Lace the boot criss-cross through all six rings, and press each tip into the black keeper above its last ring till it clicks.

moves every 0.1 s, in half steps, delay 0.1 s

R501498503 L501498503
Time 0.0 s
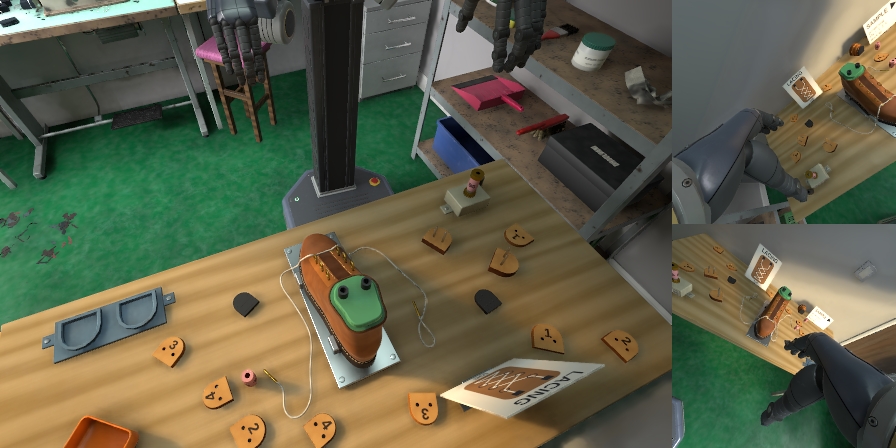C553 R463587410500600500529500404096t515488623i521606624m504606625r487607622l472604602e463599474 L554567384500600500471500596096t515512623i521394624m504394625r487393622l472396602e525570458

Rm500498500
Ri498500500m500481499r500489501l500498501
Ri496500500m500456485r500458494l502476507
Ri495500500m502446462r502437467l506446496
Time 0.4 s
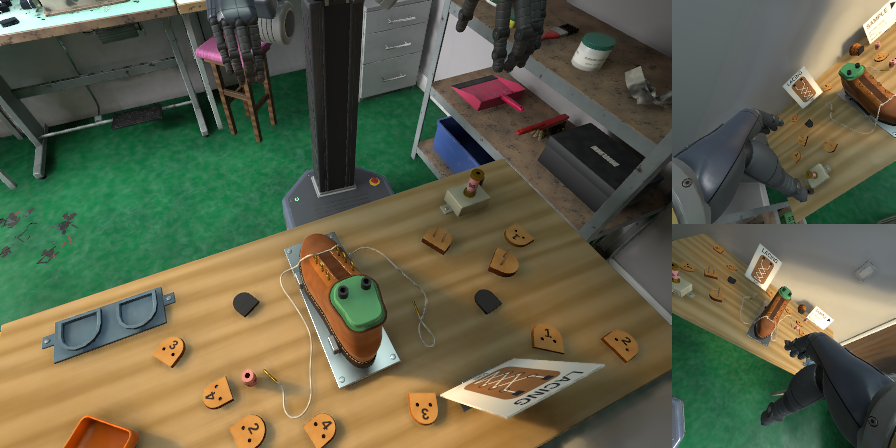C553 R463587410500600500529500404096t515488623i520606624m504593625r487599622l472602604e463599474 L554567384500600500471500596096t515512623i521394624m504394625r487393622l472396602e525570457

Rm502460457r503451448l507440468
Ri498500500m502484470l505463455
Rl501490466
Rm500499494l500500486
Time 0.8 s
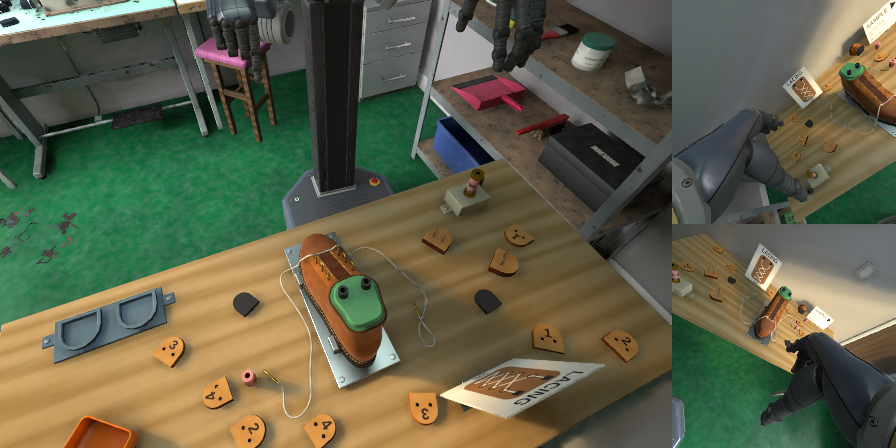C553 R463587410500600500529500404071t515488623i516605624m506544580r490540572l479538570e463599474 L554567384500600500471500596096t515512623i521394624m504394625r487393622l472396602e525570457

Rm500499496r500500495l500501494
Rm500500497 Lm500502500
Li498500500m500519499r500511501l500502501
Li496500500m500544485r500542494l502524507
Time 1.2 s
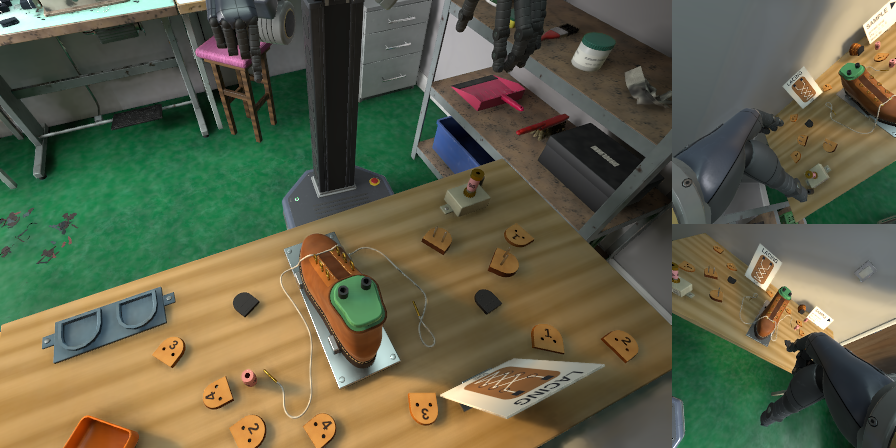C553 R463587410500600500529500404072t515488623i515606624m506544575r490540567l479539560e463599474 L554567384500600500471500596096t515512623i521394624m504396625r487394622l472396602e525570457

Li495500500m501554462r502563467l506554496
Lm502540457r503549448l507560468
Li498500500m502516470r502522458l505537455
Lm501504488l501510466
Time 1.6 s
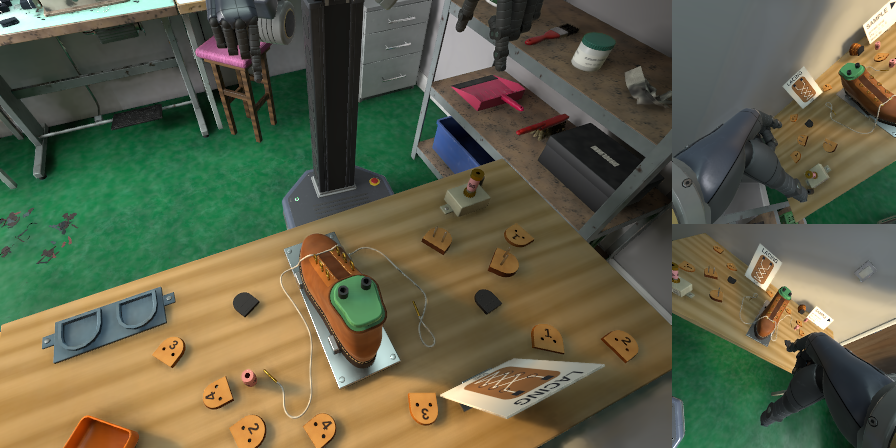C553 R463587410500600500529500404072t515488623i515606624m506544575r490540566l479539560e463599474 L554567384500600500471500596072t515512623i516396624m505455585r490460580l478459585e525570457

Lm500501494l500500486
Lm500500495r500500498l500498495
Lr500500498l500499497 B502498500
Lm500500499r500500498l501500498 B506491502
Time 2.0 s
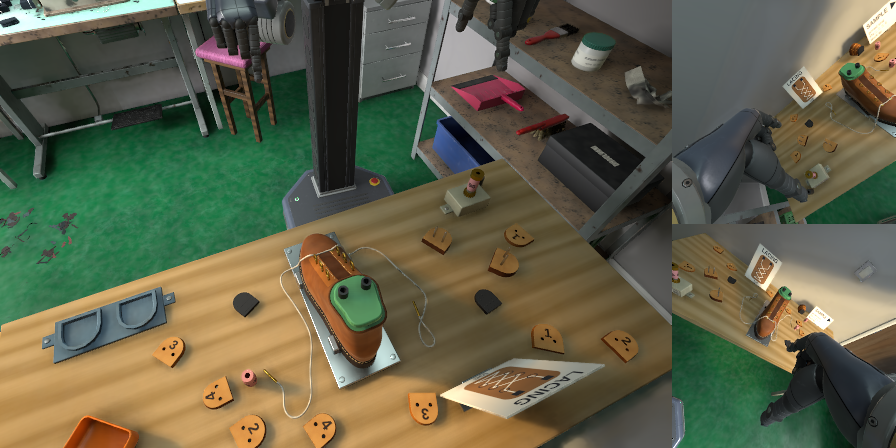C553 R463587410500600500529500404072t515488623i515606624m506544575r490540566l479539560e463599474 L554567384500600500471500596072t515512623i515394624m506456575r490461570l478461561e525570457

Lr500500498 B511482504
Ll500500499 B517473506
B523466507
Lr500499499 B527459508
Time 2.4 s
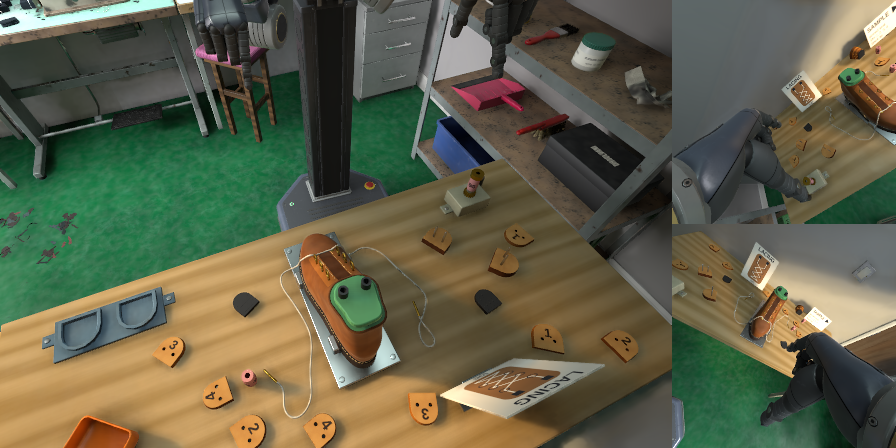C553 R458587402500600500531500405072t515488623i515606624m506544575r490540566l479539560e458599467 L550567377500600500470500595072t515512623i515394624m506456575r490461568l479461560e520570451

B530454509
Lr500499499 B533450510
B535448511
B536446511
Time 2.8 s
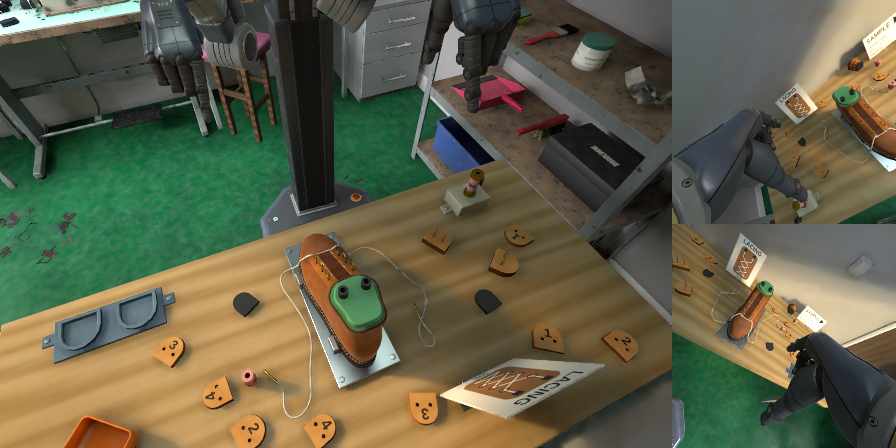C553 R444587380500600500533500406072t515488623i515606624m506544575r490540566l479539560e444599447 L537567358500600500467500594072t515512623i515394624m506456575r490460567l478461559e506570433

R501500503 L501500503 B536446511
B535447510
B533450510
B530454509
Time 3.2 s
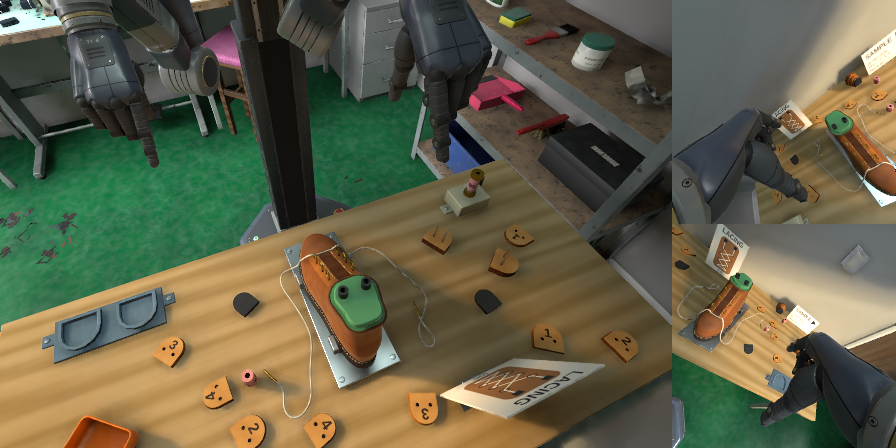C553 R430588355500600500536500407072t515488623i515606624m506544575r490540566l479539560e428599422 L523567336500600500464500593072t515512623i515394624m506456575r490460566l478461559e491570410

B526460508
B522467507
B517474506
B512482504
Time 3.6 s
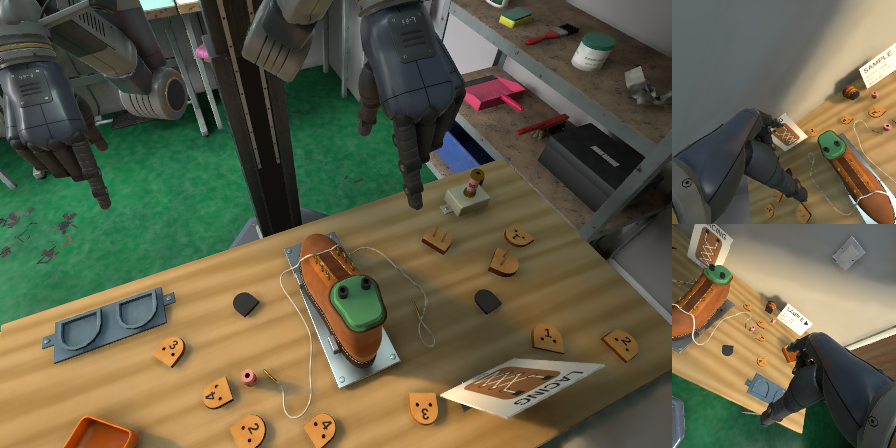C553 R421588337500600500539500408072t515488623i515606624m506544575r490540566l479539560e416599404 L514567321500600500461500592072t515512623i515394624m506456575r490460566l478461559e479570393

B506490502
hold
hold
hold
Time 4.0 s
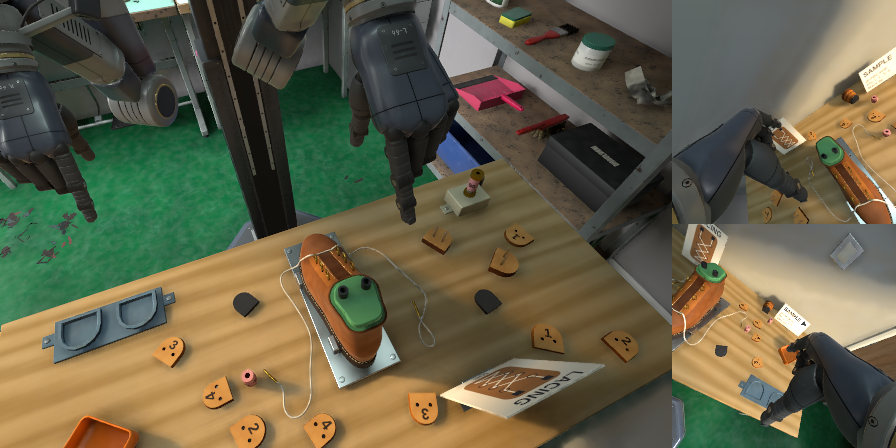C553 R419587334500600500539500408072t515488623i515606624m506544575r490540566l479539560e413599398 L513567318500600500461500592072t515512623i515394624m506456575r490460566l478461559e476570388

hold
hold
R498502499
R501506503e500506500 L501506503e500506500
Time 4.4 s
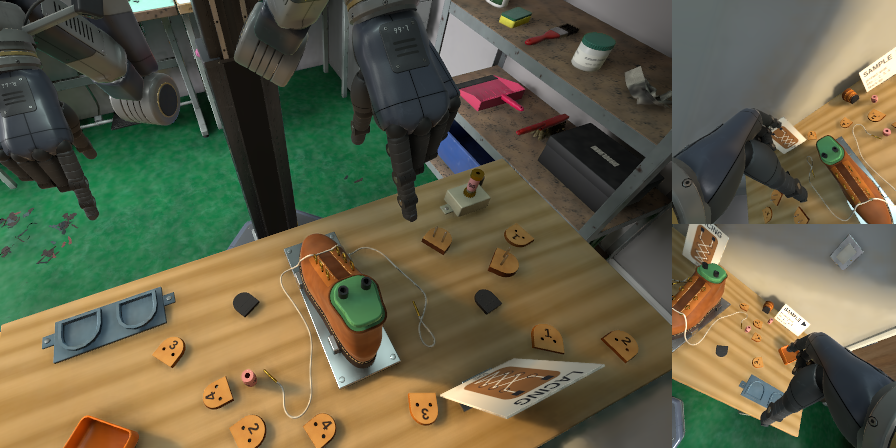C553 R419587334500600500539500408072t515488623i515606624m506544575r490540566l479539560e413599398 L513567318500600500461500592072t515512623i515394624m506456575r490460566l478461559e476570388

R502516505e501518498 L502516505e500518500
R502528505e500532496 L502528505e501532498
R502540504e499540502 L502540504e502540501
R501550503e497540514 L501550503e502546504
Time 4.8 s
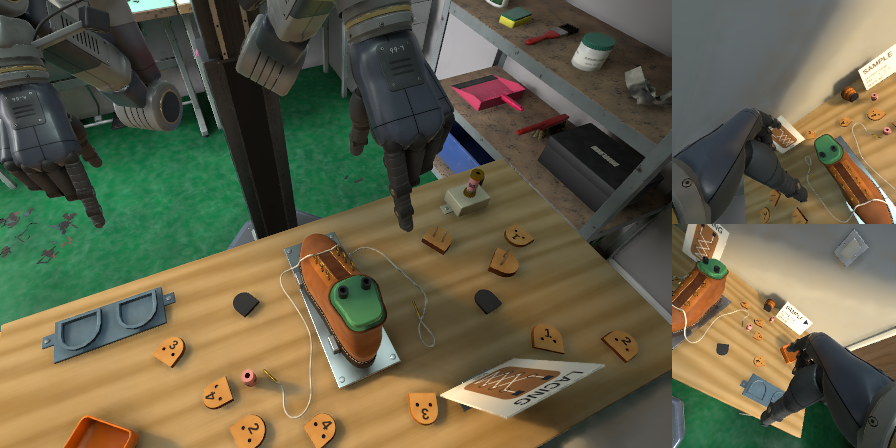C553 R419593334500600500539500408072t515488623i515606624m506544575r490540566l479539560e413603399 L513572318500600500461500592072t515512623i515394624m506456575r490460566l478461559e476574388

R501548503e498540512 L501548503e502546504
R501544503e499540506 L501544503e501544503
R501540503e500540500 L501540503e500540500
R501538503e501540498 L501540503e500540500
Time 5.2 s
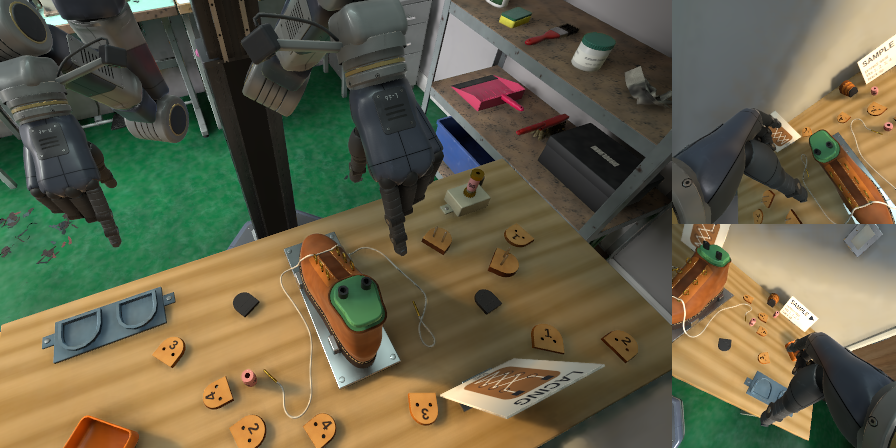C553 R419604334500600500539500408072t515488623i515606624m506544575r490540566l479539560e412612401 L513583318500600500461500592072t515512623i515394624m506456575r490460566l478461559e476585389

R501534503e502540492 L501536503e501538498
R501538503e499540497 L501538503e501538498
R501538503e499540497 L501538503e501538498
R501538503e501540498 L501538503e500540500
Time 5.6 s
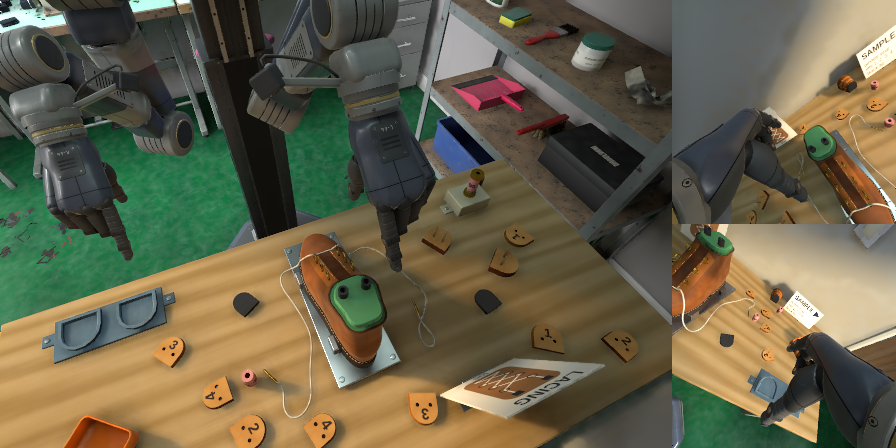C553 R419613334500600500539500408072t515488623i515606624m506544575r490540566l479539560e412622401 L513592318500600500461500592072t515512623i515394624m506456575r490460566l478461559e476594389

R501538503e501540498 L501538503e501538498
R501538503e500540496 L502536504e501538498
R501536503e501540494 L502536504e499538497
R501530503e502540485 L501530503e500534496
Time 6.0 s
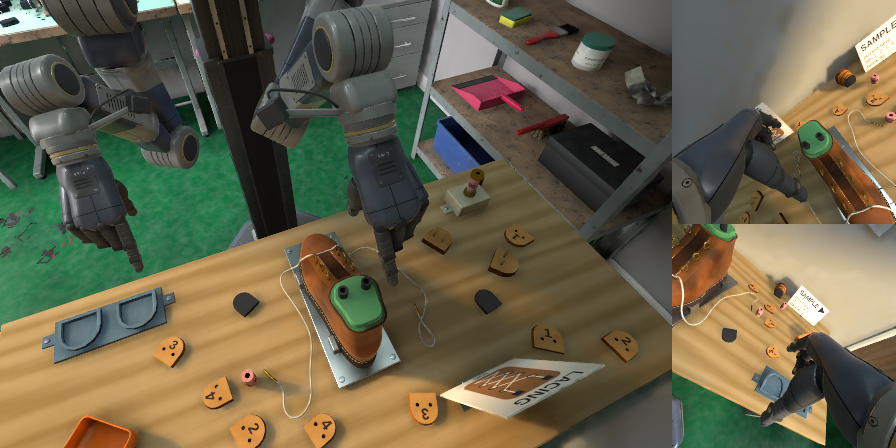C553 R419621334500600500539500408072t515488623i515606624m506544575r490540566l479539560e413631401 L513601318500600500461500592072t515512623i515394624m506456575r490460566l478461559e476603389

R501520503e504534477 L501520503e499526493
L501508503
hold
hold
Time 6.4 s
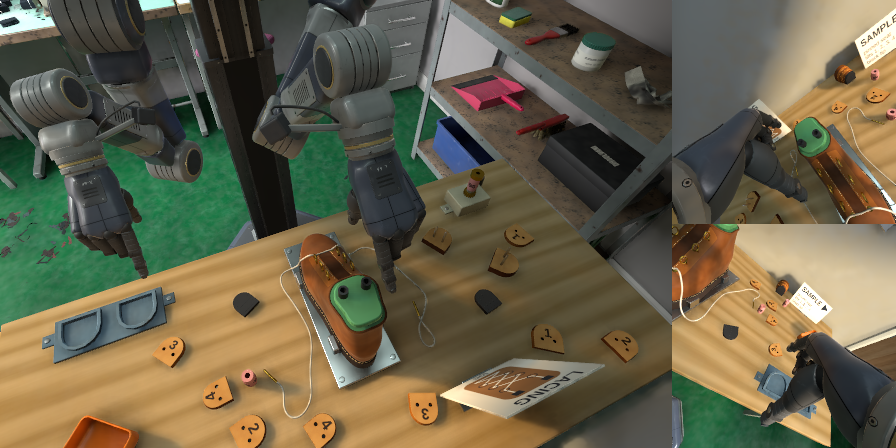C553 R419625334500600500539500408072t515488623i515606624m506544575r490540566l479539560e413637398 L513605318500600500461500592072t515512623i515394624m506456575r490460566l478461559e476608388

hold
hold
R504500498500496500500t500504501i500496501 L501500503t500496501i500504501
R509500496500492500500t500512501i500489501 L502502505499500502500t500488502i500511502
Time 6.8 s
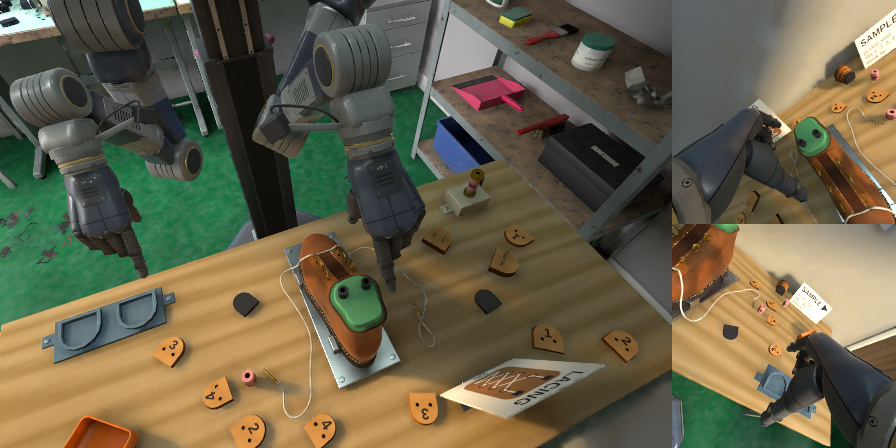C553 R419625334500600500539500408072t515488623i515605624m506544575r490540566l479539560e413637398 L513605318500600500461500592072t515512623i515395624m506456575r490460566l478461559e476608388

R516500493500486500500i500488501 L503502511495500504500t500489501i500512501
R521500487498480499500t500511499i500487495 L504502514493502505500t500489499i500513495
R527500481497472501500t500510494i500487487 L505504516492502507500t500491494i500511490
R533500478497468501500t500513486i500487483 L504506518492502509500t500489487i501513483
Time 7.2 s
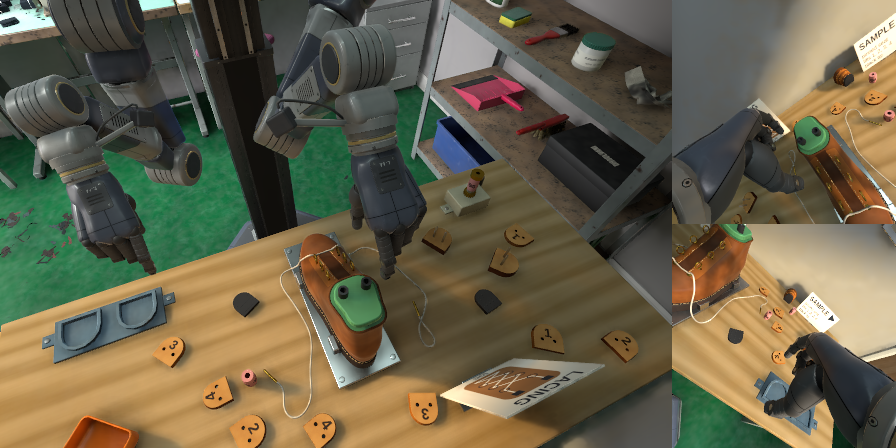C553 R423625331500600500551500414048t515502624i515587622m506544575r490540566l479539560e414637394 L513605320497600496462502592048t515498624i515412623m506456575r490460566l478461559e476610389

R537500475500466500500t501511484i501490488 L504506518492502509500t501489484i501511487
R535500474500464500500t501510488i501490495 L504506521491504508500t501489488i501510493
R535502474498464499500t501512494i501490499 L504504521490504510500t501487494i501509499
R534502476498466499500t501510498i502488500 L504504521490502510500i501512500
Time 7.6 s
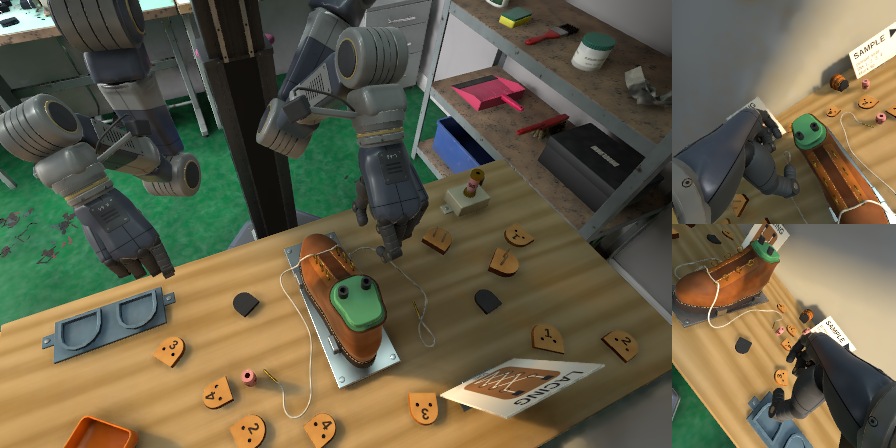C553 R430626326500600500570500429028t516516608i516574608m506544575r490540566l479539560e415636385 L514607323491599491463505593029t517485609i517426608m506456575r490460566l478461559e476613393

R534502476497466501500t501510500i501493500 L504506521491502508500t501490499i501511500
R537504475497466501500i501495500 L504508521491502508500i501505500
R537506475498466499500t500505500i500497500 L504506521490502510500t500495500i500503500
R535506474498464499500t500499500i500498500 L506506522490502510500t500499500i500502499
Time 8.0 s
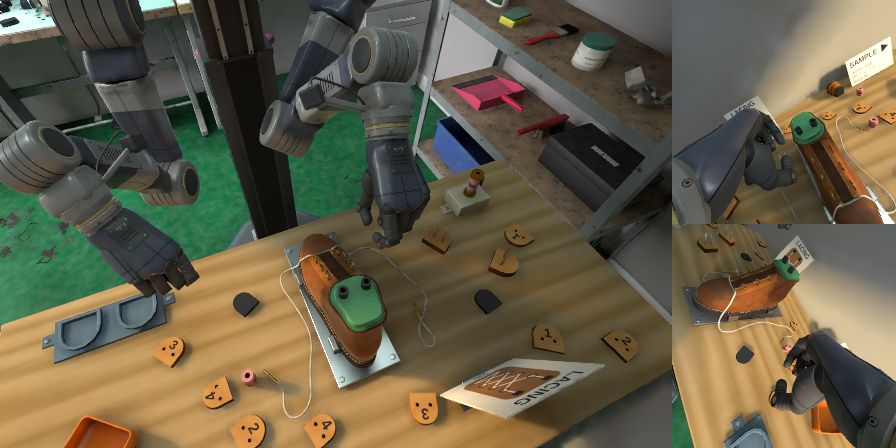C553 R439627319500600498588499453009t517529607i518563608m506544575r490540566l479539560e417634377 L514608327483597482464511593009t518471607i518438608m506457574r490460566l478461559e477616397

R535506474498464499500t500498499i501495499m500500498r500501498l500500498 L506506522490504510500t500503499i501505498m500500498r500500498l501500499
R534506476498466499500t500502500i500499500m500500499r500501500l501500500 L504506521490504510500t500498500i500501500m500499500r500500499l501500500
R534506476497466501500t500504500m500500501 L503508523489502512500t500499500i500501500m500499500
R535508474497466501500t500504500m500500501r500500501l500500501 L505508524489502512500t500496499i500502499m500500499r500500498l500500499
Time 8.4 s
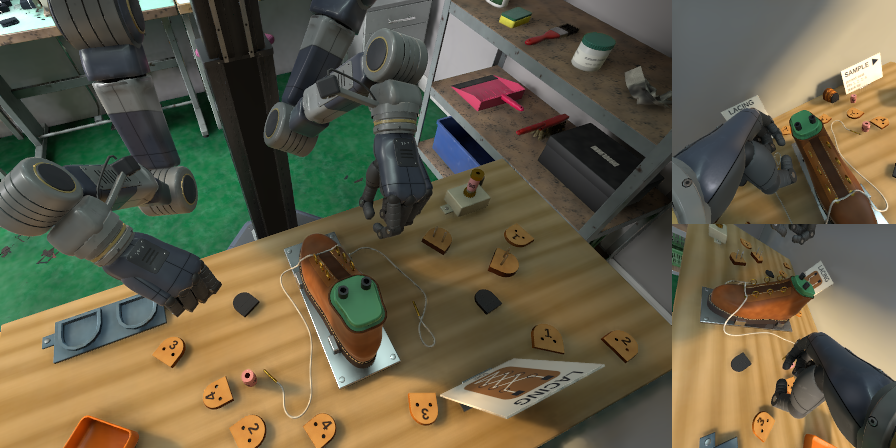C553 R447628313501600498598499479007t517530606i518560608m506544573r490541566l479539559e419632369 L515610331474593475465515593007t517470606i518440607m506456574r490460565l479461559e478620401

R535510474498466499500t500500499i500498499r500500499l500500499 L505508524490502510500t500499500i500499500m500500501r500500501l500500501
R534510476498466499500t500501500i499500500r500499500l500500499 L505508524490504510500t500498499i500501499m500501500r500499500l500500499e501514523
R534510476498464499500i500501500l501500500 L503508523489504512500t500499501i500498501m500500501r500500501l500500501
R535512474498464499500i500501500r500500501l500500501 L505508524487502511500
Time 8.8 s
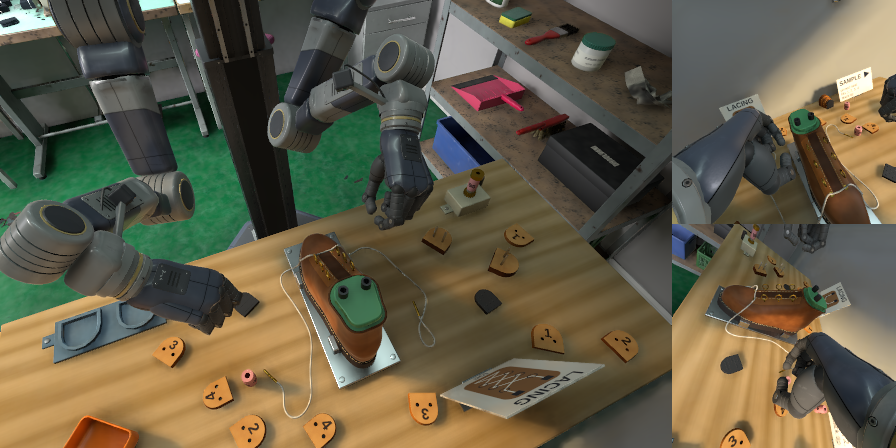C553 R455631306501600497600499506005t517532606i518560608m506544574r490540566l479539559e421628362 L516611336466588468466521592004t517468606i518440607m506457574r490460565l479461559e479624407

R535514474498466499500 L505508524487502511500
R534514476497466501500 L505508524489504512500
R534514476497466501500 L504510525488504514500
R535516474498466499500 L504508525486504513500
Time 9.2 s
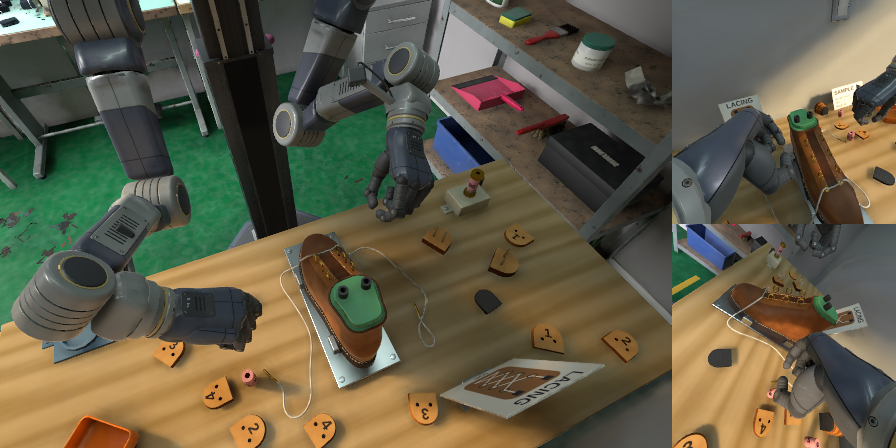C553 R463634300502600497594499533004t517533606i518561608m506544574r490540567l479539560e423622353 L516613340457581460466526590005t517467607i518439608m506456574r490460566l479461559e481628414

R535524474498464499500 L506508526487504511500
R535534474498464499500 L506510526488502514500
R533550475498466499500 L506510526488502514500
R532564477497468501500 L503510527486504513500
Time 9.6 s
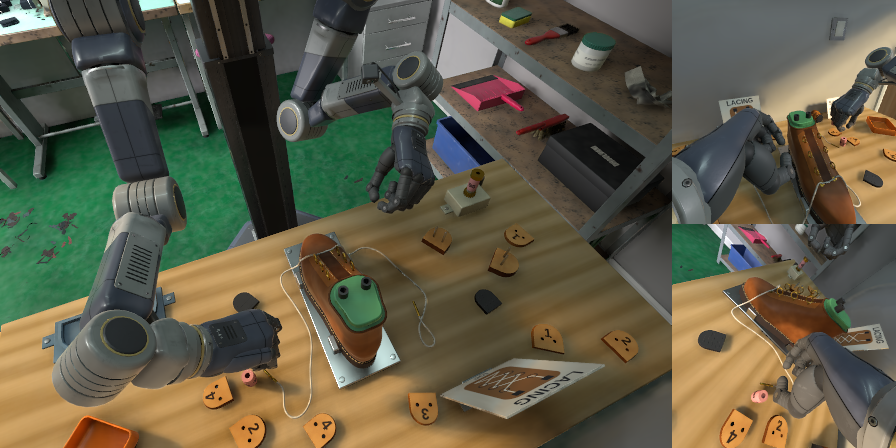C553 R470640294503600497584499555004t517533606i518561608m506544574r490540567l479539560e426614345 L517615345450573454465531588005t517467607i518439608m506456574r490460566l479461559e481631423

R528564479497472501500 L502510524487504511500
R523556483498476499500 L503508520490502510500
R515540490498484499500 L503506515493502508500
R509524496498492499500 L501504510
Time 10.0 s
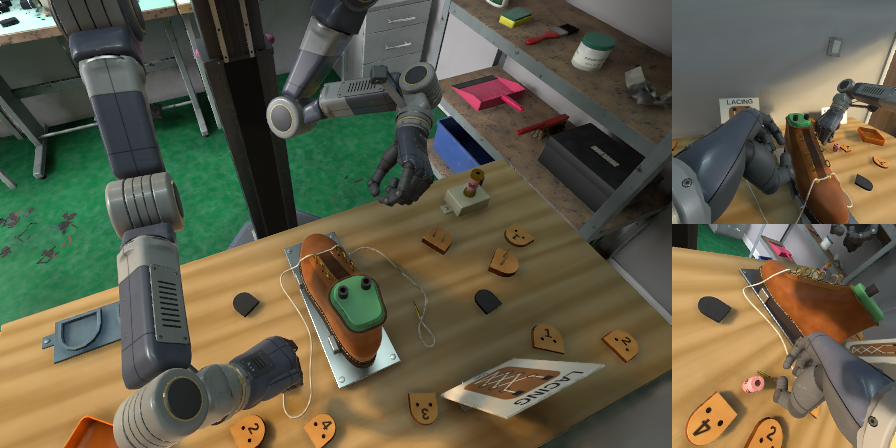C553 R477655289504600497568500573004t517533606i518561608m506544574r490540567l479539560e430605338 L518616349442563448464537585005t517467607i518439608m506456574r490460566l479461559e476629425

R503510499498496499500 L502500505499500502500
hold
hold
hold
hold
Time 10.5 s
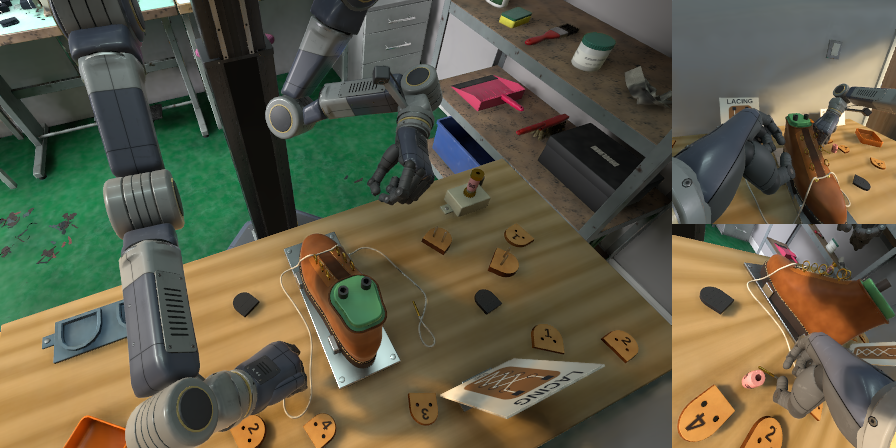C553 R477657288504600496566500575004t517533606i518561608m506544574r490540567l479539560e431602337 L518616350441562448463538585005t517467607i518439608m506456574r490460566l479461559e475628424

R500498504
R501498507 L500500504
L499500506
hold
hold
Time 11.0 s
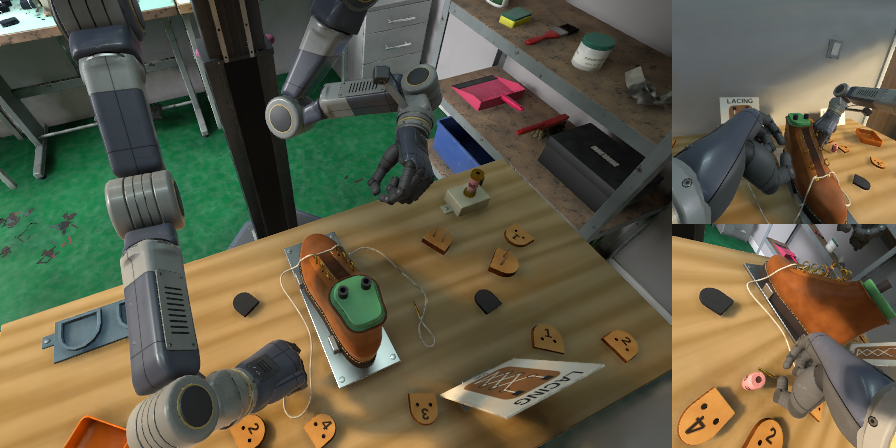C553 R477657289504600496566500575004t517533606i518561608m506544574r490540567l479539560e431603337 L518617350441562448463537585005t517467607i518439608m506456574r490460566l479461559e475628424

hold
R495504504
R493512505
R493520505
R494524503
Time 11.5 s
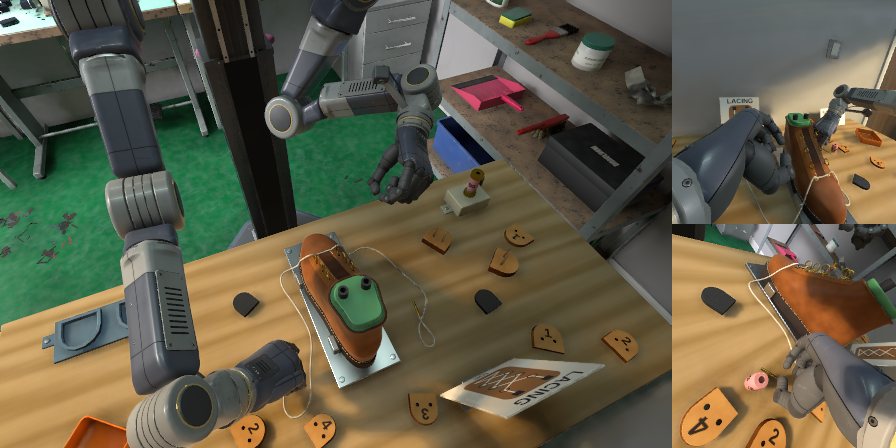C553 R477658289504600496566500575004t517533606i518561608m506544574r490540567l479539560e431604338 L518617351441562448464537585005t517467607i518439608m506456574r490460566l479461559e475628424

R495522504
R498516503
hold
hold
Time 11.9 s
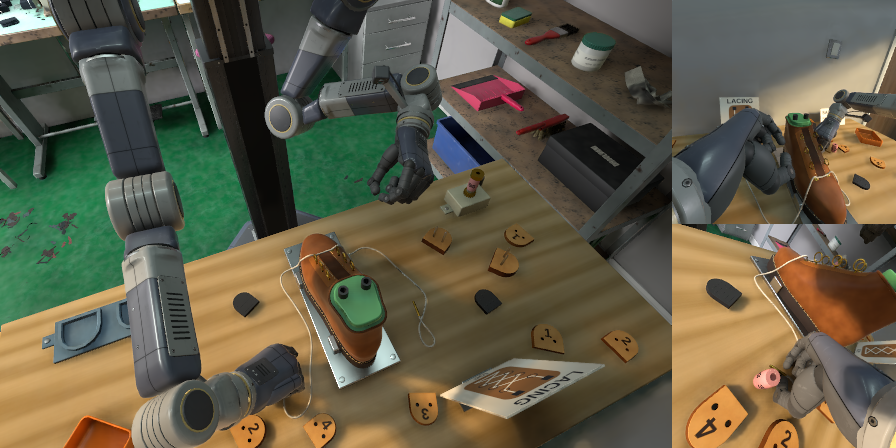C553 R476663289504600497566500575004t517533606i518561607m506544574r490540567l479539560e431604338 L518617351441562448464537585005t517467607i518439608m506456574r490460566l479461559e475628424

Rt500504500i500497501
Ri500496501
Rt500504500
Ri500496501
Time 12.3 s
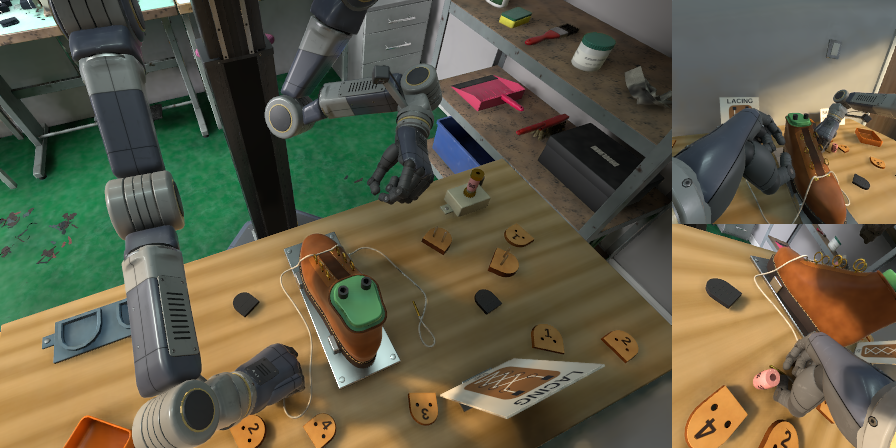C553 R476663289504600496566500575000t517536606i518559607m506544574r490540567l479539560e431604338 L518617351441562448463537585005t517467607i518439608m506456574r490460566l479461559e475628424

Ri500496500
Rt500501500i500496500
Rt500502500i501496500
Rt500503500i500496500
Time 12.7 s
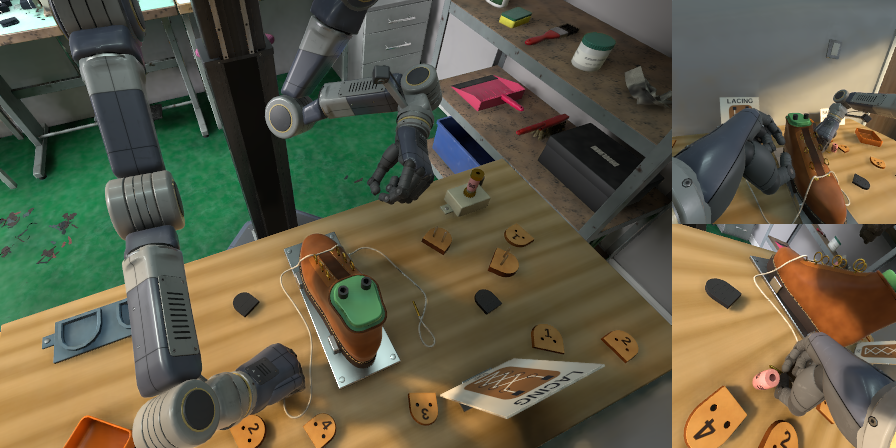C553 R476663289504600497566500575000t517538606i519555607m506544574r490540567l479539560e431604338 L518617351441562448463537585005t517467607i518439608m506456574r490460566l479461559e475628424

Rt500500499i500500501r500500499
R499496502t500502498i500498499m500500498r500500498l500500498
R499488502t501504497i501497497m500500497r500500497l501500497
R499474502m500500497r500500497
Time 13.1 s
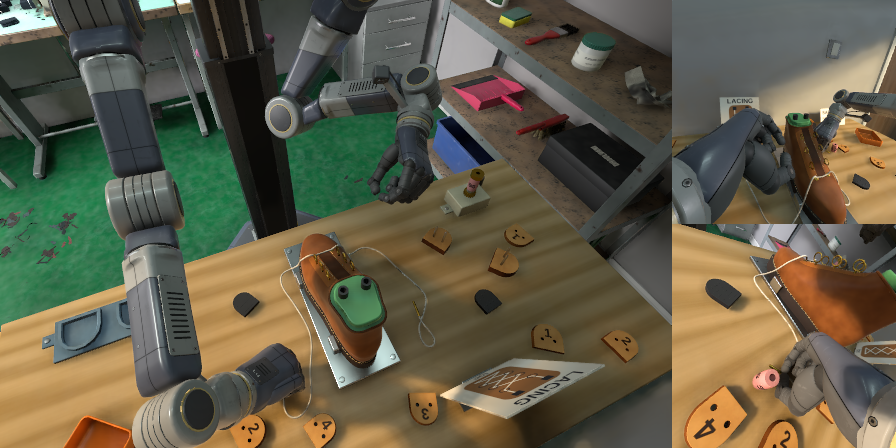C553 R476663289504600496566500575000t517538606i519554608m506544574r490540566l479539559e431604338 L518617351441562448464537585005t517467607i518439608m506456574r490460566l479461559e475628424

R498464503i501496498m500500497r500500497l501501497
R500468504m500500497r500500497
R500478504m500500497r500500497l500500498
Rm500500497r500500497l500500498
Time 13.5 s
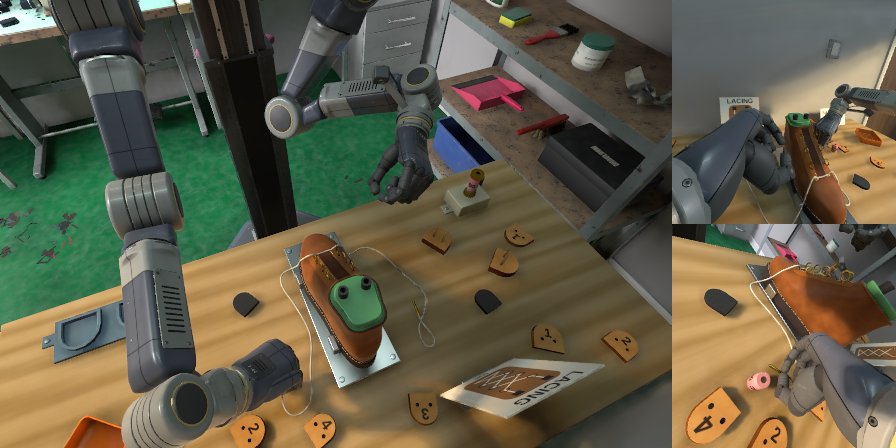C553 R476657289504600496566500575000t518538606i519554607m506544569r491540562l479540556e430605338 L518617351441562448464537585005t517467607i518439608m506456574r490460566l479461559e475628424

hold
Rm500500497r500501497l500501498
hold
Rt500506497i500495497m500500497l500501498
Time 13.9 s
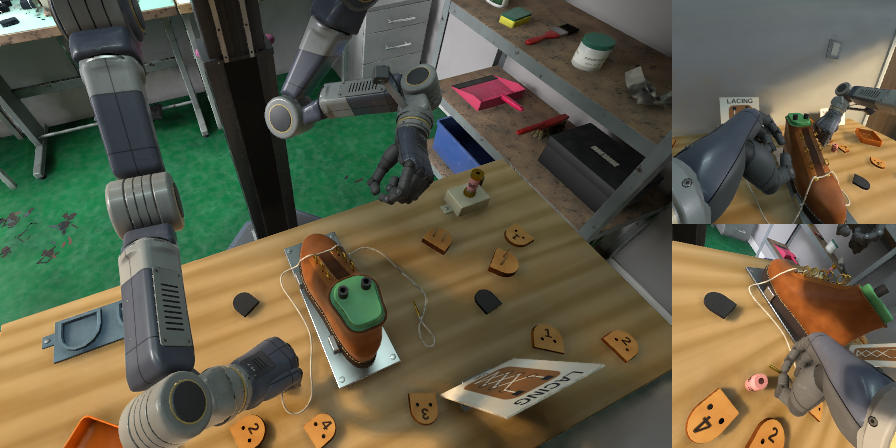C553 R476656289504600496566500575000t518538606i519554607m506544567r491540559l479540554e430605338 L518617351441562448464537585005t517467607i518439608m506456574r490460566l479461559e475628424

R499496506500502500500i501494497m500501498r499501499
R496492511499506497500t500507497l500501499 L501500503499502502500
R493488521498514495500t501507496r499501499 L501500503498502503500
R490486529498520495500i501493496r500501499 L499500502497502505500
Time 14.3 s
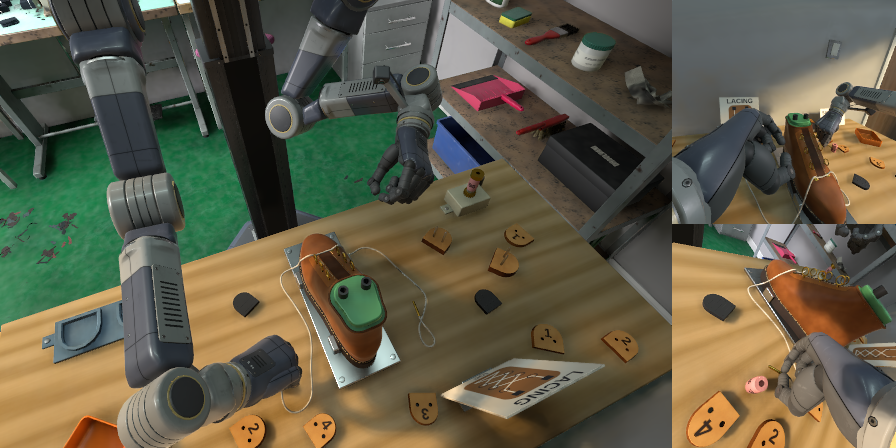C553 R476655290505600496568500574000t518538606i519553608m506545563r490541557l478541551e429607339 L518617351441561448464537585005t517467607i518439608m506456574r490460566l479461559e476628424

R488482537498526492500 L499500502496504507500
R486478545497530489500 L501500503496504507500
R487476548498532487500 L501502503498504508500
R488474546498534487500 L499502502497504510500
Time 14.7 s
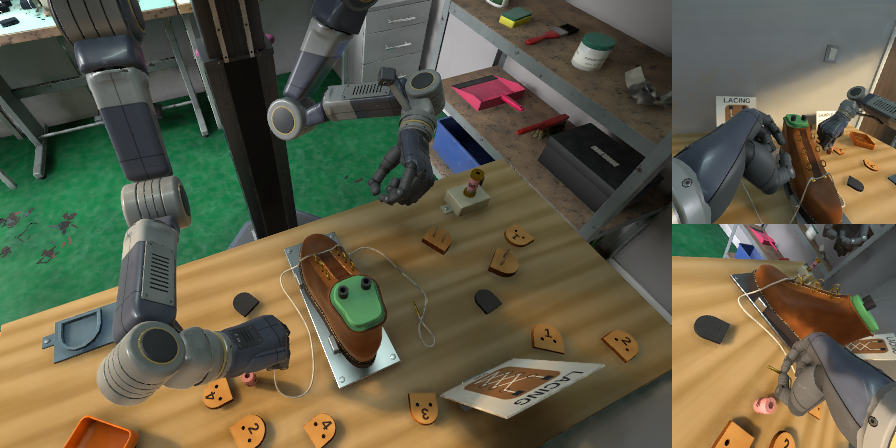C553 R473651298510599493581496559000t518538606i520553608m506545563r490542556l478542551e425620351 L518617350437557448464538585005t517467607i518439608m506456574r490460566l479461559e477629423

R490476542497534489500 L497504501495504509500
R492478542499532490500 L497504501496502507500
R495478541500532488500 L498504499496502507500
R495478541498534487500 L498504499496504507500
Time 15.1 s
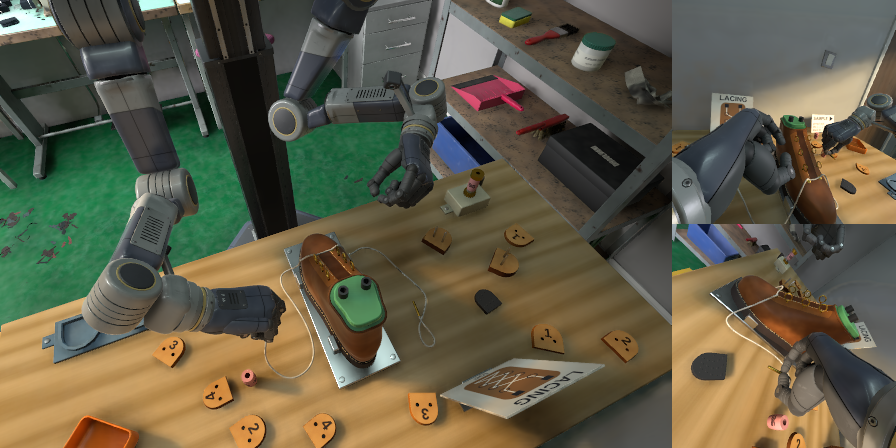C553 R471647306516598488591490539000t518538606i520553608m506545563r490542556l478542551e421630366 L517617350432552449464538585005t517467607i518439608m506456574r490460566l479461559e477628423

R496478539497534489500 L497504501498504508500
R497478537497532489500 L497504501499502506500
R499478538497532489500 L496506500497502505500
R501478542498532487500 L494506499497502505500
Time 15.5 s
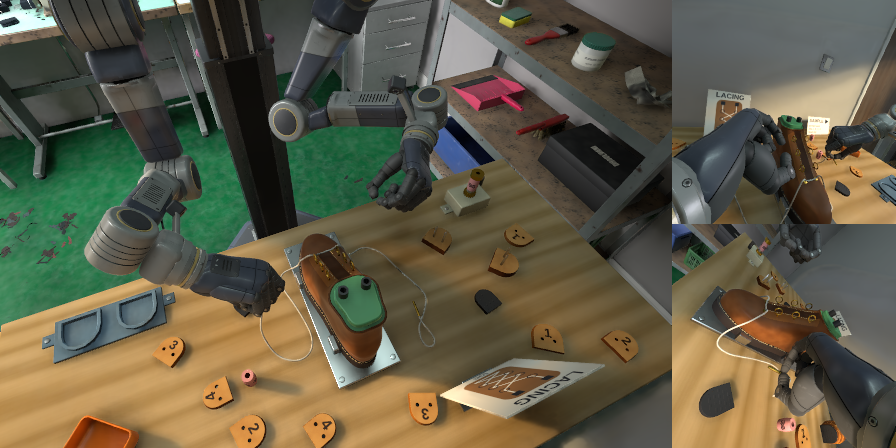C553 R471642314521596482597482515000t518538606i520553608m506545563r490542556l478542551e418635381 L517618350428547449464537586005t517467607i518439608m506456574r490460566l479461559e477629422

R503476543498532487500 L494506499497504505500
R506476542497534489500 L496506500497504505500
R509476542497534489500 L497508498497502505500
R510476540497532489500 L495508497497502505500
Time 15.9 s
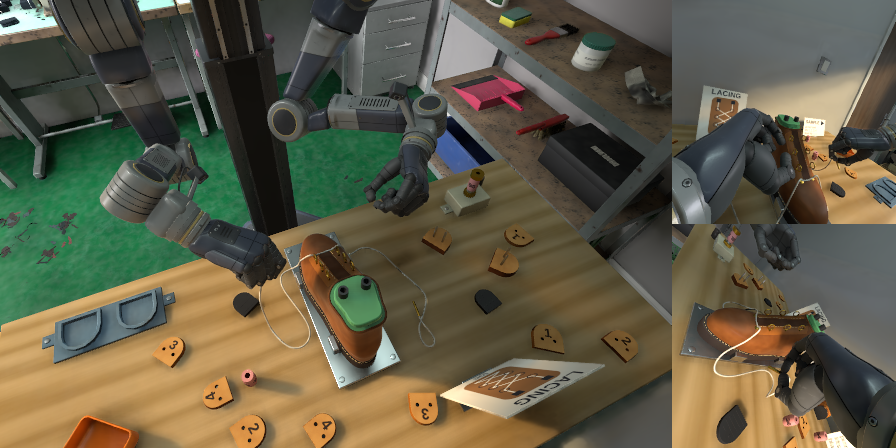C553 R471636324524593473595472487000t518538606i520553608m506545563r490542556l478542551e412637398 L516620349425543450465538586005t517467607i518439608m506456574r490460566l479461559e477628422

R511478538497532489500 L493508496499502506500
R512482536498534487500 L493508496
R513484535498534487500 L492510498498502503500
R515484531497532489500 L492510498498502503500
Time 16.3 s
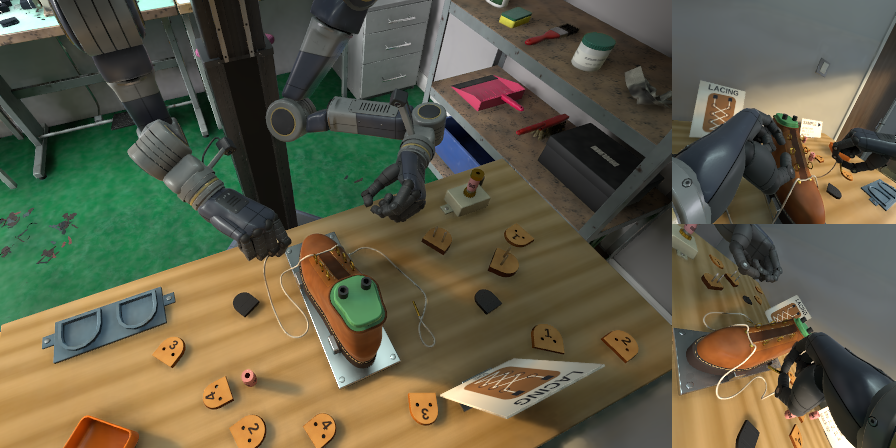C553 R474631332524591465586464464000t518538606i520553608m506545563r490542556l478542551e403635411 L514621348422539450464537586005t517467607i518439608m506456574r490460566l479461559e476628421

R516488525497532489500 L493510496498502503500
R517494519497534489500 L493512496
R517498514497534489500 L493510496499500502500
R518500513496534486500 L491510495498500503500
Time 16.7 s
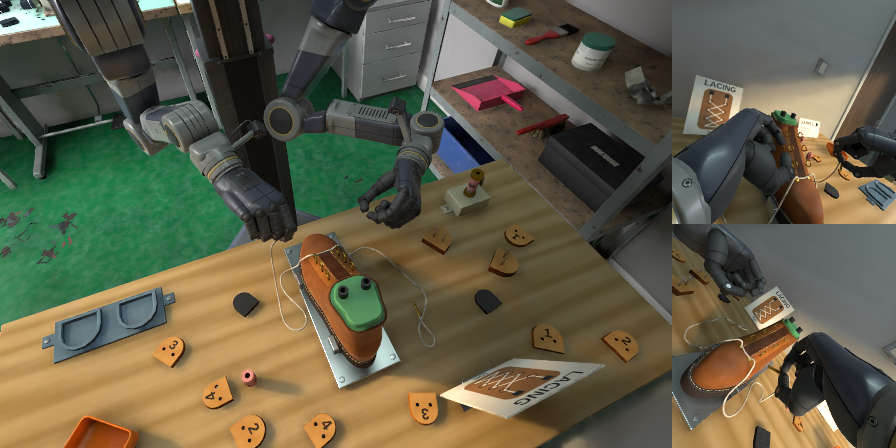C553 R477628337522588458571456445000t518538606i520553608m506545563r490542556l478542551e396633417 L513624347421536451465538586005t517467607i518439608m506456574r490460566l479461559e475627421

R517504510496534486500 L491510495
R517506507497534489500 L492510498499502502500
R516508504497534489500 L494510499
R517510503497534489500 L495510497
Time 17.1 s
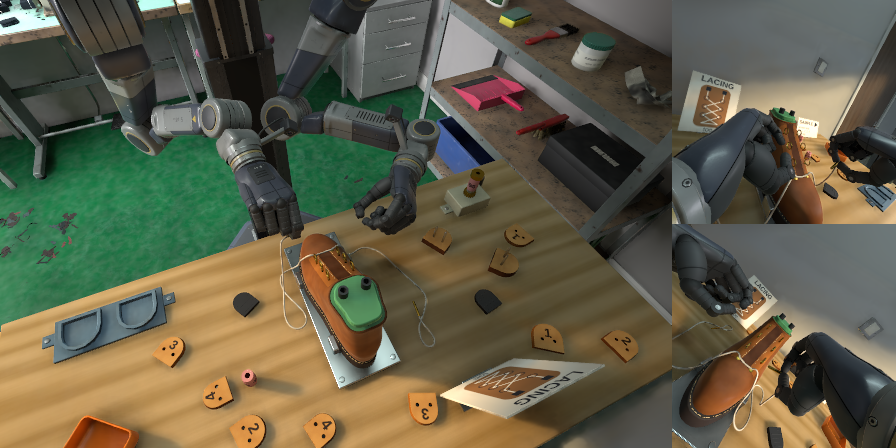C553 R481629339518585451550449430000t518538606i520553608m506545563r490542556l478542551e396633416 L511626346420534451464538585005t517467607i518439608m506456574r490460566l479461559e473626420

R519510504497534489500 L491510495
R519512504497534489500 L490512494499500502500
R520514502497532489500 L490512494
R521514500497526489500 L490514494
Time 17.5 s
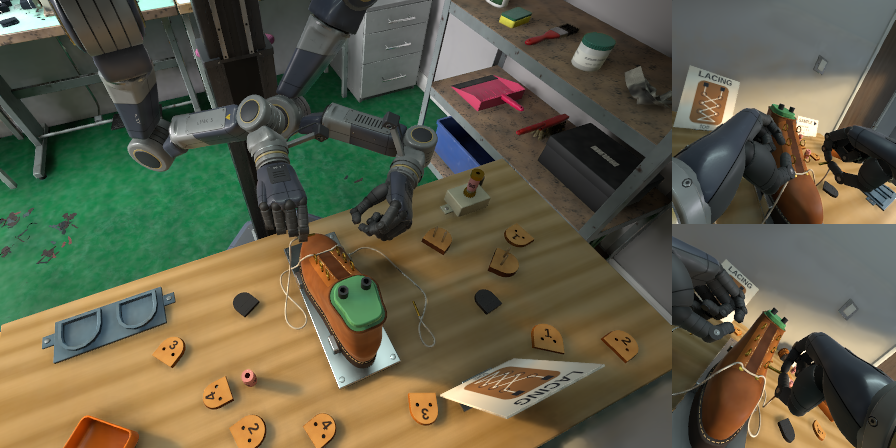C553 R485632340512583445526444421000t518538606i520553608m506545563r490542556l478542551e402636406 L509629344419533451464538585005t517467607i518439608m506456574r490460566l479461559e472626420

R521512496499518493500 L490520490
R521512491500510496500 L489524487
R517510491 L490520485
R510504494500502500500 L494514487
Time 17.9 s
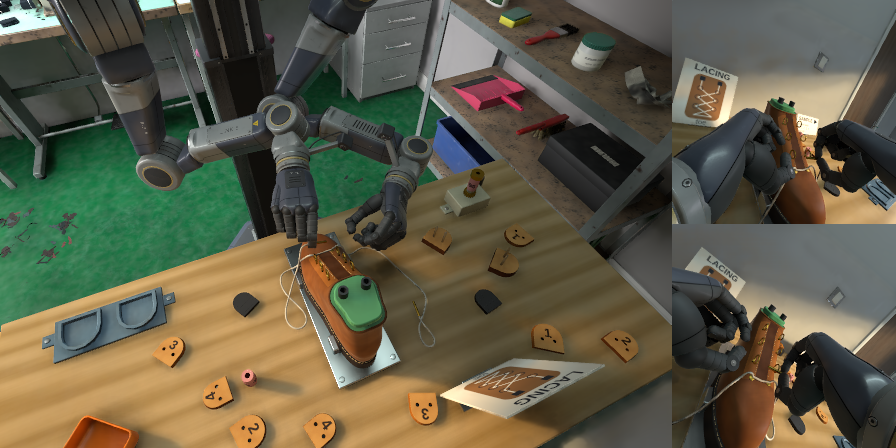C553 R490635338508581442511441420000t518538606i520553608m506545563r490542556l478542551e409637393 L507634342419533451464538585005t517467607i518439608m506456574r490460566l479461559e471625420

R504500498t501507497i501493495r500501499 L497508494
hold
hold
hold
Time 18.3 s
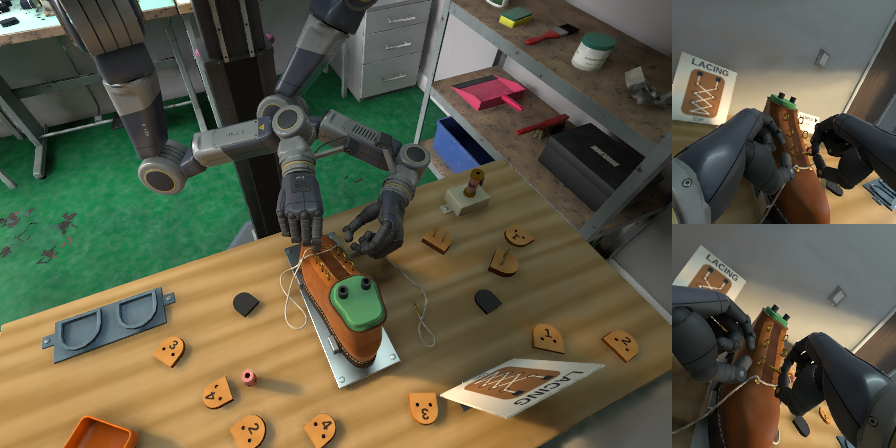C553 R492636337508581442510441420000t518538607i519553607m506545563r490543556l478542551e411637391 L506636339419533452464538585005t517467607i518439608m506456574r490460566l479461559e471625420

hold
R501502498499498502500 L502498504501498498500
R504504498 L507498504503498495500
R508504498499498502500 L510500503504496489500
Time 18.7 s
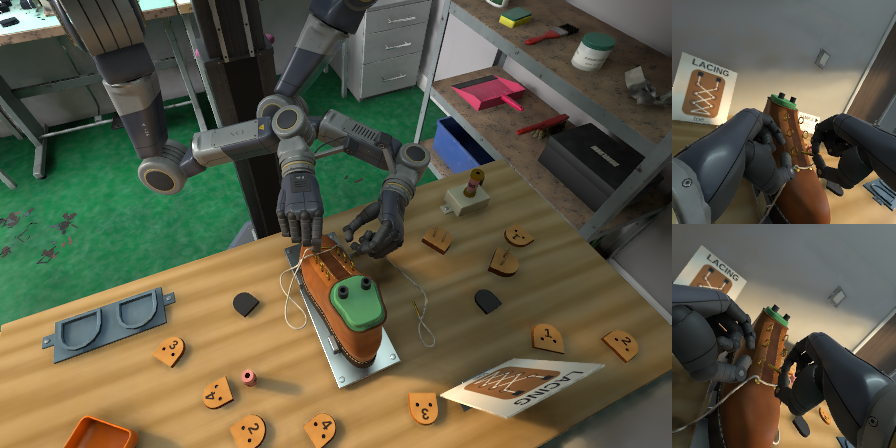C553 R492636337508581442511441420000t518539607i519553607m506545563r490543556l478542551e411637391 L506636340420534451464538585005t517467607i518439608m506456574r490460566l479461559e471625420

R513502498500496500500 L512500502506494485500
R516500500500494500500 L508500502504494489500
R517498503501492498500 L502502501501496494500
R517498503502488497500 L495502497
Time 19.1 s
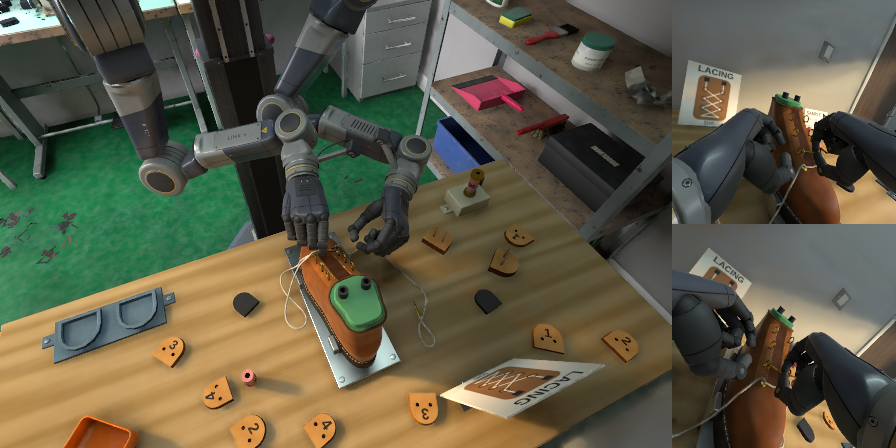C553 R495637336509581442513441420000t518539607i519553607m506545563r490543556l478542551e412637390 L509636340425542450464538585005t517467607i518439608m506456574r490460566l479461559e471625421

R516498500501484498500 L485500494501500498500
R512498500501482498500 L477500492
R504498500501482498500 L474500492
R501498503500486500500 L479500493
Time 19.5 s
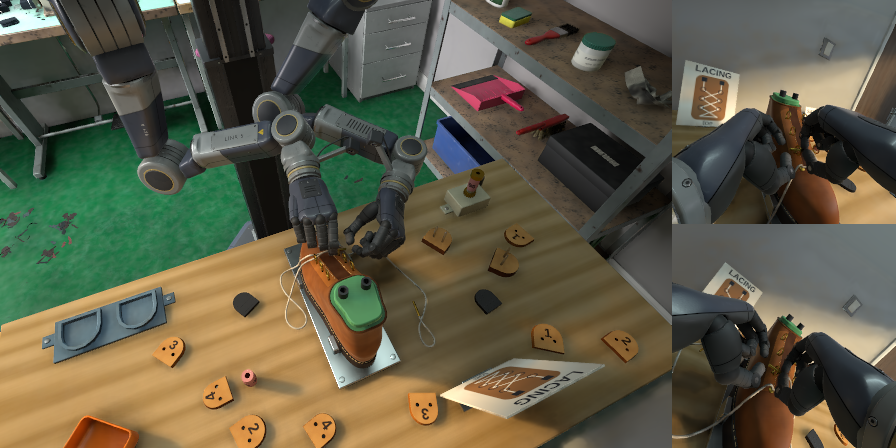C553 R499637336516582444521442421000t518539607i519553607m506545563r490543556l478542551e410637392 L506637338426544450464538585005t517467607i518439608m506456574r490460566l479461559e469624421

R499498502500492500500 L484498496e492498507
R499498502500496500500 L492500498
hold
hold
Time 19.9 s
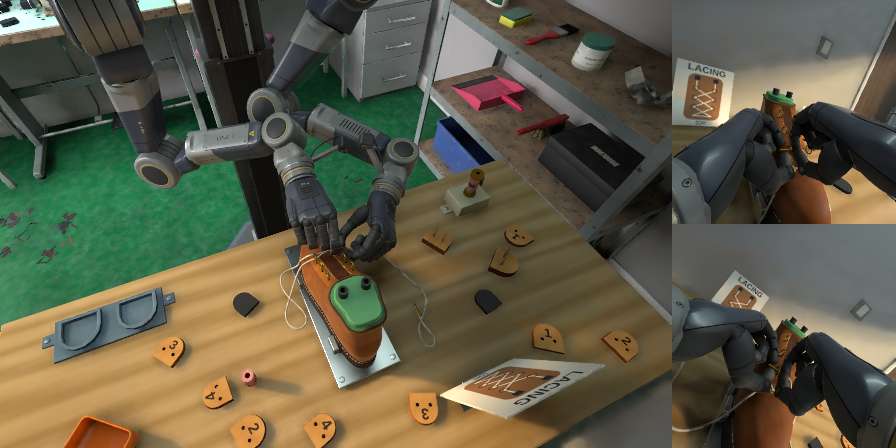C553 R499636336520582446527442423000t518539607i519553607m506545563r490543556l478542551e408637396 L503637337426544449464538585005t517467607i518439608m506456574r490460566l479461559e467623422

hold
hold
R499500502
R500502500
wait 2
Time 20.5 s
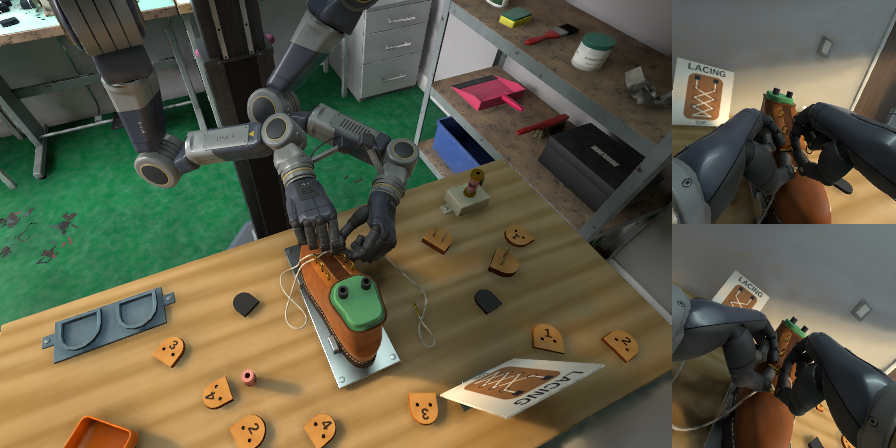C553 R499637336520582446527442423000t518539607i519553607m506545563r490543556l478542551e407637396 L503637337426544449464538585005t517467607i518439608m506456574r490460566l479461559e467623422

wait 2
L499500502t500496499i500504500
Lt500495499i500505500
Li500505500
Lt500498500i500505500
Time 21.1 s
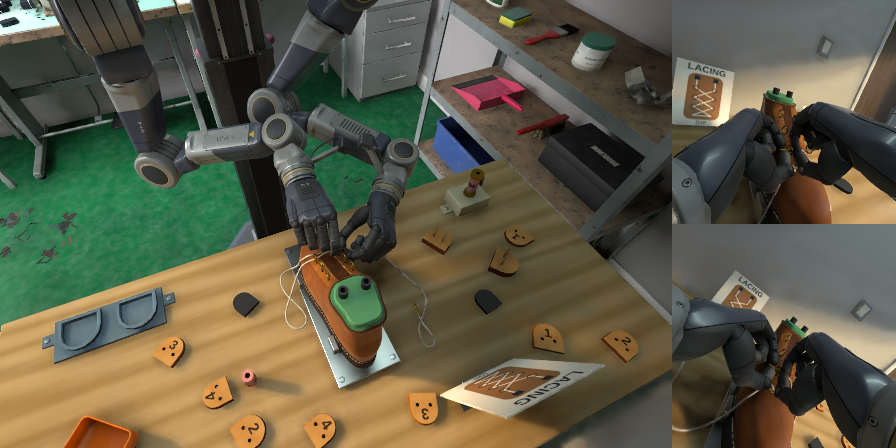C553 R499637336520582446527442423000t518539607i519553607m506545563r490543556l478542551e407637396 L503637337426544449464538585000t517464606i518443608m506456574r490460566l479461559e467623422

Lt500503500i501505500
Lt500503500i500501499
Lt501499499i501502498m500500499r500500499l500500499
Lt501495498i501504497m500500497r500500497l501500497
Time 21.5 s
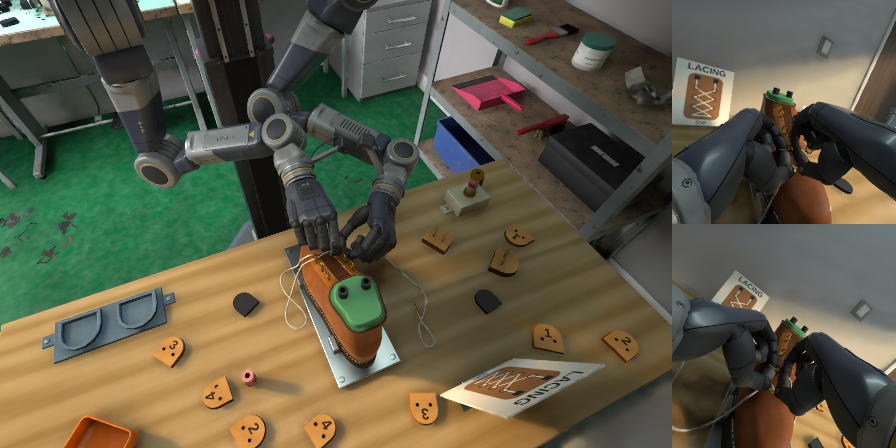C553 R499637336520582446527442423000t518539607i519553607m506545563r490543556l478542551e407637396 L503637337426544449464538585000t517465606i519446608m506456574r490460566l478461559e467623422

Lt501493497i501506497
Lt500496498i500504498m500500497r500500497l501499497
Rt501505497i501495497 Lt500495498i500504498m500500497r500500497
Rt500502499i500498499 Li501505498m500500497l500500498
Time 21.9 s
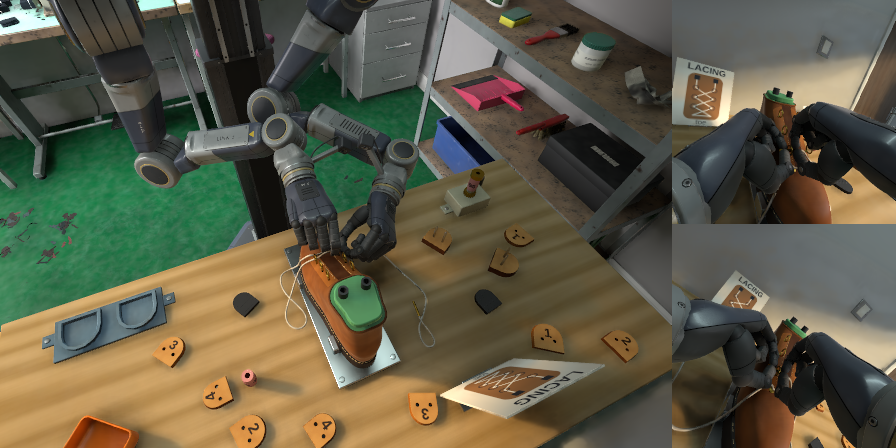C553 R499637336520582446527442423000t518539607i519553607m506545563r490543556l478542551e407637396 L503637337426544449464538585000t518463605i519448607m506456570r490460562l479460556e467623422

Rt500499500i500501500 Lm500500497r500500497l500500498
Rt500498500i500502500 Lt501494497i501506497m500500497l500500498
Rt500496500i500504500 Lm500500497r500499497l500499498
Rt500495500i499505500 Lt501493497m500500497l500499498
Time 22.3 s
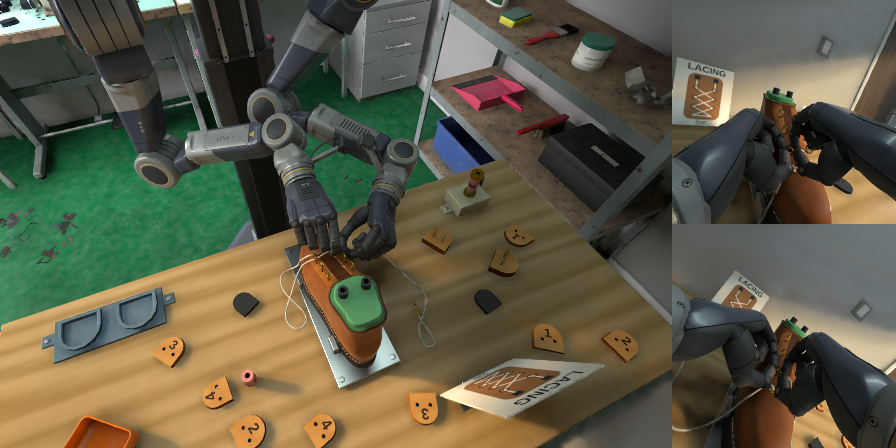C553 R499637336520582446527442423000t518537607i519555607m506545563r490543556l478542551e407637396 L503637337426544449464538585000t518463606i519448607m506456566r490460559l479460553e467623422

Ri499505500m500499505r500498504l501498502 Lr500499498
Rm500498507l500498505 Lm500499498r500499499l500499499
Rm500499507r500498507l500499504
Rm500500506l500499503
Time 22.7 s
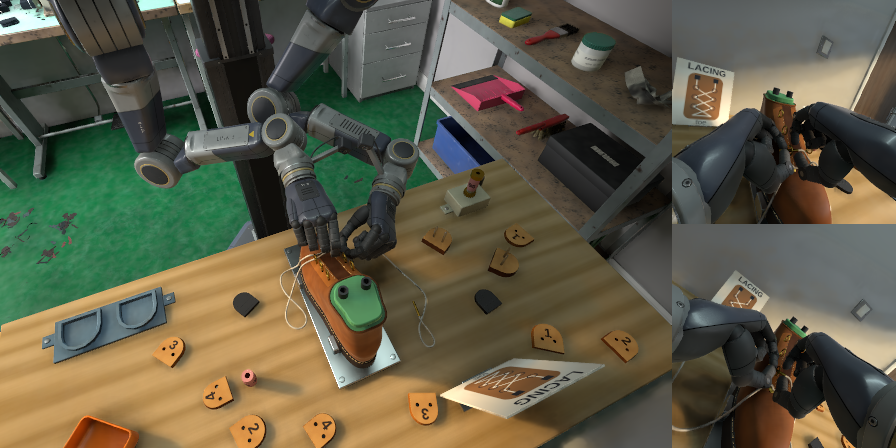C553 R499637336520582446527442423003t518533607i518560607m506543567r490541559l479540553e407637396 L503637337426544449464538585000t518463606i519448608m506456564r490459557l478459552e467623422

R498498503m500501504r500500504l500500502 L502500501r499499499l500500499
R494492506m500500502r500500502 L509498505
R491484508m500500501r500500502l501500502 L514496508501500498500
R486476513m500500501r500500502 L517494510502496492500
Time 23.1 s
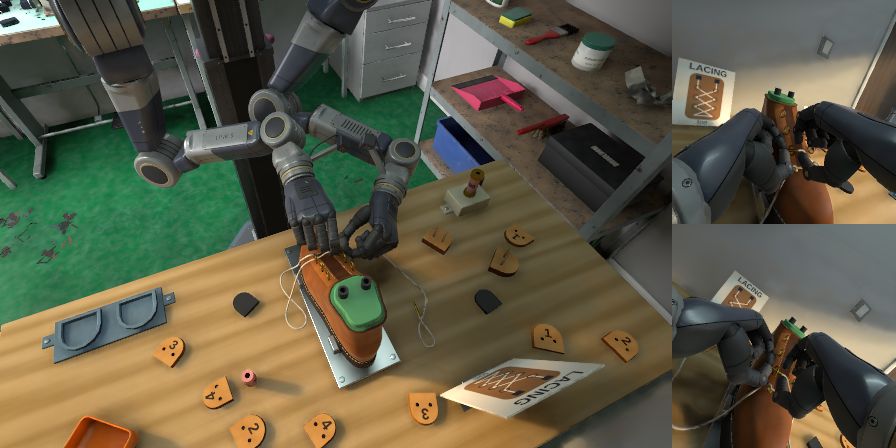C553 R498636336520582446527442423004t518533607i518560607m506543573r490540564l478540557e407637397 L504637337426544450464538586000t518463606i519448608m506455563r490458556l478458551e467623422

R484472516l500500502 L523492513504490484500
R487474511501500498500 L530486517504486477500
R491478504501498498500l500500501 L537480523500486472500
R490480501502496497500 L548470529496488470500
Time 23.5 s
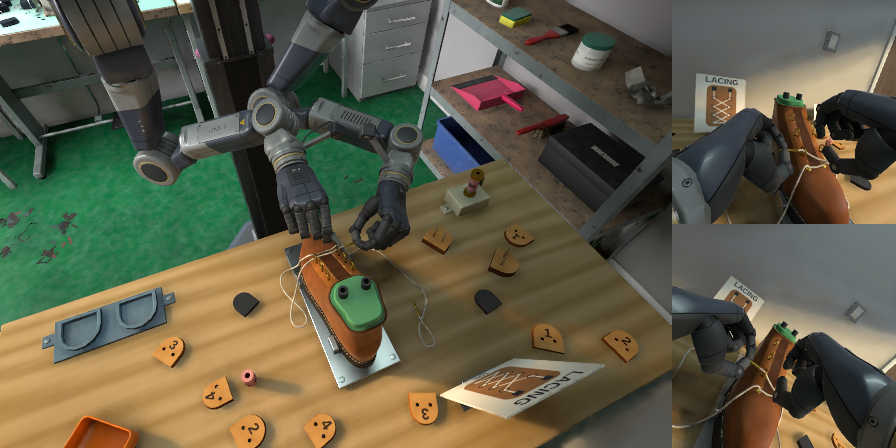C553 R496631339521582446527442423004t518533607i518560607m506543574r490540566l478539559e406637398 L509636339435553446463539584000t518463606i519448608m506455563r490458556l478458551e467623422

R490480501503496495500 L556462532494490469500
R493478501505494491500 L565454532498492476500
R490478501508490486500 L574446532500494484500e572542511
R490480501509488484500 L574442532503496490500
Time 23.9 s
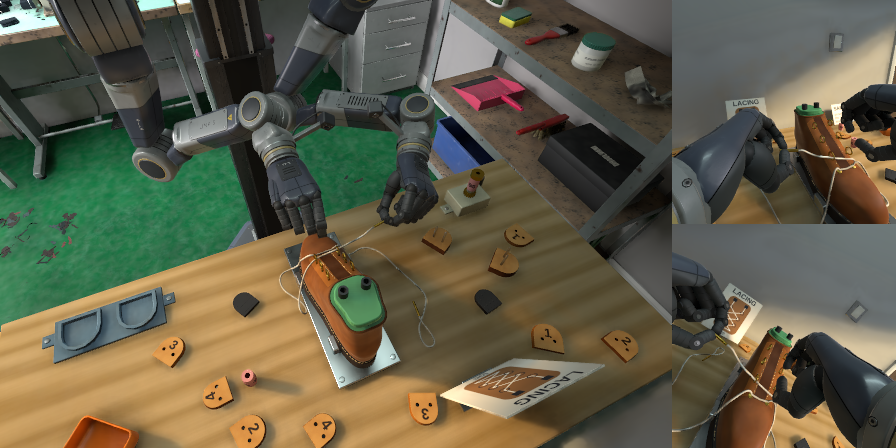C553 R494626339528582451528444422004t518533607i518560607m506543574r490540566l479539559e405637401 L525626346453565440466550580000t518463606i519448608m506455563r490458556l478458551e471626423

R491484500509488484500 L568442530506498494500
R494488499507490488500 L554454522505498496500
R496492500503492490500 L537470516503498499500
R496494502502494492500 L525476512502498501500e613502605
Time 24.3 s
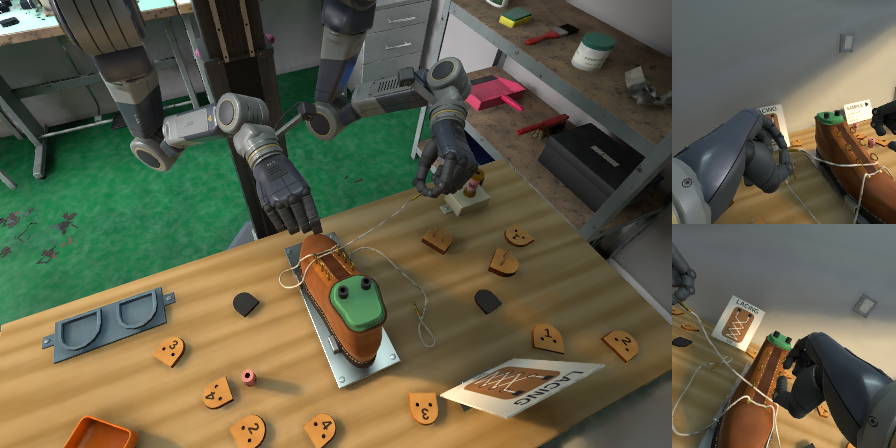C553 R493623339539582458528446421004t518533607i518560607m506543574r490540566l479539559e402636408 L538616352458570442467548581000t518463606i519448608m506455563r490458556l478458551e497636434

R496494502504496493500 L524476511503498499500e599490581
R496494500504496493500 L527472509e580486545
R494494499505492491500 L539464513503498499500e588478536
R492492498508488486500 L556448518505496498500e615460540
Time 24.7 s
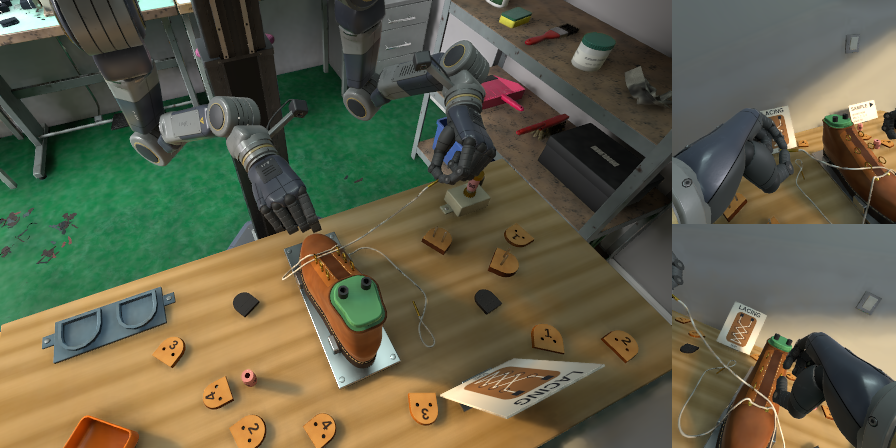C553 R492621339547580463529446421004t518533607i518560607m506543574r490540566l479539559e401635411 L545610354458571443467546582000t518463606i519448608m506455563r490458556l478458551e520635452

R491490500511484481500 L567434524508496498500e626444537
R493490501510484478500 L570430526508498498500e622426537
R492490498510484478500 L571430524508498498500e607414538
R492492498512482479500 L570430523510496499500
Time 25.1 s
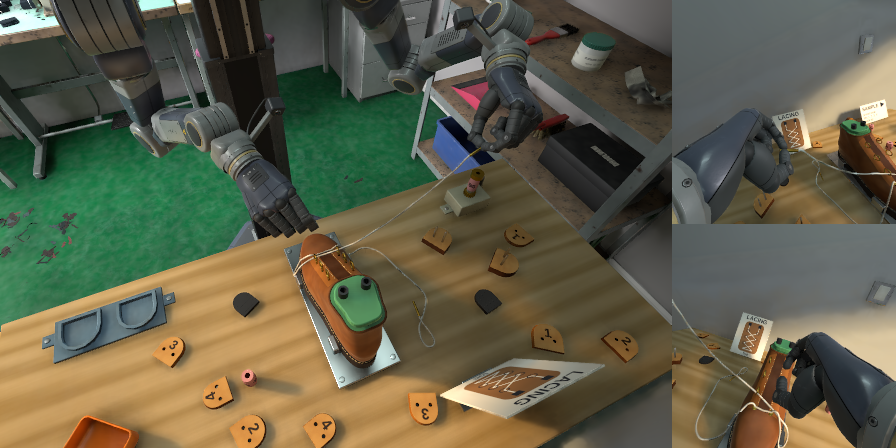C553 R492619339562575475530448420004t518533607i518560607m506543574r490540566l479539559e400634417 L561596360461576448466541585000t518463606i519448608m506455563r490458556l478458551e546623461

R492492498513482477500 L568430522510496499500
R492494498514482476500 L568428522510498499500
R494494499511482476500 L561434518509498500500
R496492500510482478500 L549446514508498502500
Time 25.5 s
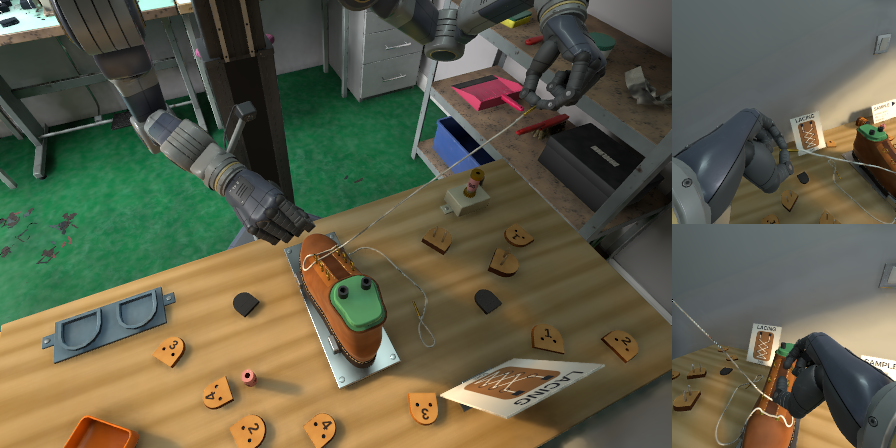C553 R491618338576565491533450420004t518533607i518560607m506543574r490540566l479539559e400633418 L577581364462580453464534587000t518463606i519448608m506455563r490458556l478458551e565604465

R496492500509484480500 L527464509i501507496r500499500
R498494499505486482500 L503486502e507494492
R501494498502488485500 L475508491498500503500
R506494497501490487500 L450522479495502509500
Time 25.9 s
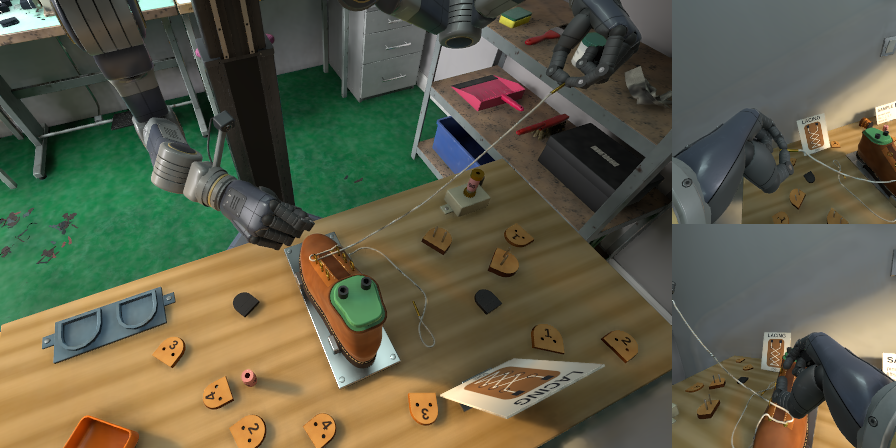C553 R491616338584553503535449421004t518533607i518560607m506543574r490540566l479539559e400633417 L581575365461580455463532587000t518463606i519448608m506455563r490457556l478458551e570595464

R510494494501492487500 L432532470493504512500
R513496494500494488500 L422542467492506514500
R513498494500494491500 L416544466490506513500e460562482
R512498495499496493500 L414544465490506513500e459556488
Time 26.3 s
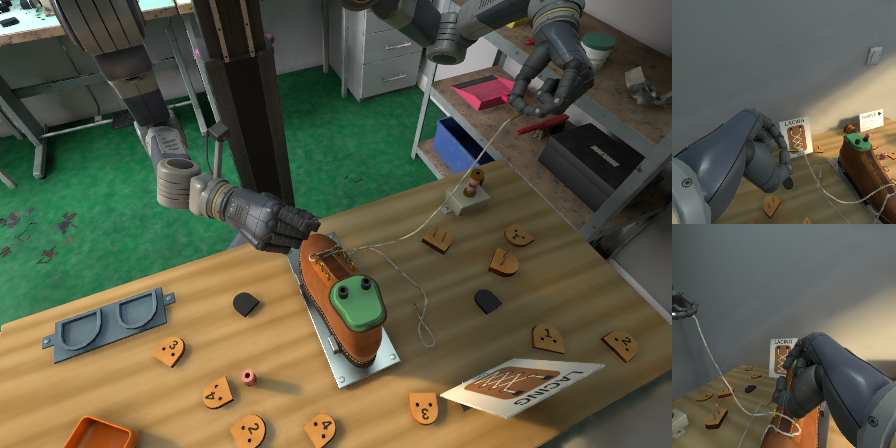C553 R494615337589546508535446423004t518533607i518560607m506543574r490540566l479539559e402634414 L566583358452574452463532587000t518463606i519448608m506455563r490457556l478458551e565604462

R510498494497498494500 L414546465490506513500e457550491
R512496495497498494500 L417546469490506513500e448554487
R511498497498498495500 L417548469490504513500
R511500497498500496500 L418548467490504513500
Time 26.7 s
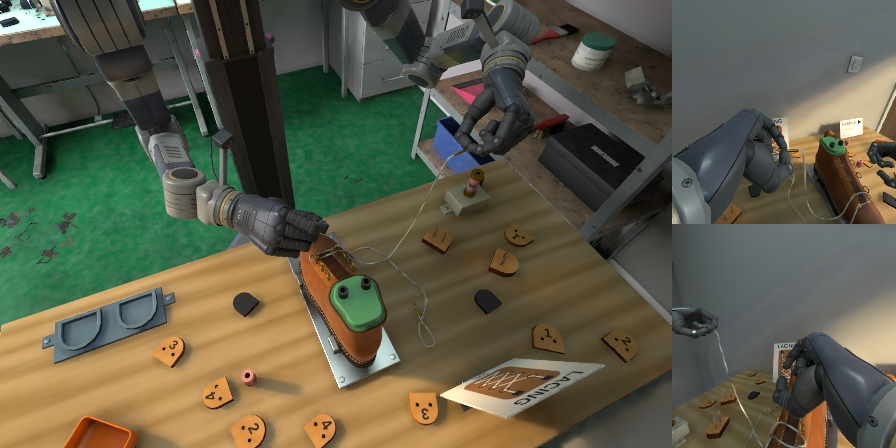C553 R497614335591541509534444425004t518533607i518560607m506543574r490540566l479539559e403635411 L547593350443564449463535586000t518463606i519448608m506455563r490457556l478458551e555617459

R511498497498500496500 L418548467491506511500
R511498497498500496500 L418550467491506511500
R511498497496500495500 L418552467490504510500e404548478
R509500496 L419552468491504508500e394542477
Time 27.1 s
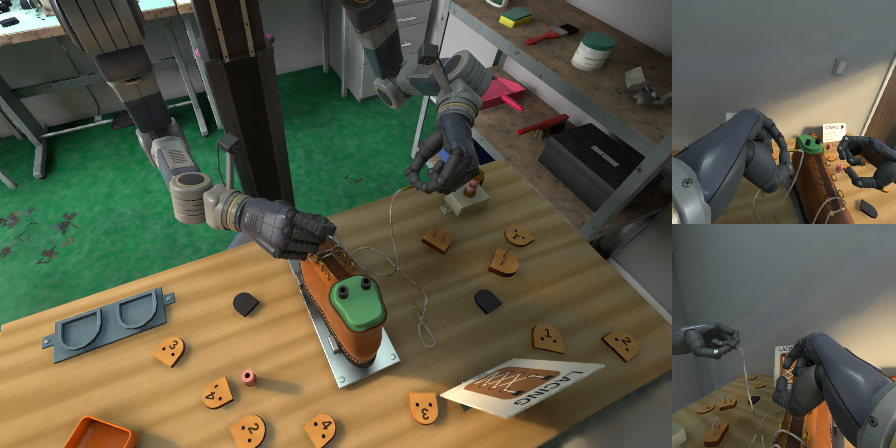C553 R500614334592539509532441426004t518533607i518560607m506543574r490540566l479539559e404636409 L528604342435555447463538585000t518463606i519448608m506455563r490457556l478458551e538628455

R508500498497500498500 L426546472492504509500e403530480
R507498499 L438538476493504508500e438514492
R504498500498500499500 L454528483494502506500
R503498499 L470518492
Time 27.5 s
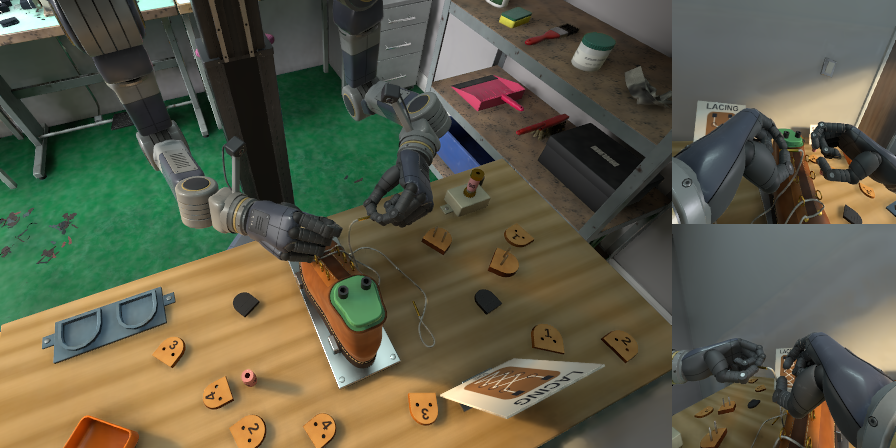C553 R502614333592538508531439427004t518533607i518560607m506543574r490540566l479539559e405636408 L513614336430547446463541583000t518463606i519448608m506455563r490457556l478458551e519635451

R502500501 L483510497499502502500
hold
hold
hold
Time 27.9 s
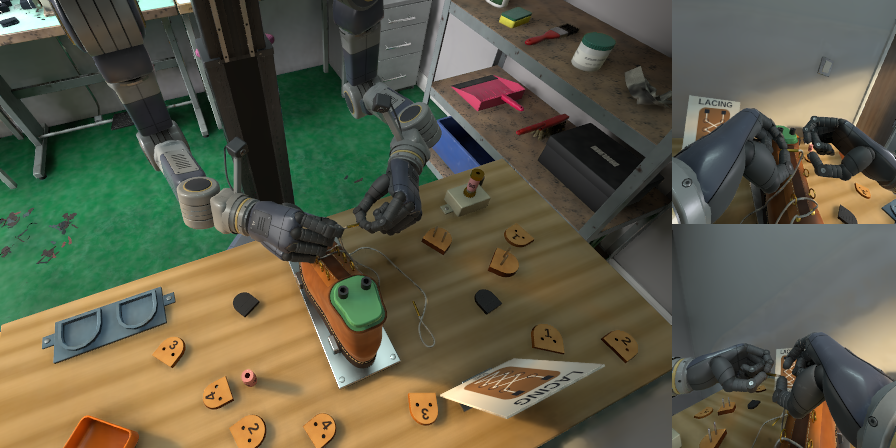C553 R503614333592538508531439427004t518533607i518560607m506543574r490540566l479539559e405636407 L510616335429545446463541583000t518463606i519448608m506455563r490457556l478458551e519635453

hold
hold
L499498502
R497498501
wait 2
R499498502
hold
R501498503499502502500
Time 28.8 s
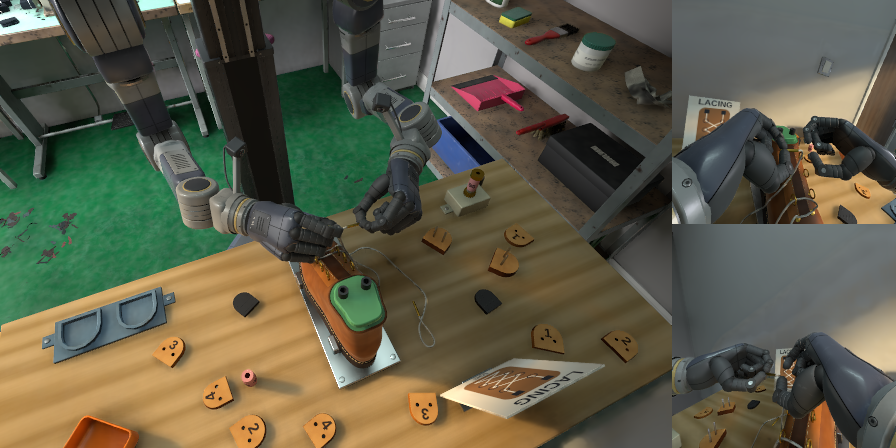C553 R503614333592538508531439427004t518533607i518560607m506543574r490540566l479539559e405636407 L510616335429546446463541583000t518463606i519448608m506455563r490457556l478458551e519635453

R502498504497506505500
R506500506495508509500
R511498509494510510500
R516498509494510510500
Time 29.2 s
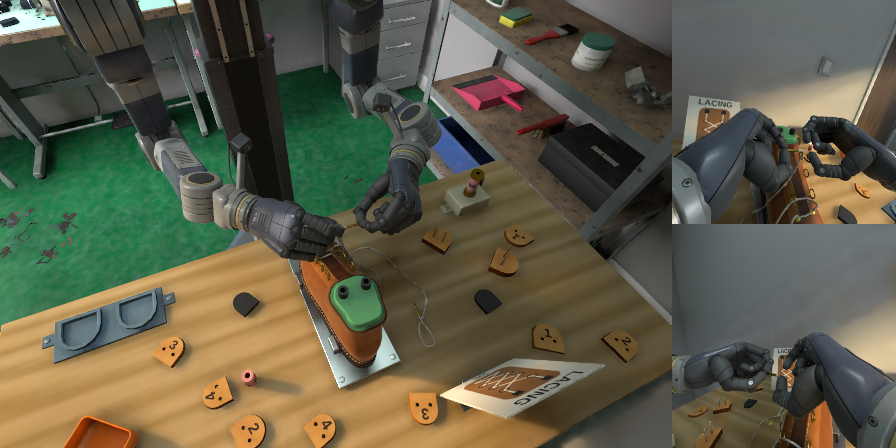C553 R503614333591542504531439427004t518533607i518560607m506543574r490540566l479539559e404636408 L510616335429546446463541583000t518463606i519448608m506455563r490457556l478458551e519635453

R518500508495508509500
R519502506
R517504503
R508504502
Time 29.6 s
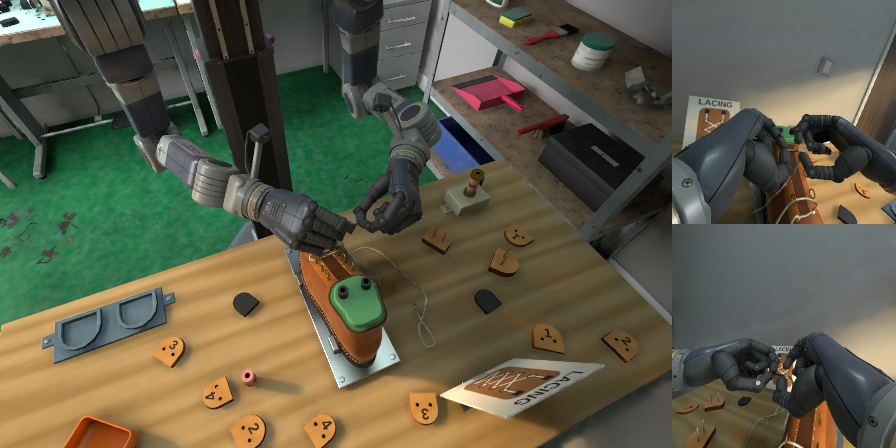C553 R507614335588547497531438428004t518533607i518560607m506543574r490540566l479539559e404636406 L510616335429546446463541583000t518463606i519448608m506455563r490457556l478458551e519635453

hold
R499500502
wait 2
R499498502
Rt499505500i500496501
hold
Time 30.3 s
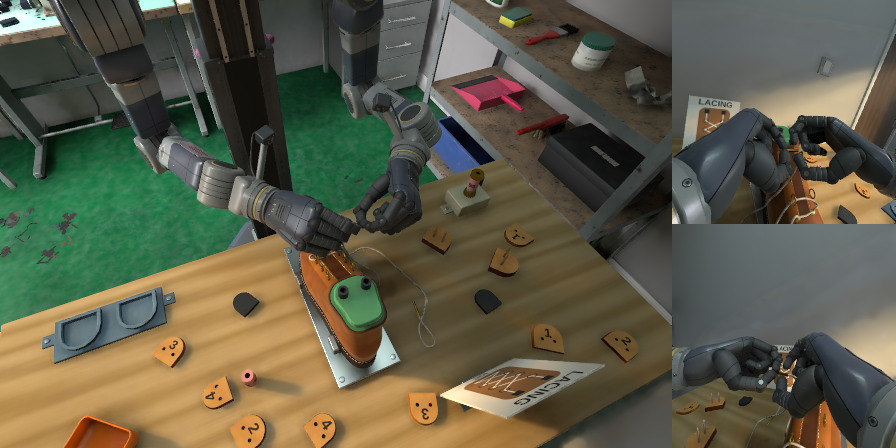C553 R509615335588547497531438428004t518533607i518560607m506543574r490540566l479539559e405636406 L510616335429546446463541583000t518463606i519448608m506455563r490457556l478458551e519635453

Ri501495500
Ri501494500
Rt500497499
Rt501498499i500499499
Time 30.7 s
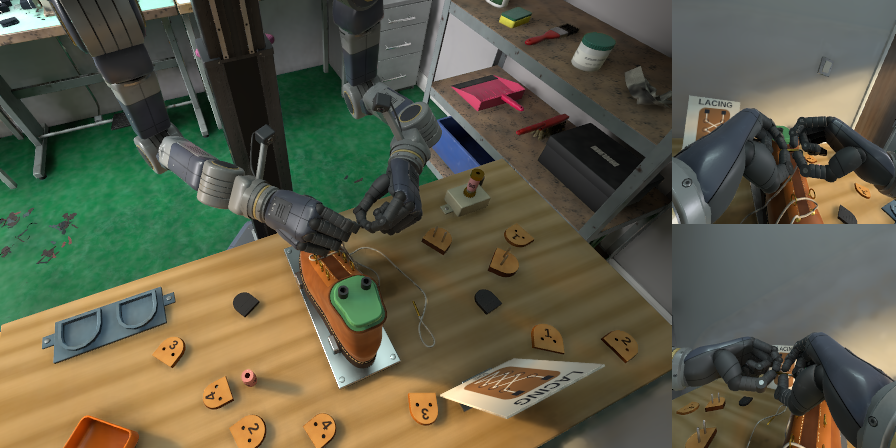C553 R509615335588547497531438428000t517537607i519556608m506543574r490540566l479539559e405636406 L510616335429546446463541583000t518463606i519448608m506455563r490457556l478458551e519635453

Rt501502498i500499498m500500498r500500498l500500498 Lt500496498i501505496
Ri500498497m500500497r500500497l501500497 Lt500498499i501504497l501500501
Rt500505498i500496498m500500497 Lt500499500i501502499
Rt500503499i501497499m500500497r500500497l501501498 Lt500499500i500500501l499500500
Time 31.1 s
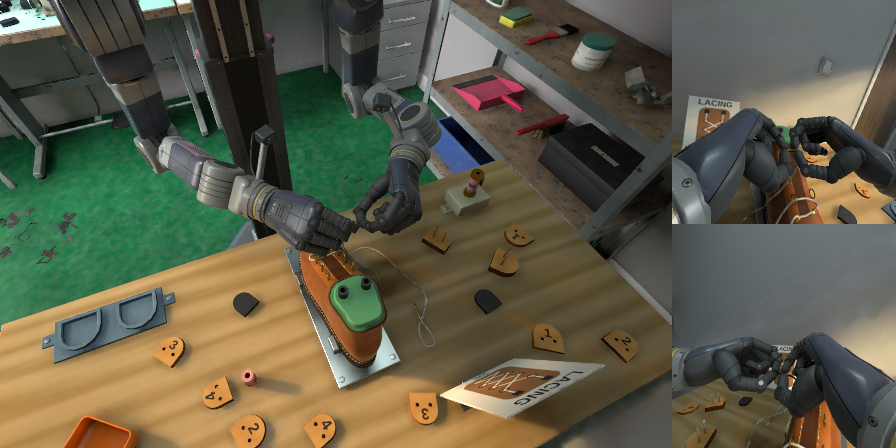C553 R509615335588547497531438428000t518537605i519553607m506543572r490540564l479539558e405636406 L510616335429546446463541583000t517463606i519448607m506455563r490457556l478458551e519635453

Rm500500497r500500497l500500498 Lt500501500i499498501l500500499
Rt500503499i501496498m500500497l500500498 Lt500502499i499497500
Rm500500497r500500497l500500498 Lt500504499i499496499
Rt500504499m500500497l500501498 Lt500505500i499493500m500500502r500501502l500501501
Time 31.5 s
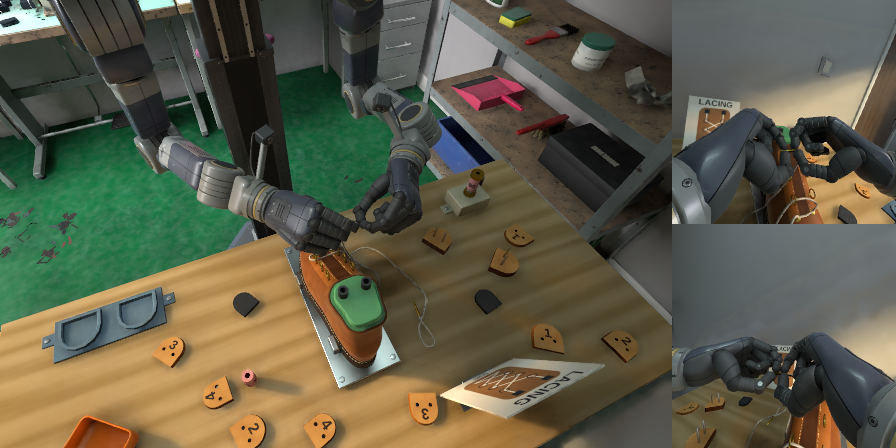C553 R509615335588547497531438428000t518538606i520553607m507543568r490540561l479540555e405636406 L510616335429546446463541583000t517465607i519447608m506455563r490457556l478458550e519635453

Rm500500497r500501497l500501498 Lt500504500m500500504r500500504l500501503
Rt500503499i500497498l500501498 Lt500502500m500500506r500501504l501502506
Rt500502499m500501499r499501499l500501499 Lt500498500m500500506l501501504
Rm500501500r499501500 Lr500503504
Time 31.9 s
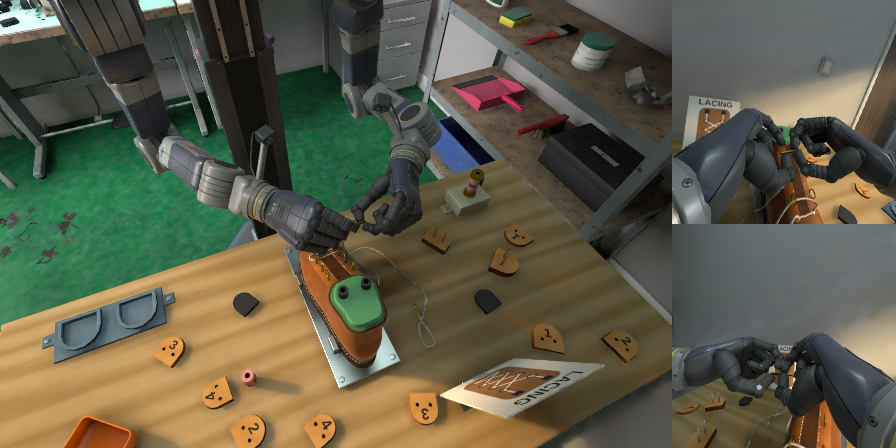C553 R509615335588547497531438428000t518538606i519553608m507544565r491541558l479541552e405636406 L510616335429546446463541583008t517470606i518440608m506455567r490458560l478460554e519635453

Rl500500501 L502498504r500502504l500500502
Rm500500501 L509496508t500499500m500500502r500501505
R496500500 L517494510r500500502
R491500500 L519494511m500500502r500500502l501500502
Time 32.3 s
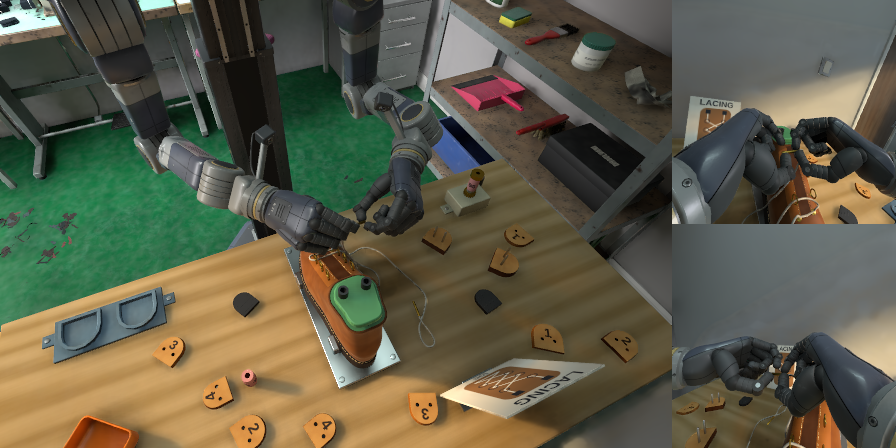C553 R509615335588547497531438428000t517538606i519553608m507544565r490542558l478541552e405636406 L511615335429546446463541583006t517468606i518439608m507456571r490460564l478461557e519635453

R486500497502500501500 L511498509500498496500
R481502494504500500500 L500500504501494489500m500500502
R474504492507500499500 L490502501504492484500l500500501
R467506488511498501500 L484502500505488480500m500501501
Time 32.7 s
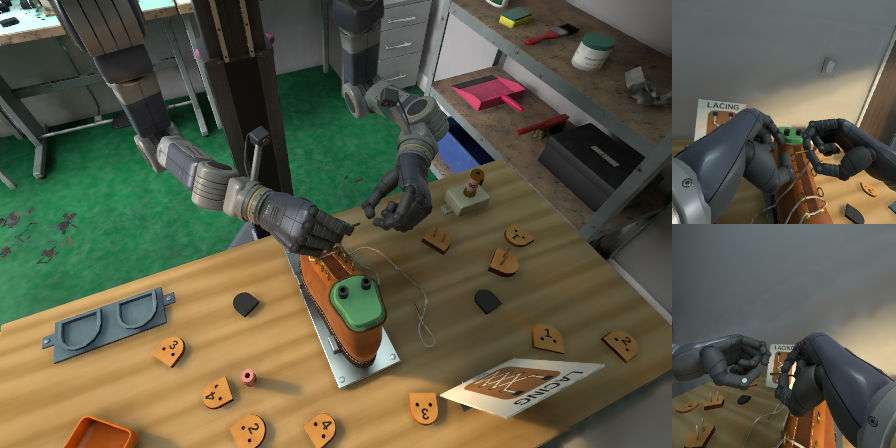C553 R506616334588547498531439427000t517538606i519553608m507544565r490542558l478541553e404636407 L514615336432549445463542583005t517467606i518439608m507456573r490460566l479461559e519635454

R464508486511498501500 L482504499505486475500
R464508486511498501500 L480506498505484471500
R467510486511498501500 L480506498506484469500
R468512487511498501500 L480506498506484469500
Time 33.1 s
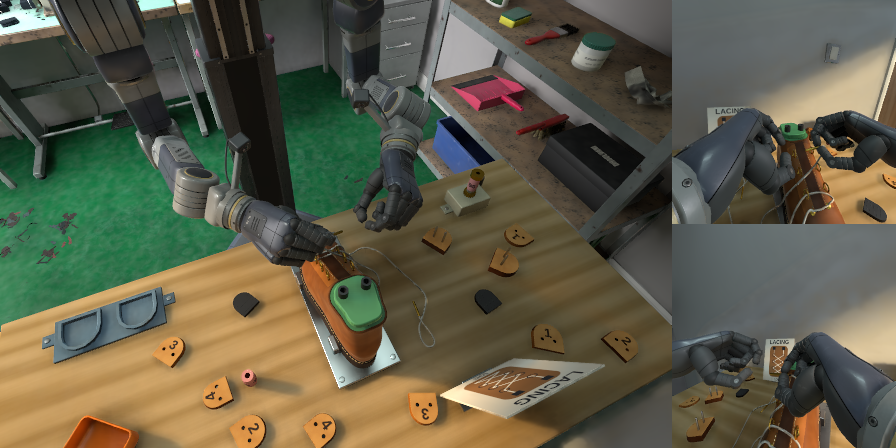C553 R499618331588548503532446422000t517538606i519553608m507544565r490542558l478541553e404636409 L511617336448562441463545581004t517467606i518439608m507457574r490460566l478461559e520634456

R470512488509498500500 L480508498506482469500
R474512490507498499500 L479510497506482469500
R477514492506498501500 L480510495506484469500
R477518492 L480510495506484469500
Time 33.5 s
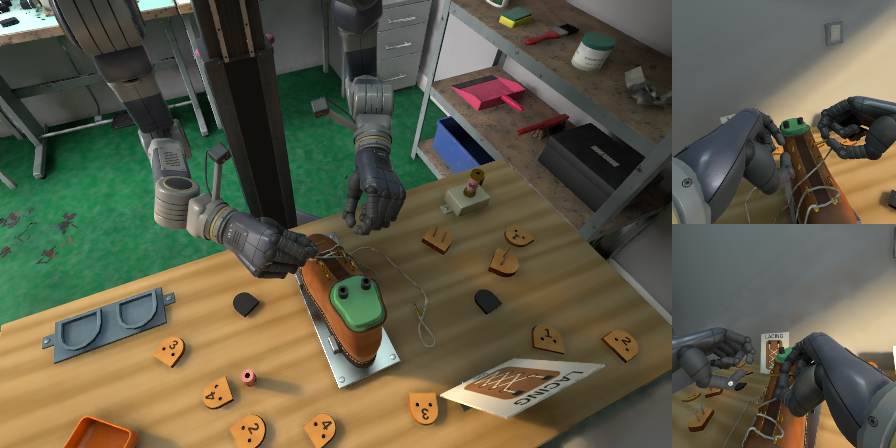C553 R492620328587548508534452419000t517538606i519553608m507544565r490542558l478541553e405636409 L508619335472574439463550578004t517467606i518439608m507457574r490460566l478461559e518635454

R477524492504500500500 L478514494506484469500
R475532491504500500500 L476516493504484468500
R477534492503498499500 L475516495504484472500
R481532494503498499500 L478518494504488477500
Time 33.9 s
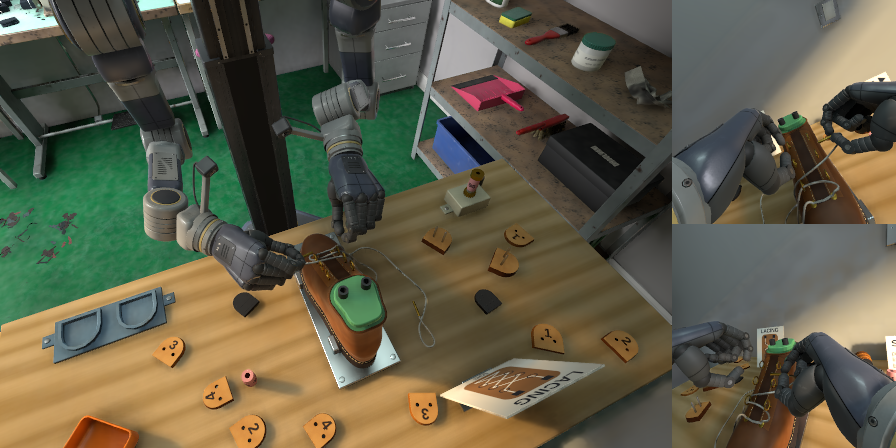C553 R487626326587548510534455418000t517538606i519553608m507544565r490542558l478541553e406636410 L503622333498580441466555576004t517467606i518439608m507457574r490460566l478461559e516636449

R492524493502500501500 L482520492503492483500
R507514492 L485522489
R518504492 L491520488
R522502494 L497514489
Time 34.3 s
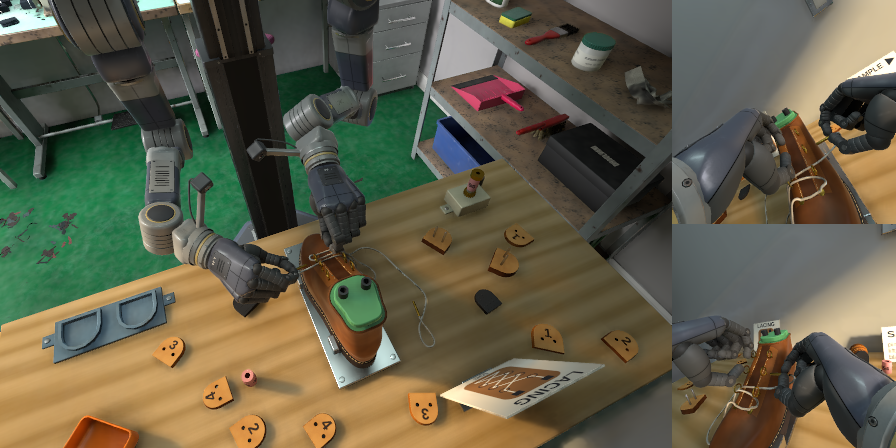C553 R486631324587548511535456417000t517538606i519553608m507544565r490542558l478541553e406636410 L500627331511581443468558575004t517467606i518439608m507457574r490460566l478461559e513637445

R515498497 L499508493
R506498501
hold
hold
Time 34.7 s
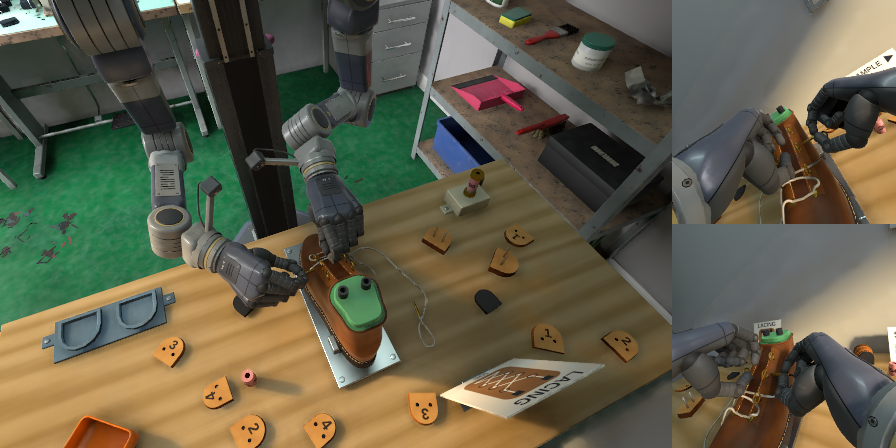C553 R489632322587548511535456417000t517538606i519553608m507544565r490542558l478541553e407636408 L499629329511581443468557575004t517467606i518439608m507457574r490460566l478461559e512637445

L499498502
R502500504501498498500 L500500500
R509500508 L499504497
R516500512502496497500 L498508496501498498500
R520500514504496493500 L498508495
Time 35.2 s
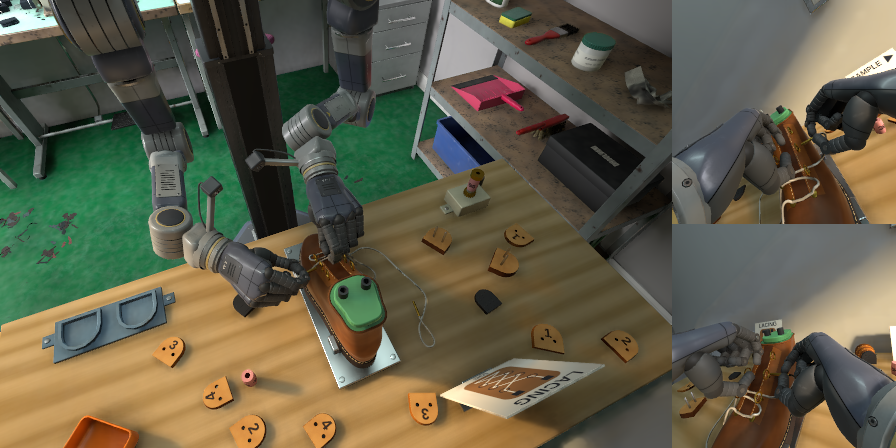C553 R490632323587547512535456417000t517538606i519553608m507544565r490542558l478541553e407636407 L499630329511581443468557575004t517467606i518439608m507457574r490460566l478461559e512637445

R519500511504496493500 L497508494
R516500509503494495500 L496508495
R510498506500496496500 L495504497
hold
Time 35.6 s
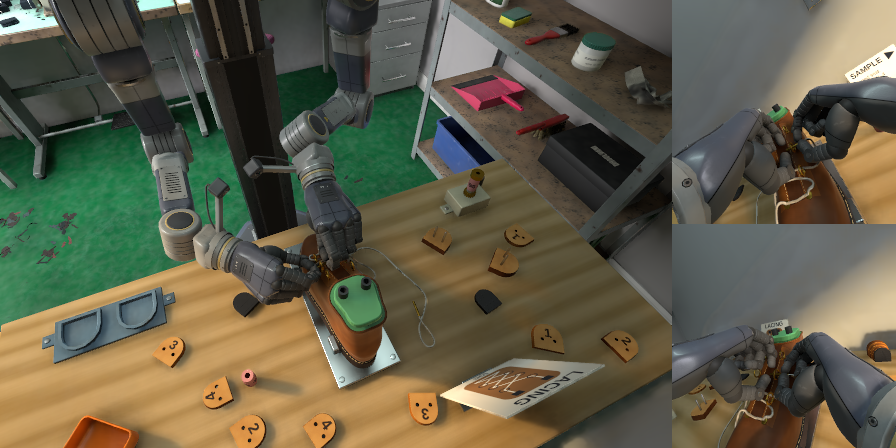C553 R494632325589543516536457417000t517538606i519553608m507544565r490542558l478541553e407636406 L499632327512581443468557575004t517467606i518439608m507457574r490460566l478461559e511637444

hold
hold
L500500500
Lt500496500i500505500
L500500500t500495500i501506500
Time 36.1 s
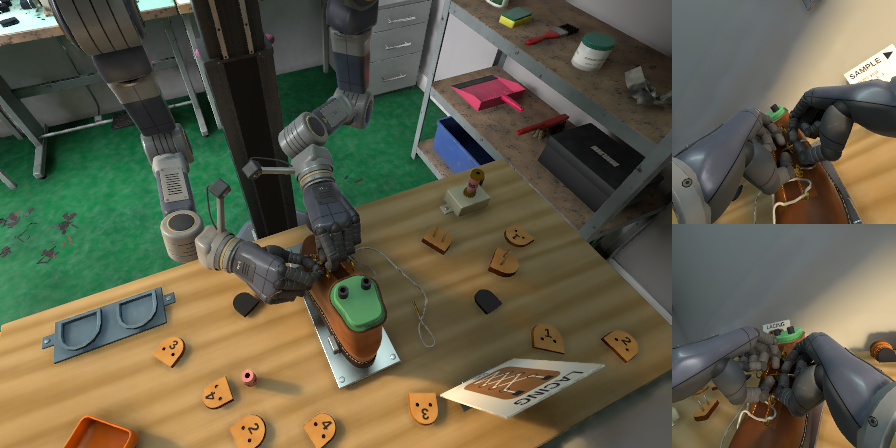C553 R495632326589542517536456418000t517538606i519553608m507544565r490542558l478541553e407636406 L498632327512581443468557575004t517467606i518439608m507457574r490460566l478461559e510637443

hold
Lt500502500i501506499
Lt500502499i500502498r500500499
Lt501499498i501503497m500500498r500499498l501500498
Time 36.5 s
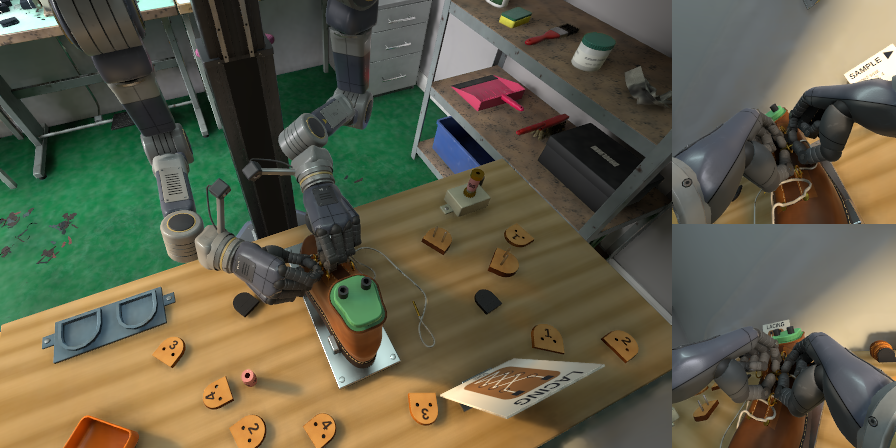C553 R495632325589542517536456418000t518538606i519553608m507544565r490542558l478541553e407636406 L498632326512581443468557575000t517463606i519445608m507457574r490460566l478461559e510637443

Lt501494497i501504497m500500497r500500497
Lm500500497r500500497l501500497
Ri500498499r500500501 Lt501494498i501505498m500500497r500500497
Rt500501500i500499500r500500501 Lt500495498m500500497r500500497l501500498
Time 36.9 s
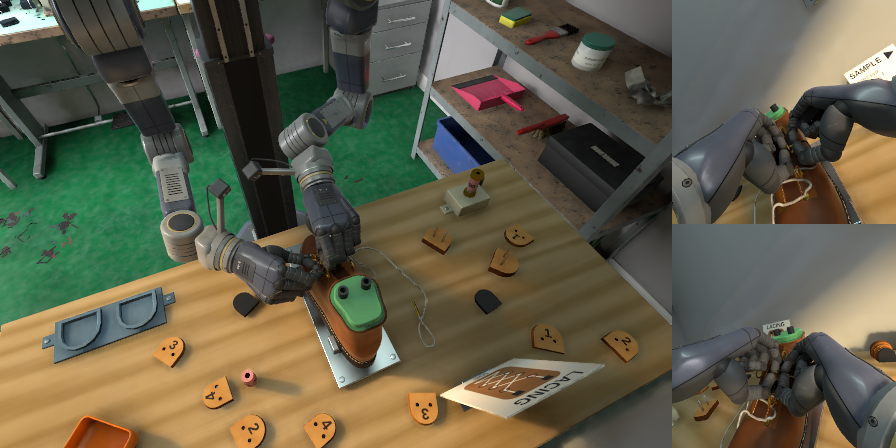C553 R495632326589542517536456418000t517538606i519553608m507544565r490542558l478541553e407636406 L498632326512581443468557575000t518463605i520448606m507457571r490460564l479461557e510637443

Rt500499500i500501500r500500499 Lt500495498i500506498m500500497r500500497l500500498
Rt500497500i500502500r500500499 Li500506497m500500497r500500497l500500498
Rt500496501i500504500 Lt501494498m500500497l500500498
Rt500495500i499505500 Li501506497m500500497r500499497l500499498
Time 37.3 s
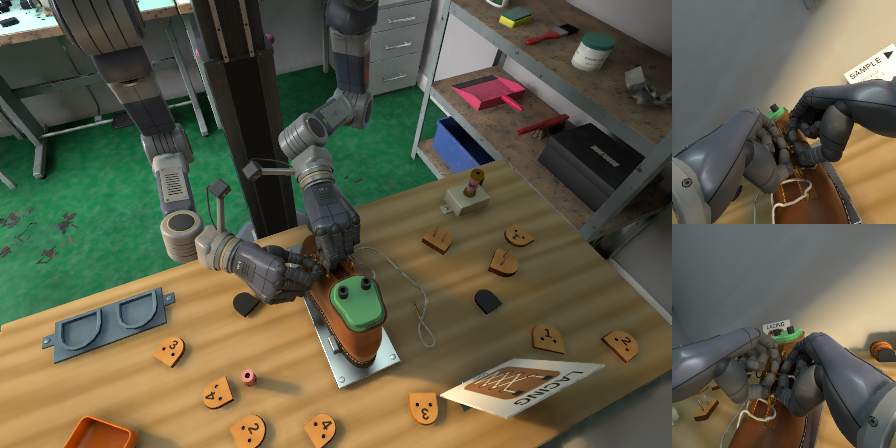C553 R495632326589542517536456418000t517536606i519554608m507544565r490542558l478541553e407636406 L498632326512581443468557575000t518463605i519449607m507457568r490460560l479460554e510637443

hold
Rt500500499i499504500m500499504r500499503l500499502 Lm500499498l500499498
Rt500501500m500500506r500497503l500499504
Rm500500506r500499506l500500503 Lt501493497i502507496m500499498r500499499l500499499
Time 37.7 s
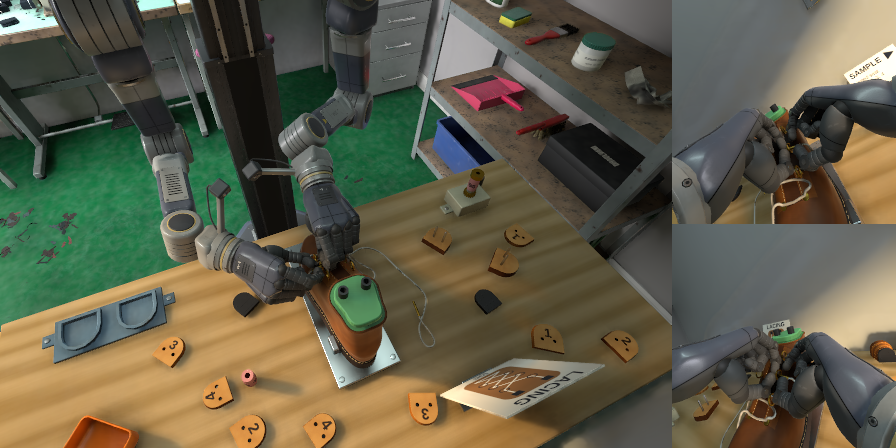C553 R495632326589542517536456418004t517532606i518559608m507544566r490541559l478541553e407636406 L498632326512581443468557575000t518462606i519449607m507456564r490459557l478459552e510637443

Rm500500502l500500503
R498498503503500499500m500500502 L501498503501500498500
R494498499506500501500m500500502r500500502 L491498500503500495500r499499499
R489496499511500504500l501500501 L496498502506494490500
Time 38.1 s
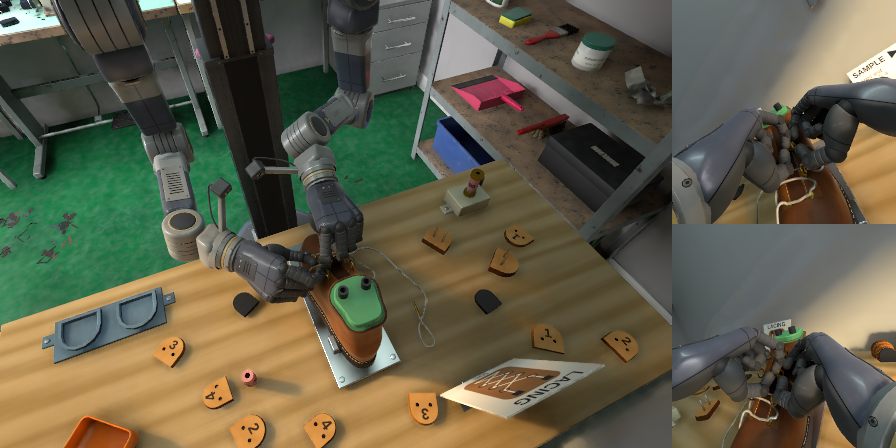C553 R495632326589542518537457418004t518533606i518561608m507544572r490540564l478540558e407636406 L500632327513581443468558575000t518462606i525450608m507455563r490459557l478458551e511637443

R487492499515500506500r500500501 L502496505507490483500
R484490500518500508500l501499501 L505492507509486480500
R483486502520500509500 L508490509510484478500t501495498m500500501r500499500
R485486506517500507500 L509490512508486482500
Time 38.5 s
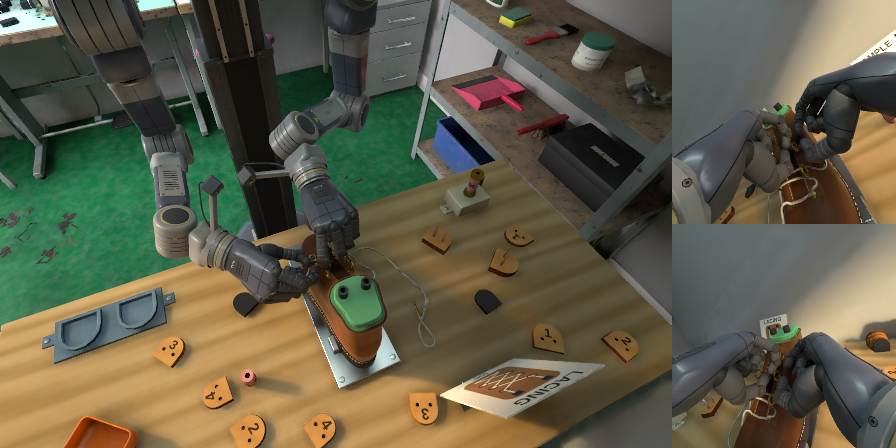C553 R492630326587544522538468413004t517533606i518561608m507544573r490540566l479540559e408637406 L500631328526582449468557576000t518462606i525450608m507455562r490458556l478458551e507637440

R487486506513500505500 L507490511506490485500
R492484507508500507500m499500501l500500501 L503488511503494490500
R497480510501502510500 L501484510
R500476512494504515500m500500501 L501482510496502500500
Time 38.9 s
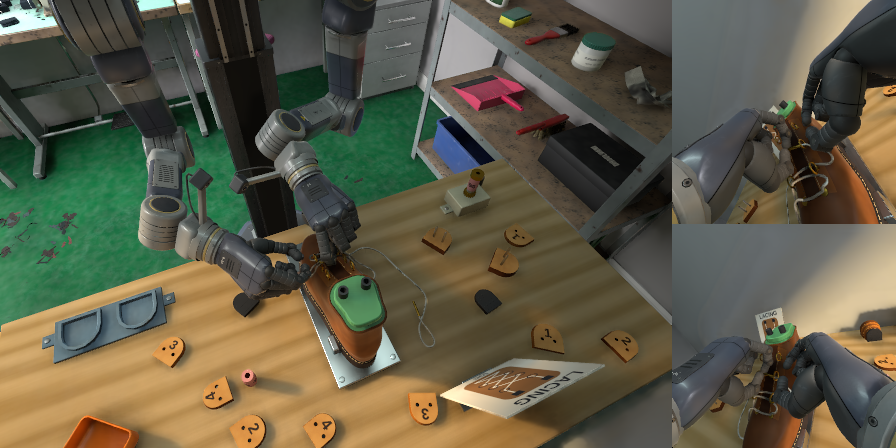C553 R489628326585546527539480410004t517533606i518561608m506544574r490540566l479539559e409637404 L502629330539580456468557576000t518462606i525450608m507455563r490457556l478458551e504637437

R502476513491506520500 L500482509491504500500t502494498i496506495r500500501l501500501
R505478512490508526500 L500482509487506502500
R506478510488508530500 L501484510485510506500t503493497i497507495
R508480509485508531500 L502488508484512507500t503495497i497505496
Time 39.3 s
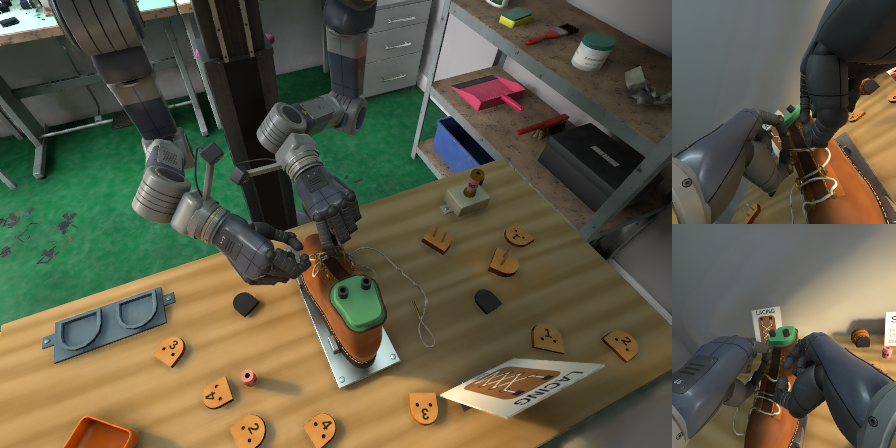C553 R489624328579557521538480410004t517533606i518561608m506543574r490540566l479539560e409637403 L503626331539578451470561574000t518462606i524450608m507455563r490457557l478458552e506637439

R511484509485508531500 L503490506484512507500t502496498i498504497m500500502
R511486509485506531500 L504490505483514509500i500504497r500501501l500501501
R510486510483506530500 L502490504482518511500
R513488510481508529500 L502492505481518512500
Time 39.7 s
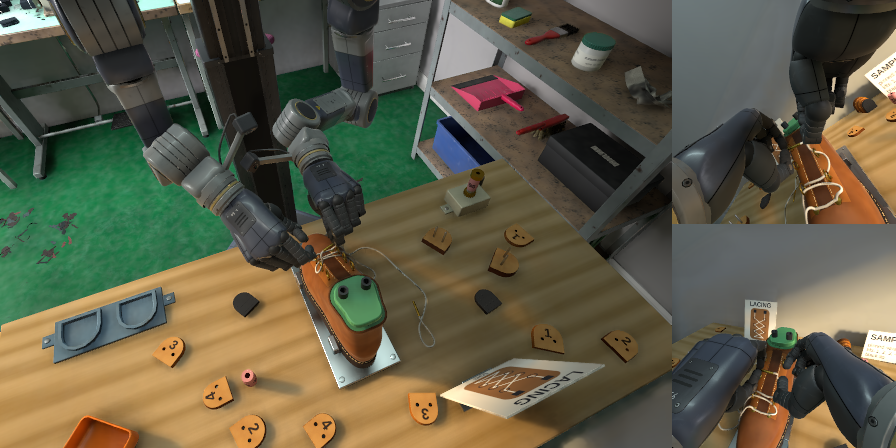C553 R491621329565576510537479410004t517533606i518561608m506543574r490540566l479539560e412637396 L503623332530574439473568569000t518463607i520449608m507455564r490457557l479458552e514637446

R513488510482508527500 L503494506481518512500e545488535
R511490509486506524500 L504496505484518512500
R510492506489504519500 L501496503488516509500
R507496504492502514500 L501496503492510507500
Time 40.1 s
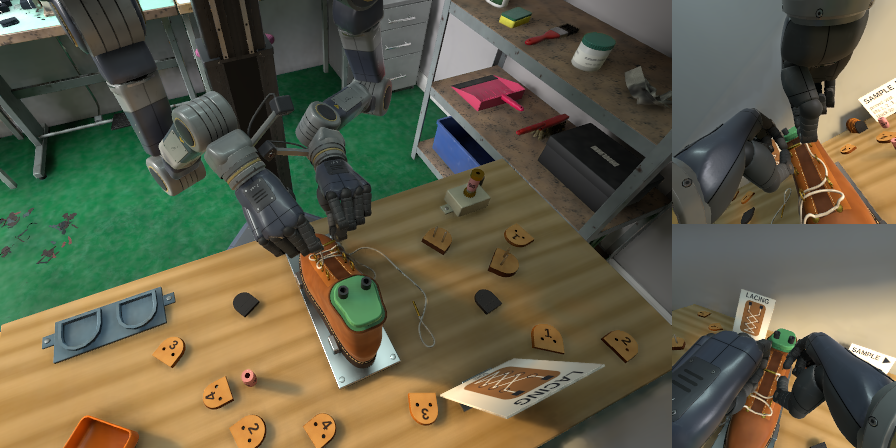C553 R493618331548588496537476410004t517533606i518561608m506543574r490540566l479539560e417637389 L503621332514567427476574563000t518462607i519449608m507455565r490458558l478459553e523634453

R502498504495502509500 L501498503495506504500
hold
hold
hold
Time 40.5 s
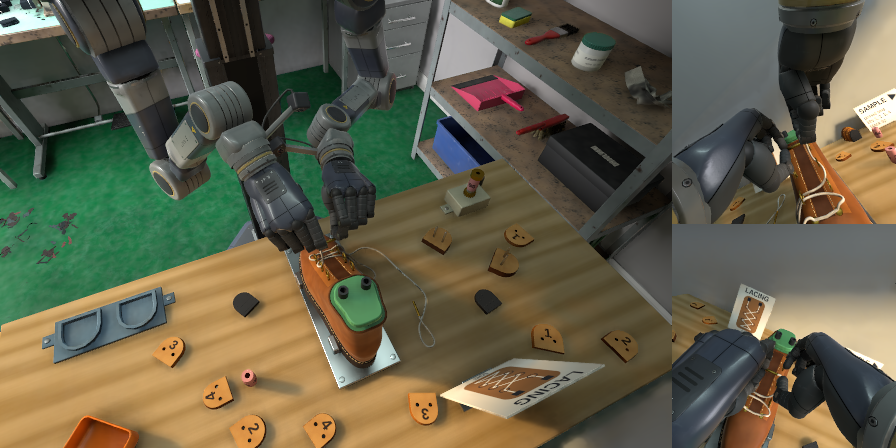C553 R494618331539592490538475411004t517533606i518561608m506543574r490540566l479539560e419636387 L503621332505563422476576560000t518462607i519449608m507455565r490458558l478459553e525633456

R502502501497500501500
R506504501495500504500
R512510500496502507500
R514516499496502507500
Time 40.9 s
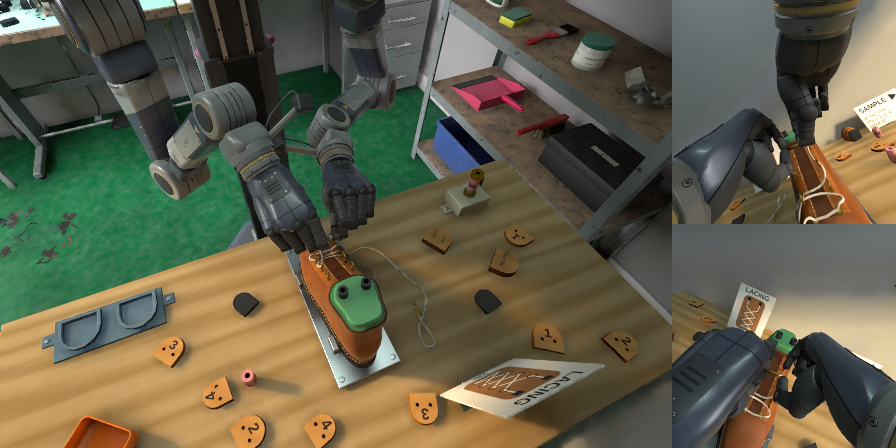C553 R495619331537592488538474411004t517533606i518561608m506543574r490540566l479539560e419636387 L503621332505563422476576560000t518462607i519449608m507455565r490458558l478459553e525633456

R513516501
R509514500499500502500
R502508501
hold
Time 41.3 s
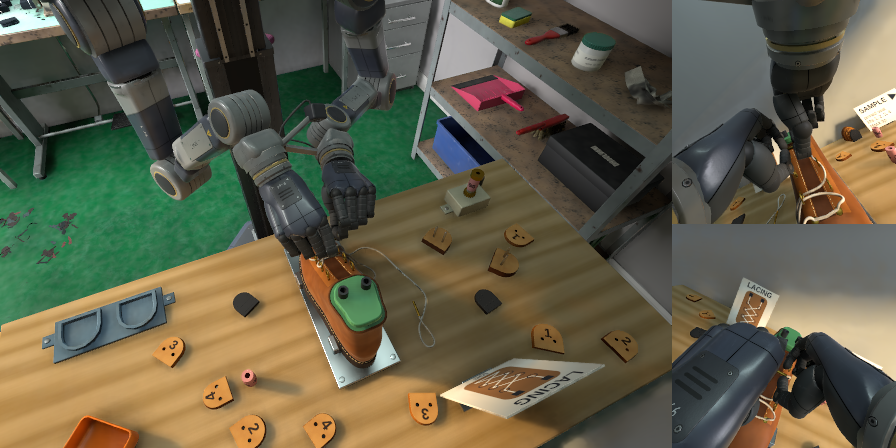C553 R498622330534593487538474411004t517533606i518561608m506543574r490540566l479539560e420636387 L503621332505563423476576560000t518462607i519449608m507455565r490458558l478459553e525633456

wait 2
Rt500504500i500495500
hold
Ri501495500
Rt500502500i501495500
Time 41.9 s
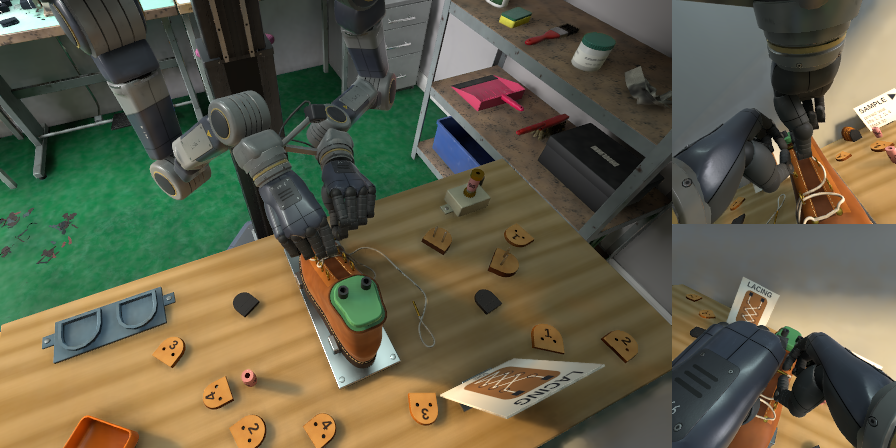C553 R498622331534593487538474411000t517536606i518557608m506543574r490540566l479539560e419636387 L503621332505563423476576560000t518462607i519449608m507455565r490458558l478459553e525633456

Ri501495500
Rt500499500
Rt500500499i500498498m500500499l500500499
Rt501503497i501497496m500500497r500500497l500500497
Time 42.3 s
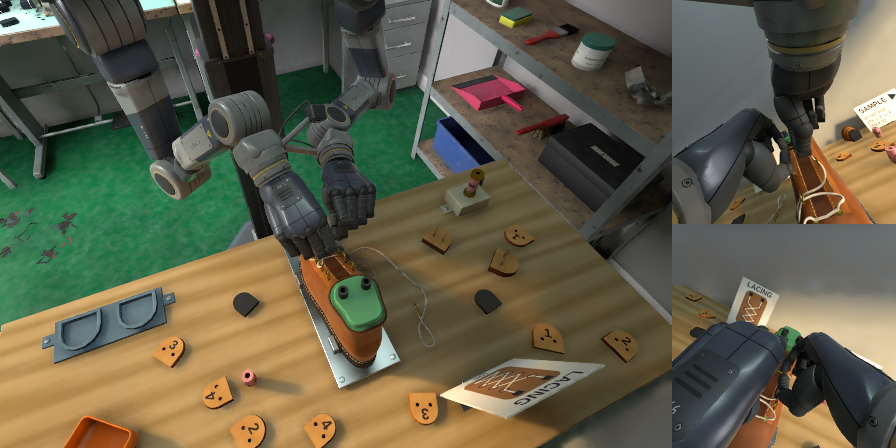C553 R498622331534593487538474411000t517537606i519553609m506543574r490540566l479539560e419636387 L503621332505563423476576560000t518462607i519449608m507455565r490458558l478459553e525633456

Rt501506496i501495496l501500497
Rt501505497m500500497r500500497
Rt500505498i500495498m500500497r500500497l501501498
Rm500500497l501501498 Lt500496498e515498494
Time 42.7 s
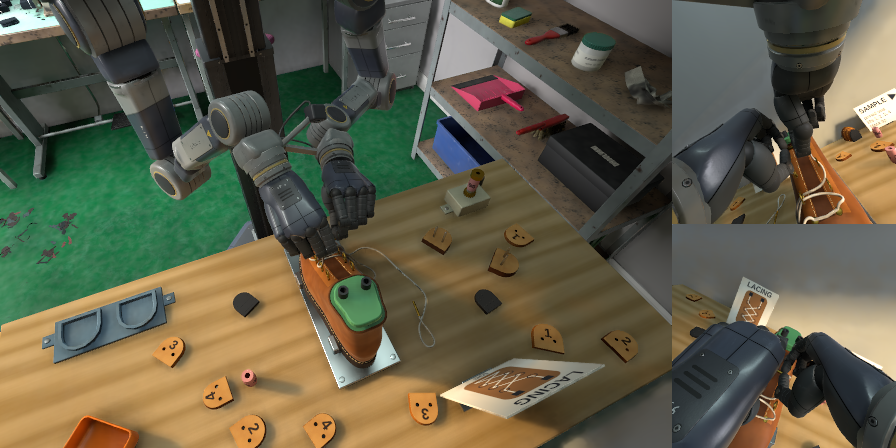C553 R498622330534593487538474411000t518538605i520552607m507544571r490540563l479539557e420636387 L503621332505563422476576560000t518462607i519449608m507455565r490458558l478459553e525633456

Rm500500497r500500497l500500498 Le525496489
Rt500502499i500498499m500500497r500500497l500500498 Le525496489
Rt500502500m500500497r500501498l500500498 Le522496490
Rm500501498l500501498 Le522494490
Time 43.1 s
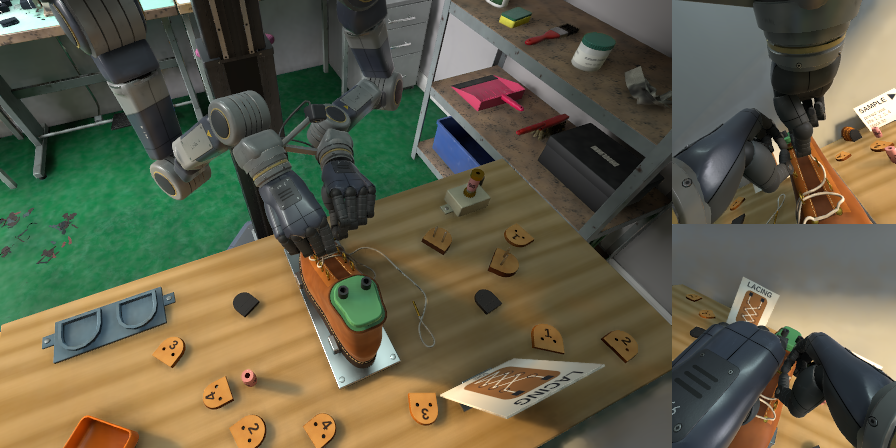C553 R498622331534593487538474411000t517538605i519552607m507544567r490540560l479540554e420636387 L503621332505563423476576560000t518462606i519449608m507455565r490458558l478459553e530632454

Rr500502499l500501499 Lt500499499i500501499
Lt500501500i500499500
L499498502t500502500i499498500
Lt500504500i499496500
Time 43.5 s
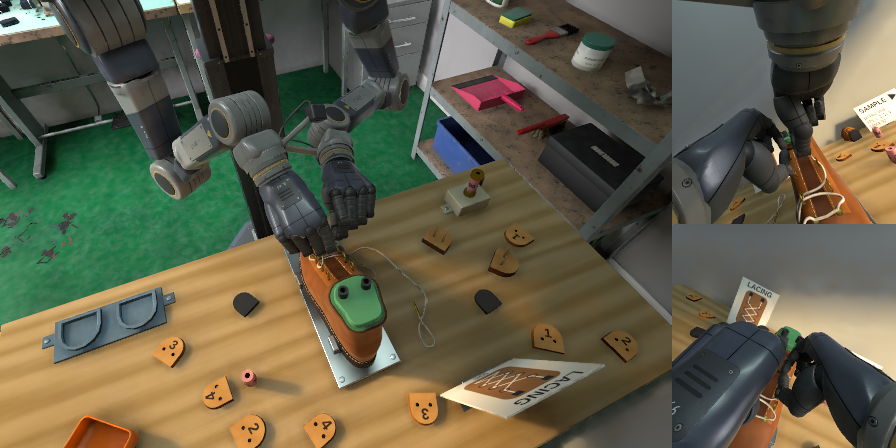C553 R498622331534593487538474411000t517538606i519552607m507545565r490542558l478541552e419636387 L503621332505563422476576560000t517463606i519448608m507455565r490458558l478459553e533631453

Lt500505500i499494500
Lt500505500i499492500m500500502r500500502l501501502
Ll501502503
Lt500499500m499501507r500503504l501502503
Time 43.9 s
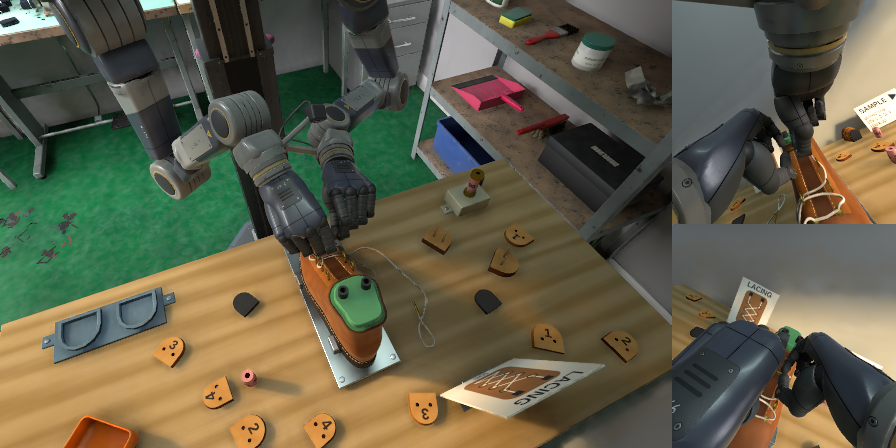C553 R498622331534593487538474411000t517538606i519552607m507545565r490542558l478541552e419636387 L503621332505563422476576560005t517468606i518442608m507455566r490458559l478460553e532631453

Lm499501507r500502504l500501503
L498498503
L504496509i500501500m500500502r500500502l500500502
R496498500 L510494515m500500501r500500502
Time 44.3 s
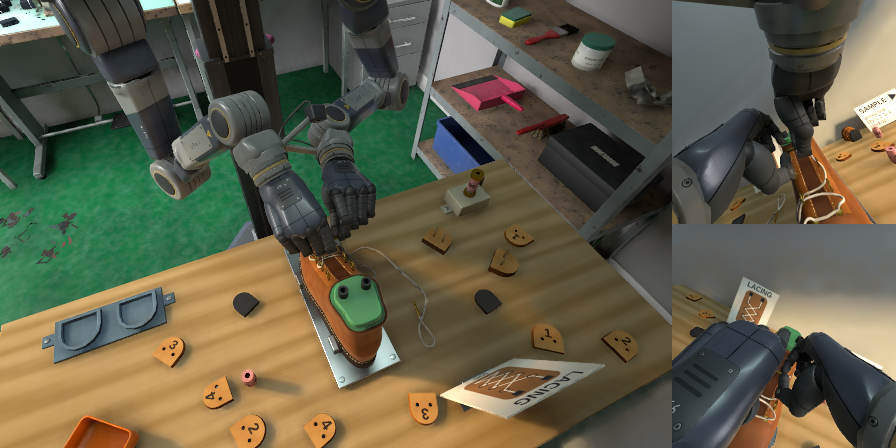C553 R498622331534593487538474411000t517538606i519552607m507545565r490542558l478541552e419636387 L503621332505563422476576560006t517468606i518438608m506457573r490461563l479462557e533631453

R494498499 L514494515499500502500l500500501
R494500499497500501500 L514494512498504503500r500499501l500499501
R495498497493502501500 L511496509496508507500r500499501
R495498497488502500500 L511500504494514510500e529482519
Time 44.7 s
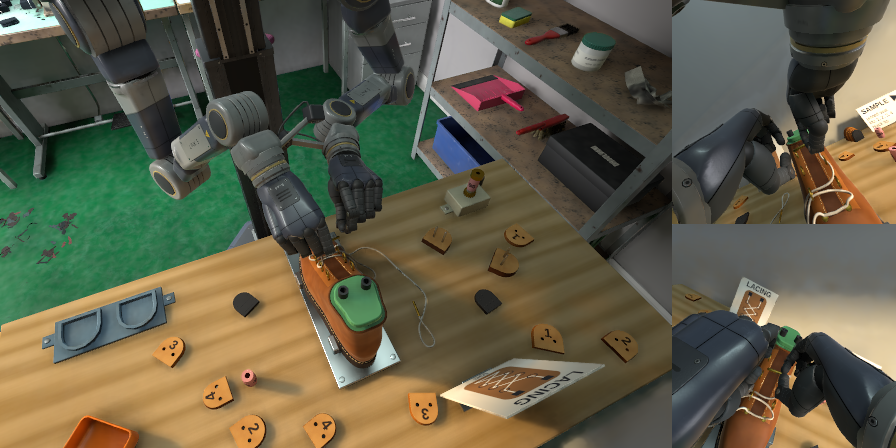C553 R497622330534593487538473411000t517538606i519552607m507545565r490542558l478541552e419636387 L505620334504563422476576560005t517467606i518439608m506457574r490461565l478462559e537629456

R497498498485504503500 L511500501492520514500e528480523
R498498499482504504500 L510500499490524517500e515482527
R498498499479504504500 L511502497489526519500e492492530
R498498496477506503500 L510502499489526519500e459508527
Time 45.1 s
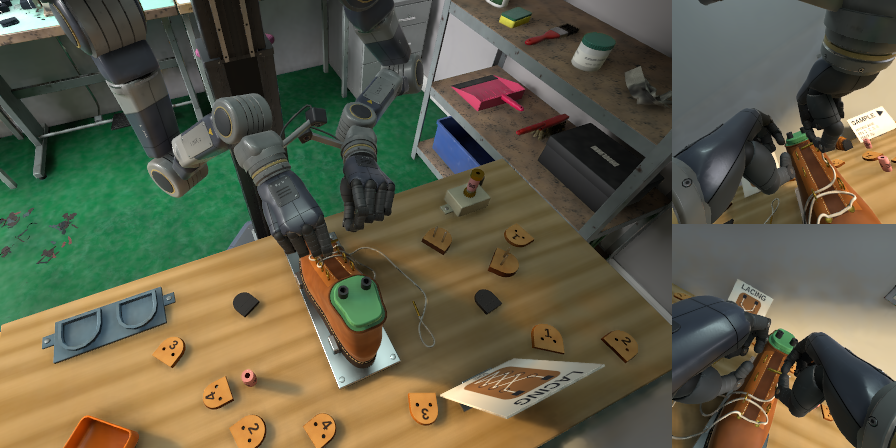C553 R496622329532592477537465414000t517538606i519552607m507545565r490542558l478541552e417637390 L508619335489558420476577559005t517467606i518439608m506457574r490460566l478461559e542625461

R498498496477506503500 L508504498489526519500
R498500496479504504500t501503498i500498499m500500501r500500501l500500501 L507504495489528519500
R500498496480504503500 L506504494491528520500
R501498494478504502500 L507504495491528520500e456522468
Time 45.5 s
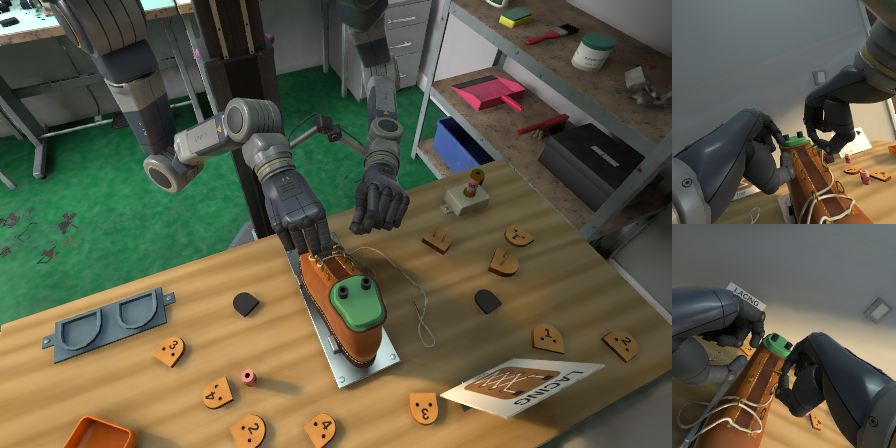C553 R496622327527587459535451420000t517538606i519552607m507545566r490542558l478541553e414637393 L510620334462547420477578557005t517467606i518439608m506457574r490460566l478461559e527630465

R501500494477504503500 L508504493489528519500
R501500494479506504500 L509502492489528519500
R503498495480506503500 L508502491489528519500
R502500492480504503500 L506506490490524517500
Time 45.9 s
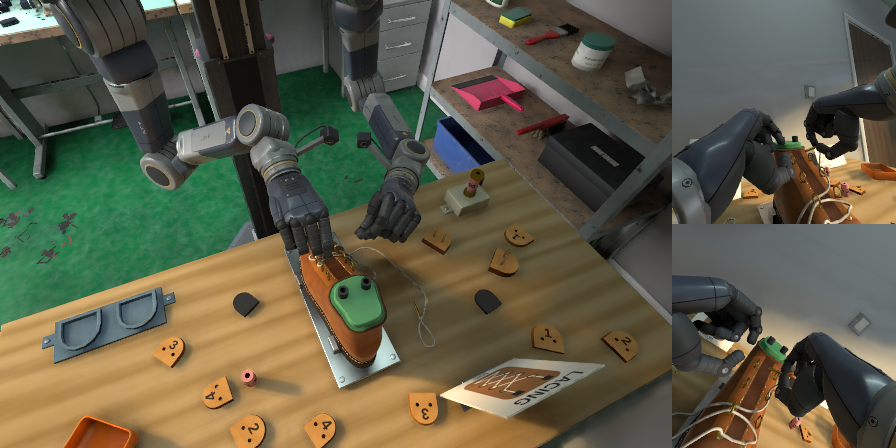C553 R496621325523580444533440428000t518538605i519552608m507545566r490542559l478541553e411637395 L511620332439533428476579556005t517467606i518439608m506457574r490460566l478461559e517635456

R500500491483504502500 L504508489492520514500
R500500491487502502500 L501510489494516510500
R505502491493502501500 L499512486496510507500
R508506491497502501500 L500512484498506503500
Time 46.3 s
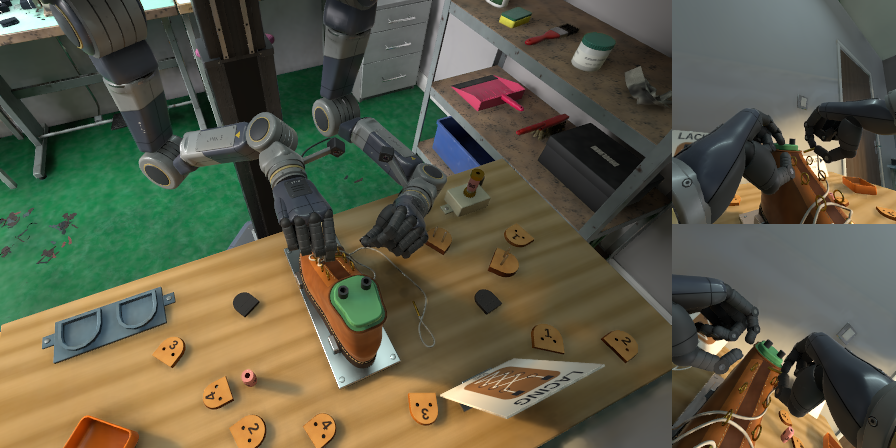C553 R497621322520572434533431435000t518538605i519552608m507545566r490542559l478541553e410637396 L512622329426521437475580555005t517467606i518439608m506457574r490460566l478461559e499637434

R507508495 L499512486
R505506498 L496512491
L495506497
hold
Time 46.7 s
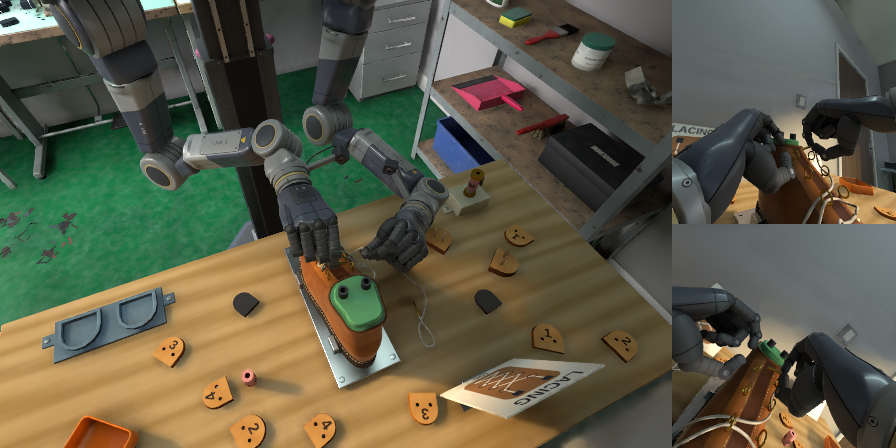C553 R498623320520572433533431436000t518538605i519552608m507545566r490542559l478541553e411637395 L512625326423519438475580555005t517467606i518439608m506457574r490460566l478461559e495635426

hold
R499500502
R500502500 L497500501502498497500
R502504501497502501500 L496500500503494495500
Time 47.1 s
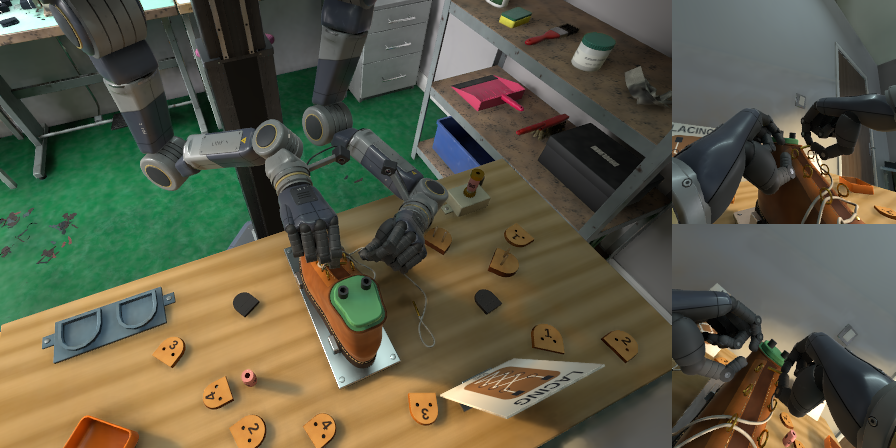C553 R499623320520572433533431436000t518538605i519552608m507545566r490542559l478541553e411637395 L512625326424519438476580555005t517467606i518439608m506457574r490460566l478461559e495635426

R505506503496502502500 L492502498502490492500
R509508505 L490502497504486489500
R513508505501498498500 L490502497503488490500
R515506506503496495500 L492502498502490492500
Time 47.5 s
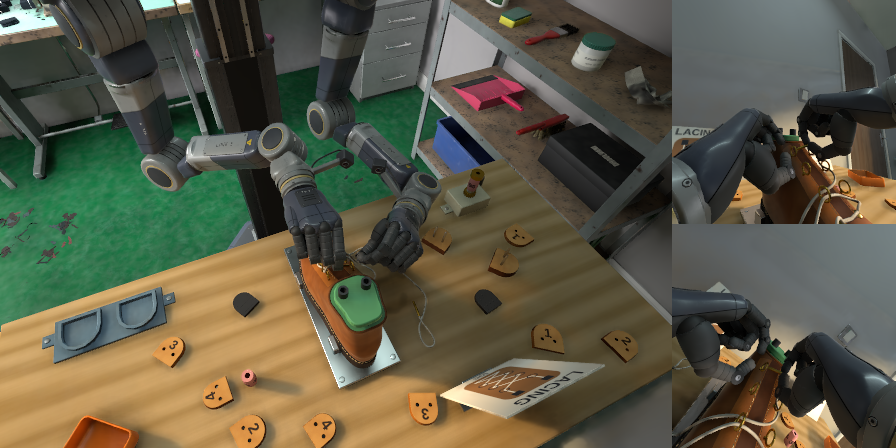C553 R500625321518571432533430436000t518538605i519552608m507545566r490542559l478541553e412637394 L510626324431526433477580556005t517467606i518439608m506457574r490460566l478461559e497636433

R516506504503494490500 L492502498
R516506504503490486500 L490500497
R510506503506488485500 L493500496
R503502502507488483500 L494500499
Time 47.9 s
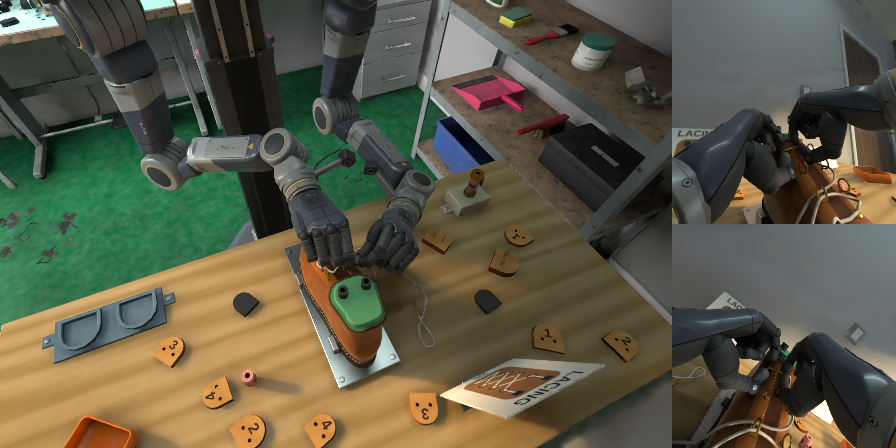C553 R505626322528571435531430436000t518538605i519552608m507545566r490542559l478541553e412637394 L509627323433529431477580555005t517467606i518439608m506457574r490460566l478461559e500637437

R499500502505490487500
R499500502502494492500
R499498502
L499500502
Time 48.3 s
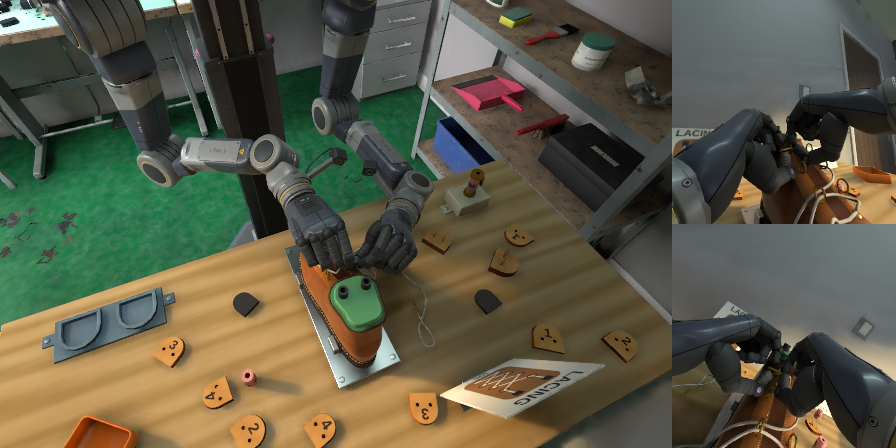C553 R505627322538570440529429436000t518538605i519552608m507545566r490542559l478541553e409637397 L509627323433529431477580555005t517467606i518439608m506457574r490460566l478461559e500637437

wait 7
Lt500495500i500505500
hold
Li501506500
Li501506500
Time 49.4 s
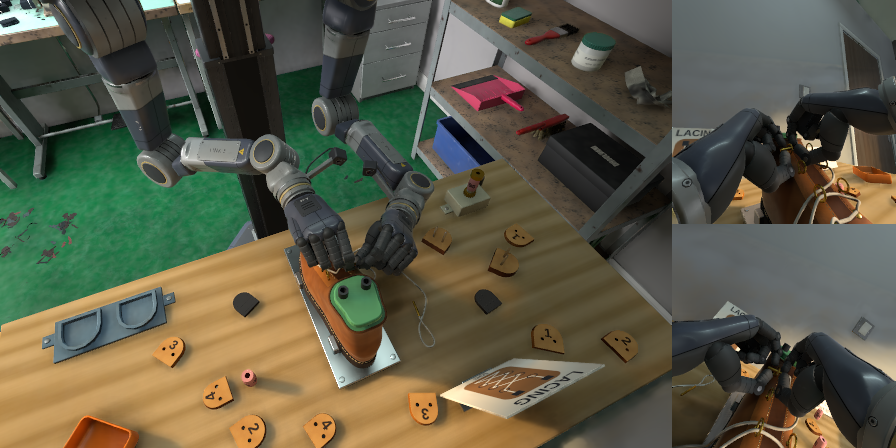C553 R505627322538570440529429436000t518538605i519552608m507545566r490542559l478541553e409637397 L509627323433529431477580555000t517464606i518442608m506457574r490460566l478461559e500637437

Li501506499
Lt500502499i500502498
Lt501499497i501503497m500500499r500500498l501500499
Lt501495496i501504496m500500497r500500497l501500497
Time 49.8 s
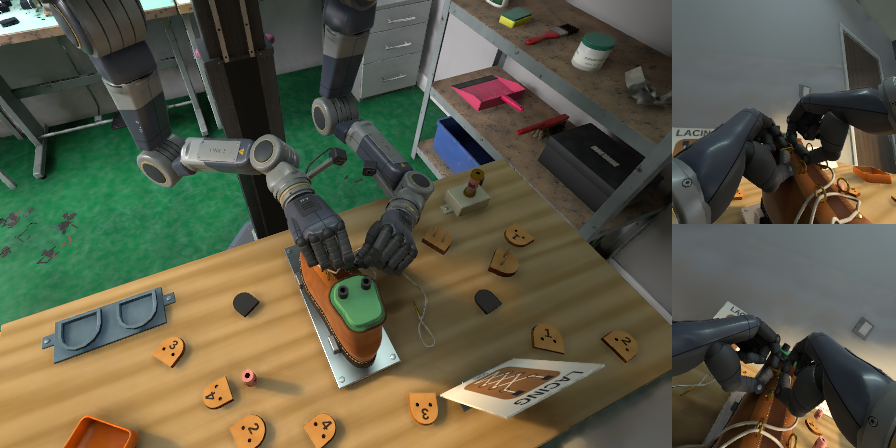C553 R505627322538570440529429436000t518538605i519552608m507545566r490542559l478541553e409637397 L509627323433529431477580555000t517464607i519447608m506457574r490460566l478461559e500637437

Rt500501500i500498499 Lt501494497r500500497
Rt499500500i500500501 Lt501494498i501506498m500500497r500500497l501500497
Rt500498500i500502500 Lt500495498m500500497r500500497
Rt500497500i500503500 Li501506497m500500497r500500497l500500498
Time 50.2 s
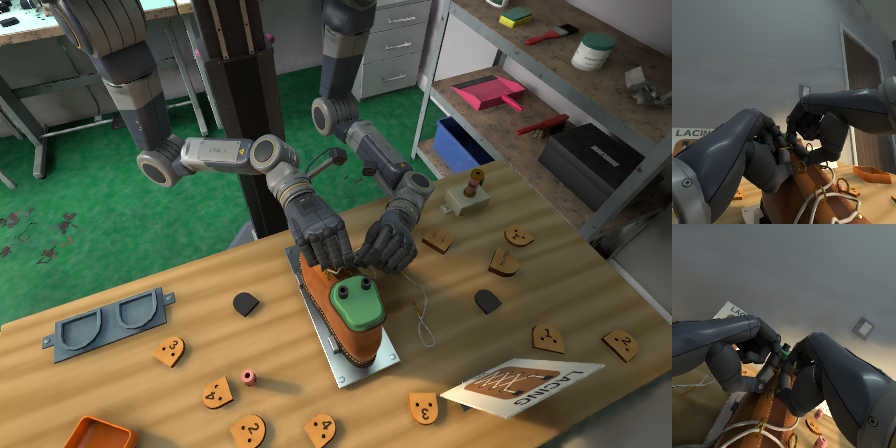C553 R505627322538570440529429436000t518537606i519553608m507545566r490542559l478541553e409637397 L509627323433529431477580555000t518462605i519447607m506457571r490460562l479461556e500637437

Rt500496501i499504499 Lt500494498i500507496m500500497r500500497l500500498
Rt500496501i499507500m500499502r500500502l500500501 Lm500500497l500500498
Rt500496500m500500502r500500503 Lt501496499i501504498m500500497r500499497l500499498
Rt500500499m500501504r500501503l501498503 Lt501498500i501502499r500499498
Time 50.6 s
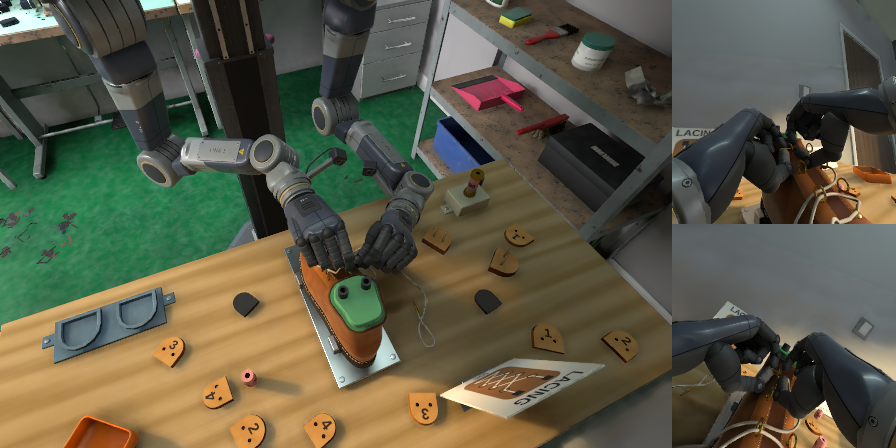C553 R505627322538570440529429436003t518533606i518558608m507544567r490542559l478541554e409637397 L509627323433529431477580555000t517462605i519448608m506457567r490460559l479461553e500637437

Rt500501500m500500505r500500502l501498503 Lt501498499m500499499r499498499
Rm499499505r500500502l500499504 Lm500499500l500499500
Rm499500502l500499502 L499498502i500503498r500499501
Rm500500502r499500502l500500502 Le484498488
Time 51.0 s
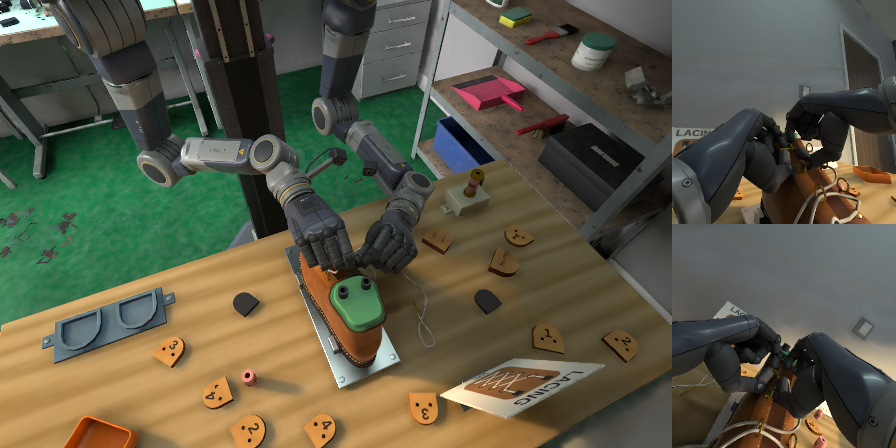C553 R505627322538570440529429436005t517533606i518561608m507544572r490542563l479539557e409637397 L509627323433529431477580555000t518463606i520447608m506456565r490458557l479460552e500637437

Le475496483
Rr500499501 Le480496486
R496498502r500499501 L501498503501496498500
R495494504 L506496506501494498500e527504529
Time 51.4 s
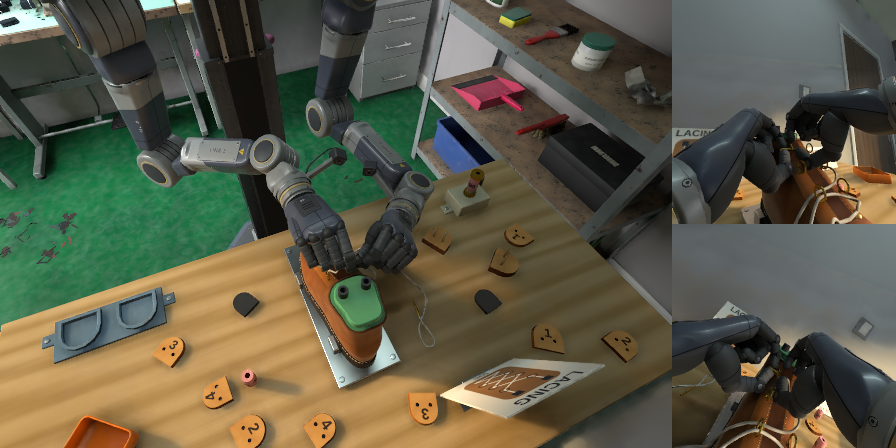C553 R505627322538570440529429436005t518533606i518561608m506544574r490542565l478539559e409637397 L509627323433529431477580555000t518463606i519447608m506456565r490458558l478459552e496636435

R491488508r500499501 L512494507501490494500e585506562
R486482513 L517492507503486490500e609500571
R485476514500498500500 L521490512509484489500t500497499m500500501l500500501e599490561
R484472512 L527490518515484486500t500496499i501504498e581482553
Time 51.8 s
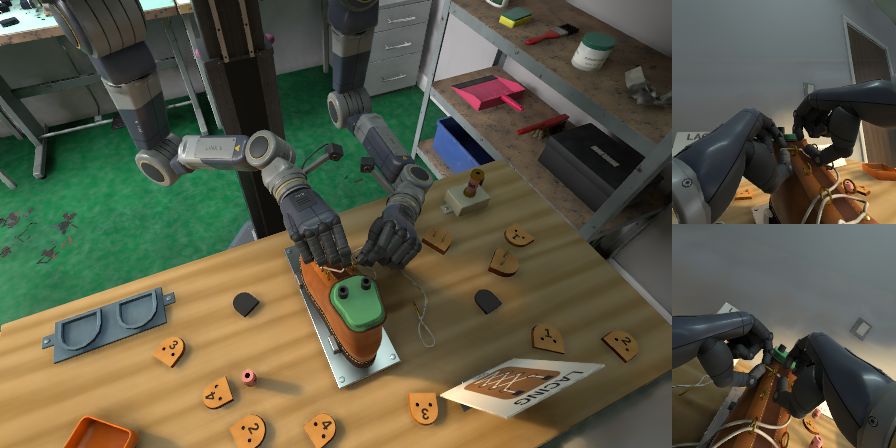C553 R503624323538570440529429436005t518533606i518561608m507544574r490540566l478539559e408637398 L511626323440533427477580555000t518463606i519447608m506456565r490458558l478459552e512637446

R483474506501500498500 L527488518519486488500t500497499i500503498e580476545
R486478504502498497500 L525488517524486495500
R492484502502496497500 L523488516525486500500t501498499
R495490502504496498500 L519488511520490502500i501503498
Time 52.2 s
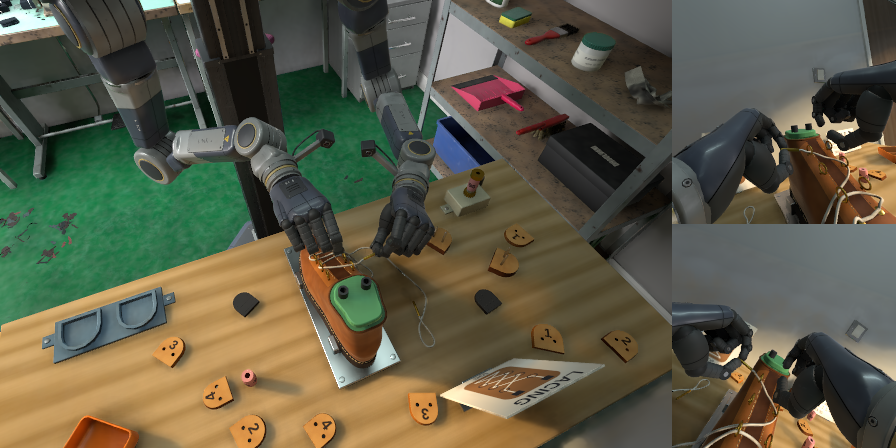C553 R500619325540570441529429435005t518533606i518561608m507544574r490540566l478539559e407637399 L518625327451548427476573564000t517463606i519447608m506456566r490458558l478459553e533631457

R495492502504498498500 L512488507513494501500
R496492500502498497500 L509488505512494502500
R496492500502498497500 L510488506512494502500
R495494502504496498500 L515488506513494501500e564410472
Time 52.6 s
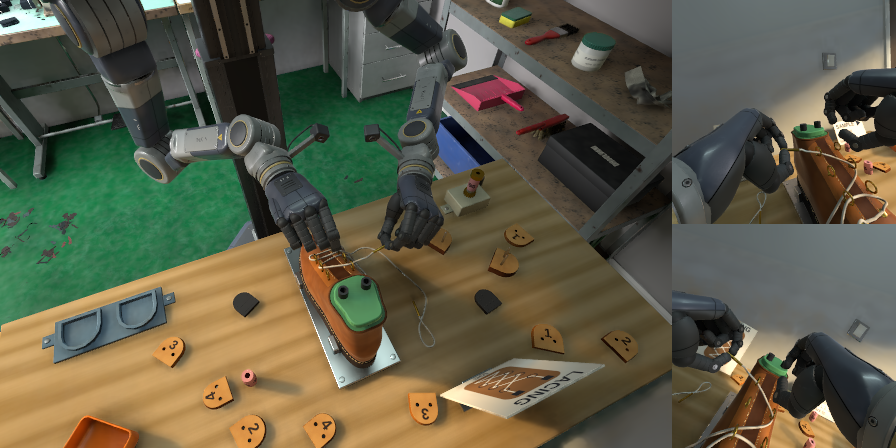C553 R500617325543571444529430435005t518533606i518561608m507544574r490540566l478539559e407637399 L521623329455557431471564572000t518463606i519447608m506456566r490458558l478459553e566607455

R492492502504496498500 L516488509514494499500e538434485
R492490502505494496500 L517488510516494500500e524452495
R493490501506494494500 L519488511516494500500e510474506
R494490499506494494500 L520484514516494500500e499494518
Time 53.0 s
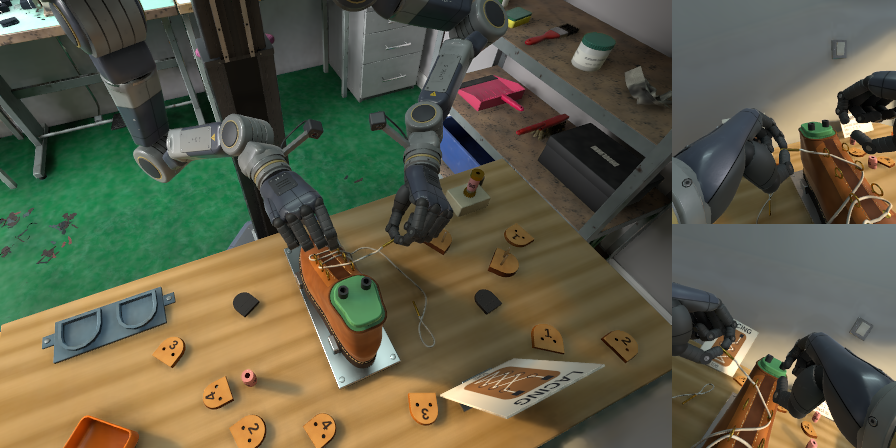C553 R499616325545571447530431434005t518533606i518561608m507544574r490540566l478539559e406637400 L525621330457563436468556576000t518463606i519447608m506456566r490458558l478459553e576591451

R494490499507492492500 L523478516514496499500e494502527
R493490501508490491500 L525474517511498497500e491504527
R493490501508490491500 L527472518509498496500e491504527
R493490501509490492500 L529472519511496497500e491504525
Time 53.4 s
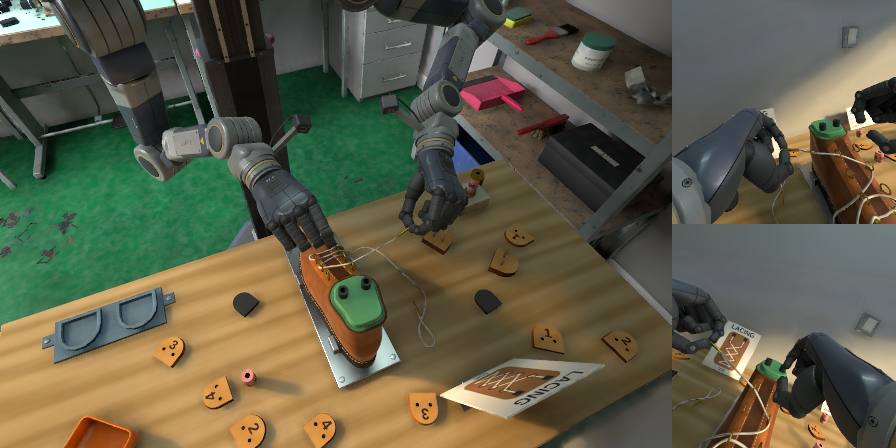C553 R498614325552571453530433432005t518533606i518561608m507544574r490540566l478539559e406637401 L530617333460570441465548581000t518463606i519447608m506456566r490458558l478459553e575591456

R491490500510488490500 L537460523513496498500e490504526
R490488497515486486500 L546446528514496496500e489506528
R490488497519484483500 L552436534515498494500e490506522
R492486498520482481500 L555428536515498494500e493506512
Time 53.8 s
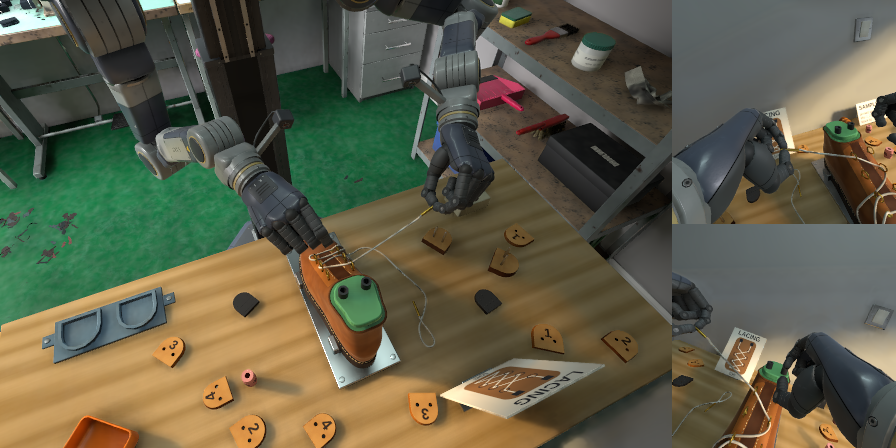C553 R497611325563570466531437428005t518533606i518561608m507544574r490540566l478539559e407637402 L540608339464577447463540584000t518463606i519447608m506456566r490458558l478459553e573592462

R492486498521480480500 L555426536514498496500e497508501
R493488496522480478500 L553430532511498497500t500497499i500504498e501508489
R495488497522482478500 L541444525508498498500t500496499m500500499r500500499l501500499e503506483
R497488498523482479500 L527460518505498498500t501495498i501505497m500500498e504504484
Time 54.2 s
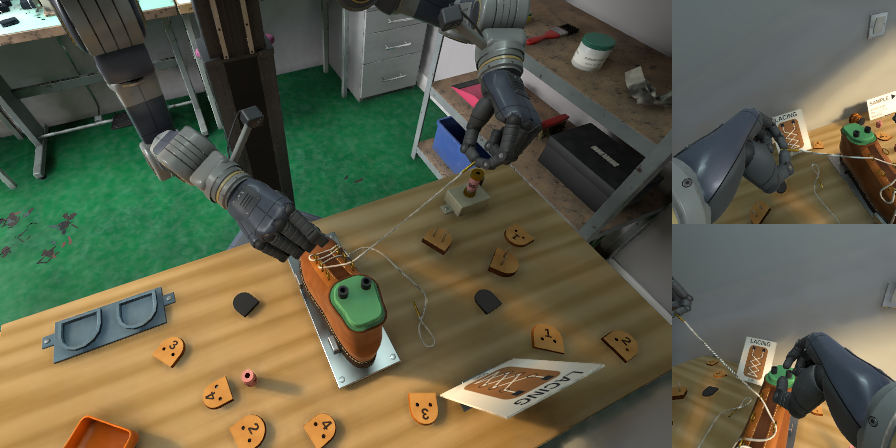C553 R496609325575564484532443424005t518533606i518561608m507544574r490540566l478539559e409637400 L552594346467582454463534587000t518463606i519447608m506456566r490458558l478459553e572593463

R501486498525484480500 L509480505501500503500t501496498m500499498r499499498l500499498e497518480
R512486500527486481500 L489498491496504511500t501498499i501503498m500500499l500500499e488536477
R523488499527488481500 L471512481491506520500m500500501r500500501l500500501e480546479
R531492499525490484500 L462520474489506528500
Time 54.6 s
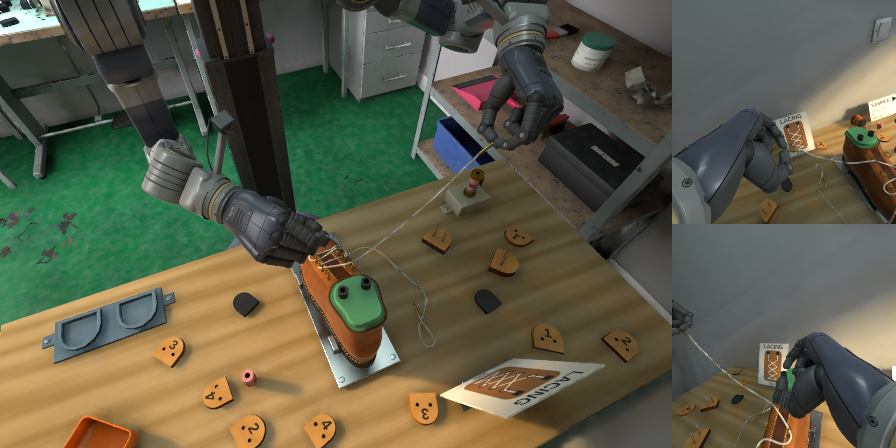C553 R498605325586551508534454418005t518533606i518561608m507544574r490540566l478539559e412637396 L556587348464582456463531588000t518463606i520448608m506455564r490457557l478458551e571598459

R534492501521492487500 L455524470487508532500
R536492502519492488500 L452526468484508532500e464550486
R535494504518494489500 L450528467484508532500e460550486
R533496503517496491500 L448530466484508532500e459550484
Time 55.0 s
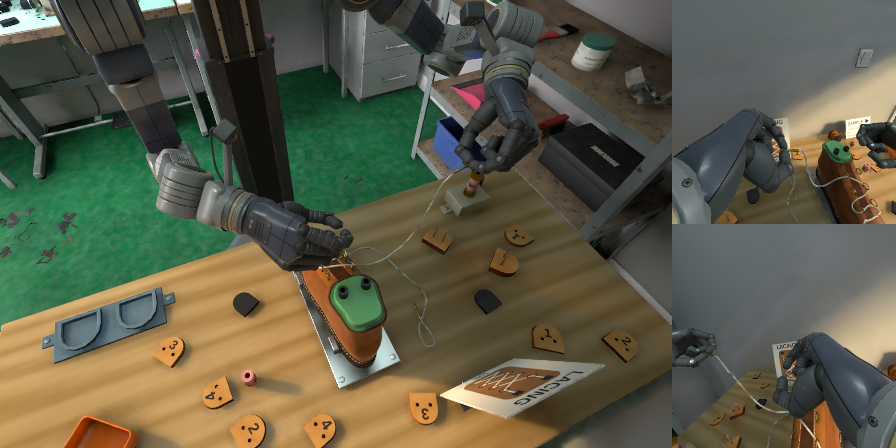C553 R506603325590539522536465413005t518533606i518561608m507544574r490540566l478539559e415637391 L546592341444566451461531587000t518463606i520447608m506455565r490458558l478459553e564609455

R533496503517496491500 L446532465484508532500e464540486
R533496503517496491500 L446536465485508531500e461540485
R530496501514496492500 L450534467486506529500
R522498501510496494500 L454530472488506525500
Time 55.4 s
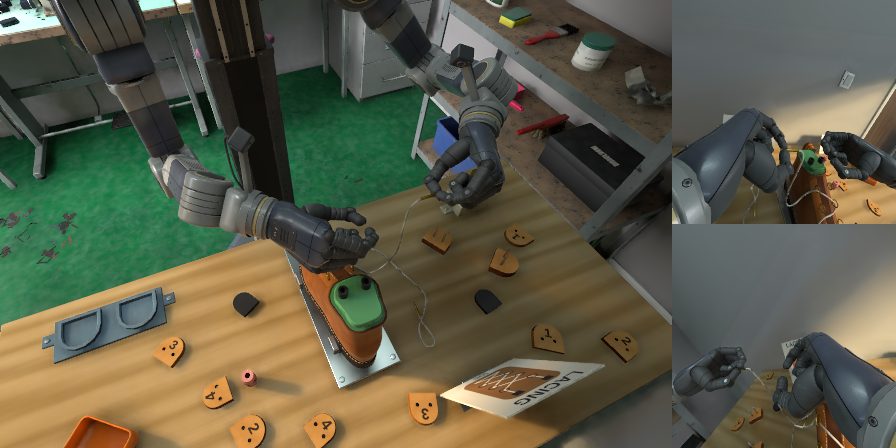C553 R514602326591529529537474411005t518533606i518561608m507544574r490540566l478539559e418636387 L534599333427544449459531586000t518463606i520447608m506455565r490458558l478459553e555619452

R517498503507498495500 L465524480490504517500
R510498503506498497500 L477514487494502510500
R503498502 L487506495497502505500
L494502499
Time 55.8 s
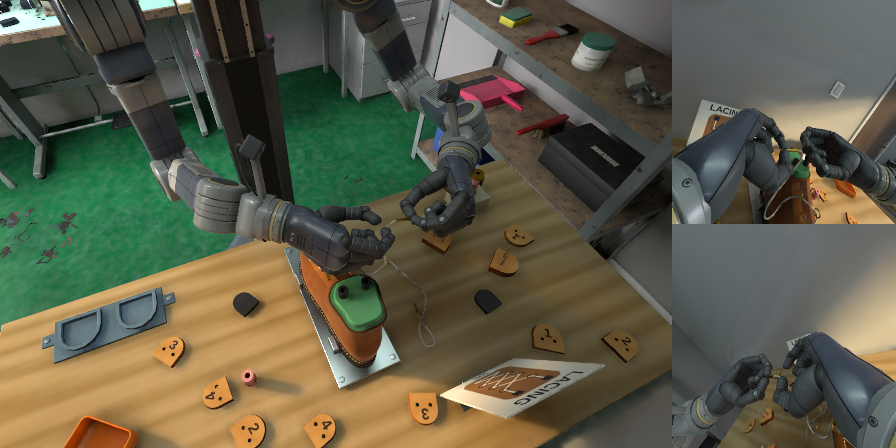C553 R519602326591523534538479410005t518533606i518561608m507544574r490540566l478539559e419636385 L526604328419529448457531585000t518463606i520447608m506455565r490458558l478459553e546626448

hold
hold
R502500504
R509500508499502502500
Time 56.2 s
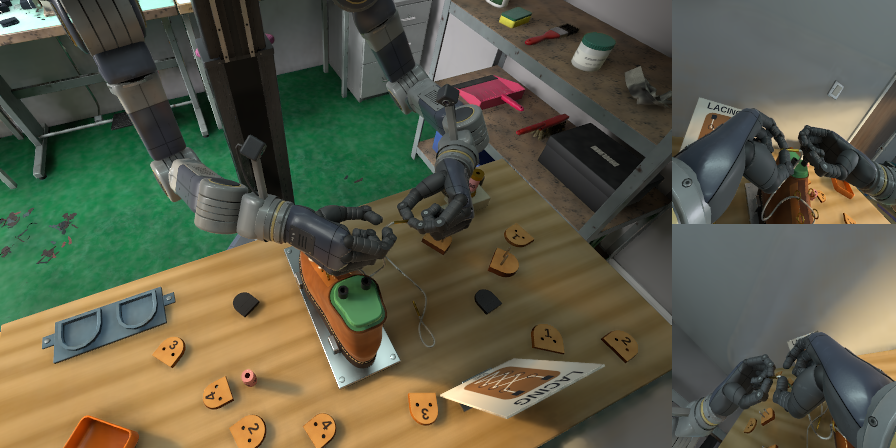C553 R519602326591523534538479410005t518533606i518561608m507544574r490540566l478539559e420636385 L526604327419528449457531585000t518463606i520447608m506455565r490458558l478459553e545627448

R519502511
R523504513
R520504509
R512502507
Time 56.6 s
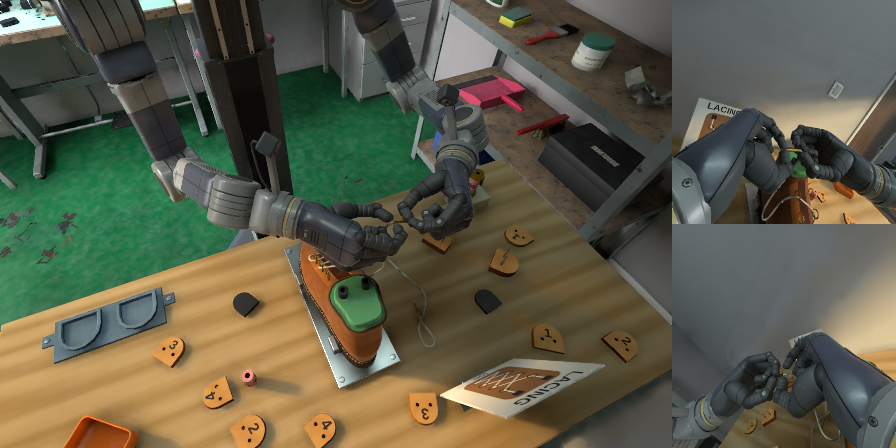C553 R524603328591524533538479410005t518533606i518561608m507544574r490540566l478539559e420636385 L526604327419528449457531585000t518463606i520447608m506455565r490458558l478459553e545627448

R504500505
hold
hold
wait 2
Rt500505500i500495500
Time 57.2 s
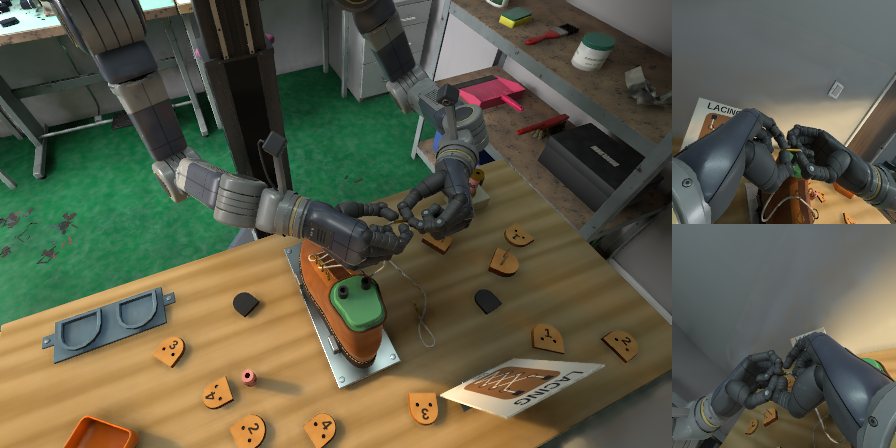C553 R525603328591524533538479410005t518533606i518561608m507544574r490540566l478539559e421636384 L526604327419528449457531585000t518463606i520448608m506455565r490458558l478459553e545627448

hold
Ri501495500
Ri501495500
Ri501495500
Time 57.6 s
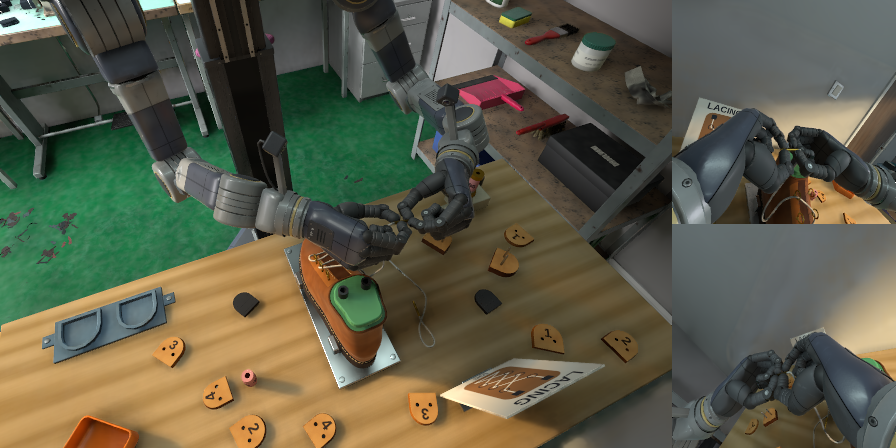C553 R525603328591524533538479410000t518537607i519556608m507544574r490540566l478539559e421636384 L526604327419528449457531585000t518463606i520447608m506455565r490458558l478459553e545627448

Rt500497500i500495499
Rt500501498i500497498
Rt501505497i501495497m500500497r500500497l501500498
Rt501509496i502493496
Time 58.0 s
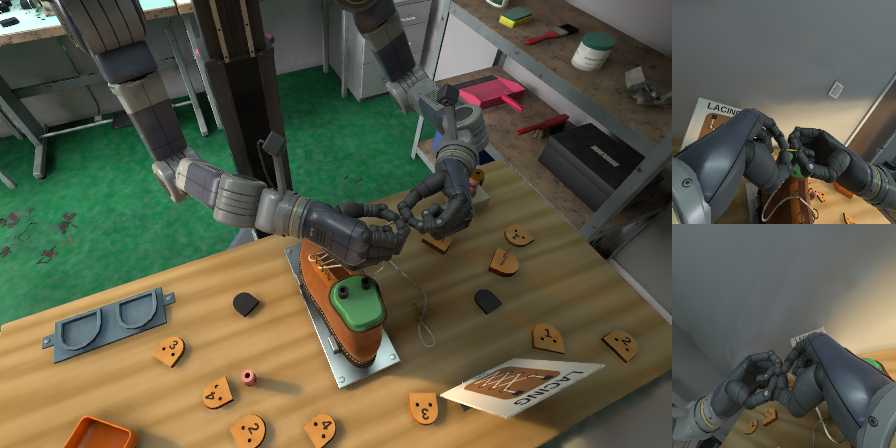C553 R525603328591524533538479410000t517536606i519553608m507544574r490540566l478539559e421636384 L526604327419528449457531585000t518463606i520448608m506455565r490458558l478459553e545627448

Rt501505498i501495497m500500497r500500497l501501497
Rt500503499i500496498m500500497r500500497 Lt500498499i500501499
Rm500500497l500500498 Lt500499500i500500501
Rm500500497r500500497l500500498 L499498502t500501500i500498500
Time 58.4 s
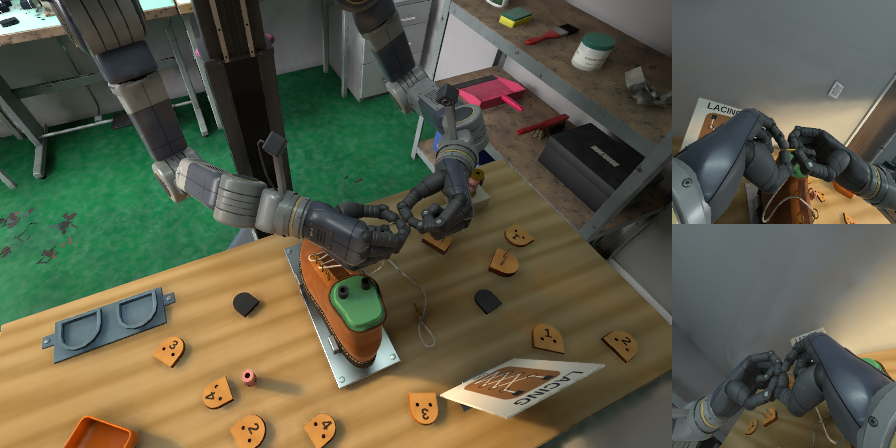C553 R525603328591524533538479410000t518537606i519553608m507544570r490540562l479540556e421636384 L526604327419528449457531585000t518463606i520447608m506455565r490458558l478459553e545627448

Rm500500497l500500498 Lt500503500i500497500
Rm500500497r500501498l500501498 Lt500504501i500496499
Lt500504500i499493500m500501502r500500502l500500501
Rr500502499 Lt500504500m500501505
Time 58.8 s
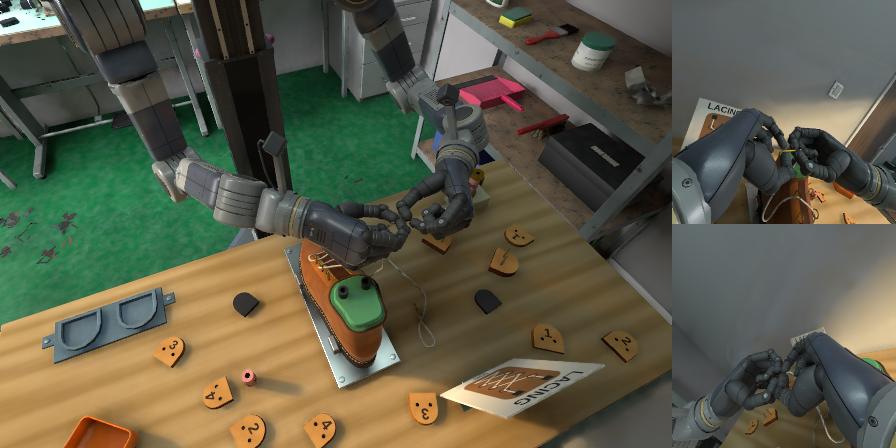C553 R525603328591524533538479410000t518537606i519553608m507544566r490541559l478541553e421636384 L526604327419528449457531585003t518467607i519444608m506455565r490458558l478459553e545627448

Lm500500506l501502503
Lt500499500i499499500m500500506r500502504l501502504
Lt500497500m500500504r500502505l500500503
Ri501496497 L502498504l500500503
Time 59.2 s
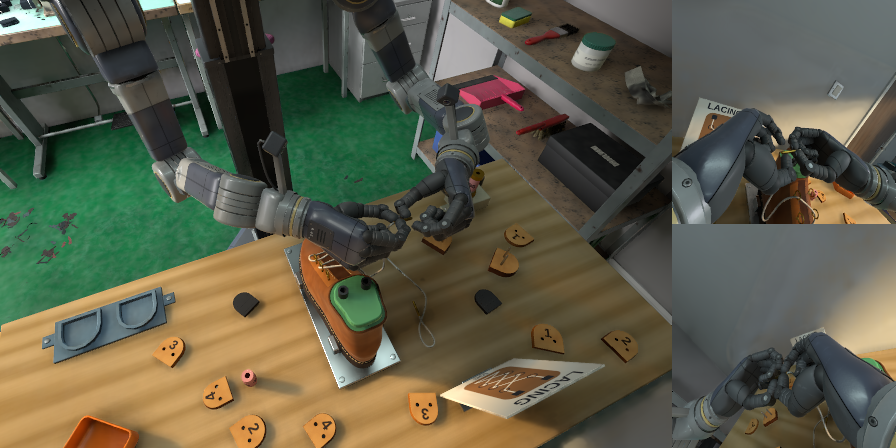C553 R525603328591524533538479410000t517537606i519553608m507544565r490542558l478541553e421636384 L526604327419528449457531585007t518469607i518439608m506456572r490459562l479461557e545627448

Rt501504498r500500499 L512498507m500500501
R496498500499500502500m500501499l500500499 L518500508m500500501r500500501
R491498500i500495497 L518500508r500500501
R489496496498500503500 L512500507l500501501
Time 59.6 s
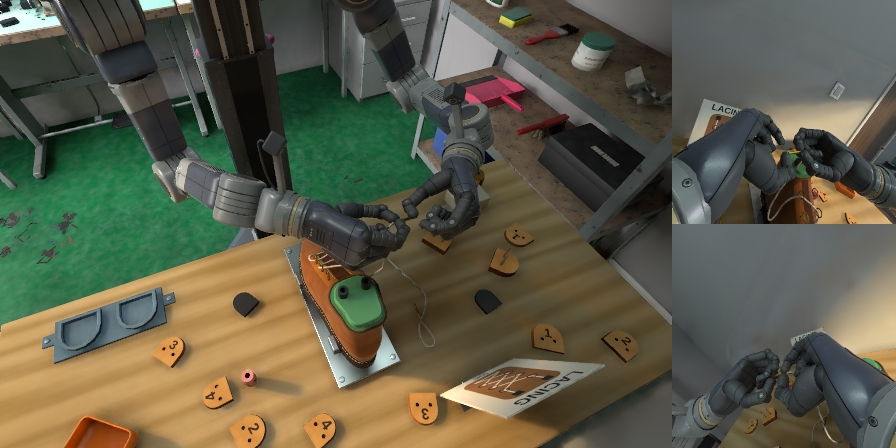C553 R525603328591525533538479410000t518537606i519553608m507544565r490542558l478541553e421636384 L529604328419528449457531585005t518468607i518439608m506457574r490460565l478460559e545627448

R487496495497502510500m500500499r500501499l500501499 L502500504499500497500
R484496491495504518500i501495497 L496502500501498494500
R484496488491504525500t500505498m500500499 L493502501502498492500
R485494487488504530500r499500499 L493502501502498492500
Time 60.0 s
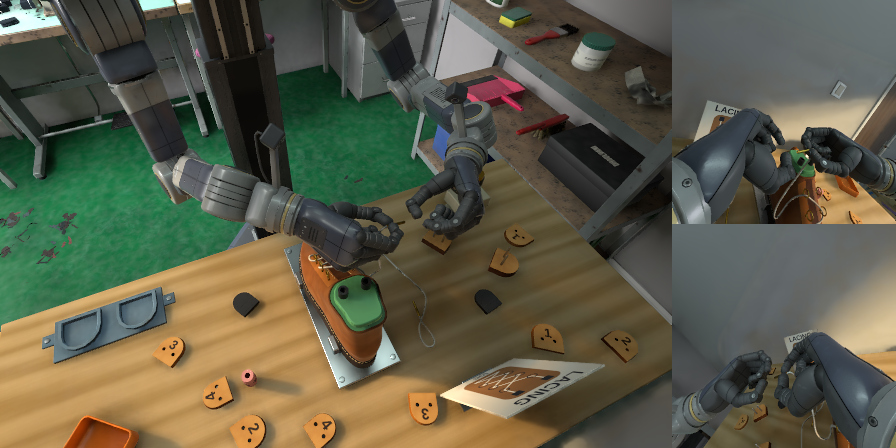C553 R522603326589535530538480410000t518537606i519552608m507545564r490543557l478542551e422635383 L530605329420531448457532585005t518467606i518439608m506457574r490460566l478461560e546626449

R487496486487504534500m500500499 L491504500503500490500
R487494486489506535500 L491504500503500490500
R487494486489506535500i501494497 L491502500502498492500
R489496487487506534500 L493502501503498490500
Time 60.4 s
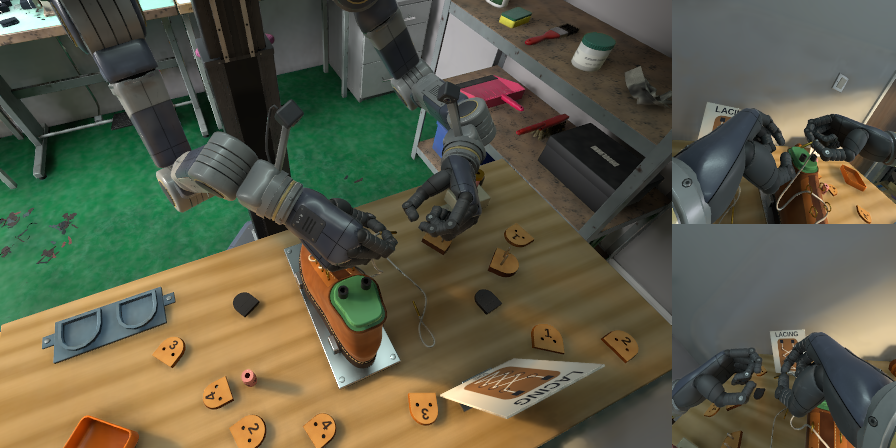C553 R519603323579556524540482410000t517537606i519552608m507545563r489543556l478542551e427633375 L529606328422536449459533585005t518467606i518439608m506457574r490460566l478461560e548625449

R489496487487506534500 L493502501503498490500
R491496488487506534500 L491502500503498490500
R491496488487506534500 L491502500503498490500
R491498488488504533500 L491502500503500490500
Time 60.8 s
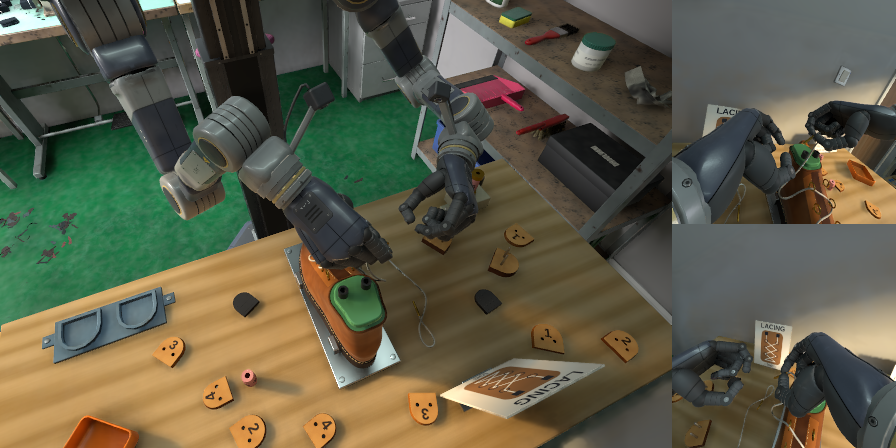C553 R516603319560579512540484410000t517537606i519552608m507545563r489543556l478542551e433628367 L528607328427544448460533585005t518467606i518439608m506457574r490460566l478461560e550623449

R493498489488504533500e522470462 L491502500503500490500
R493500489487506534500 L492504498503498490500
R494500487487506534500 L492504498502498492500
R494502487487506534500 L491502500502498492500
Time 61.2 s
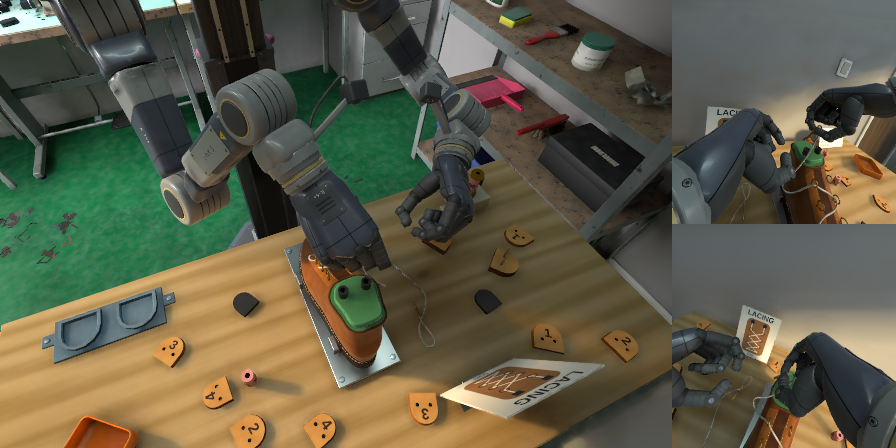C553 R514604315537593502540486409000t517537606i519552608m507545563r489543556l478542551e438621359 L527608327430550449462534586005t518467606i518439608m506457574r490460566l478461560e553622449

R493502489487506534500 L493502501503498490500e519486499
R494504490489504531500 L493502501503498490500e534472501
R496504491491504527500 L493502501502500492500e546456503
R494508494493504521500 L495502502503500495500e540460502
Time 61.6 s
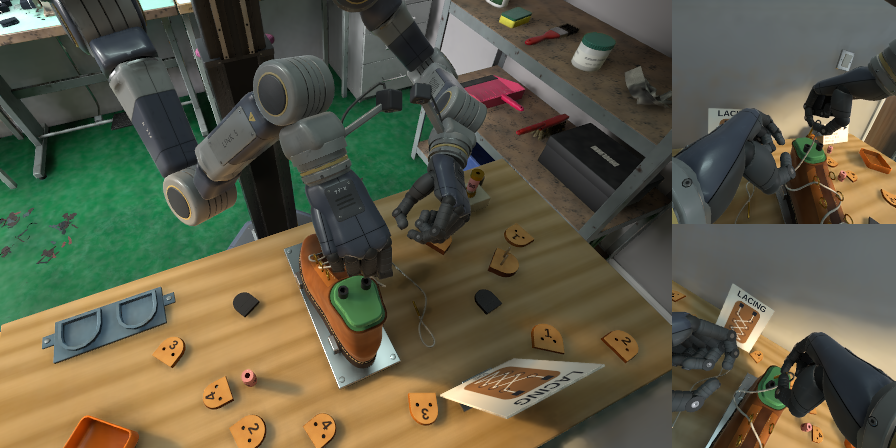C553 R512605312513599493539489409000t517537606i519552608m507545563r489543556l478542551e443615354 L526609327434556449463535586005t518467606i518439608m506457574r490460566l478461560e557618449

R495512497496502511500 Le519482499
R496516500499500506500
R497518501 L495498502
R497516501
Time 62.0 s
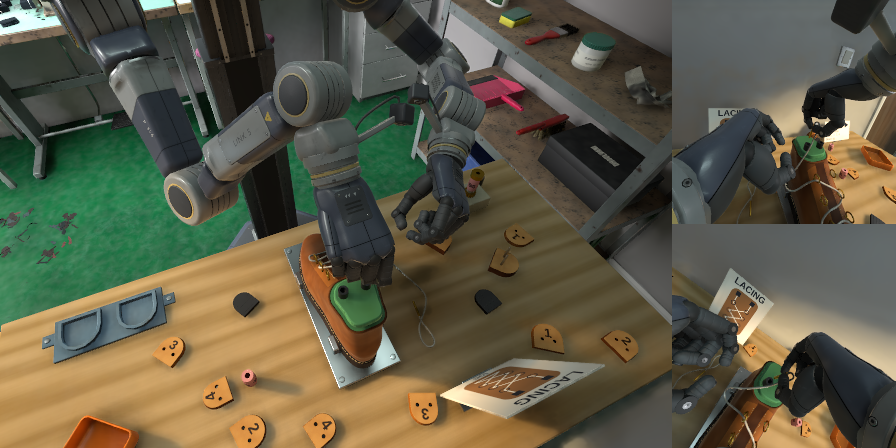C553 R511608311504599490539490409000t517537606i519552608m507545563r489543556l478542551e444614353 L525610327435557450463534586005t518467606i518439608m506457574r490460566l478461560e562613449

hold
hold
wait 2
Rt502506497
hold
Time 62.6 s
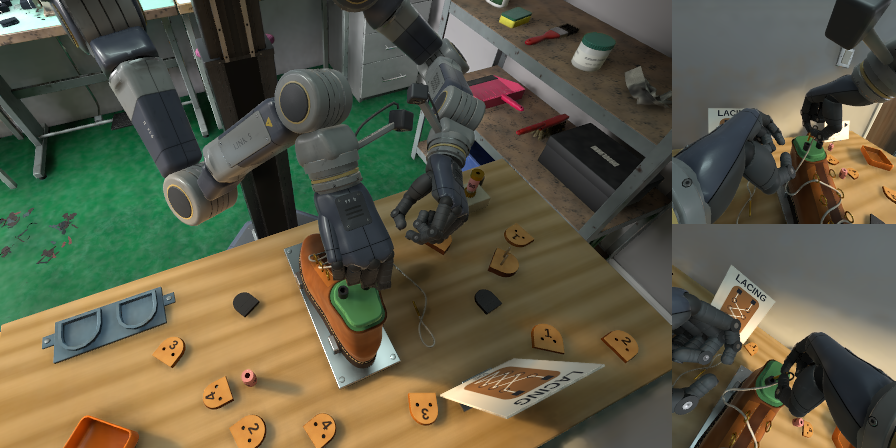C553 R511610311504599491539490409000t517537606i519552608m507545563r489543556l478542551e443615354 L525610327435557450463534586005t518467606i518439608m506457574r490460566l478461560e562613449

R499500502498500503500t501505498i501495497
R499500502495502509500
R500500504493502512500
R500500504493502512500
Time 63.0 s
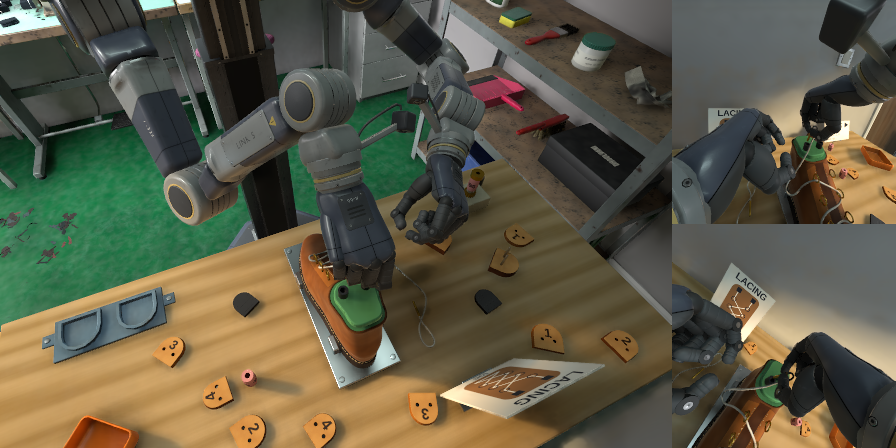C553 R511610311501599489539490409000t518537606i519552608m507545563r489543556l478542551e444614354 L525610327435557450463534586005t518467606i518439608m506457574r490460566l478461560e562613449

R499502502494502510500
R497506501495502509500
R497512501
R497514501
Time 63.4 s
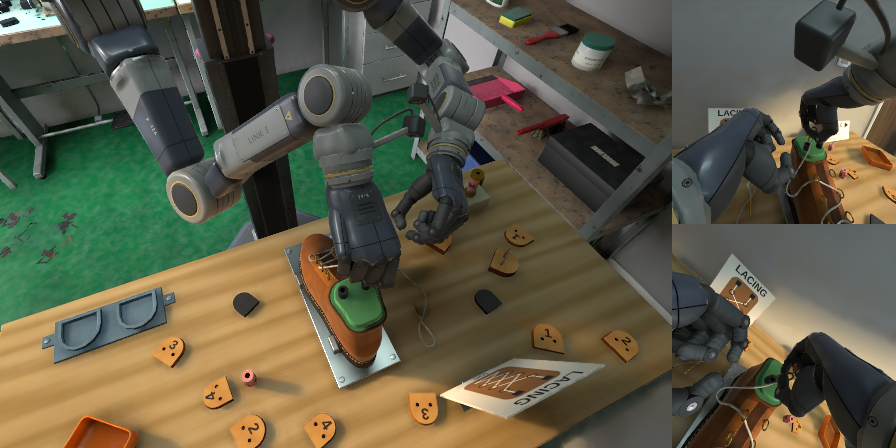C553 R511611311492598484539489408000t518537606i519552608m507545563r489543556l478542551e446613353 L525610327435557450463534586005t518467606i518439608m506457574r490460566l478461560e562613449

R496514502
R498510503
hold
hold
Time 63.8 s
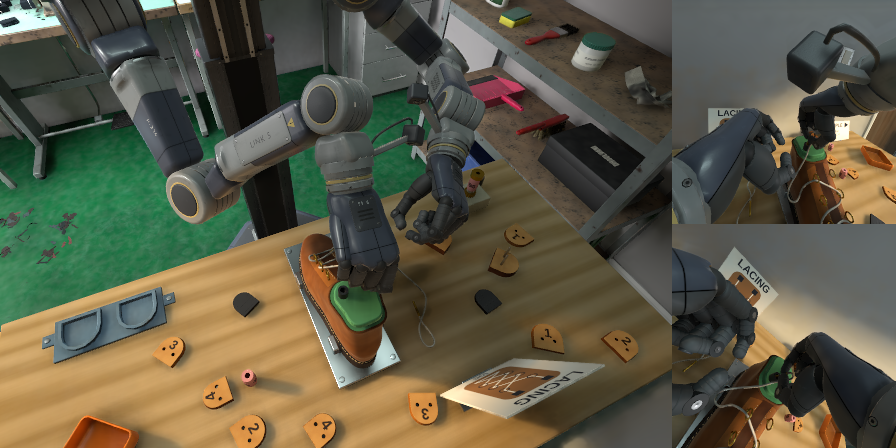C553 R511614311491598484538489408000t518537606i519552608m507545563r489543556l478542551e445614354 L525610327435557450463534586005t518467606i518439608m506457574r490460566l478461560e562613449

R497498501
hold
hold
hold
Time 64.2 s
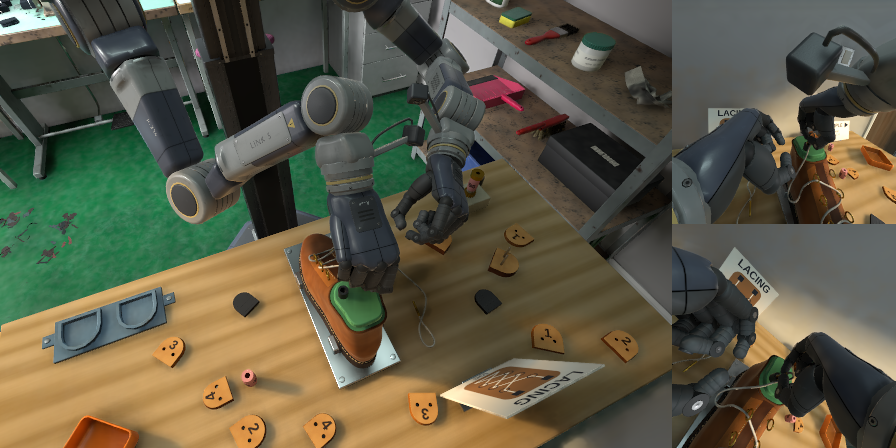C553 R511614311491598484539489408000t517537606i519552608m507545563r489543556l478542551e445615354 L525610327435557450463534586005t518467606i518439608m506457574r490460566l478461560e562613449

hold
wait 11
Rt501507497i502493496m500500501
R497500501t502513492i503487491m500500502r500500501l501499501
R497504501t503520487i504481485
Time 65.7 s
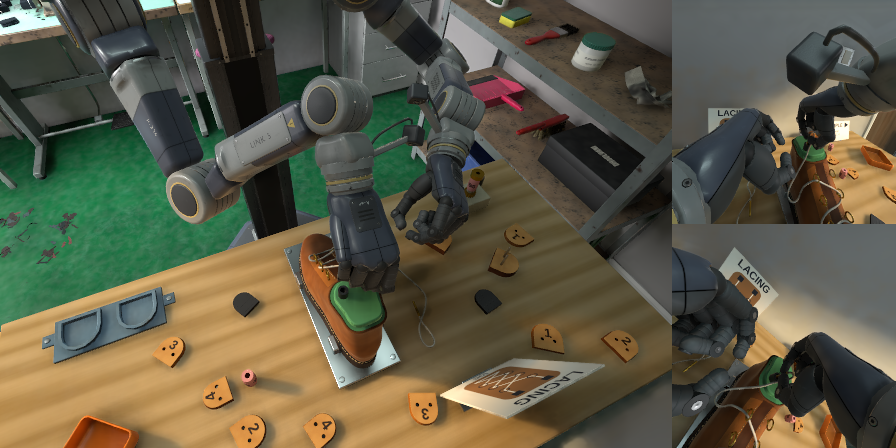C553 R511614311492598484539489408000t517538606i521552608m507545563r489543556l478542551e445614354 L525610327435557450463534586005t518467606i518439608m506457574r490460566l478461560e562613449

R497508501t503521486i503480484m499500500l501500500
R497510501t503517489i504483487m500500498r500501499l500501499
R497516501i504483487
R497520501t503519488i504481486
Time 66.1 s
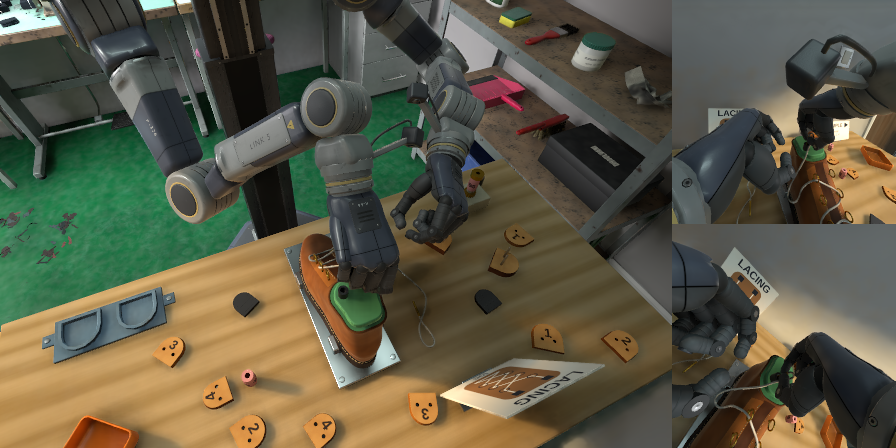C553 R512615311492598484539488409000t517538606i519552609m506545564r490543557l478542552e444615355 L525610327435557450463534586005t518467606i518439608m506457574r490460566l478461560e562613449

R497522501t504521486i505480484
hold
R499522502t504521487
hold
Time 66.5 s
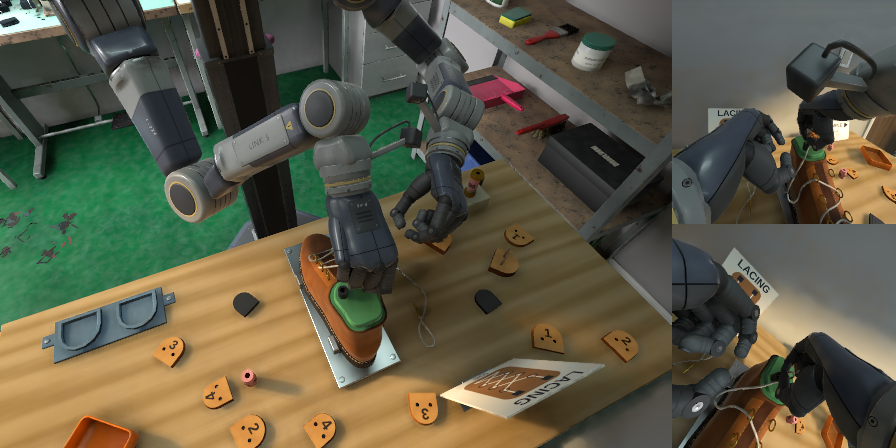C553 R511615311493598483538487409000t517538605i519552608m507545563r490543556l478542551e444615355 L525610328435557450463534586005t518467606i518439608m506457574r490460566l478461560e562613449

hold
R497516501
R497508501
R499502502
R499496502
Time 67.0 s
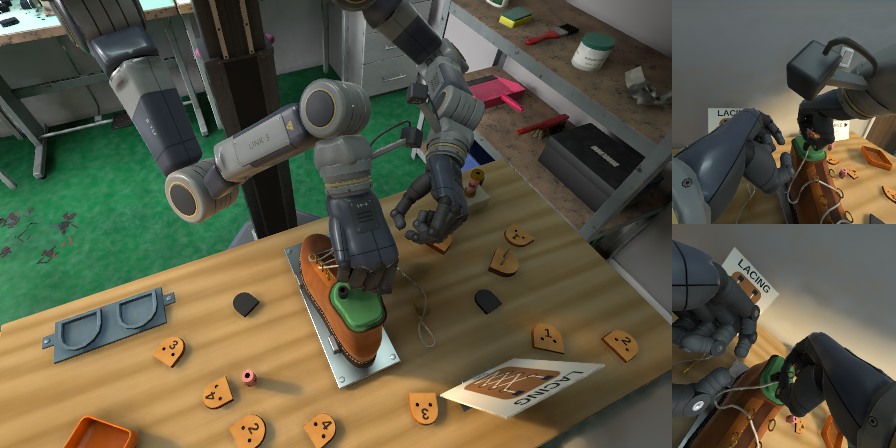C553 R511615311492598484538488408000t517538606i519552608m507545562r490543556l478542551e444615355 L525610327435557450463534586005t518467606i518439608m506457574r490460566l478461560e562613449

hold
hold
R497502501t504520487i505481485r500500499
R497506501t503518489i504483487
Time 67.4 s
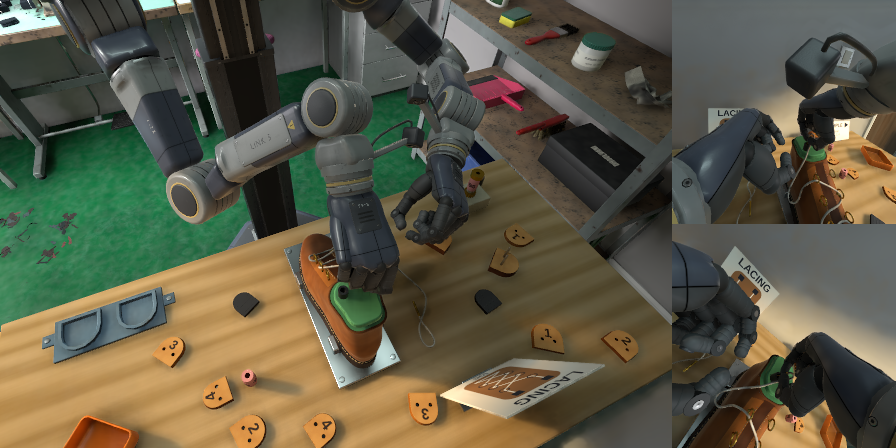C553 R511615311492598484539489408000t517538606i519552609m507545562r490543556l478542551e445615355 L525610327435557450463534586005t518467606i518439608m506457574r490460566l478461560e562613449

Rt503513492i503489491m500500502r500499501l500499501
Rt501503497i500500496m500499507r500498506l501499503
Rt501496500i499508499l501498507
Rt501495501i499509500m499499509r500498508l501499504
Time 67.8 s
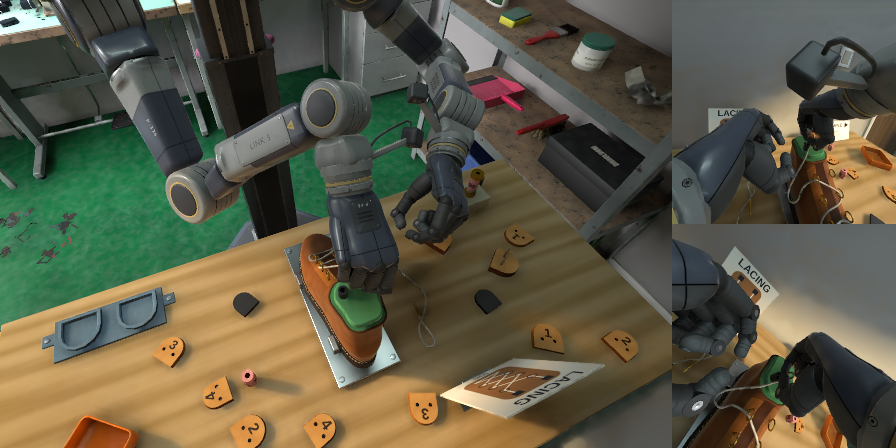C553 R511615311492598484539488408000t517538605i519553608m507544565r490542558l478541552e444615355 L525610327435557450463534586005t518467606i518439608m506457574r490460566l478461560e562613449

Rt501494502i499508501r500499505
Rt500497501i500503501m500500503l500500502
Rm500501502r500500501
Rt500501500i500499500
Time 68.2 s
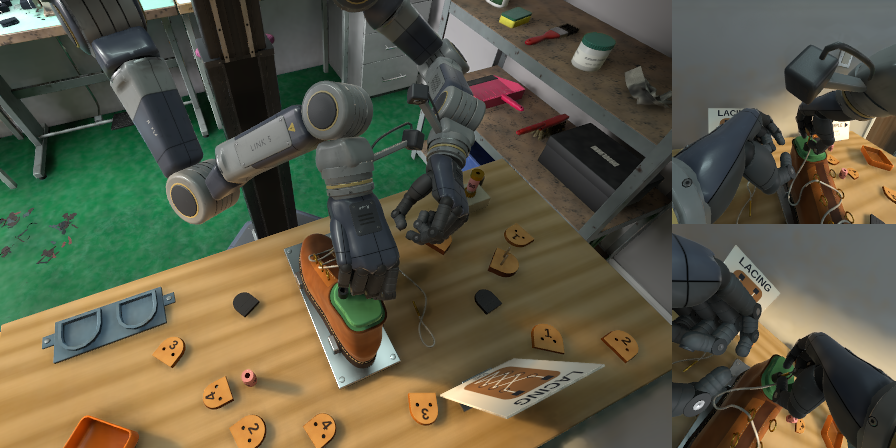C553 R512616311492598484539489408005t518533606i518562608m506543573r490540565l479540557e444615355 L525610327435557450463534586005t518467606i518439608m506457574r490460566l478461560e562613449

Rl500500501
hold
Rm500500501
R497498501l501499501
R497490501 L496500502
R497478501 L496500507
R492462502 L495502513499500497500
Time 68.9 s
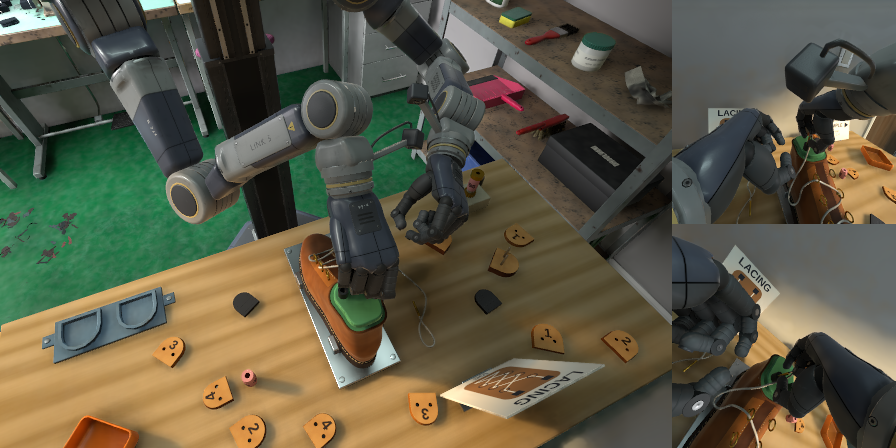C553 R511615311492598484539489408004t518533606i518561608m506543575r490540566l479539560e444615355 L525610327435557450463534586005t518467606i518439608m506457574r490460566l478461560e562614449

R485450503m500500499 L493504517
R471454502 L495504518500500500500
R457466503499500497500 L494504519
R445482508501498494500 L493508524
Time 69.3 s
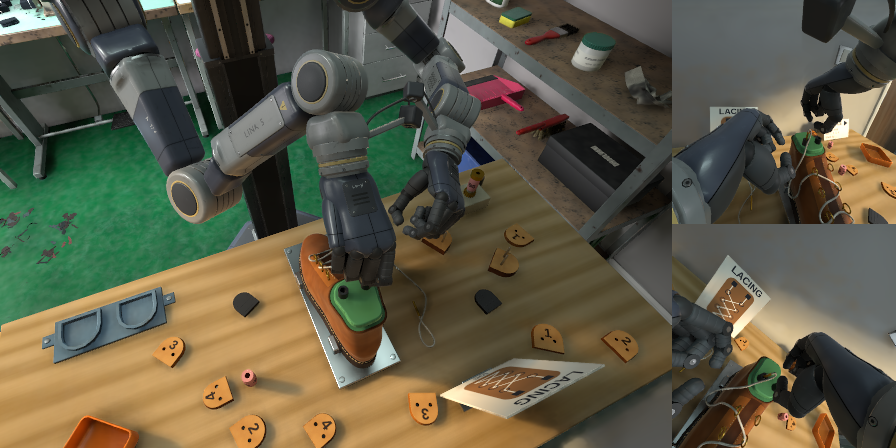C553 R508606311492598484539488408004t518533606i518561608m506544574r490540566l479539560e446612352 L525611330436558450464535586005t518467606i518439608m506457574r490460566l478461560e560614453

R437496515502496488500 L492510530
R434504520503494479500 L492508530
R437506522505494471500 L493508528
R443508523505492466500 L493508524
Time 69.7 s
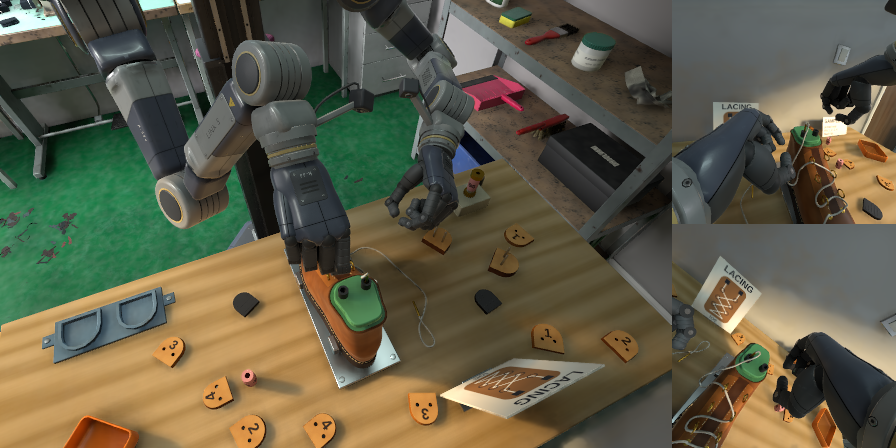C553 R498604313500599485540486409004t518533606i518561608m506543574r490540566l479539560e437619355 L524613335436558449463535586005t518467606i518439608m506457574r490460566l478461560e557615459

R450512523505492466500 L495506520
R456514521505492466500 L494506519
R459514520505490466500 L495506518
R460516521505492466500 L497504517
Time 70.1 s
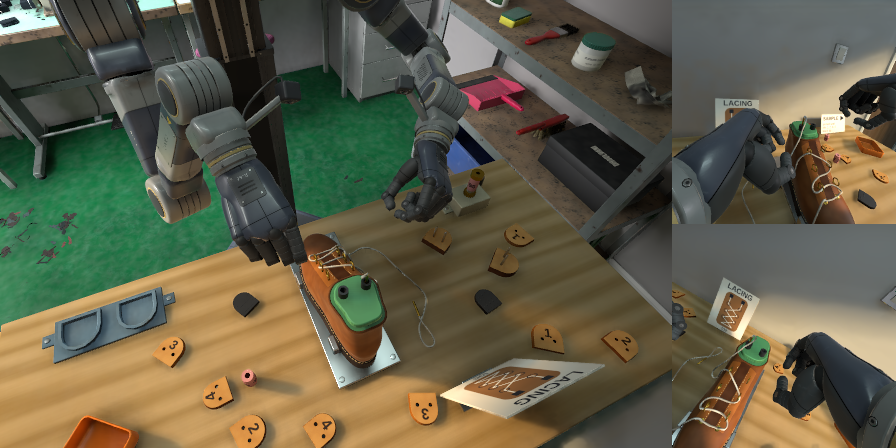C553 R487606318526596489541479411004t518533606i518561608m506543574r490540566l479539560e425630367 L523614340436558449463535586005t518467606i518439608m506457574r490460566l478461560e554615465

R462520522505492466500 L496504516
R467522522505490466500 L497504514
R468522523506490465500 L497504514
R469524522506492465500 L498504512
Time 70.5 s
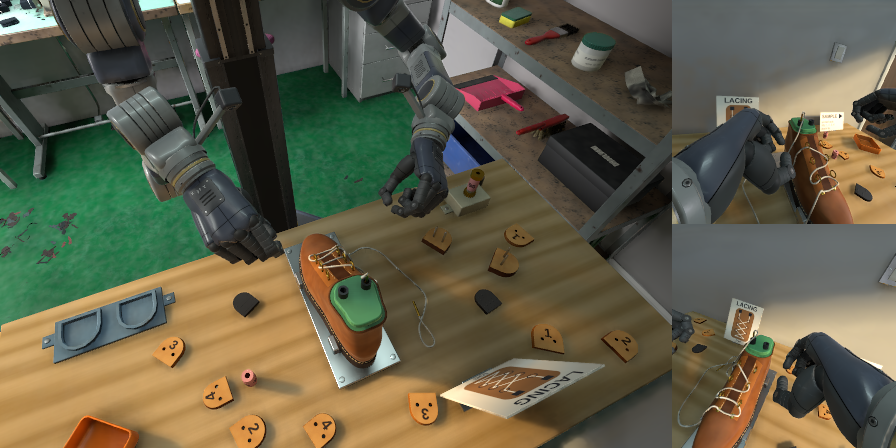C553 R479610324553584497540471413004t518533606i518561608m506543574r490540566l479539560e414637387 L522616344436558450463535586005t518467606i518439608m506457574r490460566l478461560e553615468

R470524520505492466500 L498504512
R476522518502494471500 L497502510
R481518517502494476500 L498502508
R487512511503496483500 L497502505
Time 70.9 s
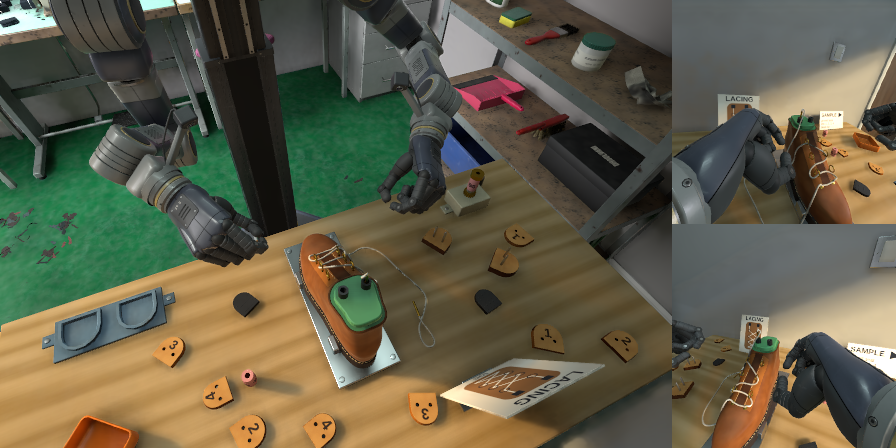C553 R474615328573569503537464414004t518533606i518561608m506543574r490540566l479539560e409636409 L522617347436558450463535586005t518467606i518439608m506457574r490460566l478461560e551614471

R492506507503498490500 L497500505
R495502504
hold
hold
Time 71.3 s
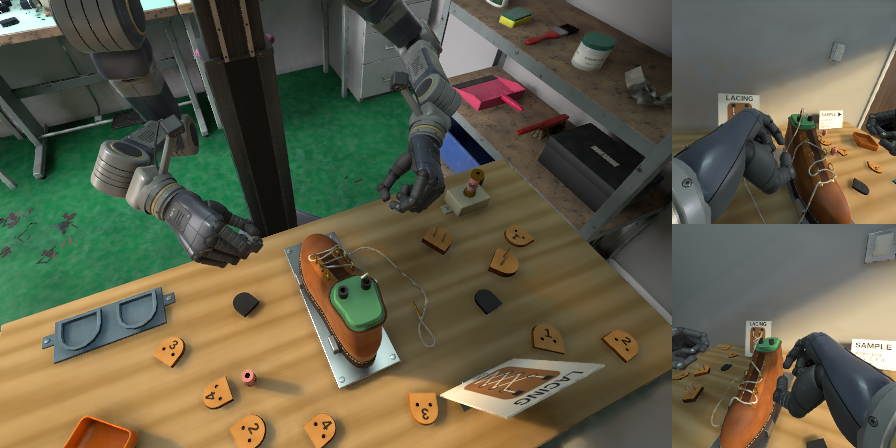C553 R472616330578562506536463414004t518533606i518561608m506543574r490540566l479539560e409635414 L522617347436558450463535586005t518467606i518439608m506457574r490460566l478461560e551614472

hold
Le475522495
Le444546489
Le430554481
Le428550477
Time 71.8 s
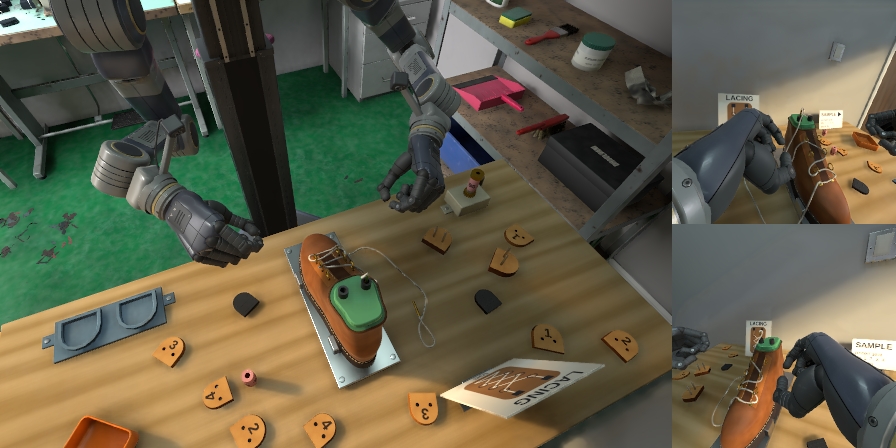C553 R472616330578562506536463414004t518533606i518561608m506543574r490540566l479539560e409635414 L522617347436558450463535586005t518467606i518439608m506457574r490460566l478461560e545619471

R497500501 Le429546471
Le429542467
Le429536462
Le432530462
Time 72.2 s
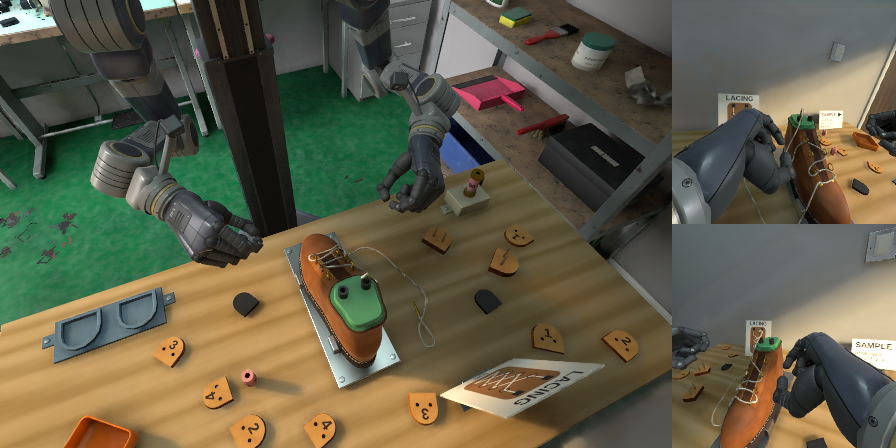C553 R472617330578562506536463414004t518533606i518561608m506543574r490540566l479539560e409635414 L522617347436558450463535586005t518467606i518439608m506457574r490460566l478461560e529629465

Le438524460
Le444518461
Le453512464
Le462508469
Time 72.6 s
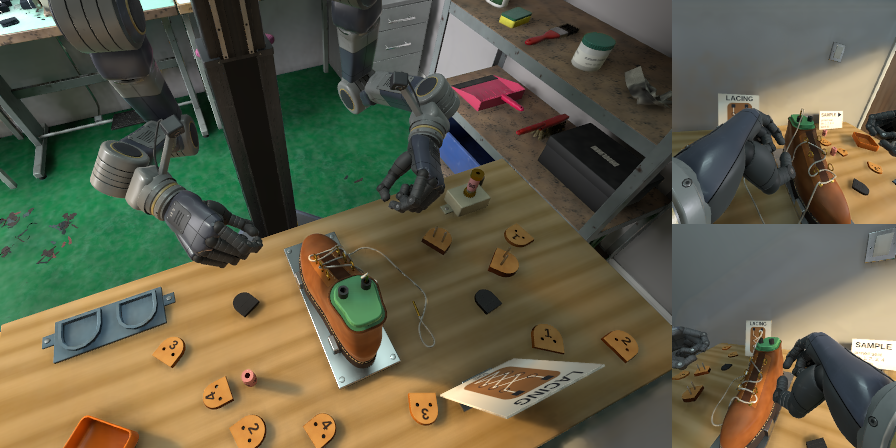C553 R472617330578562506536463414004t518533606i518561608m506543574r490540566l479539560e409635414 L522617347436558450463535586005t518467606i518439608m506457574r490460566l478461560e515635457

Le469506473
Le475504479
hold
hold
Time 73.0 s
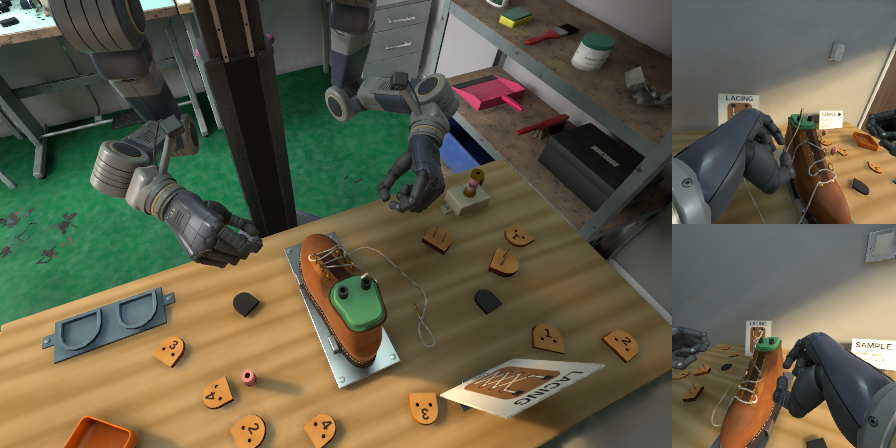C553 R472617330578562506536463414004t518533606i518561608m506543574r490540566l479539560e409635414 L522617347436558450463535586005t518467606i518439608m506457574r490460566l478461560e508636451

hold
L501498498499502497500
L503498495500506496500
L505500491500510491500
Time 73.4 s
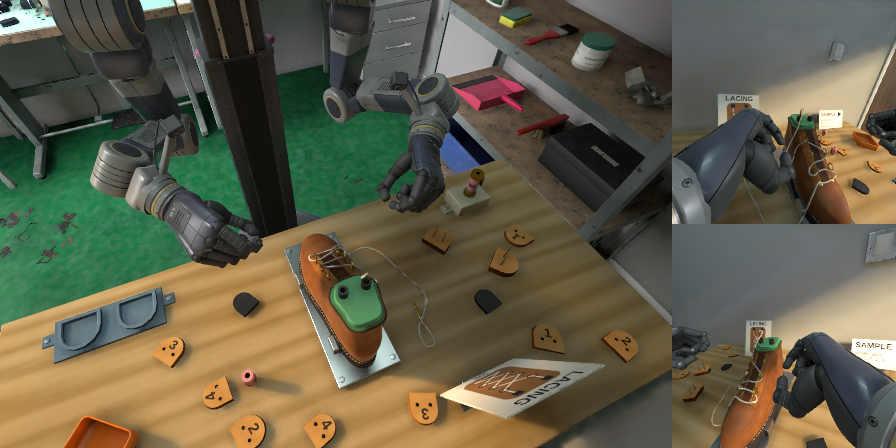C553 R472617330578562506536463414004t518533606i518561608m506543574r490540566l479539560e409635414 L522617347436558450464535587005t518467606i518439608m506457574r490460566l478461560e507636450

L508500486501514489500
L510500483502520485500
L510500478502526480500
L511502476501526478500
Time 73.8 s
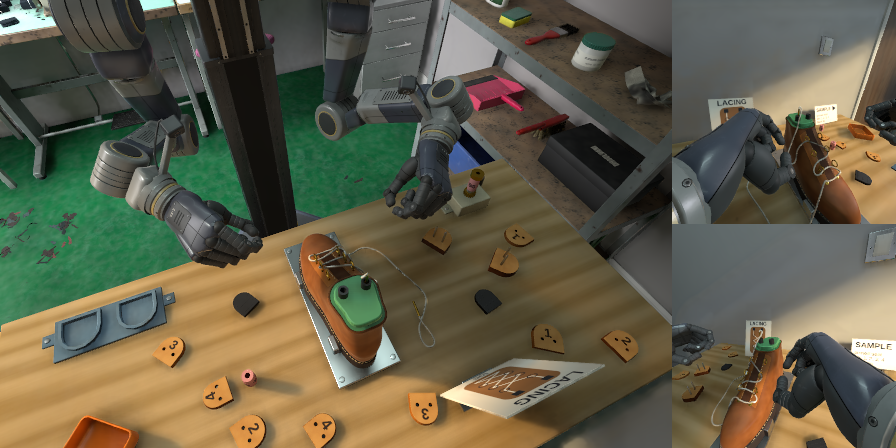C553 R472617330578562506536463414004t518533606i518561608m506543574r490540566l479539560e409635414 L524618344436564458477537590005t518467606i518439608m506457574r490460566l478461560e502637431

L513504477501526478500
R500498504498498499500 L513506477503528479500
L513506477500528479500
R499500502500500500500 L511510476500526479500
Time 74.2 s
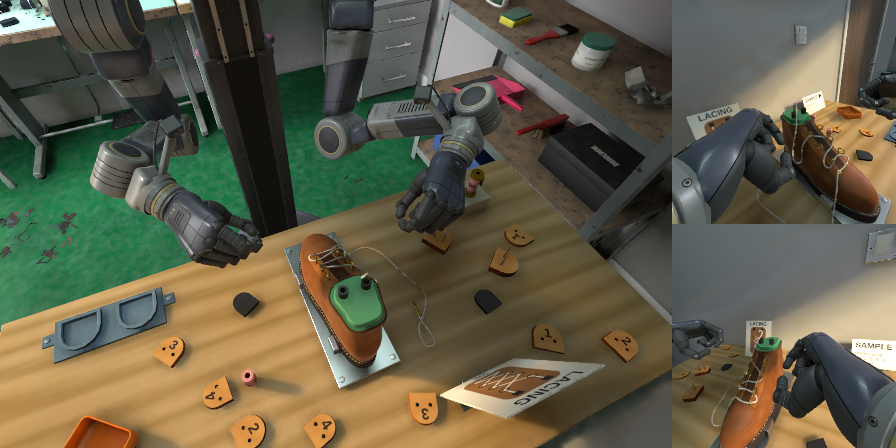C553 R472616330578562506536462415004t518533606i518561608m506543574r490540566l479539560e409635414 L527619339440575472503537593005t518467606i518439608m506457574r490460566l478461560e504631409

L511512476501526478500
L511514476501526478500
L511516476501526478500
L511518476503526479500
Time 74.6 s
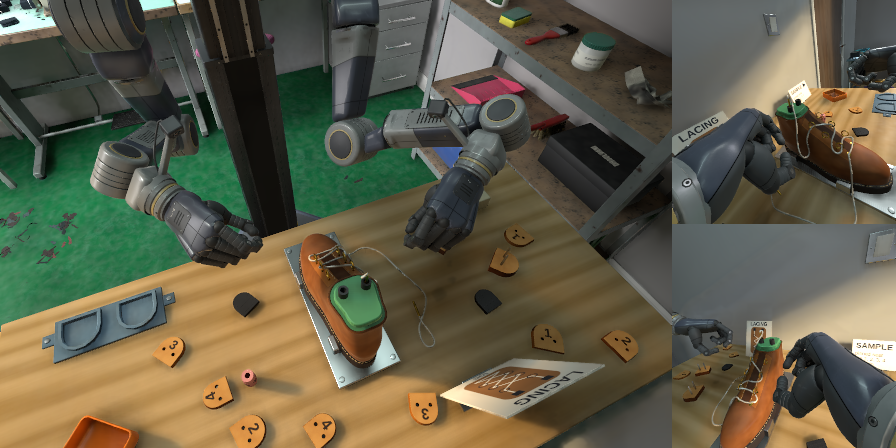C553 R472617330578562506536462415004t518533606i518561608m506543574r490540566l479539560e409635414 L530623334448584484528534590005t518467606i518439608m506457574r490460566l478461560e510626399

L511520476502526480500
R501500503 L511524476500528479500
L511526476500526479500
L510528478500526479500
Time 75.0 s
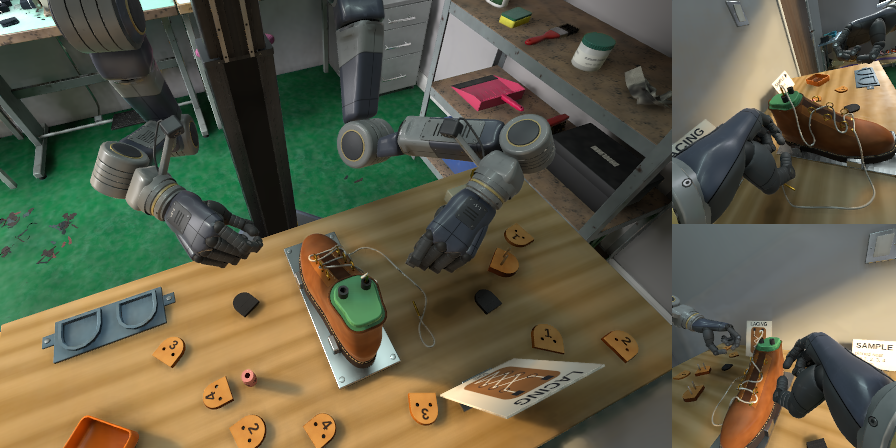C553 R472617330578562506536462415004t518533606i518561608m506543574r490540566l479539560e409635414 L533628328460592496552526581005t518467606i518439608m506457574r490460566l478461560e517621393

R499498502 L510530478501526478500
L508534477501526478500
L508542477500526479500
L510558478500526479500
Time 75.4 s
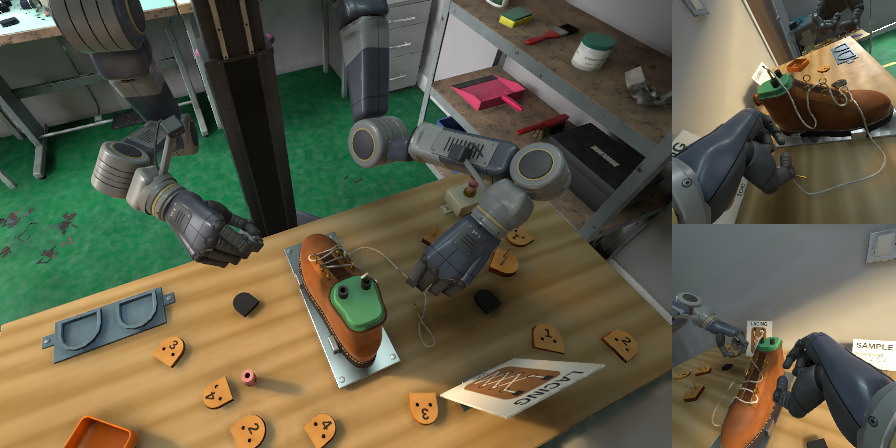C553 R472617330578562506536462415004t518533606i518561608m506543574r490540566l479539560e409635414 L536635323476597504571515569005t518467606i518439608m506457574r490460566l478461560e522617389

L511570481500524479500
L507568483500520484500
L504558489500516488500
L504540493498510492500
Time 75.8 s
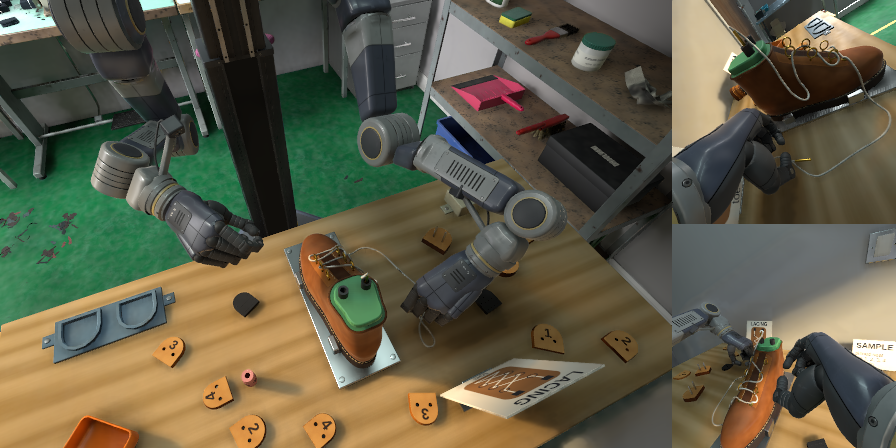C553 R472617330578562506536462415004t518533606i518561608m506543574r490540566l479539560e409635414 L539650319491599508584504554005t518467606i518439608m506457574r490460566l478461560e526614387

L502522497498504495500
L500510500
hold
hold
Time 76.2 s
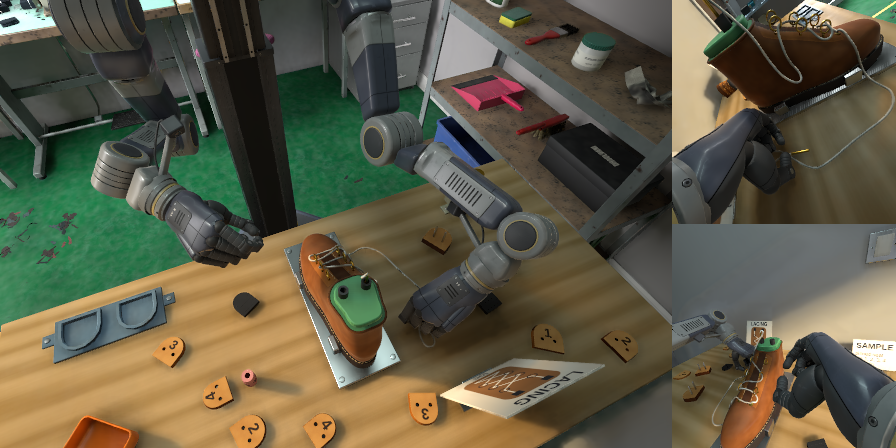C553 R472617330578562506536462415004t518533606i518561608m506543574r490540566l479539560e409635414 L540656317495600508587500550005t518467606i518439608m506457574r490460566l478461560e527614387

hold
L496504507
L494512510498500499500
L494518510
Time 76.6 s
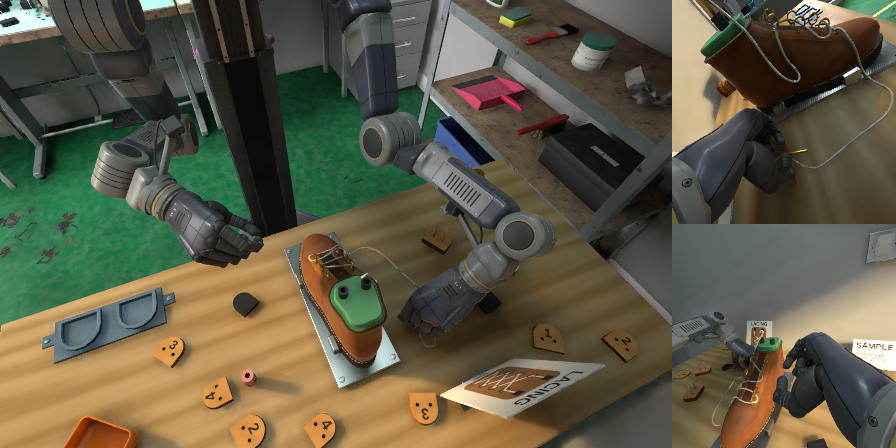C553 R472617330578562506536462415004t518533606i518561608m506543574r490540566l479539560e409635414 L539658318495600508586500550005t518467606i518439608m506457574r490460566l478461560e526614387

L496522507
L498522503
L498516503
L498508503
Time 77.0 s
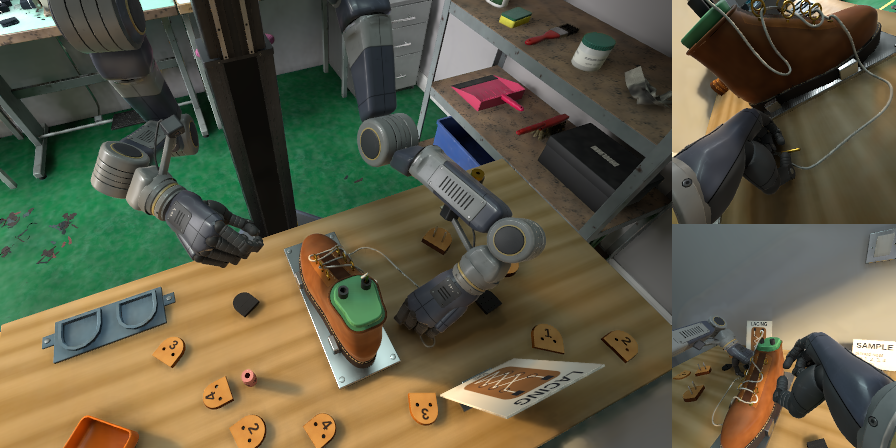C553 R472617330578562506536462415004t518533606i518561608m506543574r490540566l479539560e409635414 L539662319496600507586500550005t518467606i518439608m506457574r490460566l478461560e525616389

L499502502
hold
hold
Lt500496500i501505500
hold
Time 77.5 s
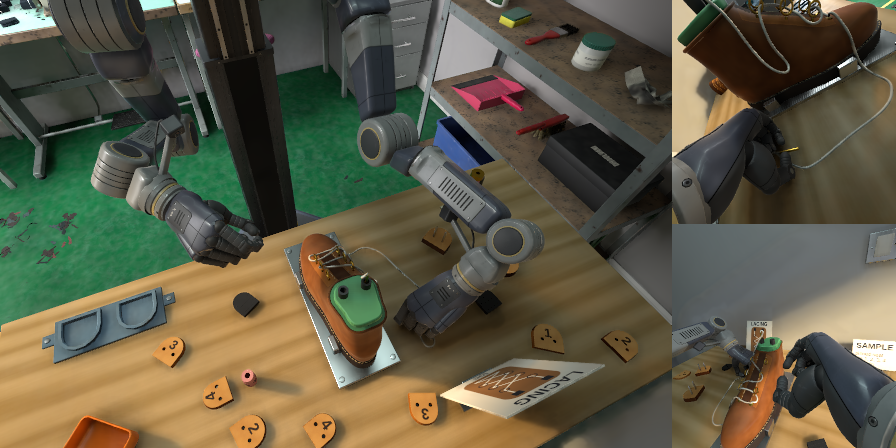C553 R472617330578562506536462415004t518533606i518561608m506543574r490540566l479539560e409635414 L539663319496600507586500550005t518467606i518439608m506457574r490460566l478461560e525616389

Li501505500
Li500505500
Lt500498501i500505500
Lt500503500i501505499
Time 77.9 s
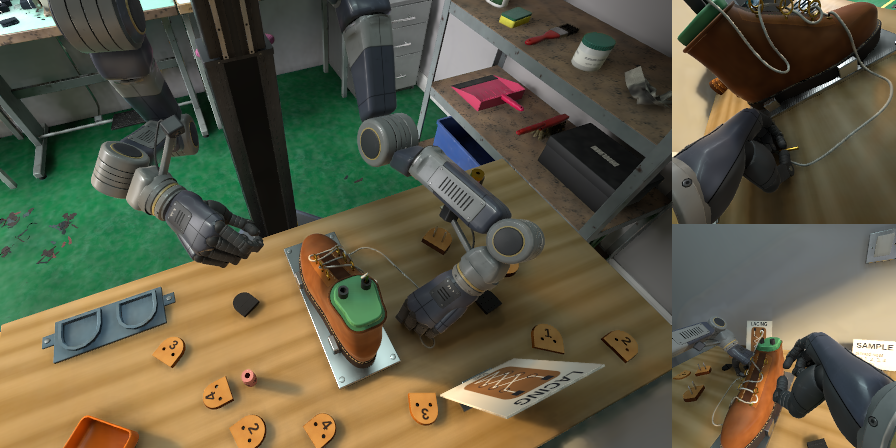C553 R472617330578562506536462415004t518533606i518561608m506543574r490540566l479539560e409635414 L539663319496600507586500550000t518463606i519446608m506457574r490460566l478461560e525616389

Lt500503500i501505498
Li501505498
Lt500499500i500501499
Lt500495499i500503498m500500497r500500497l501499498
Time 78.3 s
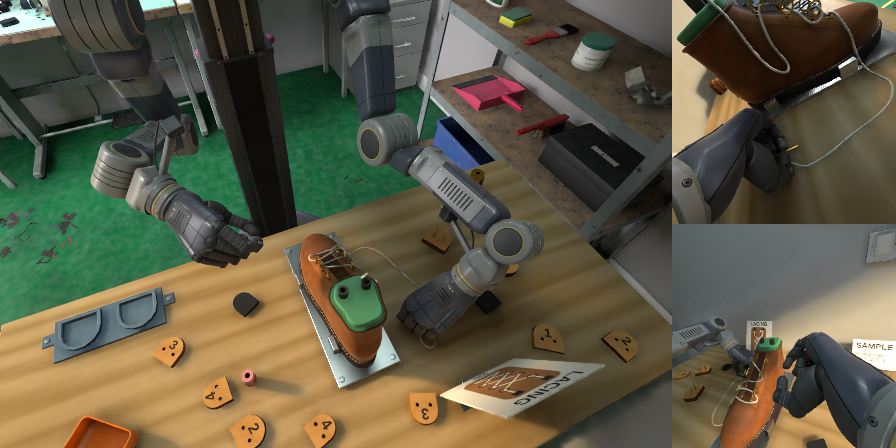C553 R472617330578562506536462415004t518533606i518561608m506543574r490540566l479539560e409635414 L538663319496600507586500550000t518465605i520450607m506457574r490460566l478461560e525616389

L501496503
L501490503i501504498m500500497r500500497l501499497
L499478502t500495498i501505497m500500497r500500497
L499466502m500500497r500500497l500500498
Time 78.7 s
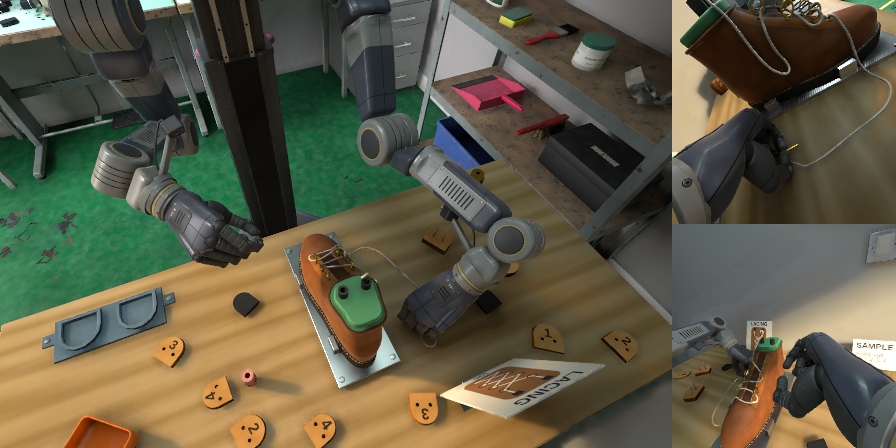C553 R472617330578562506536462415004t518533606i518561608m506543574r490540566l479539560e409635414 L539662319496600507586500550000t518464606i519449608m507456571r490460563l479460557e525616389

L499466502m500500497r500500497l500500498
L499474502
L499484502m500500497r500499497l500499498
hold
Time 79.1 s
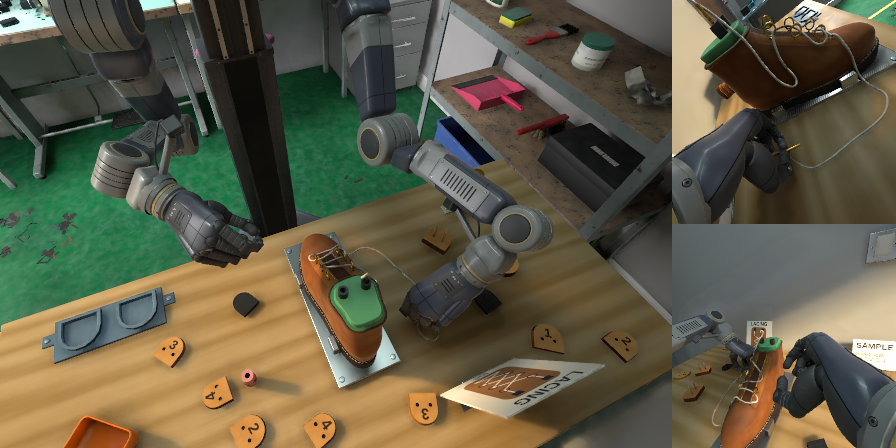C553 R472617330578562506536462415004t518533606i518561608m506543574r490540566l479539560e409635414 L539655319496600507586500550000t517464606i519449608m507456567r490460560l479460554e525616389

Lt501495498m500500497r500499498l500499498
L499498502
Lm500499498r499499498l500499498
hold
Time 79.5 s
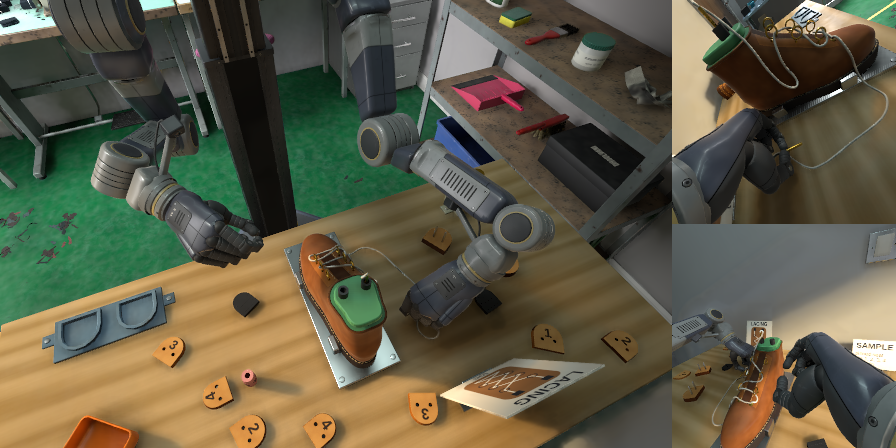C553 R472617330578562506536462415004t518533606i518561608m506543574r490540566l479539560e409635414 L539655319496600507586500550000t518464606i519449608m507456564r490459557l478459552e525616388

hold
hold
R499500502501498498500 L496496507500496500500i501506496r500499500
L495492513497492501500t501493497i502507496
R499500502500498496500 L489486524495488502500
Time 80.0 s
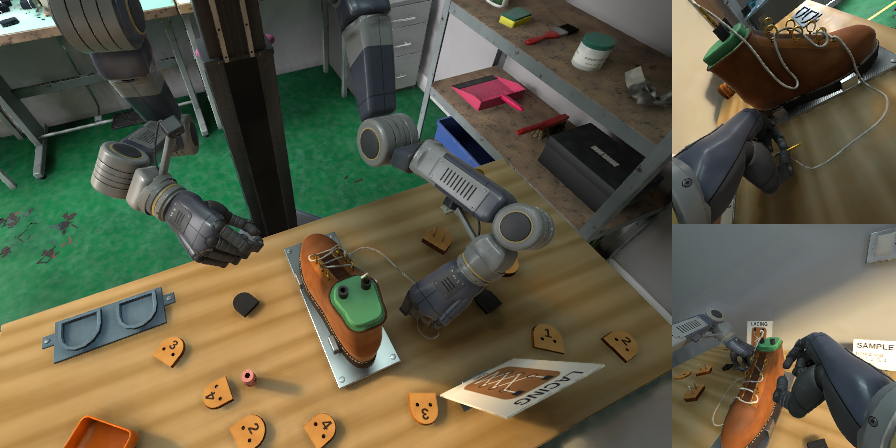C553 R472617330579561507537462415004t518533606i518561608m506543574r490540566l479539560e409635414 L538655319496600507586500551000t518464606i519449608m507455563r490458556l478458551e525616389

R499500502502498492500 L481482533492482502500i501507495
R499502502505496491500 L475478544489476503500e456544549
R501502503503496490500 L474474550486470504500
R501502503503496490500 L472472549486468504500
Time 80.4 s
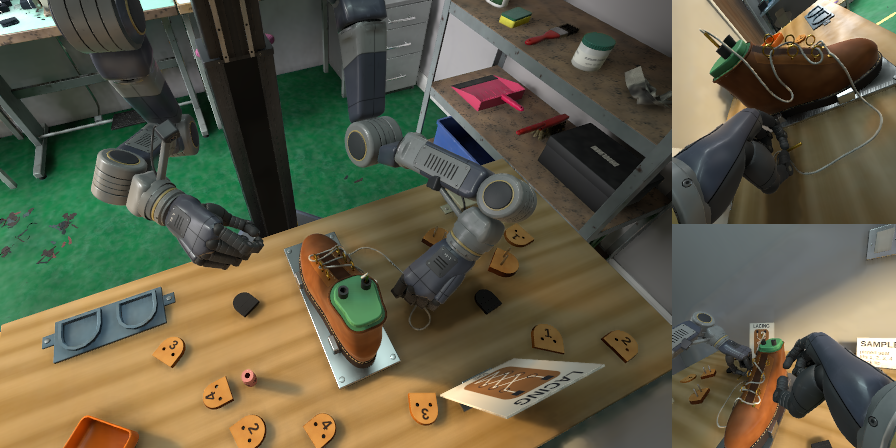C553 R472617330581557510537462415004t518533606i518561608m506543574r490540566l479539560e409635414 L535651326494600500578505563000t517464606i521449608m507455563r490457556l478458551e518624397

R501504503503496490500 L472470546486468504500
R503506502503496490500 L471472543486468504500
R503506502505496491500 L470472541486468504500
R505506503504496493500 L470472536486468504500
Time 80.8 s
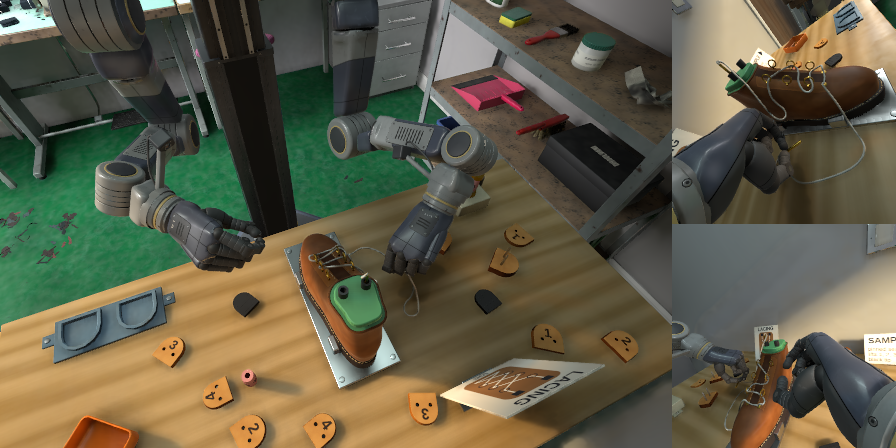C553 R473618331585551513536462415004t518533606i518561608m506543574r490540566l479539560e409635415 L529645336493599487560515579000t517464607i520450608m507455563r490457556l478458551e509633414

R505508503502496492500 L469470535486468504500
R507510504502496492500 L467468534485470506500
R508508502504498493500 L464470535485470506500t503492495i501506496
R508510502503498495500 L462470531486468504500
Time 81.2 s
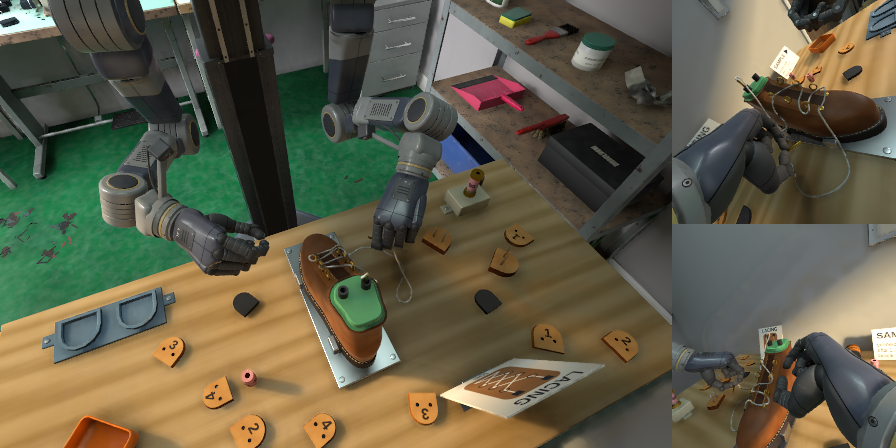C553 R474619331587545518537462415004t518533606i518561608m506543574r490540566l479539560e409635415 L522638343494597475538526589000t517464607i520450608m507455563r490457556l478458551e506637433

R507512504501498494500 L461470528486468504500
R509512505503498495500 L463474525486468504500
R511512504503498495500 L463476520486468504500
R511514504503498495500 L464480514485468506500
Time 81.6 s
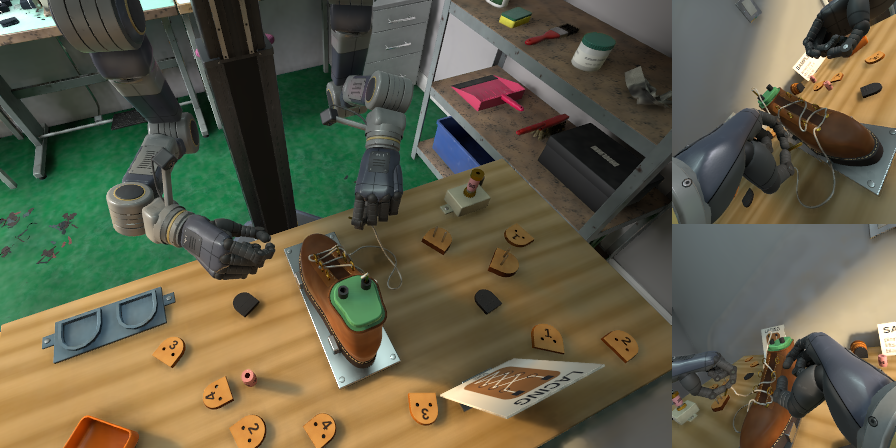C553 R476622331589541520536462415004t518533606i518561608m506543574r490540566l479539560e409635415 L514632349500593464514536592000t518464606i522450608m507455563r490457556l478458551e508635454

R511514504502498497500 L467486509485468506500
R511514504500498496500 L473494503486466504500
R510514503500498496500 L479500497486466504500
R510514503 L483506493485468503500
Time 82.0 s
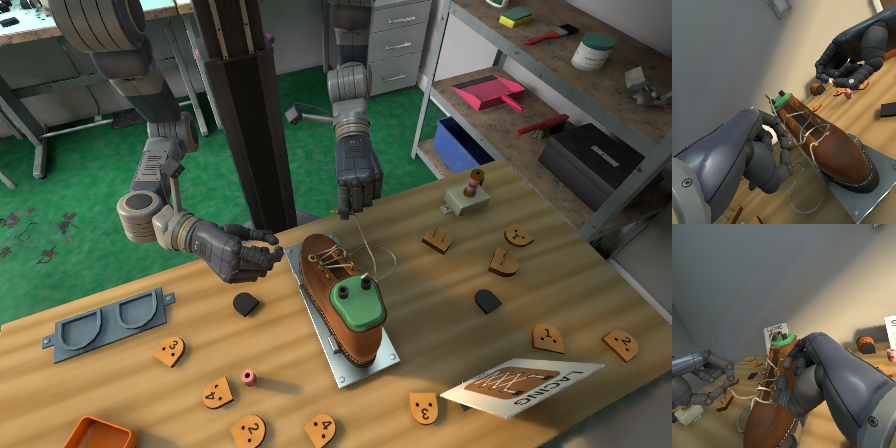C553 R479624332590538522537462415004t518533606i518561608m506543574r490540566l479539560e408635416 L507628350505589456494545589000t518464606i522450608m507455563r490457556l478458551e512632464

R510512503501500498500 L485508489485468503500
R511514504 L485512489485466506500
R511514504 L486512488485466506500
R510514503501498498500 L487512486487470502500
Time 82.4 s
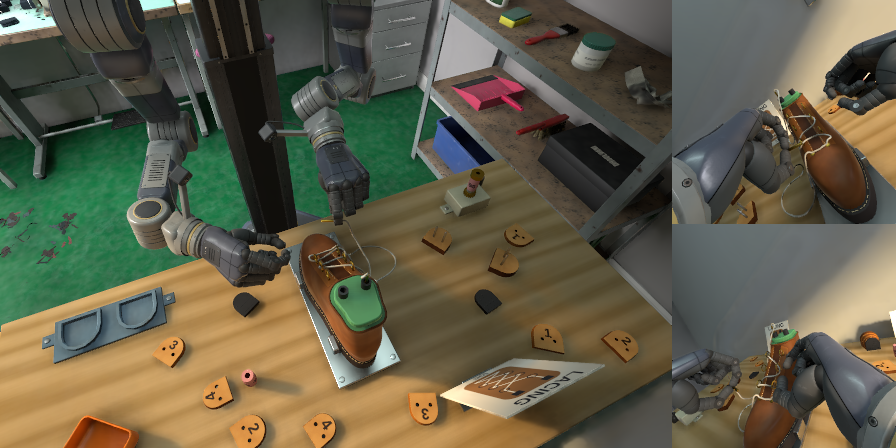C553 R482628332591536523536462415004t518533606i518561608m506543574r490540566l479539560e408635416 L503630348516584448468554578000t518464606i522450608m507455563r490457556l478458551e513633463

R512516502 L488514481487476502500
R518520501 L490514478490484501500
R519524499 L492512477496490500500
R517520498 L498508483
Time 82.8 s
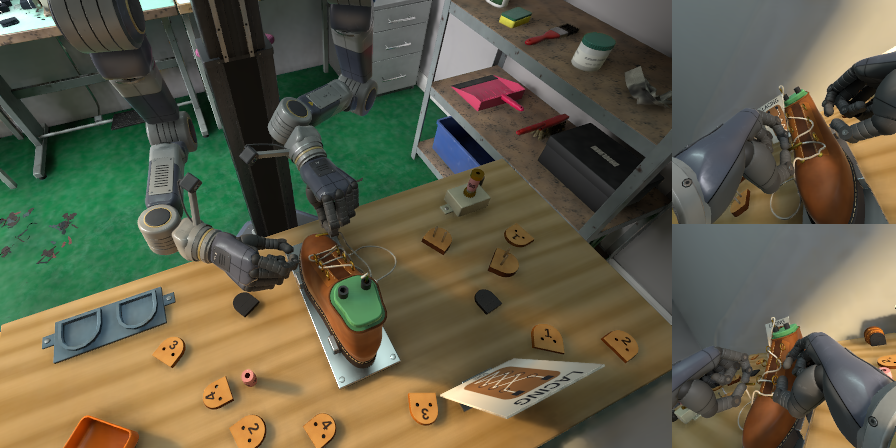C553 R485632333591535524537463415004t518533606i518561608m506543574r490540566l479539560e408635415 L501634343524579444454560565000t518464606i522450608m507455563r490457556l478458551e513635454

R514516496 L500504488499498502500
hold
hold
R499498502
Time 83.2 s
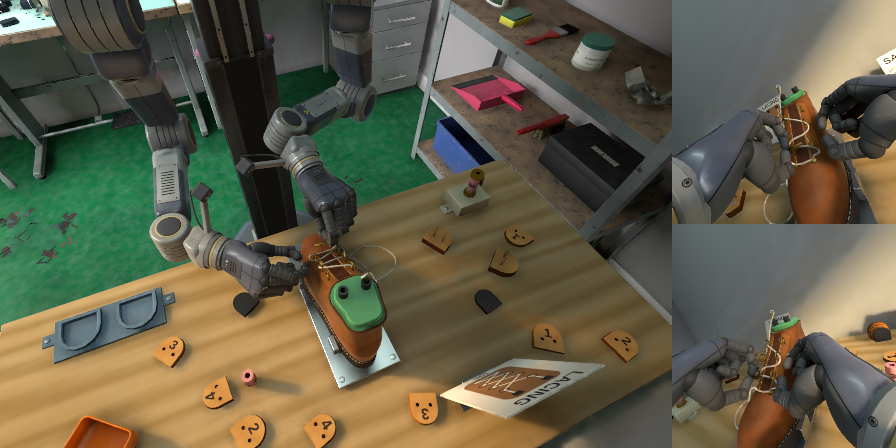C553 R488636332591535524537463415004t518533606i518561608m506543574r490540566l479539560e408635414 L500635340525579444452560563000t518464606i522450608m507455563r490457556l478458551e512636451

hold
hold
L499498502501498498500
R500500500502500501500 L499498502503494495500t503492496i499507496
R499500502503500502500 L497498501504490493500
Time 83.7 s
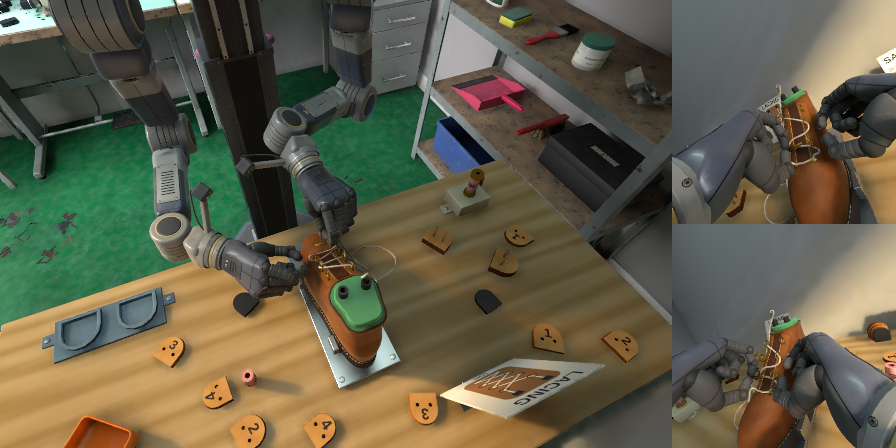C553 R488636332591535524537463415004t518533606i518561608m506543574r490540566l479539560e408635414 L500635340526579445452560563000t518464606i522450608m507455563r490457556l478458551e512636450

R499498502507500504500 L497498501508484491500
R499498502509502505500 L498498499510478487500t501492495i501505497
R499498502510502503500 L498500499512474484500
R499500502511500504500 L498498499512474484500
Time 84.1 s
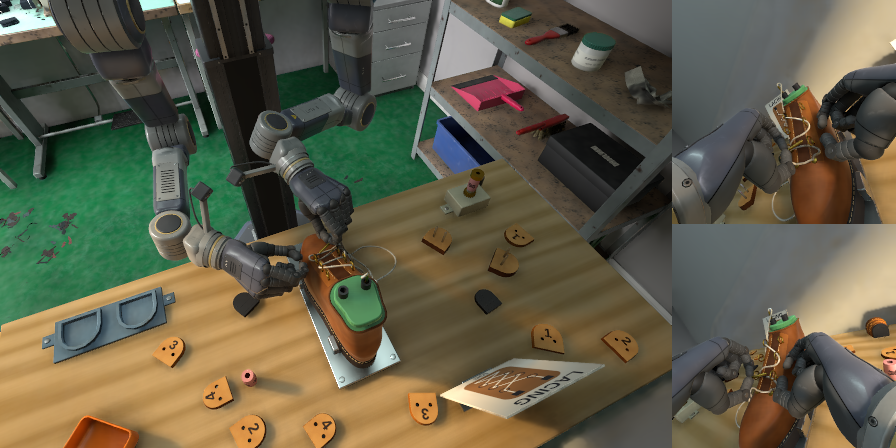C553 R488636331590536525537467413004t518533606i518561608m506543574r490540566l479539560e408635413 L500635340536579451449561561000t520464606i519450608m507455563r490457556l478458551e511637441

R499500502510500506500 L496498500512474484500t499492496i502507495
R500498500509500505500 L497498501511476485500
R501498503507500504500 L500498500507482488500
L500498500505488491500
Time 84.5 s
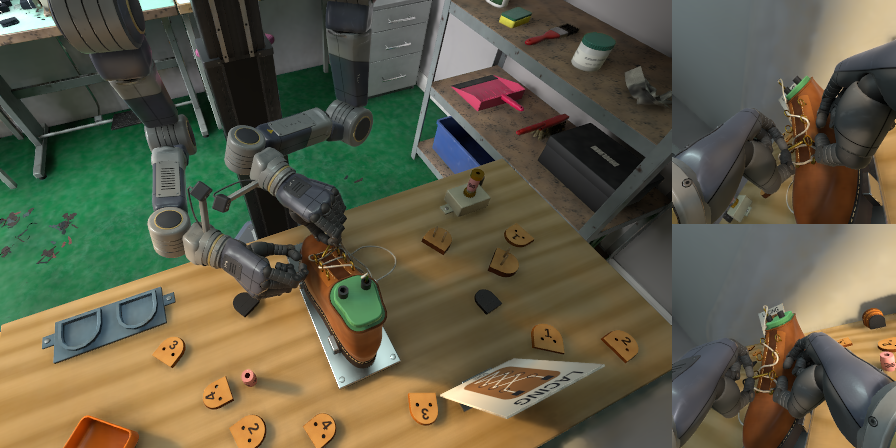C553 R488636331589537528538476411004t518533606i518561608m506543574r490540566l479539560e408635413 L501634340556577469445562555000t519464606i519450608m507455563r490457556l478458551e507636427

R501498503502500501500 L499498502503492495500
hold
hold
R501500503
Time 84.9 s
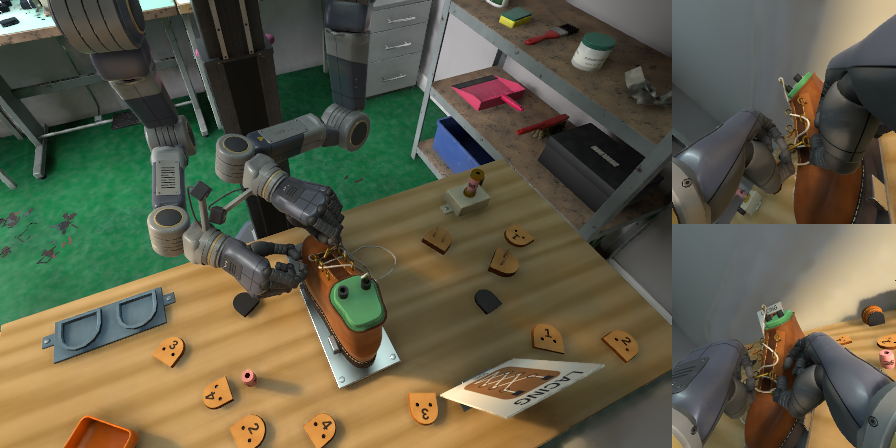C553 R488636331588537528538479410004t518533606i518561608m506543574r490540566l479539560e408635412 L501634340561575475444564553000t519464606i519450608m507455563r490457556l478458551e506636423

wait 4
R501500503
hold
hold
hold
L501500503499502502500
R501498503497500501500 L499500502498506503500
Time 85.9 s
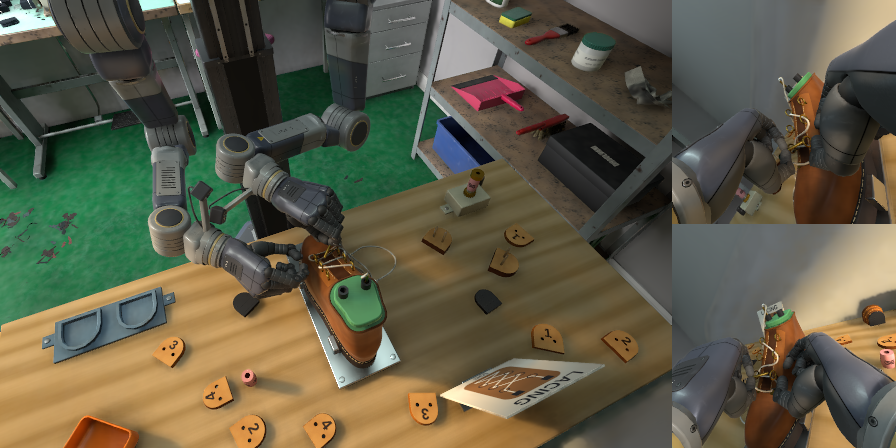C553 R488636332588537528538479410004t518533606i518561608m506543574r490540566l479539560e408635413 L501634340561575475444564553000t519464606i519450608m507455563r490457556l478458551e506636423

R502498504493500501500 L499500502497512505500
R502498504488502500500 L499502502496518507500
R503498502486502501500 L500502500494524510500
R502498504483502502500 L500500500493526512500
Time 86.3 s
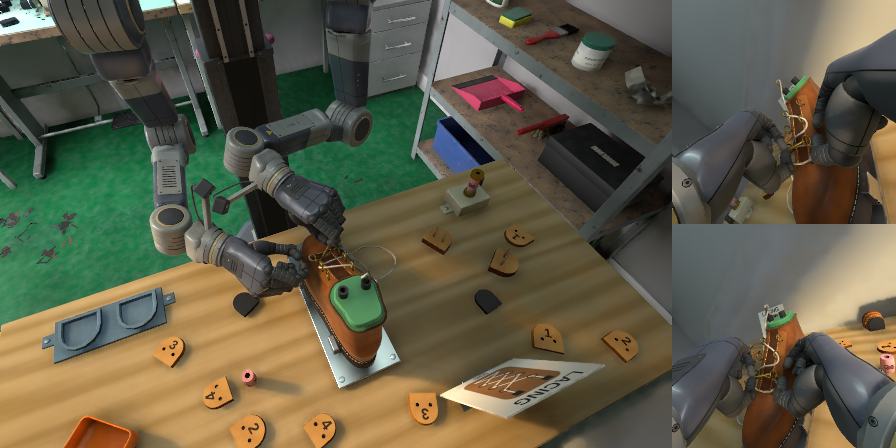C553 R488636332588540525537473411004t518533606i518561608m506543574r490540566l479539560e407635413 L500635340554577466447562558000t519464606i519450608m507455563r490457556l478458551e508636428

R502498504486502501500 L500500500494524510500
R502498504488502500500 L500500500495520509500
R502498501490502501500 L499500502495514504500
L499500502496508502500
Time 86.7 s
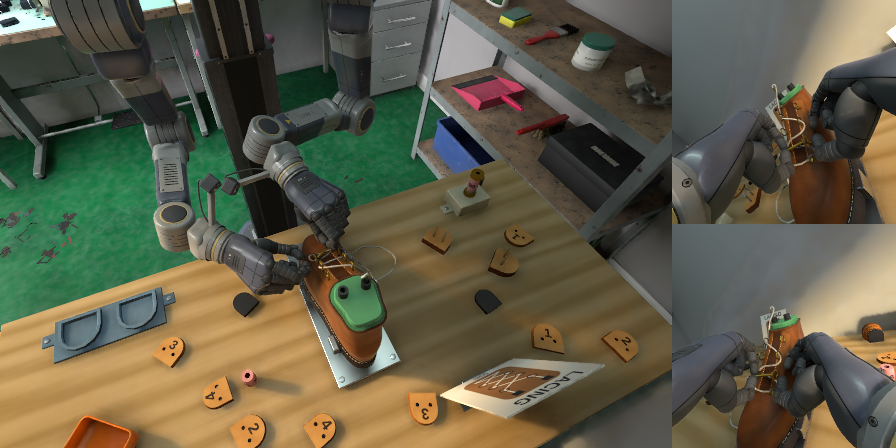C553 R489636332588543520536464414004t518533606i518561608m506543574r490540566l479539560e407635415 L500635339541579455453561564000t519464606i519450608m507455563r490457556l478458551e510637438

R499500502498500499500 L499500502499504502500
hold
hold
hold
R501498503 L497500498499502502500
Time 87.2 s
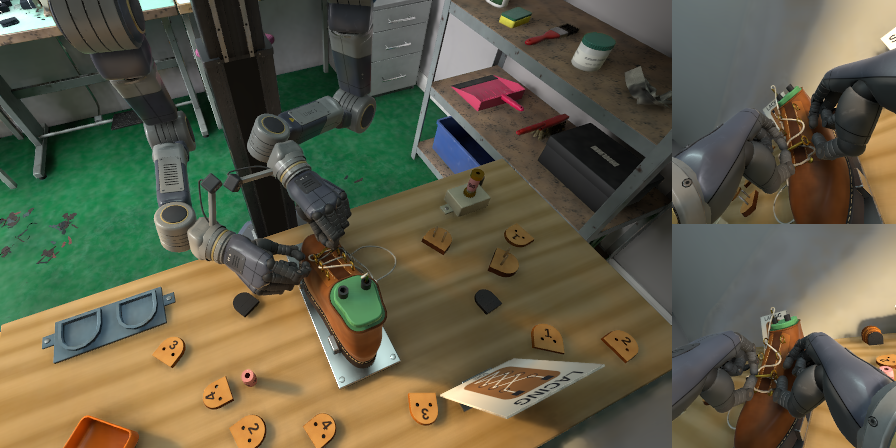C553 R489636332588543519536463414004t518533606i518561608m506543574r490540566l479539560e407635415 L500635339539579453454561565000t519464606i519450608m507455563r490457556l478458551e511637441

L494502494498504503500
L493502492497508505500
L493502492499512506500
R503500502 L492502491498516508500
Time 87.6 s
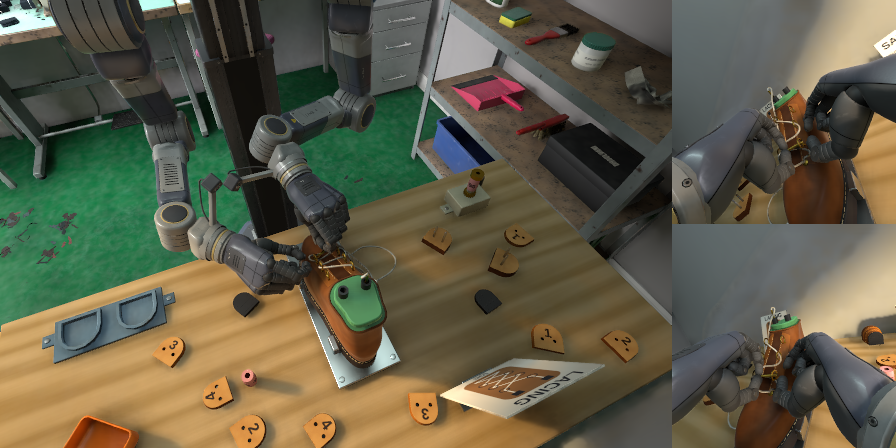C553 R489636332588543519536463414004t518533606i518561608m506543574r490540566l479539560e407635415 L498636337535580451456560566000t519464606i519450608m507455563r490457556l478458551e511637442

R507502504499500502500 L490502490497518510500
R511502504 L493500492497520510500
R511502504 L496500495498518508500
R509502505 L498498499499512506500
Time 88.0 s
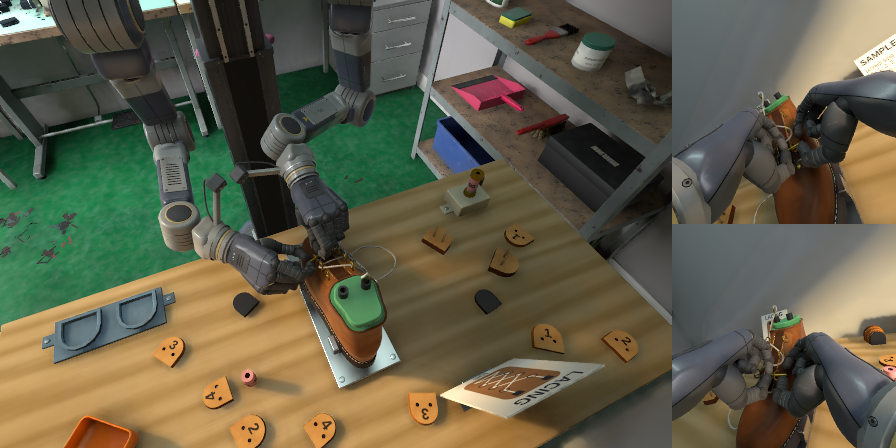C553 R491637332588544519537463415004t518533606i518561608m506543574r490540566l479539560e407635415 L496636334522581445461558571000t519464606i519450608m507455563r490457556l478458551e511637446

R505502503497500501500 L499498502500508504500
hold
R501498503500500500500
hold
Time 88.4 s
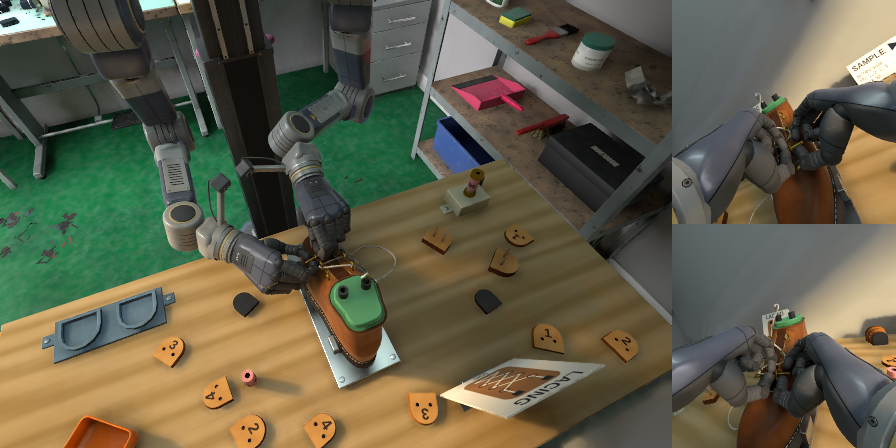C553 R492637332588544518537462415004t518533606i518561608m506543574r490540566l479539560e406635415 L496636334517581444463558573000t519464606i519450608m507455563r490457556l478458551e511636449

hold
R499500502
hold
R500500500
R500500500
R500500500t500504500i501495500
hold
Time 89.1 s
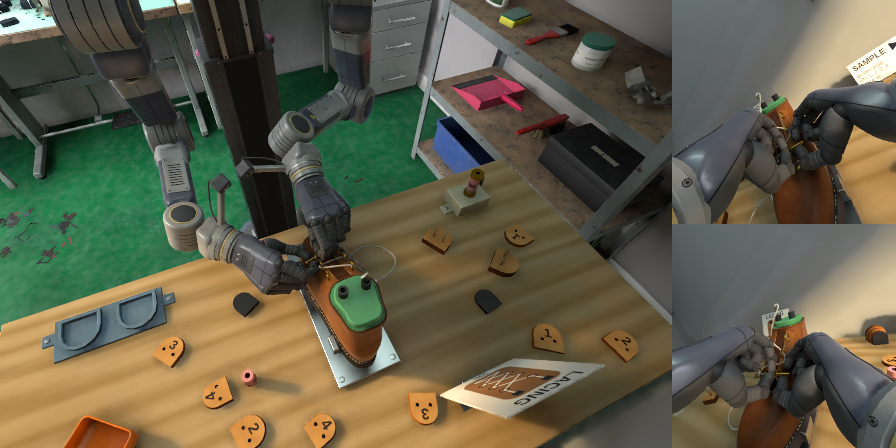C553 R492637332588544518537463415004t518533606i518561608m506543574r490540566l479539560e406635414 L496636334517581444463558573000t519464606i519450608m507455563r490457556l478458551e511636449

Ri500495500
R499498502t500497500i500495500
Ri500495500
Rt500499499i500499499
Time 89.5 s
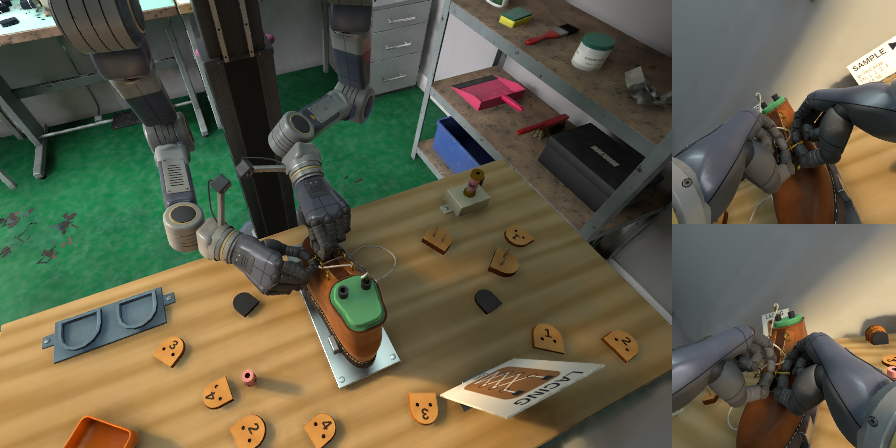C553 R492637332588544519537463415000t518536607i519556608m506543574r490540566l479539560e406635414 L496636334517581444463558573000t519464606i519449608m507455563r490457556l478458551e511636449

Rt500504498i501498498m500500499r500500499l500500499
Rt500507497i501496497m500500497r500500497l500500497
Rt501507497i501494497l501500497 Lt500496498i501504498
Rm500500497r500500497 Lt499500500i500501500
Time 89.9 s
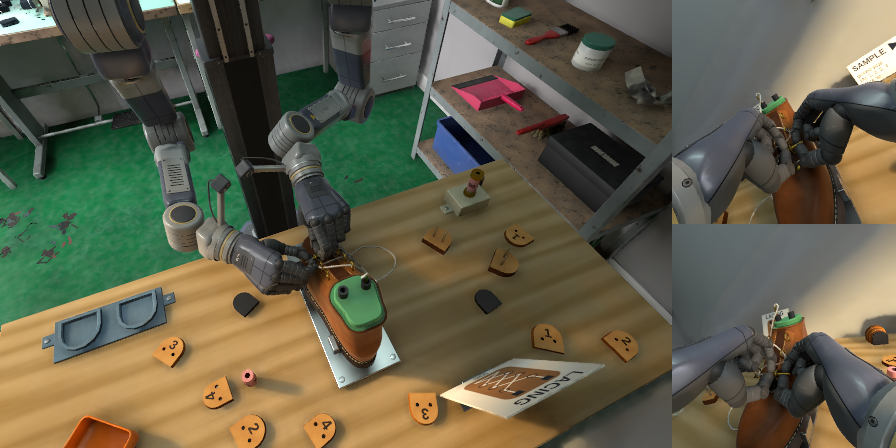C553 R492637332588544518537463415000t518536606i519553607m506543573r490540565l479539559e406635414 L496636334517581444463558573000t519464606i519449608m507455563r490457556l478458551e511636449

Rt501506498m500500497r500500497l501501497 Lt500502500i500499500
Ri501495497m500500497 Lt500503500i499497500
Rm500500497r500500497l500500498 Lt500504500i499495500
Rt500506497i501494497m500500497r500501497l500500498 Lt500505501i499490500m500500502r500501502l500501501
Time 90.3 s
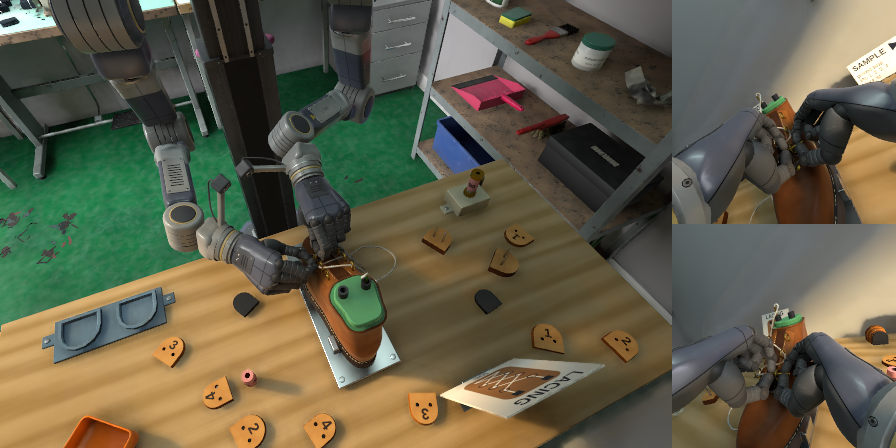C553 R492637332588544518537463415000t518537606i519552607m506544569r490540561l479540555e406635414 L496636334517581444463558573000t519465606i519448608m507455563r490457556l478458551e511636449

Lt499502500i499492500m500501505r500503503l501502505
Rm500500497r500501498l500501498 Lt499499500m500500506r500502506l500501503
Li500499500m500500506r500501504l501502503
Rt501504498i501496498m500501498r500501498 Lm500500506l501502503
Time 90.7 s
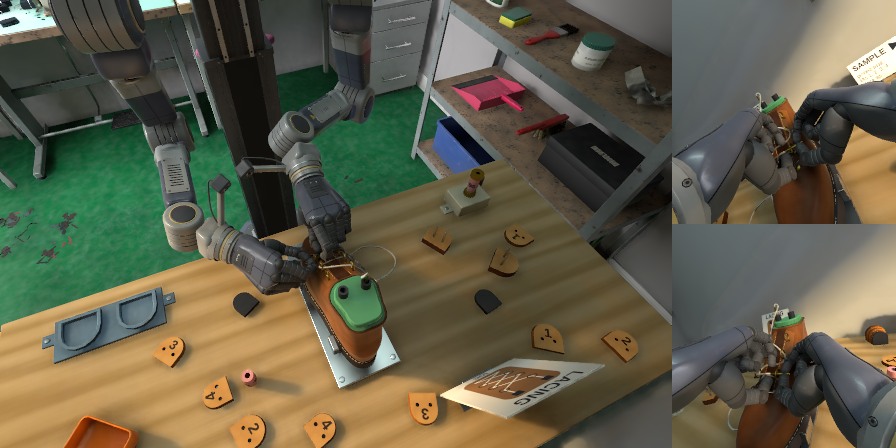C553 R492637332588544518537463415000t517537606i519552607m507544565r490541558l479540553e406635414 L496636334517581444463558573006t518468607i518439608m507456568r490460560l478460555e511636449

R497498501499500502500t501502499i501498499r499501499l500501499 Lm500501504r500500502
R496498500498502503500m500501501r499502500l500501500 L499494506m499500502r500500502
R490498497495504509500i500498499r500501501l500500501 L502486513m499500501r500500502l500500502
R484496496494508515500m500500502 L502476522r500500502
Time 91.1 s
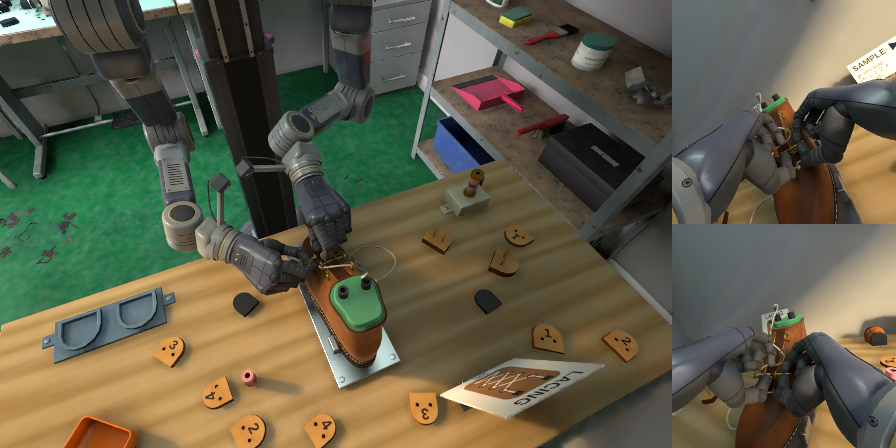C553 R492637332587545518537463415000t518537606i520552607m507545564r490542557l478541551e406635414 L496636334517581444463558573005t518467607i518439608m506457573r490460563l479462557e511636449

R474492492490512517500 L503472523m500500501r500500502
R464488491486514520500 L504474518l500499501
R456480489479514520500 L503478511500502500500
R451472486473512519500 L502480508498504503500
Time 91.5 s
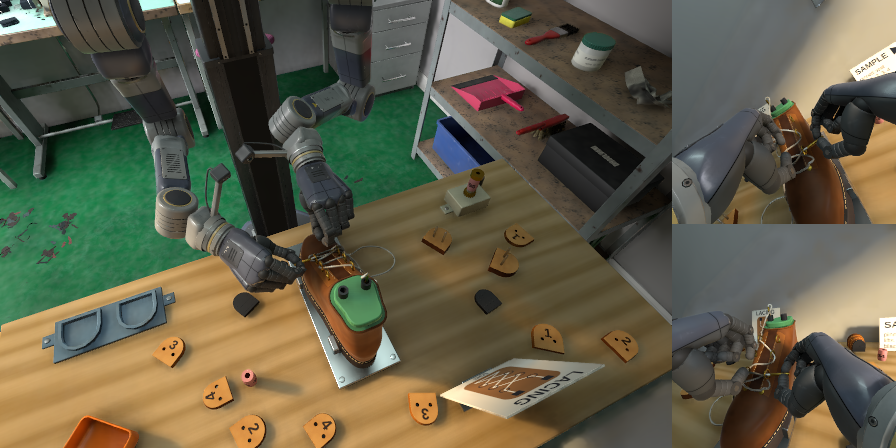C553 R487637330583556509535461415000t518537606i519552608m507545565r490542558l478541552e406634417 L496631338517581444463558573005t518467607i518439608m506457574r490460565l479462559e511636451

R439462482476510518500 L505480507498504508500
R429452476482508515500 L507480508497506510500
R424444471490504513500 L507478508496510511500
R424440468498504512500r500500501l501500501 L505480507496512516500
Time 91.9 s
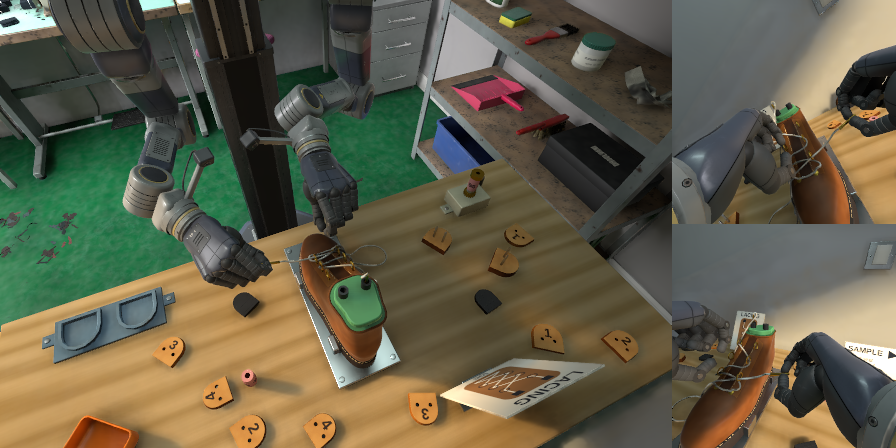C553 R472628324573568489534451420000t518537606i519552608m507545565r490542558l478541552e407633420 L497626340511581443463557573005t518467607i518439608m506457574r490460566l478461560e511636453

R426436465500504512500t501504499i501497498 L506482506495512518500
R428434464501502510500t500503499 L506484506493512517500
R429434467504502509500 L506488506495514518500
R431432468505502507500 L506488506494514519500
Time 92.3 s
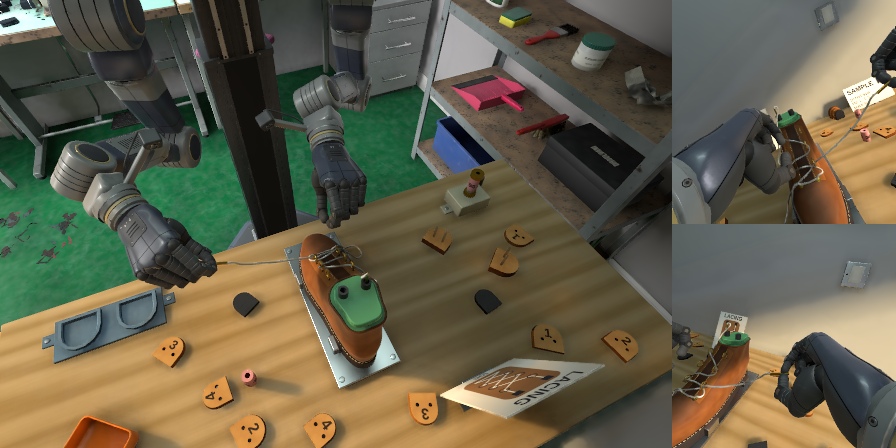C553 R455615316566574487536453419000t518537606i520552607m507545566r490542559l479541553e412637404 L498622341495579439463555575005t518467607i518439608m506457574r490460566l478461560e510634458

R432432466505502507500e491488373 L506490506494514519500
R432432466506502510500 L504490505494516519500
R432430466507502508500t501503499 L504490505493516521500
R435428465505502507500 L504492505493516521500
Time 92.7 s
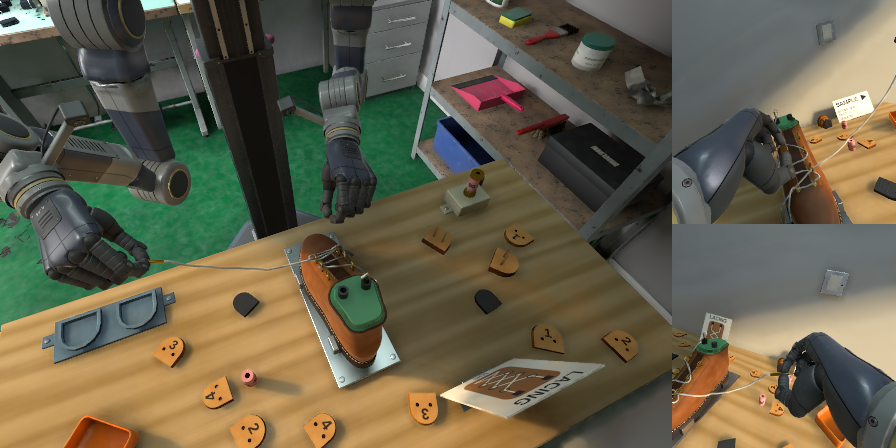C553 R439600308561578489537459417000t517537606i520552607m507545566r490542559l479541553e410634376 L499620341477574437464553577005t518467607i518439608m506457574r490460566l478461560e509633462

R436426466505502507500e442442400 L504494505493516521500
R436426466506502506500e416436420 L504494505493516524500
R440432468506502506500e411436443 L502492504493518524500
R449442473506502506500e419440461 L503492502493518521500
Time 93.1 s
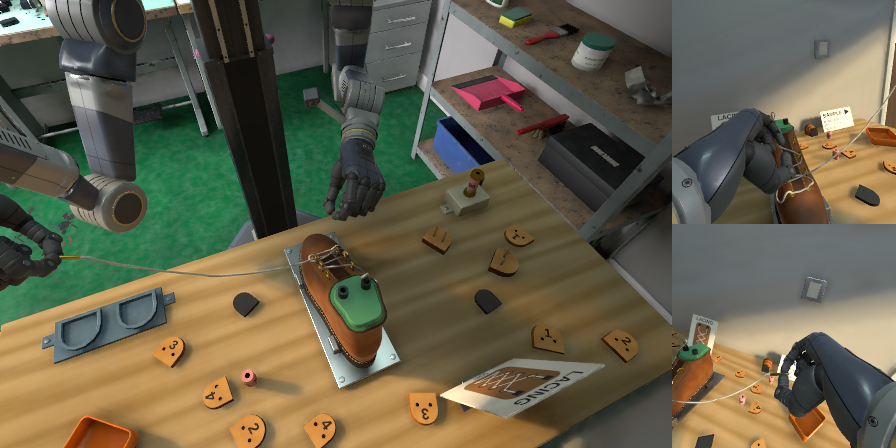C553 R424584300557582492538465414000t518537606i520552607m507545566r490542559l479541553e398622353 L499618342457565438464551578005t518467607i518439608m506457574r490460566l478461560e510632465

R467460481e440456480 L503494502492516518500
R491482492502502501500e470482497 L502494501494514515500
R519502506502500497500e489506512 L499492497493512512500
R545518521500498491500e497526530 L499494493492510509500e506506485
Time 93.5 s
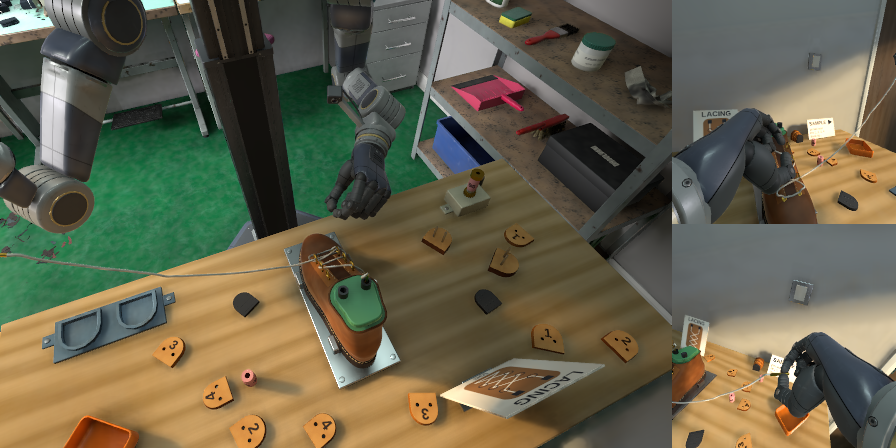C553 R416576295555584494538469413000t518537606i520552607m507545566r490542559l479541553e384612348 L499617342443556440467551580005t518467607i518439608m506457574r490460566l478461560e510633463

R566530530502496485500e513542542 L499496490492508509500
R577538534503494483500e533550547 L495496488492506507500
R585544537503494483500 L496496486493504505500
R585546537503494483500 L496496486493504505500
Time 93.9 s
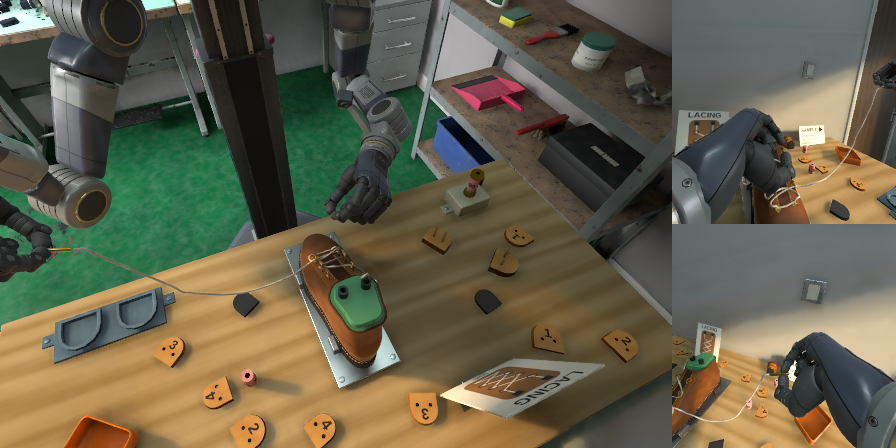C553 R430582301562578497537468413000t518537606i520552607m507545566r490542559l479541553e387621356 L498615339434548442469553579005t518467607i518439608m506457574r490460566l478461560e511634460

R584546538504494484500 L495498488494504503500
R582546537504494484500 L495500488495502502500
R582548537502494485500 L494498490493502501500
R582550537502496485500 L494498490495502502500
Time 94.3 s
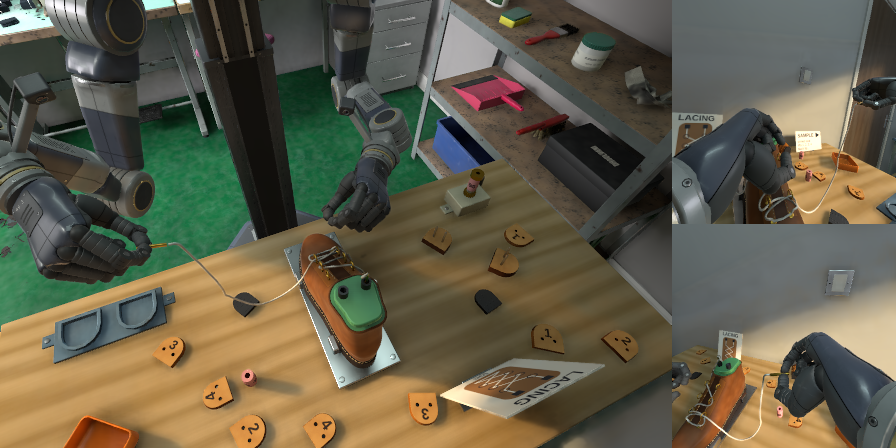C553 R447591308570571502537466414000t518537606i520552607m507545566r490542559l479541553e399631371 L497615336432544441470556577005t518467607i518439608m506457574r490460566l478461560e510635457

R582550537502496485500 L494498490495500502500
R581550536502494485500 L494500490495500502500
R579550535502496485500 L494500490495500502500
R579550535502496485500 L494498490496500500500
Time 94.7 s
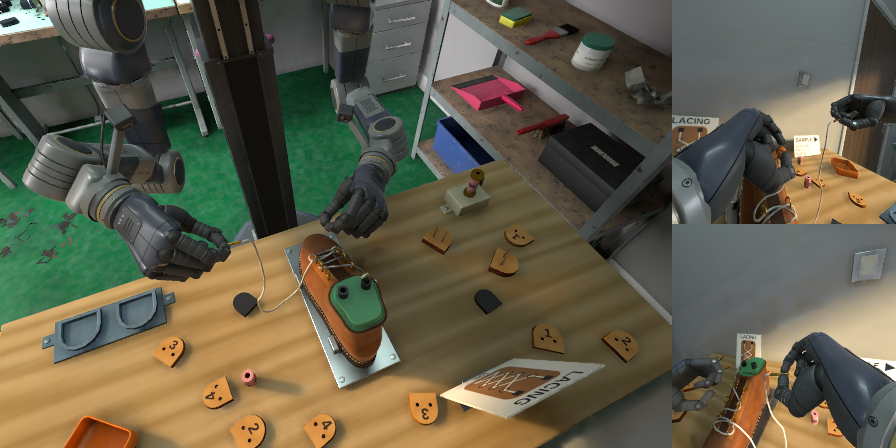C553 R468603317579561507536462415000t518537606i520552607m507545566r490542559l479541553e408637389 L496614333431540440470559575005t518467607i518439608m506457574r490460566l478461560e510635454

R574546532501496487500 L495498493496500500500
R562540528501496489500i500497499 L497498494
R545530521500498491500i500498499 L496500495
R527520513 L497500498
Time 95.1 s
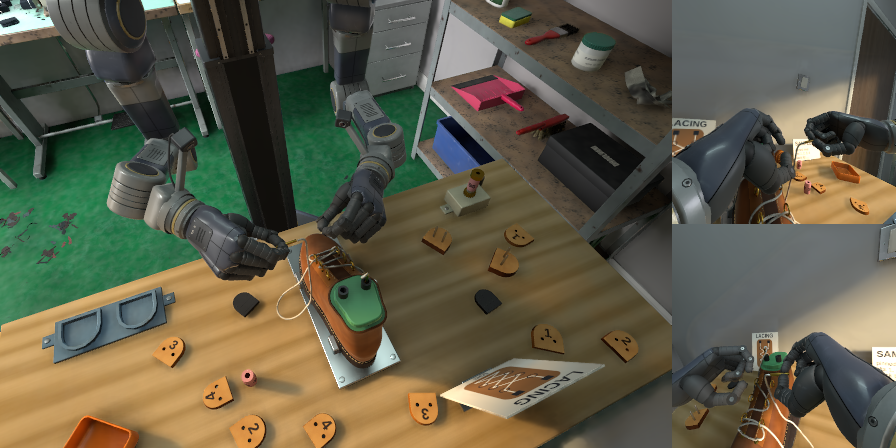C553 R485613324584553510535460415000t518537606i520552607m507545566r490542559l479541553e410637403 L495614330431538439469561573005t518467607i518439608m506457574r490460566l478461560e509636452

R513510510501500498500t501503499 L498500499498500499500
R504502505
hold
hold
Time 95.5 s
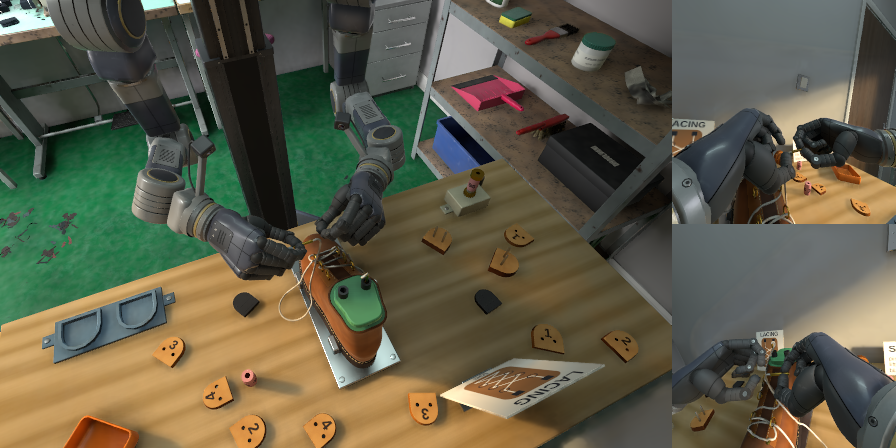C553 R489616325586551511534459415000t518537606i519553608m507545566r490542559l479541553e410637406 L495614330431538439470562572005t518467607i518439608m506457574r490460566l478461560e509636452

hold
hold
hold
R497498501
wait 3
L494498499
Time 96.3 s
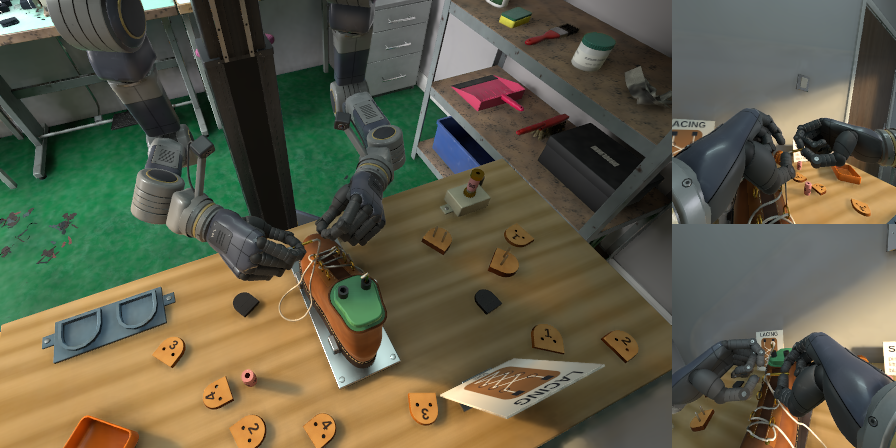C553 R489616325586551511534460415000t518537606i519553608m507545566r490542559l479541553e410637406 L495614330431538438470562572005t518467607i518439608m506457574r490460566l478461560e509636452

L489500496
L480502491500498500500
L477504487
L481504489
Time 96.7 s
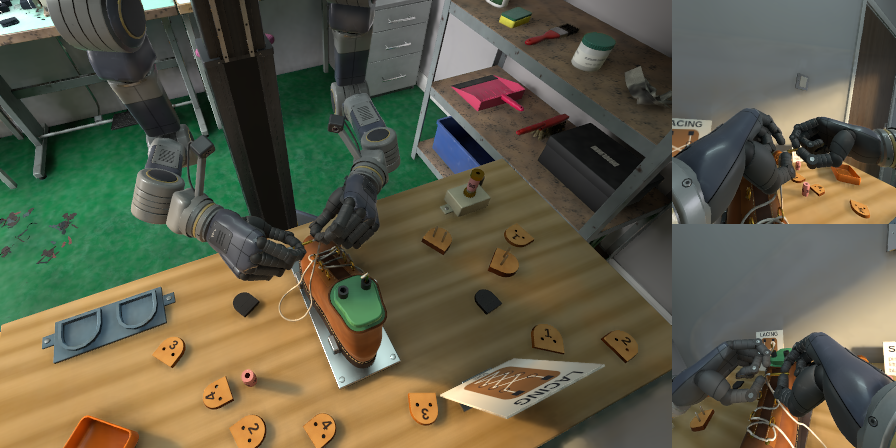C553 R489616325586551511534460415000t518537606i519553608m507545566r490542559l479541553e410637406 L492615328431538438469562572005t518467607i518439608m506457574r490460566l478461560e509636451

L486504492
hold
hold
hold
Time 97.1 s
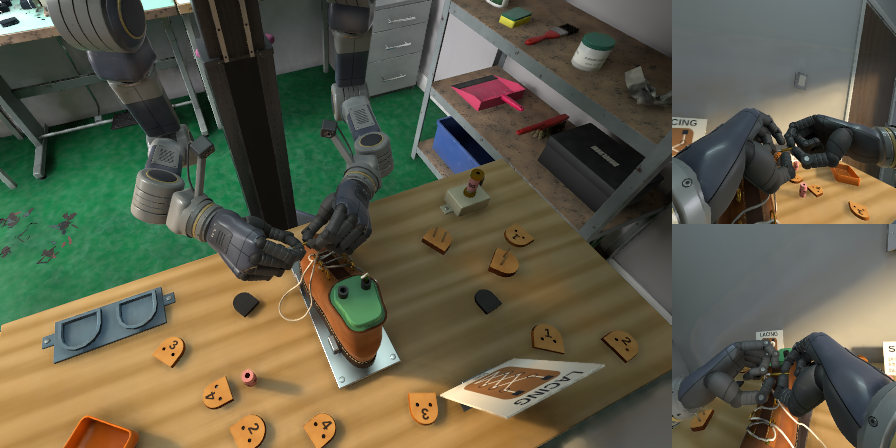C553 R489616325586551511534460415000t518537606i519553608m507545566r490542559l479541553e410637406 L490616326431538438469562572005t518467607i518439608m506457574r490460566l478461560e509636450

Lt499495500i500506500
hold
Li501506500
Li501506499
Li501506499
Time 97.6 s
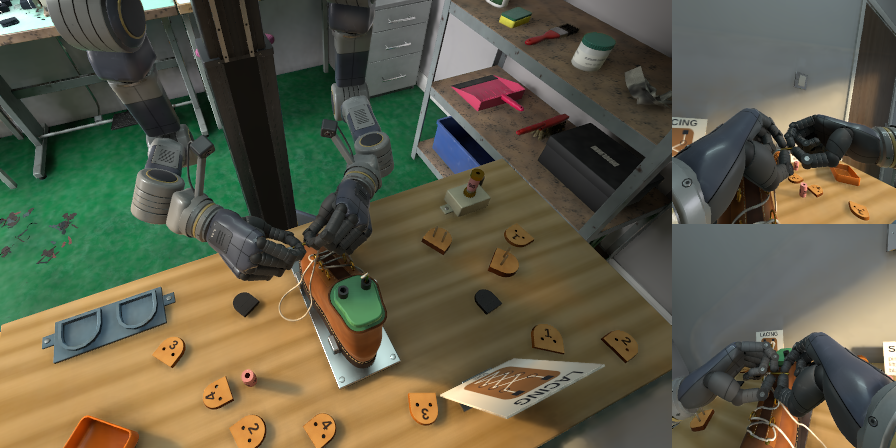C553 R489616325586551511534460415000t518537606i519553608m507545566r490542559l479541553e410637406 L490616326431538438469562572000t517463607i519444609m506457574r490460566l478461560e509636450

Lt500503499i500501499
Lt501498498i501505497m500500499r500500499l501500499
Lt501494497i501507496m500500497r500500497l501500497
Rt501502499i500499499 Lt501493497
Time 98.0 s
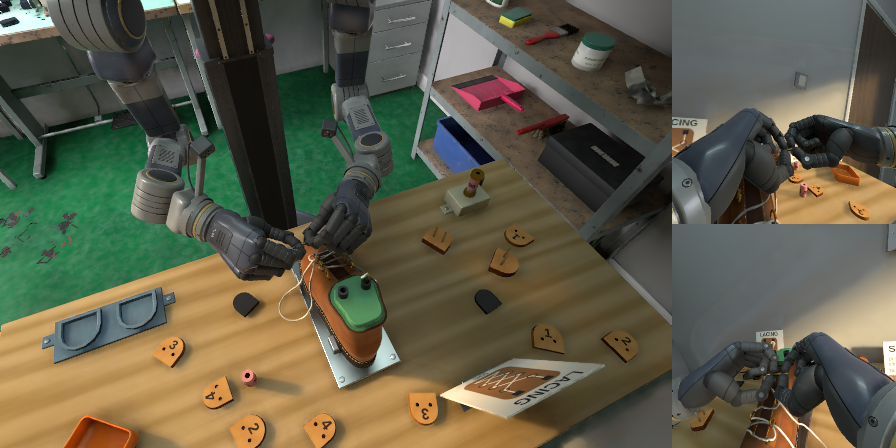C553 R489616325586551511534460415000t518537606i519553608m507545566r490542559l479541553e410637406 L490616326431538438469562572000t517464606i519447608m506457574r490460565l479461559e509636450

Rt500501500i500500501 Lt500495498i501506497m500500497r500500497l501500497
Rt500499500i500502500 Lt500496498i501505497m500500497r500500497
Rt500497500i500503500 Li501506497m500500497l500500498
Rt500496501i500504500 Lt500495497i501506496m500500497r500500497l500500498
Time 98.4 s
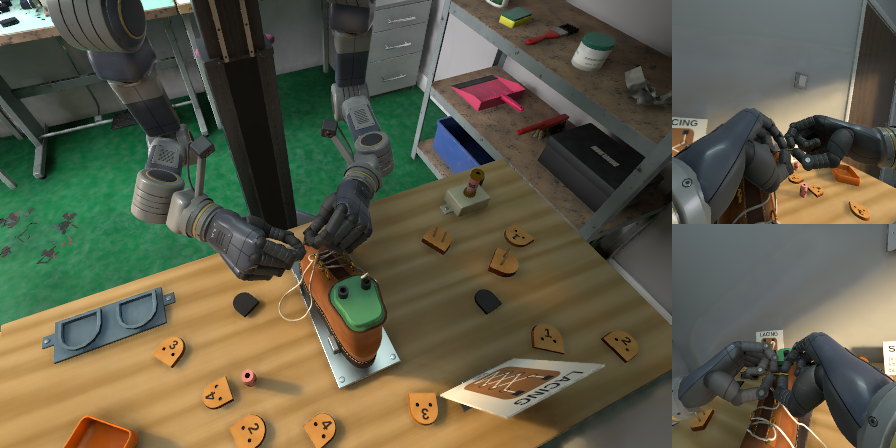C553 R489616325586551511534460415000t518535607i519554608m507545566r490542559l479541553e410637406 L490616326431538438469562572000t518462606i519447608m506456569r490460561l479461555e509636450

Rt500496500i499506500m500500502r500499502l500499501 Lt500495498m500500497l500500498
Rt500497499i499505500m500499505r500499504l500498503 Li501506496m500500497r500499497l500499498
Rt500498499m500500506r500499505 Lt501498499i501504498m500500497
Rt500500499m500499505r500499504l501499503 Lm500499498r500498499l500499499
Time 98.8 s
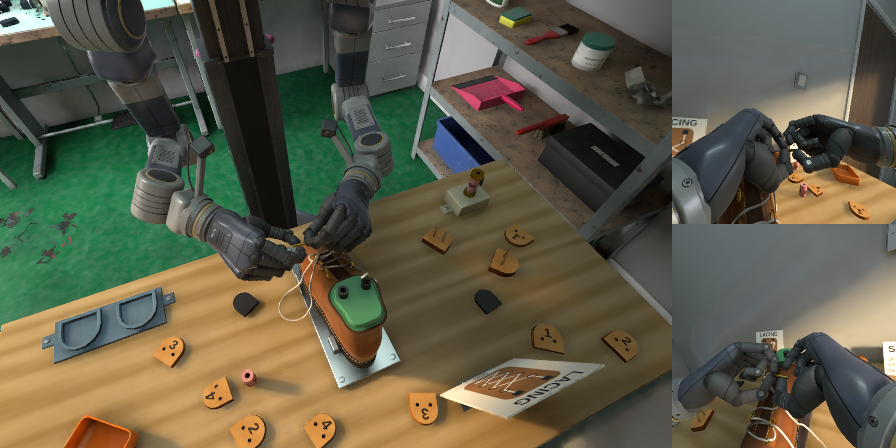C553 R489616325586551511534460415006t518530607i518560608m507544569r490541562l479539555e410637406 L490616326431538438469562572000t517462606i519448608m506456566r490460558l479460553e509636450

Rt500503500m500500504r500499503l500500502 Lm500499500l500499500
R496498500m500500502l500500502 Lt500497499
R486494497
R480492495498500499500l500500502 L502500504
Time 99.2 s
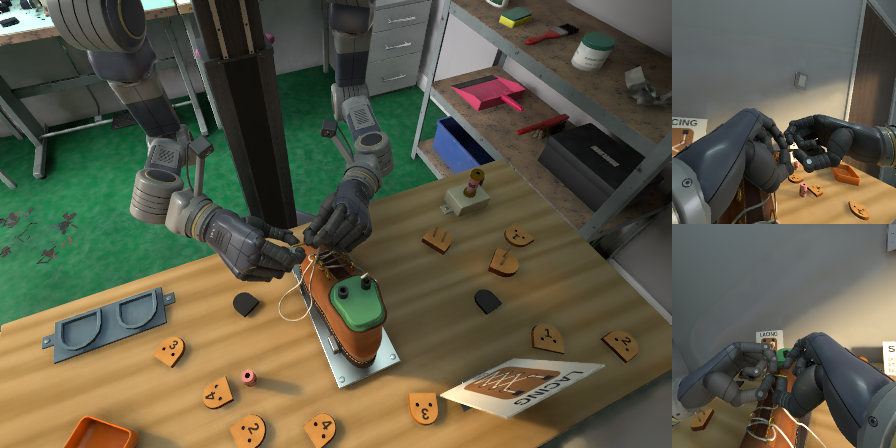C553 R488616325586551511534460415005t518532607i518561608m507544574r490540565l479539558e410637406 L490616326431538438469562572000t518463606i519448608m506455565r490458558l478459553e509636450

R480492495r500500501 L507500504503500499500
R487496499498502503500 L514502508504500500500i501505497
R498498503492506509500m500500501 L521502512506500501500t501496498
R508502509489510515500 L528504516508500502500
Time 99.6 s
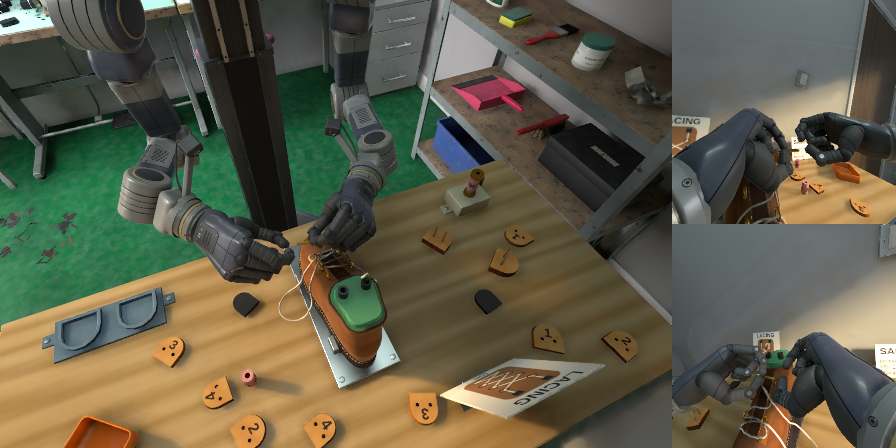C553 R485615324585552508534459416004t518533606i518561608m507544574r490540566l478539560e411637406 L492616327431539439469560574000t517463606i520448608m506455565r490458558l478459553e509636450

R513506514486512520500 L535506520510498503500t500497499
R514506515482514524500 L538508519512498502500
R515506513481518526500 L536508518512498502500i500504497r499500501
R515508513481518526500 L534510517511500501500
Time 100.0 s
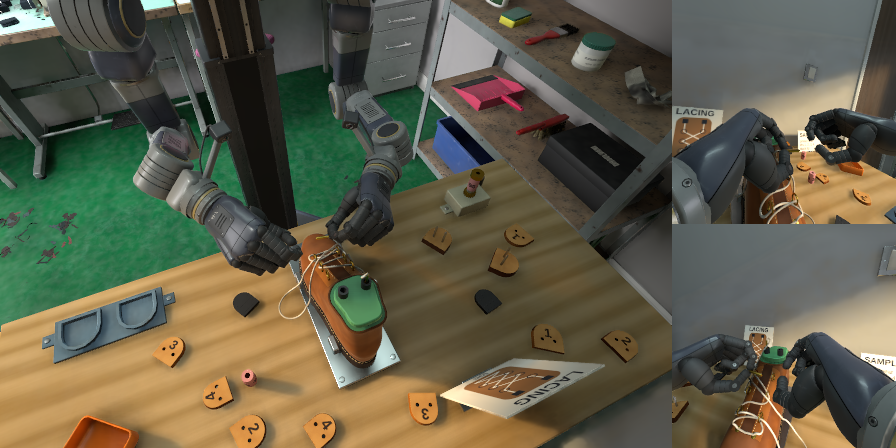C553 R487617326575566493533454417004t518533606i518561608m507544575r490540566l478539560e410636409 L500618331431543441467553578000t517463606i520448608m506455565r490458558l478459553e509636452

R517510514480516528500 L532510516509500500500
R517512514480518528500 L527512513506500501500
R518512513481518526500 L524516511506500501500
R520514514481516526500 L524522511
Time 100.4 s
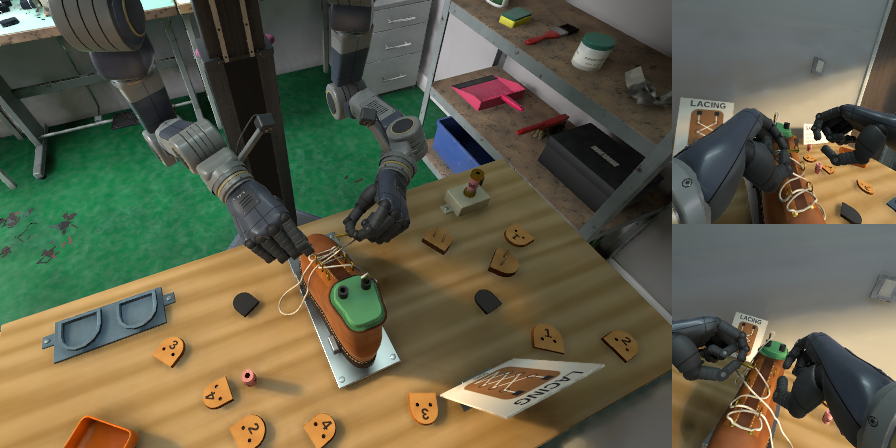C553 R491620328559577474532449420004t518533606i518561608m507544575r490540566l478539560e408636411 L507621334431546444466548581000t517463606i519448608m506455565r490458558l478459553e508636452

R522516515480518528500 L525530512504498500500
R521518512482516524500 L524536511504500500500
R519518511485514519500 L522536510503500502500
R520520509489510515500 L514528503
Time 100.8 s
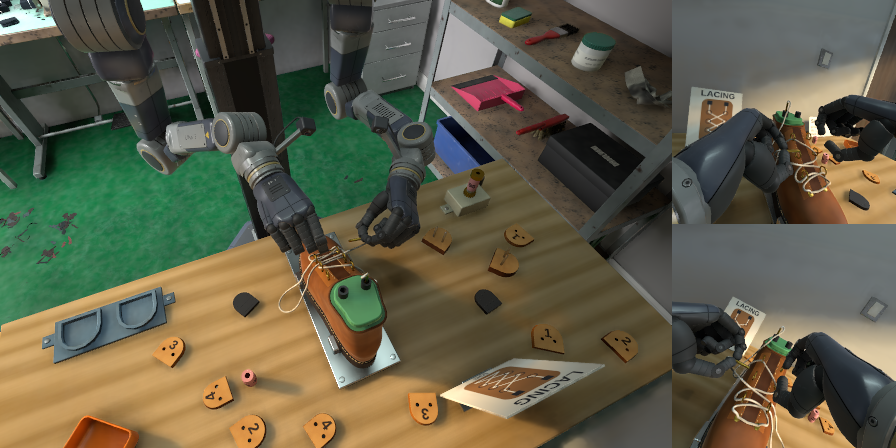C553 R495623330541581459532444423004t518533606i518561608m507544575r490540566l478539560e406637406 L512627336431547445466545582000t517463606i519448608m506455565r490458558l478459553e507636453

R519522504 L502516492
R515520497 L494506483501500498500
R512514495 L489500480
R506508497497500501500 L490500485
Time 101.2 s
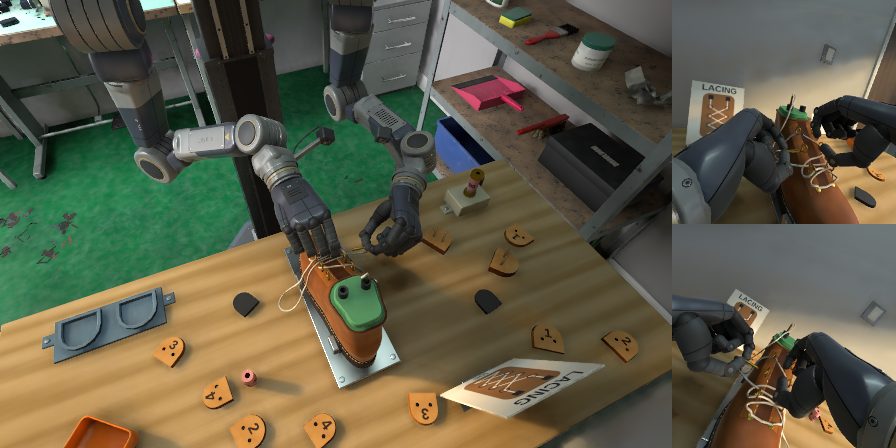C553 R499628330534581453533443425004t518533606i518561608m507544575r490540566l478539560e407637400 L513632334431547446465544583000t517463606i519448608m506455565r490458558l478459553e507636451

R503504499
R501502503500500500500
hold
hold
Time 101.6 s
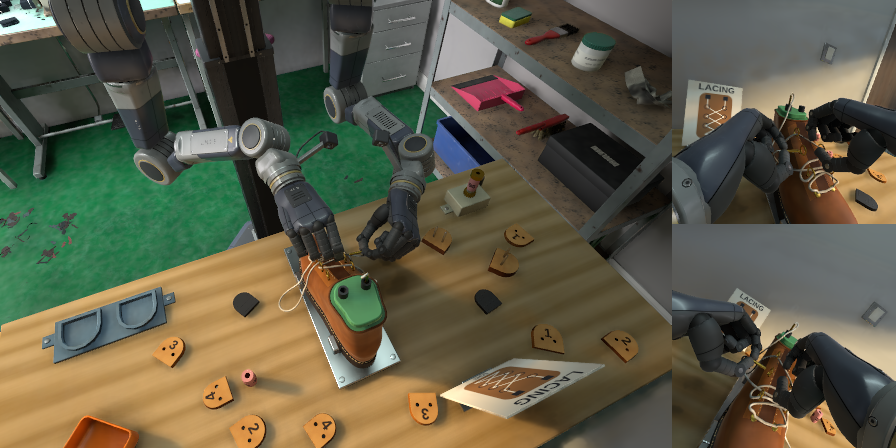C553 R500629330534581452533442425004t518533606i518561608m507544575r490540566l478539560e407637398 L512632332431547446465544583000t517463606i519448608m506455565r490458558l478459553e507636449

L498498499501498498500
R498502499500502500500 L497498498501496494500
R501504498 L489498499501498494500
R503506499499502502500 L484498496502498497500
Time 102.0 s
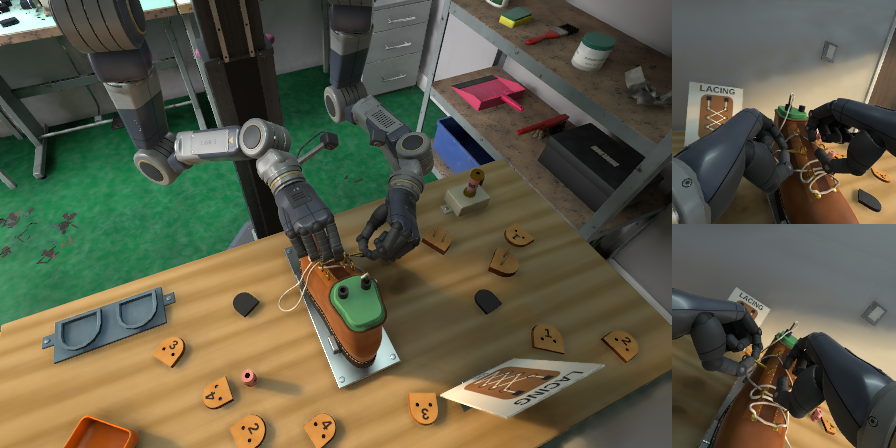C553 R500630329533581452532443425004t518533606i518561608m507544575r490540566l478539560e407637398 L512632332433550445465544583000t517463606i519448608m506455565r490458558l478459553e507636450

R504508498 L481498494500500500500
R504508498 L478500494497504505500
R504506500 L480500495496506507500
R506504501 L483500497497504505500
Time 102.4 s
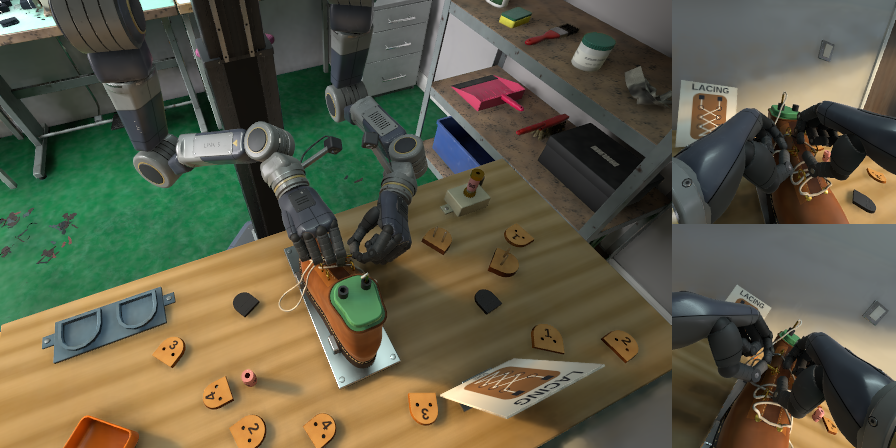C553 R501632329532581452532443425004t518533606i518561608m507544575r490540566l478539560e407637396 L507632330431548446466544583000t517463606i519448608m506455565r490458558l478459553e507636450

hold
R500500500500502500500
L499498502
R499498502
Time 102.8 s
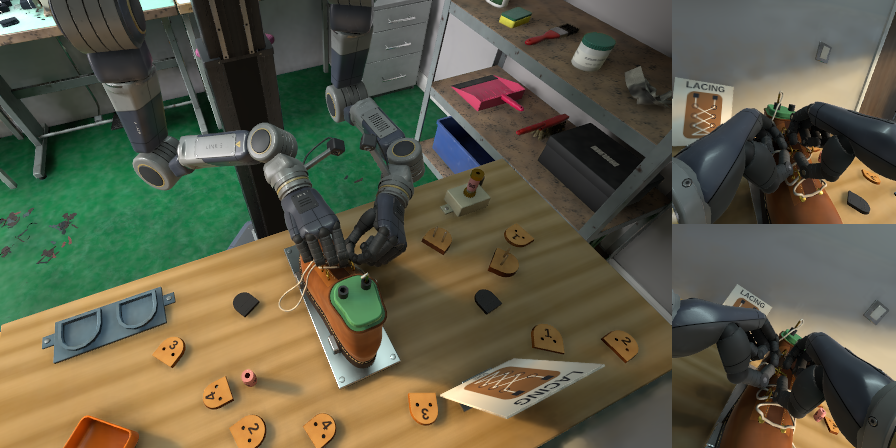C553 R502632328532581451531443424004t518533606i518561608m507544575r490540566l478539560e408637395 L506632330430547446466544583000t517463606i519448608m506455565r490458558l478459553e507636450

Rt500504500i500496500
Ri501495500
Rt500504500i501495500
Rt499500500i501495500
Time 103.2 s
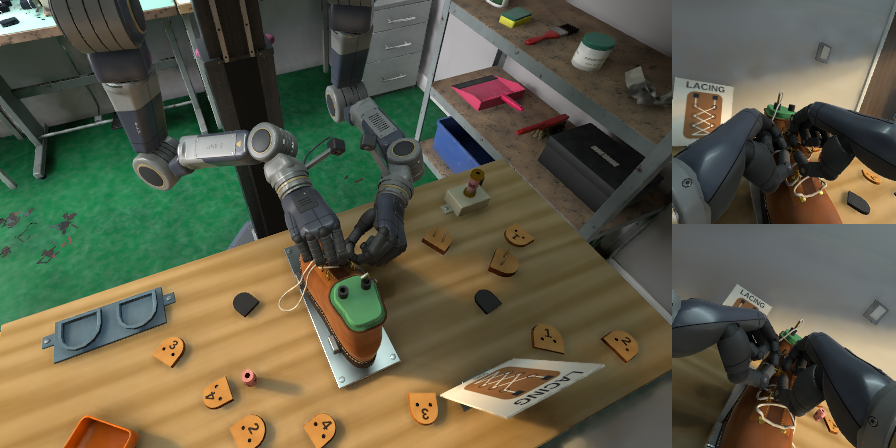C553 R502632329532581451531443424000t518536606i519558608m507544575r490540566l478539560e408637394 L506632330430547446466544583000t517463606i519448608m506455565r490458558l478459553e507636450

Rt500497500i500495500
Ri500495499
Rt500501499i500499499
Rt500505498i500497498m500500498r500500498l501500498
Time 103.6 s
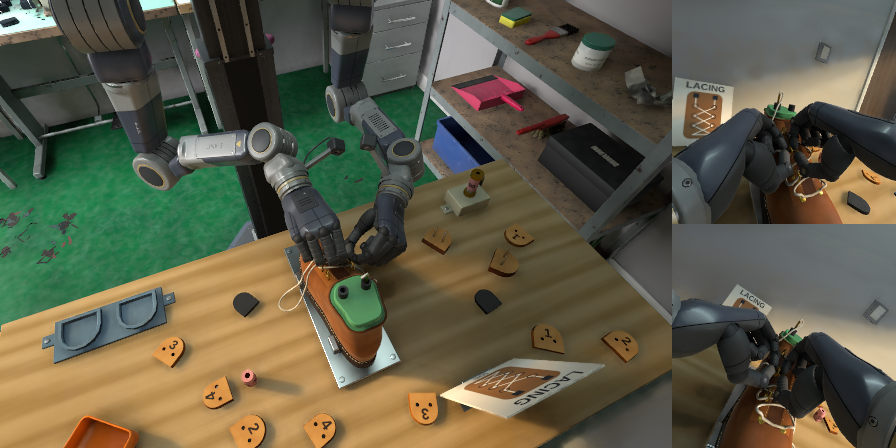C553 R502632328532581451531443424000t518534607i519552608m507544575r490540566l478539560e408637394 L506632330430547446466544583000t517463606i519448608m506455565r490458558l478459553e507636450

Rt500508496i501495496m500500497r500500497l501500497
Rt501508496i502494496m500500497
Rt501507497m500500497r500500497l501500497 Li501504498m500501501l500500501
Rt500504499i500496498m500500497r500500497 Lt501498499i500501499m500501503r500500502
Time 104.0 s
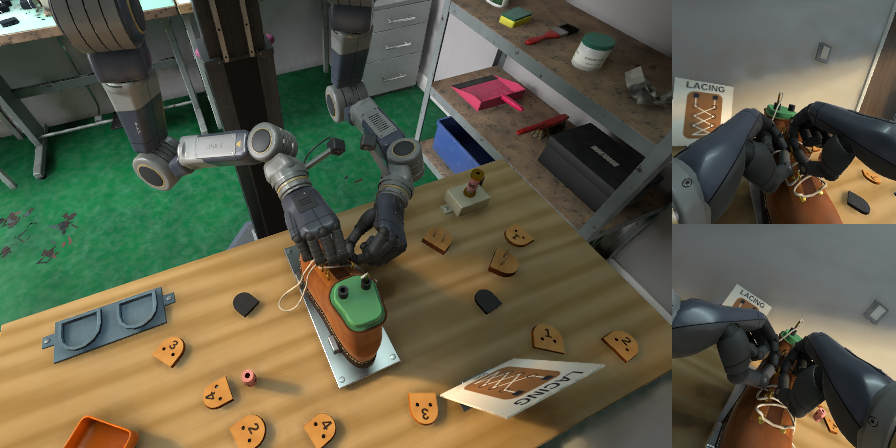C553 R502632328532581451531443424000t518537605i521552607m507544571r491540563l479539557e408637394 L506632330430547446466544583000t517463607i519448608m506455565r490458558l478459553e507636450

Rt500503499i499497498m500500497l500500498 Lt500501499i499495499m500501505r500500503l501501504
Ri499496498m500500497r499501498l500501499 Lt500504500i499491499r500501503l500501503
Li499492500r500500502l501502505
Lt500504501m500500502r500500502
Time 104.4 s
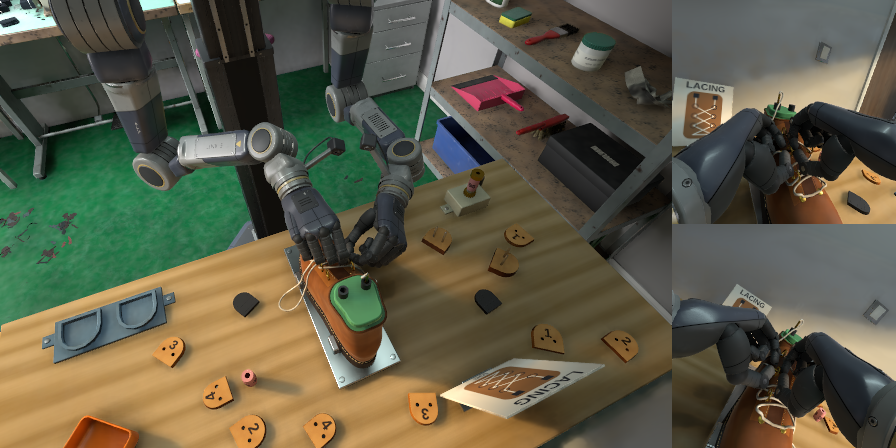C553 R502632328532581451531443424000t518537606i520552608m507544568r490540561l479539555e408637394 L506632330430547446466544583000t517464606i519444607m506457570r490459561l478460556e507636450

Lt501501500m500500502r500500502
Lm500500502r500500502
Lt500499500m500500502r500500502
R497498501501500503500 L501498503503500502500m500500502
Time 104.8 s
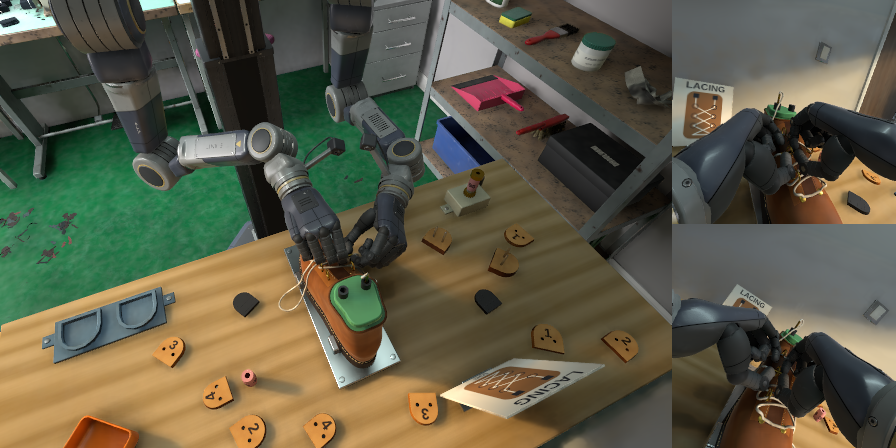C553 R502632329532581451531443424000t518537606i519551608m507544567r490541560l479540555e408637394 L506632330430547446466544583005t518467606i518439608m506457572r490459564l479461559e507636450

R496496500499504506500 L502496505507500504500r500501501
R492494498494508510500 L505492507513500505500r500501501
R488492498493510517500 L507490511518502508500
R487490499493512521500 L508488514520502509500
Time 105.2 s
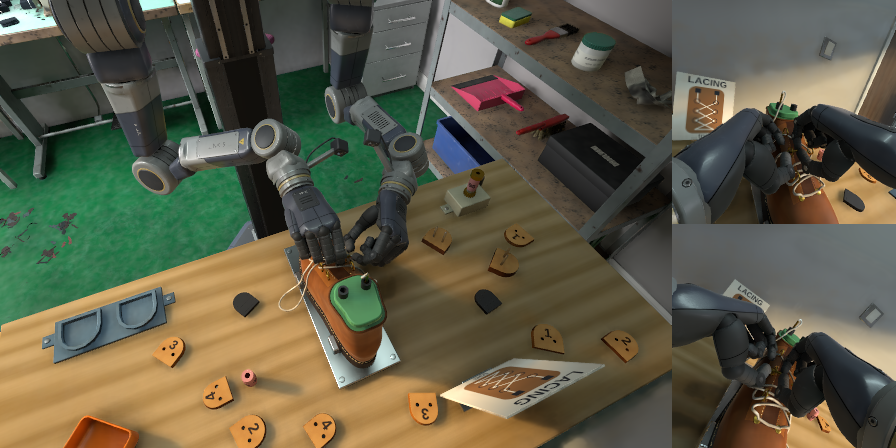C553 R501631328525582448532443424000t518537606i519551608m507544567r490541560l479540555e408637391 L507631331428548450465536586004t517467607i518439608m506457574r490460566l479461560e507636449

R487490499493514521500 L510486515519500506500
R488490500493514517500 L508486514516500504500
R489490503494510510500 L502486513511500504500
R491486504494504503500 L497480510508496498500
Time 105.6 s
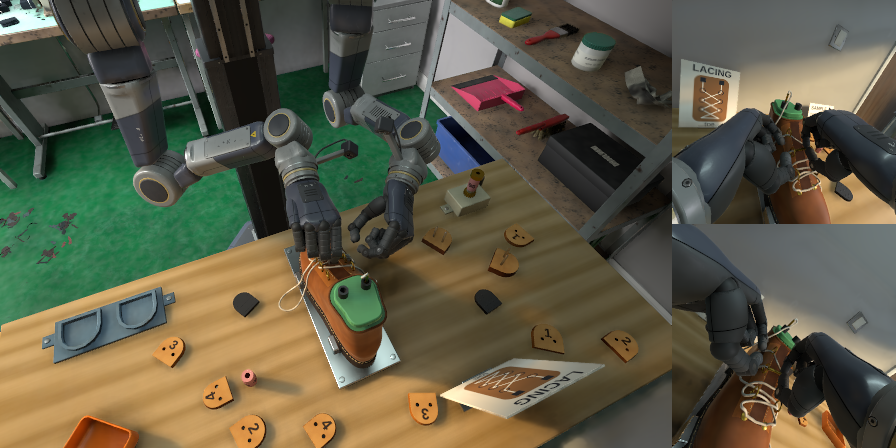C553 R498630327509582443533443424000t518537606i519551608m507544567r490541560l479540555e412636382 L509628334425550457463524590004t517467607i518439608m506457574r490460566l479461560e506637445

R492480507492498498500 L492476509507494488500
R492482507492494493500 L489476507507494479500
R494484506492492491500 L488476505510494474500
R494484503494490487500t501505498i501495497m500500499r500501499l500501499 L487476502510492471500
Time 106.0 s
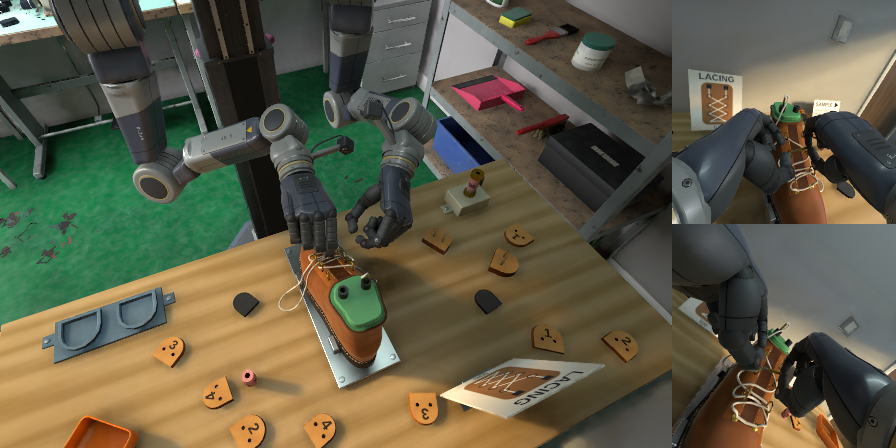C553 R496626328511578438533438428000t517537606i519551608m507544567r490541560l479540555e411636385 L508624336433561457462521590004t517467607i518439608m506457574r490460566l479461560e506637445

R494486503495486484500t501504499i501496498m500501498r500501498l500501498 L486480501509492468500
R494488503496484479500t500503499i500497499 L484484500510492466500
R494490503494482478500r500501499 L483484497513492466500
R495492502497480477500t500504498i500496498e494484604 L483486497513492466500
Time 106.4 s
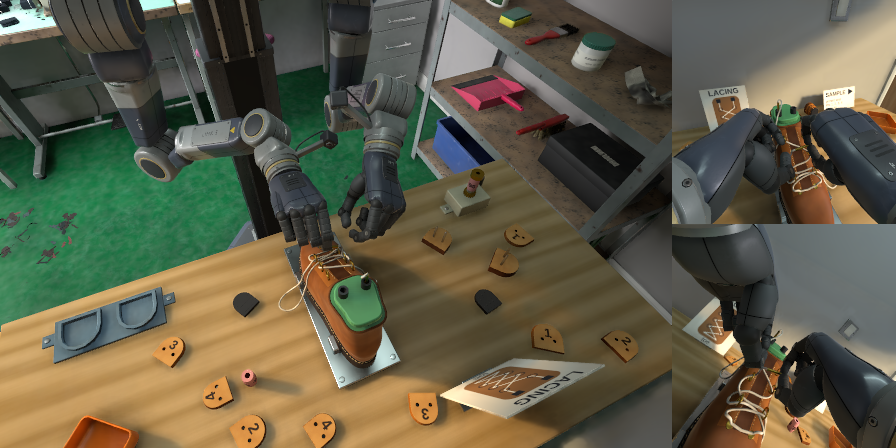C553 R496623329528573438531432434000t517537606i519551608m507545565r490541558l479541553e406637401 L505620336453578459461523589004t517467607i518439608m506457574r490460566l479461560e506637439

R495492502498480476500t501505498i501495497r500501499e497482586 L484488496510492466500
R495492502497482477500t501503499i501497498 L484490496509494473500
R496494502497484480500t501503498 L486492497507496479500
R497496501499488486500r500500501 L492494498504496484500
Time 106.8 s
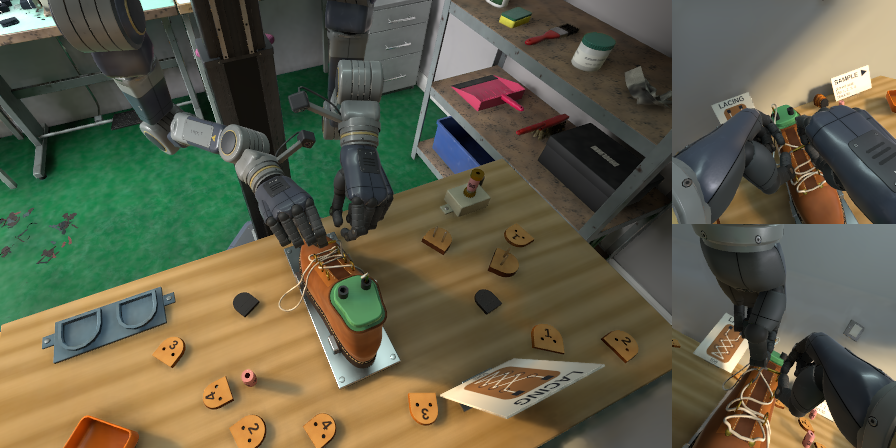C553 R495621329548565442528425440000t517537606i519551608m507545565r490542558l479541553e405634419 L503618335474590464462525589004t517467607i518439608m506457574r490460566l479461560e504637430

R497496501499494493500m500499501 L496496500503498490500
R499496502499498497500 Le490498494
hold
hold
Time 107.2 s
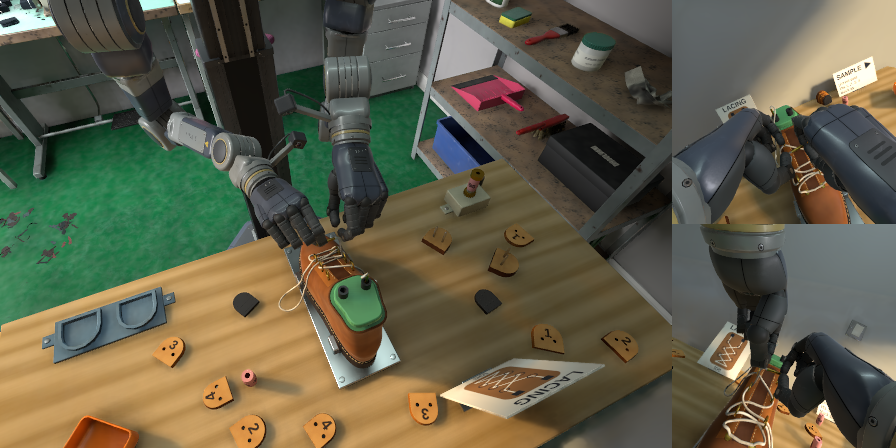C553 R495620329554562444527424441000t517537606i520551608m507544566r490542559l479541553e404633421 L502618334480592466463525589004t517467607i518439608m506457574r490460566l479461560e502636427

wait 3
L499500502
hold
L499500502
hold
hold
L497502501500498496500
L495504497501498494500
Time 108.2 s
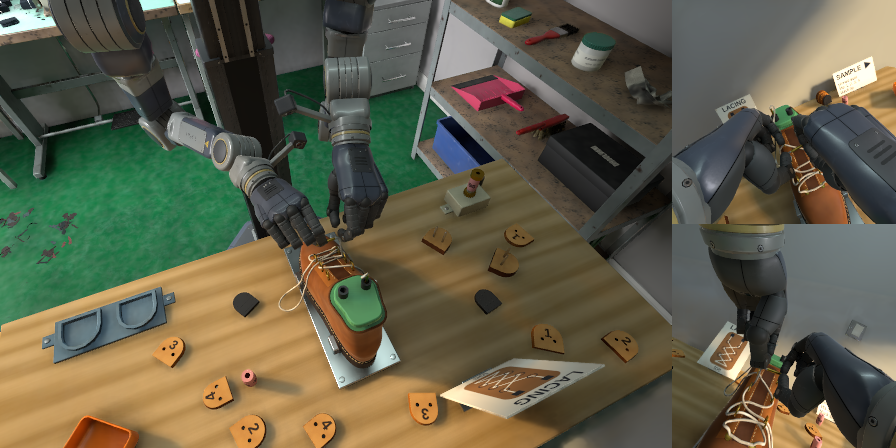C553 R495620329554563443527424441000t517537606i520551608m507544566r490542559l479541553e404633421 L502618334480592466463525589004t517467607i518439608m506457574r490460566l479461560e501636428

L490508494502498492500
L489512491503496490500
L491514492501498494500
L491514495
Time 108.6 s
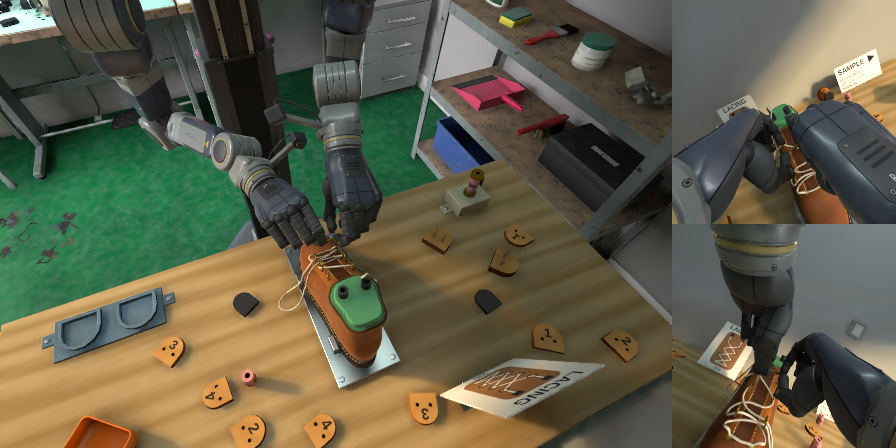C553 R495620329554563443527424441000t517537606i520551608m507544566r490542559l479541553e404633421 L501620333486593467462526589004t517467607i518439608m506457574r490460566l479461560e501636427

R501500503 L497510498
hold
hold
hold
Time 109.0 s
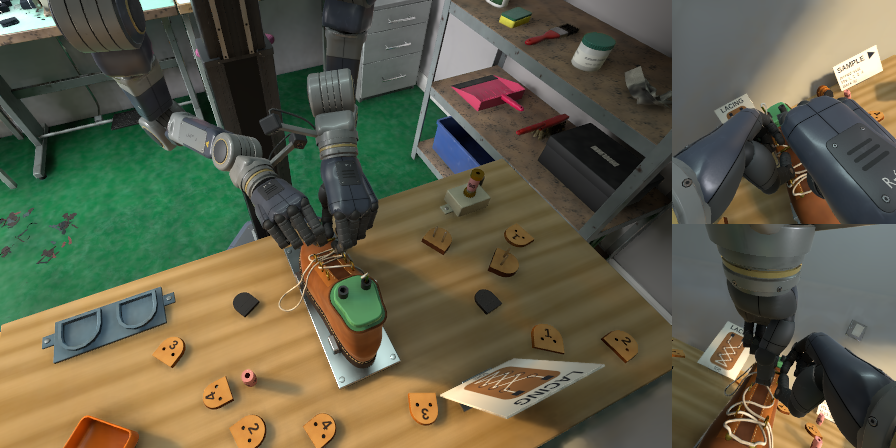C553 R495621329554563443527424441000t517537606i520551608m507544566r490542559l479541553e404633421 L500622332487593467462526589004t517467607i518439608m506457574r490460566l479461560e501636428

Lt500496500i500505500
hold
Li501505500
Lt500498500i501505500
Li501505500
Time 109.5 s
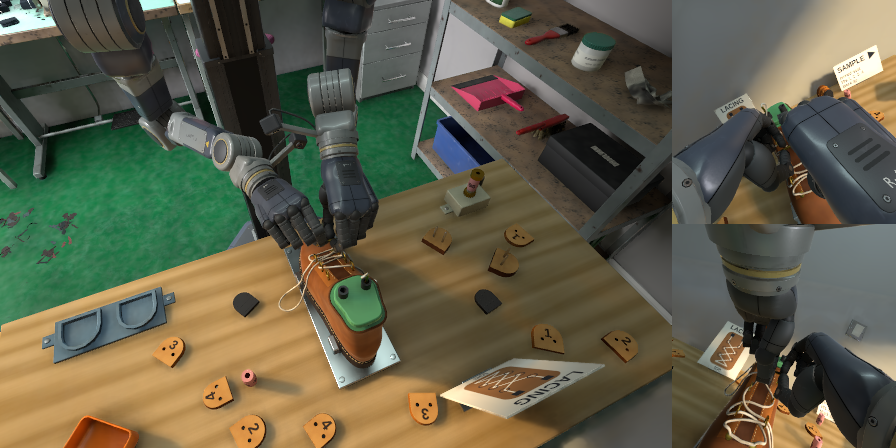C553 R495621329554563443527424441000t517537606i520551608m507544566r490542559l479541553e404633421 L500622332487593467462526589000t517463607i519444608m507457574r490460566l479461560e501636428

Lt500498500i500504500
Lt500500498i500502498
Lt501497497i501504497m500500498r500500498l500499498
Lt501495496i501505496m500500497r500500497l501500497
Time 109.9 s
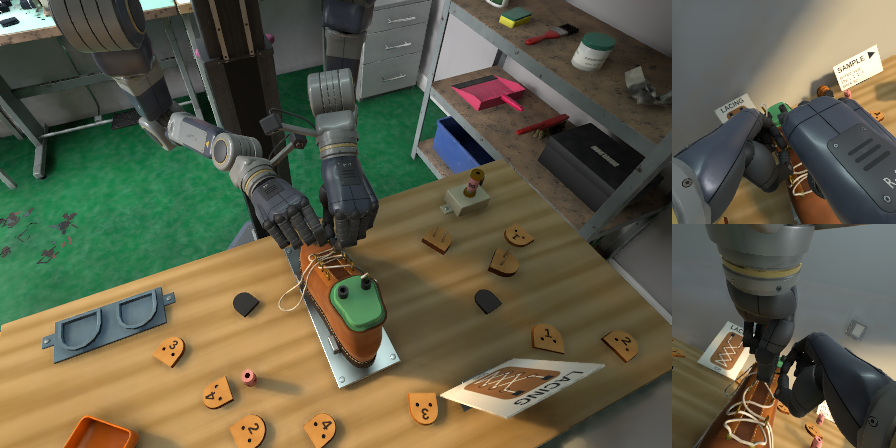C553 R495621329554563443527424441000t517537606i520551608m507544566r490542559l479541553e404633421 L500622332487593467462526589000t517463607i519447608m507457574r490460566l479461560e501636428

Lm500500497r500500497l501500497
Rt501502499i500499499 Lt501494497i501506497m500500497r500500497l501499497
Rt499500500i500499500 Lm500500497r500500497l501500497
Rt500498500i500501500 Lt500497499i500503499m500500497r500500497l500500498
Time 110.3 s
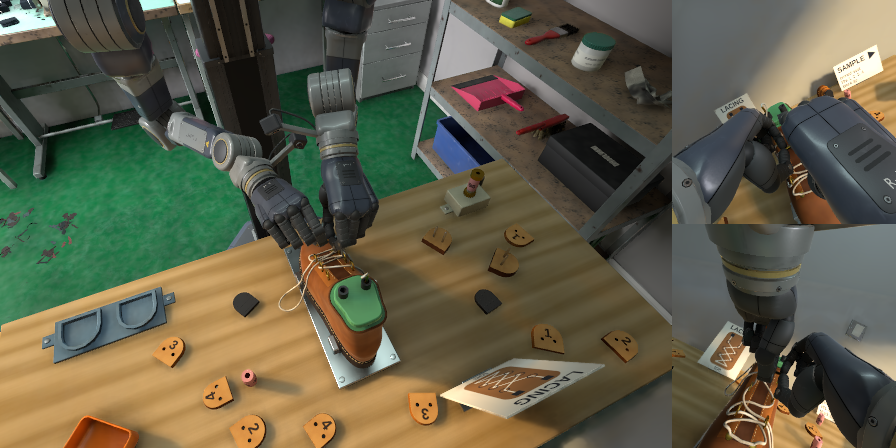C553 R495621329554563443527424441000t518537606i520551608m507544566r490542559l479541553e404633421 L500622332487593467462526589000t518462605i519448607m507457570r490460562l479460555e501636428

Rt500497500i500503500 Lm500500497r500499498l500499498
Rt501496501i500505500 Lm500499498l500499499
Rt500494501i499509500m500500502r500500502l500500502
Rt500496500i499507500m500500505r500499504l500499504
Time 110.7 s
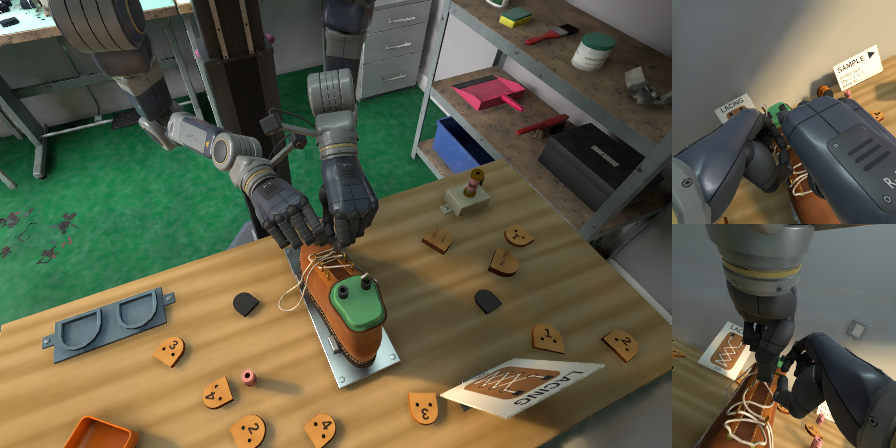C553 R495621329554563443527424441001t518533607i520555608m507544566r490542559l479541553e404633421 L500622332487593467462526589000t518462606i519448608m507456566r490459559l479460553e501636428

Ri499504500m500500506r500499504 Li501504498m500500501l500500501
Rt500502500m499500505r500498503l500499504 Lr500499500
Rt500503500r500499503l501499503 Lt500497499i500503498m499500500l500499500
R495498502m500500502 Lm500500499r500499499l500500499
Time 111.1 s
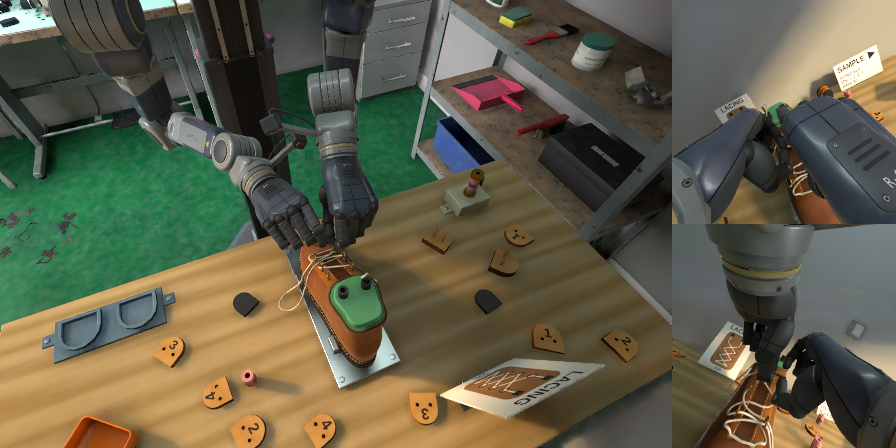C553 R495621329554563443527424441006t517531607i518561608m506544573r490540563l478540558e404633421 L500622332487593467462526589000t517462606i519448608m507456567r490459559l478460554e501636428

R486494501r500500502 L501498503
R479492500501498498500m500500501l500500501 L502498504
R480492498 L504498505
R486496497504496498500 L504500505498498496500
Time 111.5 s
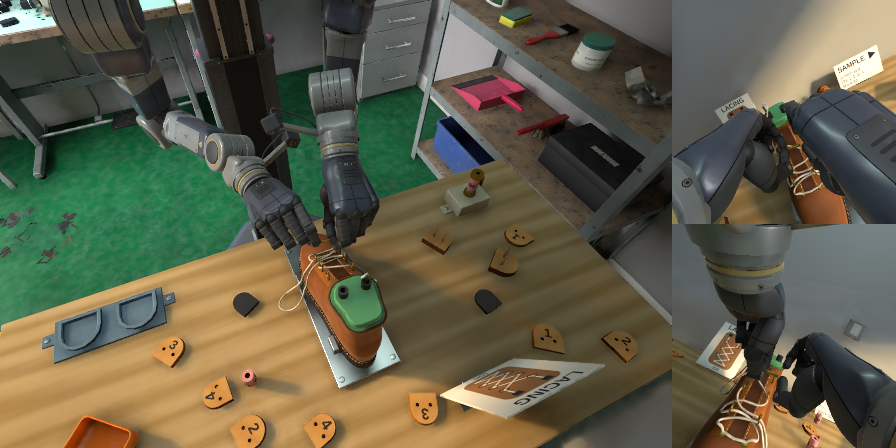C553 R493620328554562444527424441004t518533606i518561608m506543574r490540566l479539559e403632422 L500622332487593467462526589000t517462606i519448608m507456566r490458559l478460553e501636428

R491498495508490493500 L505498503495498493500
R494500494513486489500 L503498502493498492500
R496500491515482486500 L503498499492498491500
R497502489515480486500 L503498499491498488500
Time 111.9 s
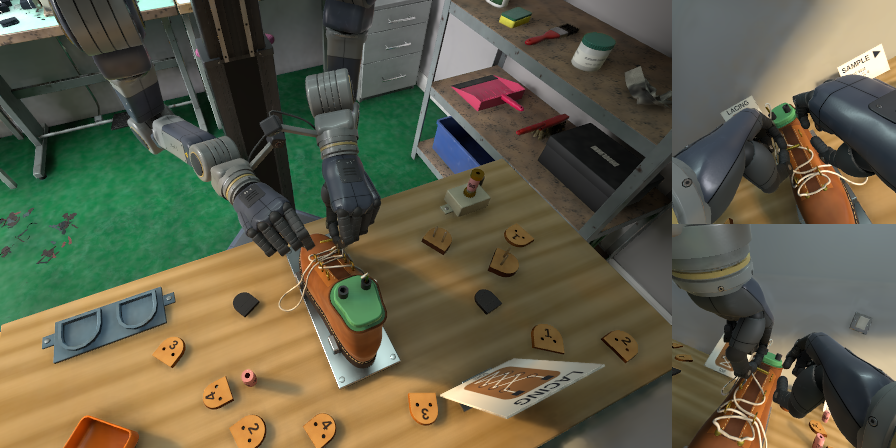C553 R491620327563563454527427438004t518533606i518561608m506543574r490540566l479539560e399633418 L502622332492593463463532587000t517462606i519448608m507456566r490458559l478460553e503637430

R497500489516480484500 L503498499489498487500
R499500490516480484500 L503498499487496486500
R499500490514478483500 L503498499488496484500
R497500489513478482500 L504500498487496483500
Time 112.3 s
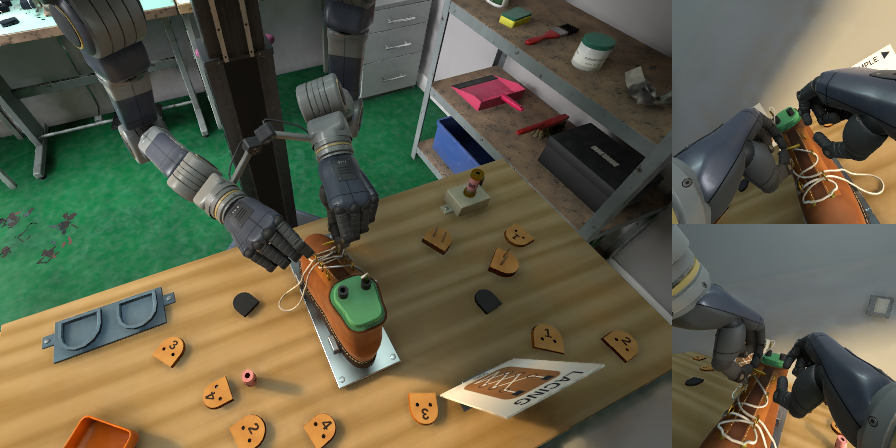C553 R491620325574560470529431434004t518533606i518561608m506543574r490540566l479539560e395634411 L503622331502590456464541584000t517462606i519448608m507456566r490458559l478460553e505637435

R497502489512476479500 L505498496485496482500
R497502489508476477500 L506498494484496479500
R497502489503476474500 L504498493484496479500
R494502490500476472500 L503500495485496482500
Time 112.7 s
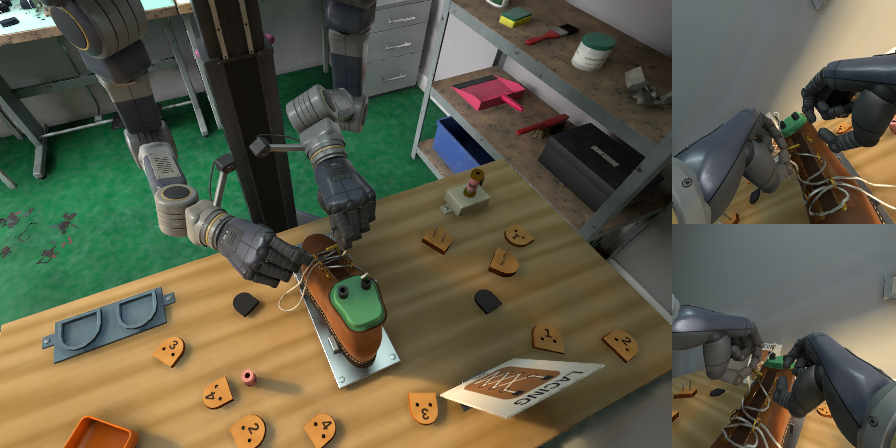C553 R491620323588547492531431434004t518533606i518561608m506543574r490540566l479539560e398635407 L504621329517582446470557576000t517462606i519448608m507456566r490458559l478460553e508637440

R494504490495476472500 L503500495488496484500
R496504491494478474500 L504500493489496487500
R498506492495482476500 L505498491490498490500
R500508491496484482500 L504500493493498492500
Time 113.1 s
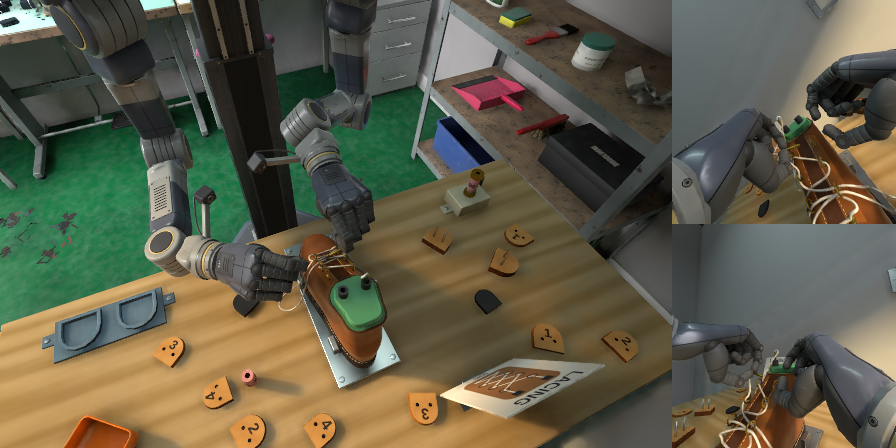C553 R490621321596528507526423441004t518533606i518561608m506543574r490540566l479539560e408637403 L506621327528574439475567570000t517462606i519448608m507456566r490458559l478460553e509637442

R505510491498490487500 L504502493497498494500
R510514490498494492500 L501504489498500496500
R511516493 L500506491
R512516495 L498506495
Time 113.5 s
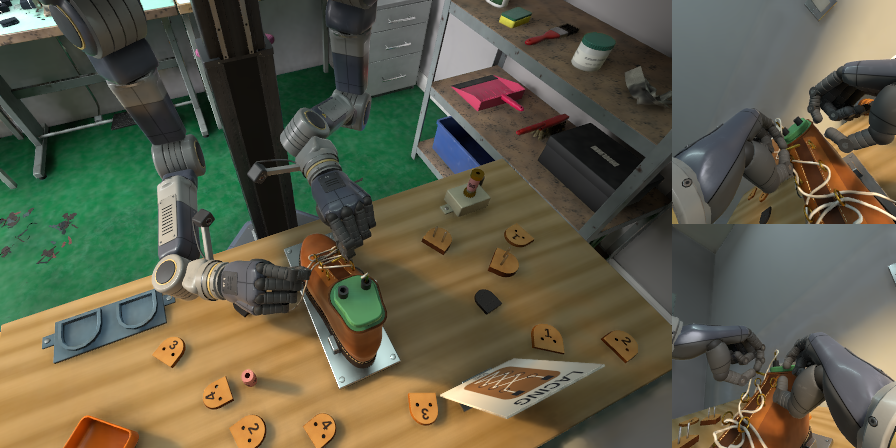C553 R492623319597519513523420445004t518533606i518561608m506543574r490540566l479539560e416637398 L506622325531572438477569568000t517462606i519448608m507456566r490458559l478460553e509637442

R510510499 L499504497
R504502500
hold
hold
R501500503499502502500 L497500501501498498500
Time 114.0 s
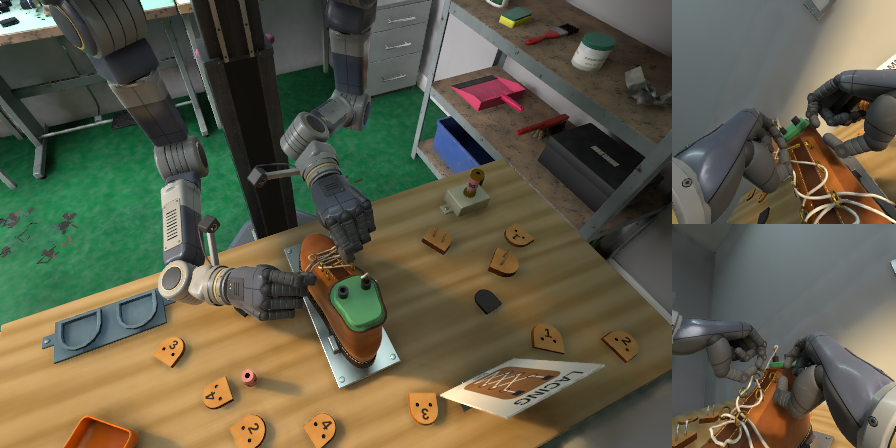C553 R494625318597519513523420445004t518533606i518561608m506543574r490540566l479539560e417637397 L506623324531571437477570568000t517462606i519448608m507456566r490458559l478460553e509637442

R502500504498506503500 L497502501502496497500
R506500506498510508500 L496504500503494495500
R508500507497512510500 L495504497502492492500
R508500507495512509500 L493506496
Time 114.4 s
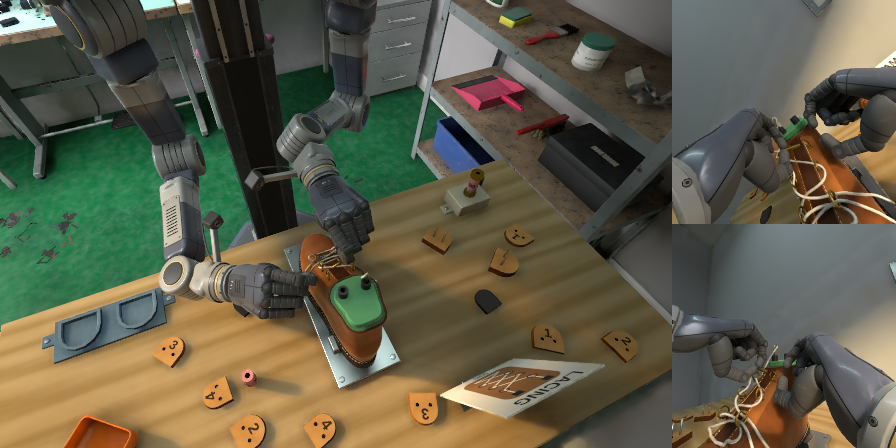C553 R494626318597522510523420445004t518533606i518561608m506543574r490540566l479539560e415637398 L506623323534572439477569568000t517462606i519448608m507456566r490458559l478460553e508637440

R507500504496512507500 L490506494500500500500
R507502504497508505500 L490506494498502503500
R507502504 L487506495497504505500
R507500504 L487506495495508509500t502497499
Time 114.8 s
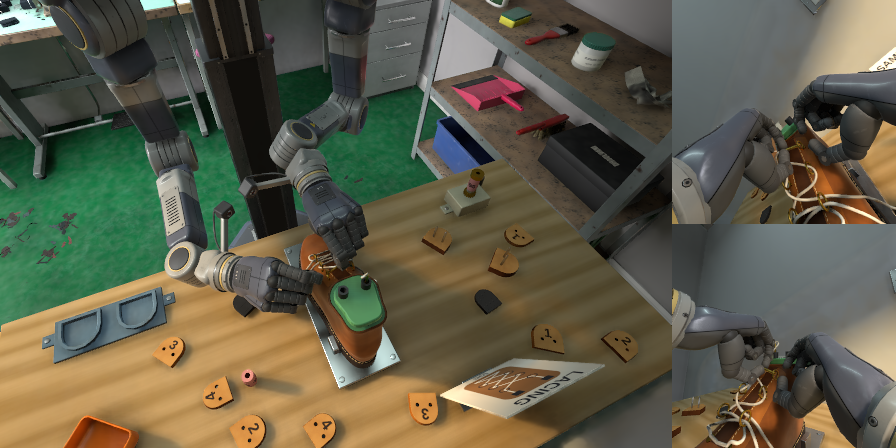C553 R496626318596528501524420445004t518533606i518561608m506543574r490540566l479539560e411637401 L504625322537571440476569568000t517462606i519448608m507456566r490458559l478460553e507637438

R508500502 L489506496494512515500
R505500503 L495504497493512517500
R503500502 L497500498492512514500
L497500501494508510500
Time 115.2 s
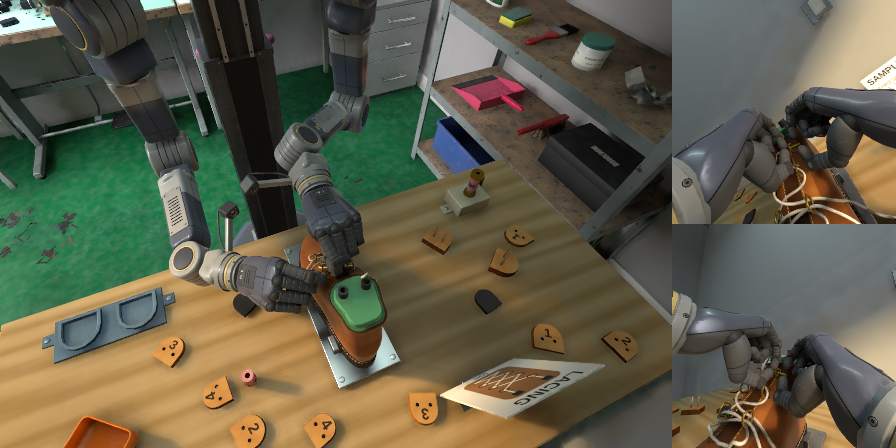C553 R497627318596528500524420445004t518533606i518561608m506543574r490540566l479539560e411637401 L501626320527572435475570567000t518462606i519448608m507456566r490458559l478460553e508637440

R501500503 L501500503496504507500
hold
hold
hold
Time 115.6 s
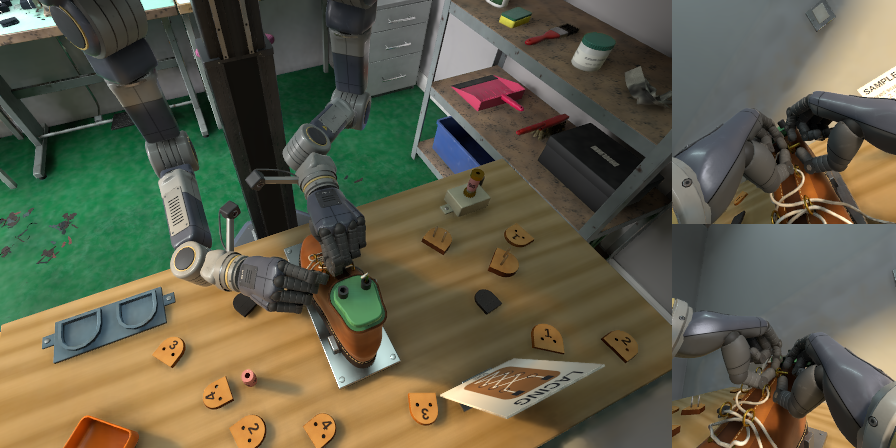C553 R498627318596528500524420445004t518533606i518561608m506543574r490540566l479539560e411637401 L501626320518571431473571566000t518462606i519448608m507456566r490458559l478460553e509637442

R499498502t500504500i500495500
hold
Rt500504500i500495500
Ri501495500
Ri501495500
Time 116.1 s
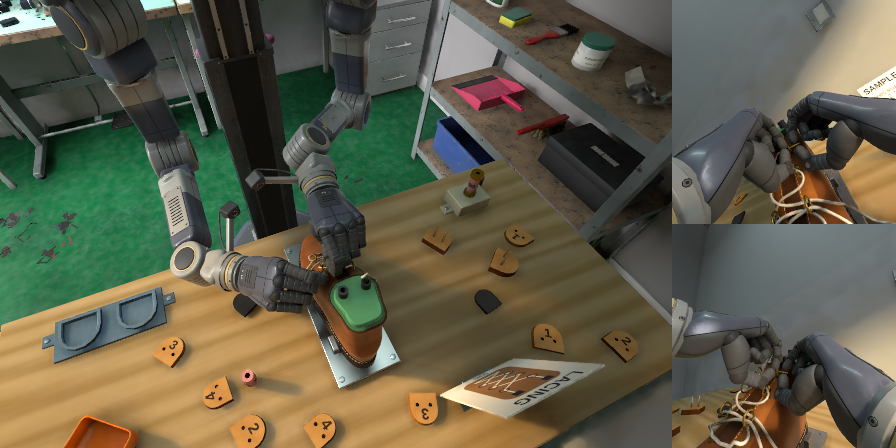C553 R498627318596529500524420445000t518537607i518556608m506543574r490540566l479539560e411637401 L501626320518570431474571566000t518462606i519448608m507456566r490458559l478460553e509637442

Rt500497500i500499500
Rt500500498i500498498m500500499l500500499
Rt501504496i501496496m500500497r500500497l500500497
Rt501506497i501494496l501500497
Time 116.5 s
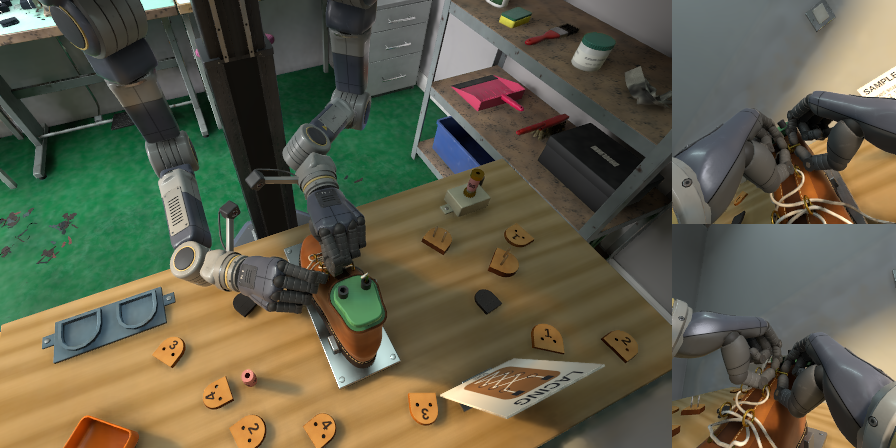C553 R498627318596528500524420445000t518535606i519554608m506543574r490540566l479539560e411637401 L501626320518570431474571566000t518462606i519448607m507456566r490458559l478460553e509637442

Rm500500497r500500497
Rt500505498i501494497m500500497r500500497l501501497 Lt500499499i500501499
Rm500500497 L499498502t499500500i500500501
Rt500505498i501493497m500500497r500500497l500500498 Lt500501500i500498500
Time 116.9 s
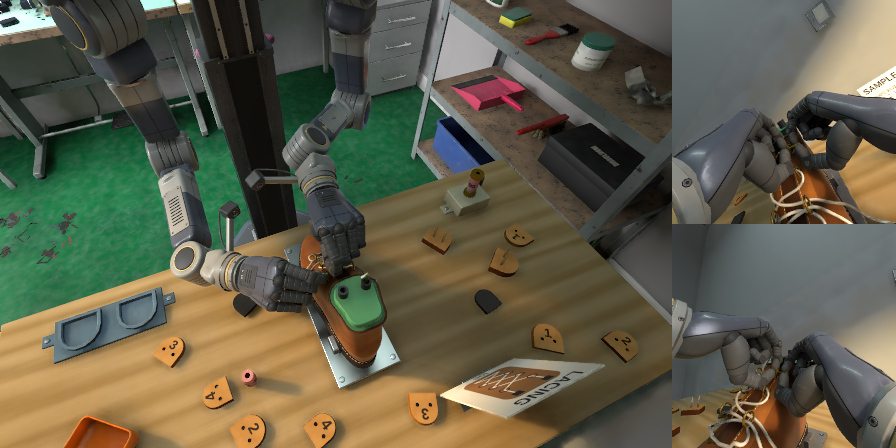C553 R498627318596528500524420445000t518538605i519553607m506544570r490540562l479539556e411637400 L501626320518570431474571566000t518463606i519448607m507456566r490458559l478460553e509637442

Rm500500497r500500497l500500498 Lt500503500i499497500
Rm500500497l500500498 Lt500504500i499496500
Lt500505500i499493500m500500502r500500502l500500502
Rm500500497r499501498l500501498 Lt500504500i499494500m500502504r500500503
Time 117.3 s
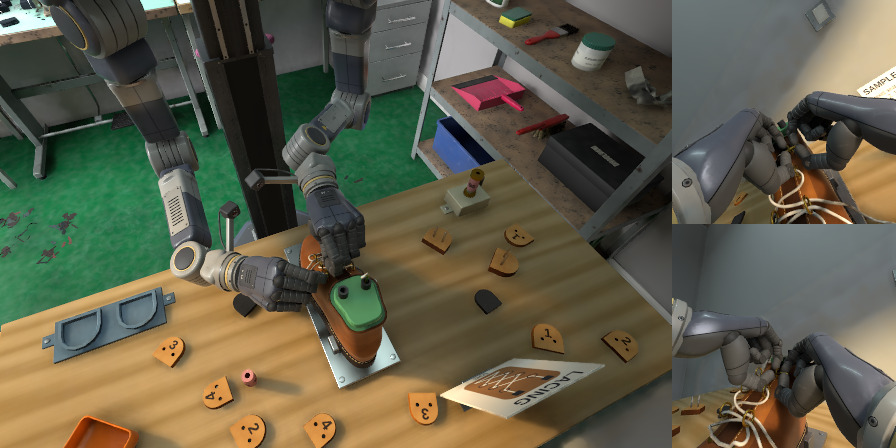C553 R498627318596528500524420445000t518537605i519552608m506544566r491540559l479540553e411637401 L501626320518570431474571566001t518466607i519445608m507456566r490458559l478460553e509637442

Rt501503499i501496498m500501498 Lt500502500r500500504
Rt500501500i500498499r500502499 Lt500498500m500501504l500500502
Rm500501501r500502500l500501501 Lt500497500m499499504
R497498501500502500500t500502499m500500502r500501501l500500501 L500498504m500500502r500500502
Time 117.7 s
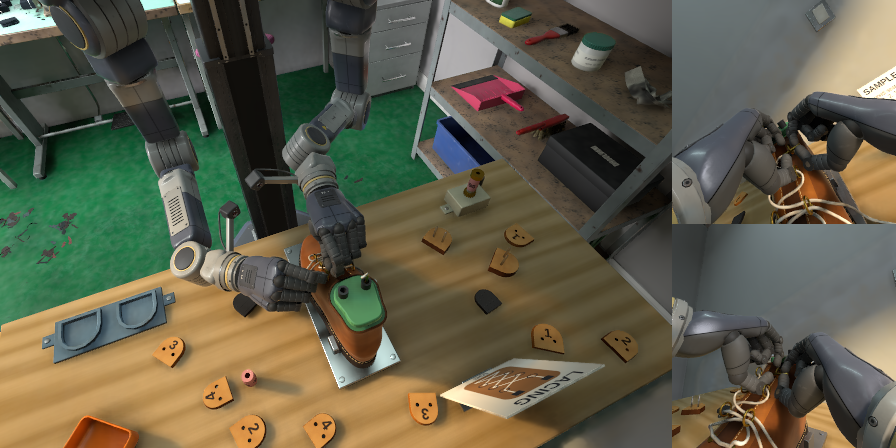C553 R498627319596529500524420445000t517537606i519552608m506544563r490541557l478541551e411637401 L501626320518570431474571566007t518470607i518440608m507458570r490458562l478460555e509637442

R494496499501506503500 L501494507m500499502l500500502
R488494498499510506500t501504499i501497498r500500501l501500501 L501488514
R480492495495512509500 L502480522r500501501
R473492494496514516500 L502474524l501501502
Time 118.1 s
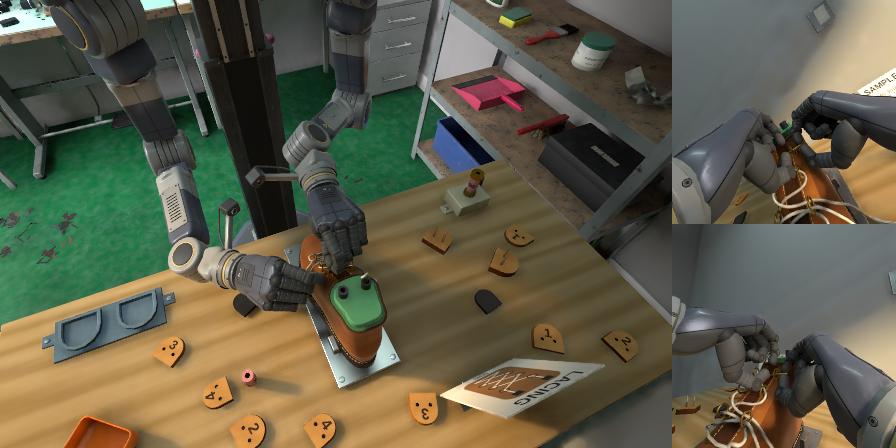C553 R496626318595531496523421444000t517537606i519552608m506544565r490542558l478541552e409637402 L501625321518570431474571566004t518467607i518439608m507457573r490458564l478460558e510637443

R468488491499516522500 L503470520499502502500r500501501
R466484490507516525500 L506474515501504503500r500501501
R468482491517516523500 L507480511500504504500
R470482492522514522500 L505482507501504507500
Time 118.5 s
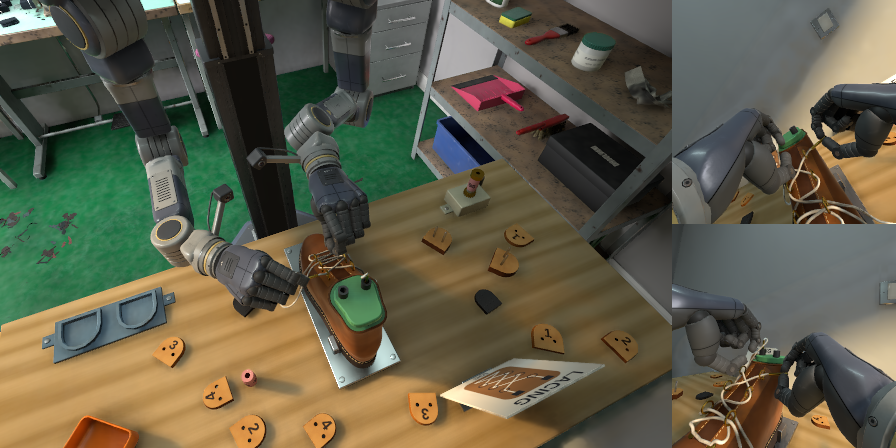C553 R489625315588545486529425441000t517537606i520552608m506544565r490542558l479541553e404636405 L502619325516571431474570566004t518467607i518439608m507457574r490460566l479461560e511637445

R470482492525512521500 L505484507501506507500
R466478487527512522500 L506484506500508509500
R458474485524512523500 L508484507498512515500
R447464484520512521500t501503499m500500501 L509482508500516521500
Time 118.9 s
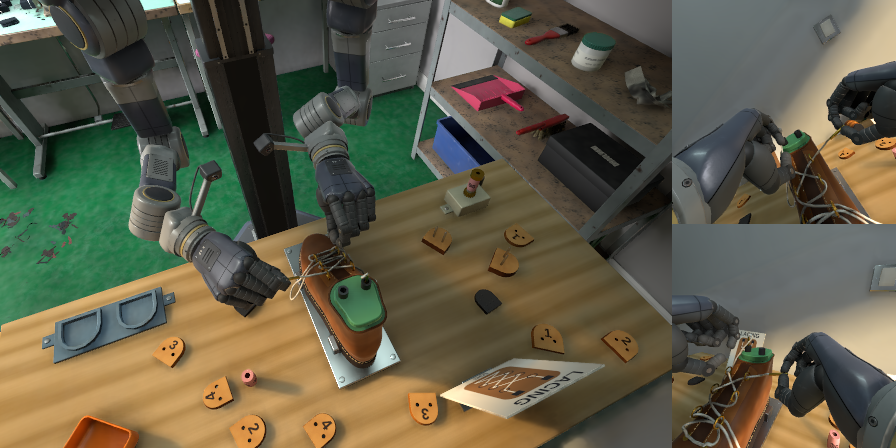C553 R483622313579559487533440427000t517537606i520552608m506544565r490542558l479541553e407637404 L503616326510572431473569567004t518467607i518439608m507457574r490460566l479461560e511637445

R435448481514510520500e591496446 L511482509501518523500
R428436480510506519500i500496498e611486422 L508482507499520527500
R430432481508504518500t501504498i501495497m500500499r500500499 L506484506499522527500
R428428480506504515500t501505498m500500498l500500499 L506486506500522528500
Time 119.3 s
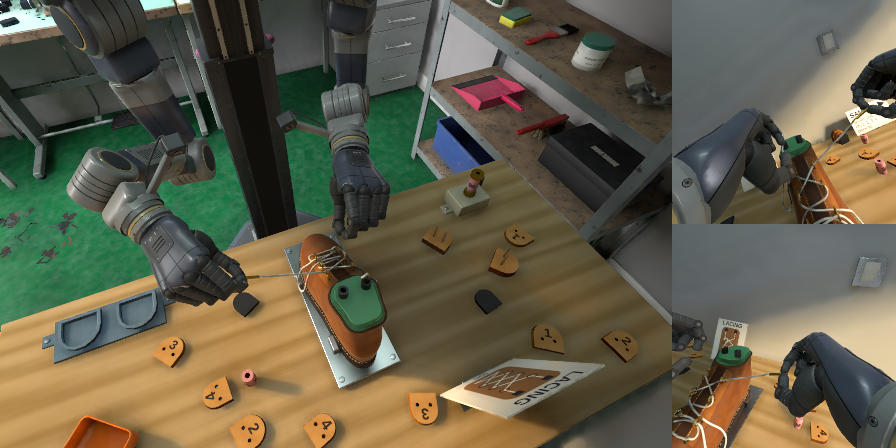C553 R468611309567574490535457417000t518537606i519552608m506544566r490542558l479541553e425636392 L504612328487571431470564571004t518467607i518439608m507457574r490460566l479461560e510637446

R430426481504502514500t501506497i501494496m500500497r500501498 L505488503499520530500
R434428483504502514500l500500499 L503488502499520530500
R442434485505502512500m500501499 L503486502501520531500
R456444489507500508500t501505498i501495497l500501499e481454411 L502486504500518532500
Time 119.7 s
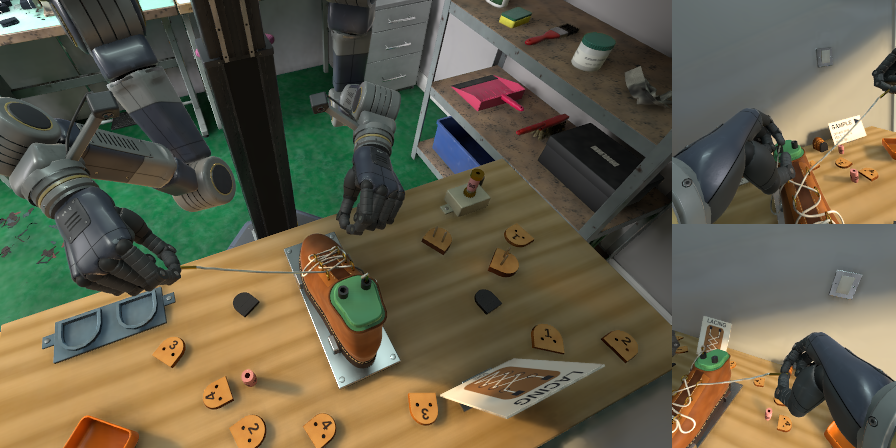C553 R452595304558581490536464414000t517538606i519552608m506544563r490543557l478541552e438625366 L505609328461565435469557576004t518467607i518439608m507457574r490460566l479461560e507637444

R472462493506500506500t501503499i501497499e441484441 L503486502500516532500
R494484499510500499500m500499501r499500501l500500501e438506476 L500484496503514531500
R519502504514498487500i500497498m500499502r500499501e465516505 L491484488505514532500
R539512504515496478500r500499502l501499502e482524527 L487486479506512531500
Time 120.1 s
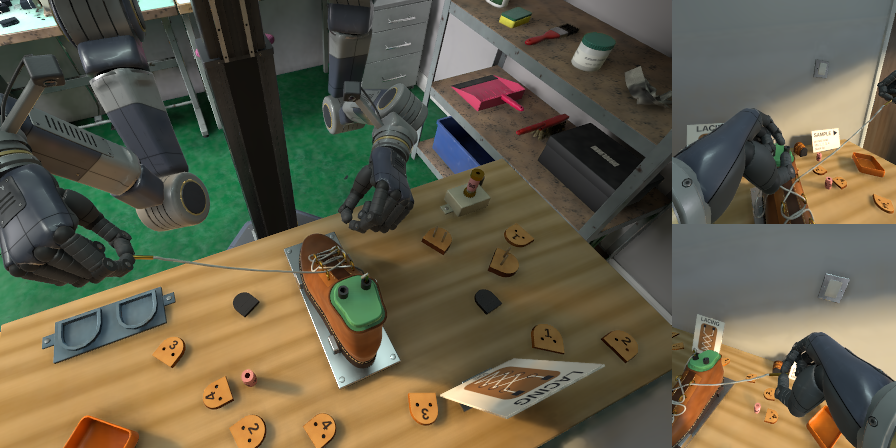C553 R445587302555584494537469412000t518537606i519552608m506545563r490543556l478542551e429620352 L505606328441555441466550580004t518467607i518439608m507457574r490460566l479461560e505637438

R553518505514494471500e488530541 L485488473506510526500
R560520508514492467500e499530550 L484488472505508524500
R561522509514492467500 L481490473506506522500
R564526509513492468500 L481492473505506519500
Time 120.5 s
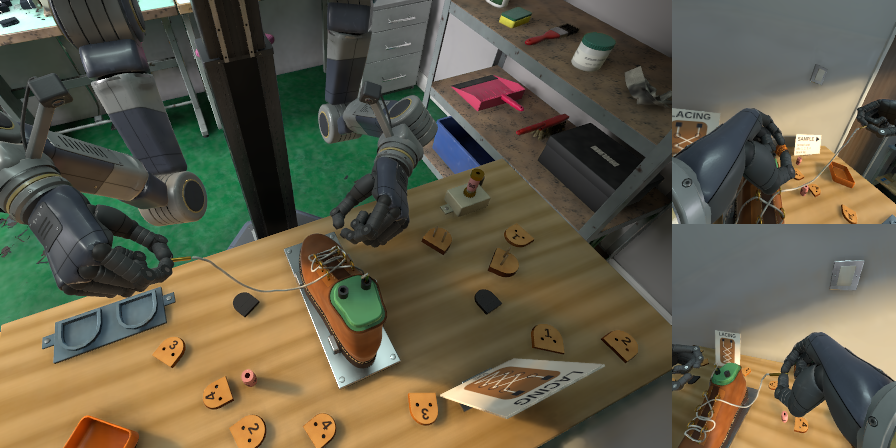C553 R457590303571570507535474410000t518537606i519552608m506544565r490542559l479541553e427626361 L501603322424541449463537585004t518467607i518439608m507457574r490460566l479461560e503637428

R566528510513492468500 L483494474505506516500e486492467
R566530510514494467500 L483494474505504516500
R568534511514494467500 L482494476505504516500
R565532511511494469500m500500501 L483494477504504514500
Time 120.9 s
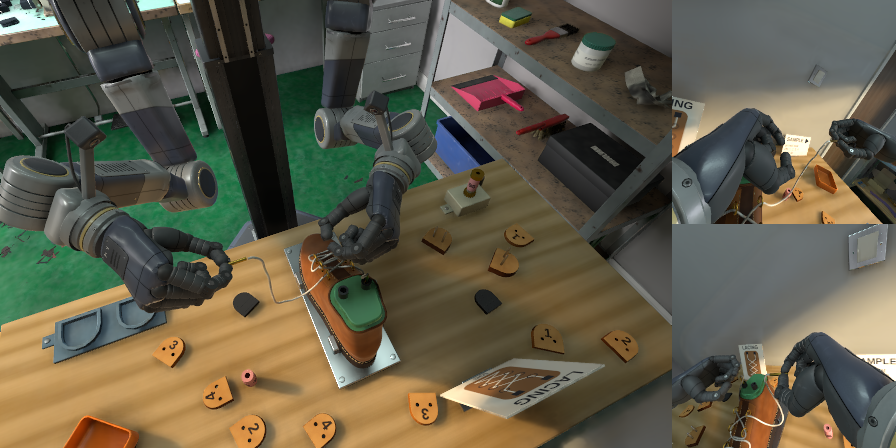C553 R472595305585549519534475409000t518537606i519552608m506544565r490542559l479541553e428632374 L497601316417532454462528588004t518467607i518439608m507457574r490460566l479461560e501635422

R556528511509494475500 L486494480505502512500
R542522508508496482500 L489498487504502509500
R527514506504498489500 L494498494502502505500
R513506505501500494500 L497498498501500503500
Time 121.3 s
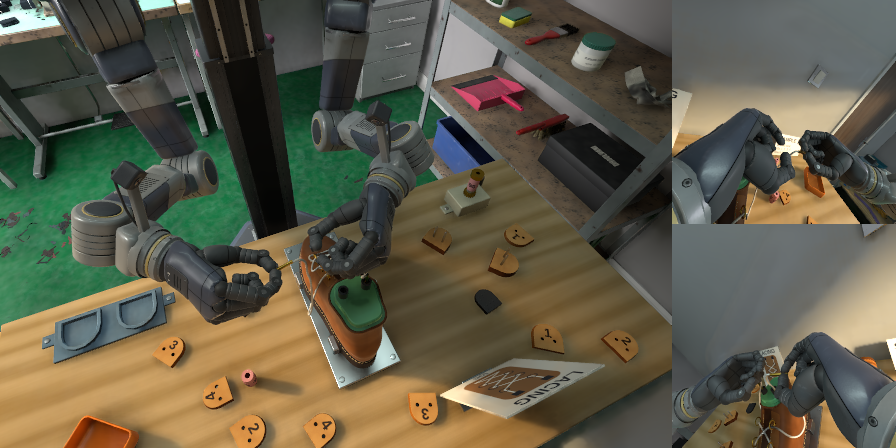C553 R485601307592530526534476409000t518537606i519552608m506544565r490542559l479541553e426634383 L493600311413525458462522590004t518467607i518439608m507457574r490460566l479461560e500634417

R504502505
hold
hold
hold
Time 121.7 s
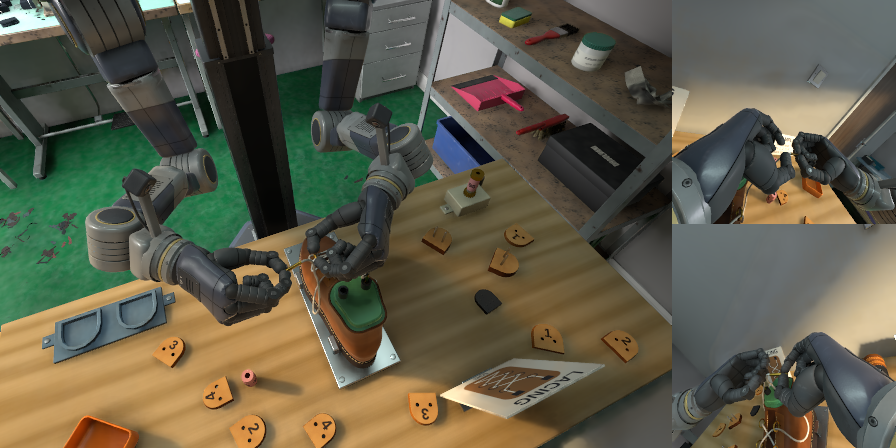C553 R487602307593527526533476409000t518537606i519552608m506544566r490542559l479541553e425635385 L493600311413524458462521590004t518467607i518439608m507457574r490460566l479461560e500634417

hold
L496500500499500497500
L489502499500498496500
L480504495502498497500
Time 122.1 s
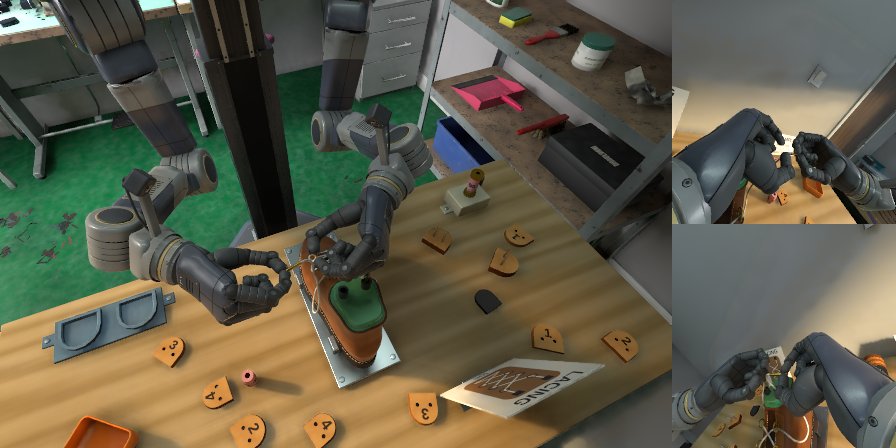C553 R487602307593527526533475409000t518537606i519552608m506544566r490542559l479541553e425635385 L493600310413525458462521590004t518467607i518439608m507457574r490460566l479461560e500634417

L474506492502498497500
L479504493500500496500
L484504496
L492502498500500500500
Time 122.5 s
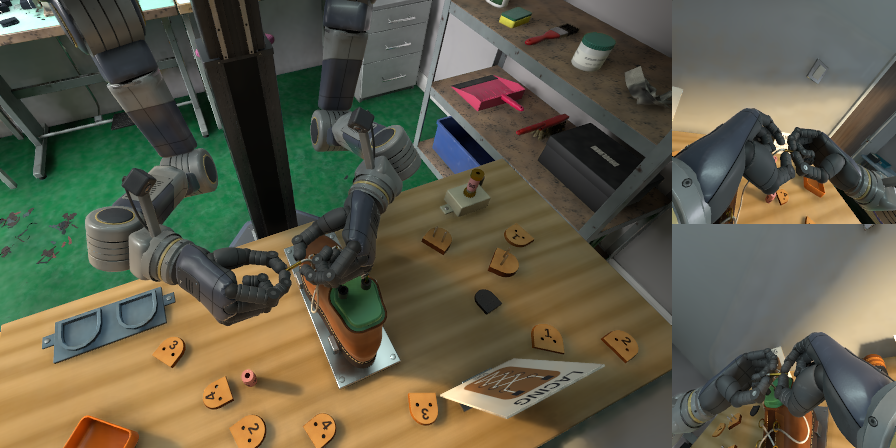C553 R487602307593527526533475409000t518537606i519552608m506544566r490542559l479541553e425635385 L488601309414528457462521590004t518467607i518439608m507457574r490460566l479461560e499634417

hold
L501498503
hold
hold
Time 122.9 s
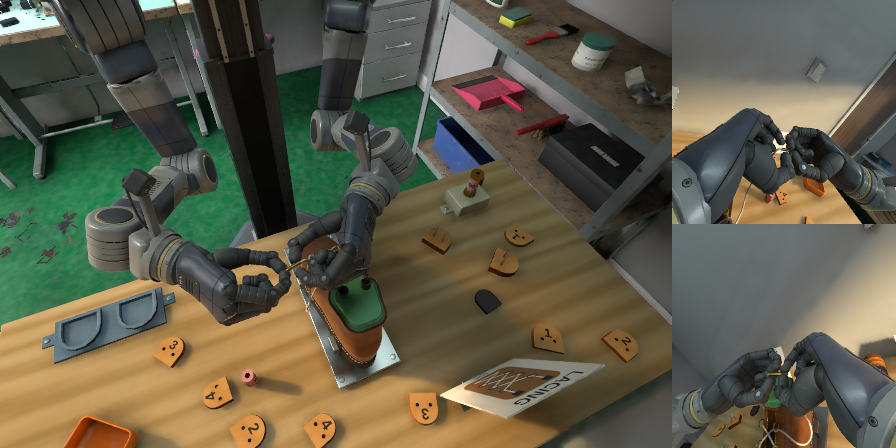C553 R487602307593527526533475409000t518537606i519552608m506544566r490542559l479541553e425635385 L487602308414528457462521590004t518467607i518439608m507457574r490460566l479461560e499634417

hold
hold
hold
hold
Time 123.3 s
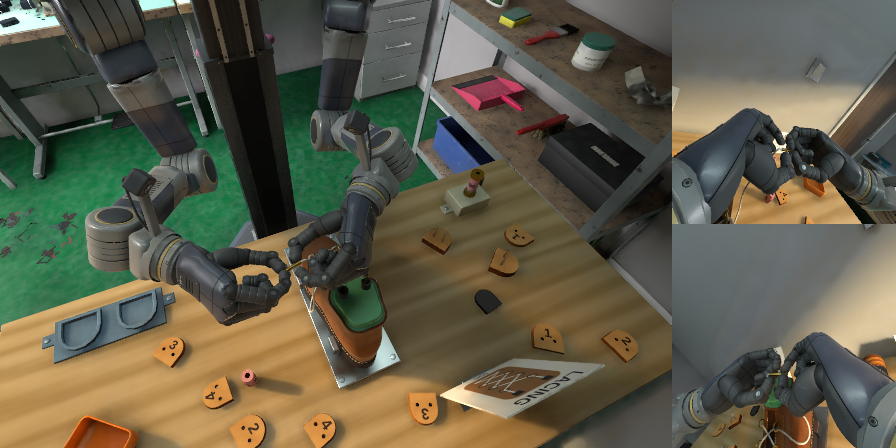C553 R487602307593527526533475409000t518537606i519552608m506544566r490542559l479541553e425635385 L487602308414528457462521590004t518467607i518439608m507457574r490460566l479461560e499634417

hold
Lt500495500i501505500
hold
Li501505500
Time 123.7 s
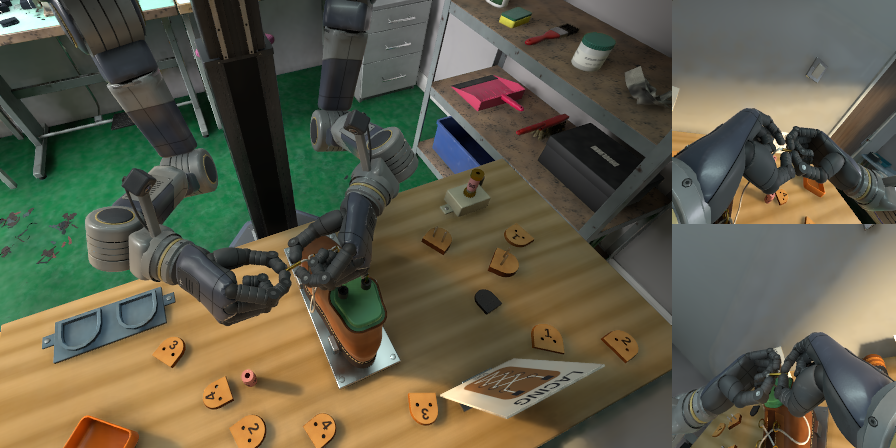C553 R487602307593527526533475409000t518537606i519552608m506544566r490542559l479541553e425635385 L487602308414528457462521590003t518466607i518440608m507457574r490460566l479461560e499634417

Li500505500
Lt500501500i500505500
Lt500502499i500501499
Lt500497498i501504498m500500499r500500499l500500499
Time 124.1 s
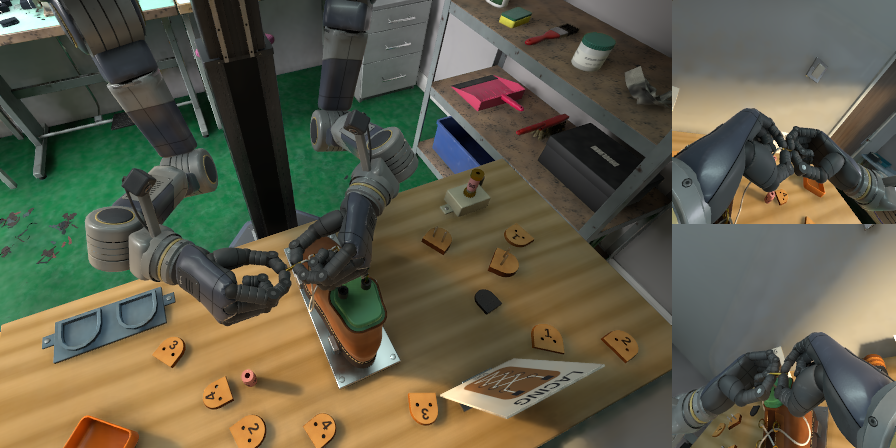C553 R487602307593527526533475409000t518537606i519552608m506544566r490542559l479541553e425635385 L487602308414528457462521590000t518463607i519446608m507457574r490460566l479461560e499634417

Lt500493496i501506496m500500497r500500497l500500497
Rt500502499i500498499 Lt501492496i501507496l501500497
Rt500501500i500499500 Lm500500497r500500497
Rt500499500i500501500 Lm500500497r500500497l501499498
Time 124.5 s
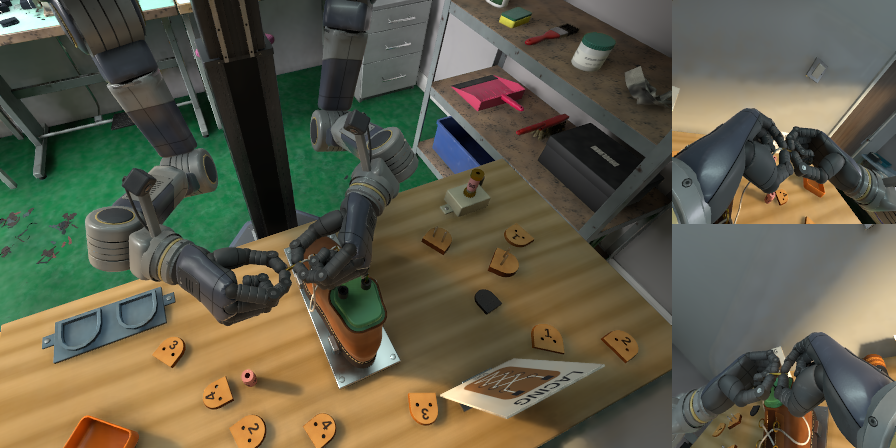C553 R487602307593527526533475409000t518537606i519552608m506544566r490542559l479541553e425635385 L487602308414528457462521590000t517463606i519447608m507456572r490460564l479461558e499634417

Rt500498500i500503500 Lm500500497r500500497l501500498
Rt500497500i499504500 Lm500500497r500500497l500500498
R502498501t500496500i499507500m500500501r500500501l500500501 Lm500500497r500500497l500500498
Rt500495500m500500502r500500502
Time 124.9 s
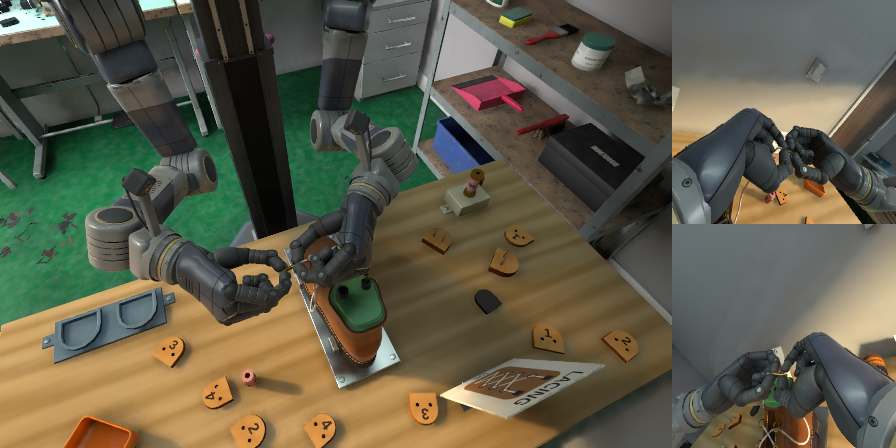C553 R487602307593527526533475409001t518534607i519555608m506544566r490542559l479541553e425635385 L487602308414528457462521590000t518462605i519447608m507456568r491460560l479460555e499634417

Rm500501504r500501503l500500503 Lm500500497r500499498l500499498
Rt500500499m500501504r500501503l500500503
Rt500503500m500501503r500500502l501498503
R496498502t500503500m500500502r499500502l500498503 Lm500499499r499499499l500499499
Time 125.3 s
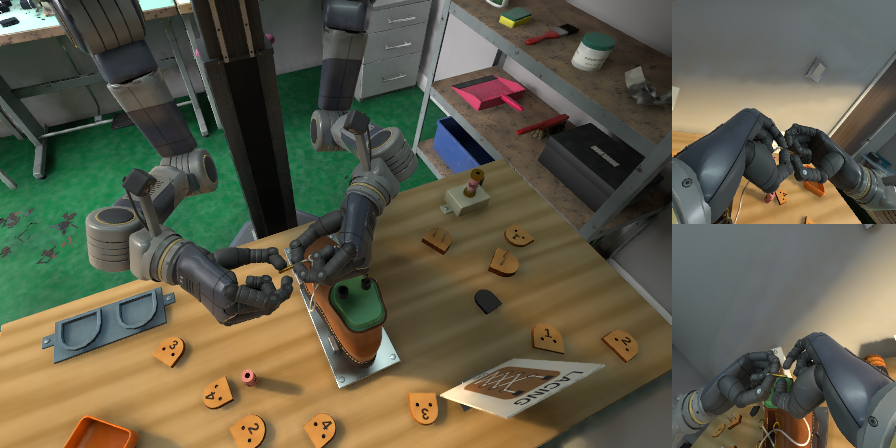C553 R487602307593527526533475409008t518530607i518561608m507545569r490543562l478541556e425635384 L487602308414528457462521590000t518462605i519447608m507456564r491459558l479459552e499634417

R488498498m500500502l500499503 L501498503
R481500494r500499501 L502498504
R481500494m500500502r500499501 L506498506r500499499
R484500496 L509498505502500497500
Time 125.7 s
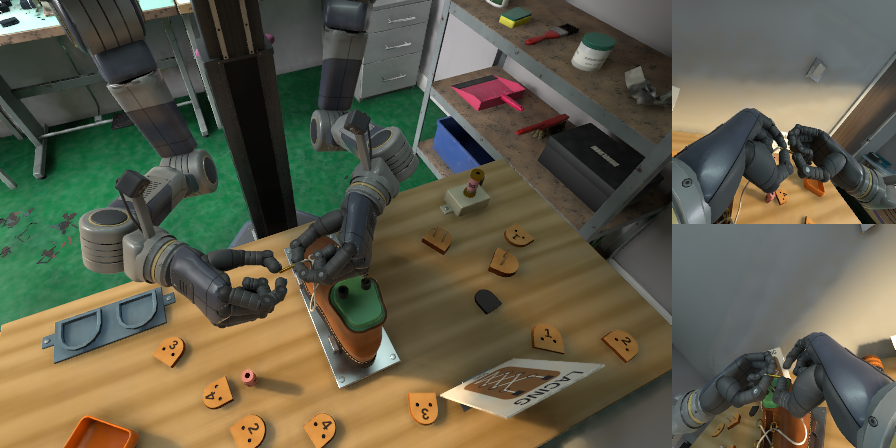C553 R485602306593528526533475409005t518533607i518561608m507545572r490542564l478539559e425635384 L487602308414528457462521590000t518462605i519447608m507455563r490459557l478459552e499634417

R491502500499500502500m500499501r500499501 L510496506505498491500
R498504503498500503500m500499501 L513496505506496485500
R502504505494502506500r500499501 L514496503510496478500
R502504505493502508500r500499501 L514494503513496473500
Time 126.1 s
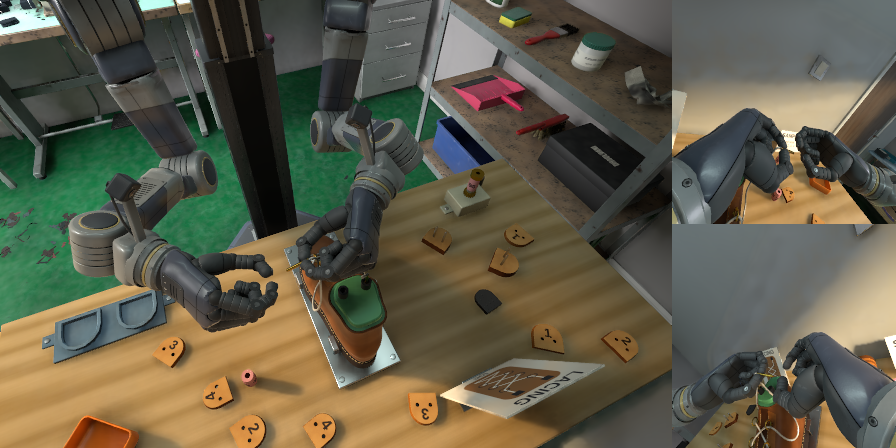C553 R482603305592528526533475409005t517533607i518561608m507544573r490541565l478539560e425635383 L489601309416533457462521590000t518462605i519447608m507455563r490458556l478458551e499633416

R501504507495502509500 L515494502515494469500
R501504507493500508500 L515496502516494468500
R502504508493500508500 L514496503516494468500
R502504508493502508500 L515496502517494466500
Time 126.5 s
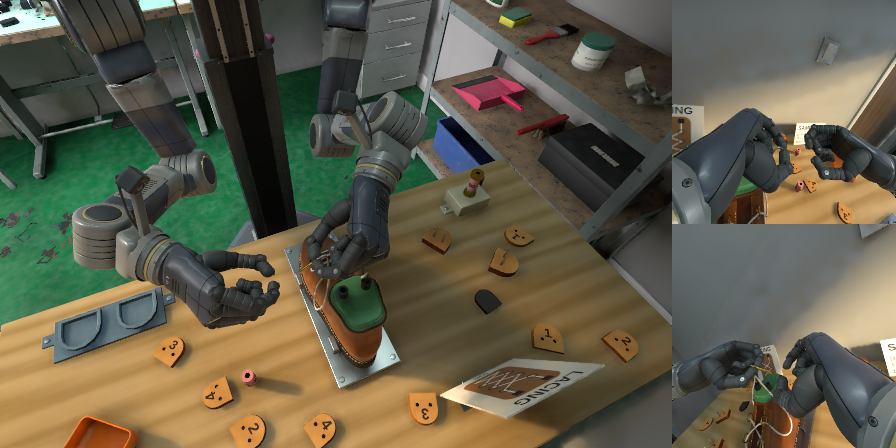C553 R483604306591536523534473410004t517533607i518561608m507544574r490540566l478539560e425635384 L494602309429557459463519591000t518462605i519447608m507455563r490458556l478458551e499630408

R502504508493502508500 L513496501517494466500
R502504505493502508500 L512496500516494468500
R502506505495502509500 L510498499516494468500
R501506507495502509500 L510498499516494468500
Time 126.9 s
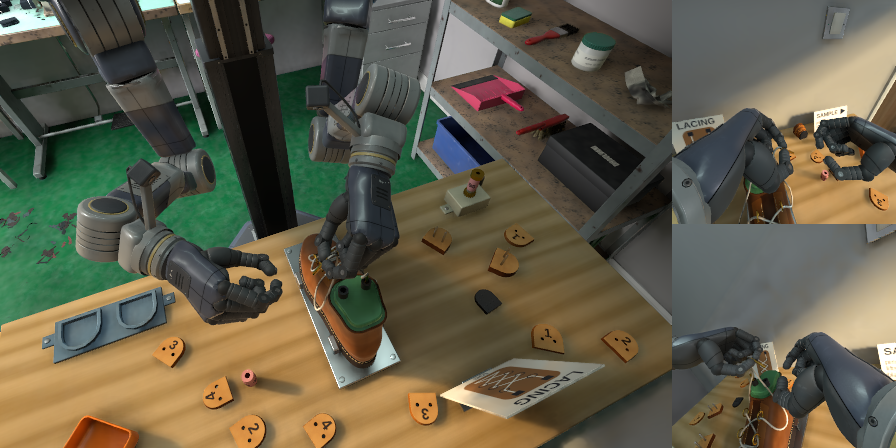C553 R483606307588542520534470411004t517533607i518561608m507544574r490540566l478539560e424635385 L497602309448578465463517591000t518462605i519447608m507455563r490458556l478458551e498626399

R502504508493500508500 L509500500516494468500
R502504508493500508500 L509500500516494468500e492478470
R502504508493502508500 L510500499516494468500e492478473
R501504507493502508500 L510502499516494468500
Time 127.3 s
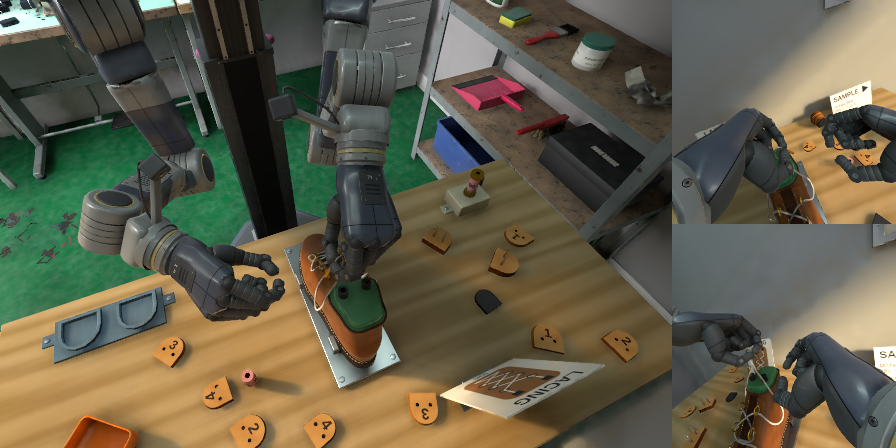C553 R483608308586548517536469412004t517533607i518561608m507544574r490540566l478539560e423636386 L501603309471592474463515592000t518462605i519447608m507455563r490458556l478458551e497621393

R502504505492502509500 L510504499516494468500
R503504506495502509500 L507504499516494468500
R503502506496502507500 L507506499516496472500
R502502505494500506500 L505508498512496479500
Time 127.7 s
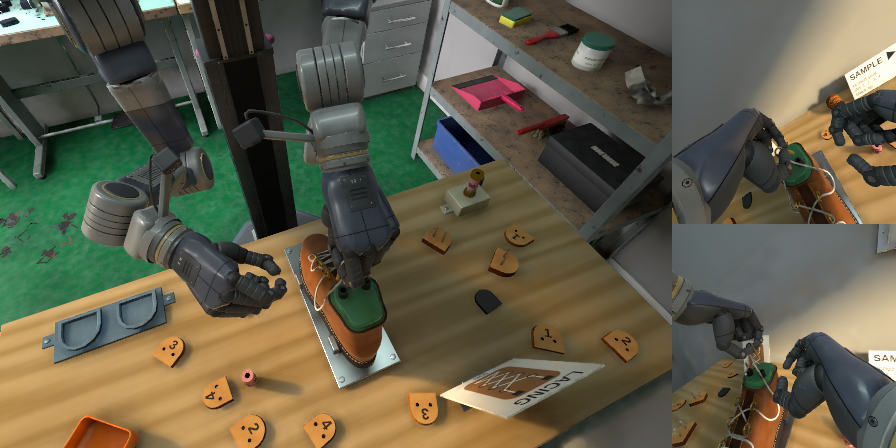C553 R484609309583555513536467413004t517533607i518561608m507544574r490540566l478539560e423636387 L504604308497599485462512592000t518462605i519447608m507455563r490458556l478458551e497617388

R500502504 L504512500506498485500
R500502504499500502500 L501516503503500490500
L501520503
L501520503
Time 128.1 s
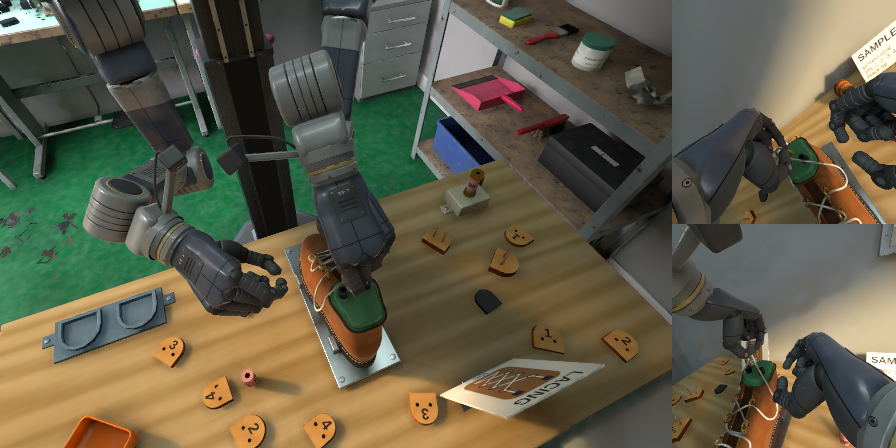C553 R483610309581557512537466413004t517533607i518561608m507544574r490540566l478539560e422636387 L505607308509599492462511592000t518462605i519447608m507455563r490458556l478458551e497617388

hold
R501498503
hold
hold
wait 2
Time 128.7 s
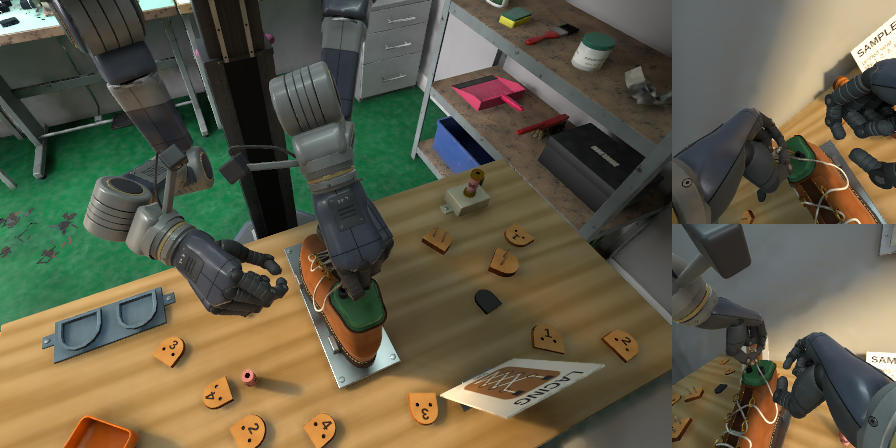C553 R484610309581558512537466413004t517533607i518561608m507544574r490540566l478539560e422636387 L505609308509599492462511592000t518462605i519447608m507455563r490458556l478458551e498618389

hold
R502500504 L501498503
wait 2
L501500503502498501500
L501502503505498503500
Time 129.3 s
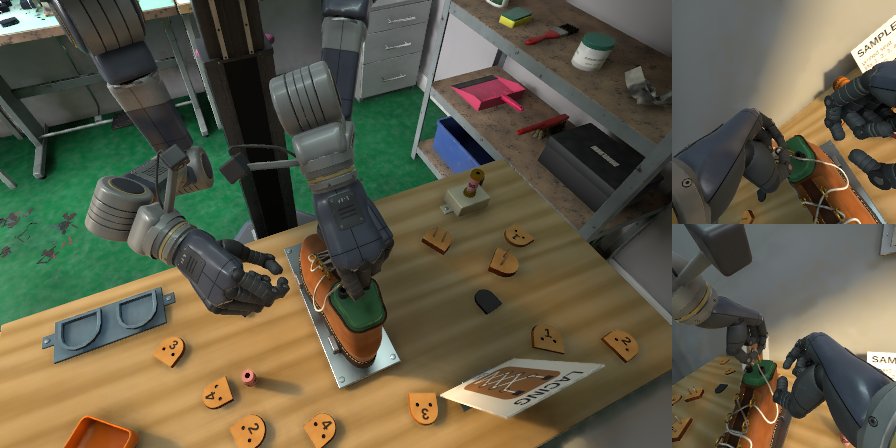C553 R484610310581558512537466413004t517533607i518561608m507544574r490540566l478539560e422636388 L505609308509599492462511592000t518462605i519447608m507455563r490458556l478458551e498618389

L501506503507500504500t500495498i501506497r500499499
L501510503507500504500
L499514502t501496498i501505497
L499516502
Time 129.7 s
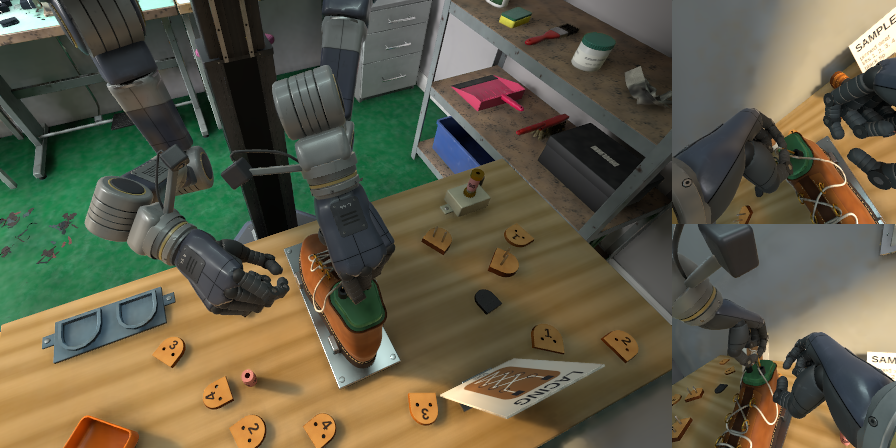C553 R484610310581558512537466413004t517533607i518561608m507544574r490540566l478539560e422636388 L505611308507600497461506592000t517462606i519447608m507455563r490457556l478458551e498617388

L500514504
L501510503
L501506503i501505498
hold
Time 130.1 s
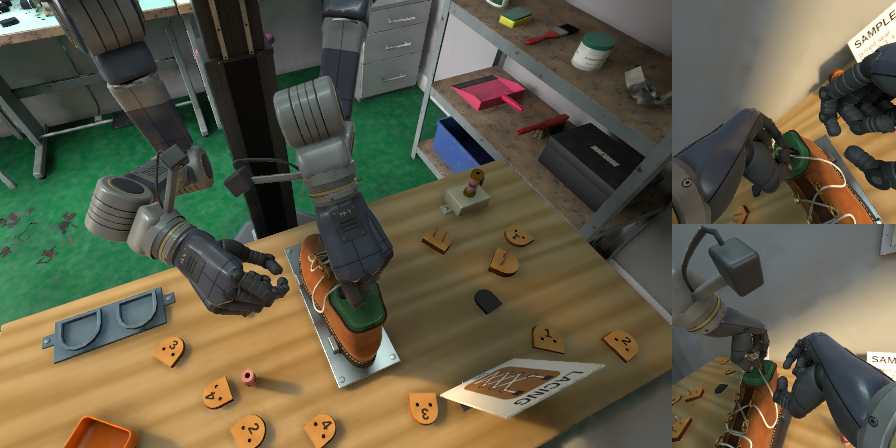C553 R484610310581558512537466413004t517533607i518561608m507544574r490540566l478539560e422636388 L505614308507600497461505592000t518462606i519447608m507455563r490457556l478458551e498618389

hold
hold
Lt501491495i502509494m500500501r500500501l500500501
L501500503t502484491i503515489r500500502
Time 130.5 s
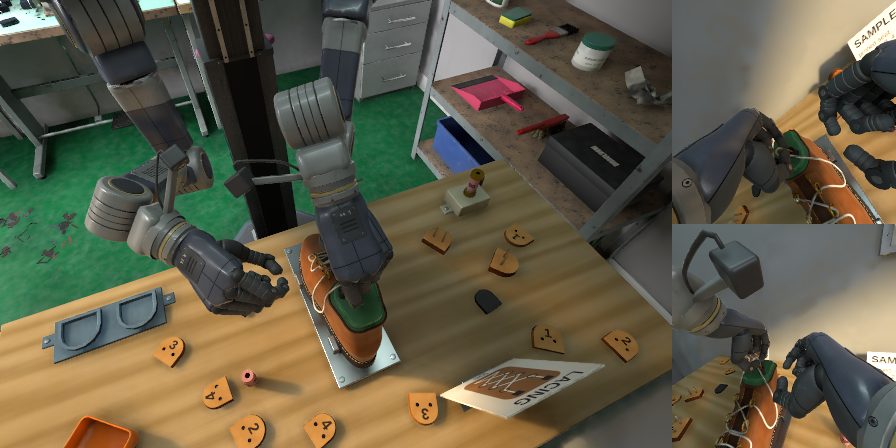C553 R484610310581558512537466413004t517533607i518561608m507544574r490540566l478539560e422636388 L505614308507600497461505592000t518462606i519448608m507455563r490457556l478458551e498619390

L501504503t503480487i505519485r500500501
L501508503l500500499
L501510503t503480487m500500499r499500499
L501516503
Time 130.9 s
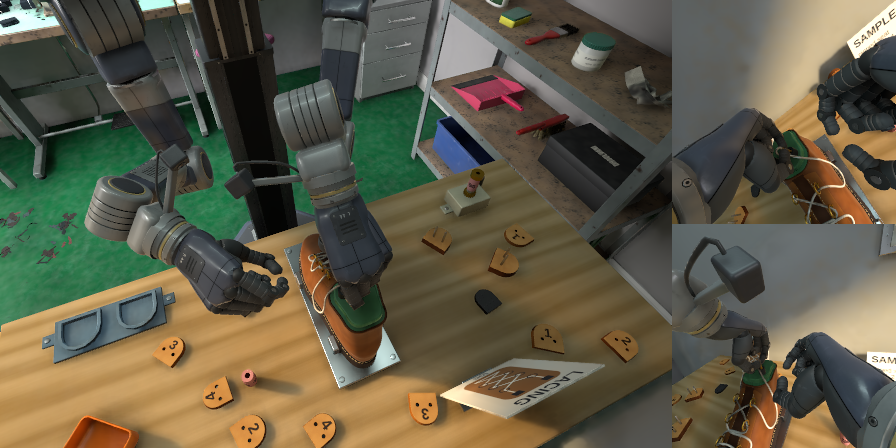C553 R484610310581557512537466413004t517533607i518561608m507544574r490540566l478539560e422636388 L505615308507600496461506592000t518462605i519447608m507455564r490457557l478458552e498619390

L501520503
L501524503502500501500
hold
hold
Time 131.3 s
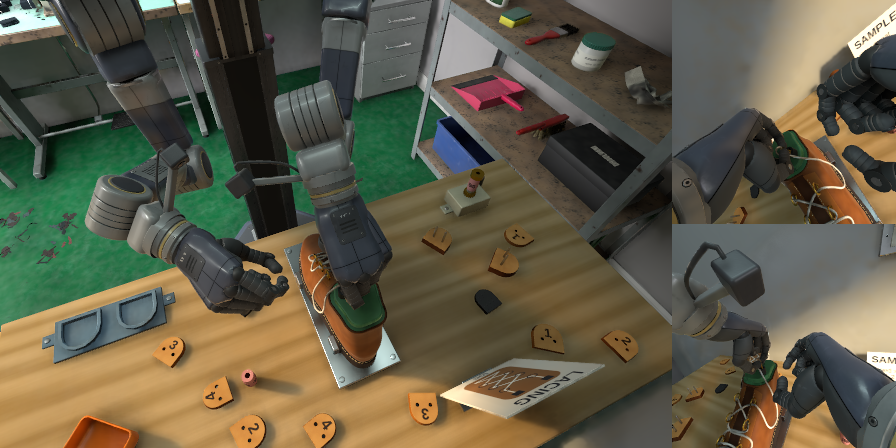C553 R484610310581558512537466413004t517533607i518561608m507544574r490540566l478539560e422636388 L505615308507600495461507592000t518462605i519447607m507455563r489457556l478458551e498620391

L501516503
L501510503
L501502503
L501496503
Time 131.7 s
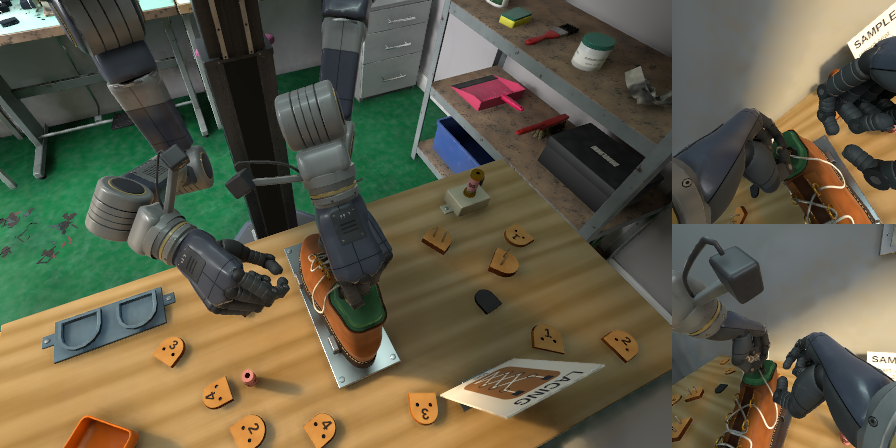C553 R484610310581558512537466413004t517533607i518561608m507544574r490540566l478539560e422636388 L505615308506600496461506592000t518462605i519447608m507455563r489457556l478458551e498619390

L501496503
Lt502481488i504518487r500499499
Lt501485491i503514490m500499499l500499499
Lt501489494i502511493m500499498r500499498
Lt501491496i502509495m500499499r500500499
L501502503t500493497i501508496
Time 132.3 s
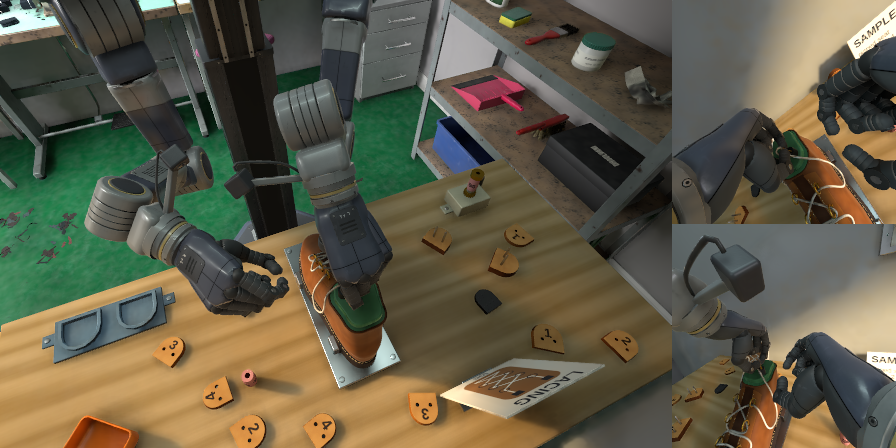C553 R484610310581558512537466413004t517533607i518561608m507544574r490540566l478539560e422636388 L505615308507600497461506592000t518462606i520448608m507454562r490456555l477458550e498619390

L501506503t500494497i501507496m500500501r500500501l501501501
Lt500496498i501503497m500501503r500501502l501502502
Lt500501500i500497499m499502506r500502506l501502505
Lt500505501i499492500m499501507r500503507l501502507
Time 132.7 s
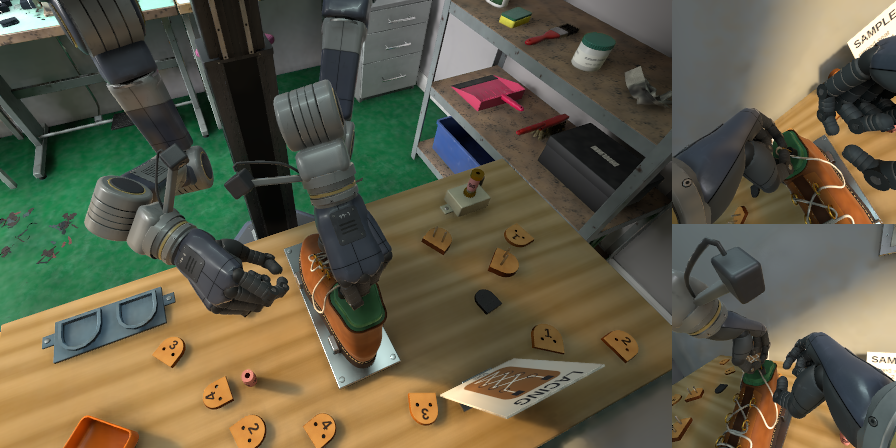C553 R484610310581557512537466413004t517533607i518561608m507544574r490540566l478539560e422636388 L505615308507600496461506592000t518462606i519447608m507455564r490458557l478459552e498619390

Lt500505501i499492501m500501509r500502507l501501505
Lt500505501m500500506l500500502
Lt500502500i500498500m500501503l500500502
Lm500500502r500500502
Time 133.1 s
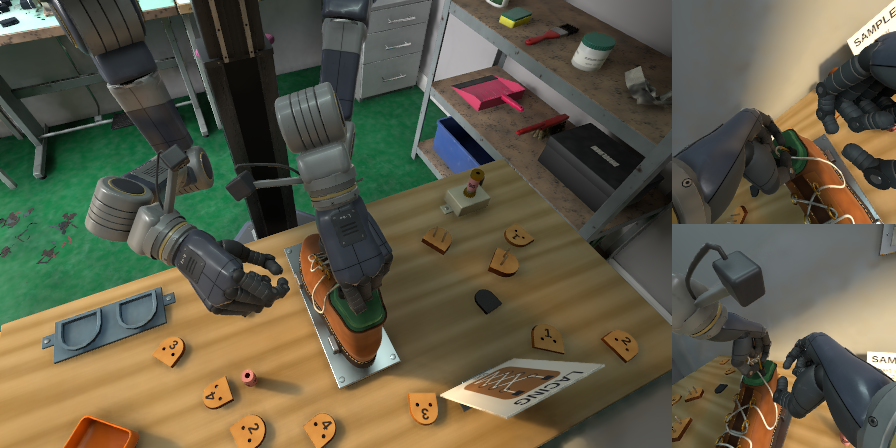C553 R484610310581558512537466413004t517533607i518561608m507544574r490540566l478539560e422636388 L505616308506600497461505592005t518468607i518439608m506457573r490460564l478460558e498619390

Lt500499500
Ll501500501
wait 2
L501498503i500501500
R498498503499500502500 L501490503
R496496507 L501478503
R491494511498502503500 L503464506
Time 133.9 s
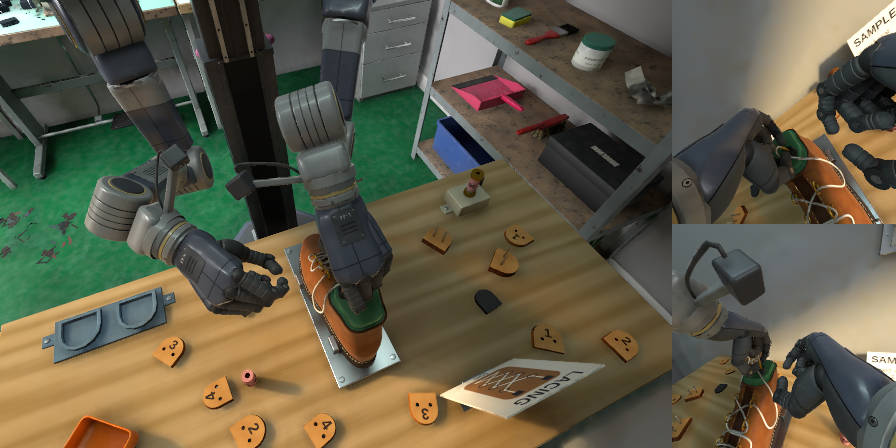C553 R484610310581558512537466413004t517533607i518561608m507544574r490540566l478539560e422636388 L505615308506600497461506592004t518467607i518439608m506457574r490460566l479461559e498619390

R488494514 L507454511
R488494514500502504500 L516454521
R488494514499502506500 L526464531
R486494517499502506500 L532478541498500503500
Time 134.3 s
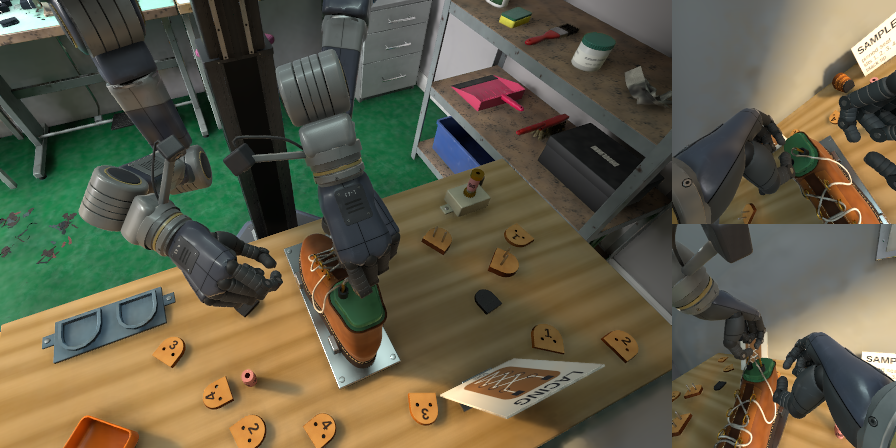C553 R481609312579560510537466413004t517533607i518561608m507544574r490540566l478539560e421636389 L507606311507600497461506592004t518467607i518439608m506457574r490460566l479461559e498616386

R482492520499502506500 L536492550492502509500
R479492520498502508500 L536500557487504515500
R482492520498502508500 L535502559483506522500
R484492516499502506500 L533502555479506525500
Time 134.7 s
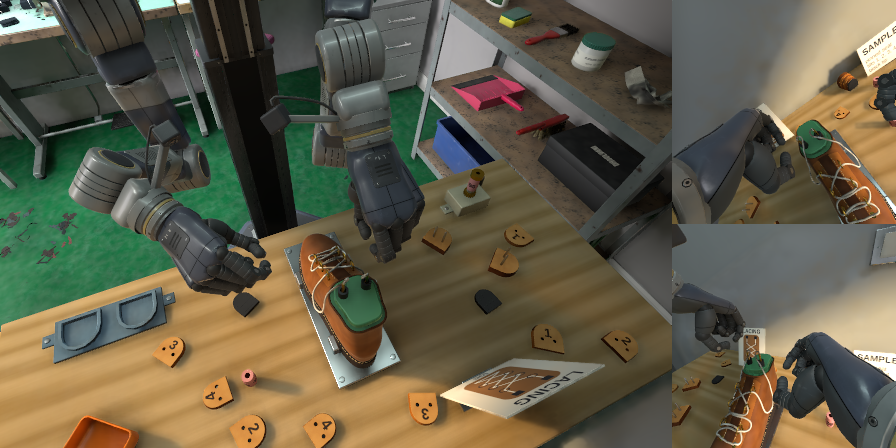C553 R477608315576564508537467413004t517533607i518561608m507544574r490540566l478539560e420636390 L514604321500600491462509592004t518467607i518439608m506457574r490460566l479461559e501620391

R487494515500502504500 L529502551479506525500
R488494514500500504500 L524504546479506525500
R489496512500500504500 L522504542478506527500
R490496510498502503500 L522504542478506527500
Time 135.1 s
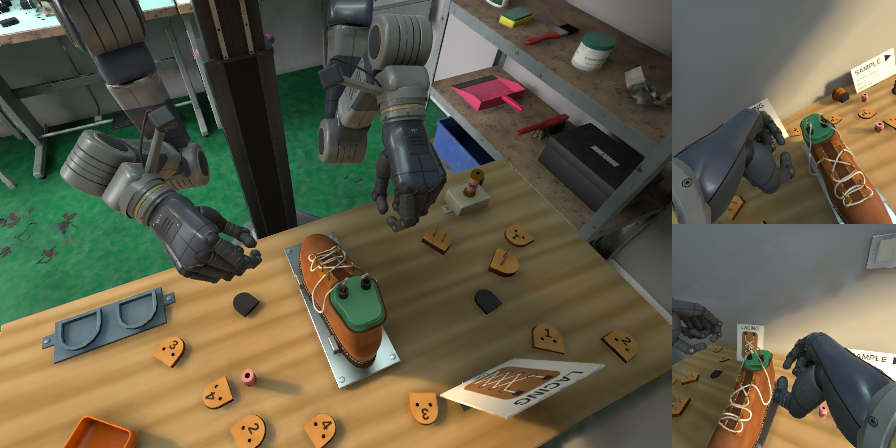C553 R474607318573568507537468413004t517533607i518561608m507544574r490540566l478539560e419637391 L520604331480595475464517592004t518467607i518439608m506457574r490460566l479461559e504627401

R490496510498502503500 L519504540479506525500
R491494511498500503500 L517504539479506525500
R491494511498500503500 L515504538479506525500
R493496508 L514504533481506521500
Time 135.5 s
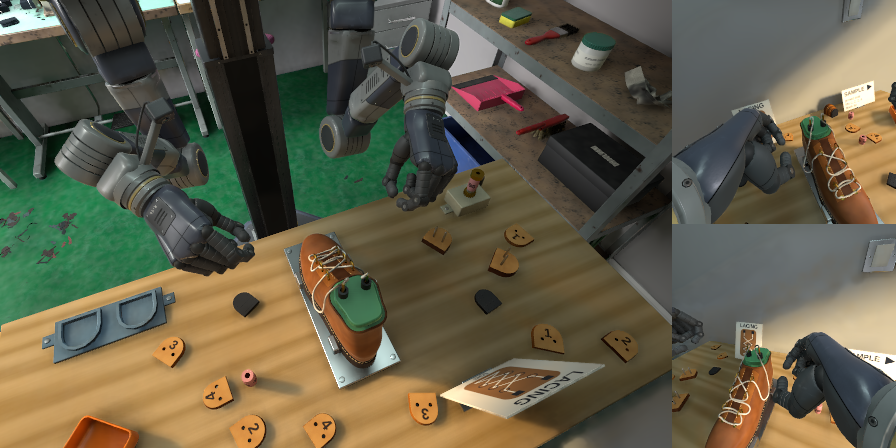C553 R472606320572570505537468413004t517533607i518561608m507544574r490540566l478539560e419637391 L524605339461583461464525590004t518467607i518439608m506457574r490460566l479461559e505633414

R494498506501500503500 L509504526486504517500
R495498504 L505502516490502513500
R496498502 L503500511493502508500
hold
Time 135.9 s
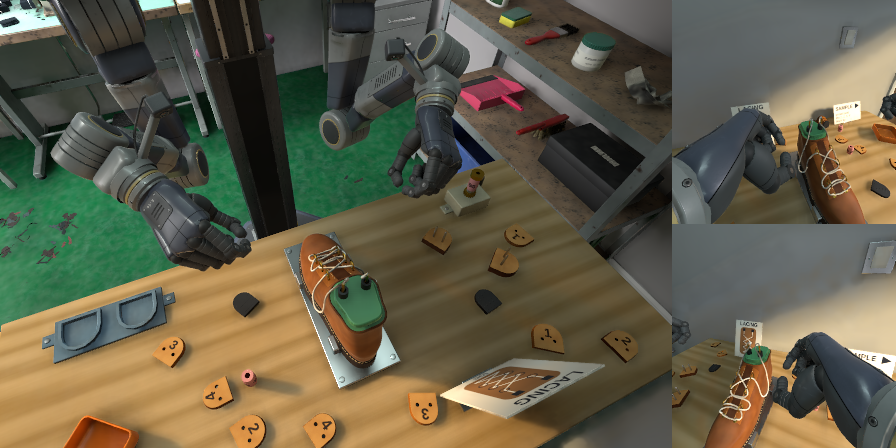C553 R470605321570571505538469413004t517533607i518561608m507544574r490540566l478539560e419637391 L526605345449572453462530588004t518467607i518439608m506457574r490460566l479461559e505636424

hold
L499500502
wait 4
L497500501
hold
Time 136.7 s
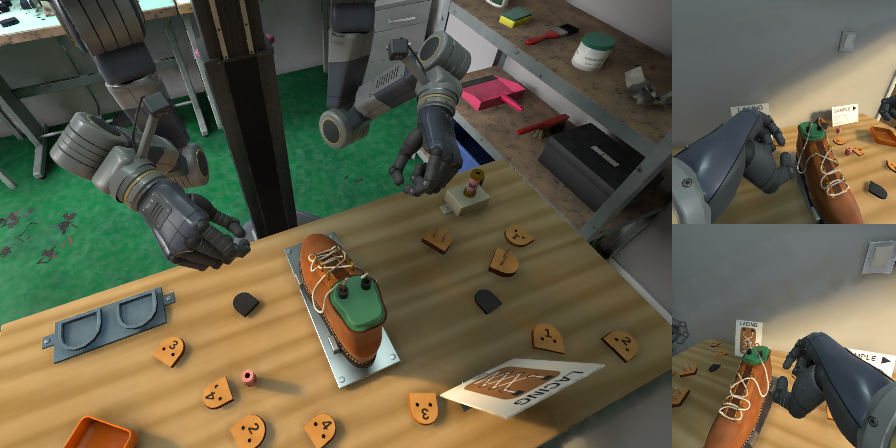C553 R470605321570571505538469413004t517533607i518561608m507544574r490540566l478539560e419637391 L526605345448571453463531587004t518467607i518439608m506457574r490460566l479461559e505636425

hold
hold
hold
hold
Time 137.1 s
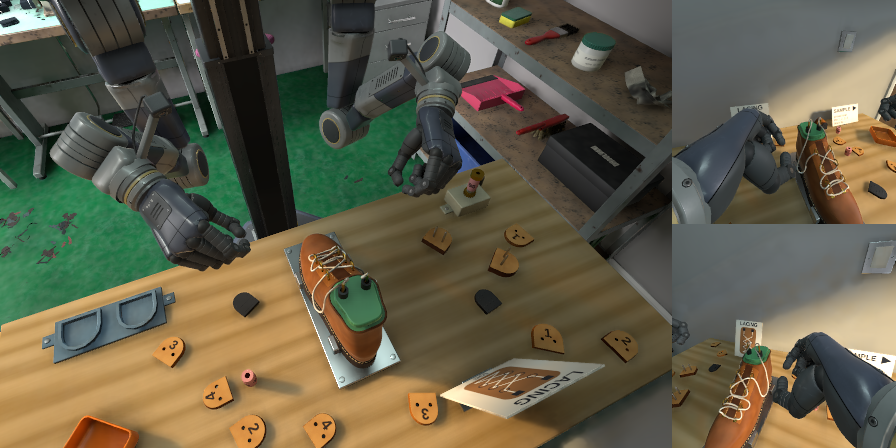C553 R470605321570571505538469413004t517533607i518561608m507544574r490540566l478539560e419637391 L526605345448571453463531588004t518467607i518439608m506457574r490460566l479461559e505636425

hold
hold
hold
hold
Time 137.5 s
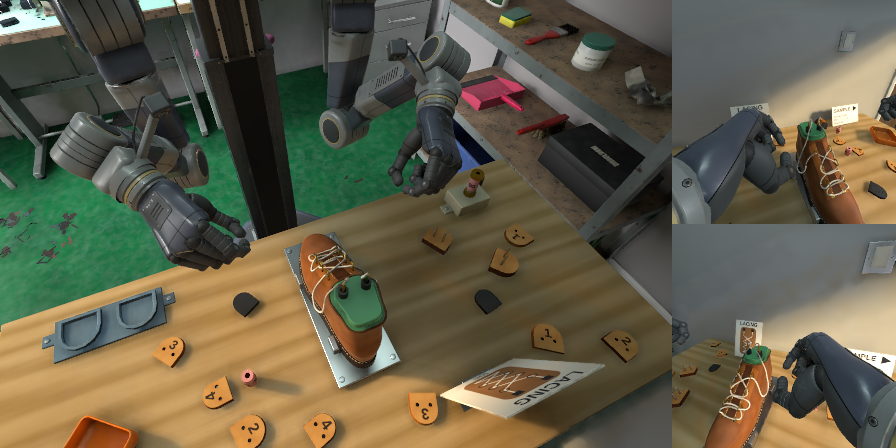C553 R470605321570571505538469413004t517533607i518561608m507544574r490540566l478539560e419637391 L526605345448571453463531588004t518467607i518439608m506457574r490460566l479461559e505636425

done
